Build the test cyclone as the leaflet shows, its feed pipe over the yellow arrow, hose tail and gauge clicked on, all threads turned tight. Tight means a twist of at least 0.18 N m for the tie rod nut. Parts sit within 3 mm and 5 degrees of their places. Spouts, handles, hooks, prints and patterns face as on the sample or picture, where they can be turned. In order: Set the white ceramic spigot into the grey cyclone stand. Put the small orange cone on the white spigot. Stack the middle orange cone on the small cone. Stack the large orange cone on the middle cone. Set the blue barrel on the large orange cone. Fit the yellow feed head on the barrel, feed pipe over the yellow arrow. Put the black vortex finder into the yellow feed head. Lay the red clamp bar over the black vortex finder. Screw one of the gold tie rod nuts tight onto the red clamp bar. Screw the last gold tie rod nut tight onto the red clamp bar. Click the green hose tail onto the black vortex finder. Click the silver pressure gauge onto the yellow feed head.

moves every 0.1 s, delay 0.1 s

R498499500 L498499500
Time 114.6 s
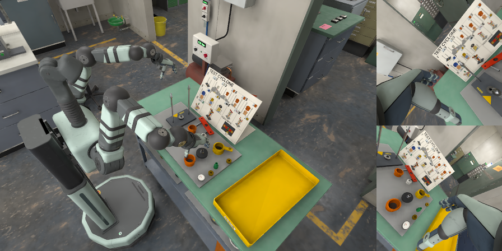C549 R509680373500600500577500564081t513490603i518589604m503590605r489590602e438621385 L474672494500600501423501436081t513510603i518411604m503411605r489410602e385627464

R498498500 L498498500
R498494500e501495501 L498494500e501495501
R499488500e501489501 L498488500e501489501
R499482500e501483501 L498483500e501483501
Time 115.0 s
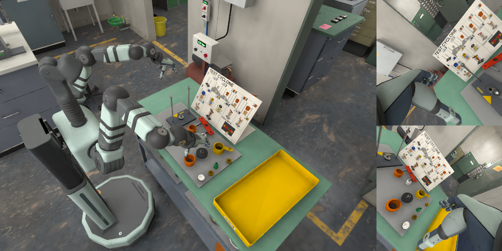C549 R509678373500600500577500564081t513490603i518589604m503590605r489590602e438619385 L474669494500600501423501436081t513510603i518411604m503411605r489410602e384624464

R498478500e501480500 L498479501e502481500
R498473500e499478499 L499474501e502479499
R498472500e499478499 L499472500e502479499
R499476500e500479500 L498476499e502479500
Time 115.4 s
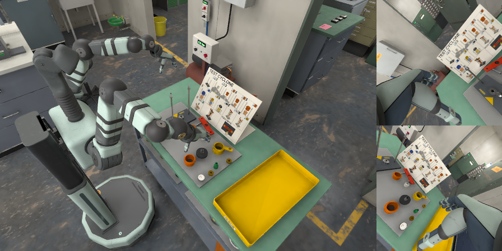C549 R509667373500600500577500564081t513490603i518589604m503590605r489590602e438610384 L474659494500600501423501436081t513510603i518411604m503411605r489410602e385615463

R499479500e501479501 L498479500e501480501
R498478501e501479501 L498478500e501479501
R498478501e501479501 L498478500e501480500
R498477500e501479500 L498478500e502480500
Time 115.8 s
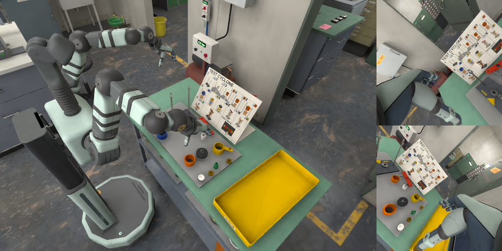C549 R509658373500600500577500564081t513490603i518589604m503590605r489590602e438601384 L474650494500600501423501436081t513510603i518411604m503411605r489410602e385606463

R498477500e501479500 L498478500e502480500
R498478500e501479501 L499478500e502480501
R498479500e501479501 L498479500e502480501
R499479500e501480501 L498479500e501480501
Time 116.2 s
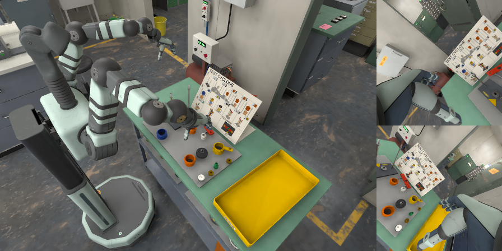C549 R509650373500600500577500564081t513490603i518589604m503590605r489590602e438594384 L474642494500600501423501436081t513510603i518411604m503411605r489410602e385599463

R499479500e501480501 L498479500e501480500
R498479500e501480501 L498479500e501480500
R498479500e501479501 L498479500e502480501
R498478500e501479501 L498478500e502480501
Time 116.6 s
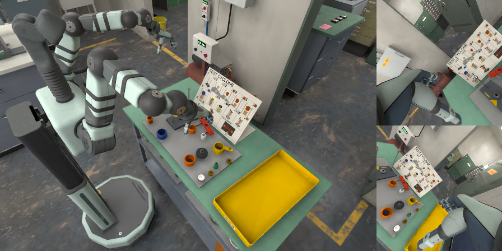C549 R509640373500600500577500564081t513490603i518589604m503590605r489590602e438583384 L474632494500600501423501436081t513510603i518411604m503411605r489410602e385588463

R498477500e501479501 L498478501e502480501
R498479500e501480501 L498479501e501480501
R498482500e502480502 L498482500e501480502
R498487501e503484503 L498488500e501483502
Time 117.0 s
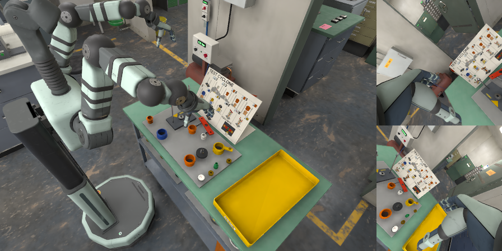C549 R509632373500600500577500564081t513490603i518589604m503590605r489590602e438574385 L474623494500600501423501436081t513510603i518411604m503411605r489410602e385579464

R499493500e502491502 L498494500e501491502
hold
R498499500
hold
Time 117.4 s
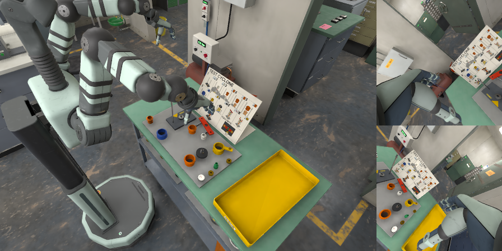C549 R509630373500600500577500564081t513490603i518589604m503590605r489590602e438571385 L474622494500600501423500436081t513510603i518411604m503411605r489410602e385577464

hold
B500499499
B502494491
B504485477
B506475462
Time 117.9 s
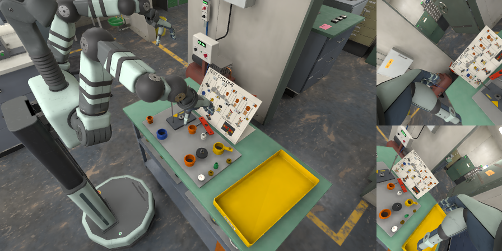C549 R509630371500600500578500563081t513490603i518589604m503590605r489590602e440571381 L476622492501600500422501438081t513510603i518411604m503411605r489410602e389577462

B508465448
B510458438
B510454431
B510452428
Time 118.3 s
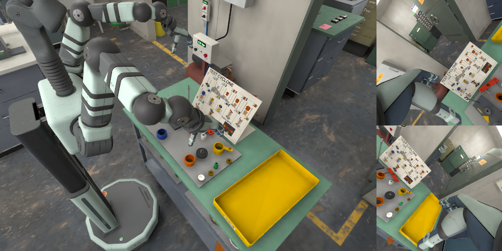C549 R517630339500600500587500549081t513490603i518589604m503590605r489590602e450571358 L504622464500600501413500451081t513510603i518411604m503411605r489410602e414577447

B510452427
B510453430
B509459438
B508466448
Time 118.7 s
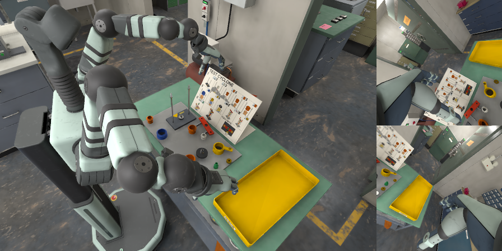C549 R517630295500600500595500530081t513490603i518589604m503590605r489590602e456571330 L530622421500600501405501470081t513510603i518411604m503411605r489410602e438577425

B506474460
B504483475
B502494490
hold
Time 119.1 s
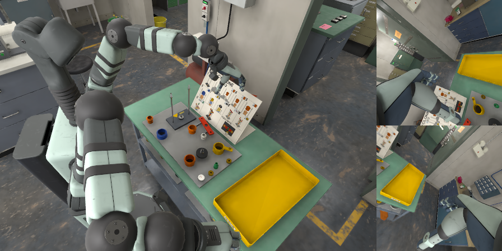C549 R514631274500600501598500520081t513490603i518589604m503590605r489590602e456571319 L540622397500600501402500480081t513510603i518411604m503411605r489410602e446576415

hold
hold
hold
hold
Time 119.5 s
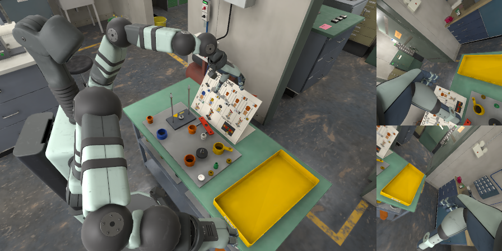C549 R514630277500600500598500520081t513490603i518589604m503590605r489590602e457571319 L539622400501600500402501480081t513510603i518411604m503411605r489410602e447577414

hold
hold
hold
hold
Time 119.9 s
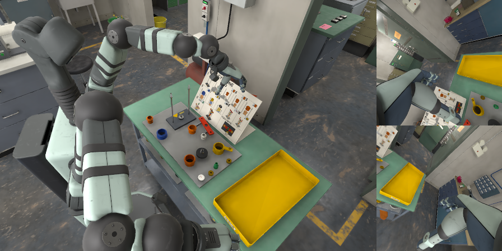C549 R514630275500600500598500520081t513490603i518589604m503590605r489590602e457571319 L540622398500600501402501480081t513510603i518411604m503411605r489410602e447577414

hold
hold
Li501500500r500509501
Lm501500500r500536496
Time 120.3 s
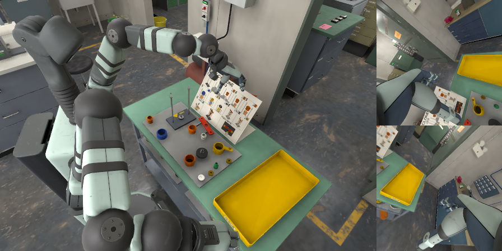C549 R514630275500600500598500520081t513490603i518589604m503590605r489590602e457571319 L540622399500600501402501480081t513510603i518411604m503411605r489410602e447577414

Li502500500m502500500r502554473
Lr502544457
Lr502521462
hold
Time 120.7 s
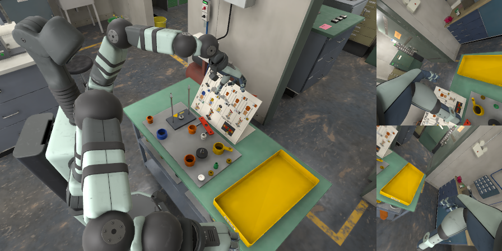C549 R514630275500600500598500520081t513490603i518589604m503590605r489590602e457571319 L540622399500600501402501480081t513510603i520411604m505411605r491466570e447577414

hold
L498500501i500501501r500499495
L497504504500503500500t500497501i500506501m500504500
L496511509500506500500t500493501i500510501m500507500
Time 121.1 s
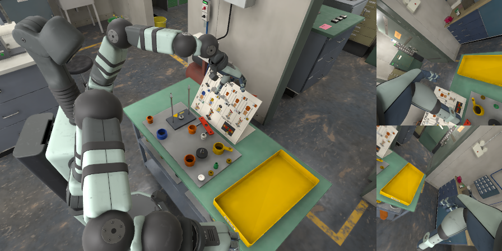C549 R514630275500600500598500520081t513490603i518589604m503590605r489590602e457571319 L540622399500600501402501481081t513511603i520412605m505411605r491467557e446577415

L494524514500510500500t500490501i500511500m500510500
L493537518500513500500t500489500m500511500
L491548522499515500500t500489500i500506499m500511500
L490553525499517500500t500496500i500503500m500505500
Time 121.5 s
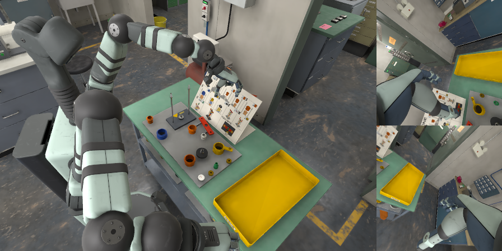C549 R514630275500600500598500520081t513490603i518589604m503590605r489590602e457571319 L538634405500600501400500496063t513499604i520425605m505423605r491466555e446578429

L490554525500518500500t500495500i500504500m500505500
L490555525500518500500t500494500m500502500
L491555524500517500500t501483499i500507500m500507499r500500498
L491556524500518500500t500499500i500501500m500501500r500500501
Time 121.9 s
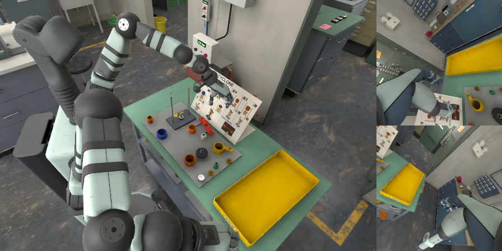C549 R514630276500600500598500520081t513490603i518589604m503590605r489590602e457571319 L534658415500600500402500522050t513491605i520429605m505428605r491466555e448585445

L490556524499518500500r500500501
L490555525499518500500
L490555525500518500500e512535527
L490555524500518500500
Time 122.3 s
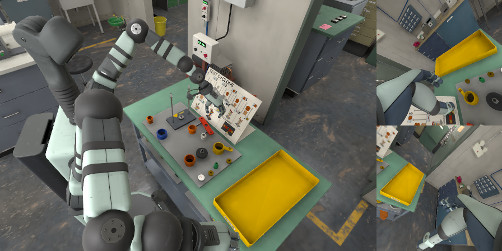C549 R514630276500600500598500520081t513490603i518589604m503590605r489590602e457571319 L531681425500600500411500547049t513491605i520430605m505429605r491466556e452598457

L491555524500517500500
L491556524500517500500
L491554523500517500500
L491553522500517500500
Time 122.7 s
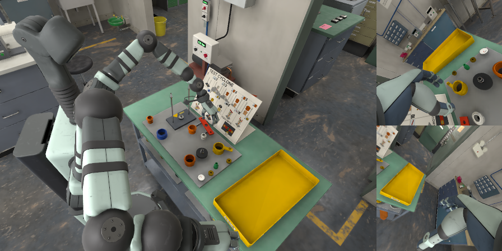C549 R514630276500600500598500520081t513490603i518589604m503590605r489590602e457571319 L528705435500600500426500567050t513492604i520430605m505429605r491466556e458614464

L492548520500516499500
L492543517500515499500
L494535513500511500500
L496528508500507500500
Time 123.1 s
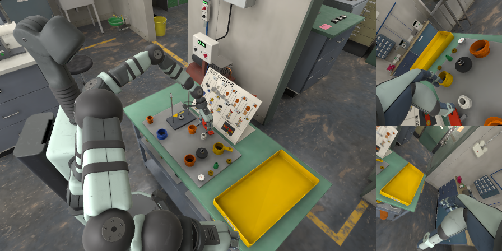C549 R514630276500600500598500520081t513490603i518589604m503590605r489590602e457571319 L525725444500600500443500582050t513492604i520430605m505429605r491466556e463629465

L498518503
L499511500500501500500
L499505499
hold
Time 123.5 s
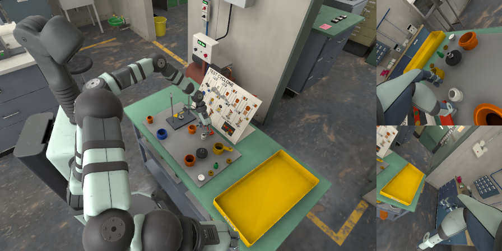C549 R514630276500600500598500520081t513490603i518589604m503590605r489590602e457571319 L524733445500600500447500585050t513492604i520430605m505429605r491466556e464635464

hold
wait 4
L499498500
hold
hold
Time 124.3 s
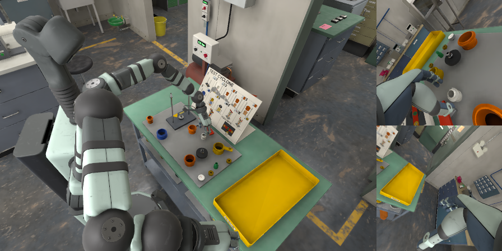C549 R514630276500600500598500520081t513490603i518589604m503590605r489590602e457571319 L524733445500600500447500585050t513492604i520430605m505429605r491466556e464635464

L498499499
hold
L499501499
L500509498
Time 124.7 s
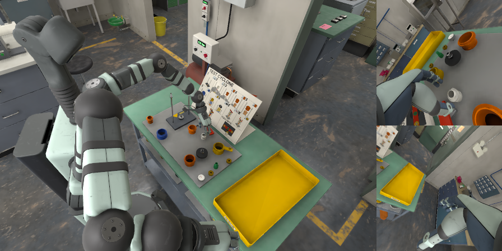C549 R514630276500600500598500520081t513490603i518589604m503590605r489590602e457571319 L524733445500600500447500585050t513492604i520430605m505429605r491466556e464635464

L501518497
L501525497
L500525498
L499519499
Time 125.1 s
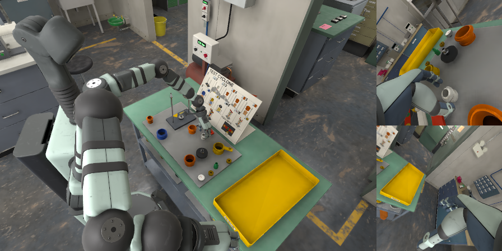C549 R514630276500600500598500520081t513490603i518589604m503590605r489590602e457571319 L525742444500600500447500585050t513492604i520430605m505429605r491466556e466644462

L498512500
L498505500
hold
hold
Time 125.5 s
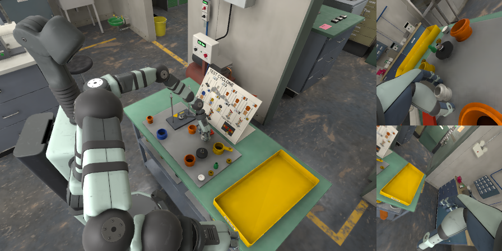C549 R514630276500600500598500520081t513490603i518589604m503590605r489590602e457571319 L525746444500600500447500585050t513492604i520430605m505429605r491466556e466647461

hold
Lt500496500i500503500m500503500
Lt500493500i500507500m500507500
Lt500490500i500510500m500510500
Lt500489500i500511500m500511500
Lt500496500i500502500m500502500
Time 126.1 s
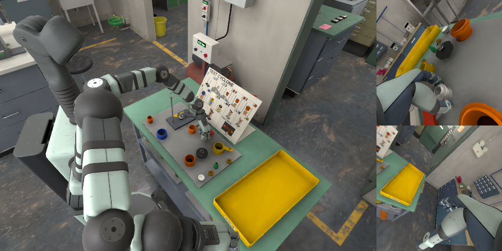C549 R514630276500600500598500520081t513490603i518589604m503590605r489590602e457571319 L525746444500600500447500585031t513483605i520440605m505439605r491466556e466647462

Lt501483496i499508498m500508497r500500498
Lt499500500i500503500m500502500r501500500
Lt500502500m500504500
Lt501489497i500506499m500505499r500500499
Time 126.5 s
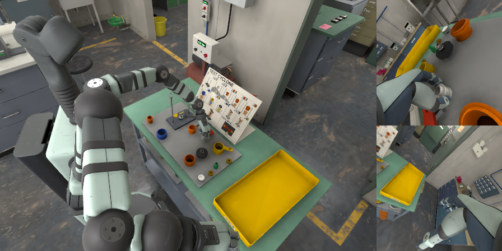C549 R514630276500600500598500520081t513490603i518589604m503590605r489590602e457571319 L525746444500600500447500585024t513479604i520443605m505443605r492466555e466647462

Lt503471489i499512496m500511495r500500498
L499495499t504467485i498515494m499513494
L499488499t503474489i498512496m499512495r500500498
L497479501t502477491i498513496r500500498
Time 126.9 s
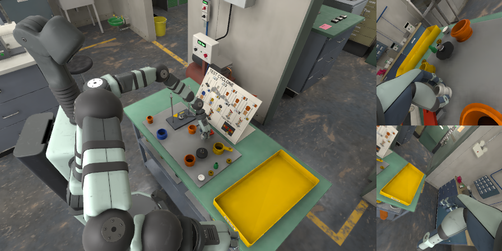C549 R514630276500600500598500520081t513490603i518589604m503590605r489590602e457571319 L525744444500600500447500585017t514473603i520445605m504444604r492466553e466645462

L491471502500499500500t501481493i499511497m500511496r500500498
L482464505500497500500t501485495i499509498m501509497r500500498e485463516
L471458510500496500500t500489496i499507498m501507498r500500498
L465455514500495500500t500492498i499505499m501505499r500500498
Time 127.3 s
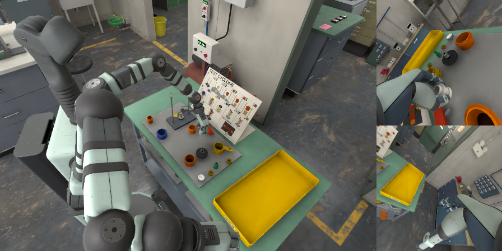C549 R514630276500600500598500520081t513490603i518589604m503590605r489590602e457571319 L518730447500600500444500583018t513474603i520444605m505443605r492466550e459629468

L463456517500495500500t500495499i499504499m500504499r500500498
L463457521500496500500r500499498
L465459525500497501500t500494499i499503499m500503499
L469470533
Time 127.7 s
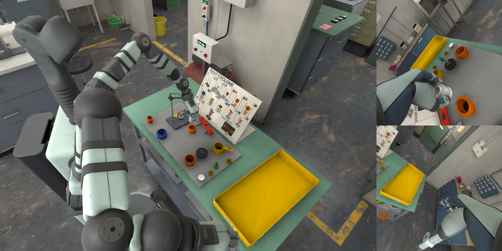C549 R514630276500600500598500520081t513490603i518589604m503590605r489590602e457571319 L503712456501600500439500579020t513476604i520445605m505444605r492465548e442611475

L474487543500501501500r499499499
L478509545500502500500t500493498
L482530539t500492498i500504499
L485542531m500504498r500499499
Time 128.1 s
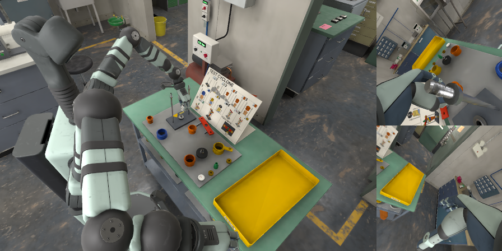C549 R514630276500600500598500520081t513490603i518589604m503590605r489590602e457571319 L494714473500600500440500580020t513476604i520444605m505443605r491464547e435614480

L488542525t500491498i499505499m500505498
L491535518500501500500
L494528511t501490497i499506499m500506498
L497520506
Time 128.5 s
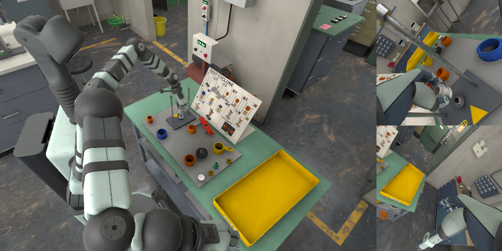C549 R514630276500600500598500520081t513490603i518589604m503590605r489590602e457571319 L490730482500600499440500580019t513476604i520445605m505444605r491464546e437628483

L498513502
L500507499t500492498i499504499m500505499
Lm500504499
Lt500493498
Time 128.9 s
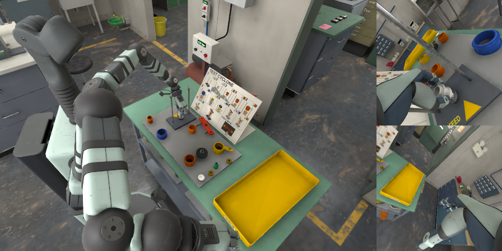C549 R514630276500600500598500520081t513490603i518589604m503590605r489590602e457571319 L490734482500600499440500580019t513476604i520445605m506444605r491464546e438632483

L499498499t500493499
Lt500494499i499503499
Lm500503499r500500501
L499499499t500494499
Lt500495499i500502500r500501501
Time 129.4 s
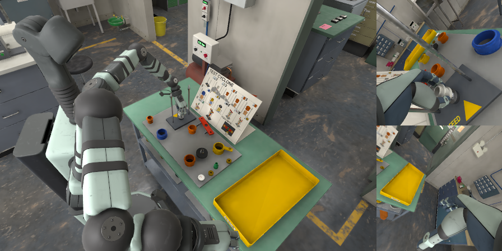C549 R514630276500600500598500520081t513490603i518589604m503590605r489590602e457571319 L490734482500600499440500580020t513476604i519445605m505444605r491464547e438632483

Lr500501501
L499501499501500498500
L499504499502500495500t500496499m500502499r500500501
L499507499502500493500t500497499i500501499r500500502
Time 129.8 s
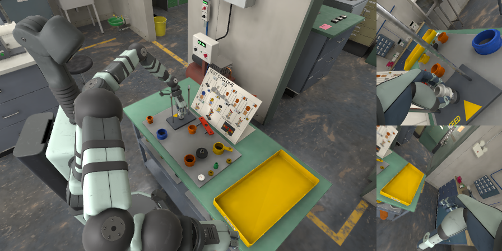C549 R514630276500600500598500520081t513490603i518589604m503590605r489590602e457571319 L490735482502600500440501580020t513476604i520444606m506444605r491465548e438633483

L499508499501500494500t500498499
L499508499t500497499r500501502
L499506500t501493499i499503500m500503499
L499505499t501488497i499506499m500506498r500500499
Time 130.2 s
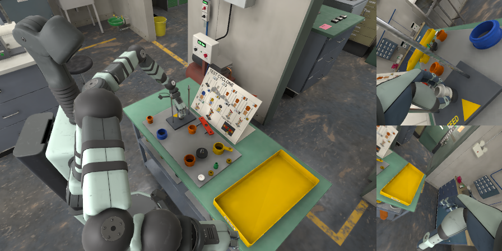C549 R514630276500600500598500520081t513490603i518589604m503590605r489590602e457571319 L490738482508600501441504580021t513477604i520444605m506443605r491465550e437636484

Lt502483495i499509498m499509497
Lt501486496i499507498m499508498r500499498
Lt501488496m500506498r500499498
R499500499 Lt501490498i499504499m500505499
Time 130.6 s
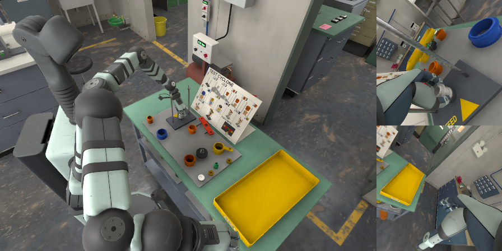C549 R514630276500600500598500520081t513490603i518589604m503590605r489590602e457571319 L490739482508600502441504580018t513475604i520445605m505444605r491465549e437636484

Lt500492498i499503499m500504499
Lt500493498m500503499
Lt500496499i500502499m500502499
Lt500499500i500501500m500501500
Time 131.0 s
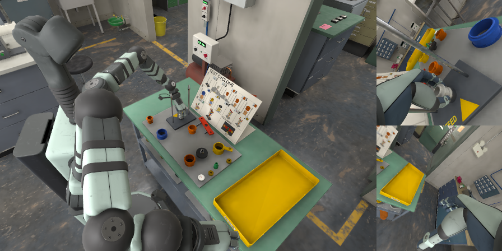C549 R514630276500600500598500520081t513490603i518589604m503590605r489590602e457571319 L490739482508600501441504580020t513476604i520445605m505444605r491464547e437636484

Lt501500500i500499500m500499500
Lt500501500
Li500499500m500499500
Lt500501500i500499500m500498500
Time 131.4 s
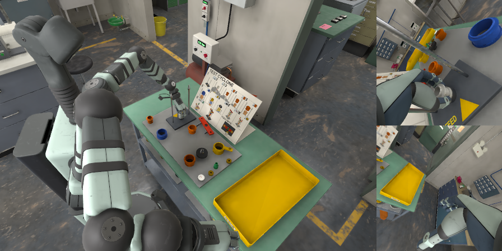C549 R514630276500600500598500520081t513490603i518589604m503590605r489590602e457571319 L490739482508600501441504580022t513478604i520444605m505443604r491464547e437636484

Lt500505499i500495500m500494500r500500501
Lt500509500i500491500m500490500r500501504
Lt500512500i500489500m500489500
Lt499512500i500488500m500489500r500501505
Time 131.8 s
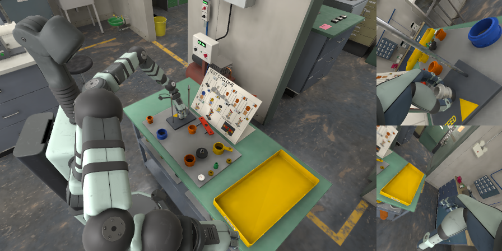C549 R514630276500600500598500520081t513490603i518589604m503590605r489590602e457571319 L490740482508600501441504580039t513486604i520435605m505434605r491465551e437636484

Lt499511500i500489500m500490500r500501504
hold
Lr500501502
hold
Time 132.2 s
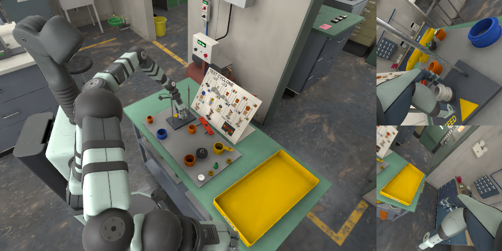C549 R514630276500600500598500520081t513490603i518589604m503590605r489590602e457571319 L490739482508600502441504580060t512497604i520425605m505424605r491466555e437636484

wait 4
L499495500
L499489499
L497482499e492486502
L494475501
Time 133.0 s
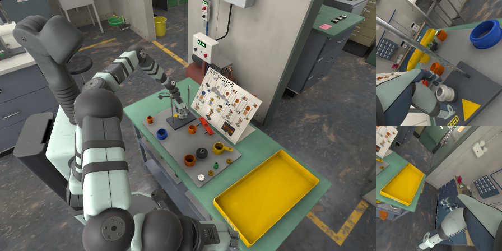C549 R514630276500600500598500520081t513490603i518589604m503590605r489590602e457571319 L490736483508600502440504580060t512497604i520425605m505424605r491466555e436633484

L484475507500501501500
L469482518500501502500
L455491520499501503500
L446498511499502503500
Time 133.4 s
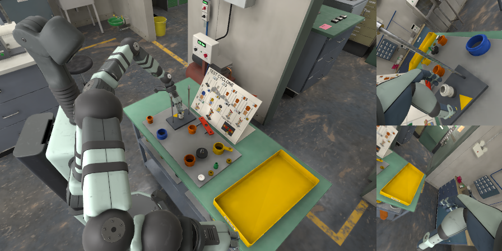C549 R514630276500600500598500520081t513490603i518589604m503590605r489590602e457571319 L478728489506600501441503581060t512497604i520424605m505424605r491466555e427626486

L444503497499503502500
L444503484500503502500
L447503478500503503500
L453502478500503503500e493488498
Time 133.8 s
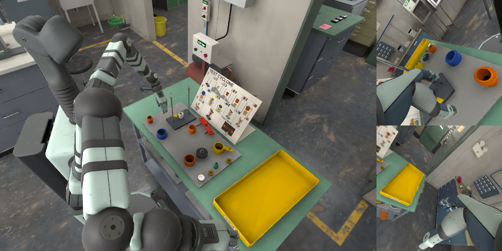C549 R514630276500600500598500520081t513490603i518589604m503590605r489590602e457571319 L455730485503600501445501583060t512497604i520424605m505424605r491466555e420620486

L460502482499502502500e493493499
L468502486499502502500e497495499
L477503490e499499500
L487505495
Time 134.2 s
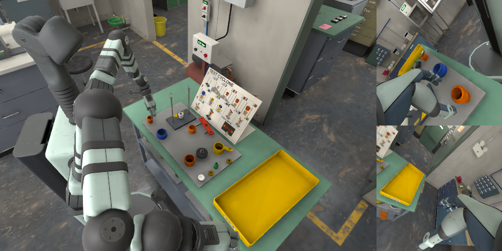C549 R514630276500600500598500520081t513490603i518589604m503590605r489590602e457571319 L442731479501600500447501585060t512497604i520424605m505424605r491466555e418618486

L494505497
hold
hold
hold
hold
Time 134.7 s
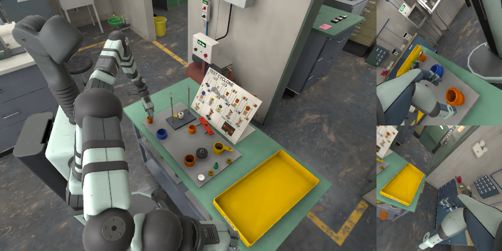C549 R514630276500600500598500520081t513490603i518589604m503590605r489590602e457571319 L440732478500600499447501585060t512497604i520424605m505424605r491466555e418619486

hold
L500510500
L500520501
L499525500
L499524500
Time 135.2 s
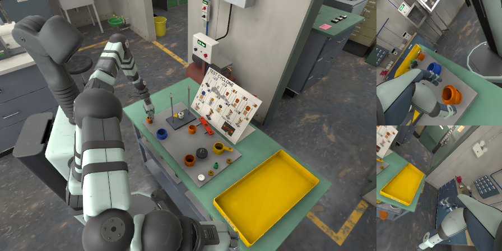C549 R514630276500600500598500520081t513490603i518589604m503590605r489590602e457571319 L440739478500600499447501585060t512497604i520424605m505424605r491466555e416625488

L499518500
L499511499501500500500
hold
L499501499
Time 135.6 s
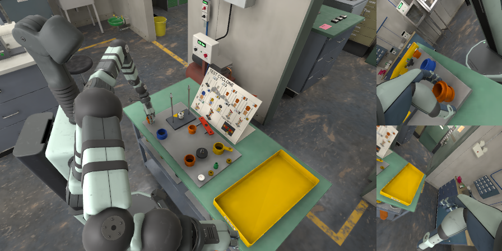C549 R514630276500600500598500520081t513490603i518589604m503590605r489590602e457571319 L440745479500600500447500585060t512497604i520424605m505424605r491466555e415631489

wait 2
L500499499
hold
Lt500497500i500503500m500502500
Lt500493500i500506500m500506500
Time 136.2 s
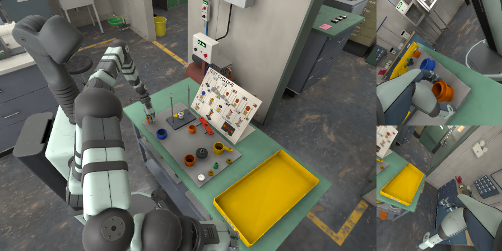C549 R514630276500600500598500520081t513490603i518589604m503590605r489590602e457571319 L440745479500600500447500585059t512496604i520425605m505424605r491466555e415631489

Lt500490500i500509500m500509500
Lt500489500i500510500m500511500
Lt500490500i500511500m500511500
Lt501496500i500502500m500501500
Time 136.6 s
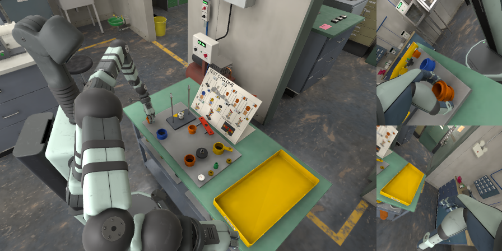C549 R514630276500600500598500520081t513490603i518589604m503590605r489590602e457571319 L440745479500600500447500585039t512486604i520435605m505434605r491466555e415631489

Lt502484497i499508499m500507499r500499498
Lt500501500i500502500m501502500r500500501
Lt500502500i500501500m500502500r500500501
Lt500488498i500507499m500505499r501500500
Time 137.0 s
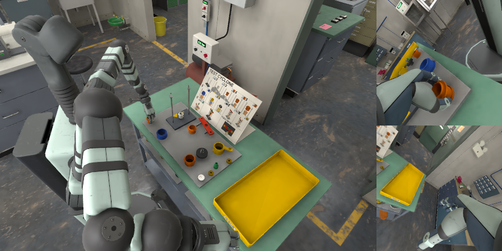C549 R514630276500600500598500520081t513490603i518589604m503590605r489590602e457571319 L440745479500600500447500585030t513481604i520439605m505439605r491466555e415631489

Lt502473491i499512497m500511496r500500497
Lt503470489i498515496m500513495
L499498499t503477492i498513497m500512496
L499492499t502480494i498512497m500511497r500500498
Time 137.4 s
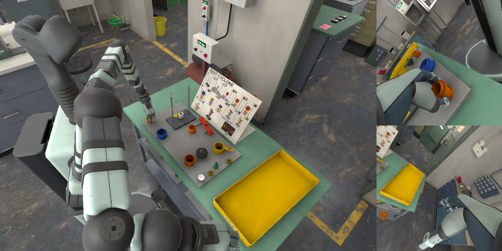C549 R514630276500600500598500520081t513490603i518589604m503590605r489590602e457571319 L440745479500600500447500585025t513478604i520440605m505439605r491466553e415631489

L501485499t502484496i499510498m500509498r500500498
L510481502t501489497i499507498m500506498r500500498
L520480506500499500500t501492498i499505499m500505499r500500498
L533481511500498500500t500495499i499504499m500503499r500499498
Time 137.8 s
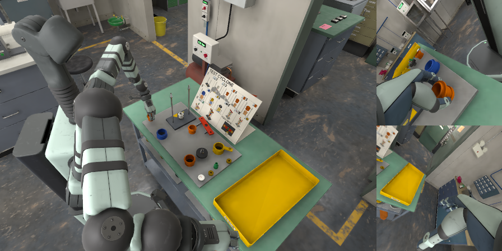C549 R514630276500600500598500520081t513490603i518589604m503590605r489590602e457571319 L445738480500600500446500584027t513479604i520440605m506439605r491466550e418625488

L544482515500498500500t500496500i500503500r500499498e507496498
L550483517500498500500t500493499i500504500m500504499
L551483516500497500500t501491498i499505499r500499499
L551482512500497500500t501492498r500499499
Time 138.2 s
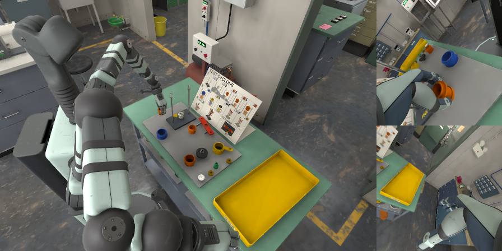C549 R514630276500600500598500520081t513490603i518589604m503590605r489590602e457571319 L465731487500600500444500583027t513480604i520441605m506439605r491465548e422624487

L550482506t501494499i499503499m500502499
L545486496501498499500t500495499m500503499
L538490488t500492498i500504499m500504499
L530495486500499500500t501490498i500506499m500505499
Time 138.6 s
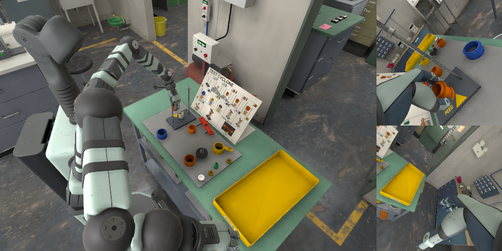C549 R514630276500600500598500520081t513490603i518589604m503590605r489590602e457571319 L484726486500600500441500581028t513480604i520440605m506439605r491464548e431625485

L522500488t501489498m499506499
L512504492i499506499
L504505496r500499499
L500503499t501492498i499505499m500504499
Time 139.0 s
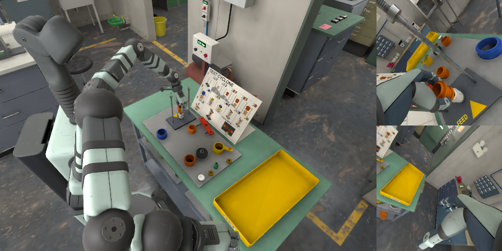C549 R514630276500600500598500520081t513490603i518589604m503590605r489590602e457571319 L491727483499600499441500581027t513479604i520441605m505440605r491464547e436627483

Lt500494499i499503500m501503499
Lt500495499m501502499r500500501
Lt500496499r500501501
Li500503499m500502499r500501502
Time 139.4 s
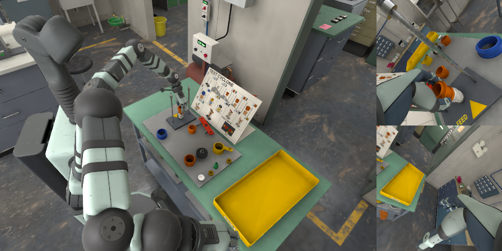C549 R514630276500600500598500520081t513490603i518589604m503590605r489590602e457571319 L491727483500600499441500581028t513480604i520440606m505439605r491464547e436627483

Lt500497499r500501502
Lt500495499
Lt501491498i499504499m500504499
L499500499t501486497i499506499m500506499r500500499
L498503498499499499500t501485496i499507498m500507498
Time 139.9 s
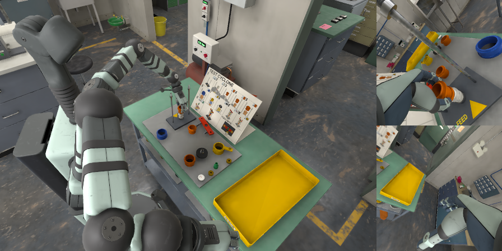C549 R514630276500600500598500520081t513490603i518589604m503590605r489590602e457571319 L491727483500600499441500581027t513480604i520441605m505440605r491465549e436627483

L497506498499499498500t501486497r500499498
L497508498499500498500t501488497i499507499m500506498
L499507498t501489497i499506499
L499505498t501489498
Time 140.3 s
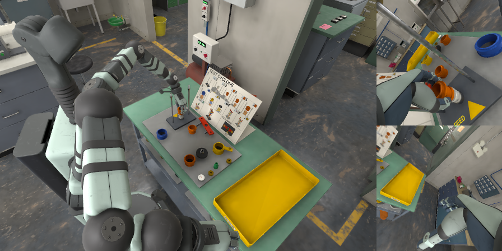C549 R514630276500600500598500520081t513490603i518589604m503590605r489590602e457571319 L490731483502600498441503581027t513479604i520441605m505440605r491464547e436631484

L500504499t501490498m500505499
Lt500491498i500505499
L499500499m500504499
Lt500492499i500504500
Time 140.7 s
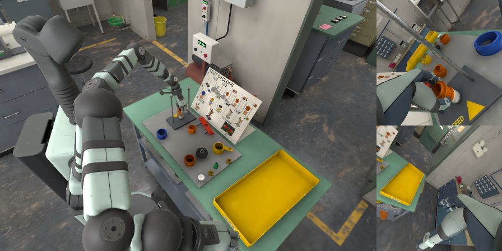C549 R514630276500600500598500520081t513490603i518589604m503590605r489590602e457571319 L490732483502600498441503581027t513480604i520441605m505440605r491464547e436632484

Lt500493499
Lm500503499
Lt501494499i499503499m500502499
Lt500496499i499502499
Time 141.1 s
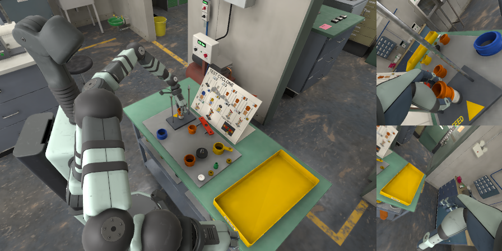C549 R514630276500600500598500520081t513490603i518589604m503590605r489590602e457571319 L490732483502600498441503581027t513480604i520441606m505440605r491464547e436632484

Lt500499500i500501500m500501500
Lt500501500i501500500m500500501
Li500499500m500499500
Lt500501500i500499500
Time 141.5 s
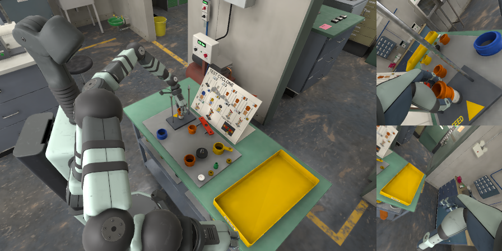C549 R514630276500600500598500520081t513490603i518589604m503590605r489590602e457571319 L490732483502600498441503581030t513482604i521440605m506439605r491464547e436632484

Lt500501500i500498500m500499500
Lt500503500i500497500m500497500
Lt500506500i500492500m500493500r500501502
Lt500509500i500490500m500490500r500501504
Lt500511500i499489500m500489500r500501504
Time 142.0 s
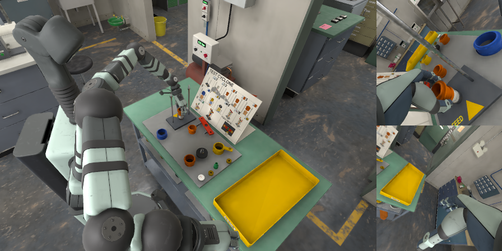C549 R514630276500600500598500520081t513490603i518589604m503590605r489590602e457571319 L490732483502600498441503581042t513487604i521433605m506432605r491465549e436632484

Lt500512500i499490500m500489500r500501505
Lt500512500i500490500m500489500r500501504
Lm500494500r500501503
hold
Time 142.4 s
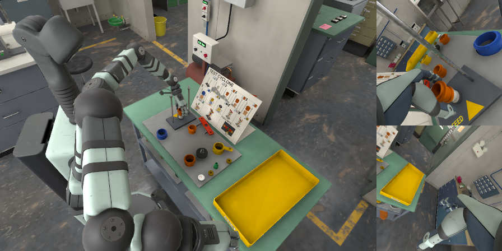C549 R514630276500600500598500520081t513490603i518589604m503590605r489590602e457571319 L490732483502600498441503581069t513501605i520420606m506419605r491466554e436632484

Li500499500r500500501
hold
L499497499
L499492499
L499486499
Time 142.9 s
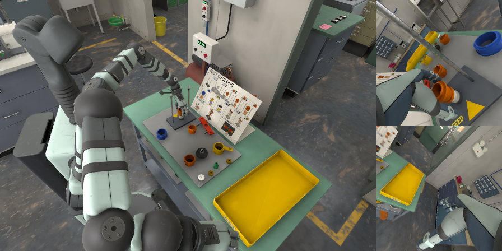C549 R514630276500600500598500520081t513490603i518589604m503590605r489590602e457571319 L490731483502600498441503581071t513502604i520419606m506419605r491466555e436631484

L500479497500497500500
L501472495500493500500
L504465492500485500500e480473501
L507463488500478501500e476472500
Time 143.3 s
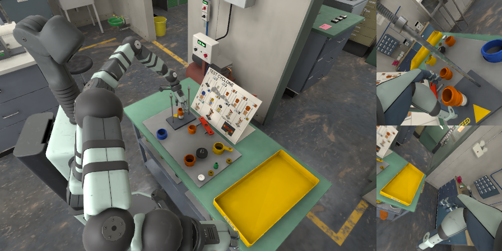C549 R514630276500600500598500520081t513490603i518589604m503590605r489590602e457571319 L491720481502600498432503573071t513502604i520419606m506419605r491466555e430621484

L513463483501475501500
L518466480501473501500
L523480477501472501500
L525496475500472500500
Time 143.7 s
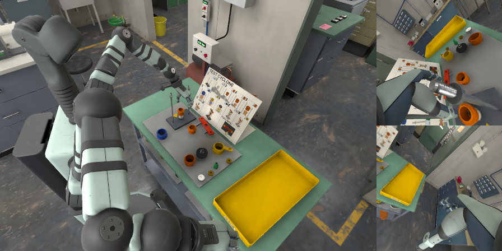C549 R514630276500600500598500520081t513490603i518589604m503590605r489590602e457571319 L499707474502600500409502542071t513502604i520419606m506419605r491466555e425611482

L523510474500472500500
L519519476501472501500
L513528477501472501500
L508533480500473500500
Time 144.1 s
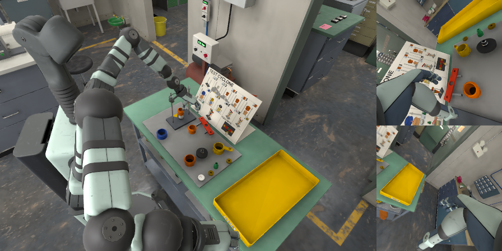C549 R514630276500600500598500520081t513490603i518589604m503590605r489590602e457571319 L507715463500600500400500502071t513502604i520419606m506419605r491466555e438613478

L503532485500475499500
L500528489500478499500
L499524492500482500500
L499520494500487500500e519517491
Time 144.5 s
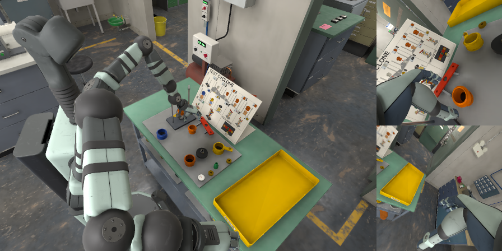C549 R514630276500600500598500520081t513490603i518589604m503590605r489590602e457571319 L508728458500600500405500470071t513502604i520419606m506419605r491466555e451621473

L499514497500492500500e512515495
L498510499500496500500
L499504500
hold
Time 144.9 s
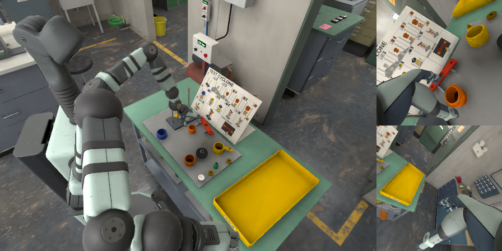C549 R514630276500600500598500520081t513490603i518589604m503590605r489590602e457571319 L508733457500600500407500463071t513502604i520419606m506419605r491466555e454625472

hold
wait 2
L499509499
L499519499
L499524499
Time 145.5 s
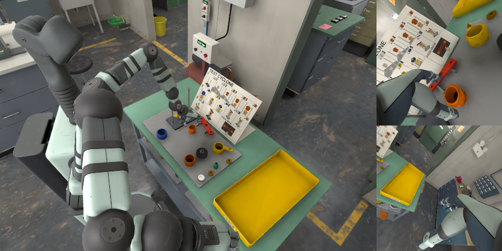C549 R514630276500600500598500520081t513490603i518589604m503590605r489590602e457571319 L508735457500600500407500463071t513502604i520419606m506419605r491466555e456628471

L500523499
L499518499
L499511499
L498505500
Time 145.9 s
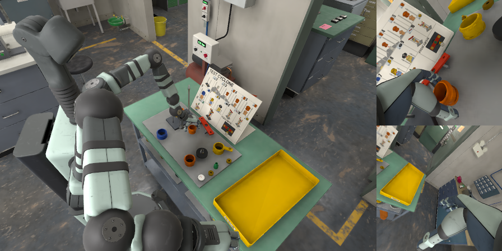C549 R514630276500600500598500520081t513490603i518589604m503590605r489590602e457571319 L508744457500600500407500463071t513502604i520419606m506419605r491466555e459634469

hold
hold
hold
Lt500496500i500502500m500504500
Lt500493500i500506500m500507500
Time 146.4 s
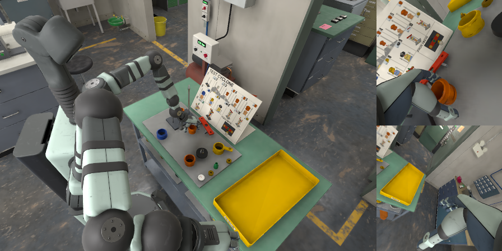C549 R514630276500600500598500520081t513490603i518589604m503590605r489590602e457571319 L508745457500600500407500463069t513502605i520420606m506420605r491466555e459634469

Lt500490500i500509500m500510500
Lt500489500i500511500m500511500
Lt500490500i500511500m500507500
Lt500496500i500504500m500505500
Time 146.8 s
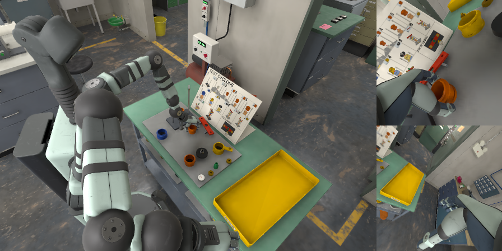C549 R514630276500600500598500520081t513490603i518589604m503590605r489590602e457571319 L508745457500600500407500463045t513489605i520432606m506432605r491466555e459634469

Lt500497500i500504500m500504500
Lt500495499i499504499
Lt501478496i499512498m499510498r500500498
Lt503465489i498518496m499516495
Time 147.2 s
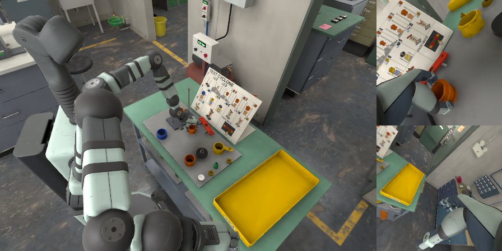C549 R514630276500600500598500520081t513490603i518589604m503590605r489590602e457571319 L508745457500600500407500463038t513486604i520435605m505435605r491466555e459634469

L499495500t503470491i499516497m499514495r500500498
L499487500t502476493m500514496r500500498
L500477501500502500500t501483496i499512498m500510497r500500498
L500467503500506500500t501488498i499509499m501507498r500500498
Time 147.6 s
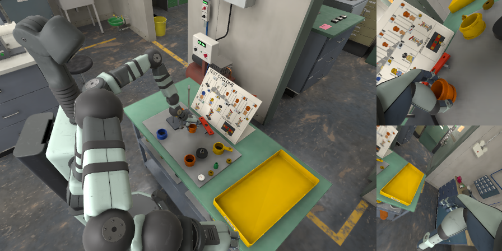C549 R514630276500600500598500520081t513490603i518589604m503590605r489590602e457571319 L508740457500600499407500464036t513484604i521436605m505436605r491466552e457630470

L501458507500513500500t501492499i499507499m500505499r500500498e476469512
L502449512500521500500t501494499i499505499m500504499r500500498e465466516
L498447519500527500500t500495500i499504500m500503500r500500498
L491450524500529500500t500496500i499503500r500499499
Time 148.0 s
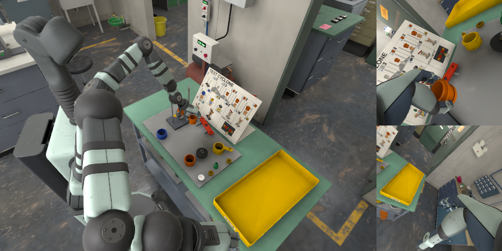C549 R514630276500600500598500520081t513490603i518589604m503590605r489590602e457571319 L509723461500600500401500486038t513486604i521436605m505436605r491466550e448620475

L481460528499529500500
L471469530499529500500t500494500i499504500m500503499
L466486528500528500500
L466506523500526500500
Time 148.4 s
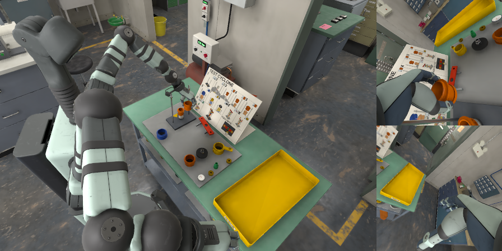C549 R514630276500600500598500520081t513490603i518589604m503590605r489590602e457571319 L498708475500600500405500532039t512487605i520436606m505436605r491465549e424611482

L473519518500521500500t500495499m500502499
L484522516500516500500i500503499r500500501
L492520512500511500500t500496500
L497514505t501493500i500504500
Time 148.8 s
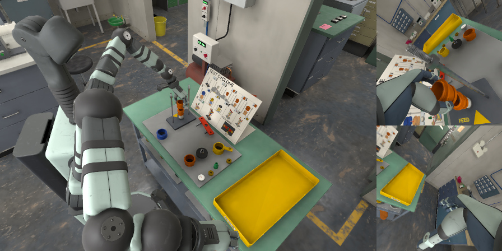C549 R514630276500600500598500520081t513490603i518589604m503590605r489590602e457571319 L490716482500600500416500555039t512487604i520436605m505436605r491465550e424617484

L499508500t501490499i499505500m500504499
L499502499500500500500t501488498i499506499m500505499r500500498
Lt501490499
Lt500493499i499505499m500504499
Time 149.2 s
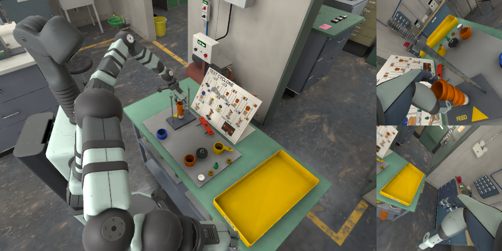C549 R514630276500600500598500520081t513490603i518589604m503590605r489590602e457571319 L490719483500600499417500556038t513486604i520436605m505436605r491465549e425619485

Lt500494499r500499499
Li499504500
hold
Lt500491499i500505499
hold
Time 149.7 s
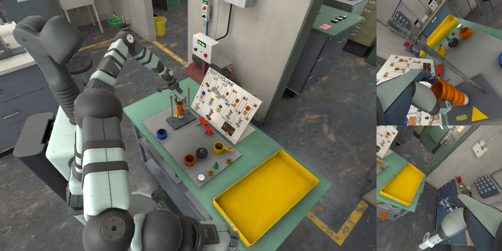C549 R514630276500600500598500520081t513490603i518589604m503590605r489590602e457571319 L490719483500600500417500556038t512487604i520436605m505436605r491464548e425619485

hold
L499502498501500498500t501491499i499505500r500500499
L500506498502500496500
L499508498
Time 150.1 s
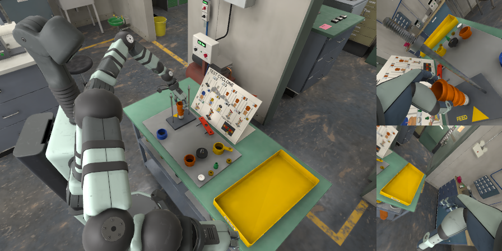C549 R514630276500600500598500520081t513490603i518589604m503590605r489590602e457571319 L490720482503600501417502556038t512486604i520436605m505436605r491464547e425620485

L499507499500500498500
L499506499t501493499i499505499
L499504499i499504499r500500501
L499502499t500494500
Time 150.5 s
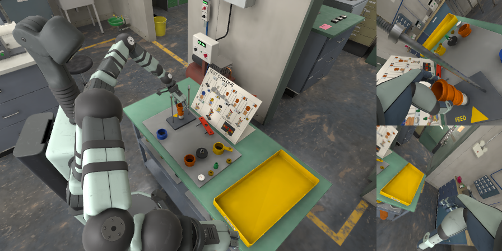C549 R514630276500600500598500520081t513490603i518589604m503590605r489590602e457571319 L490723482504600501417503556038t513487604i520436605m505436605r491464547e425622486

Lt500492500
Lt500490499i500505499
hold
Lt501491499m501504499r500500499
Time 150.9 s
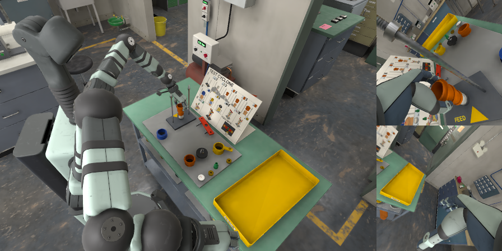C549 R514630276500600500598500520081t513490603i518589604m503590605r489590602e457571319 L490723482504600501417503556038t512486604i520436605m505436605r491464548e425622486

Li499505500
Lt500494499i499504500m500503499
Lt500498500i500501500m500501500r500500501
Lt499500500i500500499m499500500r500500501
Lt500501500i500499500m500499500
Li500499500m500499500
Lt500501500i500499500m500499500
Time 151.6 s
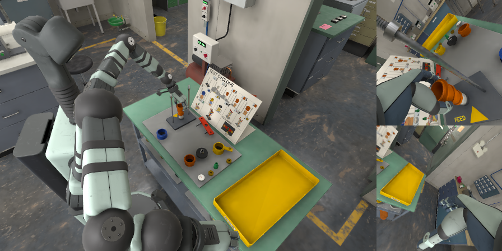C549 R514630276500600500598500520081t513490603i518589604m503590605r489590602e457571319 L490723482504600501417503556042t512488604i520434605m505434605r491464548e425622486

Lt500503500i500497500m500497500
Lt500506500i500493500m500493500r500501502
Lt500509500i500490500m500490500r500501504
Lt501511500i500489500m500489500r500501505
Lt501512500i500489500m500489500r500501504
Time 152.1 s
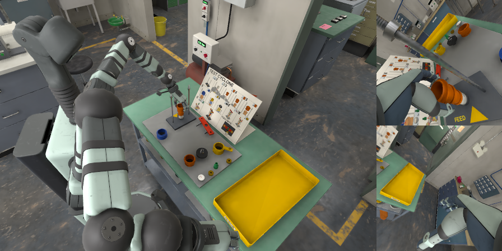C549 R514630276500600500598500520081t513490603i518589604m503590605r489590602e457571319 L490723482504600501417503556060t512497604i520424605m505425605r491465551e425622486

Lt500510500i499491500m500490500r500501504
Li499494500
hold
Li500499500
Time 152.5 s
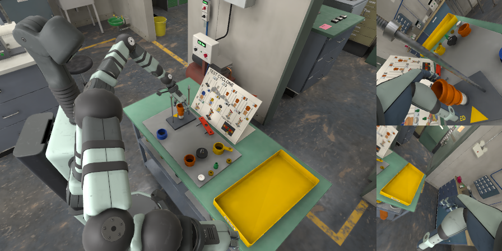C549 R514630276500600500598500520081t513490603i518589604m503590605r489590602e457571319 L490723482504600501417503556080t512507604i520415605m505415605r491466555e425622486

hold
L499498499
L499492499
L500484498
L502475495
L504468489500501501500e494479495
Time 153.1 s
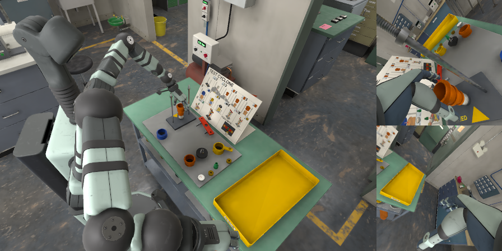C549 R514630276500600500598500520081t513490603i518589604m503590605r489590602e457571319 L491719482504600501417503556080t512507604i520415605m505415605r491466555e424618485

L512466474500502501500
L519470459500503501500
L520486447500503501500
L518502441500502501500
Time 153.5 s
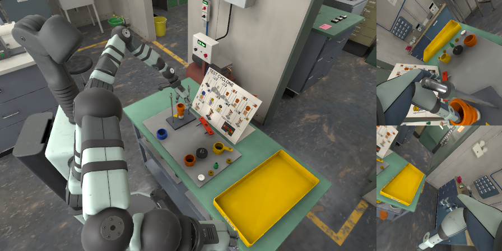C549 R514630276500600500598500520081t513490603i518589604m503590605r489590602e457571319 L495708473503600501418502558080t512507604i520415605m505415605r491466555e425611482

L511515439
L506521439500501500500
L503522440500501500500
L503523439500501500500e539515483
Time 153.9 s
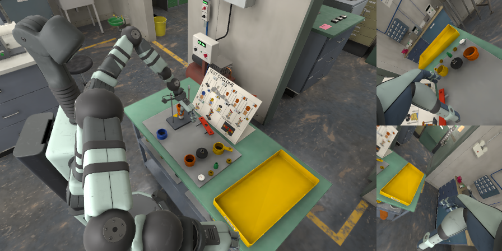C549 R514630276500600500598500520081t513490603i518589604m503590605r489590602e457571319 L501713444502600501420501560080t512507604i520415605m505415605r491466555e443611475

L503523439500501500500
L503524441499501501500
L503522444
L503519450500501500500
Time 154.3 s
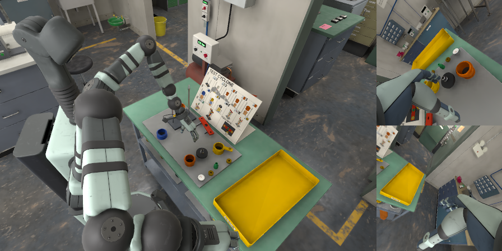C549 R514630276500600500598500520081t513490603i518589604m503590605r489590602e457571319 L503722422501600500420500561080t512507604i520415605m505415605r491466555e456617468

L502516459500501500500
L501513470
L500511482
L499508492
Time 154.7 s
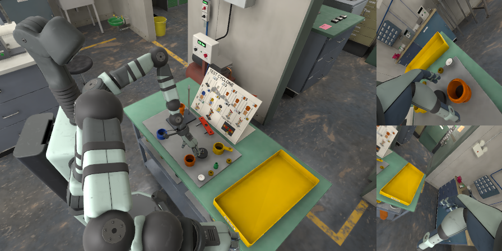C549 R514630275500600500598500520081t513490603i518589604m503590605r489590602e457571319 L504730403500600500421500561080t512507604i520415605m505415605r491466555e469624455

L499505498
hold
L499499501500501500500
hold
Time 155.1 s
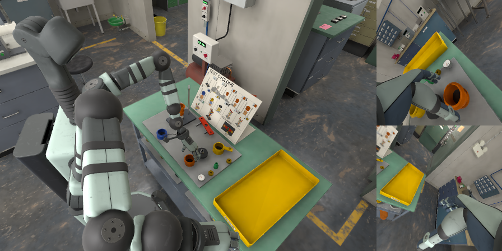C549 R514630276500600500598500520081t513490603i518589604m503590605r489590602e457571319 L504732402500600500421500561080t512507604i520415605m505415605r491466555e470626454

L499499500
hold
hold
L498509500
L498519499
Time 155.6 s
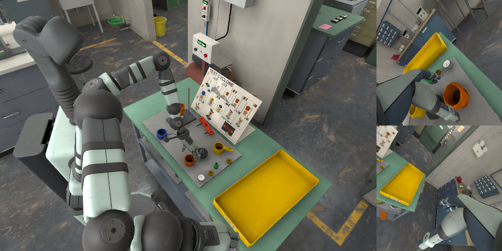C549 R514630275500600500598500520081t513490603i518589604m503590605r489590602e457571319 L504732402500600500421500562080t512507604i520415605m505415605r491466555e470627454

L498525499
L499525500e504525499
L499519501
L498512500
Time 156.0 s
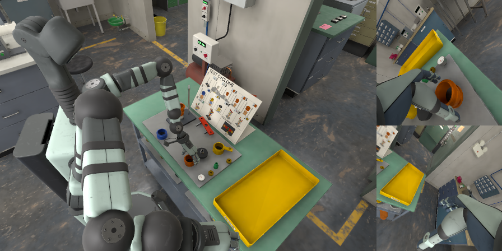C549 R514630275500600500598500520081t513490603i518589604m503590605r489590602e457571319 L504743401500600500421500562080t512507604i520415605m505415605r491466555e472636453

hold
L499501500
hold
hold
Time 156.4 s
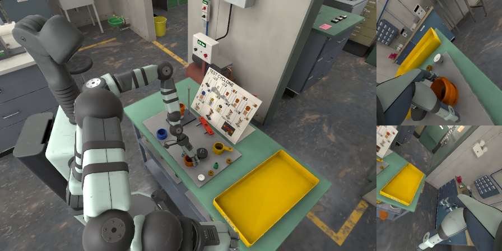C549 R514630275500600500598500520081t513490603i518589604m503590605r489590602e457571319 L504745401500600500421500562080t512507604i520415605m505415605r491466555e472637453

hold
Lt501497500i500504500m500504500
Lt501493500i500508500m500507500
Lt500490500i500510500m500510500
Lt500489500i500510500m500511500
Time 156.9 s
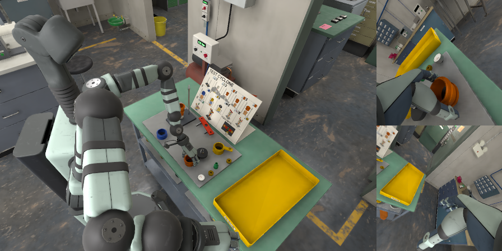C549 R514630275500600500598500520081t513490603i518589604m503590605r489590602e457571319 L504745401500600500421500562066t513500605i520422605m505421605r491466555e472637453

Lt500491500i500505500m500505500
Lt500496500i500505500m500505500
Lt500494500
Lt501478497i499512499m500511498r500500498
Lt503463491i499519498m500517496
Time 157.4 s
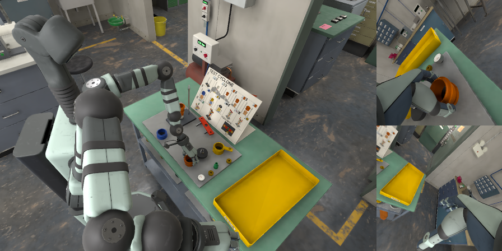C549 R514630275500600500598500520081t513490603i518589604m503590605r489590602e457571319 L504745401500600500421500562052t513493605i520428605m505429605r491466555e472637453

Lt503463490i499520498m500518496r500500497
L499495500t502473494i499515499m500513497
L499487500t502482498i499510500m500509499r500500498
L498478505t501490499i499507500m500505499r500500498
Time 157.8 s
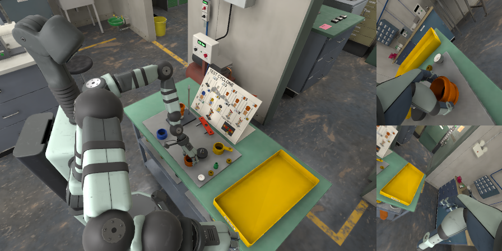C549 R514630275500600500598500520081t513490603i518589604m503590605r489590602e457571319 L504744401500600500422500562047t512489604i521429605m505430605r491466552e472635453

L497471513t501494500i499505500m500503499r500500498
L495468527500501500500t501497500i499503500m500502499r500500498
L494469543500502500500t501498500i499502500m500501500r500499498
L493471553500502500500t501497500i499503500
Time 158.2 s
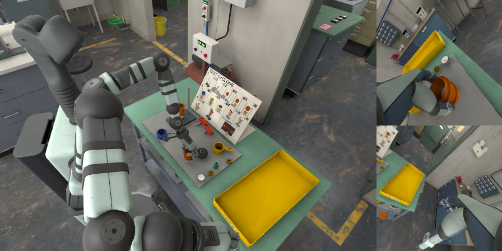C549 R514630275500600500598500520081t513490603i518589604m503590605r489590602e457571319 L503732409500600500422500563050t513491604i520428605m505430605r492466550e464623462

L493472556500502500500t500492500i499505500m500503500r500499499e460479532
L493472557500502500500t500489499i499507500m500505499r500499499e458479528
L494472557500502500500r500499498e460482522
L494472556500503500500t500487499i500510500m500508499
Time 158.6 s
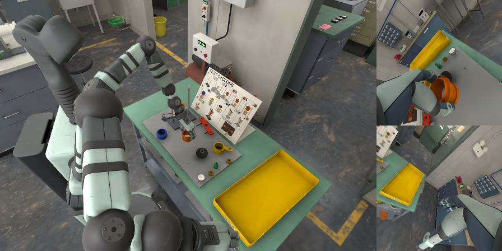C549 R514630276500600500598500520081t513490603i518589604m503590605r489590602e457571319 L500720433500600500424500565049t513491604i519429605m505430605r491465548e446614474

L494472556500503501500t500488499i500509500m500507499
L492475556500502501500t501489500i500507500
L490478558500502500500t501491500m500504500
L486486555t501492500i499505500
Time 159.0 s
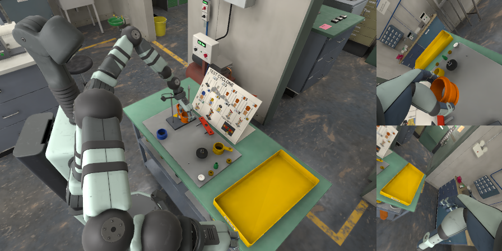C549 R514630276500600500598500520081t513490603i518589604m503590605r489590602e457571319 L497709457500600500426500568049t513491604i520430605m505431605r491464547e432609479

L484494551500501500500m500503500
L484501542
L486503533i500506500m500504499
L490505521
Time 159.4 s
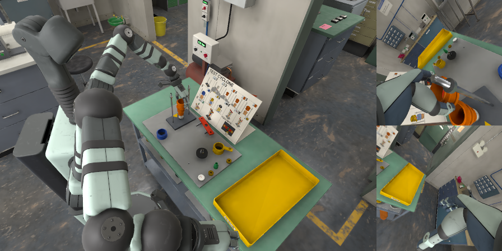C549 R514630276500600500598500520081t513490603i518589604m503590605r489590602e457571319 L491707478500600499427501569049t513491604i520429605m505431605r491464547e426611482

L494507510
L497506503
hold
hold
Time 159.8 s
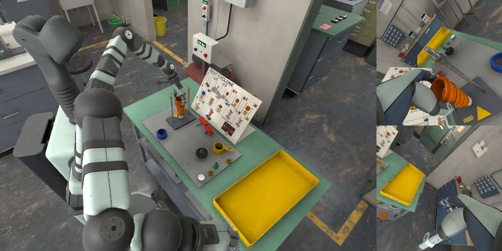C549 R514630276500600500598500520081t513490603i518589604m503590605r489590602e457571319 L489710483500600500427500569049t513491604i520430605m505431605r491464547e426613483

hold
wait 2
L500499498500501500500
L500500499
L501503500500500498500
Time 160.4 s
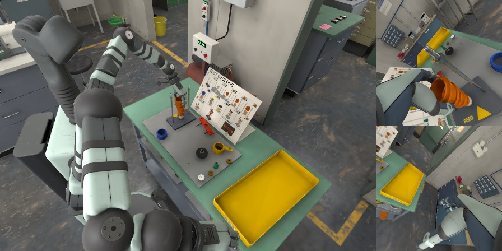C549 R514630276500600500598500520081t513490603i518589604m503590605r489590602e457571319 L490710482500600500428500569049t513491604i520430605m505431605r491464547e426613483

L502506500500499496500
L501507500500500496500
L500507499
L500506499
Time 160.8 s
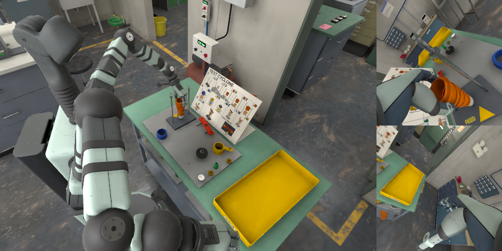C549 R514630276500600500598500520081t513490603i518589604m503590605r489590602e457571319 L491713483504600499428504569049t513491604i520430605m505431605r491464547e426616484

L500504499
L499501499
hold
hold
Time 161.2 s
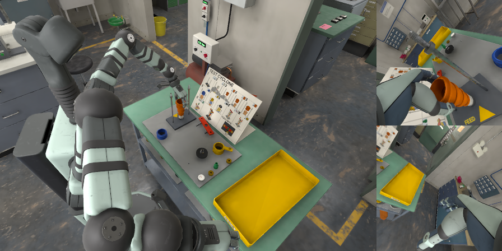C549 R514630276500600500598500520081t513490603i518589604m503590605r489590602e457571319 L491715483505600499428504569049t513492604i520430605m505431605r491464547e426617484

hold
Lt501490499
hold
L499500498
Lt501492500i499506500
Li499505500
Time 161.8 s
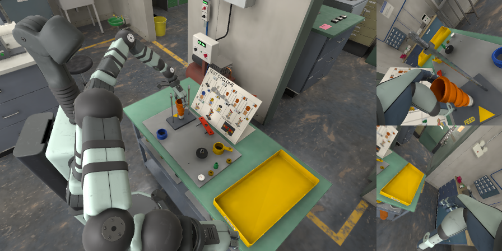C549 R514630276500600500598500520081t513490603i518589604m503590605r489590602e457571319 L491715482505600499428504569049t513491604i520430605m505431605r491464547e427617484

Lt501493500m500503500r500500501
hold
Lt500495500i500503500m500502500
Lt500498500i500501500m500501500
Lt500501500i500499500m500500499r500500499
Lm500499500
Lt500501500i500499500m500499500
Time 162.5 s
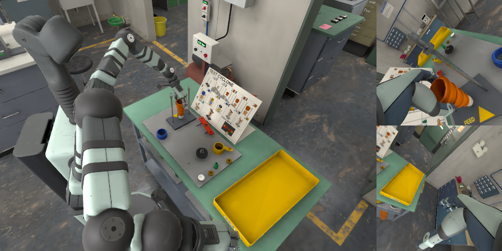C549 R514630276500600500598500520081t513490603i518589604m503590605r489590602e457571319 L491715482505600499428504569053t513494604i520428605m505430605r491464547e427617484

Li500499500m500499500
Lt500503500i500497500m500497500
Lt500507500i500493500m500493500r500501503
Lt500509500i500491500m500490500r500502505
Lt500510500i500492500m500489500r500502506
Lt500508500i500493500m500491500r500501505
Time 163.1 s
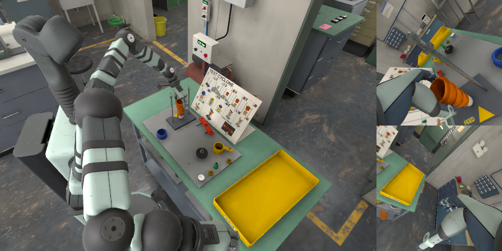C549 R514630276500600500598500520081t513490603i518589604m503590605r489590602e457571319 L491715482504600499428504569069t513501604i520420605m506421605r492466550e427617484

Lt500504500r500500504
hold
hold
hold
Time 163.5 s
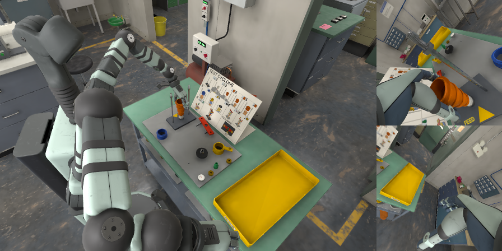C549 R514630276500600500598500520081t513490603i518589604m503590605r489590602e457571319 L491715482504600499428504569081t513507604i520414605m506414605r491466555e427617484

hold
L499497499
L499492499e496497500
L498485498e493492499
L494476496e489485497
L488469493500501500500e485477494
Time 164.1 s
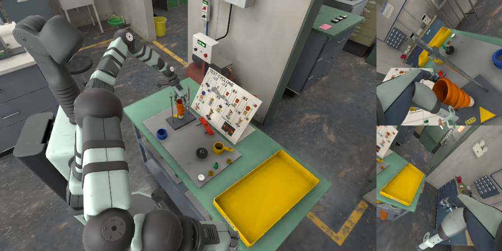C549 R514630276500600500598500520081t513490603i518589604m503590605r489590602e457571319 L490711482504600499428504569081t513507604i520414605m506414605r491466555e423614483

L480461485500502501500e478468490
L473458475500503501500e478460483
L472467462500503501500e491455473
L473482453500503502500e509458468
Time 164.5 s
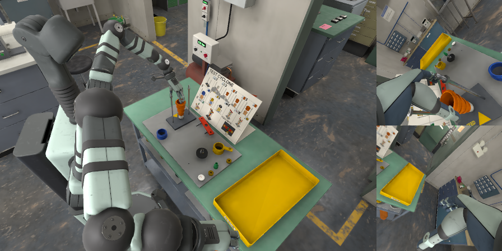C549 R514630276500600500598500520081t513490603i518589604m503590605r489590602e457571319 L481695475504600499430503571081t513507604i520414605m506414605r491466555e415597476

L476511456e525478478
L477537465500501501500e527505498
L478552474500501501500e522526515
L478555480500502501500
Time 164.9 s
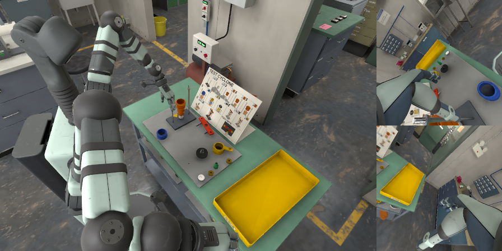C549 R514630275500600500598500520081t513490603i518589604m503590605r489590602e457571319 L471703458502600500432501573081t513507604i520414605m506414605r491466555e425596473

L479552483
L481545484500501500500
L485537487
L490529491
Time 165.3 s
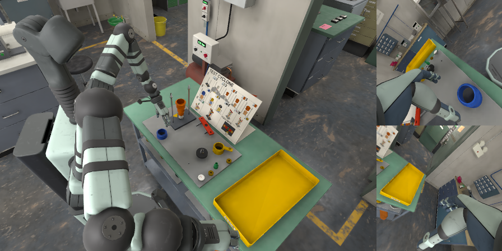C549 R514630276500600500598500520081t513490603i518589604m503590605r489590602e457571319 L463724451501600500433501574081t513507604i520414605m506414605r491466555e429613481

L495520495500500501500
L498512498
L499506499
hold
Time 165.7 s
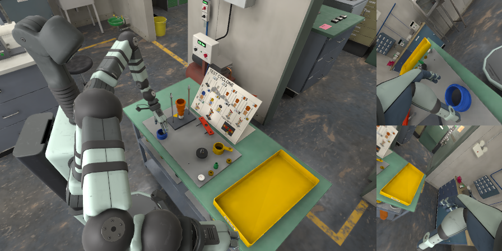C549 R514630276500600500598500520081t513490603i518589604m503590605r489590602e457571319 L462732449500600499433500574081t513507604i520414605m506414605r491466555e431619483

hold
hold
hold
hold
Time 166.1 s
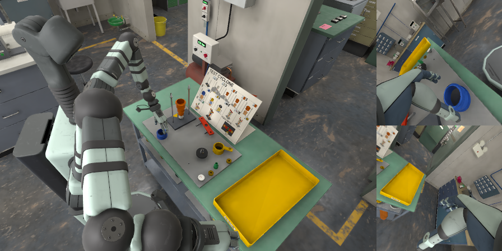C549 R514630276500600500598500520081t513490603i518589604m503590605r489590602e457571319 L462732449500600499433500574081t513507604i520414605m506414605r491466555e431619483

L499509500
L499520500
L499526500
L499525500
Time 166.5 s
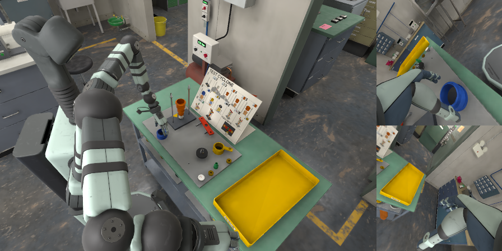C549 R514630276500600500598500520081t513490603i518589604m503590605r489590602e457571319 L462739449500600499433500574081t513507604i520414605m506414605r491466555e432626485

L499519499
L499512499
L499505499
hold
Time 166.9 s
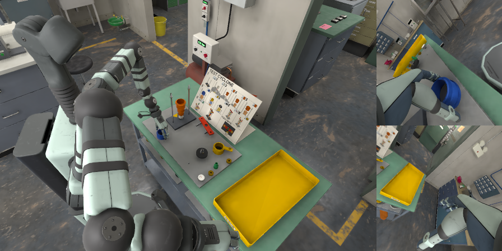C549 R514630276500600500598500520081t513490603i518589604m503590605r489590602e457571319 L462745449500600499433500574081t513507604i520414605m506414605r491466555e433632485

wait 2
Lt500498500i500501500m500502500
Lt500494500i500505500m500505500
Lt500491500i500508500m500508500
Lt500490500i500510500m500510500
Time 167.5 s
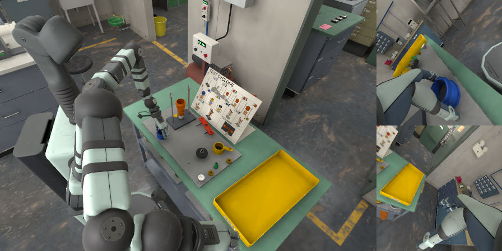C549 R514630276500600500598500520081t513490603i518589604m503590605r489590602e457571319 L462745449500600499433500574073t513503605i520418606m506418605r491466555e433632485

Lt499495500i500504500m500505500
Lt499495500i500504500m500505500
Lt500496500i500501500m500502500
Lt501483499i499508500m500508499r500500499
Lt502469495i499514500m499515498r500500497
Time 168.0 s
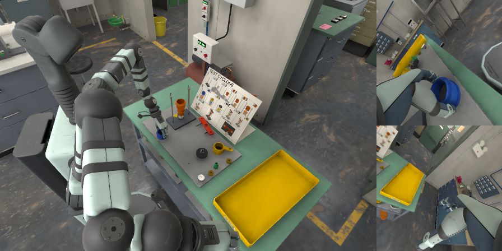C549 R514630276500600500598500520081t513490603i518589604m503590605r489590602e457571319 L462745449500600499433500574057t513494605i520425606m506425605r491466555e433632485

Lt502465492i499518499m499518497
L499498499t502472494i499514499m500515497
L499491499t501477496i499512499m500513498r500500498e495492501
L500483499t501484498i499509500m500510499r500500498
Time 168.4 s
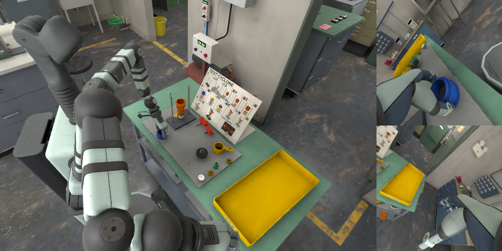C549 R514630276500600500598500520081t513490603i518589604m503590605r489590602e457571319 L462745449500600499433500574052t513491604i520427606m505426605r492466552e432631485

L503471499t500488499i499506500m500507499r500500498
L507462500t500492500i499505500m500506500r500500498
L516453501500498500500t500494500i499504500m500504500r500499498
L524448503500497500500t500495500i500503500
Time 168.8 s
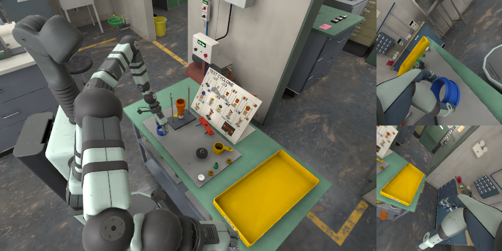C549 R514630276500600500598500520081t513490603i518589604m503590605r489590602e457571319 L464732450500600499433500574054t512493604i520427605m505426605r492466550e430617483

L529446504501497500500t500493500r500499499
L531448506501497500500t501489499i500505500m500506499
L536454513500498500500t501487499r500499499
L540463522500498500500i499506500m500507499
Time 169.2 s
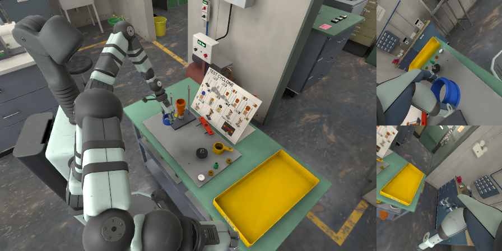C549 R514630276500600500598500520081t513490603i518589604m503590605r489590602e457571319 L477710452500600500429500571054t512493604i520427605m505427605r491465548e429599474

L541474533t500489500i499505500m500506499r500499499
L536485542t500491500i499504500m500505499
L518493546t500493500m500504500e500515510
L502496546t500492500
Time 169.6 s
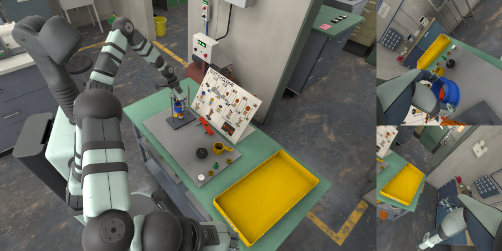C549 R514630276500600500598500520081t513490603i518589604m503590605r489590602e457571319 L493700467500600500429500570054t512493604i520427605m505427605r491464547e431601474

L492498539500499499500t500490499m500506499
L491501529t500489499i500505500
L494504516t500488499
L497506506t500490500
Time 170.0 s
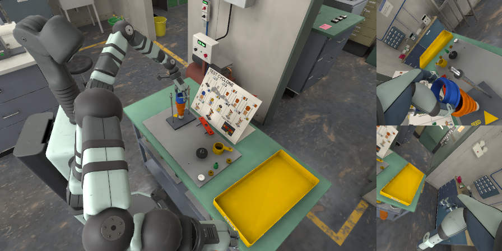C549 R514630276500600500598500520081t513490603i518589604m503590605r489590602e457571319 L491700482500600500428500569054t512493604i520427605m505427605r491464547e429605478

L500505501t500492500i499504500m501505500
Lt500493500i499503500m501504500
Lr500501501
L498498498
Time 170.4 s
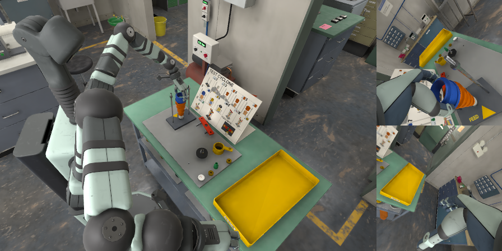C549 R514630276500600500598500520081t513490603i518589604m503590605r489590602e457571319 L491702483500600500428500569055t512493604i520427605m506426605r491464547e429606479

Lt501491500i500504500m500505499
hold
Lr500499499
hold
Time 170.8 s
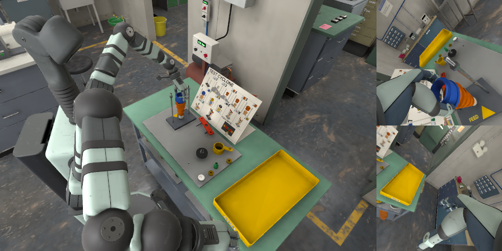C549 R514630276500600500598500520081t513490603i518589604m503590605r489590602e457571319 L490702483500600500428500569054t512493604i520427605m506426605r491465548e429606478

L499500499
L498502498501500499500
L497505497501500497500
L497506497
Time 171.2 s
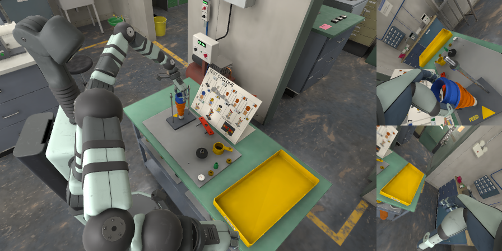C549 R514630276500600500598500520081t513490603i518589604m503590605r489590602e457571319 L490703483501600501428500569054t512493604i520427605m506426605r491464547e429606479

L498506498
L499505498
L499504499
L500502499
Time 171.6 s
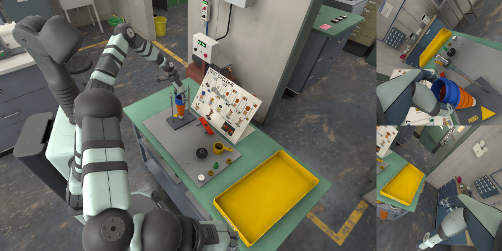C549 R514630276500600500598500520081t513490603i518589604m503590605r489590602e457571319 L490706482503600501428501569054t512493604i520427605m506426605r491464547e429608479

hold
L499499499
hold
hold
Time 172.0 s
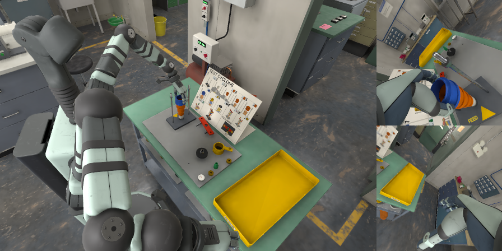C549 R514630276500600500598500520081t513490603i518589604m503590605r489590602e457571319 L490706482503600501428501569056t512495604i521427605m506426605r491464547e429608479

Lt500496500i500502500m500502500
Lt500501500i500501500m500501500
Li500499500m500499500
hold
Lt500501500i500498500m500499500
Li500498500m500498500
Lt500505500i500495500m500495500
Lt500508500i500492500m500492500r500501504
Lt500511500i499493500m500490500r500502505
Li499494500m500494500r500502506
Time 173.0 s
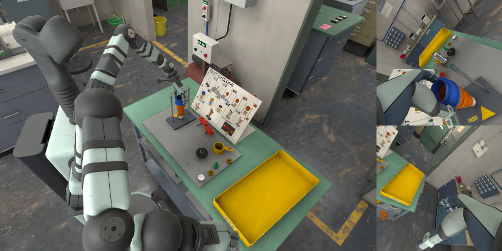C549 R514630276500600500598500520081t513490603i518589604m503590605r489590602e457571319 L490706482503600501428501569070t512501604i521419605m506419605r492464549e429608479

Lt501504500r500501504
Lr500501503
hold
Lr500500501
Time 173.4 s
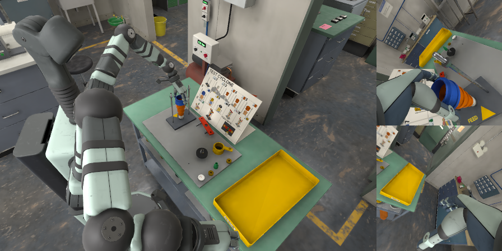C549 R514630276500600500598500520081t513490603i518589604m503590605r489590602e457571319 L490706482503600501428501569080t513507604i520414605m506415605r492467555e429608479

L499495499
L499490499
L501482497
L503476494
L511474485500502500500
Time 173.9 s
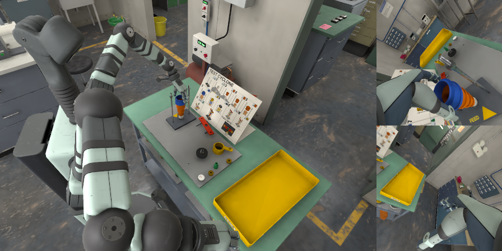C549 R514630276500600500598500520081t513490603i518589604m503590605r489590602e457571319 L491701482503600501428502569080t513507604i520414605m506415605r492466555e428604478

L523478473500503500500
L533488463500504501500
L537502459500504501500
L537514459500504500500
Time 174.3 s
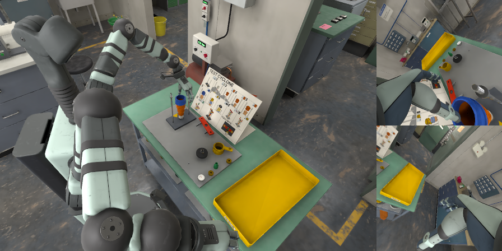C549 R514630276500600500598500520081t513490603i518589604m503590605r489590602e457571319 L501694470502600501431501573080t513507604i520414605m506415605r492466555e437601472

L536522460500505500500
L535526461500505500500
L535529461500505500500
L534530462500504500500
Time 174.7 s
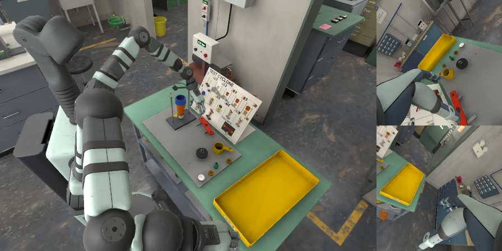C549 R514630276500600500598500520081t513490603i518589604m503590605r489590602e457571319 L517704453501600500437500577080t513507604i520414605m506415605r492466555e454610466

L534530462500504500500
L534530462500504499500
L532531463500504499500
L530529466500504500500
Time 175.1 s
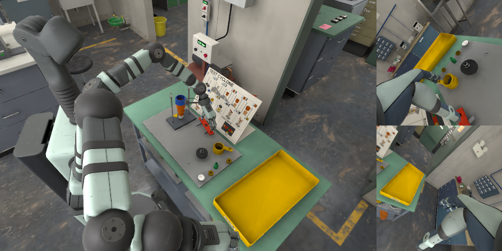C549 R514630276500600500598500520081t513490603i518589604m503590605r489590602e457571319 L532718437501600500442500581080t513507604i520414605m506415605r492466555e468625456

L528525469500504500500
L523520474499503500500
L517517481500502500500
L511514487500502499500
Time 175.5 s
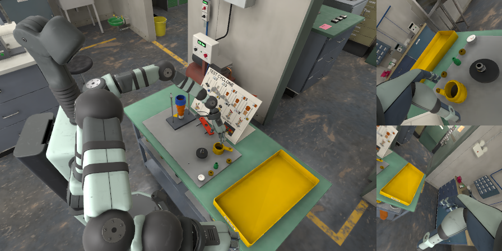C549 R514630275500600500598500520081t513490603i518589604m503590605r489590602e457571319 L544728425500600499446500584080t513507604i520414605m506415605r492466555e475640446

L505510493
L501506498
L499502500500500500500
hold
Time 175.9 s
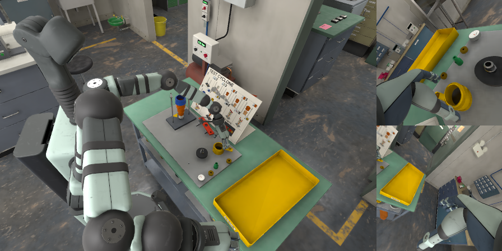C549 R514630275500600500598500520081t513490603i518589604m503590605r489590602e457571319 L546732422500600500447500585080t513507604i520414605m506415605r492466555e476645444

hold
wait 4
L498498501
hold
hold
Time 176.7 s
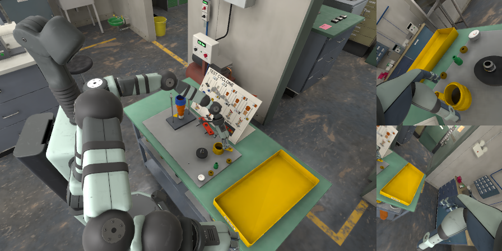C549 R514630275500600500598500520081t513490603i518589604m503590605r489590602e457571319 L546732422500600500447500585080t513507604i520414605m506415605r492466555e476645444

hold
L497509500
L496519499
L496525499
L498524500
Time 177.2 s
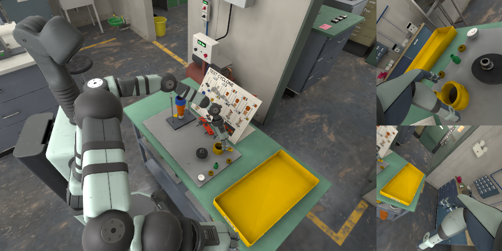C549 R514630275500600500598500520081t513490603i518589604m503590605r489590602e457571319 L545737422500600500447500585080t513507604i520414605m506415605r492466555e476651443

L498519500
L498511500
L498504500
hold
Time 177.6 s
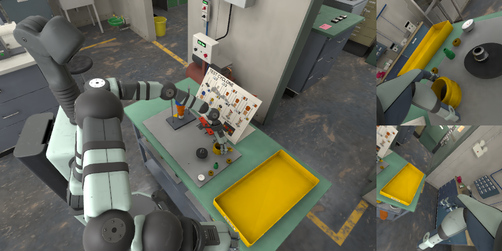C549 R514630275500600500598500520081t513490603i518589604m503590605r489590602e457571319 L545744422500600500447500585080t513507604i520414605m506415605r492466555e475658441

hold
Lt500498500i500501500m500502500
Lt500494500i500504500m500505500
Lt500491500i500507500m500509500
Lt500490500i500509500m500510500
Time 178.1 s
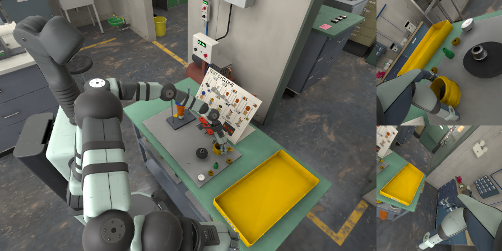C549 R514630275500600500598500520081t513490603i518589604m503590605r489590602e457571319 L545745422500600500447500585073t513503605i520418606m506418605r492466555e475658441

Lt500496500i500509500m500505500
Lt500495500i500503500m500505500
Li500503500
Lt500488500i500503500m499505500
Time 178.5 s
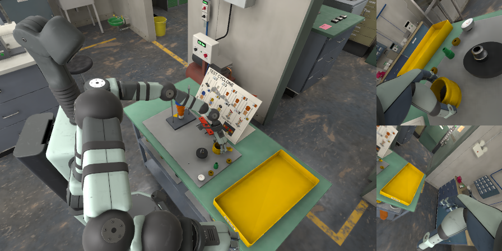C549 R514630275500600500598500520081t513490603i518589604m503590605r489590602e457571319 L545745422500600500447500585057t513495605i520426606m506426605r492466555e475658441

Lt501473496i499512499m499512498r500500498
Lt503461490i499519498m499519496
L498498500t502467493i499516499m500517497r500500497
L498491500t501473495i499515499m500516497
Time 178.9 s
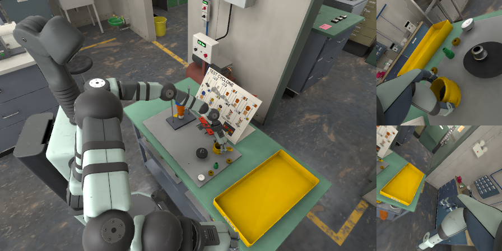C549 R514630275500600500598500520081t513490603i518589604m503590605r489590602e457571319 L545745422500600500447500585052t513491605i520427605m505427605r492466553e475658442

L498482500500499500500t500481497i499510499m500512498r500500498
L495474503500495500500t500487499i500508500m500509499r500500498
L491470508500488500500t500490499i500505500m500507499r500500498
L485471514500480500500t500493499i500504500m500506499r500500498e493452523
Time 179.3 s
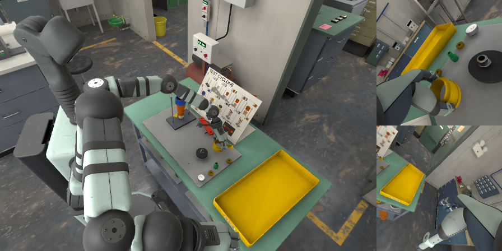C549 R514630275500600500598500520081t513490603i518589604m503590605r489590602e457571319 L544735424500600500440500580053t513493605i520427605m505427605r492466551e475644446

L480475518500474500500t500494500i499503500m500505500r500499498e487456525
L477477520500471500500t500495500i499502500m500504500e482459524
L476477521500470500500t500495500r500499500
L476476522500471500500t500493500i500503500m500505499
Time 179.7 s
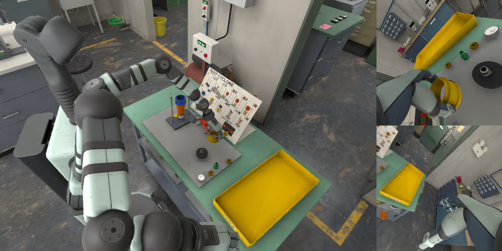C549 R514630276500600500598500520081t513490603i518589604m503590605r489590602e457571319 L536725432501600499413501550055t513494604i519427605m505427605r492465549e468625456

L476476523501471501500t500491500i500504500
L475476523501470501500t500490500m500506499r500499499
L476476522500470500500
L476476522500470500500t500491500
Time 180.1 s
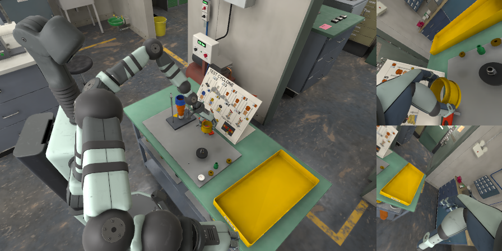C549 R514630276500600500598500520081t513490603i518589604m503590605r489590602e457571319 L526715442500600500400500508054t513493604i520427605m505427605r492464549e459613462

L476477523500471500500
L476476523501470500500
L476476523501470501500t500490499i499505500r500500499
L476476523500470501500
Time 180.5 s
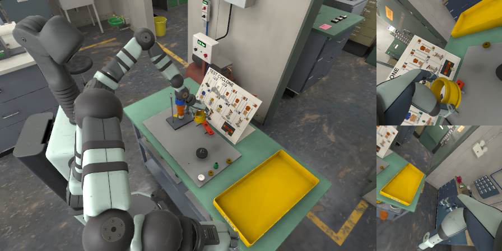C549 R514630276500600500598500520081t513490603i518589604m503590605r489590602e457571319 L516706452500600500406500465054t513493604i520427605m505427605r492464548e452603462

L476477523500470500500e491484495
L476478523501470500500i500504500
L476479523501470501500t500492500i500503500m501505499
L475481524500469501500t500494500m501504499r500500501
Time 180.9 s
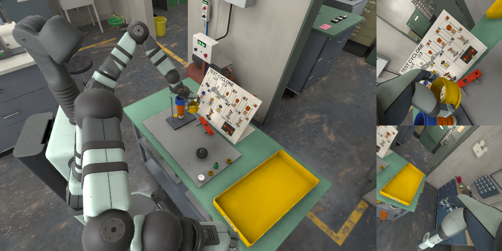C549 R514630276500600500598500520081t513490603i518589604m503590605r489590602e457571319 L506697462500600500430500429054t513493604i520427605m505427605r492464547e448596460

L475484524500469500500t500495500i500502500m501503500r500501502
L475487524501470500500m500503500
L476490525501470500500t500494500m500504500r500501502
L479494525500473500500t501493500i499503500m500505499r500500501
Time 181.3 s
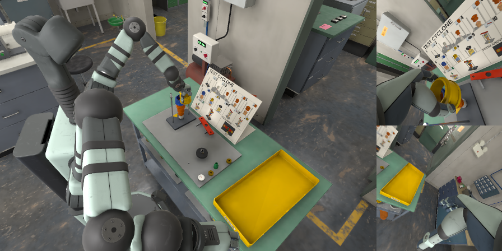C549 R514630276500600500598500520081t513490603i518589604m503590605r489590602e457571319 L496691472500600500467500406055t513494604i520427605m506427605r492465549e447592458

L483498523500476500500t501492500
L487502519500480500500r500500499
L491504514500485500500
L494506509501491501500t500493500
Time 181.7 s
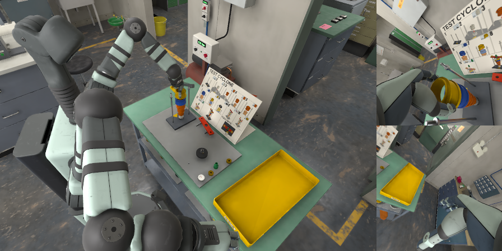C549 R514630276500600500598500520081t513490603i518589604m503590605r489590602e457571319 L490692481500600500497500400054t513494604i519427605m506427605r492465549e448594458

L496506504501496501500
L498504501500499500500
hold
hold
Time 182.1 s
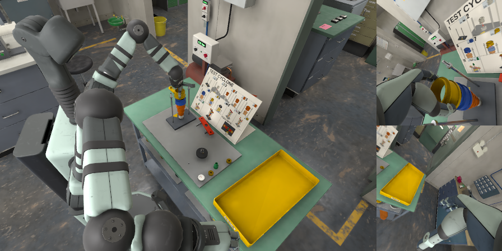C549 R514630276500600500598500520081t513490603i518589604m503590605r489590602e457571319 L490694482500600500500500400054t513494604i519427605m506427605r492465549e449595459

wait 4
L499499499
L500500499
hold
L499499499
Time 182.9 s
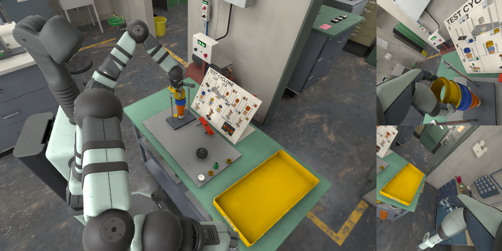C549 R514630276500600500598500520081t513490603i518589604m503590605r489590602e457571319 L490694482500600500500500400054t513494604i519427605m506427605r492465549e449595459

hold
hold
L500504500
L502508501
L502509501
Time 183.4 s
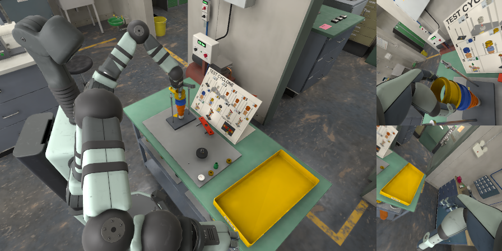C549 R514630276500600500598500520081t513490603i518589604m503590605r489590602e457571319 L490695482500600500500500400054t513494604i519427605m506427605r492465549e450596459

L500508500
L499506499
L498505499
hold
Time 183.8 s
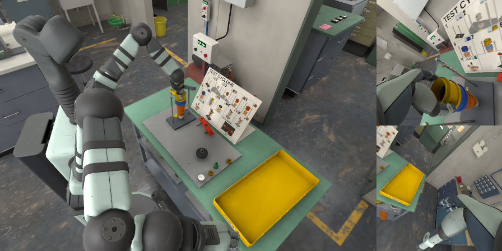C549 R514630276500600500598500520081t513490603i518589604m503590605r489590602e457571319 L491699482500600500500500400054t513494604i519427605m506427605r492465549e452598459

Lt499492500
hold
hold
Lt500496500i500502500m500502500
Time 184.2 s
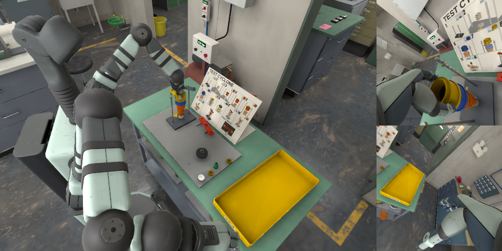C549 R514630276500600500598500520081t513490603i518589604m503590605r489590602e457571319 L491699482500600500500500400054t513494604i519427605m506427605r492465549e452599459

Lt501500500i500501500m500501500
Lt501501500i500499500m500499500
hold
Lt500501500i500498500m500499500
Li500498500m500498500
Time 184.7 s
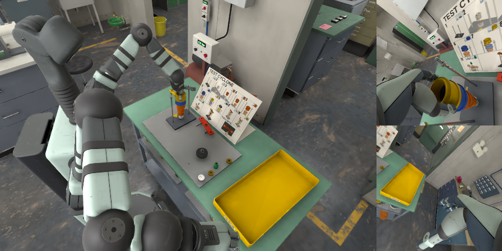C549 R514630276500600500598500520081t513490603i518589604m503590605r489590602e457571319 L491699482500600500500500400058t513496604i520425605m506425605r492465549e452599459

Lt500505500i500495500m500495500
Lt500508500i500492500m500492500r500501503
Lt500510500i500490500m500490500r500501505
Lt499508499i500494500m500492500
Lt499505500i500497500r500500503
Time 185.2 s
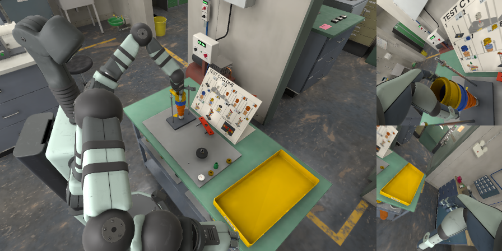C549 R514630276500600500598500520081t513490603i518589604m503590605r489590602e457571319 L491699482500600500500500400079t513506604i520415605m506415605r492466553e452599459

Li500499500r500500502
Lt500501500
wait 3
L499496500
L499490500e495497502
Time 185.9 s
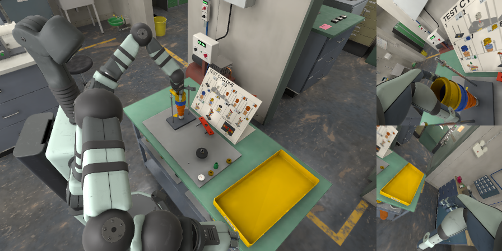C549 R514630276500600500598500520081t513490603i518589604m503590605r489590602e457571319 L491698482500600500500500400081t512508604i520413605m506413605r492466555e452598459

L500483498500501500500
L501476494500502500500
L507473484500506500500
L514477469500511500500
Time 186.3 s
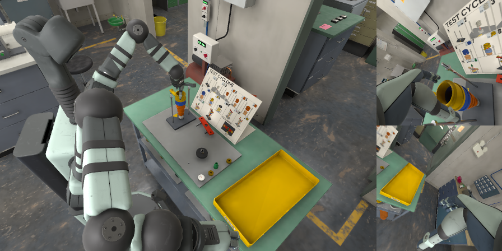C549 R514630276500600500598500520081t513490603i518589604m503590605r489590602e457571319 L492690479500600500496500400081t512508604i520413605m506413605r492466555e448593457

L520489457500515500500
L523506451500516500500
L523521451500516500500
L521530454500515500500
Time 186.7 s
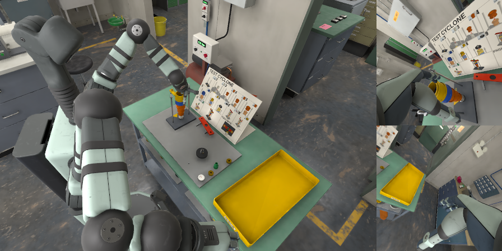C549 R514630275500600500598500520081t513490603i518589604m503590605r489590602e457571319 L501691460500600501474500404081t513508604i520413605m506413605r492466555e456592447

L518534456500515499500
L516536457499515499500
L516537457499515500500e528529477
L517536457500515500500e527532475
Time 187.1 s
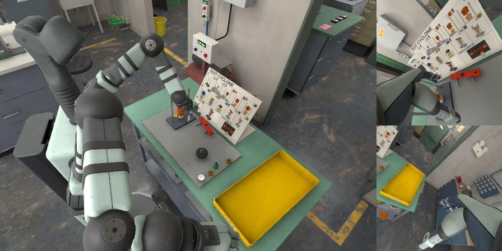C549 R514630275500600500598500520081t513490603i518589604m503590605r489590602e457571319 L509706441500600500453500412081t513508604i520413605m506413605r492466555e468602436

L517536457500515499500
L516536458500515499500
L515534461500514500500
L513530465499512500500
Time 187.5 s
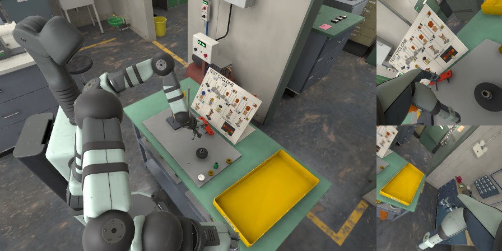C549 R514630275500600500598500520081t513490603i518589604m503590605r489590602e457571319 L517721423500600501435500424081t513508604i520413605m506413605r492466555e477616424

L511525471499510500500
L508521478500509499500
L505516486500506499500
L502511493500503500500
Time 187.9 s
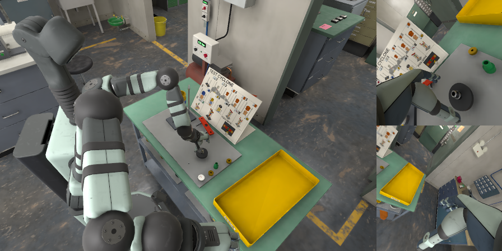C549 R514630275500600500598500520081t513490603i518589604m503590605r489590602e457571319 L521731413500600500426500432081t513508604i520413605m506413605r492466555e480624417

L501507498
hold
hold
hold
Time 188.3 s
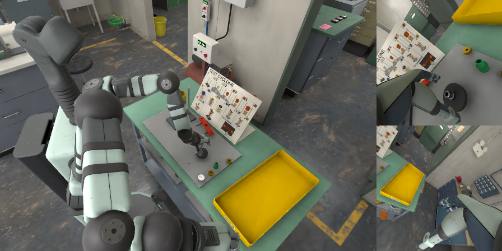C549 R514630275500600500598500520081t513490603i518589604m503590605r489590602e457571319 L521733412500600500426500433081t513508604i520413605m506413605r492466555e481626416

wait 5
L498499502
hold
hold
hold
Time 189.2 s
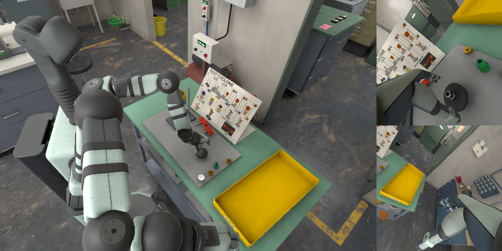C549 R514630275500600500598500520081t513490603i518589604m503590605r489590602e457571319 L521733412500600500426500433081t513508604i520413605m506413605r492466555e481626416

L498508500
L498516500
L498520500
L498519500
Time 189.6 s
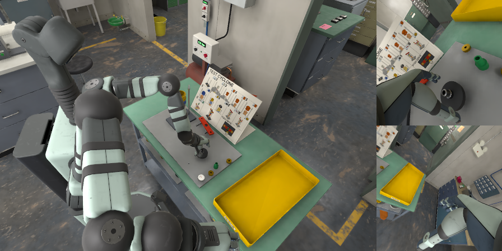C549 R514630275500600500598500520081t513490603i518589604m503590605r489590602e457571319 L521738412500600501426500433081t513508604i520413605m506413605r492466555e481631415

L498515501
L498509501
L499504500
L499501500
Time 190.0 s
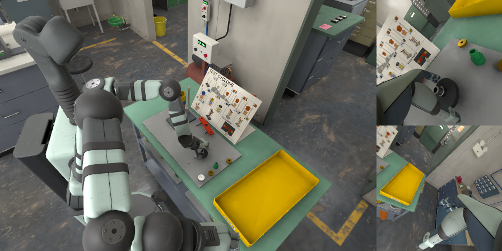C549 R514630275500600500598500520081t513490603i518589604m503590605r489590602e457571319 L521743412500600500426500433081t513508604i520413605m506413605r492466555e482635415

hold
hold
Lt500494500i500502500m500504500
Lt500493500i500506500m500508500
Lt500494500i500509500m500510500
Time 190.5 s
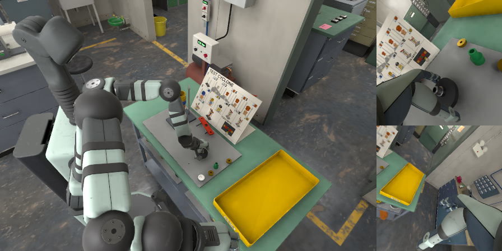C549 R514630275500600500598500520081t513490603i518589604m503590605r489590602e457571319 L521743412500600500426500433074t513503604i520417606m506417605r492466555e482635415

Lt500494500i500504499m500505500
Lt500495500i500504500m500504500
Lt500494500i500501500
Lt500486501i500506501m499507500r500500499
Lt501479499i500510500m499511499r500500497
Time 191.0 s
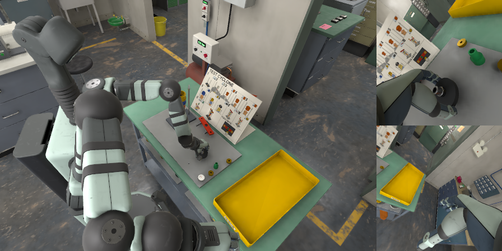C549 R514630275500600500598500520081t513490603i518589604m503590605r489590602e457571319 L521743412500600500426500433063t513497604i520422605m506423605r492466555e482635415

L499495501t501483500i500508501m500509500
L499488501t501485499i499508500m500509499
L497478504t500487499i499507500m500507499r500500498
L495470509500498499500i499506500r500500498
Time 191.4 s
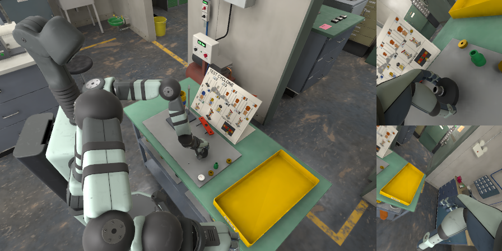C549 R514630275500600500598500520081t513490603i518589604m503590605r489590602e457571319 L521740412500600500426500433060t513496605i520424605m505424605r492466552e481631416

L491464519500495499500t500489500i500505500m500506500r500500498
L485462532500491500500t500491500i500503500m500504500r500500498
L481461541499489500500t500494500i500502500r500499498
L480460544499489500500t500495501m501503500
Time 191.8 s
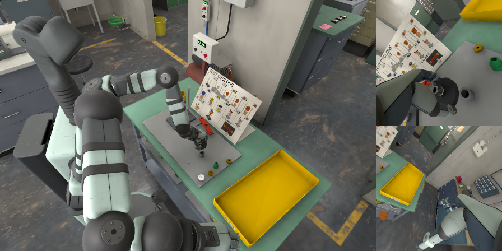C549 R514630275500600500598500520081t513490603i518589604m503590605r489590602e457571319 L517725422500600500432501426061t513496604i520423605m505424605r492466550e477616425

L480460543500490500500t500497500i500502500r500499500
L480460543501489501500i500501500m501502500r500500502
L480461542500489501500t500492500i499503501m500504500e472471532
L480460543500489500500t500488500i499505500m500506499r500499500
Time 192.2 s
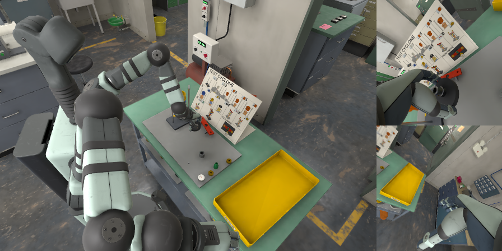C549 R514630275500600500598500520081t513490603i518589604m503590605r489590602e457571319 L509708441500600500445500417062t513498604i520423605m506424605r492465550e467601439

L480461543500489500500t500490500r500499498
L480461544500489500500i500505500
L480463543500490500500t500492500i500503500m500504500r500500498
L480464544500490500500t500494500i500502500m500503500
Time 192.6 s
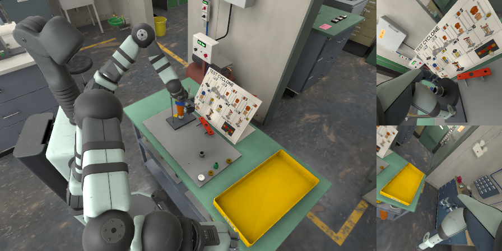C549 R514630276500600500598500520081t513490603i518589604m503590605r489590602e457571319 L502694456500600500457500410061t512497604i520424605m506424605r492464549e455592448

L480471544500489501500t500495500m500502500r500500501
L481483543501490501500t500496500i499501500r500501502
L483497536501492500500m500502500r500501503
L488508525500495500500t501497500r500501503e495510516
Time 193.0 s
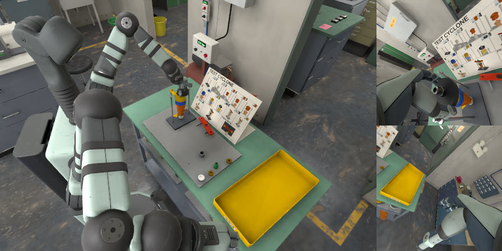C549 R514630276500600500598500520081t513490603i518589604m503590605r489590602e457571319 L493682477500600500472500404062t512498604i520423605m506424605r492465549e439588458

L493513514500497500500
L496512505i500501501m500502500r500500502
L499507500t500497501m500501500r500500502
hold
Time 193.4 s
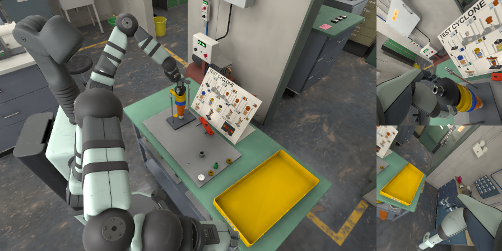C549 R514630276500600500598500520081t513490603i518589604m503590605r489590602e457571319 L490687483500600500476500403062t513498604i519423605m506424605r492466552e439591462

L499499499t499495501i500502500m500502500
Lt499490500i500504500m500505500
Lt500482499i500508500m500509499r500500498
Lt501473497i499513500m500514498
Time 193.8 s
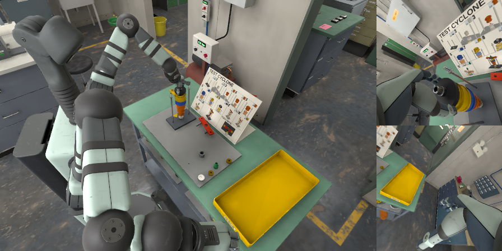C549 R514630276500600500598500520081t513490603i518589604m503590605r489590602e457571319 L490687482500600500476500403061t512497605i520423605m506424605r492466553e440591462

Lr500500498
Lt501479498i499510500m500511499r500500498
Lt501484499i499508500m500509499r500500498
Lt501488499i499506500m500507499r500500498
Lt501490500i499505500m500506500r500499498
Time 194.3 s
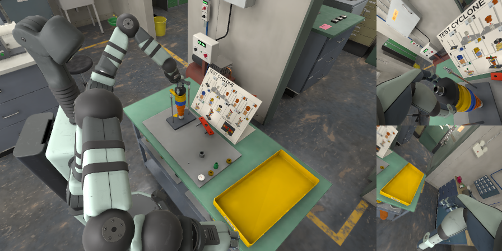C549 R514630276500600500598500520081t513490603i518589604m503590605r489590602e457571319 L490688482500600500476500403060t513496605i520424605m506424605r492466550e440591462

L499499498t500492500i500504500m500505500r500499498
Lt500494500i500503500m500503500
Lt500495500i500502500r500500501
Lm500502500
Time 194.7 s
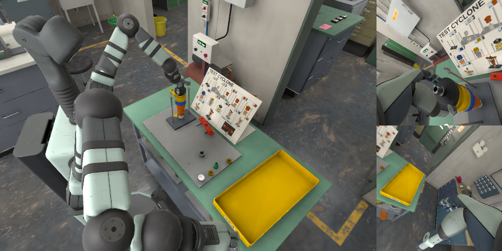C549 R514630276500600500598500520081t513490603i518589604m503590605r489590602e457571319 L490687482500600500476500403061t513497604i520423605m505424605r492465548e440591462

Lt500496500r500500502
L499500500i500501500r500501502
L499504500r500501502
L498508500t500497501m500502500r500501502
L498509500r500500502
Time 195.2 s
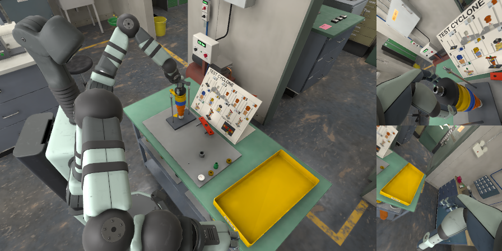C549 R514630276500600500598500520081t513490603i518589604m503590605r489590602e457571319 L490689482500600500476500403062t513497604i520423605m505424605r492466551e441592462

L499508499
L499506499t500492500i499504501m500504500
L499505499t500485499i499507500m500507499r500500499
Lt501477498i499511501m500511499r500500498
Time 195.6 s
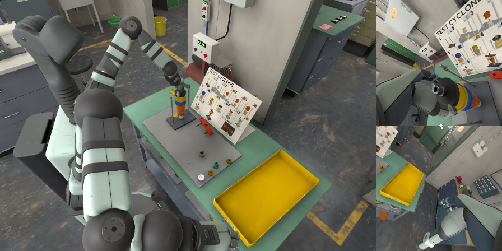C549 R514630276500600500598500520081t513490603i518589604m503590605r489590602e457571319 L490692482500600500476500403061t513497605i520423605m505424605r492466552e442593462

Lt501476497i499512500m500512498
L499500500t501481499i499509501m500510499r500500498
Lt500486499i499507500m500507499r500500498
Lt500490500i499505500m500506500
Lt500492500i500504500m500504500r500499498
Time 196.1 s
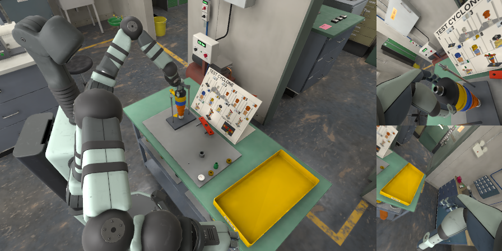C549 R514630276500600500598500520081t513490603i518589604m503590605r489590602e457571319 L490693482500600500476500403060t513496604i519424605m505424605r492465549e443594462

Lt500494500i500503500m500503500
Lt500498500i500501500m500501500r500500501
Lt500499500i499500500m500500499
Lt500500501i500499500m500499500
Lt500501500
Li500499500m500499500
Lt500503499i500497500m500497500
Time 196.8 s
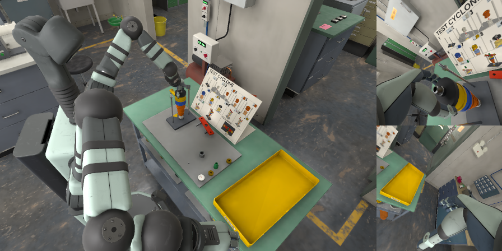C549 R514630276500600500598500520081t513490603i518589604m503590605r489590602e457571319 L490693482500600500476500403064t513499604i520422605m505422605r492465550e443594462

Lt500507500i500494500m500494500r500501502
Lt500507500i500493500m500493500r500501504
Li500496500r500501504
Lm500498500r500500503
Li500501500r500500502
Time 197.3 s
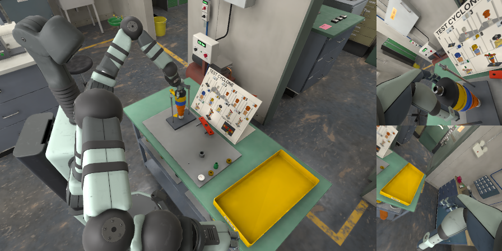C549 R514630276500600500598500520081t513490603i518589604m503590605r489590602e457571319 L490693482500600500476500403079t512506604i520415605m505415605r492467554e443594462

hold
Lr500500501
L499498500
L499493500
L499487498
L503481492500504500500
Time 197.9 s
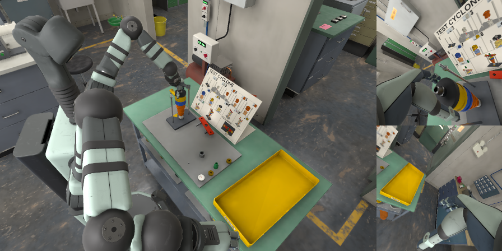C549 R514630276500600500598500520081t513490603i518589604m503590605r489590602e457571319 L490691482500600500476500403078t512506604i520416605m505415605r492466555e441592462

L509479485500509500500
L519489477500516500500
L529505473500521500500
L535525479500523500500
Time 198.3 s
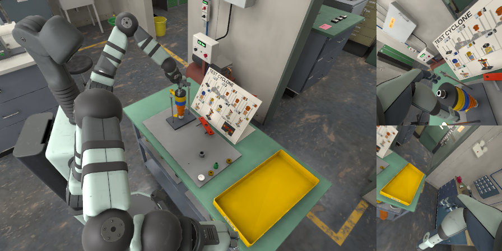C549 R514630276500600500598500520081t513490603i518589604m503590605r489590602e457571319 L496686475500600500460500408078t512506604i520416605m505415605r492466555e442590459

L536540487500523500500
L535548493500522499500
L534549495499522499500
L532550495499521499500
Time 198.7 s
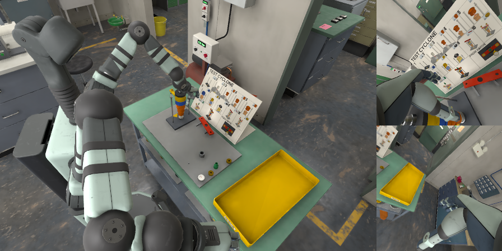C549 R514630276500600500598500520081t513490603i518589604m503590605r489590602e457571319 L510700470500600500435500424078t512506604i520416605m505415605r492466555e451599460

L530549495500520499500
L527544494500518499500
L525539495500517499500
L519531497500513499500
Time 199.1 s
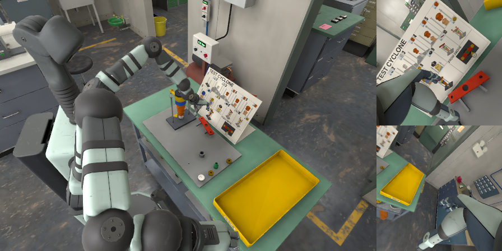C549 R514630276500600500598500520081t513490603i518589604m503590605r489590602e457571319 L525722467500600500414500448078t512506604i520416605m505415605r492466555e463618460

L513525498500510500500
L507518499500506500500
L502511499500503499500
hold
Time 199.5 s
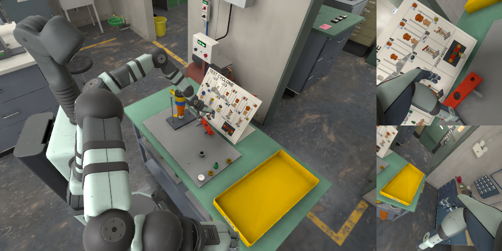C549 R514630276500600500598500520081t513490603i518589604m503590605r489590602e457571319 L530732466500600500409500460078t512506604i520416605m505415605r492466555e467626459

hold
L499499500
hold
hold
L499509500t500496500i500504500m500504500
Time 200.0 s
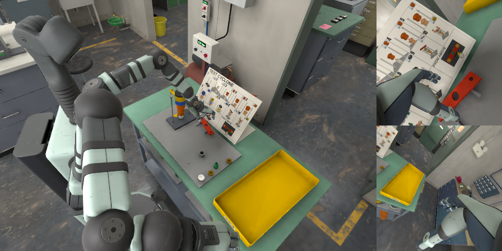C549 R514630276500600500598500520081t513490603i518589604m503590605r489590602e457571319 L530733466500600500408500460078t512506604i520416605m505415605r492466555e467627459

L499519500t500492500i500508500m500507500
L499524499t500490500i500510500m500510500
L499523499t500489500i500510500m500511500
L499519500t500495500i500505500m500505500
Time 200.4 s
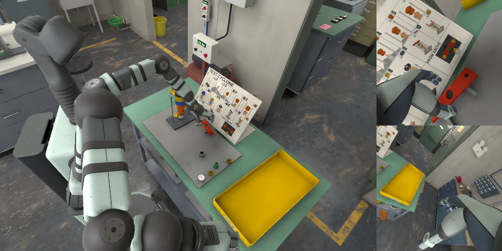C549 R514630276500600500598500520081t513490603i518589604m503590605r489590602e457571319 L531742466500600500408500460058t513496604i520426605m505425605r492466555e469634458

L499512500t500495500i500504500m500505500
Lt500491500i500504500m500504500
Lt500499500i500501500m500501500
Lt500494500i500504500m500503500
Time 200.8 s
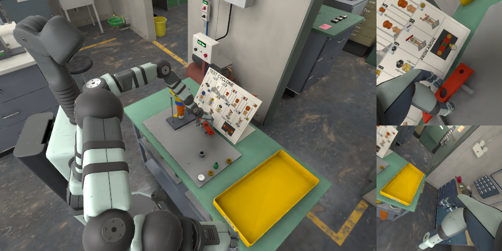C549 R514630276500600500598500520081t513490603i518589604m503590605r489590602e457571319 L531745466500600500408500460046t513489605i519431605m505430605r492466555e469637457

L499500500t500503500i500499500m500499500
Lt500502500m500500501
Lm500499500
Lt500498500i500502500m500502500
Lt500494500i500506500m500506500
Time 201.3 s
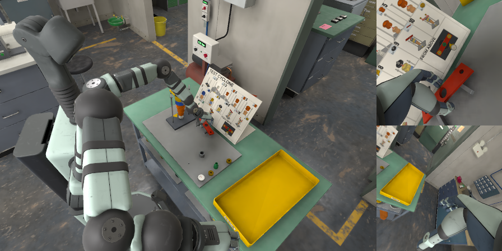C549 R514630276500600500598500520081t513490603i518589604m503590605r489590602e457571319 L531745466500600500408500460047t512490605i520431605m505431605r492466555e469638457

Lt500491500i500509500m500509500
Lt500495500i500505500m500505500
Lt500496500i500505500m500506500
Lt500499500i500502500m500502500
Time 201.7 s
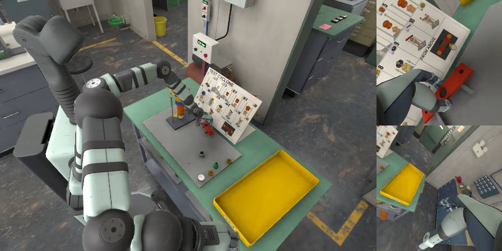C549 R514630276500600500598500520081t513490603i518589604m503590605r489590602e457571319 L531745466500600500408500460031t513483605i520439605m505439606r492466555e469638457

Lt501490498i500505499m500505498r500500499
Lt502475492i499512497m500511495r500500498
L498498500t504464485i498518495m499517493r500500497
L499490500t503469487i498516495m499515494e496493504
L498480500500502500500t503471489m499516495r500500498
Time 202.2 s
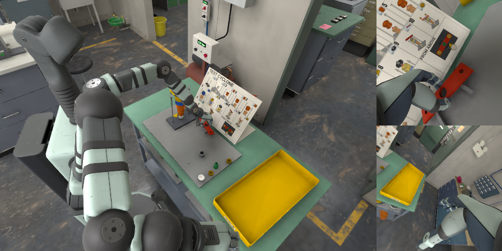C549 R514630276500600500598500520081t513490603i518589604m503590605r489590602e457571319 L530745466500600500408500460026t513479604i519441605m505441605r492466553e469637458

L496468500500508500500t502475491i499515496m500514495r500500498
L492458501500516500500t501479493i500512497m500511496r500500498
L487448504500523500500t500485496i500508499m501508498r500500498
L481442507499528500500t500489498i500506499m500506499r500500498
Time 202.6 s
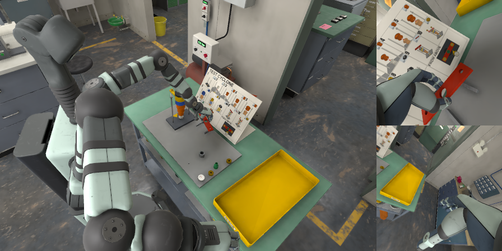C549 R514630276500600500598500520081t513490603i518589604m503590605r489590602e457571319 L529733466500600500404500471027t513480604i519441605m505441605r492466551e465627461

L477440509499530500500t500492498i500505499m500504499r500499498
L474440511499531500500t500494499i500503499m500504499
L472443512500531500500t500495499m500503499r500499499
L471444514500532500500t500493499r500499500
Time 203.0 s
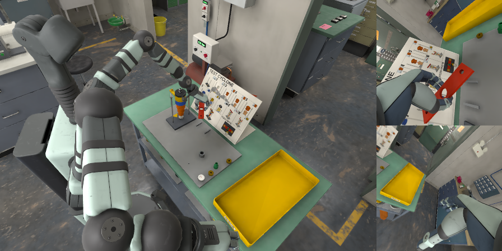C549 R514630276500600500598500520081t513490603i518589604m503590605r489590602e457571319 L519706471501600500402501518029t512482604i520441605m505441606r492465548e445605469

L469445515499532501500t501488498i499505499m500505498
L467448516499531501500t501485497i499506499m500507498r500499499e468484504
L464459515500528500500i499507499
L461472514500525500500t501487497
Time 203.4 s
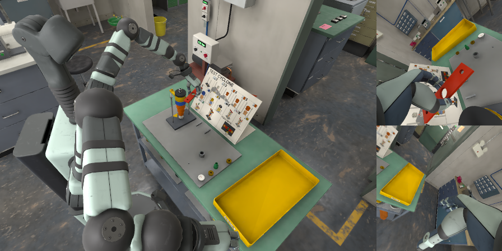C549 R514630276500600500598500520081t513490603i518589604m503590605r489590602e457571319 L506684477501600500420501560028t512481605i520441605m506441605r492464548e431597471

L464486513500521501500t501488497i499506499
L470498510500516501500t501490498m499506498
L481505505500509501500t501491498i500505499m499505498
L490507502500504501500t501492498i500504499
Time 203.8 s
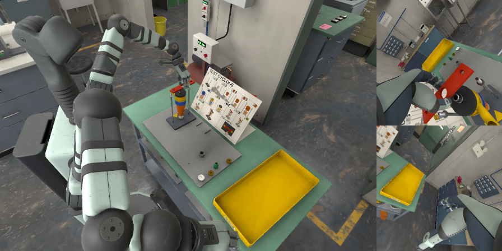C549 R514630276500600500598500520081t513490603i518589604m503590605r489590602e457571319 L492680482501600500439501579028t512481605i519441605m505441605r492464547e427596472

L496505500m500504499
Lt501490498
Lt501487497i499506498m500506498
Lt501485497i499507499m500507498
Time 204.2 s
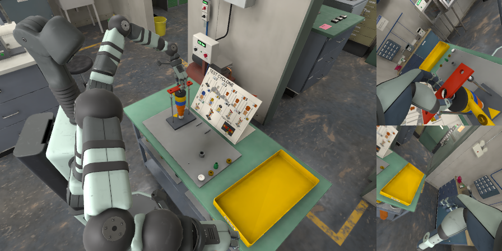C549 R514630276500600500598500520081t513490603i518589604m503590605r489590602e457571319 L491682482500600500441500580028t513481604i520441605m505441605r492464547e427597473

hold
Lt501484496i499507498
Lt501486497
Lt501488497i500506498m500506498
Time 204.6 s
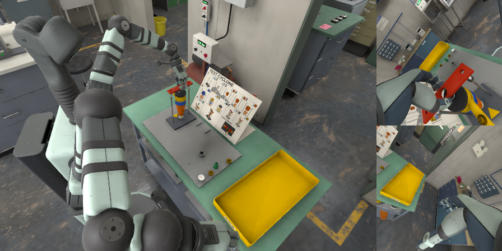C549 R514630276500600500598500520081t513490603i518589604m503590605r489590602e457571319 L491682482500600500441500580028t513481604i519441605m505441605r492464547e427597473

L499499499500501499500t501489498
L499502499501502499500t501488497
L498505499t501487497
L498507499501501499500i499506499
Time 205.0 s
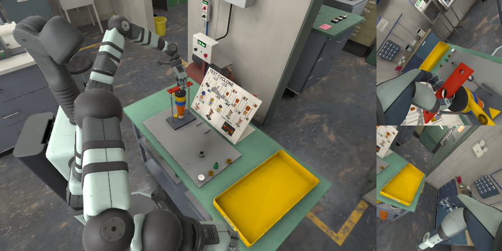C549 R514630276500600500598500520081t513490603i518589604m503590605r489590602e457571319 L491683482500600500442500581028t513481604i520441605m506441605r492464547e428597473

L499507499
L499507499
L499506499
L499506499
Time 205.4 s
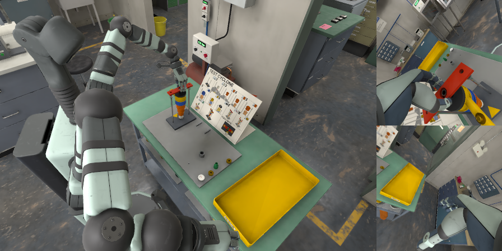C549 R514630276500600500598500520081t513490603i518589604m503590605r489590602e457571319 L491686482501600501442500582028t513481604i520441605m506441605r492464547e429598474

L499506499
L499506499t501488497m499506498
L499505499
hold
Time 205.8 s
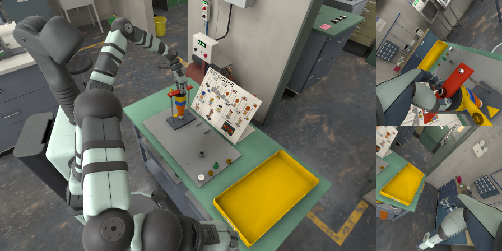C549 R514630276500600500598500520081t513490603i518589604m503590605r489590602e457571319 L491689482501600501442500582028t513481604i520441605m505441605r492464547e430600474

hold
Lt502485497i499507499m500507498
hold
hold
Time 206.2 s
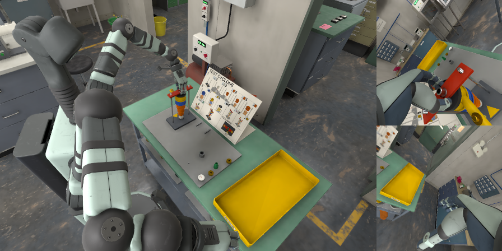C549 R514630276500600500598500520081t513490603i518589604m503590605r489590602e457571319 L491690482501600501442500582028t513481604i520441605m505441605r492464547e430600474

L499500499t500493498i500504499m500504499
Lt499500500i500500499m499500500
Lt500501500i500499500m500499500
Li500499500
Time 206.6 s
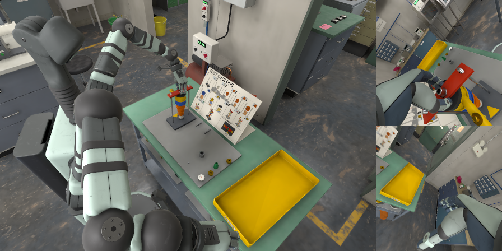C549 R514630276500600500598500520081t513490603i518589604m503590605r489590602e457571319 L491690482501600501442500582029t513482605i520440605m505441605r492464547e430600474

Lt500501500i500499500m500499500
Li500499500m500498500
Lt500505500i500495500m500494500
Lt500509500i500491500m500490500r500501504
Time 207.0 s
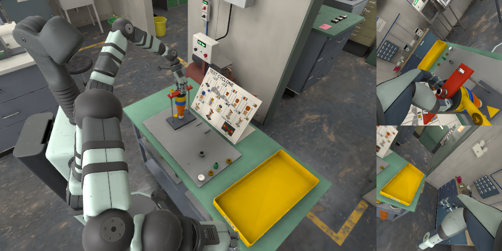C549 R514630276500600500598500520081t513490603i518589604m503590605r489590602e457571319 L491690482501600501442500582032t513483605i520439605m505439605r492464547e430600474

Lt500509500i500490500m500490500r500502505
Lt500508500i500492500m500493500r500502506
Lt500502500i500498500m500496500r500501504
Lt500499500r500500503
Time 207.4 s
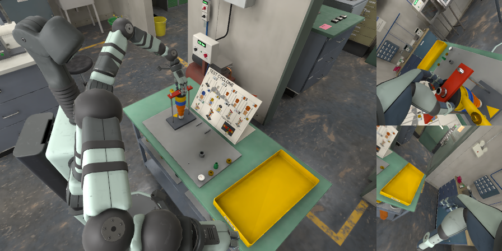C549 R514630276500600500598500520081t513490603i518589604m503590605r489590602e457571319 L491690482501600501442500582051t513492605i520429605m505430605r492466553e430600474

Lt500497500i500503500
Li500503500m500499500
L499495499t500497500i500502500
L499489499t501486499i500506500m500507500r500500499
L502481496500499500500t501477495i499511499m500512498r500500497
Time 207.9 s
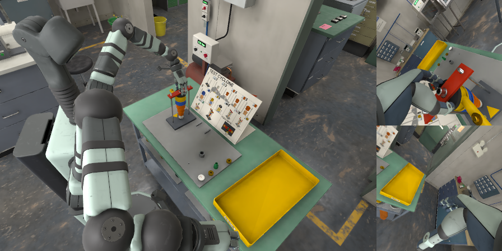C549 R514630276500600500598500520081t513490603i518589604m503590605r489590602e457571319 L491689482501600501442500582047t513489605i520431605m505428605r492466555e429599474

L506473491500496500500t500503500i500499500m500502500r500500501
L515476480500492500500t499511501i500496500
L526490465500488500500
L535507456500485501500
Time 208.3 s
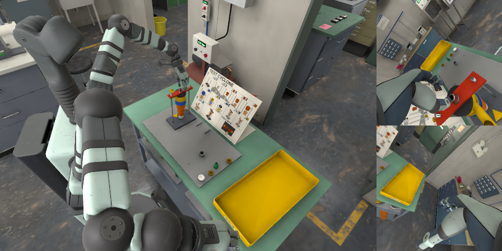C549 R514630276500600500598500520081t513490603i518589604m503590605r489590602e457571319 L495680477501600501436500577041t513486604i520433605m505433605r492466555e429593469

L537521454500485501500
L536529455500485500500
L535531455500485499500
L535531456501485499500
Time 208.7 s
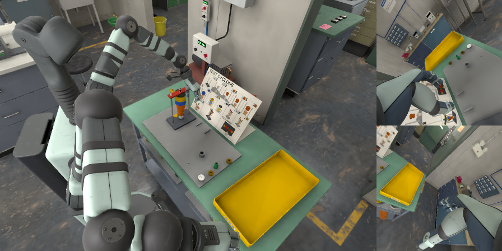C549 R514630276500600500598500520081t513490603i518589604m503590605r489590602e457571319 L511689458500600500420499561045t512489605i520432605m505432605r492466556e443596464

L534530456501485499500
L535530456500485499500e540521479
L536531456500485499500
L536532456500485500500
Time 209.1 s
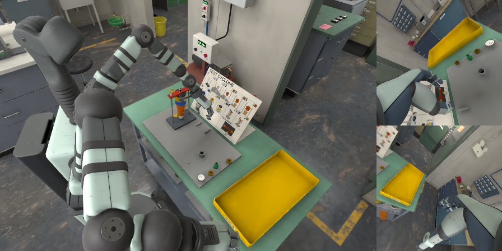C549 R514630276500600500598500520081t513490603i518589604m503590605r489590602e457571319 L526703439500600501409500542045t512489605i520432605m505432605r492466556e460604454

L535531456500485500500
L535532456500485499500
L535531457500485499500
L533530460500485499500
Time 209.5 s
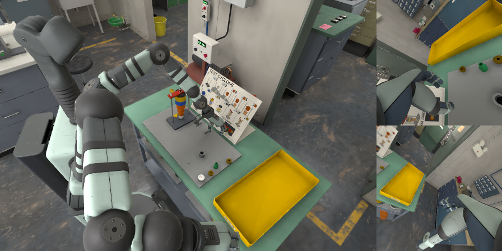C549 R514630275500600500598500520081t513490603i518589604m503590605r489590602e457571319 L542717421500600500402499521045t512489605i520432605m505432605r492466556e475617438

L530527463500486499500
L526523468500488499500
L520519476500490499500
L513516484500493499500
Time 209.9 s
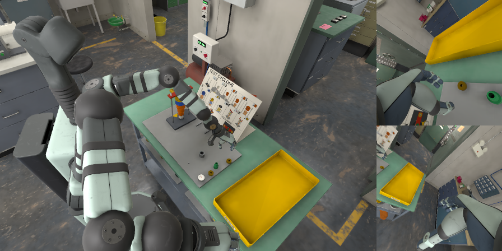C549 R514630275500600500598500520081t513490603i518589604m503590605r489590602e457571319 L553727407500600500400500504045t512489605i520432605m505432605r492466556e480629425

L506511492500496500500
L502506497
L500502500
hold
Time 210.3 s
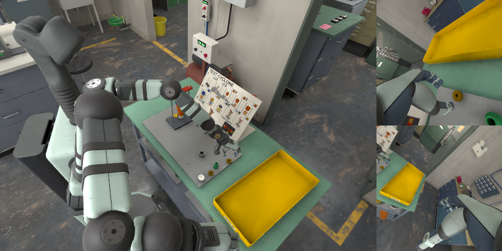C549 R514630275500600500598500520081t513490603i518589604m503590605r489590602e457571319 L558732402500600500400500497045t512489605i520432605m505432605r492466556e482638419

hold
hold
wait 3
L498499502
hold
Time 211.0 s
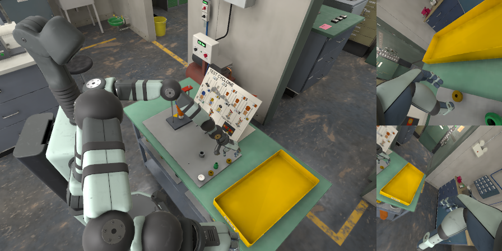C549 R514630275500600500598500520081t513490603i518589604m503590605r489590602e457571319 L558732402500600500400500497045t512489605i520432605m505432605r492466556e482638419

L499499502
hold
hold
L498507500
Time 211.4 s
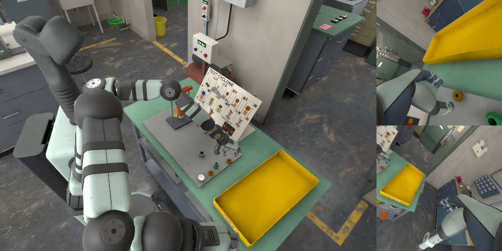C549 R514630275500600500598500520081t513490603i518589604m503590605r489590602e457571319 L558732402500600500400500497045t512489605i520432605m505432605r492466556e482638419

L499514499
L499521498
L499523500
L498522501
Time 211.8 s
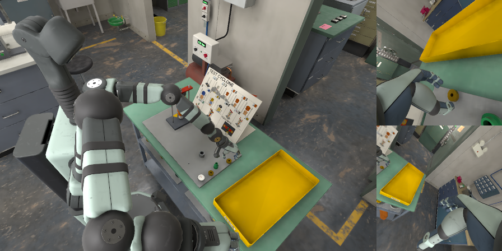C549 R514630275500600500598500520081t513490603i518589604m503590605r489590602e457571319 L558739401500600500400500497045t512489605i520432605m505432605r492466556e482643418

L498517501
L498512500
L498507500
hold
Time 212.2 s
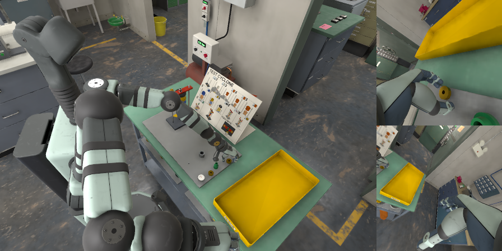C549 R514630275500600500598500520081t513490603i518589604m503590605r489590602e457571319 L558746401500600500400500497045t512489605i520432605m505432605r492466556e481652416

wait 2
Lt500495500i500504500m500503500
Lt500492500i500507500m500507500
Lt500489500i500510500m500510500
L499499501t500495500i500505500m500510500
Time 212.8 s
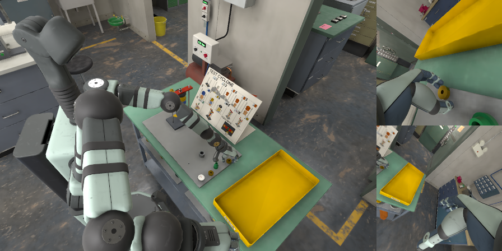C549 R514630275500600500598500520081t513490603i518589604m503590605r489590602e457571319 L558747401500600500400500497035t512484605i520437605m505436605r492466556e481652416

Lt500496500i500504500m500504500
Lt500500499i500501500m500499500
Lt501485496i499507499m500505498r500500498
Lt502477492i499511497m500510496
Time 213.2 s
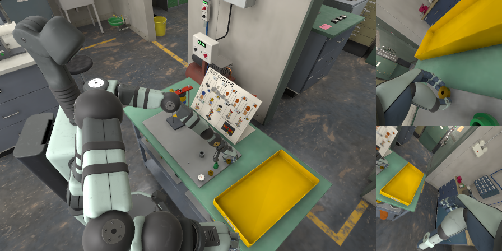C549 R514630275500600500598500520081t513490603i518589604m503590605r489590602e457571319 L558747401500600500400500497026t513480604i520442605m505441605r492466556e481652416

L498494501t502479493r500500497
L498486501t503478492i499512496m499511496
L496478507500496499500i498513496r500500498
L489472517500491500500t503479492i498512496m500510496r500500498
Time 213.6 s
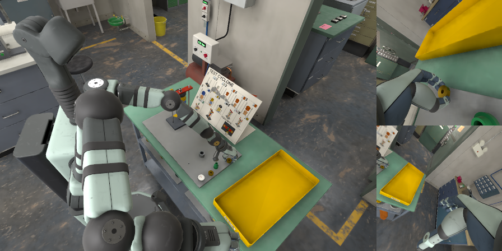C549 R514630275500600500598500520081t513490603i518589604m503590605r489590602e457571319 L558743402500600500400500496021t512476604i520443605m505444604r492466553e482647417

L481467529500486500500r500500498
L475464539500481500500r500500498
L471464545500478500500t503480493m500508497r500500498e492460530
L471464547500478500500t502482494i499510497r500500498
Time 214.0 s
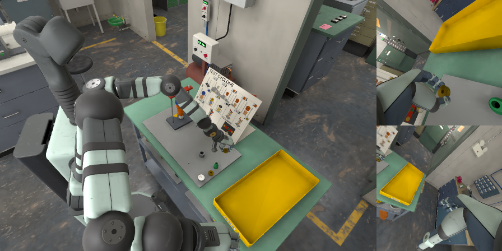C549 R514630275500600500598500520081t513490603i518589604m503590605r489590602e457571319 L550730415500600500403500474020t513476604i520443605m505444604r492466550e480628428

L471463547500478500500t502484495m499507498r500499498
L471463546500478501500t502485495i499509498m499506498
L470463547500478501500m500506498r500499499
L470464547501478501500t502486496r500499499
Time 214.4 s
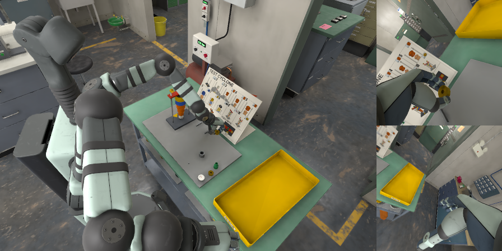C549 R514630275500600500598500520081t513490603i518589604m503590605r489590602e457571319 L538715434500600500417500445021t513476604i520443605m505444605r492465548e473613439

L470465548501478500500t501487496m500505498
L470465548500478500500i499509498
L470465547500478501500t501487496
L471464546500478501500
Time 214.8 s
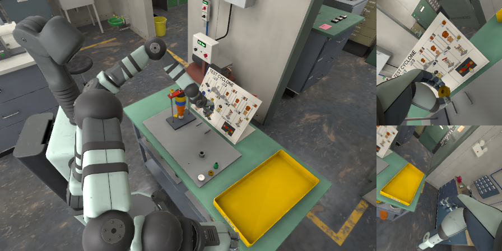C549 R514630275500600500598500520081t513490603i518589604m503590605r489590602e457571319 L526700454501600500439500421021t512476604i520443605m505444605r492464547e463602448

L471464547500478500500t502486496i498509497m500506498
L471465546500478500500t502483495i498512496m500509497
L471468545501479501500e479490515
L472474542501480501500t502481494
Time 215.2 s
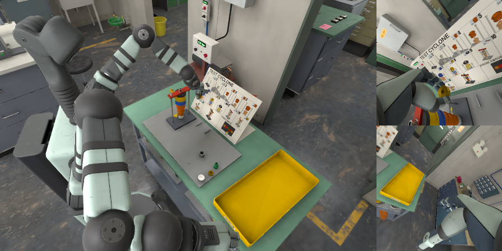C549 R514630276500600500598500520081t513490603i518589604m503590605r489590602e457571319 L514685474500600500467500406021t512477604i520443605m505444604r492464547e452595455

L476482537500483500500
L480491530500486500500i498511497
L485498522501490500500t503481494
L491503511501495500500t503482495m500507498
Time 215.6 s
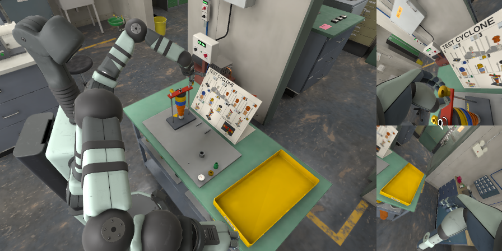C549 R514630276500600500598500520081t513490603i518589604m503590605r489590602e457571319 L504679489500600500490500400021t512477604i520444605m505445604r492464547e447595460

L496504504t503483495i499510497
L498503500t502484495
Lt502485496i499509498m500506498
Lt501487496m500505498
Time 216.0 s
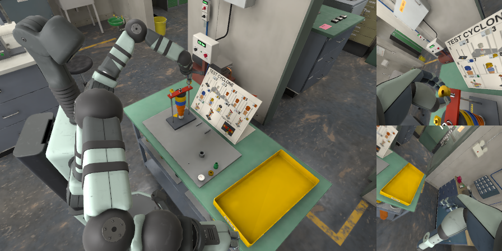C549 R514630276500600500598500520081t513490603i518589604m503590605r489590602e457571319 L503681491500600500493500400021t513477604i520443605m505445605r492464547e447596460

Lt501488497i499508498
Lt501489497m500504499
Li499507498
hold
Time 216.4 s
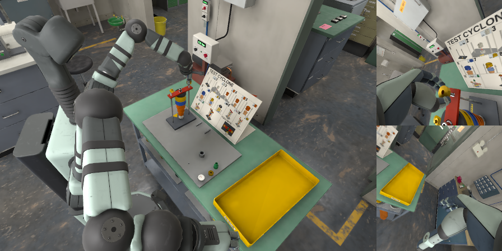C549 R514630276500600500598500520081t513490603i518589604m503590605r489590602e457571319 L503681491500600500493500400021t512477604i520443605m505444605r492464547e447596460

hold
hold
L499499500500499500500
L499499498
L499499498500500500500
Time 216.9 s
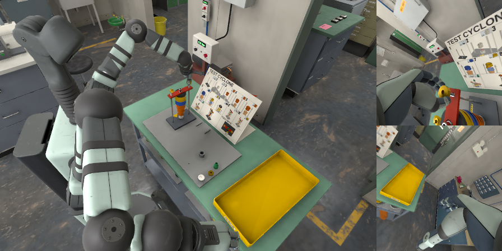C549 R514630276500600500598500520081t513490603i518589604m503590605r489590602e457571319 L503681491500600500493500400021t512477604i520443605m505444605r492464547e448596460

hold
hold
L499503500
L499506499
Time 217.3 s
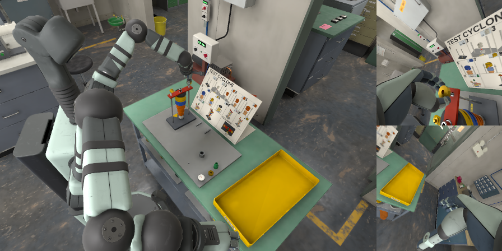C549 R514630276500600500598500520081t513490603i518589604m503590605r489590602e457571319 L503681491500600500493500400021t512477604i520443605m505444605r492464547e448596460

L499507499
L499506499
L498506500
L498506500
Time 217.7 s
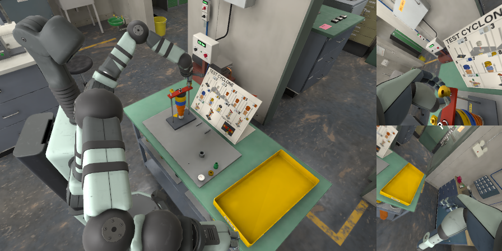C549 R514630276500600500598500520081t513490603i518589604m503590605r489590602e457571319 L503684491500600500493500400021t512477604i520444605m505445605r492464547e449597461

L498508500t502487497i498508498m501505498
L498509500t502485496i498509498
Lt502484495m500505498
Li499511497m500506498
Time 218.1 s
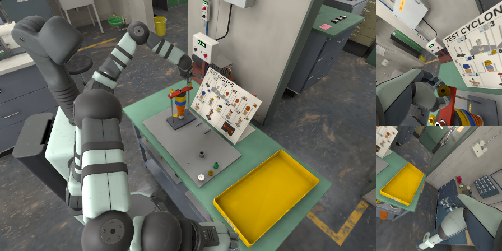C549 R514630276500600500598500520081t513490603i518589604m503590605r489590602e457571319 L503686491500600500493500400021t512477604i520443605m505444605r492464547e449598461

Lt502485496
hold
Lt503487496i498510497
Lt503488497i498509498
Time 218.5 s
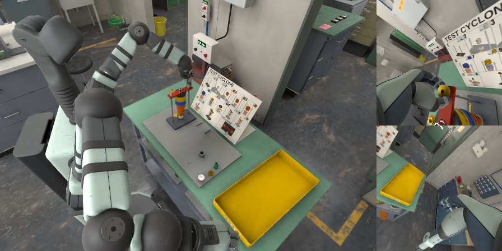C549 R514630276500600500598500520081t513490603i518589604m503590605r489590602e457571319 L503686491500600500493500400021t512476604i520443605m506444605r492464547e449598461

Lt503489497i498508498m500506498
Lt503490498i499509498
Lm500505498
L500499499500501500500
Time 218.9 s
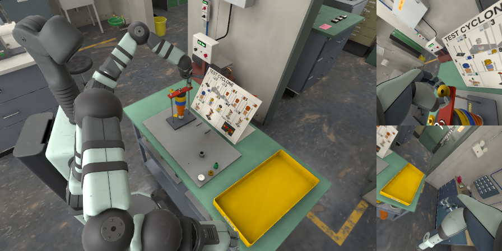C549 R514630276500600500598500520081t513490603i518589604m503590605r489590602e457571319 L503686491500600500493500400021t512477604i520443605m506444605r492464547e449598461

L500498498500503500500t502490498i498508498
L500498498500511500500t502491498
L500498498500522500500t502492498i499507498m500504498
L499499499499535500500
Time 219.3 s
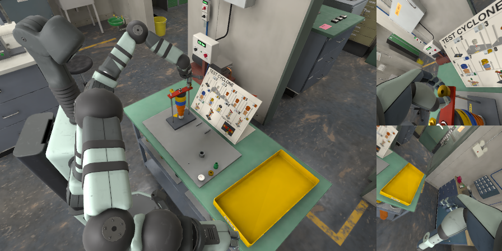C549 R514630276500600500598500520081t513490603i518589604m503590605r489590602e457571319 L503686491500600500478500403022t512477604i519443605m505444605r492464547e445597463

L499499499499546499500m500504499
L499499498499551499500t503491498i499508498
L499499498500551499500t503489497i499509498m500506498
L500500498500551500500e458521526
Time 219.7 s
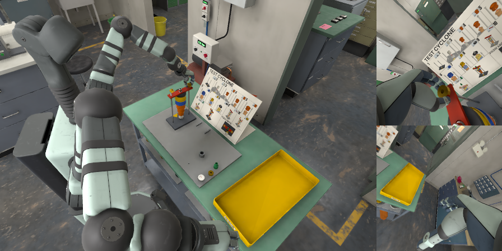C549 R514630276500600500598500520081t513490603i518589604m503590605r489590602e457571319 L503686492500600500421500439021t512477604i520443605m505443605r492464547e425599476

L500500497499551500500
L500500497499551500500t503490498i498508498m500505498
L499499497500551499500
L499499497500551499500t504490498
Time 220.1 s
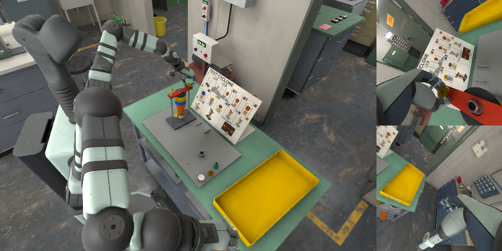C549 R514630276500600500598500520081t513490603i518589604m503590605r489590602e457571319 L503686492500600500400500508022t512478604i519444605m505444605r492464547e417606482

L499499498499551500500i499506499m500504499
L499499498499551500500i500506498m500503499
L499499498500551500500t503490498
L499499498500550500500t503491498i500505498m500502499
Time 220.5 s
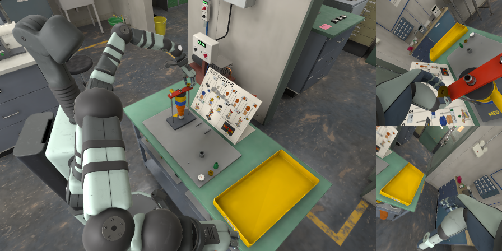C549 R514630276500600500598500520081t513490603i518589604m503590605r489590602e457571319 L503686492500600500433500574022t513478605i520444605m505445605r492464547e430610480

L499499498500548500500t502492498i499505499
L498499498500540500500t502490498i499506499
L498499498500530500500t501488497i499507498m500503499
L498499498499515500500
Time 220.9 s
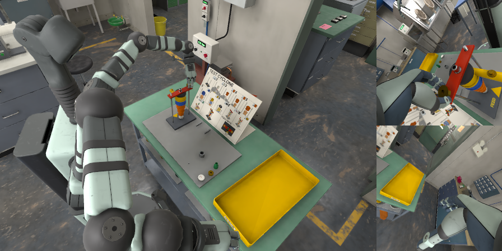C549 R514630276500600500598500520081t513490603i518589604m503590605r489590602e457571319 L503686492500600500485500599022t514478605i520443605m505444605r492464547e444617477

Lt501489497
L498499498500500500500
hold
Lt501491498i499506499
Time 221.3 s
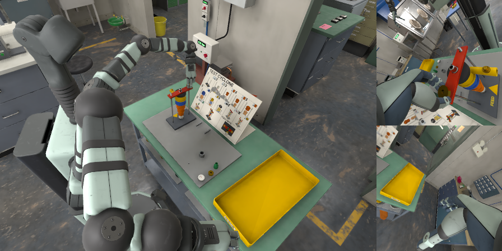C549 R514630276500600500598500520081t513490603i518589604m503590605r489590602e457571319 L503686492500600500490500599022t513478604i520443605m505445605r492464547e445619476

L498499499t501497500i500502500m500501500
L498499499500499500500t500501500i500499500m500499500
L498500500
L498500500500497500500t500501500i500499500m500499500
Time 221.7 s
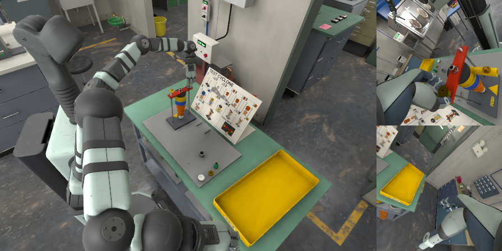C549 R514630276500600500598500520081t513490603i518589604m503590605r489590602e457571319 L503686492500600500489500599024t513479605i520442605m505443605r492464547e445619476

L498500500500488500500i500499500m500499500
L498499499501476500500t500503500i500497500m500497500
L498499499501462500500
L498499498500452500500
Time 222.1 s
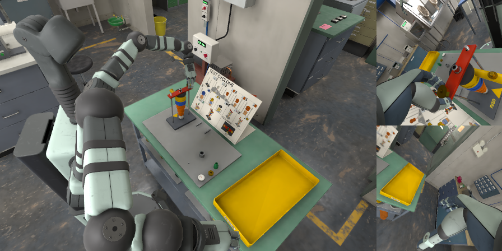C549 R514630276500600500598500520081t513490603i518589604m503590605r489590602e457571319 L503687492500600500464500593028t513481605i520440605m505441605r492464547e441616478

L498499498500447500500m500499500r500501503e455485510
L499499498501446500500r500501504
L500499498501446501500r500501505
L500499498501446501500r500501505
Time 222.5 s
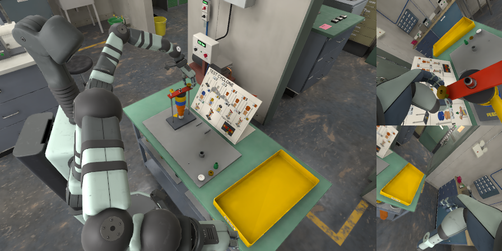C549 R514630276500600500598500520081t513490603i518589604m503590605r489590602e457571319 L503686492500600499409500542031t513482605i520439605m505439605r492465550e423608481

L500499498501445500500r500501504
L500499499502445500500e504489493
L500498499502445500500
L500498499501446500500
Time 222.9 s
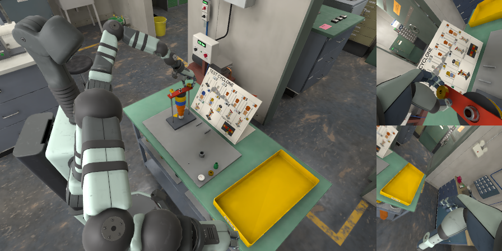C549 R514630276500600500598500520081t513490603i518589604m503590605r489590602e457571319 L503687491499600500411499455031t513482605i520439605m505439605r492466555e420603479

L501498499501446500500
L501499499501444500500
L501499499501444499500
L500499499501444499500
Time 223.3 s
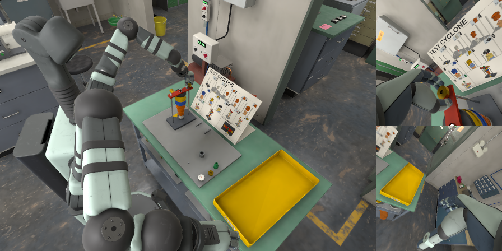C549 R514630276500600500598500520081t513490603i518589604m503590605r489590602e457571319 L503686491500600500469500405031t513482605i520439605m505439605r492466555e443597465

L498499500501445500500e554513461
L498499500501444500500e554516453
L499499500501446500500e550523451
L500499500501449500500e545535455
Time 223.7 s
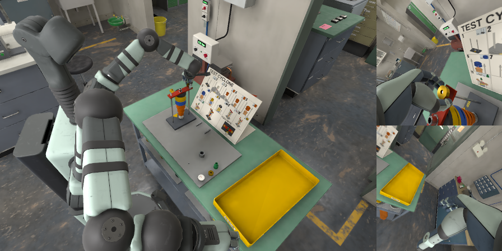C549 R514630276500600500598500520081t513490603i518589604m503590605r489590602e457571319 L503687491499600500547501412031t513482605i520439605m505439605r492466555e464604447

L500499499500458500500
L500499498500468499500e524538479
L499499499500482499500
hold
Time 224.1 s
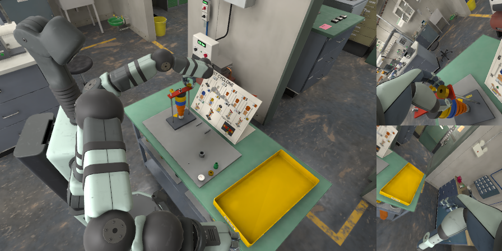C549 R514630276500600500598500520081t513490603i518589604m503590605r489590602e456571319 L504686491500600501582501443031t513482605i520439605m505439605r492466555e475617438

L497499500499499500500
hold
L498500499500500500500
hold
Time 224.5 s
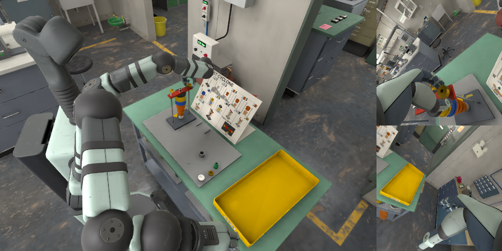C549 R514630275500600500598500520081t513490603i518589604m503590605r489590602e456571319 L504686491500600500583500444031t513482605i520439605m505439605r492466555e475618437

hold
hold
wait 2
L498500501
hold
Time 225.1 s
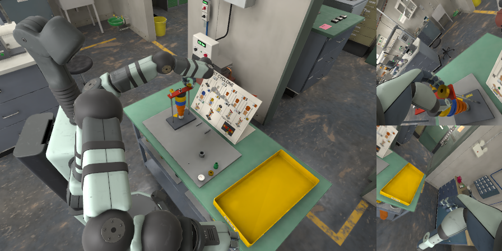C549 R514630275500600500598500520081t513490603i518589604m503590605r489590602e457571319 L504686491500600500583500444031t513482605i520439605m505439605r492466555e475618438

hold
hold
Lt500496500i500503500m500503500
L498499500500501500500t500495500i500505500m500505500
L498498501500502500500t500495500i500505500m500505500
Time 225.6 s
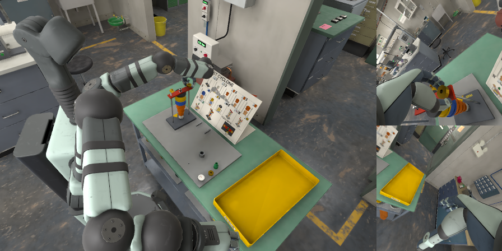C549 R514630276500600500598500520081t513490603i518589604m503590605r489590602e457571319 L504686491499600500583500444026t513479605i520441605m505441605r492466555e475618438

L498498501500504500500t500497499i500501499m500502499
L497499500500512500500t501487496i499505498m500506497r500500499
L497499500500523500500t502478492i499509497m500510495r500500497
L497499500500537500500t502476492i499510498m500511496
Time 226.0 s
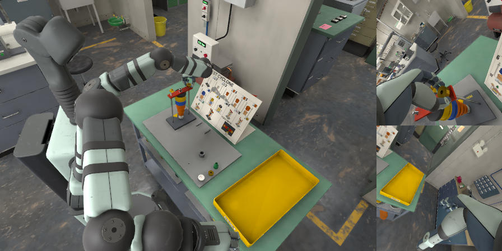C549 R514630275500600500598500520081t513490603i518589604m503590605r489590602e457571319 L503686491499600500571501430022t513477604i520443604m505443605r492466554e471610440

L498499500500549499500t503473489i498512496m500512495
L498499499499554499500t503472488i498513496m499513495r500500498
L498499499499555499500t503471487r500500498
L498500499500554500500t503473489r500500498
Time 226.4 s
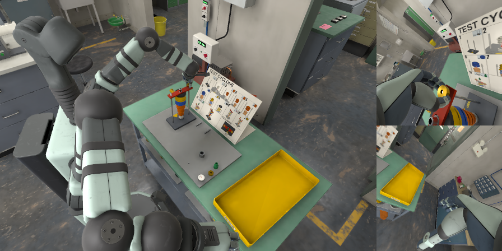C549 R514630275500600500598500520081t513490603i518589604m503590605r489590602e456571319 L503686491500600500515500401020t513476604i520443605m505443605r492466551e460597445

L498500500500554500500t502475490i498513497m500511496r500500498
L498500500499555500500t502478491i499512497m501510496r500500498
L498500500499555500500t501480493i499511497m501509497r500499498
L498501500499555500500t501483494i499509497m500508497
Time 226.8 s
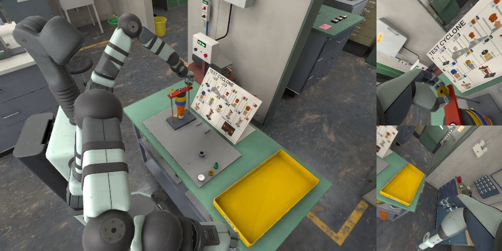C549 R514630276500600500598500520081t513490603i518589604m503590605r489590602e457571319 L503686491500600500432500427021t513476604i520443605m505443605r492466548e439588459

L499501500499555500500t501484495i499508498
L499501500500555500500t501486495m500507497r500499499
L499500500500556500500t501484495
L499500500499556500500t501482494i499509498m500508497
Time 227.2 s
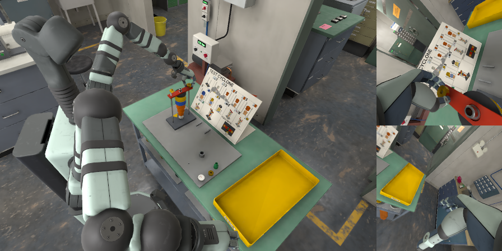C549 R514630276500600500598500520081t513490603i518589604m503590605r489590602e457571319 L503686491500600500401500486021t513476604i520443605m505443604r492465547e429591468

L500500500499556500500t501480493i498510497m500509497r500499499
L499500500500555499500t502479492
L499500499500555499500t502477492i498511497m500511497
L500500499500555500500i499512497
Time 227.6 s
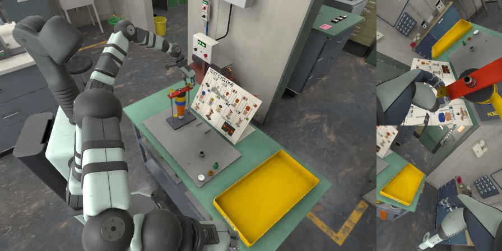C549 R514630276500600500598500520081t513490603i518589604m503590605r489590602e457571319 L503686492501600500429501570021t513476604i519443605m505443605r492464546e435606476

L500500499500553501500
L499500499500543500500
L498500499500531500500t501479493i498510497m500509497
L498500499500517500500t501482494
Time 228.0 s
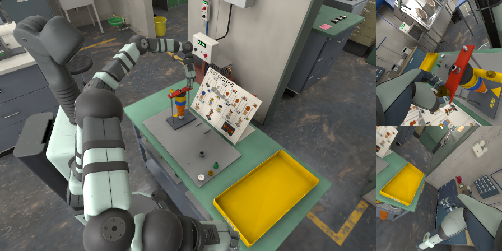C549 R514630276500600500598500520081t513490603i518589604m503590605r489590602e457571319 L503686492501600500484500599021t512476604i520443605m505443605r492464546e444622478

Lt501484495i499509498m500508497
Lt501484495i499508498
Lt501485495
Lt501489497i499506499m500506498
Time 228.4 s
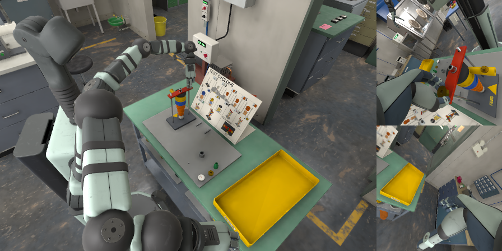C549 R514630276500600500598500520081t513490603i518589604m503590605r489590602e457571319 L503687492501600500490500599021t512476604i520443605m505443605r492464546e445624478

L499500499500499501500t501496499i500502499m500502499
L499500499500498501500t500501500i501500500m500501500
Li500499500m500499500
L499499498500496500500t500501500
L499499498500488500500t500501500i499499500m500499500
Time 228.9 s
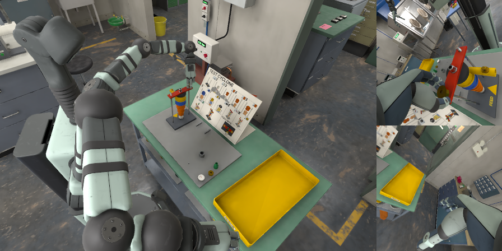C549 R514630276500600500598500520081t513490603i518589604m503590605r489590602e457571319 L503687492500600500488500599025t512478604i520441605m505441605r492464546e445623478

L499499499501477500500t501503500i500497500m500497500
L499499498501462500500t501503500
L499499497501451500500
L499498497500446500500t500502500m500501500r500501503e475457491
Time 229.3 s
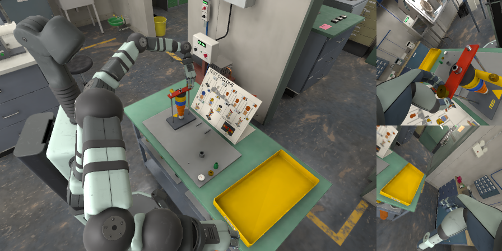C549 R514630276500600500598500520081t513490603i518589604m503590605r489590602e457571319 L503687492500600500449500586030t512481604i520439605m505438605r492464546e438610477

L499498498501445500500i500501500m500501500r500502505
L499500498501446500500r500502506
L499500498501446500500r500501505
L500500498501446500500r500500504
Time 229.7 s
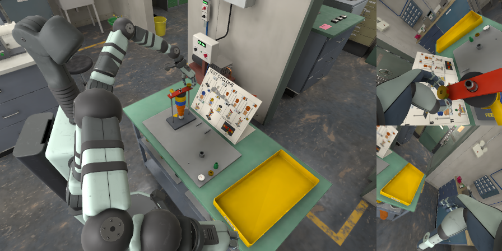C549 R514630276500600500598500520081t513490603i518589604m503590605r489590602e457571319 L502687491500600499403500523031t512482604i520439605m505439605r492466552e430595471

L500499499501446500500r500500503
L500498499501446500500i500499500
L500498499501445500500
L500499499501445500500e539495467
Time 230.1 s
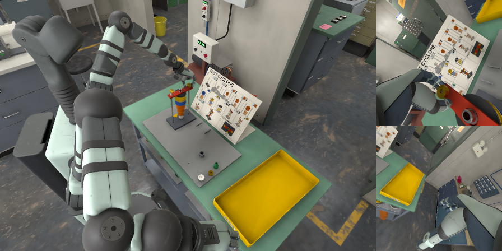C549 R514630276500600500598500520081t513490603i518589604m503590605r489590602e457571319 L502687491500600499415500447031t512482604i520439605m505439605r492466555e437587460

L501499499501445500500
L500499499501444500500
L500499500501445500500
L499499501501445500500
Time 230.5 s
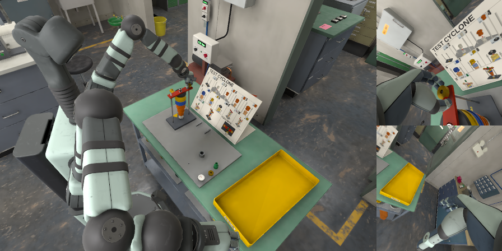C549 R514630276500600500598500520081t513490603i518589604m503590605r489590602e457571319 L503687491500600500478500402031t512482604i520439605m505439605r492466555e454591447

L499499501501444500500
L498499502501444500500
L499499501500446500500
L499500501500457500500
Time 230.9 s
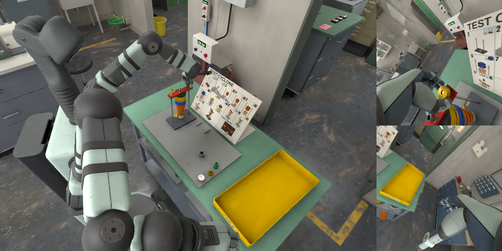C549 R514630275500600500598500520081t513490603i518589604m503590605r489590602e457571319 L503686492500600501555501417031t512482604i520439605m505439605r492466555e469606441

L499500499500469499500
L499499499500483499500
hold
hold
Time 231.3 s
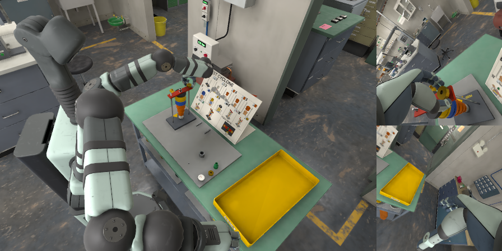C549 R514630276500600500598500520081t513490603i518589604m503590605r489590602e457571319 L504686492500600500583500444031t512482604i520439605m505439605r492466555e475617438

hold
Lt501499500i500502500m500502500
L499500499500501500500t501496500i500505500m500505500
L499499499500502500500m500505500
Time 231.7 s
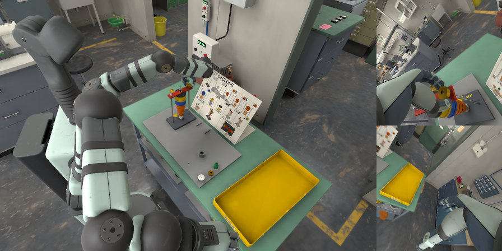C549 R514630276500600500598500520081t513490603i518589604m503590605r489590602e457571319 L503686492500600500583500444030t512482604i520440605m505440605r492466555e475617438

L498499499500504500500i500504500m500502500
L498499499500512500500t500501500i500501500
L498499500500523500500t501487497i499507498m500508497r500500499
L498500500500537500500t502473490i498514495m500515493r500500497
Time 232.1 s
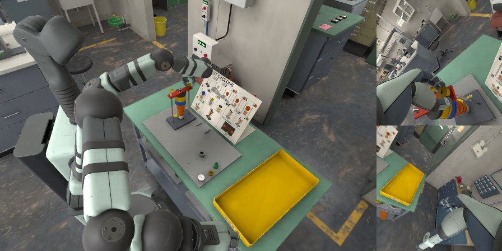C549 R514630276500600500598500520081t513490603i518589604m503590605r489590602e457571319 L503686491500600500575500434025t513479604i520442606m505442606r492466555e471610440

L498500499500549500500t504466484i497518493m500518491
L499500499499554500500t504468486i498516494m500516493
L499500499499555500500t503470487i498517495r500500498
L499501499499554499500t503473488i498516495m499514494r500500498
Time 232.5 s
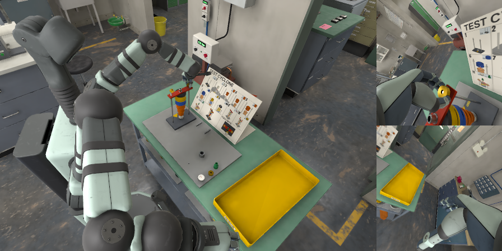C549 R514630275500600500598500520081t513490603i518589604m503590605r489590602e457571319 L503686491499600500514500401020t513476604i520444605m506444605r492466553e457593446

L499501499499554499500t502477491i498513496m499512495r500500498
L499501499500554500500t502482494i498510497m499510497r500500498
L499502499500555500500t502485496i498509498m499508498r500500498
L499502499499555500500t502488497i498508498m500507498r500500498
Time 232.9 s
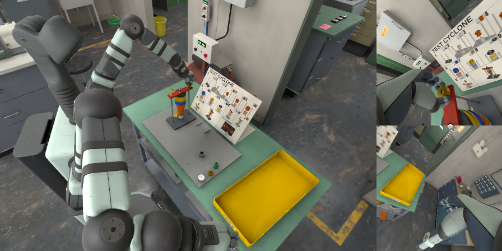C549 R514630276500600500598500520081t513490603i518589604m503590605r489590602e457571319 L503686491500600501440500420021t513477604i521444605m505444605r492466550e439587458

L498502500499555500500t502489497i499507498r500499498
L498502500499555500500t502490497i499506498m500506498
L499502500499554500500
L499502500499555501500t502486496i499507498m500507497r500499499
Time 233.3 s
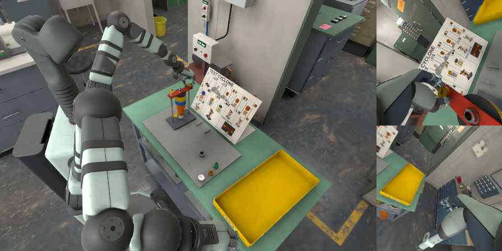C549 R514630276500600500598500520081t513490603i518589604m503590605r489590602e457571319 L503686491501600500401501487022t513478604i520444605m505444605r492465548e428593470

L498501500500555501500t502479493i499510497m500509496
L498501500500556500500t503474491i499512497m500511496
L498501500499555500500t503473490i498513496
L498501500499555501500
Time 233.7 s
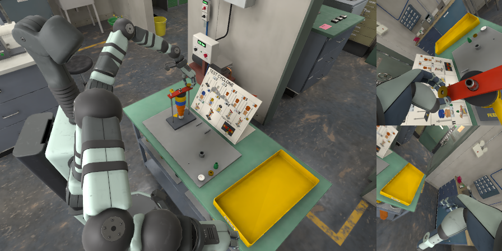C549 R514630276500600500598500520081t513490603i518589604m503590605r489590602e457571319 L503686492501600500422501563020t513478604i520445605m505446604r492464547e435606476

L498501500500553501500t502476492i498511497m500509497
L498501501500544501500t501480493i499509497m500507497
L498501500500531501500t500484495i499508498m500506498
L497501500500517501500t500487496i499507498m500505498
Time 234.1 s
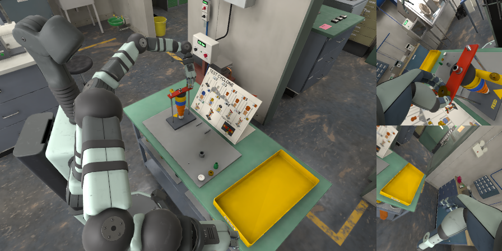C549 R514630276500600500598500520081t513490603i518589604m503590605r489590602e457571319 L503687492501600499480501598020t514477604i520444605m505445605r492464547e445623478

Lt499489497i499506498m500505498
Lt499490498i499506499m500504499
hold
Lt500491498i499506499
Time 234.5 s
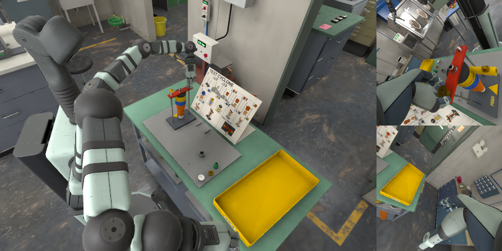C549 R514630276500600500598500520081t513490603i518589604m503590605r489590602e457571319 L503687492501600499490501599022t513477604i520443605m505444605r492464547e445624478

Lt501497499i500502499m500502499
L498501500501499501500t501500500i500499500m500500499
L498501500501498501500t500501500m500499500
L498501500500496501500t500501500i500499500
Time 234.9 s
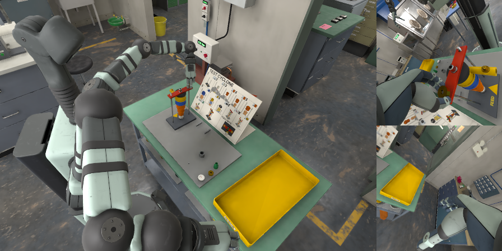C549 R514630276500600500598500520081t513490603i518589604m503590605r489590602e457571319 L503687492501600500489500599024t513478604i521442605m505443605r492464547e445624478

L498501500500487501500t500501500i500499500m500499500
L498500499500476500500t500503500i500497500m500497500
L499498498501463500500
L499498498501452500500e477456494
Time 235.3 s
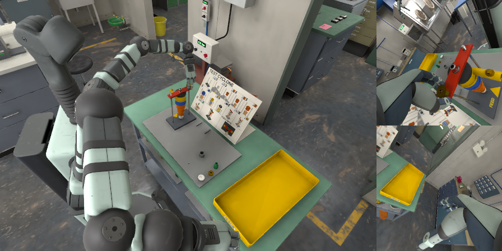C549 R514630276500600500598500520081t513490603i518589604m503590605r489590602e457571319 L503687492500600499471501596027t513480604i521440606m505441605r492464547e443620478

L498498498501446500500r500501503
L498499497501445500500t500501500r500502505
L499499498501446500500r500502506
L500500498501446500500m501500500r500501505
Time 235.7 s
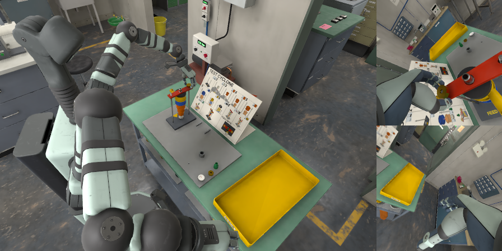C549 R514630276500600500598500520081t513490603i518589604m503590605r489590602e457571319 L502687492500600500409500542031t513482604i520439606m505439605r492466551e431598473

L500500499501445500500
L500499499501445500500r500500502
L500498498501446500500
L500498498501445500500
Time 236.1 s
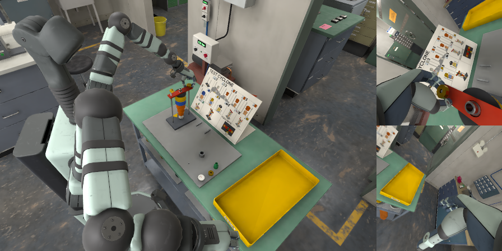C549 R514630276500600500598500520081t513490603i518589604m503590605r489590602e457571319 L502687492500600500407500464031t513482604i520439606m506439605r492466555e433589463

L500499499501445500500
L501499499501446500500
L501499500501445500500
L500499500501445500500
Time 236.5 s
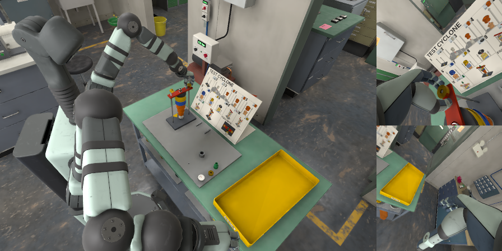C549 R514630276500600500598500520081t513490603i518589604m503590605r489590602e457571319 L503687491500600500459500409031t513482604i520439606m506439605r492466555e450589449

L499499500501444500500
L499498500501445500500
L499498501501445500500
L498499501501446500500
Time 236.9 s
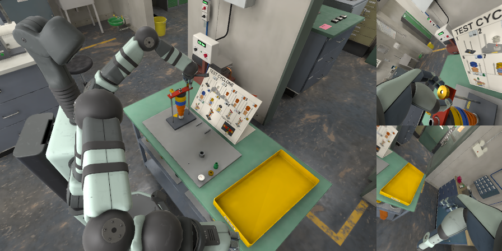C549 R514630275500600500598500520081t513490603i518589604m503590605r489590602e457571319 L503686491499600500538500407031t513482604i520439606m506439605r492466555e466601441

L498500500500456500500
L500499499500469499500
L500499499500484499500
L498499499
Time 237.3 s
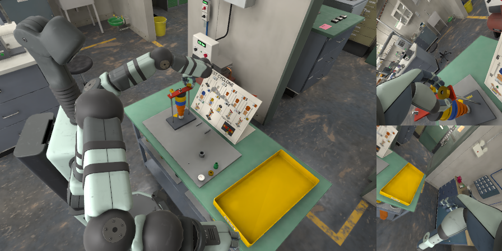C549 R514630276500600500598500520081t513490603i518589604m503590605r489590602e457571319 L504686492500600500582500443031t513482604i520439606m506439605r492466555e475617438

hold
hold
Lt500499501i499503500m500502500
L499500500500501500500t500496501i499506500m500505500
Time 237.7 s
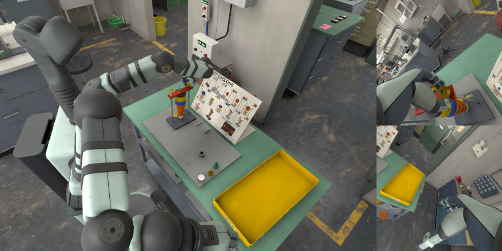C549 R514630275500600500598500520081t513490603i518589604m503590605r489590602e457571319 L503686491500600500583500444031t513482604i520439606m506439605r492466555e475617438

Lt500495500m500505500
L497499499500503500500t500496499i500502499m500502499
L497500499500512500500t501487496i499507498m499506497r500500499
L498500500500524500500t502480493i499510497m499509496r500500497
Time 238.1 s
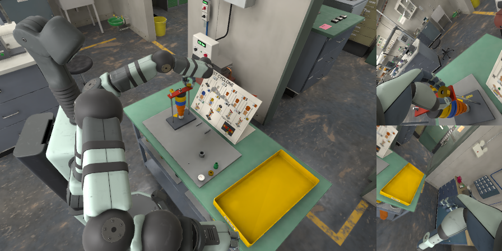C549 R514630276500600500598500520081t513490603i518589604m503590605r489590602e457571319 L503686491500600500580501441024t513479604i520442605m506442605r492466555e473614439

L498499500500538500500t502474490i499513496m499512495
L498499500499549500500t503472488i498515495m500513495
L498500500499554499500t503471488i498517495m500514495r500500498
L498500500499554499500t502472489r500500498
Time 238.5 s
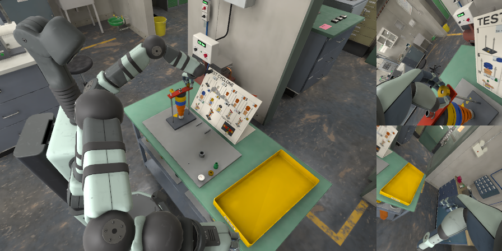C549 R514630275500600500598500520081t513490603i518589604m503590605r489590602e457571319 L503687491499600500534500406020t513476604i520443605m505444604r492466552e461597444

L499501500500555499500t502475490i498515495m500512496r500500498
L499501500500555500500t501478492i498512496m500509496r500500498
L498501500499554500500t501483495i499509498m500507498r500500498
L498501500499555500500t501487496i499508498m500505498r500499498
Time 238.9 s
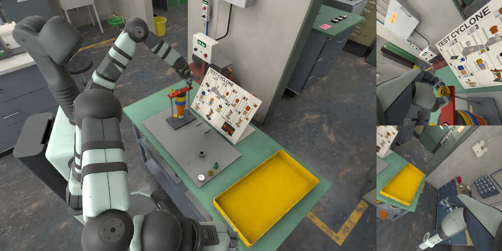C549 R514630276500600500598500520081t513490603i518589604m503590605r489590602e457571319 L503687491500600500457500410021t513476604i520443605m505444605r492466550e444588454

L498501500499555500500t501489497i499507498m500505499
L498502500499555500500t500491498i499506499m500504499
L499502500499555500500t501489497i499507498m500505498r500499499
L499502500500555500500t501487496i499508498m500506498
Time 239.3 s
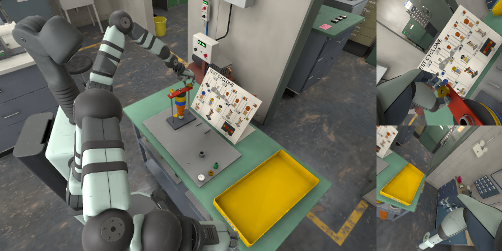C549 R514630276500600500598500520081t513490603i518589604m503590605r489590602e457571319 L503686491501600500405500468022t512477604i520443605m505443605r492465548e429591468

L499502500500556500500t501486496i499508498
L498501500499556500500t502483495i499509498m500507498r499499499
L498501500499555501500t502480494i499510497m500507498
L499501500500555501500
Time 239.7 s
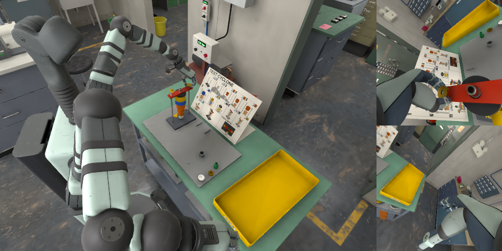C549 R514630276500600500598500520081t513490603i518589604m503590605r489590602e457571319 L503686492501600499411501546021t512478604i520444605m505444605r491464547e432602475

L498501500500555501500t502481494
L498501500500553501500t501482494i499509497m500506498
L498501501500543501500t501483495
L497501501500532501500t501484495m500505498
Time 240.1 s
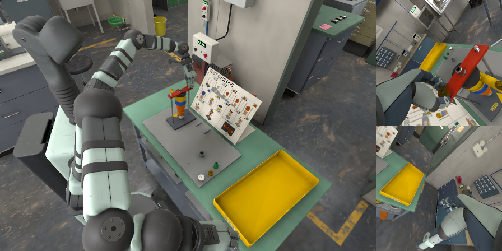C549 R514630276500600500598500520081t513490603i518589604m503590605r489590602e457571319 L503687492501600500468500595021t513477604i520444605m505444605r491464546e443620478

L497500500500517501500m500506498
L497501500500506501500m500507498
Lt501483495i498511497m500508498
hold
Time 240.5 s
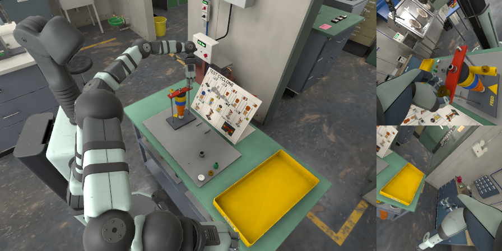C549 R514630275500600500598500520081t513490603i518589604m503590605r489590602e457571319 L503687492501600499490501599021t512477604i520443605m505443605r491464546e445624478

Lt501487496i499508498m500506498
L498501500t501496499i500503499m500502499
L498501500500499501500t501500500i501500500m500500499
L498501499500498501500t500501500i500499500m500499500
L498500499501496501500t500501500
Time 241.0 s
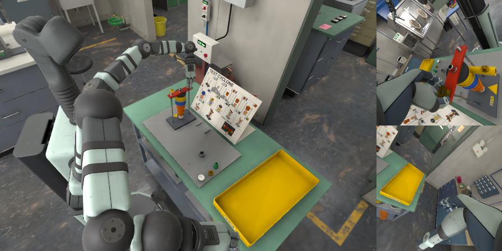C549 R514630276500600500598500520081t513490603i518589604m503590605r489590602e457571319 L503687492501600499489501599023t512478604i521442605m505442605r491464546e445624478

L498500499501488501500t500501500i500499500m500499500
L499500499500477500500t501503500i500497500m500498500
L499499498500462500500m500498500
L498499498501452500500e476455494
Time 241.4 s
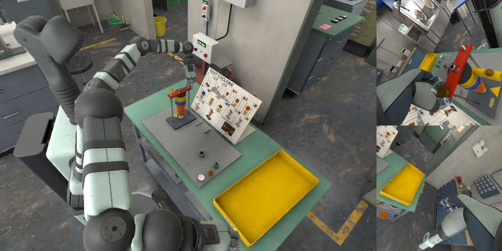C549 R514630276500600500598500520081t513490603i518589604m503590605r489590602e457571319 L503687492500600499465501594028t512480604i521440605m505440605r491464546e441616478

L498498498501447500500t500502500i499500500r500501503
L498499498501446500500r501502505
L499499498501445500500r501502506
L500499498501445500500r500501505
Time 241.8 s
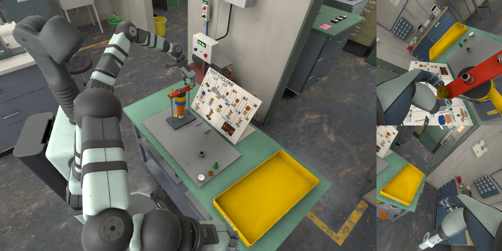C549 R514630276500600500598500520081t513490603i518589604m503590605r489590602e457571319 L502687492500600500409500542031t513482604i520439605m505439605r491465550e430598473

L500499498501446500500r500500504
L500499498501446500500
L500499498501446500500
L500499499501445500500
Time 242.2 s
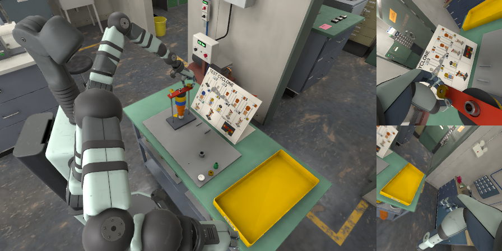C549 R514630276500600500598500520081t513490603i518589604m503590605r489590602e457571319 L502687491500600500406500465031t512482604i520439605m505439605r492466555e433589464

L501498499501445500500
L501498499501445500500
L500499500501445500500
L499499500501445500500
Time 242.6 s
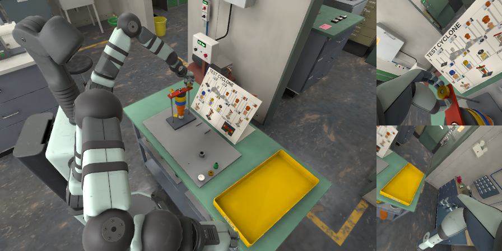C549 R514630276500600500598500520081t513490603i518589604m503590605r489590602e457571319 L503687491500600500459500409031t512482604i520439605m505439605r492466555e450589449

L499499500501444499500
L499499500501444499500
L498499501501444500500
L498498501500446500500
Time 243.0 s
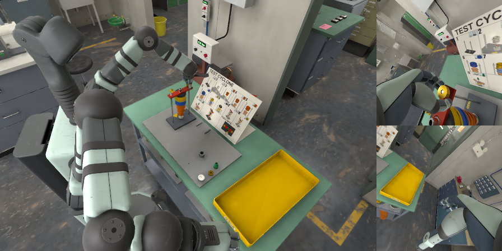C549 R514630275500600500598500520081t513490603i518589604m503590605r489590602e457571319 L503687491500600500538500407031t512482604i520439605m505439605r492466555e466601442

L499499500500457500500
L500499499500469500500
L499499498500483500500
hold
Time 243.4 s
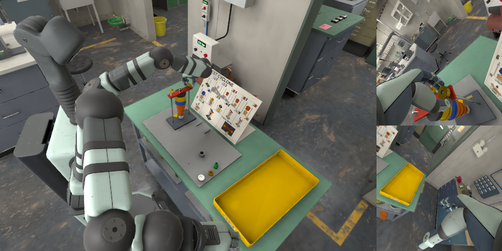C549 R514630276500600500598500520081t513490603i518589604m503590605r489590602e457571319 L503687491499600500582501443031t512482604i520439605m505439605r492466555e475617438

hold
hold
L498500501500501500500t500499500i500502500m500501500
L499500500t500496500i500505500m500505500
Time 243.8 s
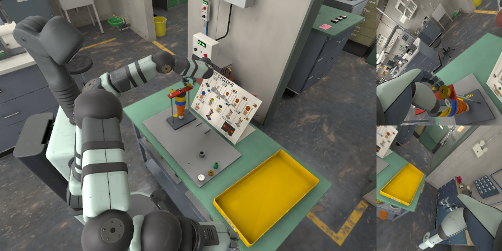C549 R514630275500600500598500520081t513490603i518589604m503590605r489590602e457571319 L503686491500600500583501444031t512482604i520439605m505439605r492466555e475617438

L499500500500502500500
L499500499500504500500t500496500i500502500m500504500
L498500499499511500500t500498500i500502500m500501500
L498500500499522500500t501484496i499509498m500508497r500500499
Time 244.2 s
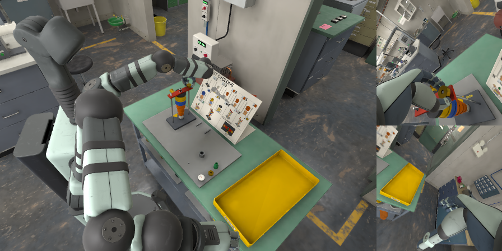C549 R514630276500600500598500520081t513490603i518589604m503590605r489590602e457571319 L503687491499600500580501440024t513479604i520442606m505442605r492466555e474614438

L498500501500536500500t503471488i498517494m500515493r500500498
L499500500500546499500t504468485i498518493m500516492
L499500500500551499500t504470487i498517494m499515494r500500498
L500500500499552499500t504473489i498516495m499513495r500500498
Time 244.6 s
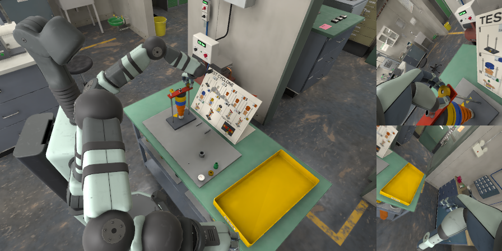C549 R514630275500600500598500520081t513490603i518589604m503590605r489590602e457571319 L503687491499600500537500407019t512476604i520444605m506445604r492466553e462597444

L500501501499552500500t504477491i498514496m499512496r500500498
L500501500499552500500t503481493i498512497m500509497r500500498
L499501500500552499500t503485495i499509498m501506498r500500498
L499502500499552499500t502489497i499508498m501505498r500500498
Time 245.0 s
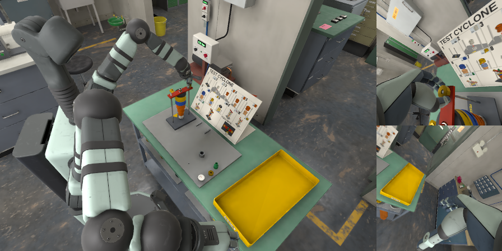C549 R514630276500600500598500520081t513490603i518589604m503590605r489590602e457571319 L503687491500600500463500407020t512476604i520443605m504445605r492466551e446588453

L499502500499552500500t502491498i499506499m501504499r500500498
L499502499499552500500t502492498m500504499r500499498
L499502499499552500500t502491498
L499502499499552500500t502490498r500499499
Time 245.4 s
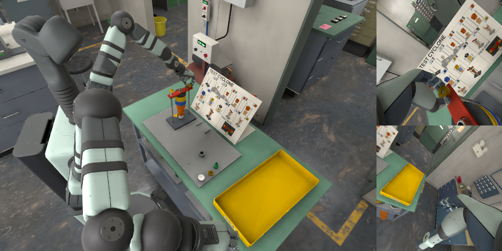C549 R514630276500600500598500520081t513490603i518589604m503590605r489590602e457571319 L503687492501600500410501457021t512478604i520443606m505444605r492465548e431590466

L499502499499552500500t502487497i499507498m500505499r500499499
L499502499500552501500
L498502500500553501500m500504499
L498502500499552501500t502487497
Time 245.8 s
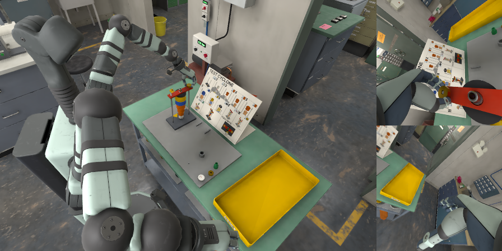C549 R514630276500600500598500520081t513490603i518589604m503590605r489590602e457571319 L503687492501600500405501531021t512478604i519444605m505445605r492464547e431600474

L498502500499552501500
L498501500500550501500
L497501501500542501500
L497502501500530501500
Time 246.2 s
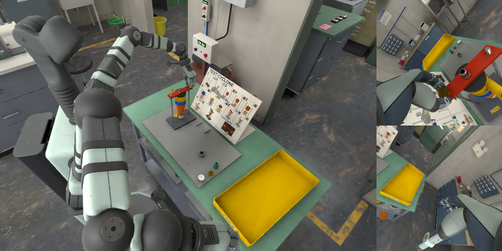C549 R514630276500600500598500520081t513490603i518589604m503590605r489590602e457571319 L503687492501600500450501587021t513478604i519444605m505446605r492464547e440615478

L497502500500517501500
L497501500
Lt500489497m500503499
hold
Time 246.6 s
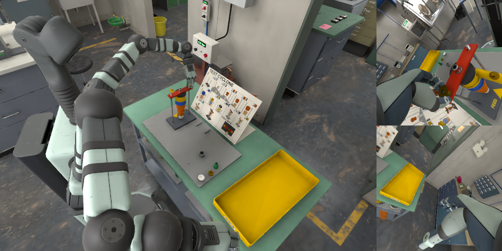C549 R514630276500600500598500520081t513490603i518589604m503590605r489590602e457571319 L503687492501600500470501595021t514477604i520443605m505445605r492464547e442619478

Lt500492498i500505499m500503499
Lt500497500i500502500m500501500
L497501500500498501500t501500500i500499500m501500500
Lt500501500m500499500
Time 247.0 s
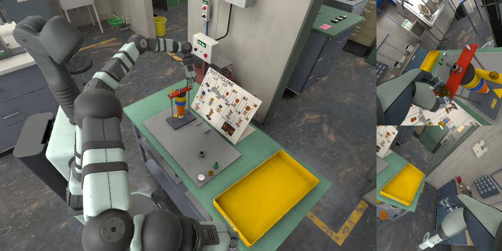C549 R514630276500600500598500520081t513490603i518589604m503590605r489590602e457571319 L503687492501600500470501595022t513478605i520443606m505444605r492464547e442619478

L497501500500496502500i500499500
L497501500500488502500t500501500i500499500m500499500
L498500499501478501500t500503500i500497500m500498500
L498499498501466500500i499496500m500497500
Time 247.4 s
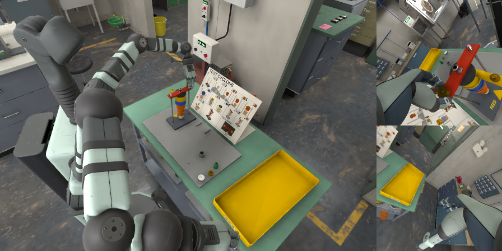C549 R514630276500600500598500520081t513490603i518589604m503590605r489590602e457571319 L503687492500600499458501591026t513479604i520441606m505442605r492464547e440614478

L498498498501456500500i499498500e478464493
L499498498501451500500r500501502
L499499498501450500500t500501500i501501500r500502505
L499500498501449500500r500502505
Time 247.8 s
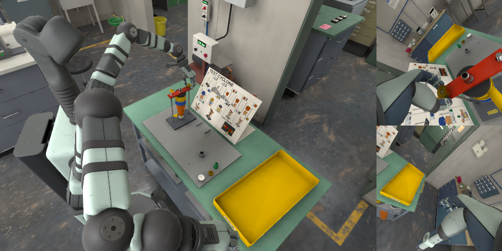C549 R514630276500600500598500520081t513490603i518589604m503590605r489590602e457571319 L503687492500600500412500547031t513482604i519438606m505439605r492465548e431600474

L500500499501450500500r500501505
L500499499501450500500r500500504
L500498499501450500500
L500498499501449500500
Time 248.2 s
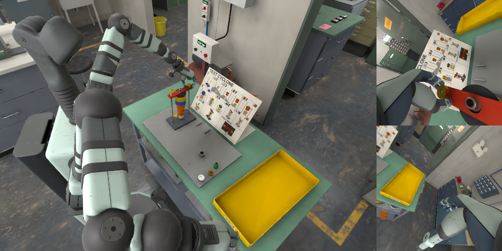C549 R514630276500600500598500520081t513490603i518589604m503590605r489590602e457571319 L502687492500600500403500476031t513482604i520439606m505439605r492466554e431591466

L500499499501449500500
L500499499501450500500
L500499499501451500500
L500499499501459499500
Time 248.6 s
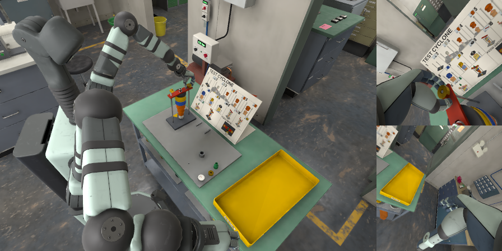C549 R514630276500600500598500520081t513490603i518589604m503590605r489590602e457571319 L503687491500600500443500418031t513482604i520439606m505439605r492466555e445588453

L500499499500469499500
L499499500500483500500
hold
hold
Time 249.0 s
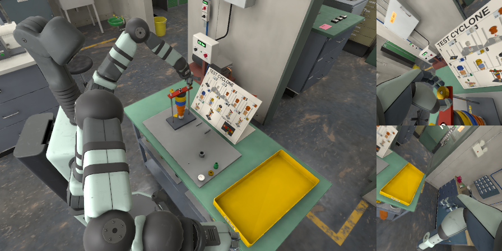C549 R514630275500600500598500520081t513490603i518589604m503590605r489590602e457571319 L503687491500600500478500403031t513482604i520439606m505439605r492466555e452590448

hold
hold
hold
hold
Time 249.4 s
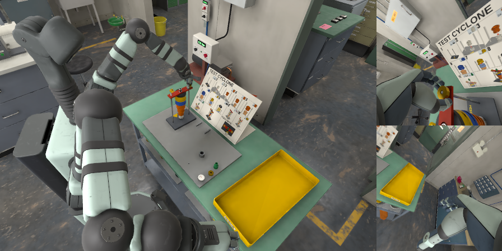C549 R514630276500600500598500520081t513490603i518589604m503590605r489590602e457571319 L503687491500600500477500403031t513482604i520439606m505439605r492466555e452590448

L500500500
hold
hold
hold
L498499500500501500500t500497500i500505500m500504500
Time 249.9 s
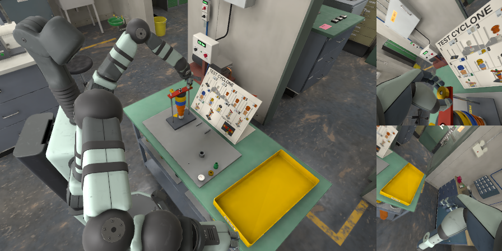C549 R514630276500600500598500520081t513490603i518589604m503590605r489590602e457571319 L504687491500600500477500403031t513482604i520439606m505439605r492466555e452590448

Lt500495500i500507500m500505500
L498499500500501500500i500507500m500505500
L499499499500503500500t500496500
L499499499500510500500t501486496i499508497m500507497r500500499e492498509
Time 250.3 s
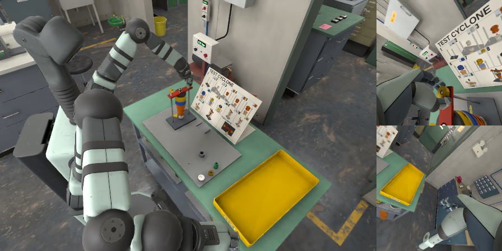C549 R514630276500600500598500520081t513490603i518589604m503590605r489590602e457571319 L503687491500600500475500403023t513479605i521444606m505443606r492466555e451590449

L498499499500520499500t502472489i497515494m500514493r500500497
L498500500499532499500t504465483i497519492m499518491
L498499500499541500500t503468485i497517493m499517492
L497499500500544500500t503467484i497518493m500517492r500500498
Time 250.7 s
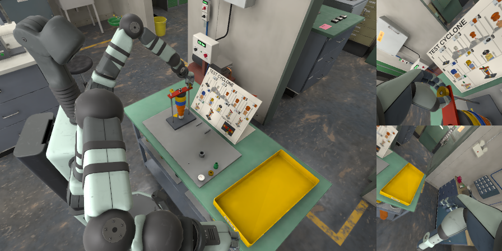C549 R514630275500600500598500520081t513490603i518589604m503590605r489590602e457571319 L503687491500600500437500422019t514476604i520446605m504444605r492466552e441588457

L498499501500544500500t502469486m501517493r500500498
L498499501500535500500t502471487i498517494m500516493r500500498
L498499501500526499500t501474489i498515495m499514494r500500498
L498499501500520500500t500476491i499513496m500512496r500500498
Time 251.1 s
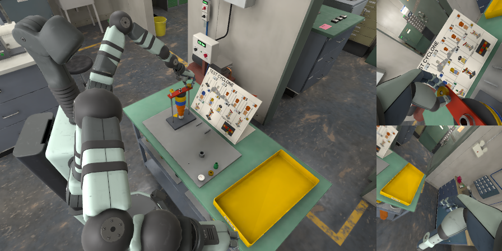C549 R514630276500600500598500520081t513490603i518589604m503590605r489590602e457571319 L503687491500600500407501464019t514476604i520446605m504444605r492466550e431590466

L499499501500519500500t499479492i499512496m501511496r500499498
L499499501499519500500t499481493r500499498
L499500501499519500500t499483494i498510497m500510496
L499500501500519500500t500484495i498509498m500509497r500499499
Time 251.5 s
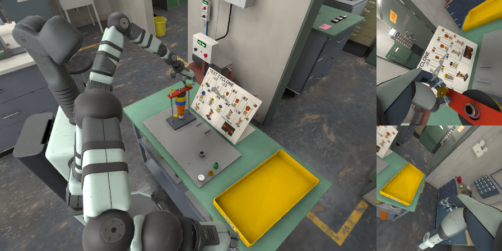C549 R514630276500600500598500520081t513490603i518589604m503590605r489590602e457571319 L503687491500600500401500487020t513477604i521446605m505444605r492465548e429592469

L498499501500518500500t500482494
L498499501500518500500t500479493i498511497m500511496
L499500501500517500500i498511496
L499500501500515500500
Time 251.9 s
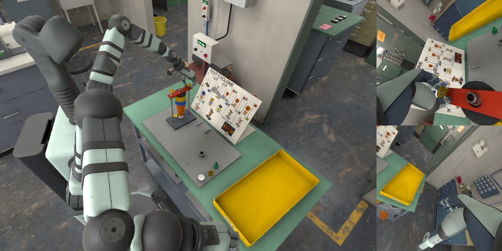C549 R514630276500600500598500520081t513490603i518589604m503590605r489590602e457571319 L503687491501600500401501517020t513477604i521447606m506444605r492464547e429596472

L499499501500512501500i498510496
L499499501500507501500
hold
Lt501478492
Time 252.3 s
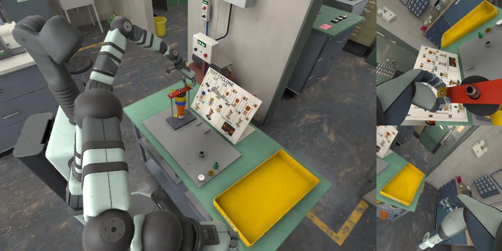C549 R514630276500600500598500520081t513490603i518589604m503590605r489590602e457571319 L503687491500600500404500529020t513477604i521446605m506444605r492464547e430598473

Lt501477491i497511496m499512495
Lt501476491
L498499501500500500500
L498499502500502500500t501476491i498512496
L498499502500507500500t501475491i498513496m500513495
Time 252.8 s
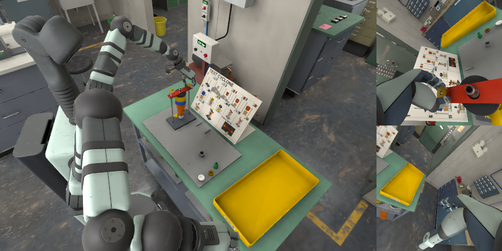C549 R514630276500600500598500520081t513490603i518589604m503590605r489590602e457571319 L503687491501600500405501530020t513477604i520446605m505444605r492464547e430598473

L498499502500512500500
L499499502500514501500
L499499501500512501500t501477492i498513496
L499499501500507500500t500479493i498512496m499512495
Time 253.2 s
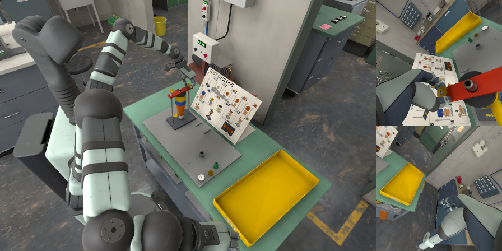C549 R514630276500600500598500520081t513490603i518589604m503590605r489590602e457571319 L503687491500600500412500547020t514477604i520446606m506444605r492464547e431601474

Lt500480493i499511496m499511495
Lt500481494i499510497
Lt500482494m500510496
Lt500481494m500511496
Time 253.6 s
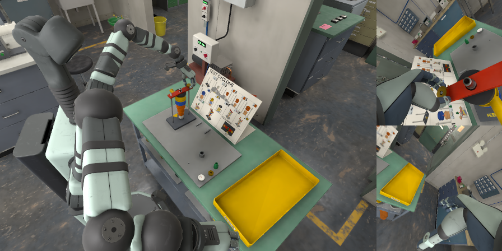C549 R514630276500600500598500520081t513490603i518589604m503590605r489590602e457571319 L503687491501600500413501550020t514477604i521446606m505444605r492464547e432601475

L499499502500500501500
L499499502500502501500t500479493i498511496
L499500502500507500500
L499500502500513500500
L499499503500514501500
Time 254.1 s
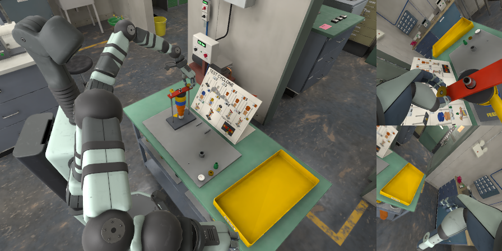C549 R514630275500600500598500520081t513490603i518589604m503590605r489590602e457571319 L503687491501600500417501556020t514477604i521446605m505444605r492464547e433604476

L499499502500512501500
hold
L499499502500502500500
hold
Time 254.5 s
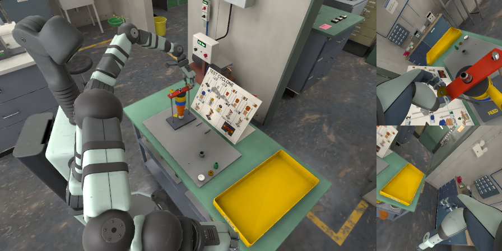C549 R514630275500600500598500520081t513490603i518589604m503590605r489590602e457571319 L503687491500600500426500567020t514476604i521445605m505444605r492464547e434606476

hold
L499500501500500500500
L500500501500502500500
L500499501500508501500
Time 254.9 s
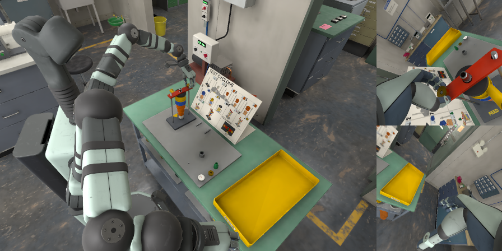C549 R514630275500600500598500520081t513490603i518589604m503590605r489590602e457571319 L503687491501600499428501569020t514476604i521446605m505444606r492464547e435606476

L499499501501513501500
L500499501501513500500
L500499501500511500500
L499499501500507500500
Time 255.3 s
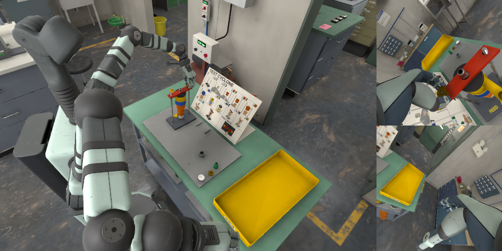C549 R514630276500600500598500520081t513490603i518589604m503590605r489590602e457571319 L503687492501600500441501581020t514476604i521446605m505444606r492464547e437610477

hold
L500499501500500501500
hold
hold
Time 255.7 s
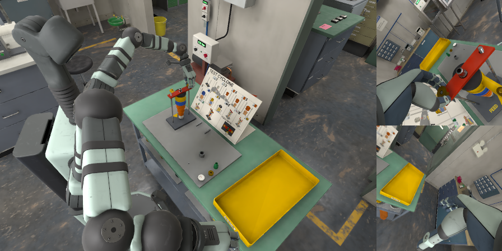C549 R514630275500600500598500520081t513490603i518589604m503590605r489590602e457571319 L502687492500600500444500583020t514476604i521446605m505444606r492464547e438611477

L500499501500500500500
L500499500500502500500
L500499501500508500500
L500499501500513500500
L500499501500514501500
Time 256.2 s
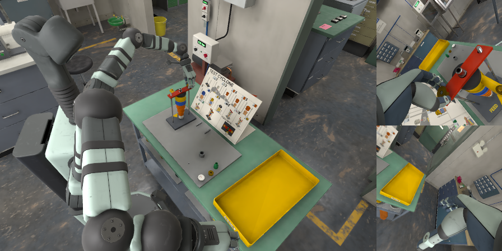C549 R514630276500600500598500520081t513490603i518589604m503590605r489590602e457571319 L502687492501600499451501587020t514476604i521445605m505443606r492464547e439614478

L500499500500511501500t499480493m500512495
L500499500500506500500
hold
hold
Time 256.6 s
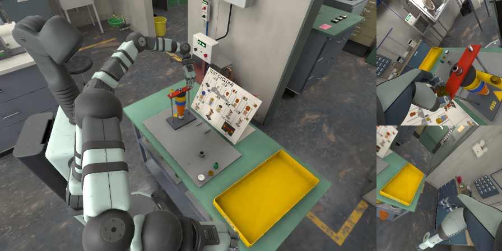C549 R514630276500600500598500520081t513490603i518589604m503590605r489590602e457571319 L503687492501600499463501593020t513476604i521446605m506443605r492464547e441617478

L500499500501501501500
L500499500501503501500
L500499500500508500500
L500499500500513500500
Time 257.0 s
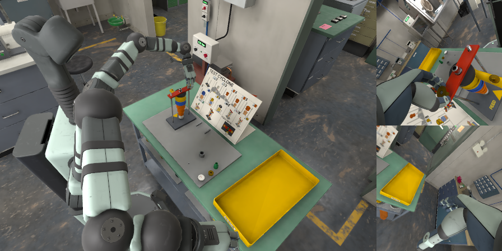C549 R514630276500600500598500520081t513490603i518589604m503590605r489590602e457571319 L502687492500600500467500594020t513476604i521446605m506443605r492464547e442618478

L500499500500514500500
L501499500500511501500
L500499500500506501500t501479492i497512496m499513494
hold
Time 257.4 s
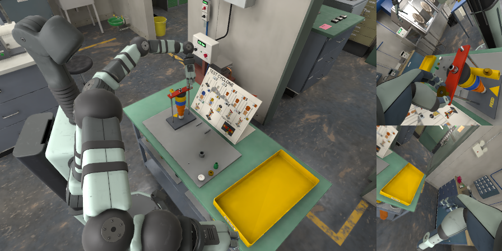C549 R514630276500600500598500520081t513490603i518589604m503590605r489590602e457571319 L503687492500600500483500599020t513476604i521446605m506443605r492464547e444623478

L500499500500500500500
Lt501477492i497513496m499514494
Lt502476491i497514496m499515494
Lt501481494i498511497m500512496
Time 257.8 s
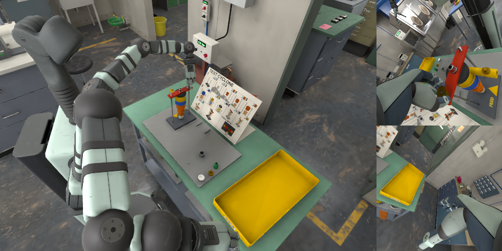C549 R514630276500600500598500520081t513490603i518589604m503590605r489590602e457571319 L502687492500600499485501599020t513476604i520445605m505443605r492464547e445623478

Lt500494498i500504499m501504499
Lt500501500i501500500m501500500
L501499499501498500500m500499500
L500500499501496500500t499501500i500500499
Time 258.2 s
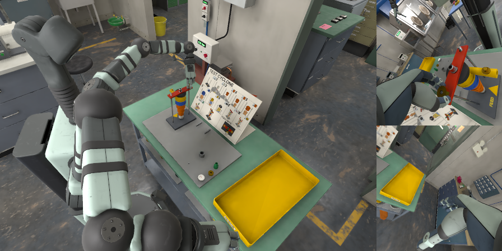C549 R514630276500600500598500520081t513490603i518589604m503590605r489590602e457571319 L503687492500600499485501599023t514477604i521444606m505442606r492464547e445623478

L500500499500487501500i499500499m500499499
L500499499500476501500t499503499i499498499m500497499
L500499498500462500500t499504500i499496500m500496500
L499499498500452500500m500497500
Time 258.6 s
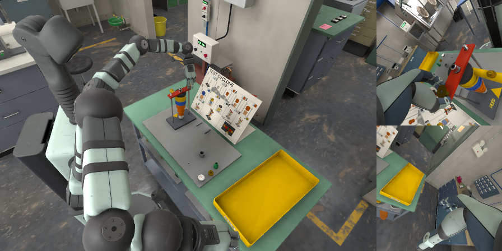C549 R514630276500600500598500520081t513490603i518589604m503590605r489590602e457571319 L503687492500600500461500592027t513479604i521441605m505439605r492464547e440614478

L498498498501447500500t500502500i500498500m500500501r500500501e474457490
L498498498501446500500t500501500i500499500m500501500r500501504
L498499497501446500500r500501504
L499499498501448500500r500501505
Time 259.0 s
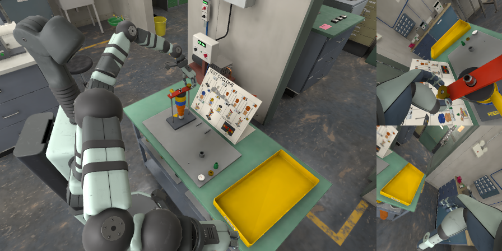C549 R514630276500600500598500520081t513490603i518589604m503590605r489590602e457571319 L503687492500600499412500547031t513482604i520439605m505438606r492464548e432601475

L500499499501457500500r500501504
L501499499501469500500r500501504
L501499499500483500500
L499499499500494500500
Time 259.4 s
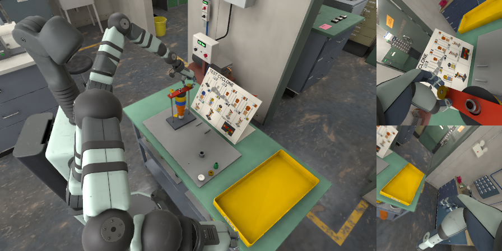C549 R514630276500600500598500520081t513490603i518589604m503590605r489590602e457571319 L503687491500600500401500483031t513482604i520439605m505439605r492466555e430592468

hold
hold
hold
hold
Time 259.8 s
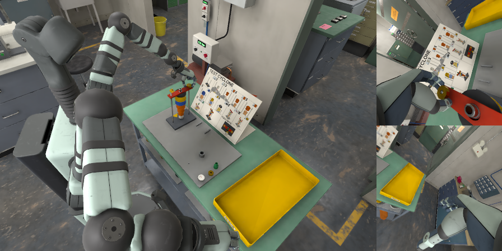C549 R514630276500600500598500520081t513490603i518589604m503590605r489590602e457571319 L503687491500600500402500481031t513482604i520439605m505439605r492466555e430592468

L500499498
hold
hold
L499499499
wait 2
Lt500498500i500503500m500503500
L499499500500501500500t500496500i500505500m500505500
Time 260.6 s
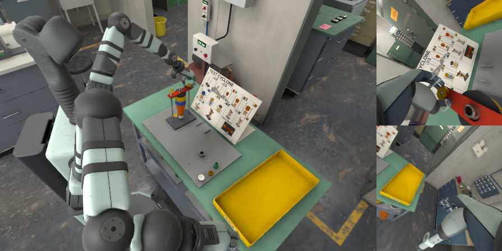C549 R514630276500600500598500520081t513490603i518589604m503590605r489590602e457571319 L503687491500600500402500481031t513482604i520439605m505439605r492466555e430592468

L498499500m500505500
L498498500500502500500t500497500i500505500m500505500
Lt500501500i499500500m500501500
L498499500500503500500t501486497i499507498m500508497r500500499
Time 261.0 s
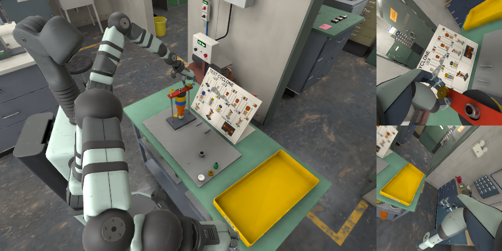C549 R514630276500600500598500520081t513490603i518589604m503590605r489590602e457571319 L503687491500600500401500483024t513479604i520444606m505443606r492466555e430592468

L498499499500509500500t503471489i498514495m499514493r500500497
L498499499500515499500t504463481i497519492m499520490
L499499500500518499500t502471487i498515495m499516493
L499499500500519500500t501476491i498513496m500514494r500500498
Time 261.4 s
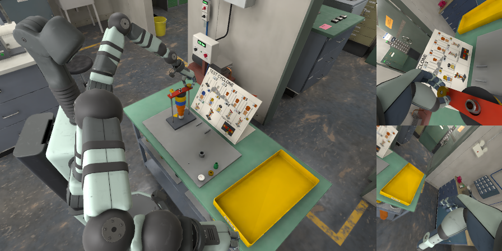C549 R514630276500600500598500520081t513490603i518589604m503590605r489590602e457571319 L503687491500600500400500499019t514476604i519445605m504444605r492466553e429594470

L499499500500518500500t501473488i499515495m500515493r500500498
L500499500500517500500t501471486i498516494m501516492r500500498
L500499500500515500500t501473488i498514495m500515493r500500498
L500499500500512500500t499479492i498511496m500512495r500500498
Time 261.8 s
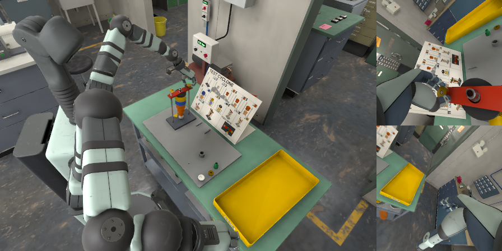C549 R514630276500600500598500520081t513490603i518589604m503590605r489590602e457571319 L503687491500600500403500524019t514476604i520445605m505444605r492466550e430597472

L499499500500507500500t499477491r500500498
Lt500475489i498513495m500514494r500499498
Lt500474489
Lt500473489
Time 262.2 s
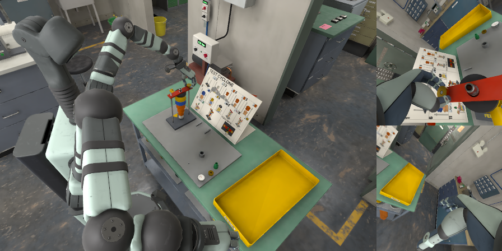C549 R514630276500600500598500520081t513490603i518589604m503590605r489590602e457571319 L503687491500600500406500533019t514476604i520445605m504444605r492465548e431598473

Lt500471487i498515495m500516493r500499499
L499499501500501499500
L499499501500503499500r500499499
L499499501500508500500
L500499501500512500500
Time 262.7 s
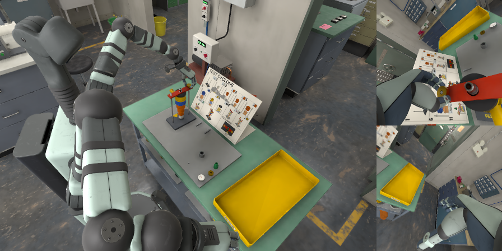C549 R514630276500600500598500520081t513490603i518589604m503590605r489590602e457571319 L503687491500600500408500538019t514476604i520445605m504444605r492464547e431599473

L500499501500513500500t499472488m501515493
L500499501500512500500
L500499501500507500500t499473488i498514495
Lt499474489i498513496m499515494
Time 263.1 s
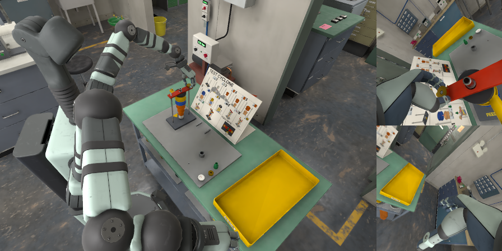C549 R514630276500600500598500520081t513490603i518589604m503590605r489590602e457571319 L503687491500600499415500553019t513476604i520445605m506443605r492464546e433602475

hold
Lt500475490m499514494
Lt500476490i498512496
L500499501500501500500t500477491
L500499501500503500500
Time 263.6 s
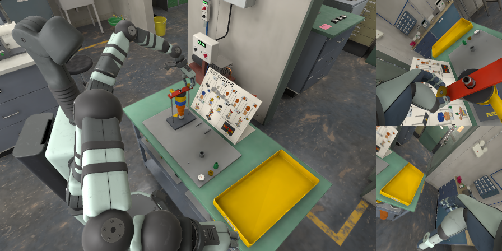C549 R514630276500600500598500520081t513490603i518589604m503590605r489590602e457571319 L503687491500600499416500554020t513476604i520445605m506443605r492464546e433602475

L500500501501508499500i498511496m499514494
L500500501501513499500
L500499501500514500500t500477491
L500499501500512500500
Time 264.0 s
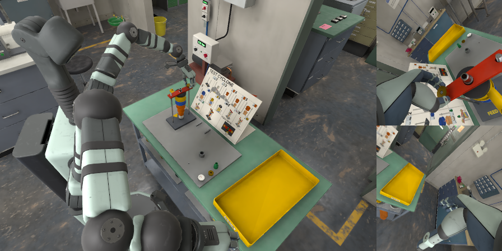C549 R514630275500600500598500520081t513490603i518589604m503590605r489590602e457571319 L503687492500600500425500566020t513476604i520445605m506443605r492464546e435606476

L500500501500507500500t500475490i498512496m499515494
Lt500474489i498513495m499515493
hold
hold
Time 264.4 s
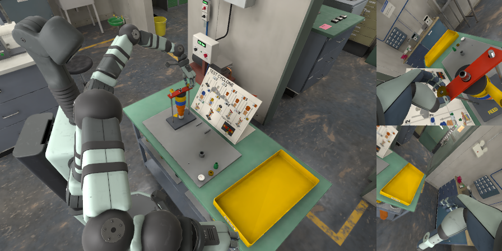C549 R514630276500600500598500520081t513490603i518589604m503590605r489590602e457571319 L503687492500600500430500571019t513476604i521445605m505444605r492464546e436607476

L500499501500500500500t501472488i497514496m500516493
L500499501500502500500t501472487i497514495
L500500501500508500500t501471487
L499500501500513500500t500472488
L500499501500514500500i498514495
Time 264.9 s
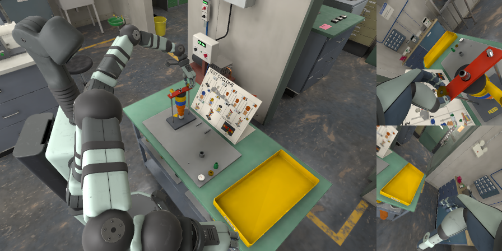C549 R514630275500600500598500520081t513490603i518589604m503590605r489590602e457571319 L503687492500600500435500576020t513476604i520445605m506443605r492464546e437610477

L500499501500512500500
L500499501500507499500t500473488
hold
Lt500474489i498513495m498515493
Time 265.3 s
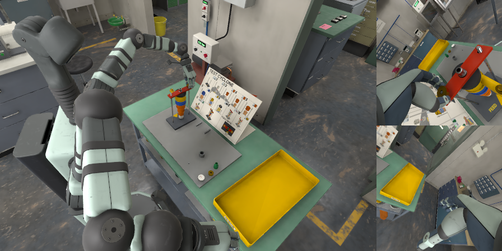C549 R514630276500600500598500520081t513490603i518589604m503590605r489590602e457571319 L503687492500600500447500585020t513476604i520445605m506443605r492464546e439612477

L499500500500500500500
hold
L500499500500501500500
L501499500500502500500t500473488i498514496m500516493
L501499500500508500500
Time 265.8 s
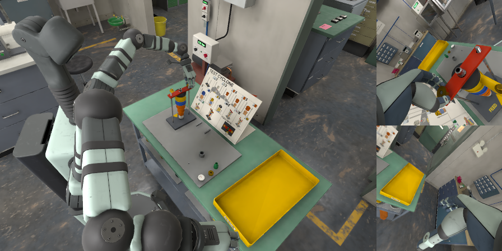C549 R514630276500600500598500520081t513490603i518589604m503590605r489590602e457571319 L502687492500600500448500586019t513476604i520445605m504444605r492464546e439613477

L500499500500513500500
L500499501500514500500
L500499500500512499500
L500499500500507499500t498475489i497514495m500515493
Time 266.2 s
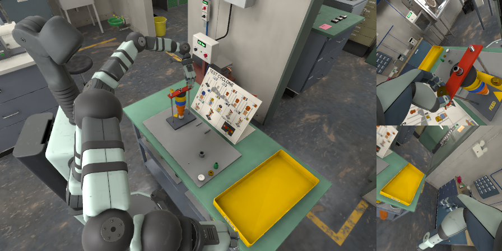C549 R514630276500600500598500520081t513490603i518589604m503590605r489590602e457571319 L503687492500600500463500593019t514475603i521445605m504444605r492464546e442618478

Lt497476490m500514494
Li498514495
hold
Lt497481493i499511496m501511495
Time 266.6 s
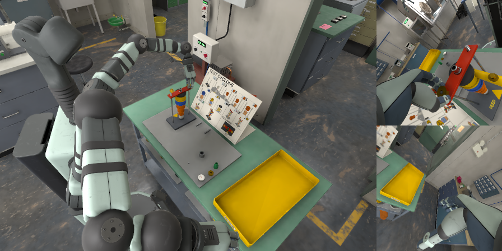C549 R514630276500600500598500520081t513490603i518589604m503590605r489590602e457571319 L503687492500600500467500594019t515476603i521444605m504444605r492464546e442619478

Lt499493498i499504499m500504499
L500499499500499500500t500501500i499500500m499500500
Li499500500m499500500
L500500499500497500500t499501500i499500500m500499500
L500500499500489500500i500499500
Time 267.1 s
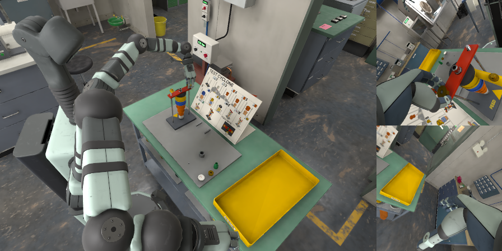C549 R514630276500600500598500520081t513490603i518589604m503590605r489590602e457571319 L503687492500600500465500594023t515478604i520442605m503442605r492464546e442618478

L500499499500479500500t499502500i500497500m500497500
L499499498501467500500t499504500i500496500m500497500
L499499497501458500500
L498498497501452500500i500499500m500500499r500500501e479464490
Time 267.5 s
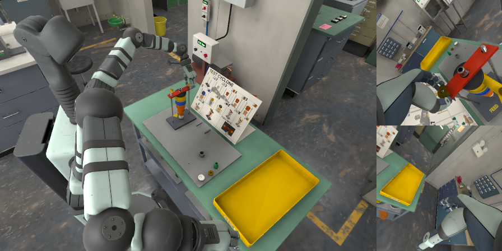C549 R514630276500600500598500520081t513490603i518589604m503590605r489590602e457571319 L503688492500600500428500570030t515481604i520438606m503439605r492464546e436607476

L498498498500451500500t499501501m501500500r500501504
L499499498501452500500i500501500r500502505
L500499499501454500500r500502506
L500499499501462500500t499500500m501500500r500501505
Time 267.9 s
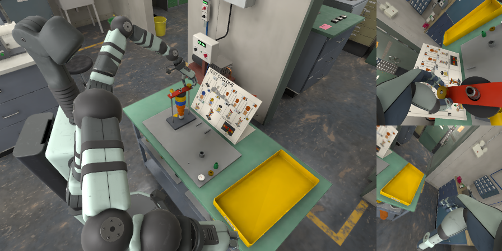C549 R514630276500600500598500520081t513490603i518589604m503590605r489590602e457571319 L503687492500600500400500507031t514482605i520439605m504439605r492466552e430595471

L500499499501472500500
L500499499500485500500r500500502
L500499499500495500500
hold
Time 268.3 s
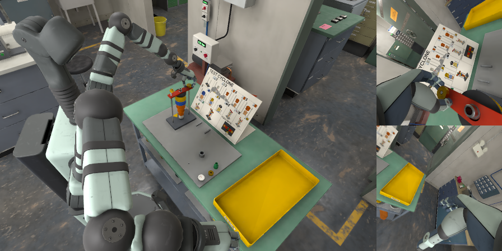C549 R514630276500600500598500520081t513490603i518589604m503590605r489590602e457571319 L503687491500600500402500481031t513482605i520439605m505439605r492466555e430592467

hold
hold
hold
L498498499t500497500i500504500m500503500
L498499500500501500500t500495500i500506500m500505500
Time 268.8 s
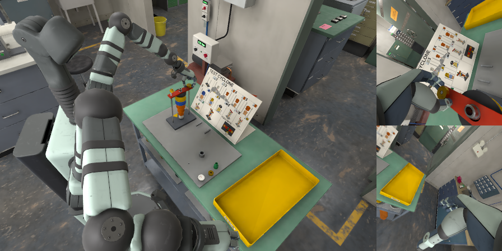C549 R514630276500600500598500520081t513490603i518589604m503590605r489590602e457571319 L503687491500600500402500481030t513482605i520440606m505440605r492466555e430592467

L498499501i500506500m500505500
L498499501500502500500t499495500i500505500m500505500
Lt500492498i499505498m500503498
L498500500500503500500t502477492i498512496m500510496r500500498
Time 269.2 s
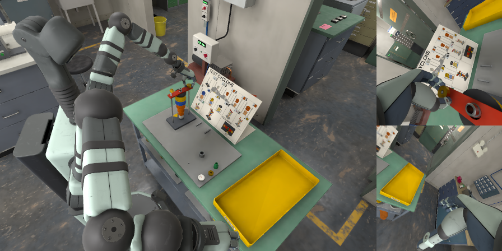C549 R514630276500600500598500520081t513490603i518589604m503590605r489590602e457571319 L503687492500600500401500483023t513478605i520443606m505443606r492466555e430592468

L497500500500509499500t504465483i497519492m499516492
L498499500500515499500t504465482i497520492m499517492r500500497
L499499499500518500500t504465482i497523491m500518492
L499499499500519500500t503466483r500500498
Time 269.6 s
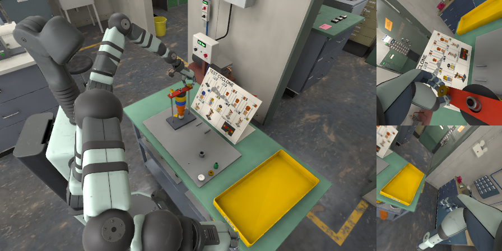C549 R514630276500600500598500520081t513490603i518589604m503590605r489590602e457571319 L503687492500600500400500501019t516475604i519443605m504445604r492466552e429594470

L499499498500519500500t501467484m500516493r500500498
L498499497500518500500t498470486i497519493m498513494r500500498
L498499497500515500500t496473489i497517495m498511496r500500498
L498499497499513500500t495476490i498516495m500508496r500500498
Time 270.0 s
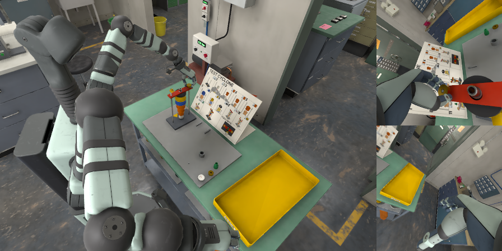C549 R514630276500600500598500520081t513490603i518589604m503590605r489590602e457571319 L503687492500600500403500526019t518476604i520442606m504447604r492466550e430597472

Lt494478491m501508497r500499498
L498499498500503500500t493480492m501507497
Lt492481493
Lm501508497r500499499
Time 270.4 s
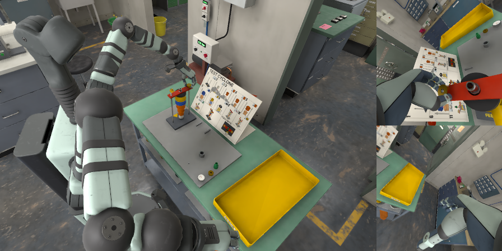C549 R514630276500600500598500520081t513490603i518589604m503590605r489590602e457571319 L503687492500600500405500532019t518475604i521442606m504446605r492465548e431598473

Lt492480492m501509496
L498498498500502500500
L498498498500503500500t493478491r500499499
L498498498500509500500t493477491i497518495m501510496
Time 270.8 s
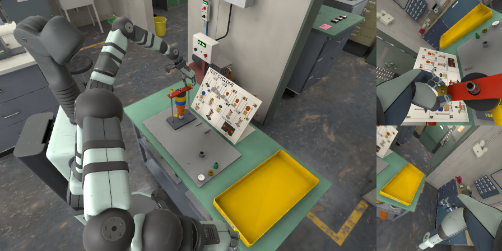C549 R514630276500600500598500520081t513490603i518589604m503590605r489590602e457571319 L503687492500600500406500534019t517475604i521443606m504445605r492464547e431598473

L498498498500514500500t493476490i497518494
L498498498500515500500m501511495
L498498497500513500500t493477491m501510496
L498498497500508500500t492478491
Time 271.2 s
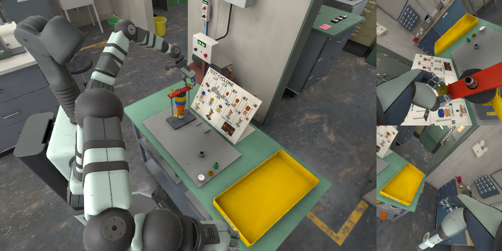C549 R514630276500600500598500520081t513490603i518589604m503590605r489590602e457571319 L503687492500600500414500550019t516475604i521442606m504446605r492464547e433601474

hold
hold
L498498497500502500500t491479492i497517495
L498498498500504500500
L498498498500509500500t490479492m501509497
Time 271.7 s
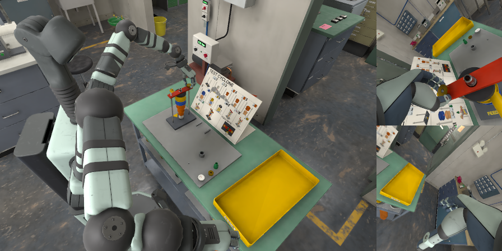C549 R514630276500600500598500520081t513490603i518589604m503590605r489590602e457571319 L503687492500600500415500553019t516476604i521442606m504446605r492464547e433602474

L498498497500514500500
L498498497499515500500t491480492m502508496
L497498497499514500500t491481493i498516495m502507497
L497498497500509500500t491482493
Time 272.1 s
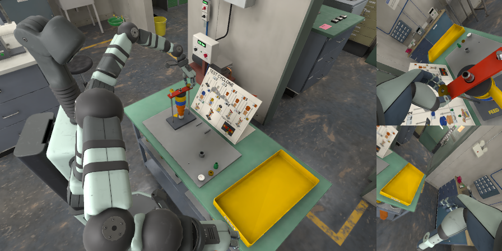C549 R514630276500600500598500520081t513490603i518589604m503590605r489590602e457571319 L503687493501600500425501567020t513476604i520442606m504446605r492464547e435606476

Lt499486495m501504498
L495498497500501501500t510488497i498512497m500504498
L495498497i498512497m500504499
Lt511493499i498511497m500503499
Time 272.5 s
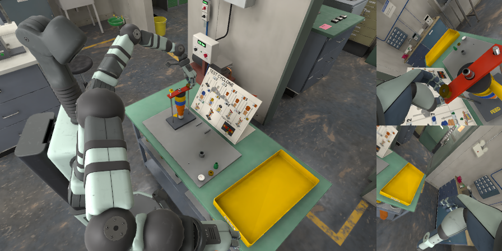C549 R514630276500600500598500520081t513490603i518589604m503590605r489590602e456571319 L504687492500600500429500571009t503468601i521444606m505450603r492464547e436607476

Lt510495500i498510498m500502500
Lt509496500i498509498m500501500r500500501
Lt509502501i498504498m500497500r500501503
L496499497500498500500t508510502i499498499m500491501r500503506
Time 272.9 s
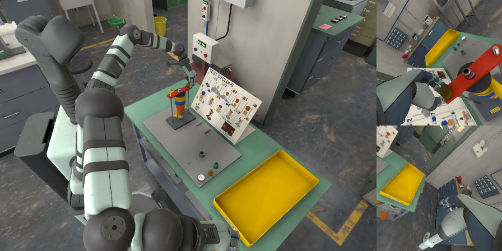C549 R514630276500600500598500520081t513490603i518589604m503590605r489590602e456571319 L503687493500600500429500571010t504469602i521444606m505450604r492464547e436607476

Lt508513502i499495499m500489501r500501505
L496499496500498501500t510512502m500490501r500501505
L498498497500498500500t508508501i500497500m500496500r500500504
L500499498500494500500t503503500
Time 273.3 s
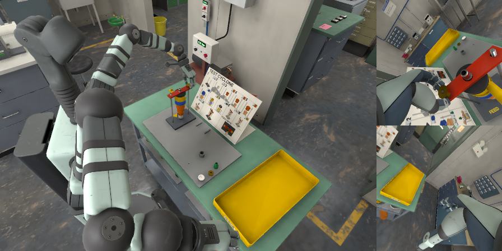C549 R514630276500600500598500520081t513490603i518589604m503590605r489590602e456571319 L502687492500600500428500569031t512482604i520439605m505439605r492466553e435606476

L500500499500485500500t500500501
L500500499500474500500t499499500
L500499498500461500500t499499500e485477491
L499498497501456500500
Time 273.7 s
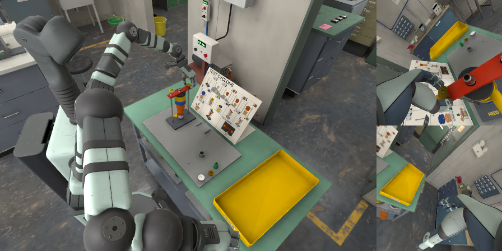C549 R514630276500600500598500520081t513490603i518589604m503590605r489590602e457571319 L503687492500600499411500546032t513483605i520439605m505439605r492466556e431599473

L498498498501463500500
L499498499501475500500
L500499499501488500500
hold
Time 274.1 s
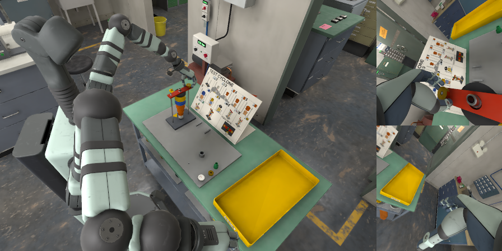C549 R514630275500600500598500520081t513490603i518589604m503590605r489590602e457571319 L502687492500600500400500501032t513483604i520439605m505439605r492466556e429594470

L500500500500500500500
hold
hold
hold
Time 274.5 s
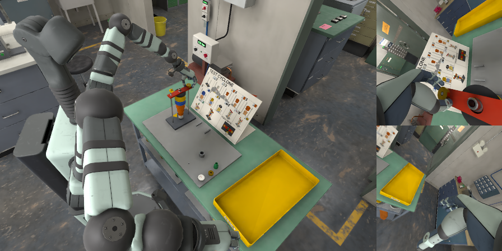C549 R514630276500600500598500520081t513490603i518589604m503590605r489590602e457571319 L503687492500600500400500500032t513483604i520439605m505439605r492466556e429594470

L498499499t500499500i500501500m500501500
L497499500500501500500t500496500i500504500m500504500
L497499500500502500500t500495500i500505500m500505500
L497499500i500505500m500505500
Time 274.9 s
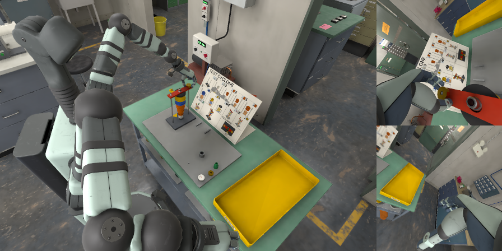C549 R514630276500600500598500520081t513490603i518589604m503590605r489590602e457571319 L502687492500600500400500501028t513481604i520441605m505441605r492466556e429594470

L498499500500502500500t499496500i500505500m500505500
L498499500500503500500t500493498i499503499m500504498
L498499500500509500500t501478492i498510496m500511495r500500498
L498499500500515500500t504465483i497517493m499517491
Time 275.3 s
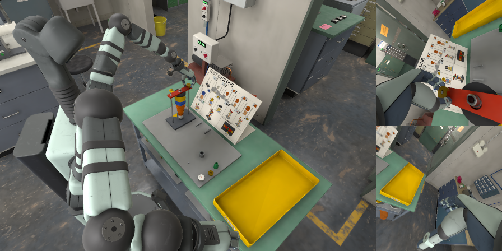C549 R514630276500600500598500520081t513490603i518589604m503590605r489590602e457571319 L502687492500600500400500505023t513478604i520443605m505443605r492466556e429595471

L498499500500518500500t504463481i498520492m499519491r500500497
L498498499500519500500i498521492
L499498498500518500500t501471487i498518494m501515494r500500498
L498498498499517500500m501513494r500500498
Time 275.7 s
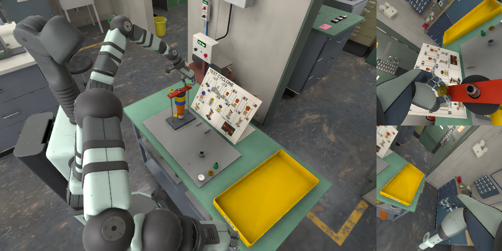C549 R514630276500600500598500520081t513490603i518589604m503590605r489590602e457571319 L502687493500600500405500531019t517475604i521443605m504446604r492466552e430598473

L498498497499515500500t498469485i497519493m501513494r500500498
L497498497500513500500i497521493m500514494r500500498
L497498496500508500500t496470486i498520493m500513494r500500498
Lt495472487m500512495r500500498
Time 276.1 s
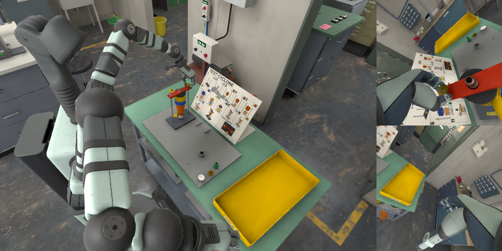C549 R514630276500600500598500520081t513490603i518589604m503590605r489590602e457571319 L502687493500600500412500547019t518475604i519442605m505446604r492466550e432601474

Lt494473488i499520493m500511495r500499498
L497498496500501500500t494474489i498519494
Lt493475490m500510496
L497498497500502500500i499518494m501510496r500499499
L497499497500504500500t493476490
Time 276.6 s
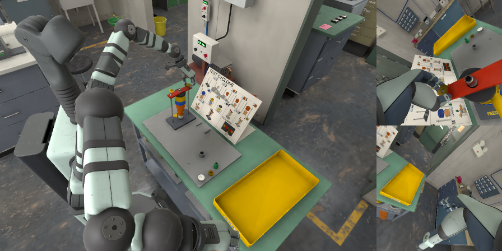C549 R514630276500600500598500520081t513490603i518589604m503590605r489590602e457571319 L502687493500600500413500549019t517475604i519442605m504446605r492465548e432601474

L497499497500509500500t492476490
L497499497500514501500t492477491m500509496
L497499497500515500500t491477491i498517495
L497499497499513500500
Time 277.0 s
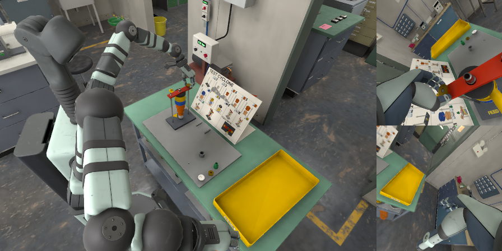C549 R514630276500600500598500520081t513490603i518589604m503590605r489590602e457571319 L502687493500600500420500560019t517475604i521442605m504446605r492464547e434604475

L497498497499509500500t491479491i497516495
Lt490480491m502509496
Lt490480492
Lt490479491i497518495
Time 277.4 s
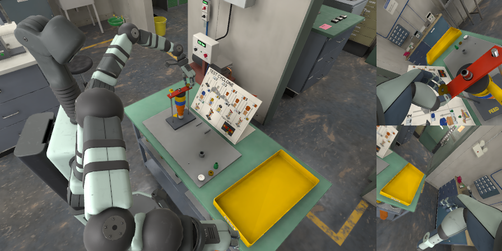C549 R514630276500600500598500520081t513490603i518589604m503590605r489590602e457571319 L502687493501600500426501567019t517475604i521441606m504446605r492464547e434606476

Lt496483494i497514496m501507497
Lt497494498i499505499m500503499
Lt500501500i500500499m500499500
Li501500500
Lt499501500i500499500m501499500
Lt499501500m501499500
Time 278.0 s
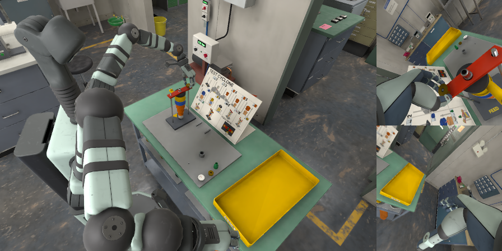C549 R514630276500600500598500520081t513490603i518589604m503590605r489590602e457571319 L502687493501600500427501568022t518476604i522439606m503445605r492464547e434606476

Lt499503500i500498500m500497500
Lt498508500i499495499m501492499r500501502
Lt497511500i499491499m501486499r500501504
Lt497510501i499494500m502486500r500501504
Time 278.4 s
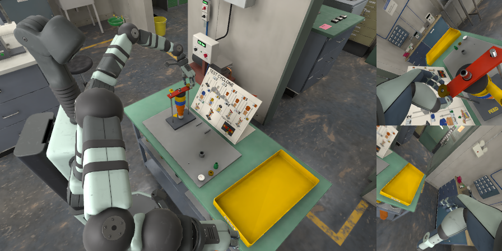C549 R514630276500600500598500520081t513490603i518589604m503590605r489590602e457571319 L502687493500600500427501568032t516481604i521435605m503439605r492465548e434606476

Li499498500m502493500r500501505
Lt498503500m501500501r500501504
Lr500501504
Li500501500
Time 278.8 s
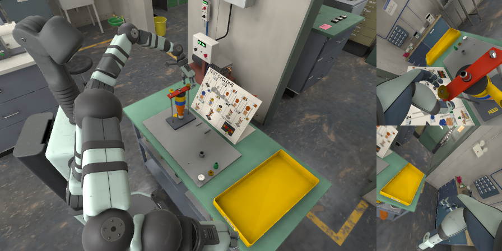C549 R514630276500600500598500520081t513490603i518589604m503590605r489590602e457571319 L502687492500600499427501568046t513489604i520431605m505431605r492466554e435606476

L499498499
L499492498
L499487497
L500485488
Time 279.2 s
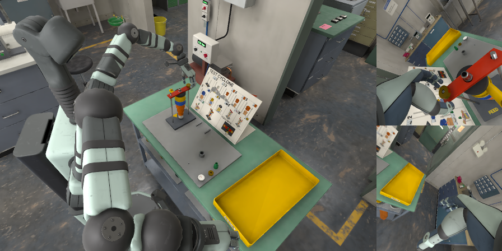C549 R514630276500600500598500520081t513490603i518589604m503590605r489590602e457571319 L502684492500600499427501568045t513489604i520432605m505432605r492467556e434604476

L502487475500499500500
L506494460
L508504449501498500500
L511513444e514488483
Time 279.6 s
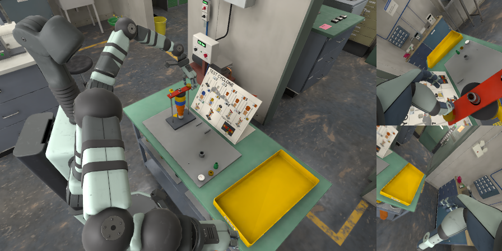C549 R514630276500600500598500520081t513490603i518589604m503590605r489590602e457571319 L504683478500600500426500567045t513489604i520432605m505432605r492467556e436596469

L514519444500499500500
L514524446
L514527448500499500500
L515527448
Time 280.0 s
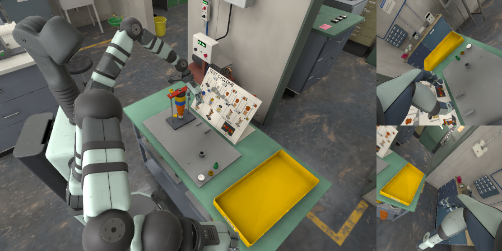C549 R514630276500600500598500520081t513490603i518589604m503590605r489590602e457571319 L511692455500600500425500566045t513489604i520432605m505432605r492467556e445596463

L515527446500499500500
L514526446500499500500
L514525447500499499500
L513526448500499499500
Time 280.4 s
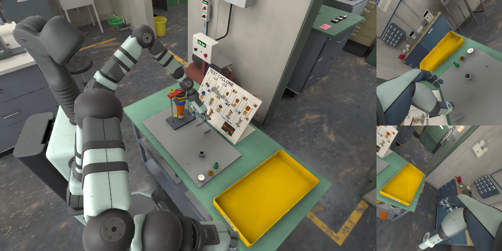C549 R514630276500600500598500520081t513490603i518589604m503590605r489590602e457571319 L516703435500600500424500565045t513489604i520432605m505432605r492467556e455599456

L514527448500499500500
L515527448500499500500
L514527448500498499500
L514528449
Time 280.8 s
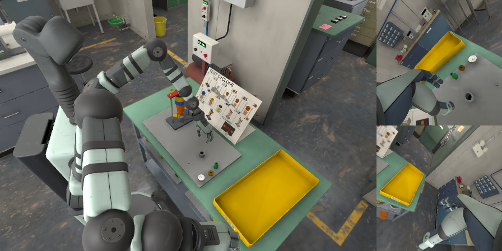C549 R514630275500600500598500520081t513490603i518589604m503590605r489590602e457571319 L524716410500600500423500563045t513489604i520432605m505432605r492467556e470609441

L514527449
L513524453500499500500
L510521459
L508517468500499499500
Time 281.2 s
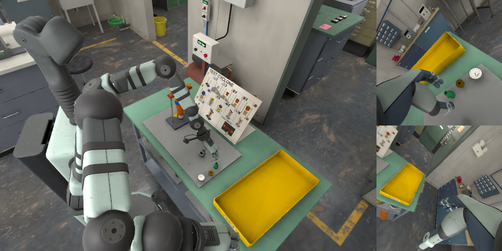C549 R514630275500600500598500520081t513490603i518589604m503590605r489590602e457571319 L529726392499600500422499562045t513489604i520432605m505432605r492467556e477618431

L506515476
L503511487
L500508494
L500504499
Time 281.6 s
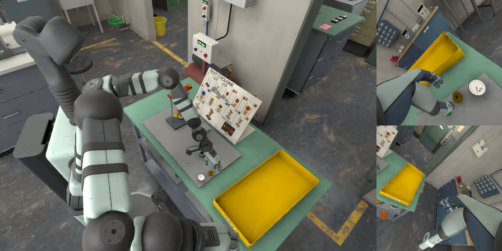C549 R514630275500600500598500520081t513490603i518589604m503590605r489590602e457571319 L532732383500600500421500562045t513489604i520432605m505432605r492467556e480625422

L499501500
hold
hold
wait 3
L499499503
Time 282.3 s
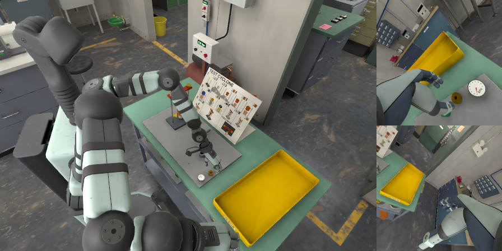C549 R514630275500600500598500520081t513490603i518589604m503590605r489590602e457571319 L532733382500600500421500562045t513489604i520432605m505432605r492467556e480627422

hold
L498499502
hold
hold
L499506502
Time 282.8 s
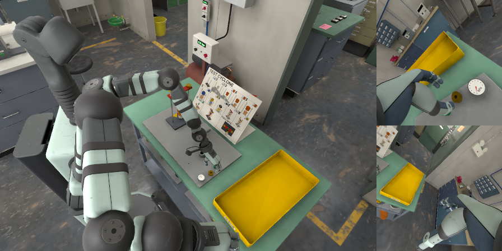C549 R514630275500600500598500520081t513490603i518589604m503590605r489590602e457571319 L531733383500600500421500562045t513489604i520432605m505432605r492467556e480626422

L499514502
L499522502
L498525502
L498523501
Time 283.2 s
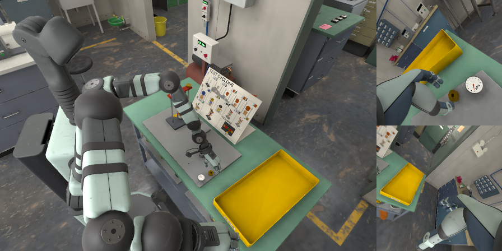C549 R514630275500600500598500520081t513490603i518589604m503590605r489590602e457571319 L532739383500600500421500562045t513489604i520432605m505432605r492467556e481634422

L499517500
L499511500e501516503
L498507501e500511504
L498503501e500505500
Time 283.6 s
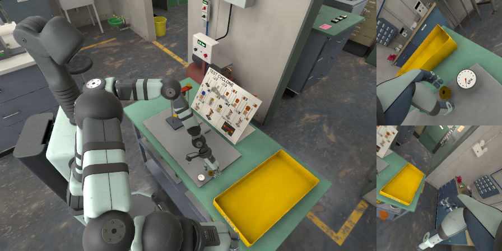C549 R514630275500600500598500520081t513490603i518589604m503590605r489590602e457571319 L532746383500600500421500562045t513489604i520432605m505432605r492467556e482640423

Le500503500
hold
L499499501
hold
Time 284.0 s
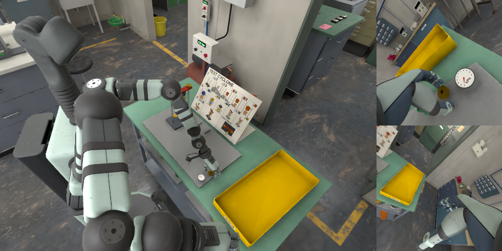C549 R514630275500600500598500520081t513490603i518589604m503590605r489590602e457571319 L531747383500600500421500562045t513489604i520432605m505432605r492467556e482640423

hold
Lt500496500i500504500m500504500
Lt500493500i500507500m500507500
Lt500490500i500510500m500510500
Lt500498500i500502500m500501500
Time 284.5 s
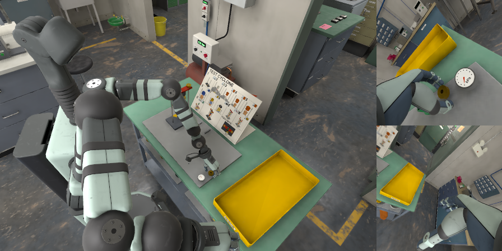C549 R514630275500600500598500520081t513490603i518589604m503590605r489590602e457571319 L531747383500600500421500562036t513485604i520437605m505437605r492467556e482640423

Lt500490498i499505499m500505498r500499499
Lt500501500i500501500m500502500r500499500
Lt500498500i500504500m500504500
Lt500502501i500502501
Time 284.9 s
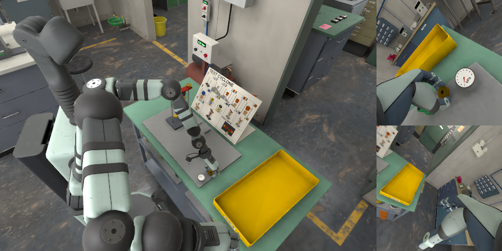C549 R514630275500600500598500520081t513490603i518589604m503590605r489590602e457571319 L531747383500600500421500562026t513480604i520442605m505442605r492466555e482640423

Lt501484496i499507498m500507497r500500499
Lt503469488i498514495m500513494r500500497
Lt504464482i498517493m500517492
Lt503468485i498516494m500516493
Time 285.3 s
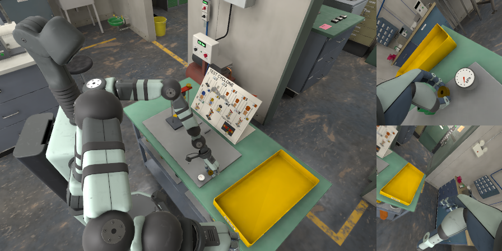C549 R514630275500600500598500520081t513490603i518589604m503590605r489590602e457571319 L531747383500600500421500562020t513476603i520444605m505443604r492466553e482640423

L499495501t503469486m499517493r500500498
L499487501t502473488i498515495m499515494r500500498
L496478506500499500500t502477491i499512497m499512496r500500498
L489472516t501481494i499509498m500510497r500500498
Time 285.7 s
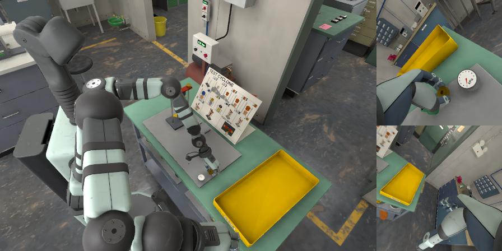C549 R514630275500600500598500520081t513490603i518589604m503590605r489590602e457571319 L531742384500600500421500561020t513476604i520444605m505443605r492466551e481635424

L482468529500498500500t500485495i499507498m500508497r500500498
L476466540500497500500t500489497i499506499m500507498r500500498
L472465545499496500500t500492498i499504499m500505498r500499498
L471464547499496500500m500506498
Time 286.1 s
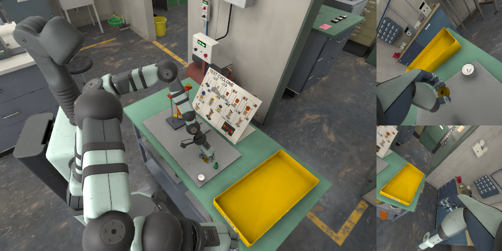C549 R514630275500600500598500520081t513490603i518589604m503590605r489590602e457571319 L522728399500600500419500558021t513477604i520444605m505443605r492465548e476619435

L471464546500497500500t500492498
L471463547500497501500t500490498r499499499
L471464547500496501500t500487496i499506498m500507497
L471465547500496500500t500485496m500508497
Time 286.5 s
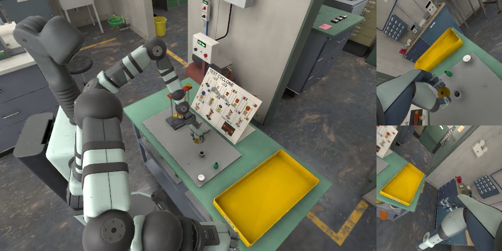C549 R514630275500600500598500520081t513490603i518589604m503590605r489590602e457571319 L510713419500600500416500554022t513478604i520444605m505443605r491464547e463603449

L470465547500497500500t501484495i499507498m500509497
L470465547500497500500t501482495i499508498m499510497
L471465547500496501500
L471465546500496501500
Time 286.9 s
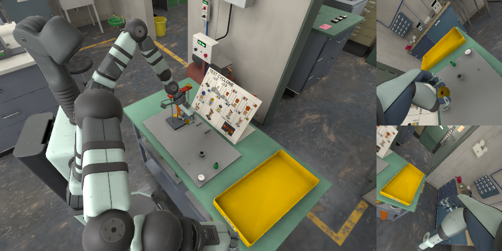C549 R514630276500600500598500520081t513490603i518589604m503590605r489590602e457571319 L498699439500600500413501549021t513477604i520445605m505444605r491464547e443591460

L471464546500497500500t501484495m500509497
L472464547500497500500t500486496i499506498m501508497
L473467545500496501500t500488497i499505499m501507498e467482492
L474474542501496501500t500489497m500506498e487483484
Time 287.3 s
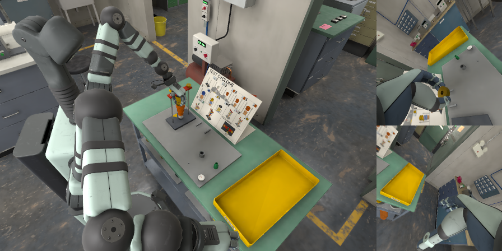C549 R514630276500600500598500520081t513490603i518589604m503590605r489590602e457571319 L486684459500600499410501544021t513477604i520444605m505443605r491464547e423583461

L478482538501497500500t500490497e500488484
L482490531t500491498i500504499e507496491
L487498522500499500500e510501496
L491503513e511503500
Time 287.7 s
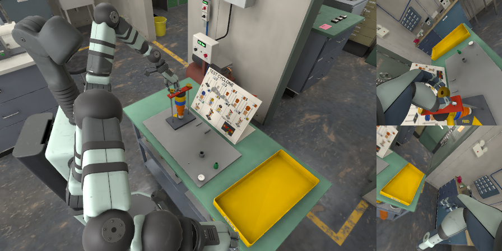C549 R514630276500600500598500520081t513490603i518589604m503590605r489590602e457571319 L479679471501600500409501542022t513478604i520444605m505443605r491464547e423580457

L495505505500499500500
Li499503499
hold
hold
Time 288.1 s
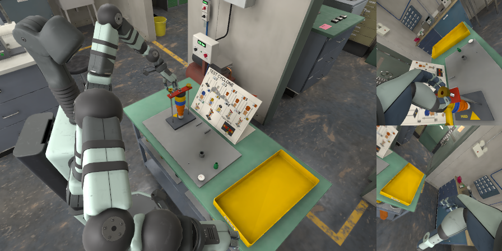C549 R514630276500600500598500520081t513490603i518589604m503590605r489590602e457571319 L478681474501600499409501541022t513478604i520444605m505443605r491464547e426581457

hold
Lt500489497i500504499
hold
hold
Lm500507497
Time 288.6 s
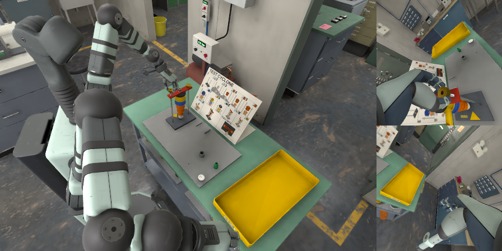C549 R514630276500600500598500520081t513490603i518589604m503590605r489590602e457571319 L478681474500600500409501541021t513478604i520444605m505443605r491464547e426581457

hold
L499499498
hold
Lt501488497i499505499
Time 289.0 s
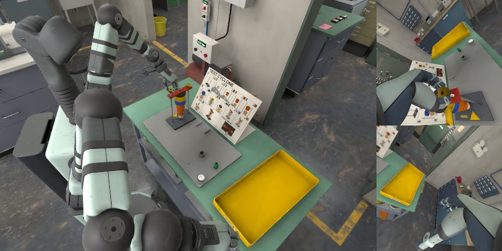C549 R514630276500600500598500520081t513490603i518589604m503590605r489590602e457571319 L478681473500600500409501541021t513478604i520444605m505443605r491464547e426581457

hold
Lt501487497
L499500499t500488497
L498503499501500501500e508501498
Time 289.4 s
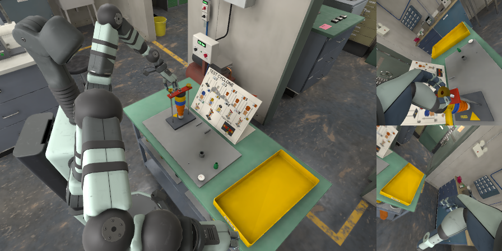C549 R514630276500600500598500520081t513490603i518589604m503590605r489590602e457571319 L478681473500600500409501541021t513477604i520445605m505444605r491464547e426581457

L497507499501500502500e513502497
L498508499t500490497i499504499m500506498e514504499
L499507499e512505500
L499506499i499503499e508504502
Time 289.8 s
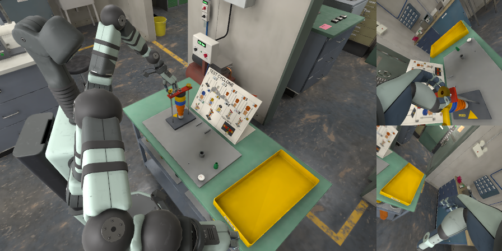C549 R514630276500600500598500520081t513490603i518589604m503590605r489590602e457571319 L477684473498600500409498541021t513478604i520445605m505444605r491464547e431582456

L498506499t500489497i499504499
Lt500487497i499505499m500507498
Lt500485496i499506499m500508497
hold
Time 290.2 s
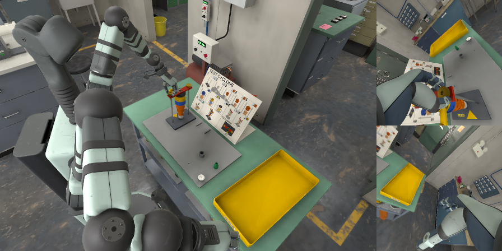C549 R514630276500600500598500520081t513490603i518589604m503590605r489590602e457571319 L477686473499600500409499541021t513477604i520444605m505443605r491464547e432583457

L499500499t500486496
Lt500488497i500505499m500507498
Lt500489497i500504499m500506498
Lt500490497
Lt500491498i499503499m500505498
Lt500492498i499502499
L498499500500501499500t500491498
L498498500500503499500t500489497i500504499m500506498
L499498500499512499500t501486496i499506498m500508497
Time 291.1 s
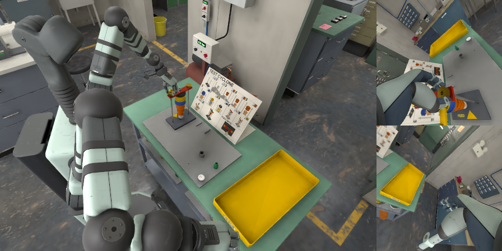C549 R514630276500600500598500520081t513490603i518589604m503590605r489590602e457571319 L477686473499600500409499542022t513477604i520444605m505443605r491464547e431583457

L499499499499524499500t501485495i499507498m500509497
L500498499500539499500t501485496
L500498500500551500500m500509497
L500498500500556500500
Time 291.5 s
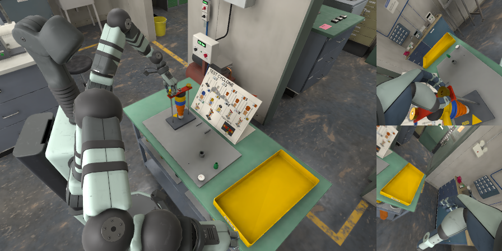C549 R514630276500600500598500520081t513490603i518589604m503590605r489590602e457571319 L477686473500600500435500576021t514477604i520445605m505444605r491464547e436589462

L500498499499556500500t499485496
L500498499499557500500t499486496i499506499m500508497
L500498499500557499500t498487496
L500498498500557499500t498489497i499505499m500507498
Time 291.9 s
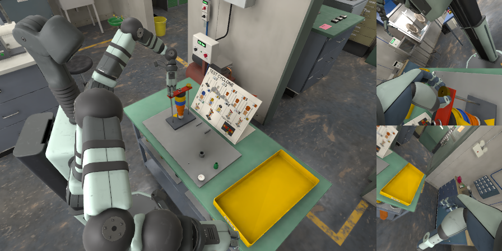C549 R514630276500600500598500520081t513490603i518589604m503590605r489590602e457571319 L477686474500600500512501599021t514477604i520444605m505443605r491464547e448599463

L500498498500555500500t498491497m500506498
L500498498500546500500t498492498i500504499
L500498498500532500500t498493498m500505498e523503472
L500498498500518500500m500506498
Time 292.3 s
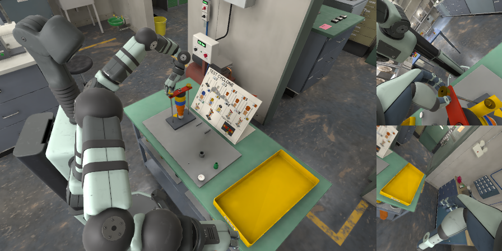C549 R514630276500600500598500520081t513490603i518589604m503590605r489590602e457571319 L478686473500600500575500567021t514477604i520444606m505443605r491464547e461603452

hold
Lt497492498
hold
Lt498494498i499503499m500505498
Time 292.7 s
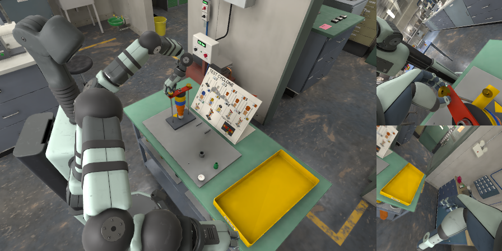C549 R514630276500600500598500520081t513490603i518589604m503590605r489590602e457571319 L478686473499600499581501558022t514477604i521444605m505443605r491464547e462603450

L500499498t500498500i500501500m500502500
L500500499t501500500i500499500m500499500
L500500500501498500500t500501500
L500501500500496500500t500501500i500499500
L500501500500487500500t500502500i500499500m500499500
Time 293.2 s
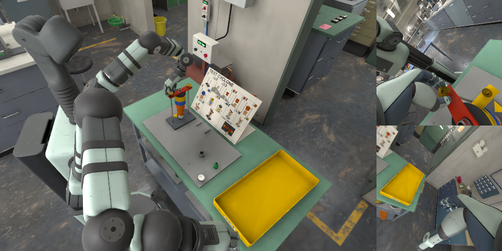C549 R514630276500600500598500520081t513490603i518589604m503590605r489590602e457571319 L478686474499600500580501559024t514478604i521442606m505441606r491464547e462603451

L499500500500476499500t500503500i500497500m500497500
L498500500501462499500t500503500
L498500500501451500500i499498499
L497499499500446500500
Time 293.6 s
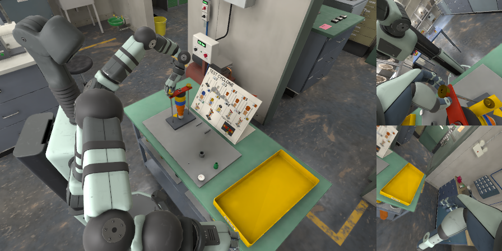C549 R514630276500600500598500520081t513490603i518589604m503590605r489590602e457571319 L478687474500600500549500587030t514481604i521439606m505438606r491464547e451600462

L497499499500446500500t499501500m500501500r500501503
L498499498500445500500r500501504
L498499498500446500500t499501500i500501500r500501504
L498499498501446500500r500501505
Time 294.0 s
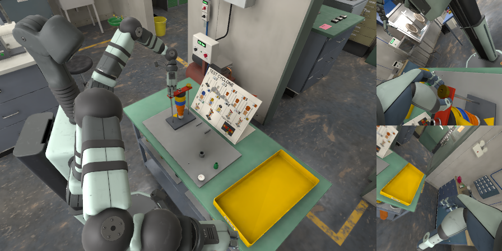C549 R514630276500600500598500520081t513490603i518589604m503590605r489590602e457571319 L478686474500600499471500596031t513482604i520438605m505439606r491465550e437592465

L499499499501446500500
L499499499501445500500r501501503
L499499499501446500500e494480477
L499498499501445500500r500500501e511481466
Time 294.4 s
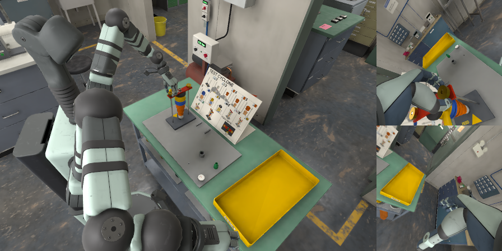C549 R514630276500600500598500520081t513490603i518589604m503590605r489590602e457571319 L477686474500600499411500546031t513482604i520439605m505439606r492466554e429583458

L500498498501446500500r500500501e523484459
L500499498501448500500
L500499499501450500500
L499499500501452500500
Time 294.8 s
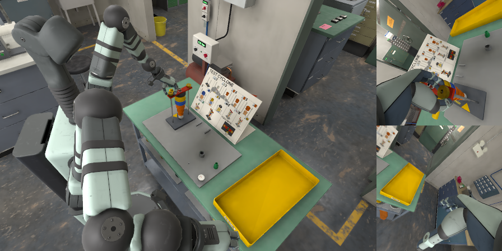C549 R514630276500600500598500520081t513490603i518589604m503590605r489590602e457571319 L477686473499600500404499470031t513482604i520439605m505439606r492466555e439577440

L500499500501454499500
L500499499501455499500e532511438
L500499499500454499500e519509454
L500499500500453499500e510507472
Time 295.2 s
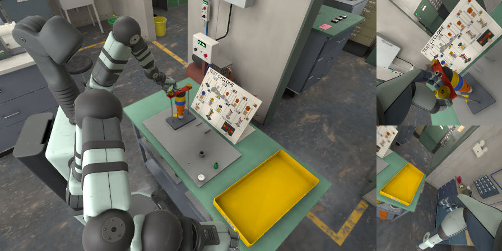C549 R514630276500600500598500520081t513490603i518589604m503590605r489590602e457571319 L477686473499600500436500423031t513482604i520439605m505439606r492466555e450579420

L500499502501450500500e508507487
L499499502501447500500e509507501
L499499502501444499500
L499500501501444499500
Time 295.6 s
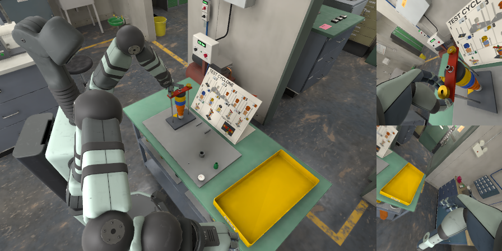C549 R514630275500600500598500520081t513490603i518589604m503590605r489590602e457571319 L478686473500600500512500401031t513482604i520439605m505439606r492466555e455583414

L500500500501444500500
L499499500500446500500
L498499501500455500500
L497500501500467500500
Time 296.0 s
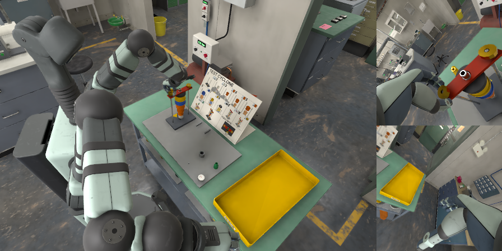C549 R514630275500600500598500520081t513490603i518589604m503590605r489590602e457571319 L478686473500600501579500439031t513482604i520439605m505438606r492466555e461589423

L497500500500482500500m501500499
hold
L499499499499499500500
hold
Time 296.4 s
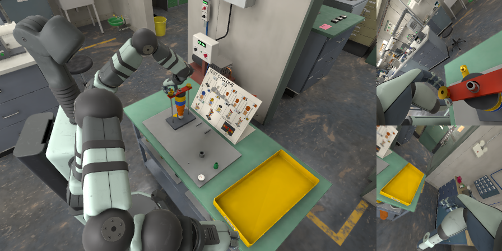C549 R514630276500600500598500520081t513490603i518589604m503590605r489590602e457571319 L478686473500600501591500459031t513482604i520439605m506439605r492466555e462590427

L499500500
hold
hold
L498500501
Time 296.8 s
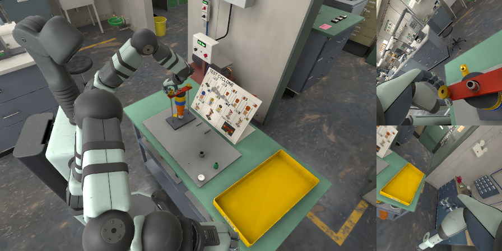C549 R514630275500600500598500520081t513490603i518589604m503590605r489590602e457571319 L478686473500600500591500459031t513482604i520439605m506439605r492466555e462590427

L498500501
hold
hold
L499500501500501500500t500497500i500502500m499503500
Lt500495500i500504500m499504500
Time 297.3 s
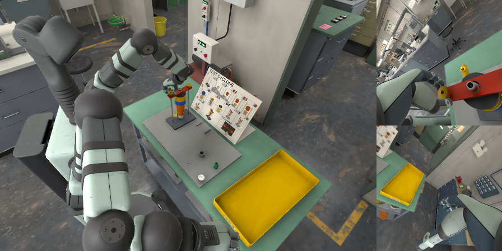C549 R514630275500600500598500520081t513490603i518589604m503590605r489590602e457571319 L478686473500600500591500459030t513482604i520439605m506439605r492466555e462590427

L499500500500502500500m500504500
L500500500500503500500t500499500i500504500m500504500
L499500500500512500500t500494499i499501500
L499500500500524500500t501480494i499508498m500509497r500500498
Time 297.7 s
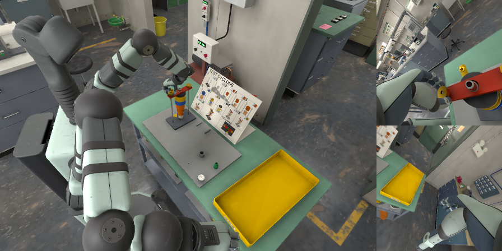C549 R514630276500600500598500520081t513490603i518589604m503590605r489590602e457571319 L478687474500600500587500452024t513479604i520443605m505442605r492466555e462590425

L499500500500538500500t503469487i498514496m499514494
L499500500500548499500t503469486i498514495m499514493r500500497
L498499500500553499500t503470487i498515495m500515493
L498499501500555500500m501515494r500500498
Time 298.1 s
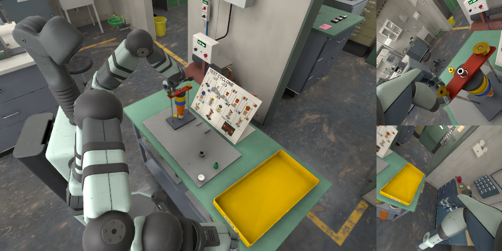C549 R514630275500600500598500520081t513490603i518589604m503590605r489590602e457571319 L478687473500600500540500408020t513476604i520443605m504444604r492466553e457585415

L498499502499555500500t502474489i498515495m501514495r500500498
L498499501499555500500t502476491i498512497m500511496r500500498
L498500501500551499500t501480493i499509497m499510496r500500498
L498500501500547499500t501484495i499508498m499508497r500500498e477489535
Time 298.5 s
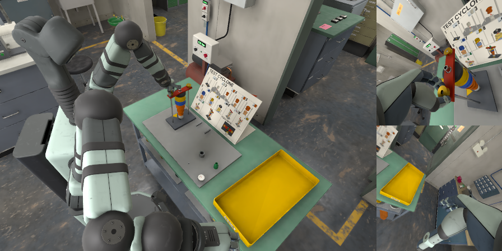C549 R514630275500600500598500520081t513490603i518589604m503590605r489590602e457571319 L477687473500600500464500407021t513476604i520443605m505443605r492466550e448578421

L498500501499546500500t500486496i499507498m499507497r500499498e482494534
L498500501499545500500t500488497m500506498r500499498e486499536
L498500501499545500500e489504538
L498500502499548500500t500485495i499508498m500508497r500499499e484507545
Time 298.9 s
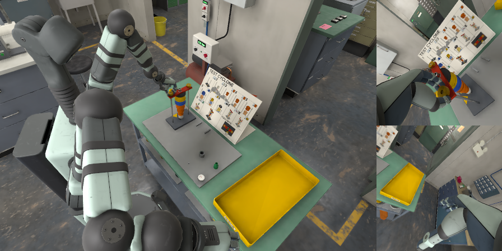C549 R514630275500600500598500520081t513490603i518589604m503590605r489590602e457571319 L477686473500600500415500448022t513477604i520443605m505443605r492465548e442577435

L498500502499551500500t500482494i499510498m500509497
L498500502499554499500t500481494
L499500502499556499500t500480493i499511497m500510496r500499499
L499500501499555500500t500481494i498510497m500510497
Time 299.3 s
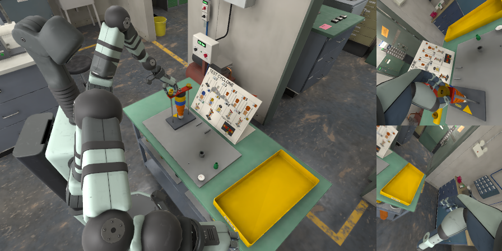C549 R514630276500600500598500520081t513490603i518589604m503590605r489590602e457571319 L477686473501600500402501521021t513477604i520443605m505443605r492464547e434582454

L499500501500555500500t500482494m500509497
L500500501500555500500t500483495i498509497
L500500501500556500500t500484495m500508497
L500500502500556501500i499508498
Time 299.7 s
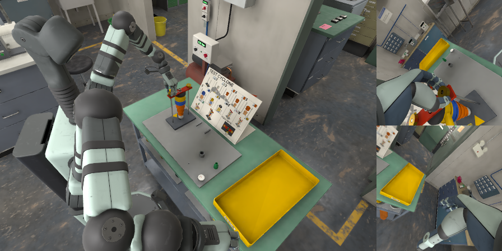C549 R514630276500600500598500520081t513490603i518589604m503590605r489590602e457571319 L477686473501600500447500585021t513477604i520444605m505444605r492464547e439591462

L500500502500556501500
L500500501500555501500
L500500501500556500500
L500500501500555500500
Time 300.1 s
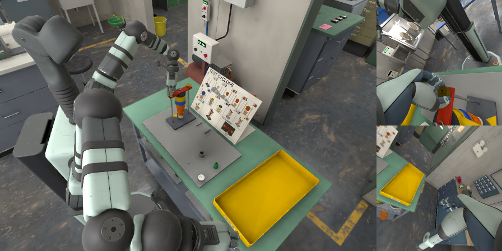C549 R514630276500600500598500520081t513490603i518589604m503590605r489590602e457571319 L477687474500600500515500599021t513477604i520443605m505443605r492464547e446598464

L500500501500554501500e531512478
L500500501500545501500
L500500500500532501500i499510497m500510497e522503473
L500500500501518500500t500484495
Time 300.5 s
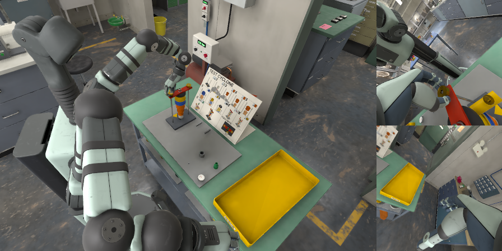C549 R514630275500600500598500520081t513490603i518589604m503590605r489590602e457571319 L478687474500600499575501566021t513476604i520443605m505443605r492464547e459603456

hold
hold
hold
Lt500488497i499507499m500507498
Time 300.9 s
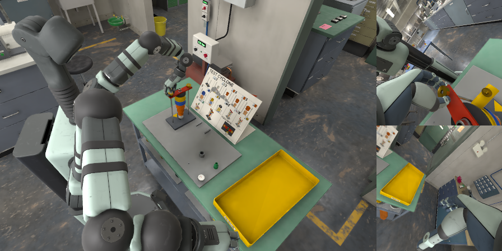C549 R514630276500600500598500520081t513490603i518589604m503590605r489590602e457571319 L478687474500600499581500558021t513476604i521443605m505443605r492464547e462603450

L500500501501499501500t500496499i500502499m500503499
L500500501501498501500t500501500i500499500m500500499
L500500501501496500500m500499500
L499500501500488500500t500501500
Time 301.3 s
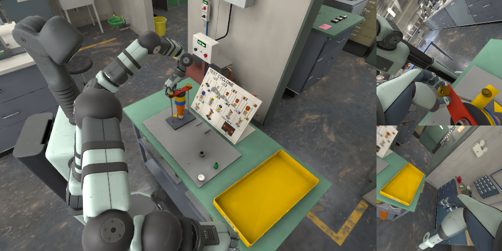C549 R514630276500600500598500520081t513490603i518589604m503590605r489590602e457571319 L478687474500600500579500561025t513478604i521441605m505441605r492464547e461603451

L498500500500477500500t500501500i499500500m499500500
L498500501501463500500t500503500i500498500m500498500
L498499500501451500500i500497500
L497499500500446500500
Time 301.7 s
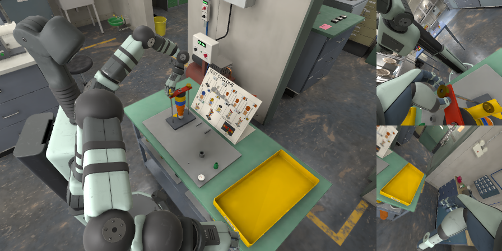C549 R514630276500600500598500520081t513490603i518589604m503590605r489590602e457571319 L478687474500600500540500592029t512480604i521439605m505438606r492464547e450600462

L497499499500445500500m500499499
L498499498500446500500i500501500m500500499
L499499498501446500500t500501500m500501500r500501502
L499499498501446500500t500502500i499501500r500502505
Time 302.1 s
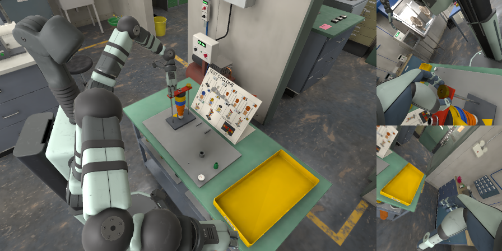C549 R514630276500600500598500520081t513490603i518589604m503590605r489590602e457571319 L477687474500600499471501596030t512481604i521438605m505438605r492464547e439595466

L498499498501446500500r500502506
L498499499501445500500r500501505
L499499499501446500500r500501504e495480477
L499499499501446500500e515482467
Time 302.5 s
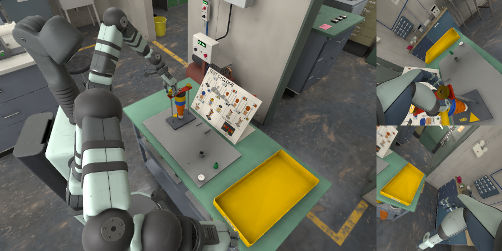C549 R514630276500600500598500520081t513490603i518589604m503590605r489590602e457571319 L477687474500600500411500545031t512482604i520439605m505439605r492466553e429585461

L500499499501446500500
L501499499501447500500e525487458
L500499499501450499500
L500499500501452499500
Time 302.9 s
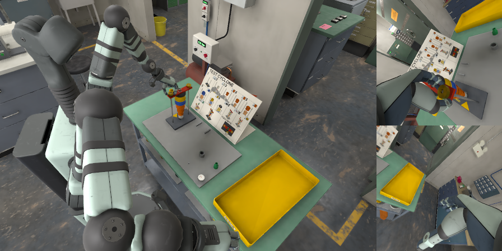C549 R514630276500600500598500520081t513490603i518589604m503590605r489590602e457571319 L477687474500600500408500462031t512482604i520439605m505439605r492467555e439577441

L500499500501454500500r500500501
L500499499500455500500e536512434
L500500499500454499500e522512450
L500500500501454499500e509507474
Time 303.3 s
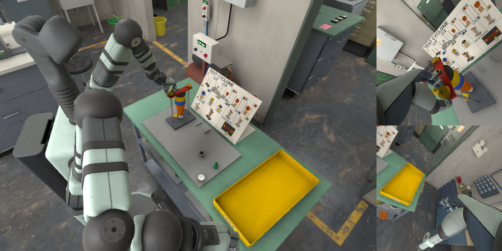C549 R514630275500600500598500520081t513490603i518589604m503590605r489590602e457571319 L477687473499600500450499413031t512482604i520439605m505439605r492467556e452581416

L500499502501451500500e506505490
L499498502501446500500e510507499
L500499502501444499500e514510508
L500500501501444499500
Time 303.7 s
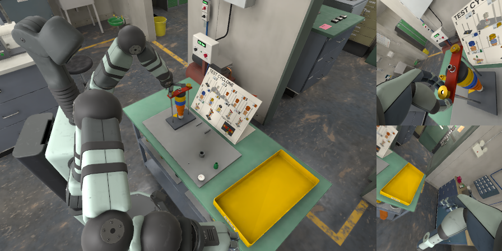C549 R514630275500600500598500520081t513490603i518589604m503590605r489590602e457571319 L478687473500600500523500403031t512482604i520439605m505439605r492467556e456583415

L499501501500444500500
L499500500500446500500
L498500500500455500500
L497500501500467501500
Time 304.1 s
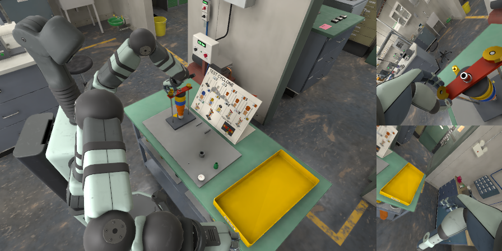C549 R514630275500600500598500520081t513490603i518589604m503590605r489590602e457571319 L478687473500600500583500445031t512482604i520439605m505439605r492467556e461589424

L497500501500482501500
L498499500500494500500
hold
hold
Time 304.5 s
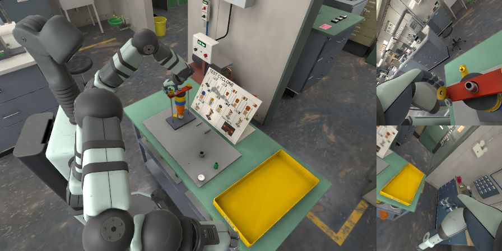C549 R514630276500600500598500520081t513490603i518589604m503590605r489590602e457571319 L478687474500600500591500459031t512482604i520439605m505439605r492467556e462590428

L499500500500500500500
hold
Lt500498500i500503500m500503500
L499499500500501500500t500496500i500505500m500505500
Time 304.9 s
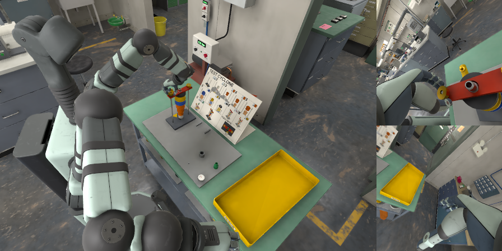C549 R514630276500600500598500520081t513490603i518589604m503590605r489590602e457571319 L478687474500600500591500459030t512482604i520439605m505440605r492467556e462591428

L499499499i500505500m500505500
L500499498500502500500t500496501m500501500
L500500498500507500500t500498500m500503499
L500500499500516500500t501486496i499508498m500508497r500499498
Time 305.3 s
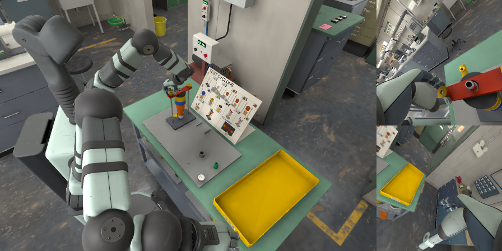C549 R514630276500600500598500520081t513490603i518589604m503590605r489590602e457571319 L478687473499600500589501455024t513478605i520443606m505441606r492467556e462590426

L499499499500529499500t503476490i498513495m499514494r500500497
L499499499499543499500t502478492i498513496
L498499499499552500500i498513496m499514495r500500498
L498498500500555500500t501480493r500500498
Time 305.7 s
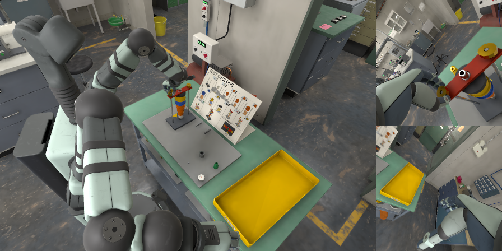C549 R514630276500600500598500520081t513490603i518589604m503590605r489590602e457571319 L478687473500600500559500420020t514476604i520444605m504443605r492466553e460587420

L498499500500555500500t500482494i499511497m500512496r500500498
L498499500500554500500t499484495i499510498m501510497r500500498
L498499500499553500500t499486496i499508498m501508497r500500498
L498499501499550500500t498489496i499507498m501507497r500500498e474486535
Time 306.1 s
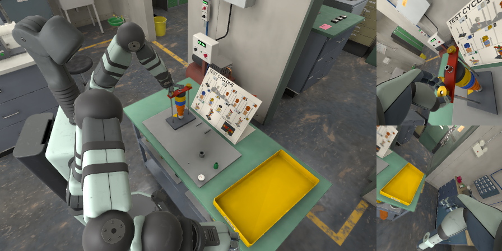C549 R514630275500600500598500520081t513490603i518589604m503590605r489590602e457571319 L478687473499600500474500403020t514477604i520444606m505443606r492466550e450579420

L497500501499546499500t498492498i500505499m500506498r500500498e477491534
L497500500499545499500t498494499i500504499m500505499r500499498e482496533
L498500500500544500500t498493498m500504499e486500535
L498500501500546500500e487505540
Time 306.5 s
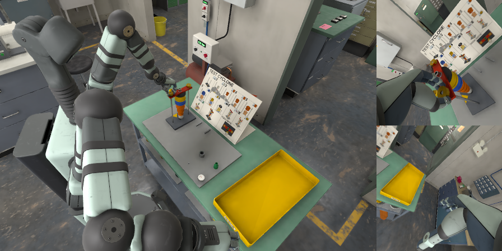C549 R514630275500600500598500520081t513490603i518589604m503590605r489590602e457571319 L478687473500600500420500439022t512478604i520445605m505443606r492465548e442576434

L497500502499550500500t499494498i499503499r500499499
L497500502499553500500t500492498e478511548
L498499502499554500500t500489498i499505499m500506498
L498499502499556500500t500486496i499506498m500507497r500499500
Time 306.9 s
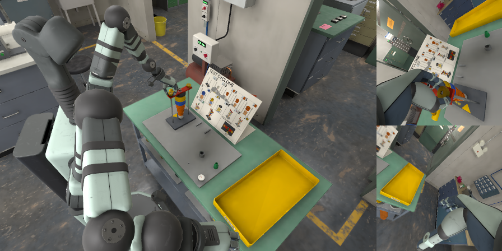C549 R514630276500600500598500520081t513490603i518589604m503590605r489590602e457571319 L477687473500600500400500509022t513478604i520444605m506443606r492465547e434580452

L499500502499556500500i499507498
L499500502500555500500t499488497
L499499502500555500500t498489497i499506498m499506498
L500499502500555500500
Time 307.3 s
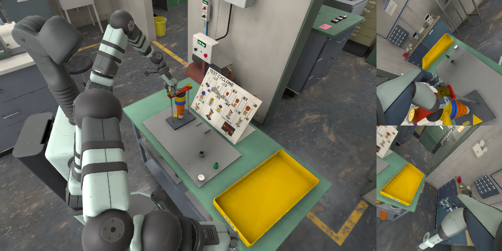C549 R514630276500600500598500520081t513490603i518589604m503590605r489590602e457571319 L477687473501600500437500578021t514477604i520445605m506443605r492464547e437589462

L500500502500556501500
L500500502500555501500t498488497m500507498
L501499502500555501500t498487496i499508498m500508497
L501499501500556500500
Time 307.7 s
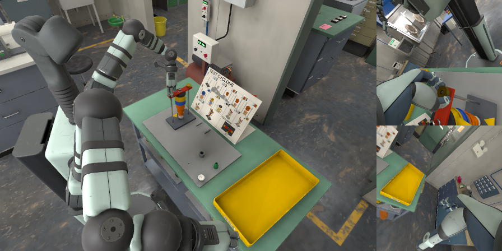C549 R514630276500600500598500520081t513490603i518589604m503590605r489590602e457571319 L477687474500600500513500599021t514477604i520444605m505443606r492464547e448599464

L501500501500555500500
L501500501500550501500e530509473
L501499500501539501500
L500499500501527501500
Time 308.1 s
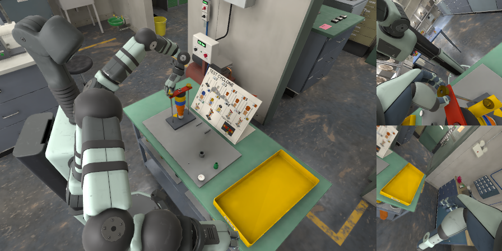C549 R514630276500600500598500520081t513490603i518589604m503590605r489590602e457571319 L478687474500600499574500568021t513476604i521444605m505442606r492464547e460603454

hold
L500499500501504500500m500510497
Li498509498
hold
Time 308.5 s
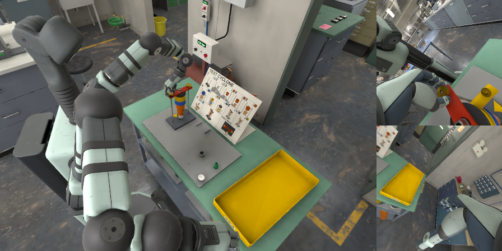C549 R514630276500600500598500520081t513490603i518589604m503590605r489590602e457571319 L478687474500600499581500558021t513476604i521444605m506442606r492464547e463604450

Lt499493498i499505499m500506498
L501499500501499501500t500499500i501500500m500501500
L501499501501498501500t500501500i500499500m500499500
L500499501
L499500500501493500500t500501500i499500500m500500499
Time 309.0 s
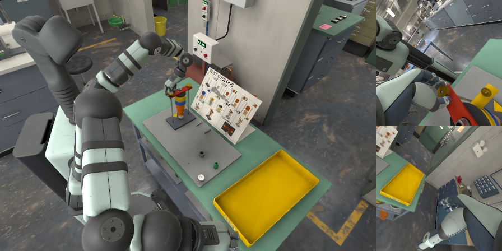C549 R514630276500600500598500520081t513490603i518589604m503590605r489590602e457571319 L478687474500600500581500559024t513477604i521442606m506440606r492464547e462604451

L499500500501483500500t500501500i500500499m500500499
L499499500500470500500t500503500i500498499m500497499
L498499501500458500500i500498499
L497499501500449500500i500498500
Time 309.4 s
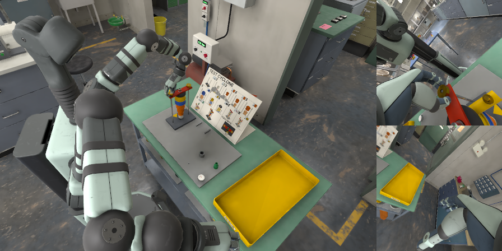C549 R514630275500600500598500520081t513490603i518589604m503590605r489590602e457571319 L478687474500600500558500581028t513479604i521439605m506438605r492464547e453601460

L497500499500446500500e462485519
L498499498501445500500m500501501
L498499498501445501500t500501500i499501500r500501503
L498499498500445500500t500502500m500502500r500502505
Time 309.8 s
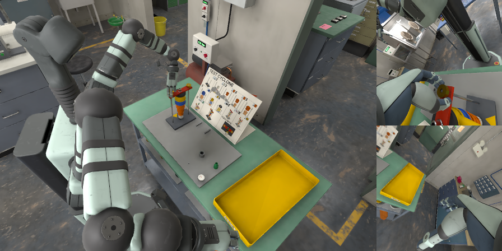C549 R514630276500600500598500520081t513490603i518589604m503590605r489590602e457571319 L478687474500600500483500598030t513480604i521438605m506437606r492464547e438594465

L498499498500446500500r500502506
L499499499501447500500
L499499499501447500500r500500503e490478481
L499499499501446500500r500500502e502479474
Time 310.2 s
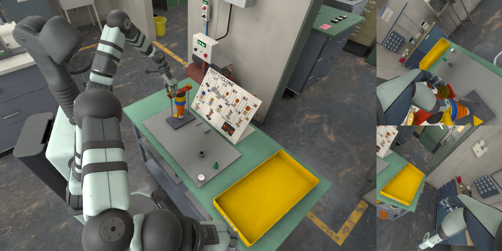C549 R514630276500600500598500520081t513490603i518589604m503590605r489590602e457571319 L477687474500600499418500557031t513482604i520439605m506439605r492466553e429585460

L500499499501445500500e517482464
L500499499501446500500
L500499499501448500500r500500501e529489453
L500499499501451500500
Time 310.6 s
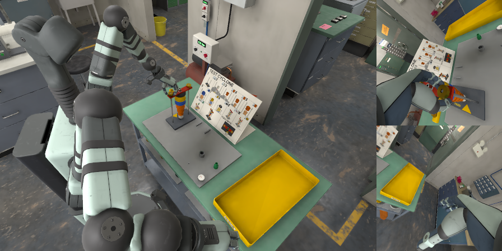C549 R514630276500600500598500520081t513490603i518589604m503590605r489590602e457571319 L477687474500600499402500481031t513482604i520439605m506439605r492466555e437578444

L500499499501454500500
L500499499501456499500
L500499499501457499500e525510446
L500500499500455500500e512507464
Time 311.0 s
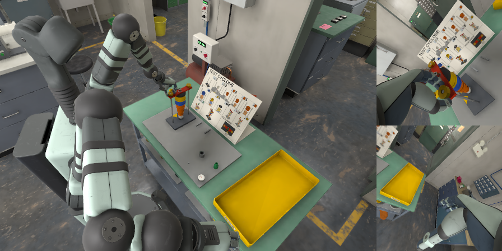C549 R514630276500600500598500520081t513490603i518589604m503590605r489590602e457571319 L477687473500600500434500424031t513482604i520439605m506439605r492466556e451580419

L500499501500453499500e507505480
L500498502501449499500e510508489
L500499502501445500500e512509502
L500500501501444500500
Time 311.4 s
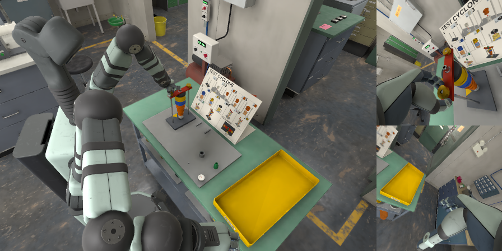C549 R514630275500600500598500520081t513490603i518589604m503590605r489590602e457571319 L478687473500600500498500400031t513482604i520439605m506439605r492466556e455582414

L500500501501444500500
L499500500501445500500
L498500500500448500500
L498500500500458500500
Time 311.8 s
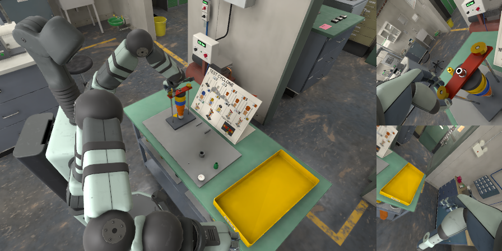C549 R514630275500600500598500520081t513490603i518589604m503590605r489590602e457571319 L478687473500600501571500430031t513482604i520439605m506439605r492466556e461589422

L498500501500471500500m499500500
L498500500500485500500m499501500
hold
hold
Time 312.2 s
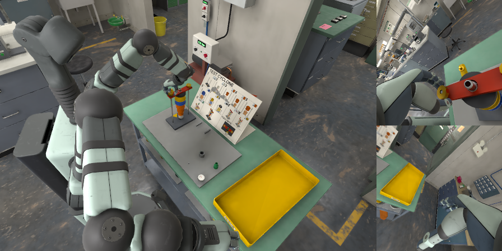C549 R514630276500600500598500520081t513490603i518589604m503590605r489590602e457571319 L478687473500600500591500459031t513482604i520439605m505438605r492466556e462591427

hold
hold
L499499500500501500500m500501500
L498499500500502500500t500497501i500504500m500504500
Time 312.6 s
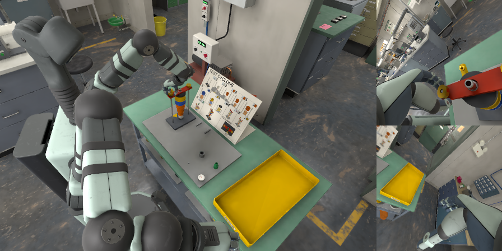C549 R514630275500600500598500520081t513490603i518589604m503590605r489590602e457571319 L478687473500600500591500459031t513482604i520439605m505439605r492466556e462591427

Lt500496501i500505500m500505500
L499499500500503500500i500505500m500505500
L499499500500512500500t500497499i499502499m500502499
L500499500500524500500t501487496i499506498m500507497r500500498
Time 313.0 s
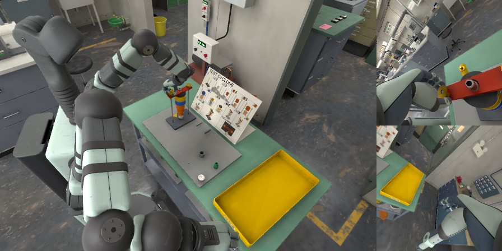C549 R514630276500600500598500520081t513490603i518589604m503590605r489590602e457571319 L478687473500600500589501455024t513479605i520442606m505442606r492466556e462590425

L500499500499538499500t502481494i499509498m500509496
L499499500499549499500t502476491i499513497m500512495r500500497
L499499500500554500500t503473489i498515496m500514494
L499499500500555500500i498516495m500515494r500500498
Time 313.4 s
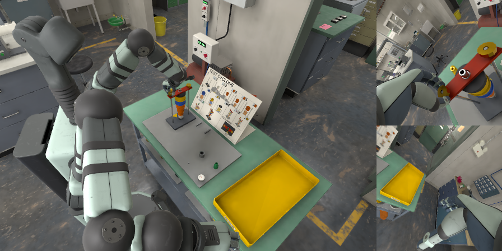C549 R514630275500600500598500520081t513490603i518589604m503590605r489590602e457571319 L478687473500600500549500413021t512476604i520443605m505443605r492466553e457585416

L499499501500554499500t503475490i498515495r500500498
L499499501499554499500t503478492i498513496m499513495r500500498
L499499501499551500500t503481493i498511497m499510496r500500498
L499499500500548500500t503484495i498509498m500508497r500500498e473487540
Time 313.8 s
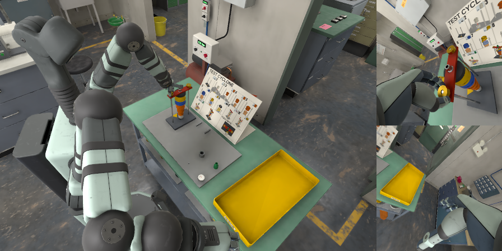C549 R514630275500600500598500520081t513490603i518589604m503590605r489590602e457571319 L477687473500600499473499404020t512476604i520443605m505444605r492466551e448578422

L498500500500546500500t502487496i499507498m500507498r500500498e476492538
L498500500500545500500t502489497m500506498r500499498e482498535
L499500500500545500500t501490497i499506498e488504534
L499500500499549500500t500489497i499507498r500499499e489508539
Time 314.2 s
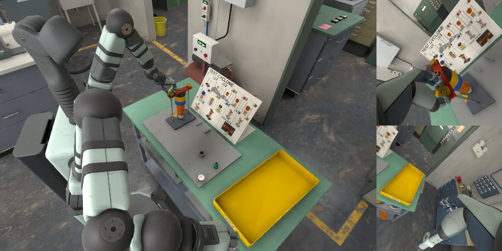C549 R514630276500600500598500520081t513490603i518589604m503590605r489590602e457571319 L477687473500600500420500441021t513477604i520443605m505444605r492465548e440577437

L498499500499552500500t501486496i499508498m500507498
L498499500499554499500t501482495i499510498m500509497r500499499
L498499500500555499500t501481494i499511497
L499499500500555499500
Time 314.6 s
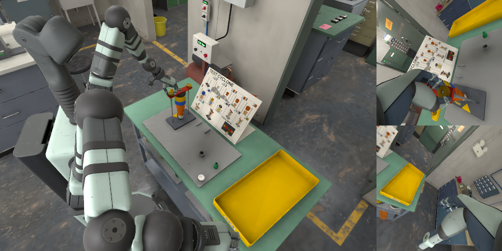C549 R514630276500600500598500520081t513490603i518589604m503590605r489590602e457571319 L477687474500600499401500511021t513476604i520443605m505444605r492464547e433582454

L499499500500556500500t501483495
L499499500500555500500t501485495i498510497m500508497
L499499500500555500500t501487496
L499499500500554500500t501488497i498509498m500507498
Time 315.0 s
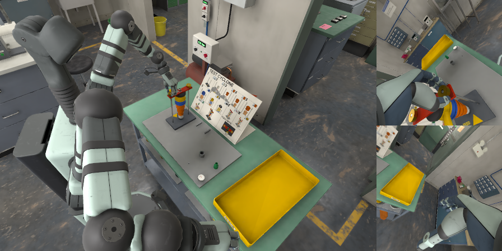C549 R514630276500600500598500520081t513490603i518589604m503590605r489590602e457571319 L477687474500600500440501580021t513476604i520443605m505444605r492464547e438591463

L499499500500555500500
L500499500500555500500t500488497
L500500500500555501500t500489497
L500500500501555501500t501491497i499508498m501507497
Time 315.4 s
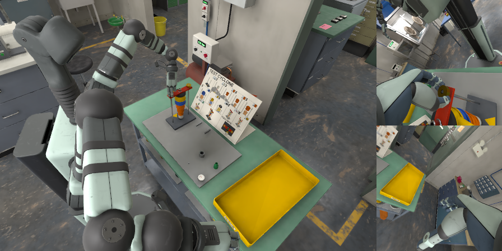C549 R514630276500600500598500520081t513490603i518589604m503590605r489590602e457571319 L478687474501600499516501599021t512476604i520442606m504443606r492464547e449601463

L500500500501553500500t501492498m501506498
L500500500500544500500t502493498e529506472
L500500500500531501500t502491498m500508497
L500500500500517500500
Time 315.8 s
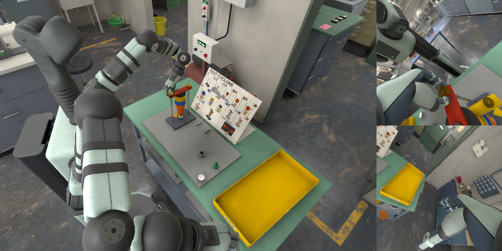C549 R514630275500600500598500520081t513490603i518589604m503590605r489590602e457571319 L478687474500600499575501566022t512476604i520442606m505442606r492464547e461604453

L500500500501506500500t502490497
Lt502489497i499508498
hold
Lt502492498i499507498m500506498
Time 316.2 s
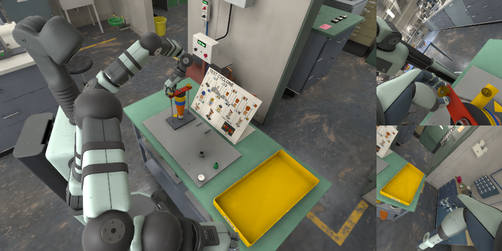C549 R514630275500600500598500520081t513490603i518589604m503590605r489590602e457571319 L478687474500600499581501558022t512476604i520442605m505443606r492464547e463604450

Lt501497499i500502499m500502499
L499500501501498500500t500501500i500499500m500499500
hold
L499500500500496500500t500501500i500499500
L499500499500487500500t500501500m500500499
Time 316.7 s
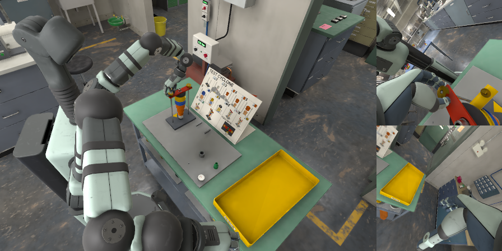C549 R514630275500600500598500520081t513490603i518589604m503590605r489590602e457571319 L478687474499600499580501560025t511478604i520441606m505441606r492464547e462604452

L499500499501477500500t501503500i500497500m500498500
L499500499501463500500m500497500
L499500499501452500500i500499500
L498499499500448499500t500502500m500499500r500501501
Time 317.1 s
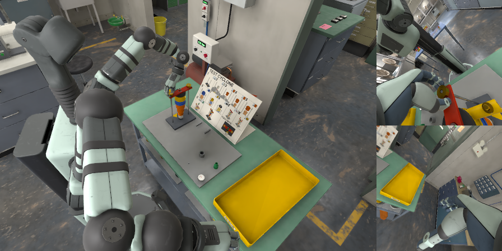C549 R514630276500600500598500520081t513490603i518589604m503590605r489590602e457571319 L478687474499600500542500591030t512481604i520438606m505438606r492464547e451601462

L498499499500447499500m500501500r500501504e464483515
L498499498500447500500r500501504
L498499498501447501500r500501504
L499499498501447500500m501500500r500501504
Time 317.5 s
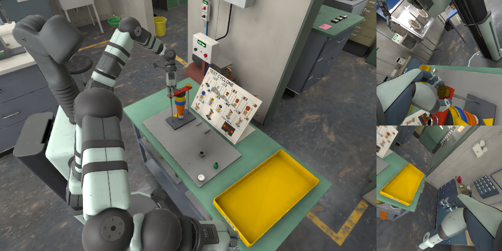C549 R514630276500600500598500520081t513490603i518589604m503590605r489590602e457571319 L477687474500600500465500594031t512482604i520439605m505439606r492465551e437593465

L499499498501448500500
L499499498501447500500r500500503
L499499499501448500500e490480481
L499499499501448500500r500500501e502482475
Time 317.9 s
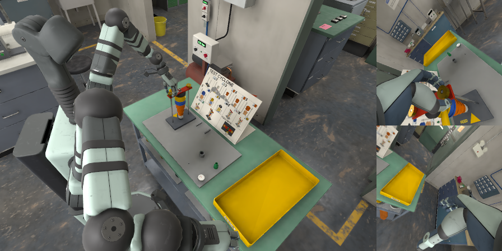C549 R514630276500600500598500520081t513490603i518589604m503590605r489590602e457571319 L477687474500600500410500543031t512482604i520439605m506438606r492466555e429584460

L499499499501448500500e516484466
L500499499501447500500e528486456
L501499499501448500500
L501499499501452499500
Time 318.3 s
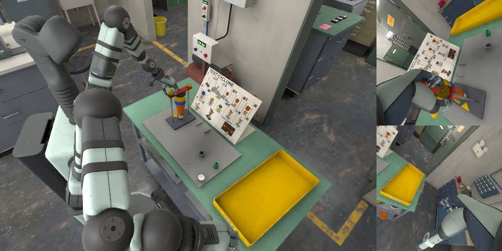C549 R514630276500600500598500520081t513490603i518589604m503590605r489590602e457571319 L477687474499600500403499478031t512482604i520439605m506438606r492466555e435579448

L500499499501455499500
L499499499501456500500
L500499499500456500500e526511443
L501499499500458499500e511506468
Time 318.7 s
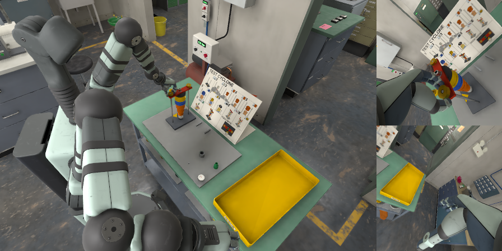C549 R514630275500600500598500520081t513490603i518589604m503590605r489590602e457571319 L477687473499600500443499418031t512482604i520439605m506438606r492466555e452581418

L500499501501463499500e505504482
L499499502501471499500e505504490
L499500502500484499500
L499499501500494500500
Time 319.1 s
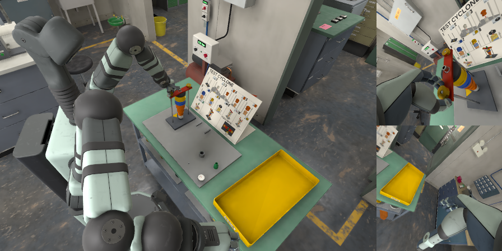C549 R514630275500600500598500520081t513490603i518589604m503590605r489590602e457571319 L478687473500600500480500402031t512482604i520439605m506438606r492466555e454582413

hold
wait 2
Li500501500m500501500
L499500501500501500500t501497501i500504500m500505500
L499500500t501496501i500506500m500506500
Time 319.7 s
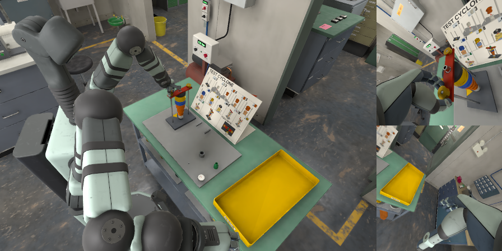C549 R514630275500600500598500520081t513490603i518589604m503590605r489590602e457571319 L478687473500600500481500402030t512482604i520439605m506439606r492466555e454582412

L498500500500502500500t501495500i500506500m500506499
L498500499500503500500t500498500i500501500m500502499
L498500499500511500500t501484495i499507497m499509496r500500499
L498500499499520500500t503470488i498515495m499515494r500500497
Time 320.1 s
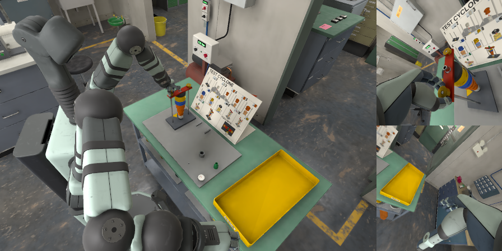C549 R514630276500600500598500520081t513490603i518589604m503590605r489590602e457571319 L478687473500600501477500403024t513479605i520442606m506442606r492466555e453581414

L498500500499532500500t504463481i497520492m499520490
L498500500499540499500i497521492m499520490e474488549
L498500500499544499500t504469486i497519494m500518493r500500498e475493549
L499500501500544500500t503476490i498516495m501514495r500500498e482500542
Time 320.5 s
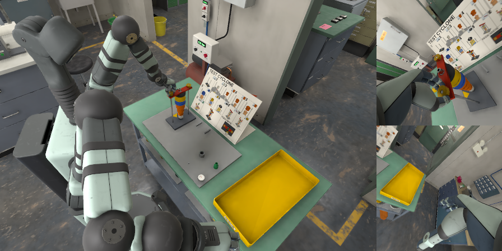C549 R514630275500600500598500520081t513490603i518589604m503590605r489590602e457571319 L477687473501600499434500425019t512475604i520443605m503444605r492466552e444577431

L499500501500545500500t502474489i498516495m502515494r500500498e481505544
L499500500500548500500r500500498
L499500500500548500500
L499500501500548500500t502474489i497515495m500513494r500500498
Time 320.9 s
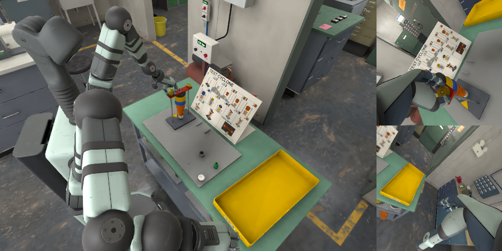C549 R514630276500600500598500520081t513490603i518589604m503590605r489590602e457571319 L477687473500600500402500481020t513476604i521444605m505444605r492466550e434579449

L499500501500548500500t501477491i497513496m500512495r500499498
L499500501500547500500m500512496
L499500500500540500500m500511496
L499500501500528500500r499499499
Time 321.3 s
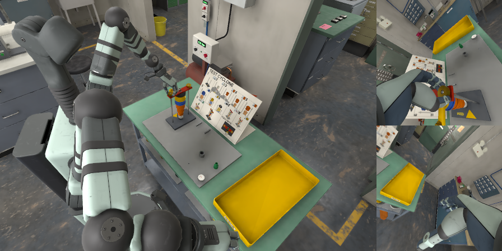C549 R514630276500600500598500520081t513490603i518589604m503590605r489590602e457571319 L477687474500600500412500548021t513476604i520443605m505444605r492465548e433586459

L499500501500521500500
L499500500500519500500
L499500500500519500500t499475490i498515495m499513495
L499500500500519500500
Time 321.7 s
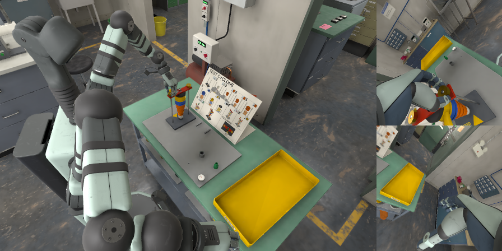C549 R514630276500600500598500520081t513490603i518589604m503590605r489590602e457571319 L477687474500600499432501573021t514476604i520443605m505444605r491464547e436589462

L499500500500519500500
L499500501500519500500t499474490i498516495
L499500501501518500500
L499500500501517500500
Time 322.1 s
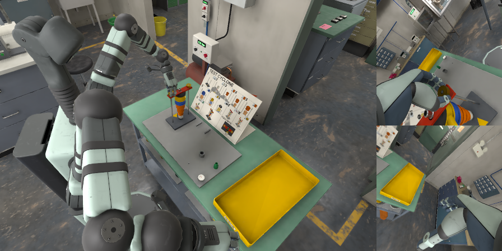C549 R514630276500600500598500520081t513490603i518589604m503590605r489590602e457571319 L477687474500600499455501589020t515475604i520443605m504444605r491464547e439593464

L499500500500515501500t496476490
L499500500500513501500
L499500500500509500500t494477491
hold
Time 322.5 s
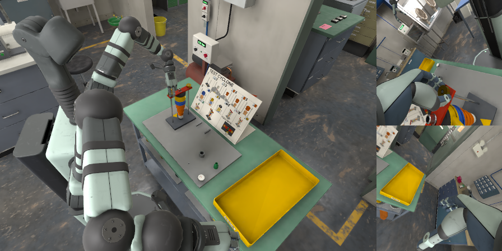C549 R514630276500600500598500520081t513490603i518589604m503590605r489590602e457571319 L477687474500600500474500596019t516475604i519443606m503445605r491464547e441595464

hold
L498500500500501500500t492478491i499516495m502511495
L498500500500503500500
L498500500500509500500
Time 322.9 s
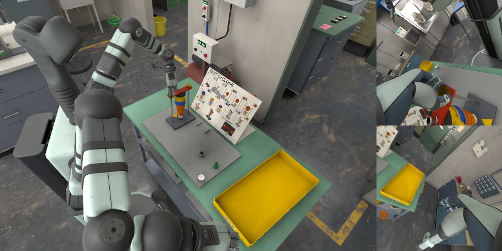C549 R514630276500600500598500520081t513490603i518589604m503590605r489590602e457571319 L478687474500600500476500597020t516476604i520443606m504445605r491464547e442595464

L498500500500514500500
L498500500500515500500
L498500500500513500500t492478491i497514495m500511496
L499500500500508500500
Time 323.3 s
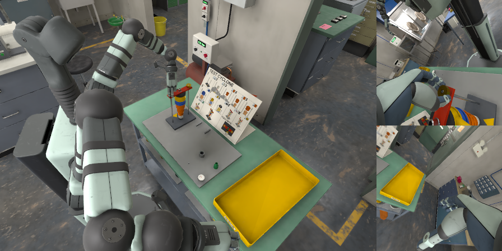C549 R514630275500600500598500520081t513490603i518589604m503590605r489590602e457571319 L477687474500600499493501600019t515475604i521444605m505443605r491464547e444597465

hold
Lt493477490i498514495m501514494
Lt493475489i498515495m501515494
Lt493474489i498516495
L500499501500501500500t493474488
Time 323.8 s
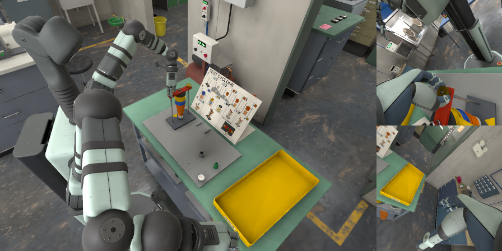C549 R514630276500600500598500520081t513490603i518589604m503590605r489590602e457571319 L477687474500600499498501600019t514475604i520444605m506443605r491464547e445598465

L499499501500503500500
L500500501501508500500t492475489i498515495
L500500501501514500500
L500499500500515500500t491477490i498514495m499514495
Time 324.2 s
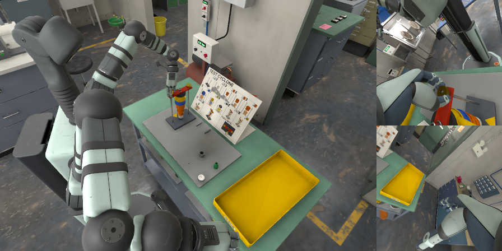C549 R514630275500600500598500520081t513490603i518589604m503590605r489590602e457571319 L477687474500600500508500600019t515475604i520444605m506443605r491464547e446599464

L500499501500513500500
L500500501500508499500t490478491m499513495
L500500500500504499500i499513496
Lm500514495
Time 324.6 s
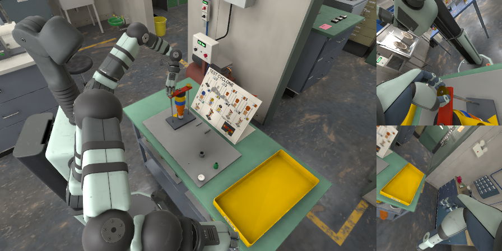C549 R514630276500600500598500520081t513490603i518589604m503590605r489590602e457571319 L477687474500600499520501598019t515475604i520444605m505443606r491464547e448600464

Lm501514494
Lt496484494i498510497m501511496
L501499500t497494498i499503499m500504499
Lt499500500i500499500m499500500
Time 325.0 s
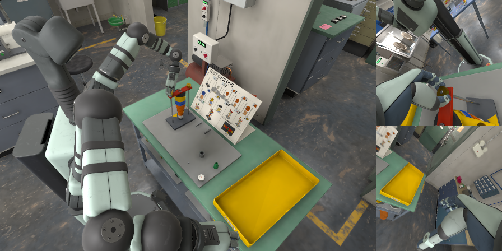C549 R514630276500600500598500520081t513490603i518589604m503590605r489590602e457571319 L477687474500600499520501598019t516475604i520444605m505443606r491464547e448600464

Lt499501500m499499500
Lt498501500m500499500
Lt498501500i499500500
Lt499503500i499498500m500497500
Lt498508500i499494499m501494499r500501502
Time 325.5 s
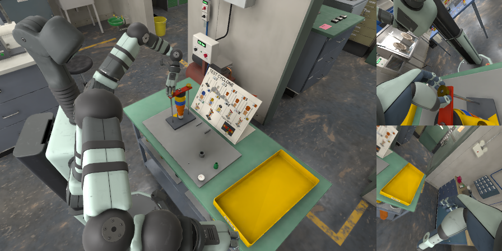C549 R514630276500600500598500520081t513490603i518589604m503590605r489590602e457571319 L477687474500600500521500598024t515477604i521441606m504441606r491464547e448600464

Lt498511500i499491499m501491499r501502505
Lt498508500i500493500m501495500r501502506
Li500498500
Lr500500504
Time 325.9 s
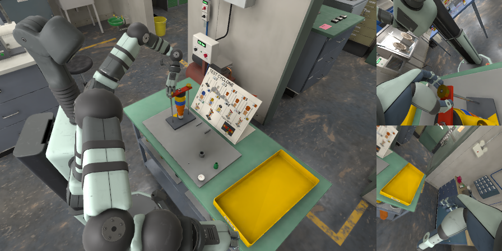C549 R514630276500600500598500520081t513490603i518589604m503590605r489590602e457571319 L478687474500600500521500598042t513487604i520433605m505433605r492466552e448600464

Li500501500m500501500
hold
L499498499
L499493499
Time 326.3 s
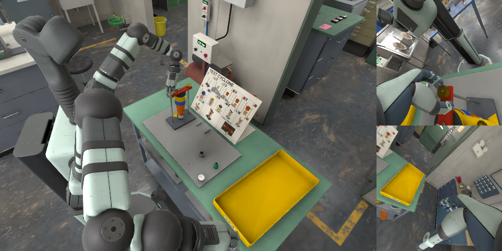C549 R514630276500600500598500520081t513490603i518589604m503590605r489590602e457571319 L477687474500600500521500598042t513488604i520434605m505434606r492466555e448600464

L500488498
L508487492500499500500
L517491484500498500500
L527500473500496500500
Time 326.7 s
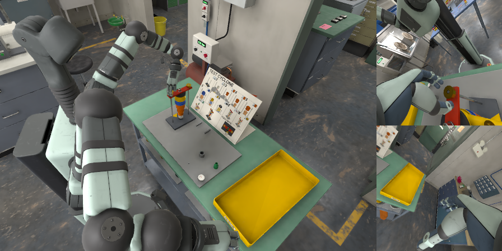C549 R514630276500600500598500520081t513490603i518589604m503590605r489590602e457571319 L481683471500600500519500598042t513488604i520434605m505434606r492466555e447598463

L534511464500495500500
L536520458500494500500
L534526456501493500500
L531528455501493499500
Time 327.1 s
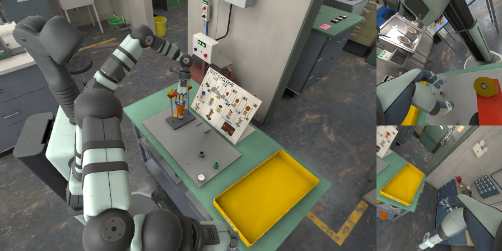C549 R514630276500600500598500520081t513490603i518589604m503590605r489590602e457571319 L496690455499600500511500599042t513488604i520434605m505434606r492466555e456601456

L530528456500494499500
L531528456500494499500
L532528457500493499500
L532529457500493499500
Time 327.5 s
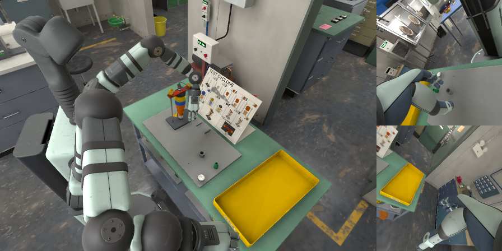C549 R514630276500600500598500520081t513490603i518589604m503590605r489590602e457571319 L510703436500600500501500600042t513488604i520434605m505434606r492466555e467609449

L531529457500493500500
L531529456500493500500
L530529457500494499500
L530529457500494499500
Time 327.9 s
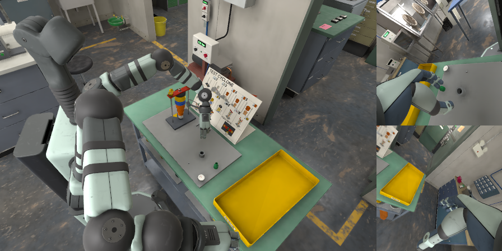C549 R514630275500600500598500520081t513490603i518589604m503590605r489590602e457571319 L523715418499600500492500600042t513488604i520434605m505434606r492466555e475621441

L530528458500494499500
L527525462500494499500
L524523466500494499500
L518518474500495499500
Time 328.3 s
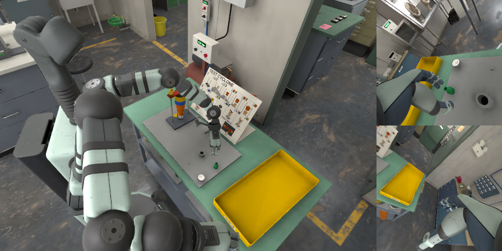C549 R514630275500600500598500520081t513490603i518589604m503590605r489590602e457571319 L536727401499600500483500599042t513488604i520434605m505434606r492466555e480637432

L513516480500497499500
L508512488500498499500
L503508495
L500504500
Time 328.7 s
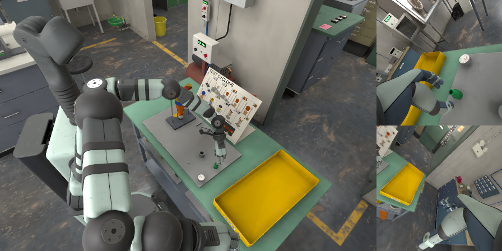C549 R514630275500600500598500520081t513490603i518589604m503590605r489590602e456571319 L540732395500600500480500598042t513488604i520434605m505434606r492466555e481646428

hold
L498499500500500500500
L498499500
hold
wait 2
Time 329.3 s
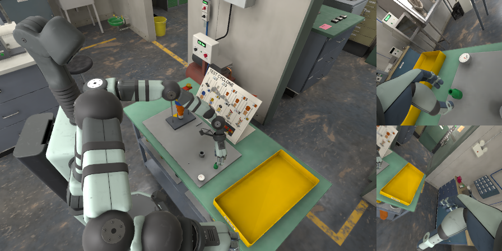C549 R514630275500600500598500520081t513490603i518589604m503590605r489590602e457571319 L540733395500600500480500598042t513488604i520434605m505434606r492466555e481646428

hold
L498498501
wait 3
L497507498t500497500i500503500m500504499
L496514497t500496500i500501500m500502499
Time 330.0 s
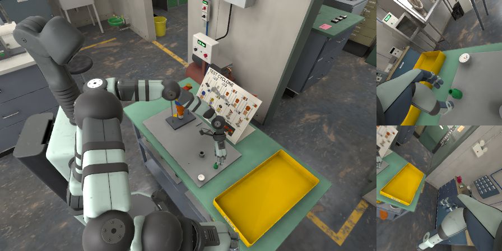C549 R514630275500600500598500520081t513490603i518589604m503590605r489590602e457571319 L540733395500600500480500598042t513488604i520434605m505434606r492466555e481647428

L495519497t501483497i499508499m500508498r500500499
L497518498t500498500i500502500m500502500r500500501
L497514499t500494499i500504500m500503500r499500500
L498509500t499505501i501499500m500499501r500500501
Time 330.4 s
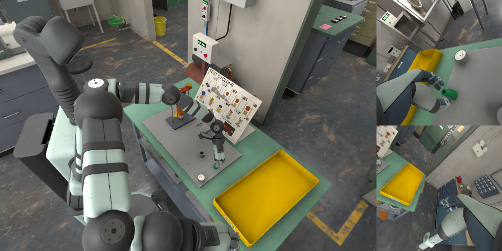C549 R514630275500600500598500520081t513490603i518589604m503590605r489590602e457571319 L539741394500600500480500598027t513479603i519439605m505440604r492466555e480654427

Lm500499501
Lt500504501i500499501
hold
L498499501
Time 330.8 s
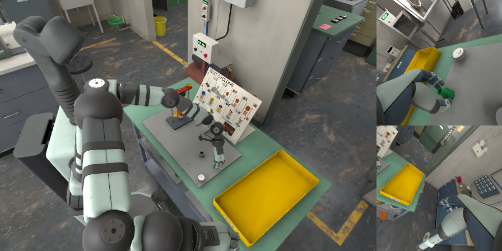C549 R514630275500600500598500520081t513490603i518589604m503590605r489590602e457571319 L539742394500600500480500598032t513483604i520438606m505439605r492466556e479656427

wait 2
Lt500496500i500505500m500504500
Lt500493500i500509500m500507500
Lt500490500i500507500m500510500
Lt500495500i500507499m500506500
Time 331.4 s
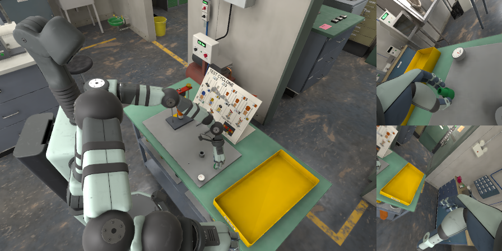C549 R514630275500600500598500520081t513490603i518589604m503590605r489590602e457571319 L539742394500600500480500598020t513477604i520445606m505445606r492466556e479656427

Lt500496500i500505500m500506500
Lt500496500i500504500
Lt501491498i499505499m500505498r500500499
Lt502479492i498510496m500510495r500500497
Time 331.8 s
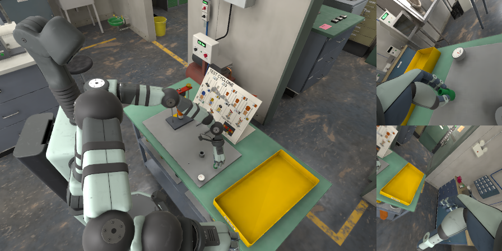C549 R514630275500600500598500520081t513490603i518589604m503590605r489590602e457571319 L539742394500600500480500598011t513473605i520450606m505450606r492466555e479656427

L498495500t502476489i498513494m499512493
L498487500t501481492i499510496m499510495
L495478506t501485494i499509496m500509495r500500498
L490472516500498500500t500487495m501508496r500500498
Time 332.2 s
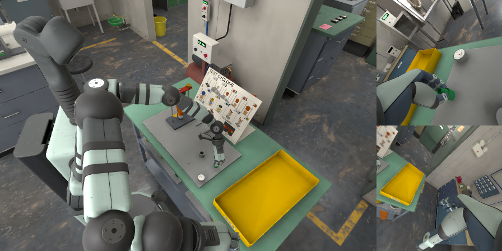C549 R514630275500600500598500520081t513490603i518589604m503590605r489590602e457571319 L539738395500600500480500598007t514470604i520451605m504451605r492466552e480649428

L483468528500497500500t500488495i498508497r500500498
L477465538500497500500i498507498m500507497r500500498e493450526
L473464544499496500500i498506498r500500498
L472463546499496500500i498507497r500500498
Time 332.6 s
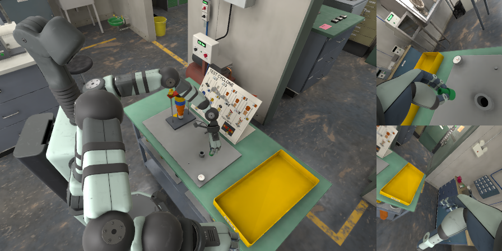C549 R514630275500600500598500520081t513490603i518589604m503590605r489590602e457571319 L531724409500600500475500597008t513471604i520451605m505451605r492466550e478628438

L472463546500496500500
L472463545500497501500
L472463545500497501500t501485494i499508497m499508496r500499499
L472464545500496501500t501483494i499509497m499509496
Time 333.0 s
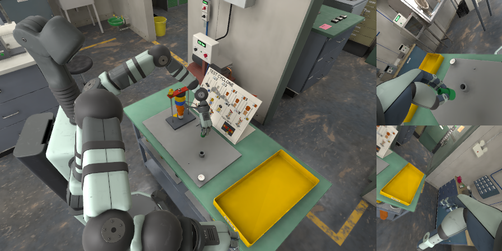C549 R514630275500600500598500520081t513490603i518589604m503590605r489590602e457571319 L519708429500600500469500595008t513471603i520451605m505451605r492466548e468611448

L473464546500496501500r500499499
L473464546500496500500t501482493i498510496m500510495r500499499
L472465546500496500500t501483494i498510497
L472464546500496500500t500485494i498509497m500509496r500499499
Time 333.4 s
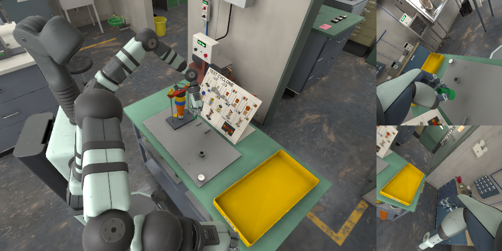C549 R514630276500600500598500520081t513490603i518589604m503590605r489590602e457571319 L508693448501600500463500593007t513470604i521451605m505451605r492464547e455599456

L473464546500496501500
L473464545500496501500t500487495i498507497m500508496
L474467543500497500500t500489497i498506498m500507497
L475474542500497500500t500490497i498505498m500506497
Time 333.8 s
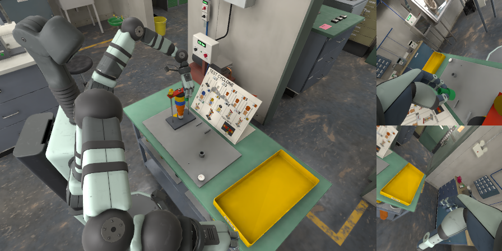C549 R514630276500600500598500520081t513490603i518589604m503590605r489590602e457571319 L498680466500600500459501591007t513471604i521451605m505451605r492464547e444594461

L478483536500497501500
L482492530500497501500t501490497m500505498
L487499522t501491497i499504499
L493504511
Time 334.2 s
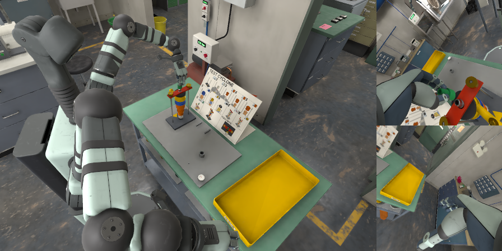C549 R514630276500600500598500520081t513490603i518589604m503590605r489590602e457571319 L489674481500600499455501589008t513472604i520451605m505451605r492464547e433595469

L497505503501500500500t500490497
hold
L499500498
hold
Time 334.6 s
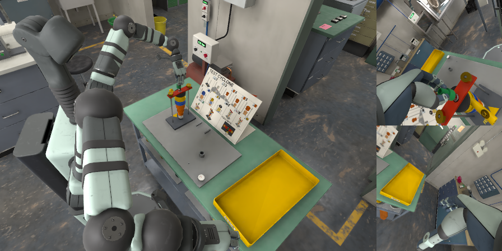C549 R514630276500600500598500520081t513490603i518589604m503590605r489590602e457571319 L489676482500600500455500589008t513471604i520450605m505451605r492464547e434595469

hold
Lt500492497i499505498
hold
hold
Lt500489496i499506498m500506497
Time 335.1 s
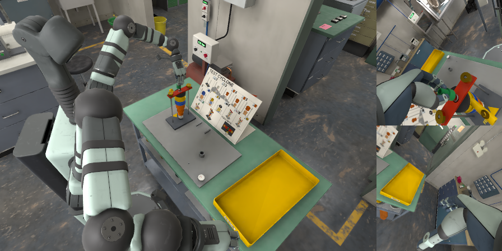C549 R514630276500600500598500520081t513490603i518589604m503590605r489590602e457571319 L489676482500600500455500589009t513472604i520451605m505451605r492464547e434595469

Lt501486495i499507497m500507496
L500499497t501484495m500508496
Li498508497
L499499498t501483494m499509496
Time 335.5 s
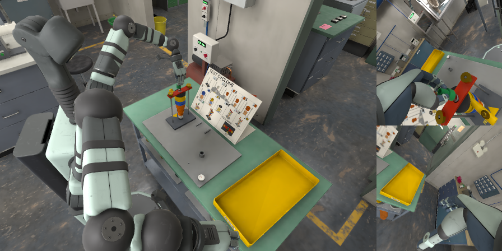C549 R514630276500600500598500520081t513490603i518589604m503590605r489590602e457571319 L489676482500600500455500589008t513471604i520451605m506451605r492464547e434595469

Lt501484494
Lt501486495i499507498m499508496
L499499499500500499500t501488496
L500502500499500497500i499507498m500507497
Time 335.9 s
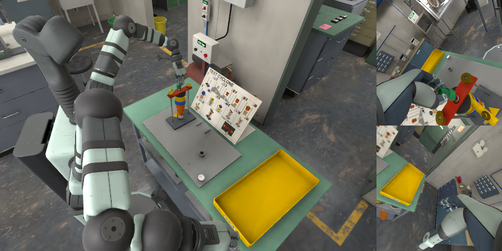C549 R514630276500600500598500520081t513490603i518589604m503590605r489590602e457571319 L489676482500600500455500589008t513471604i520451605m505451605r492464547e434595469

L501505501498500494500t500489496i498506498m500506497
L501507502499500494500t500490497i498505498
L500508501t500491497
L499508499500500499500i499505498m500505497
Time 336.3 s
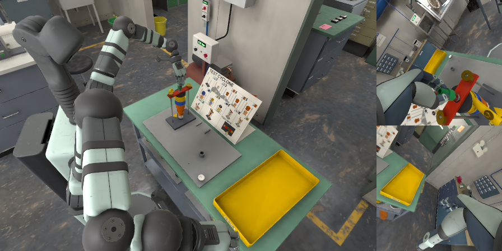C549 R514630276500600500598500520081t513490603i518589604m503590605r489590602e457571319 L490678483507600498455504589008t513471604i520451605m505451605r492464547e433597471

L499508498m500505498
L499507499t500489496
L499506499t500488496i499506498m500506497
L499503499t500487496i499507498m500507497
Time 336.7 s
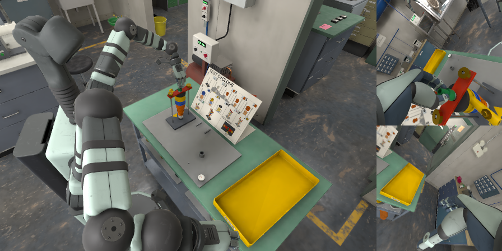C549 R514630276500600500598500520081t513490603i518589604m503590605r489590602e457571319 L490682483507600498455505589008t513471604i520451605m505451605r492464547e434599472

hold
Lt501486495
hold
Lt501488496i499506498
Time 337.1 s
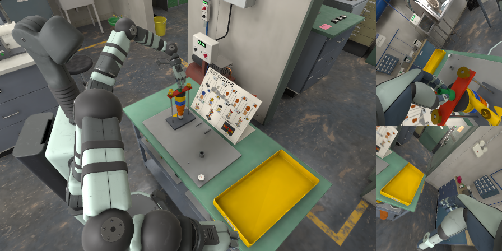C549 R514630276500600500598500520081t513490603i518589604m503590605r489590602e457571319 L490682483507600498455505589008t513471604i520451605m505451605r492464547e434599472

Lt500489496m500506497
Lt500490497i499505498
hold
L499502499m500505498
L499504499t500488496
L499507499
L499509500
L499512500t501486495i499506498m500506497
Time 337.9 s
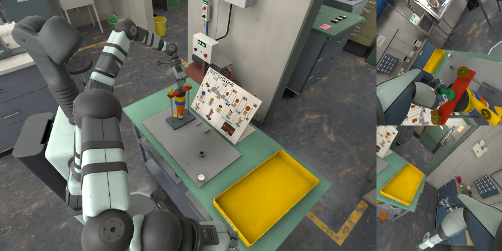C549 R514630275500600500598500520081t513490603i518589604m503590605r489590602e457571319 L490682482508600498455505589008t512472604i520452605m505452605r492464547e435599472

L499514500t502485495i499507498m500507497
L499515501t502483494
L499515501t503480492i498508497m500508496
hold
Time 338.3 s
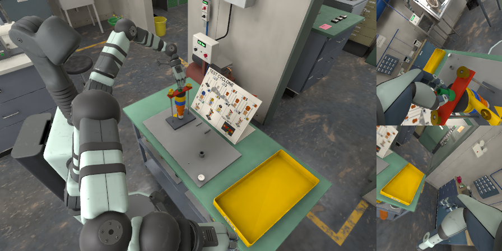C549 R513630275500600500598500520081t513490603i518589604m503590605r489590602e457571319 L490683482508600499456505589008t512472604i520453604m505452604r492464547e435600472

hold
L499511501t503479492i498508497m500508496
L499507501t503478492i498509497m500509496
L499504501
L499500500t502479492
L499498500t502481493i498508497m499508496
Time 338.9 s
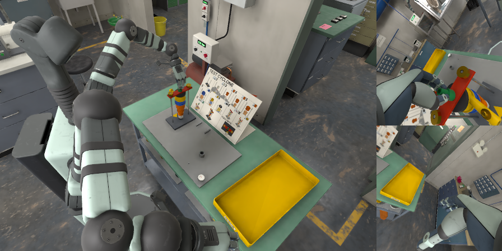C549 R514630276500600500598500520081t513490603i518589604m503590605r489590602e457571319 L490683483507600498455505589007t513471604i520452605m505452605r492464547e435599472

L499496499t501484494i498507497m499508496
L498496498t501486496i498506498m500507497
L499496498t501488496m500506497
Lt501489496
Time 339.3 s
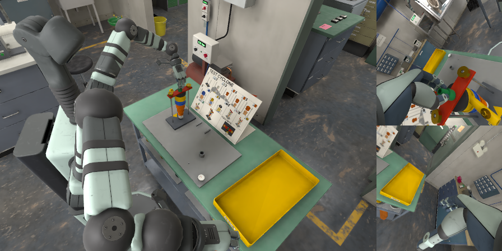C549 R514630276500600500598500520081t513490603i518589604m503590605r489590602e457571319 L490682483507600498455505589008t513471604i520451605m505451605r492464547e434599472

Lt501490497i499505498m500505497
Lt500492498m500505498
hold
Lt500493498i499504499m500504498
L499498499t500497499i500501500m500501499
L499499499t500500499i500499500m500499500
Lt500501500
L498498498i500499500m500499500
L498492498t500501500i500499500
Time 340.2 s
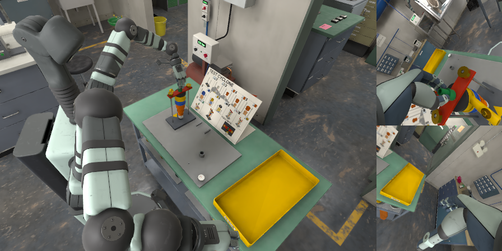C549 R514630276500600500598500520081t513490603i518589604m503590605r489590602e457571319 L490682483507600498455505589012t513474604i520449605m505450605r492464547e434599472

L498486497t500503500i500497500m500497500
L493483490t500506500i500493500m500493500r500501502
L488486480500499501500t500509500i500490500m500490500r500501504
L491497464t500511500i500488500m500488500r500501505
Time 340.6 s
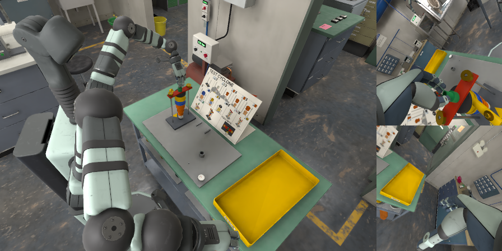C549 R514630276500600500598500520081t513490603i518589604m503590605r489590602e457571319 L488677480507600498455505589021t513478604i520445605m505445605r492464548e432593468

L499509451500501501500t500512500i500488500m500488500r500501505
L509519446t500512500i500489500m500488500r500501504
L516524445501502502500t500508500i500492500r500501504e527498480
L518527446e529503481
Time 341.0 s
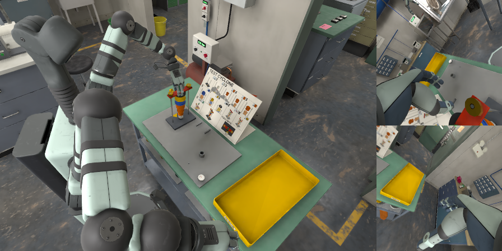C549 R514630276500600500598500520081t513490603i518589604m503590605r489590602e457571319 L489681461505600498455504589049t512491604i520430606m505430606r492466554e440588458

L517528447500501501500
L515529448500501500500
L515529448500502500500
L516529448
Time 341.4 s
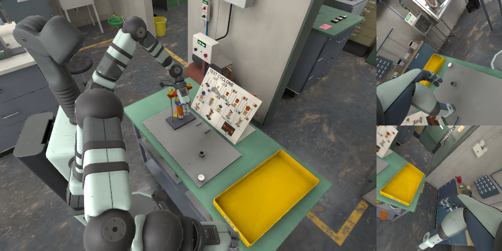C549 R514630276500600500598500520081t513490603i518589604m503590605r489590602e457571319 L497694438503600499457502590054t512494604i520428605m505428605r492466556e453592449

L516529449500501500500
L517529448500501500500
L517529449500502500500
L517529448500502500500
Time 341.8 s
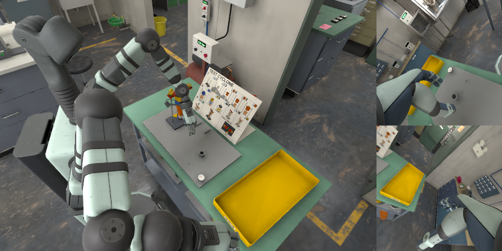C549 R514630276500600500598500520081t513490603i518589604m503590605r489590602e457571319 L504707416502600499459502591054t512494604i520428605m505428605r492466556e466601440

L516530449
L516529450501501501500
L516529450
L515526454500501500500
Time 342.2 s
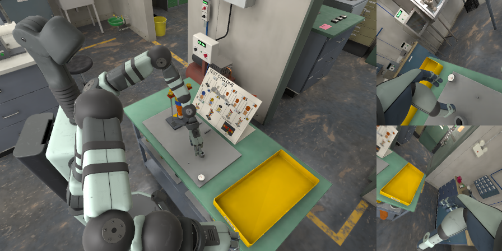C549 R514630275500600500598500520081t513490603i518589604m503590605r489590602e457571319 L512719394501600500461501592054t512494604i520428605m505428605r492466556e476613426

L512523460500501500500
L509519468500501500500
L507516476500501500500
L504511487
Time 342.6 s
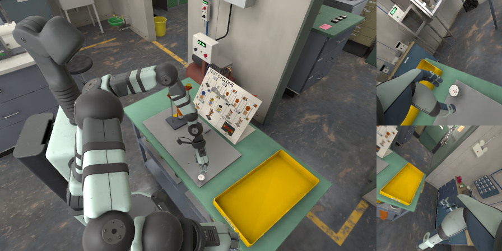C549 R514630275500600500598500520081t513490603i518589604m503590605r489590602e457571319 L517729378500600500463500593054t512494604i520428605m505428605r492466556e480623418

L501509494
hold
hold
L499499501
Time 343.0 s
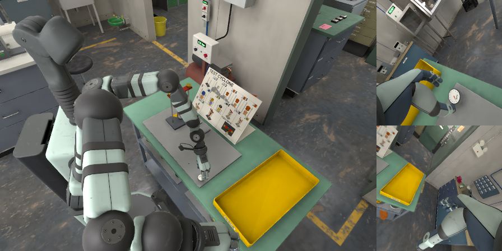C549 R514630275500600500598500520081t513490603i518589604m503590605r489590602e457571319 L518732375500600500463500593054t512494604i520428605m505428605r492466556e480625417

hold
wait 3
L499500503
hold
hold
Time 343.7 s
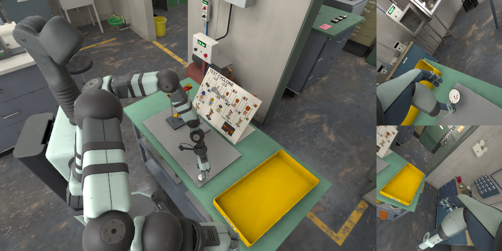C549 R514630275500600500598500520081t513490603i518589604m503590605r489590602e457571319 L518732376500600500463500593054t512494604i520428605m505428605r492466556e480625417

hold
L498508501
L499518501
L499523501
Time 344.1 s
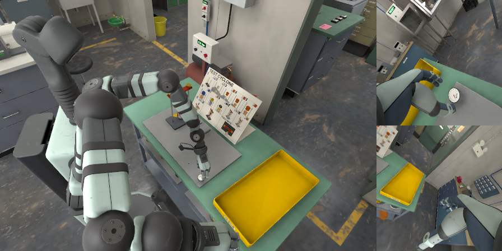C549 R514630275500600500598500520081t513490603i518589604m503590605r489590602e457571319 L518735376500600500463500593054t512494604i520428605m505428605r492466556e481629417

L499522501
L498517501
L499511501500500500500
hold
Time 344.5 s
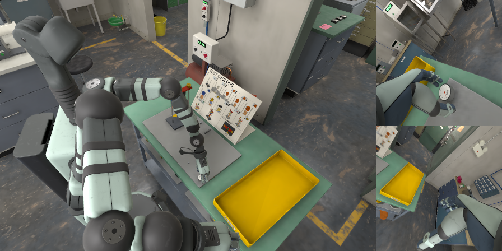C549 R514630275500600500598500520081t513490603i518589604m503590605r489590602e457571319 L518743376500600500463500593054t512494604i520428605m505428605r492466556e482635417

L499501500
hold
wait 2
Lt500496500i500503500m500504500
Lt500492500i500507500m500507500
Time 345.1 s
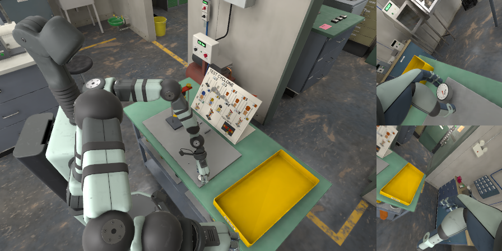C549 R514630275500600500598500520081t513490603i518589604m503590605r489590602e457571319 L518744376500600500463500593054t512494604i520428605m505428605r492466556e482637417

Lt500489500i500510500m500510500
Lt500495500i500505500m500505500
Lt500496500i500505500m500505500
Lt500501500i500501500m500501500
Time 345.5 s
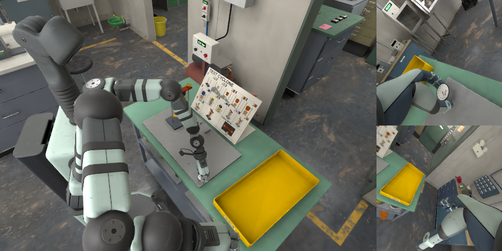C549 R514630275500600500598500520081t513490603i518589604m503590605r489590602e457571319 L518744376500600500463500593037t513485604i520436606m505436606r492466556e482636417

Lt501490498i499506499m500506498r500500499
Lt502477494i499512497m500512496r500500497
Lt502472491i499515496m500514495
Lt502476493i499513497m500512496
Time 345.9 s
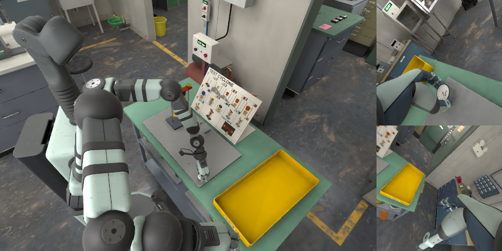C549 R514630275500600500598500520081t513490603i518589604m503590605r489590602e457571319 L518744376500600500463500593031t513482604i520439605m505439605r492466554e482637417

L499495501t501480495i498511498m500511497r500500498
L499487501t501483496i498509499m500509498r500500498
L497478506500501500500t501488498i499506499m500507499r500500498
L492473517500502500500t501491498i499504499m500505499r500500498
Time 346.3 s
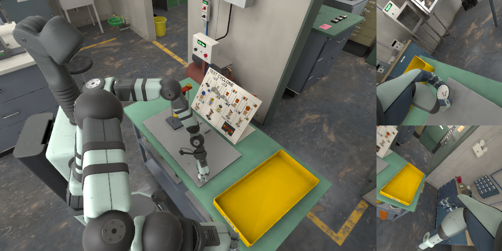C549 R514630275500600500598500520081t513490603i518589604m503590605r489590602e457571319 L518741376500600500463500593030t512482604i520440605m506439605r492466551e481632417

L488469530500503500500t501494499i499503499m500504499r500500498
L484466542500505500500t501495499i499502499m500503499r500499498
L481465548499506500500t500496500i500502500
L480465549499505500500t500497500i500501500m500502500r500499501
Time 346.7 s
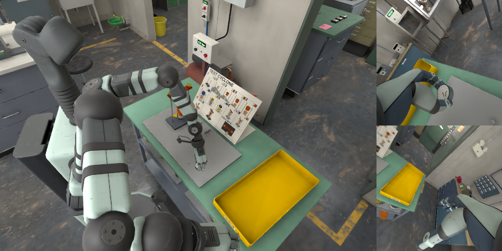C549 R514630275500600500598500520081t513490603i518589604m503590605r489590602e457571319 L514729387500600500467500594031t513483604i520439605m506439605r492466549e479621423

L480463550500505500500i500502500
L480463549500505501500r500500502
L480464549500506501500t500497499i500501500m500502499
L480465549500506500500m500501499r500501502
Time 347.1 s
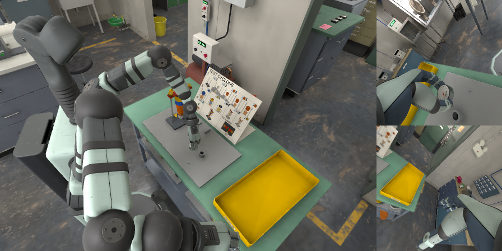C549 R514630275500600500598500520081t513490603i518589604m503590605r489590602e457571319 L505712411500600500475500597032t513484605i520439605m506439606r492465550e469604437

L481465550500505500500t500498500
L481465550500505501500t500496500r500500502
L480465550500505501500t501492499i499503499m499504499r500499500
L480465549500506500500t501491498i499504499r500500498
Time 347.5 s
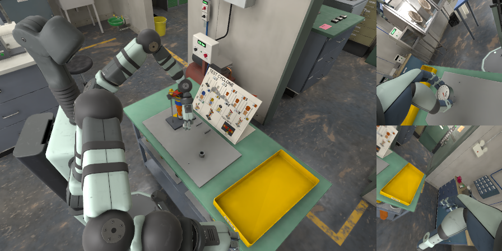C549 R514630276500600500598500520081t513490603i518589604m503590605r489590602e457571319 L497698432500600500483500599032t513484605i520439606m506439605r492466552e458595446

L481465550500506500500t501493499m500505499r500500498
L481466550500505501500t500494499m500504499r500500498
L480468551500505501500
L479472551500505500500
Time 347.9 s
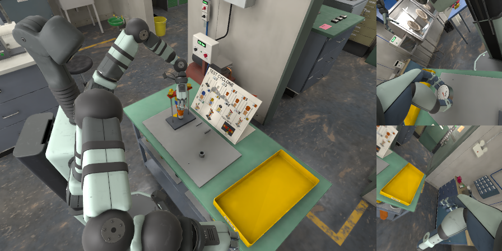C549 R514630276500600500598500520081t513490603i518589604m503590605r489590602e457571319 L489683453500600499491501600031t513483604i520440605m505440605r492465550e446591456

L478478554500505500500i500503500
L478486557500506500500
L480498555501506500500
L485509550501505501500t500495499m500503499
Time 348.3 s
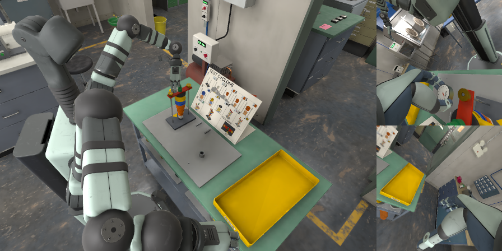C549 R514630276500600500598500520081t513490603i518589604m503590605r489590602e457571319 L481675477500600499499501600031t513483604i520440606m505440605r492465550e437597469

L492516539500504501500t500496500i500502500m500502500r500500501
L496519529500503500500t499497500i500501500
L498517517r500500502
L499512507t500498499
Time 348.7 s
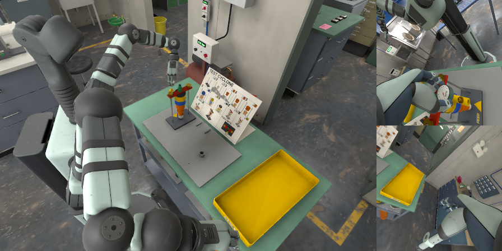C549 R514630276500600500598500520081t513490603i518589604m503590605r489590602e457571319 L478682493500600499505501600032t513484605i520440606m505439606r492465551e435610478

L499507500r500500502
L499502498
Lt500498500m501501499r500501502
Lt500495500m500502499
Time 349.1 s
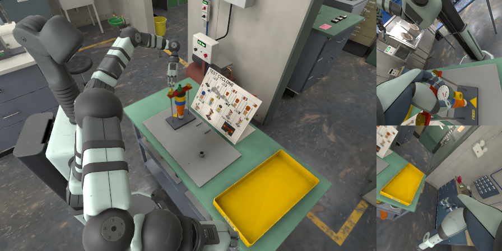C549 R514630276500600500598500520081t513490603i518589604m503590605r489590602e457571319 L478685494500600500505500600033t513484604i520440606m505440606r492465553e435611478

Lt500493499i499502499m500503499r500500499
hold
Lt501495499r500500498
Lr500500498
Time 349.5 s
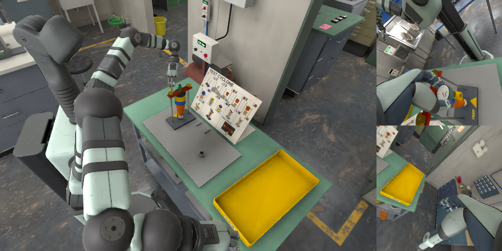C549 R514630276500600500598500520081t513490603i518589604m503590605r489590602e457571319 L478685494500600500505500600032t513483604i520439605m505439605r492466552e435611478

Lt501493499i500504500m500504499r500499498
Lt500490499m500505499
Lr500500498
L499499497t500493499m500504499r500500498
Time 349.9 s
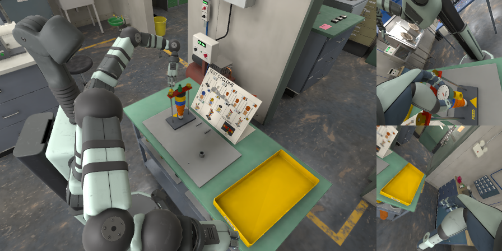C549 R514630276500600500598500520081t513490603i518589604m503590605r489590602e457571319 L478685494500600500505500600031t513483604i520440606m505440605r492465550e435611478

L499499496t500495499i499503499m500503499
Lt500496499i499502499r500499500
Lt500497499m500502499r500500502
Lt500497500i500501500
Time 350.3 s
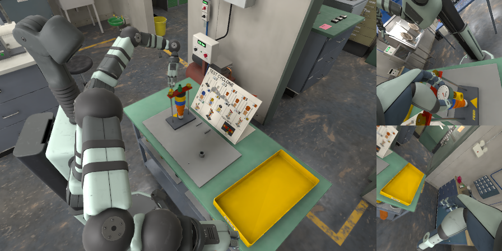C549 R514630276500600500598500520081t513490603i518589604m503590605r489590602e457571319 L478685493500600500505500600032t513484604i520440605m505440605r492465549e436610478

Lt500495500r500501503
L499502497500500501500t500491499i500503500m500504499r500500501
L498505495500499502500t500492498r500500499
L498506495t500494499m500503499
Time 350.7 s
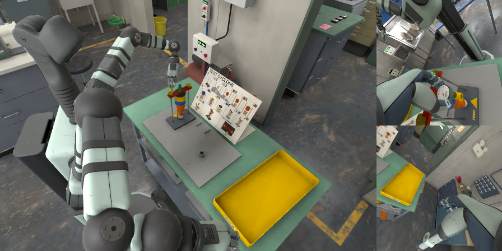C549 R514630276500600500598500520081t513490603i518589604m503590605r489590602e457571319 L478686493499600500505500600031t513483605i520440606m505439605r492465551e437611478

L498506497t500496499i499502499
L499506498t500497500m500502500
L499505499t500497500i500501500r500500501
L499504499t501495500i500502500m500503500r500500502
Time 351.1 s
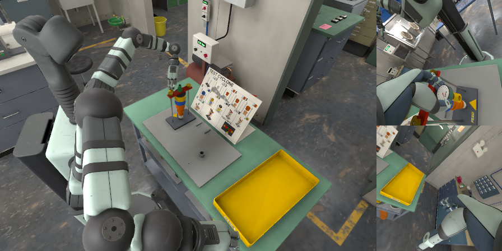C549 R514630276500600500598500520081t513490603i518589604m503590605r489590602e457571319 L477689492498600500504501600032t512484605i520440605m505439605r492465550e438612478

L499504499t501494499r500500501
Lt500495499
L499501498t500497499m500502499
Li500501500
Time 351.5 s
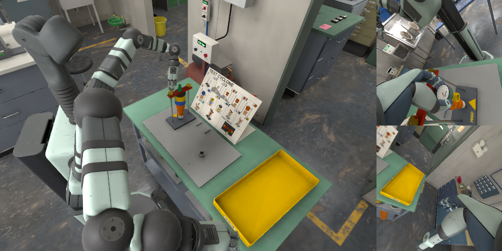C549 R514630276500600500598500520081t513490603i518589604m503590605r489590602e457571319 L477690492498600500504500600032t513484605i520440605m505440606r492465551e438612478

L499501499t500497500r500500501
Lt500494500i500501500
Lt500491499i499503500m500503500r500500499
Lt500492499
Lt500494499i499502499r500500498
hold
L499503499t500487497i499505498m500506498
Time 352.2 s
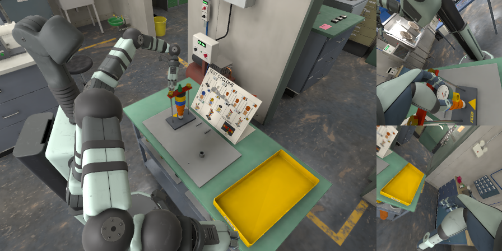C549 R514630276500600500598500520081t513490603i518589604m503590605r489590602e457571319 L477690492498600500504500600031t513483605i520440605m505440605r492465550e438612478

L499506499t501478494i499510498m500510497
L499507499t502469489i499515496m500514495r500499499
L499508499t503466487i498516496m500516494r500499498
L499509499i498515496
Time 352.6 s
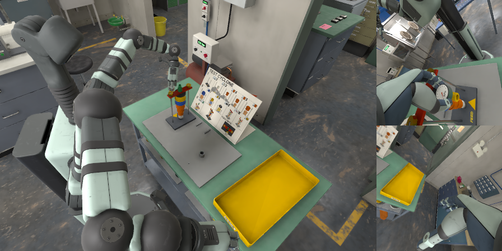C549 R514630275500600500598500520081t513490603i518589604m503590605r489590602e457571319 L477691492499600500504500600028t513482604i520441605m505441605r492465549e439613478

Lt502469489m499515495
Lt502472490i498513496m499513495r500499499
Lt502475492i498511497m500512496
Lt501478494i499510498m500510498
Lt501478494i499509498
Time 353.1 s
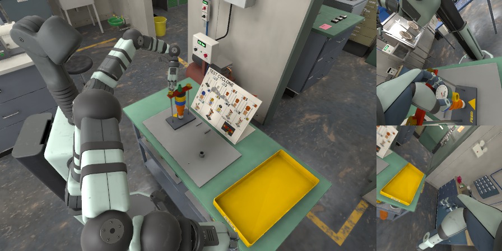C549 R514630275500600500598500520081t513490603i518589604m503590605r489590602e457571319 L477691492499600500504500600029t514483604i520442605m505441604r492463547e439613478

L499507500t501478494m500509498
L499505500t501479494
L499501500t501480495
L499499500
L499497500t501479494
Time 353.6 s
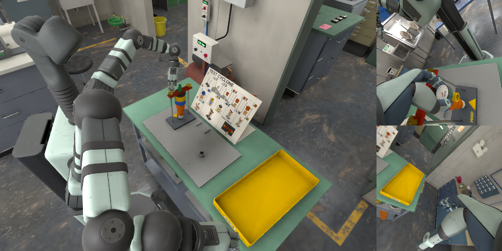C549 R514630276500600500598500520081t513490603i518589604m503590605r489590602e457571319 L478691492498600500504500600029t514483604i520442605m505441605r492463547e438613478

L498497499
hold
hold
L499498498
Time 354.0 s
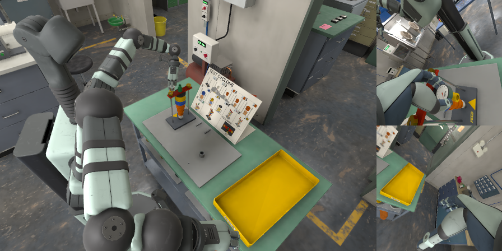C549 R514630276500600500598500520081t513490603i518589604m503590605r489590602e457571319 L477690492498600500504501600029t514482604i520441605m505441605r492463547e438612478

hold
hold
L499498499
hold
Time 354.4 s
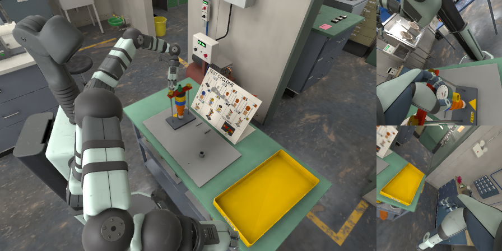C549 R514630276500600500598500520081t513490603i518589604m503590605r489590602e457571319 L478690492498600500504501600029t514482604i520441605m505441605r492463547e438612478

hold
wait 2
L499500499t501490498i499505499m500505498
Lt501500500i500501500m500501500
L499500498t500501500i500499500m500499500
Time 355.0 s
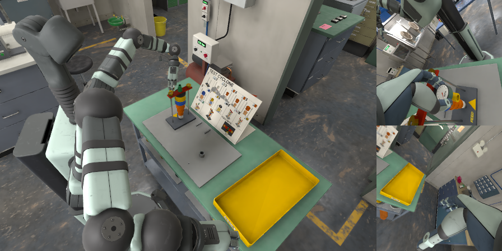C549 R514630276500600500598500520081t513490603i518589604m503590605r489590602e457571319 L477690492498600500504501600031t514484604i520441605m505440605r492463547e438612478

hold
L499498499t499500500i500499500m500499500
L499497499i500499500m500499500
L499493499t500504500i500495500m500494500
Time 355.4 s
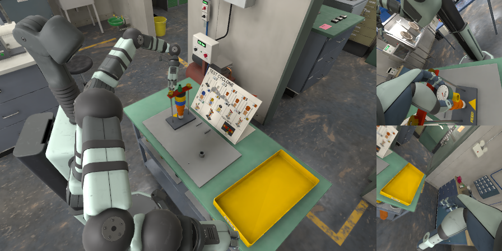C549 R514630276500600500598500520081t513490603i518589604m503590605r489590602e457571319 L478690492498600500504501600034t513485604i521439605m505439605r492463547e438612478

L499490499t500504500i500494500m500494500r500501504
L499490499t500503500m500496500
L498493500t499501500r500501504
Li499499500r500501504
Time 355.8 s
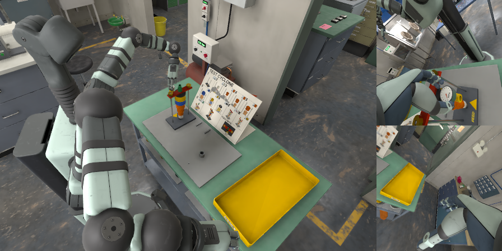C549 R514630276500600500598500520081t513490603i518589604m503590605r489590602e457571319 L477687492498600500504500600043t513488604i521434605m505433605r492464551e437611478

Lr500501504
L499499499r500501503
hold
Lt500498500i500502500m500502500
Lt500495500i500505500m500505500
Lt500495500m500505500
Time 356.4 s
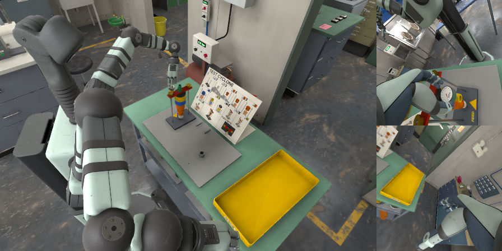C549 R514630276500600500598500520081t513490603i518589604m503590605r489590602e457571319 L477686493498600500504500600041t513488604i520434605m505434605r492466555e436611478

Lt500495500i500505500m500505500
Lt500496500i500505500m500505500
Lt500496500i500505500m500505500
Lt500496500i500505500m500505500
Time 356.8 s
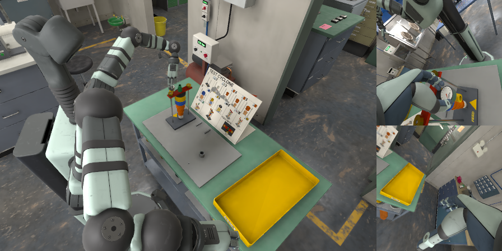C549 R514630276500600500598500520081t513490603i518589604m503590605r489590602e457571319 L477686493498600500504501600029t513482604i520441605m505441605r492466555e436611478

Lt500496500i500505500m500505500
Lt500496500i500505500m500505500
Lt500496500i500505500m500505500
Lt500496500i500505500m500505500
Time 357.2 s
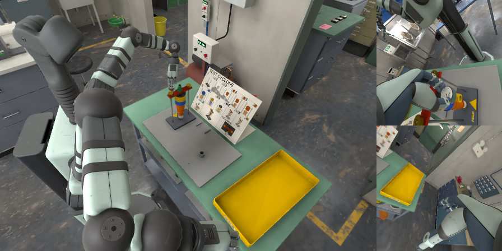C549 R514630276500600500598500520081t513490603i518589604m503590605r489590602e457571319 L477686493498600500504501600018t513478604i520447605m505447605r492466555e436611478

Lt500496500i500505500m500505500
Lt500496500i500505500m500505500
Lt500495500i500505500m500506500
Lt500495500i500505500m500506500
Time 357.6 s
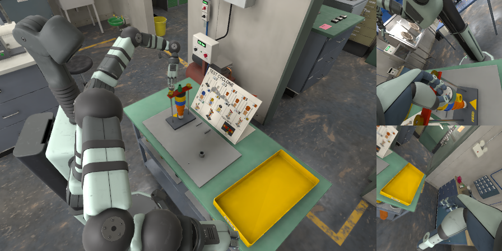C549 R514630276500600500598500520081t513490603i518589604m503590605r489590602e457571319 L477686493498600500504501600008t513473604i520453606m505453606r492466555e436611478

Lt500495500i500505500
Lt500495500
Lt500495500
Lt499495500
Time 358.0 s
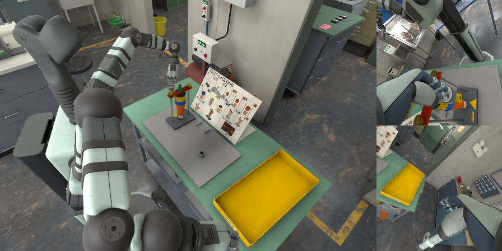C549 R514630276500600500598500520081t513490603i518589604m503590605r489590602e457571319 L477686493498600500504501600000t513467605i520458606m505458606r492466555e436611478

Lt500490496i499505498m499505497
Lt502484493i498509496m499508495r500500498
Lt501489496i498506498m500505497
L499500499t501494498i498503499m500503499r500500498
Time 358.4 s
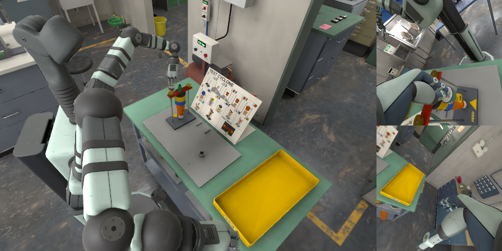C549 R514630276500600500598500520081t513490603i518589604m503590605r489590602e457571319 L477686493498600500504500600000t513463604i521459605m505460604r492466554e436611478

L499502499t500498500i499501500m500501500r500500498
L499505499t500498499r500500498
L499507498t500498499m500501499r500500498
L499507498t500498499r500500499
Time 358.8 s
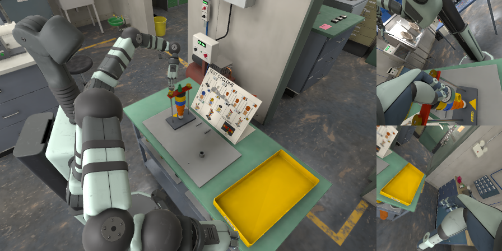C549 R514630276500600500598500520081t513490603i518589604m503590605r489590602e457571319 L477688493498600500504500600000t513465604i520458605m505459605r492466551e437611478

L499510499t502483493i497509496m499507496
L499513499t504469482i495515492m498514491
L499515499t506463475i494519489m499517488r500499498
L500516499m499513490
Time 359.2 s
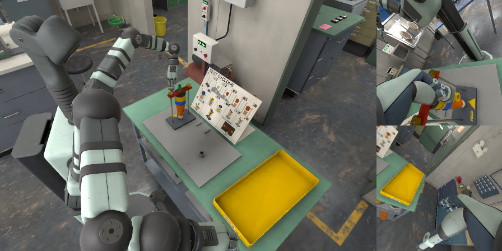C549 R513630275500600500598500520081t513490603i518589604m503590605r489590602e457571319 L477688492499600500504500600000t513460602i519462604m504464602r492466550e438612478

Lt506469478i495515491r500500498
Lr500499498
L501510504t506473480m499507495
L501505504i496511493
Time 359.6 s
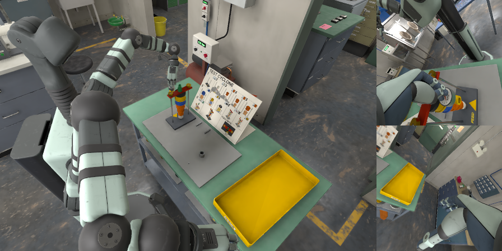C549 R513630274500600501598500520081t513490603i518589604m503590605r489590602e457571319 L477689491498600500504500600000t512456600i518465602m504468599r492464548e438612478

L501500504t506474481
L500496503r499500499
L499493501
L498492498
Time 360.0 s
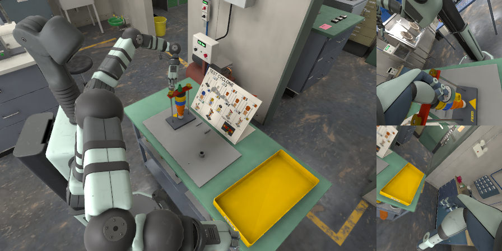C549 R515630276500600500598500520081t513490603i518589604m503590605r489590602e457571319 L478688493498600500504501600000t512455600i518464603m504468599r491464547e437612478

L497494497
hold
Lt505477484i496511494m499506497r500499499
Lt503483490i498508497m499502499r500499498
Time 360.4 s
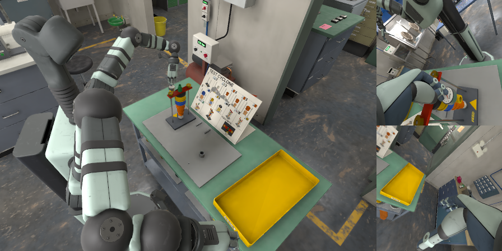C549 R514630276500600500598500520081t513490603i518589604m503590605r489590602e457571319 L477686492498600500504500600000t512455600i519464603m504468599r491464546e436611478

Lt502490494i500504498m500499500
L499499499t500497498i501502499m500495502r500499498
Lt500500498i502500500m500493503r500500499
Lt499514502i502490503m500481506r501501504
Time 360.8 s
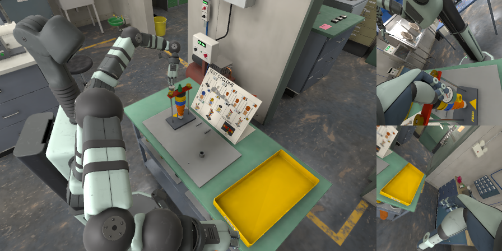C549 R514630276500600500598500520081t513490603i518589604m503590605r489590602e457571319 L477686493498600500504501600000t513456600i521462604m504466599r491463545e436611478

Lt498529503i502476504m500469506r501503508
Lt498534503i503473503m499466506
Lt499525502i500479501m500478502r500501505
Li498489499r500500504
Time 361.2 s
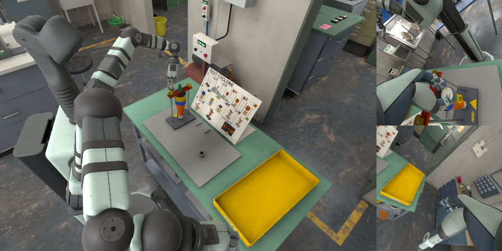C549 R514630276500600500598500520081t513490603i518589604m503590605r489590602e457571319 L477686493498600500504501600039t512486603i524436608m504433605r492466552e436611478

hold
Lt500502501i498498499
Li499499499m501500500
Li499500499
hold
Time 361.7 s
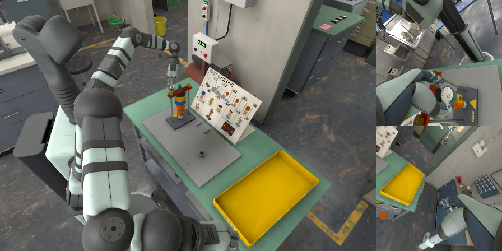C549 R514630276500600500598500520081t513490603i518589604m503590605r489590602e457571319 L477686493498600500504501600047t512490604i521432606m505431605r492466555e436611478

Lt501500501i499500499
Lm500501500
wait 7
L499502499
L499507499
L499509498
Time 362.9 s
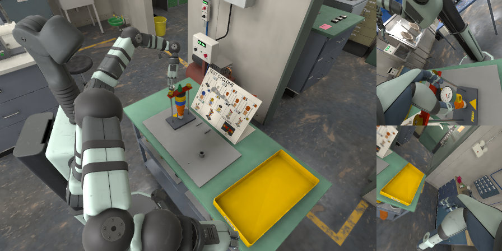C549 R514630276500600500598500520081t513490603i518589604m503590605r489590602e457571319 L477688493498600500504500600047t513490605i520431605m505431605r492466555e437611478

L499509498
L499506499
L499502499
hold
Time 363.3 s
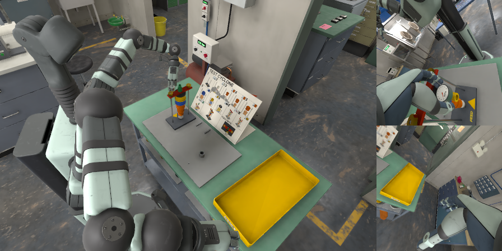C549 R514630276500600500598500520081t513490603i518589604m503590605r489590602e457571319 L477691493498600500504501600047t513490605i520431605m505431605r492466555e438613478

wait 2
Lt500498500i500504500m500504500
Lt500494500i500505500m500505500
Lt500496500i500505500m500505500
Lt500496500i500505500m500505500
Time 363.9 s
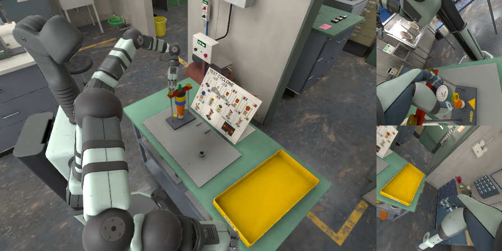C549 R514630276500600500598500520081t513490603i518589604m503590605r489590602e457571319 L477691493498600500504501600040t513487605i520435605m505435605r492466555e438613478

Lt500495500i500504500
Lt500490498i499504499m500504499
Lt502478494i499510498m500510497r500500498
Lt502476492i499511497m500512496
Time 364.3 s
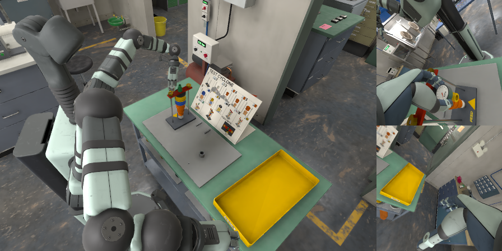C549 R514630276500600500598500520081t513490603i518589604m503590605r489590602e457571319 L477691493498600500504501600031t513482605i520439605m505438605r492466555e438613478

Lt501487497i499506499m500508498r500500497
Lt500492498i499504499m500505498
Lt500493498i499503499r500500498
Lt500495499i500502500m500503499r500500498
Lm500504499r500500498
L499497499t500489498i499505499m500506498r500500498
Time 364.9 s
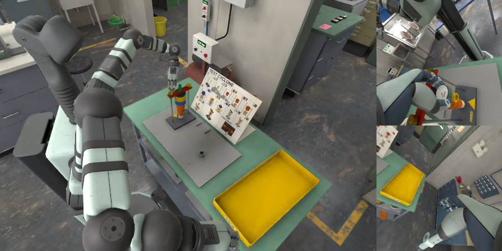C549 R514630276500600500598500520081t513490603i518589604m503590605r489590602e457571319 L477691493498600500504501600031t513482604i520440605m505438605r492466551e438613478

L499496499t500488497r500500498
Lt500486497i499508499m500509498r500499498
hold
L499497498t501488498i499507499
Lt500490498i499505499m500507498r499499499
Lt500492499i500504499m500505499
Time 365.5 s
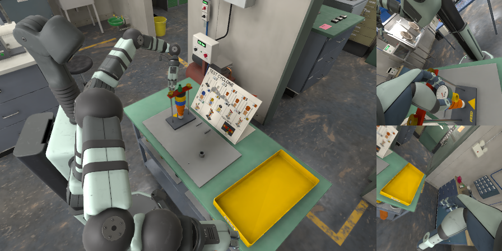C549 R514630276500600500598500520081t513490603i518589604m503590605r489590602e457571319 L477690493498600499504501600030t513482604i520441605m505439605r491464547e438613478

Lt500494499i500502499m500504499
L499498499500498500500t500497499i500501499m500503499r500500501
L498499499500494500500t500498500r500501502
L497500499500493500500m500502499r501501503
Lt501494499i499502500m500504499
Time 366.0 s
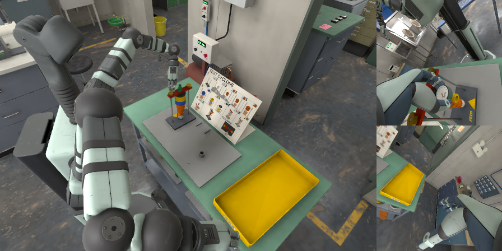C549 R514630276500600500598500520081t513490603i518589604m503590605r489590602e457571319 L477691493498600499498501600031t512483605i520440605m505439605r491465549e437612478

Lt502491498i499503500m500505498r500499500
Lr500499498
Li500504500m500506499
Lm500506499
Lr500500499
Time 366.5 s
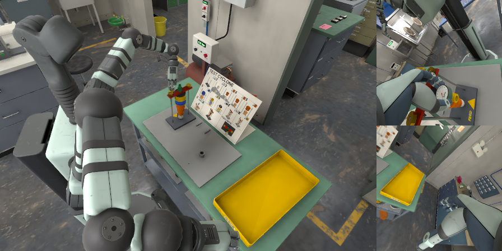C549 R514630276500600500598500520081t513490603i518589604m503590605r489590602e457571319 L477691493498600499497501600030t512482604i520441606m505439606r492464548e437612478

L499499498500498500500t501494499i499503499m500505499
L499499498500496500500t501495500i499502499m500504499
L499499499500495500500t501496500i499501500m500503499r500500502
L499499499501495500500t501496500r500501503
L499499499501496499500t502497500i500501500
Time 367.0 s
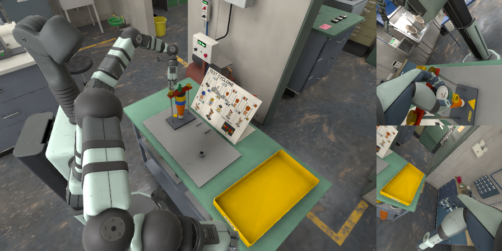C549 R514630276500600500598500520081t513490603i518589604m503590605r489590602e457571319 L477691493498600499491501600031t512483605i520440605m505439606r492465549e436611478

Lr500501502
Lt502498499i500500499m500503499r500500502
Lr500500502
Lt501498500m500502500r500500502
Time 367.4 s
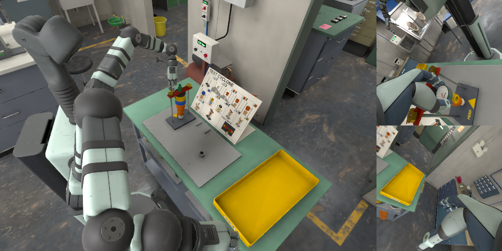C549 R514630276500600500598500520081t513490603i518589604m503590605r489590602e457571319 L477690493499600499489500599031t512483605i520440605m506439605r492466551e436610478

Lt501494499i499502500m499504499
Lt501489498i499504499m499506498r500500499
Lt501495499i500502500m500503499r500500499
Lt500501500i500499500m501500500
Lt500502500m501499500
Lt500502500i500498500m500499500
Lt500502500m500499500
Lt500502500i500498500m500498500
Lt500505500i500495500m500495500r500500501
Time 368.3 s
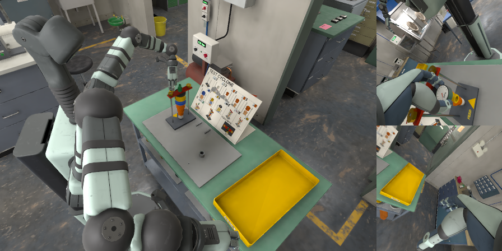C549 R514630276500600500598500520081t513490603i518589604m503590605r489590602e457571319 L477691493499600499489500599035t512485604i520438605m506437606r492466552e436610478

Lt500508500i500491500m500492500r500500502
Lt500509500i500490500m500491500r500501503
hold
hold
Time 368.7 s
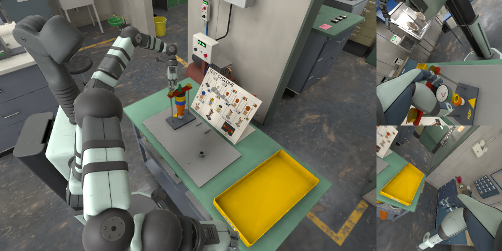C549 R514630276500600500598500520081t513490603i518589604m503590605r489590602e457571319 L477691493499600499489500599054t512494604i520428605m506427606r492466555e436610478

hold
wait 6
L499496499
L499490499
L499483498
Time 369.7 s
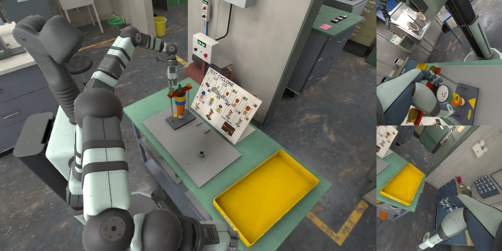C549 R514630276500600500598500520081t513490603i518589604m503590605r489590602e457571319 L477689493499600499489500599056t512495604i520427605m506426606r492467555e435610478

L499477498
L498468497
L497459496
L492458491
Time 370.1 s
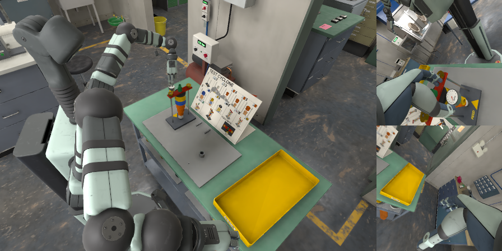C549 R514630276500600500598500520081t513490603i518589604m503590605r489590602e457571319 L477676492499600500489500599056t512495604i520427605m506426606r492467555e430604477

L484466482
L480476477
L481483477
L485489482
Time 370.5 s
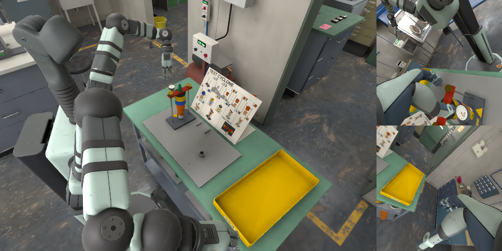C549 R514630276500600500598500520081t513490603i518589604m503590605r489590602e457571319 L470665485499600500489500599056t512495604i520427605m506426606r492467555e426591469

L490494488
L494497494
hold
hold
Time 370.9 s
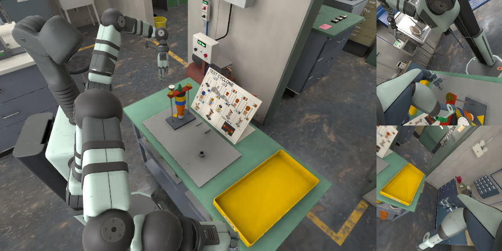C549 R514630276500600500598500520081t513490603i518589604m503590605r489590602e457571319 L467664482499600500489500599056t512495604i520427605m506426606r492467555e425588466

hold
hold
hold
hold
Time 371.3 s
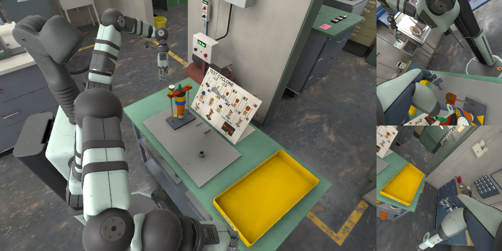C549 R514630276500600500598500520081t513490603i518589604m503590605r489590602e457571319 L467664482499600499489500599056t512495604i520427605m506426606r492467555e425588466

hold
hold
hold
hold
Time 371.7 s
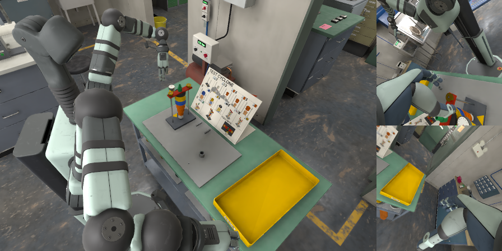C549 R514630276500600500598500520081t513490603i518589604m503590605r489590602e457571319 L467664482499600499489500599056t512495604i520427605m506426606r492467555e425588466

done
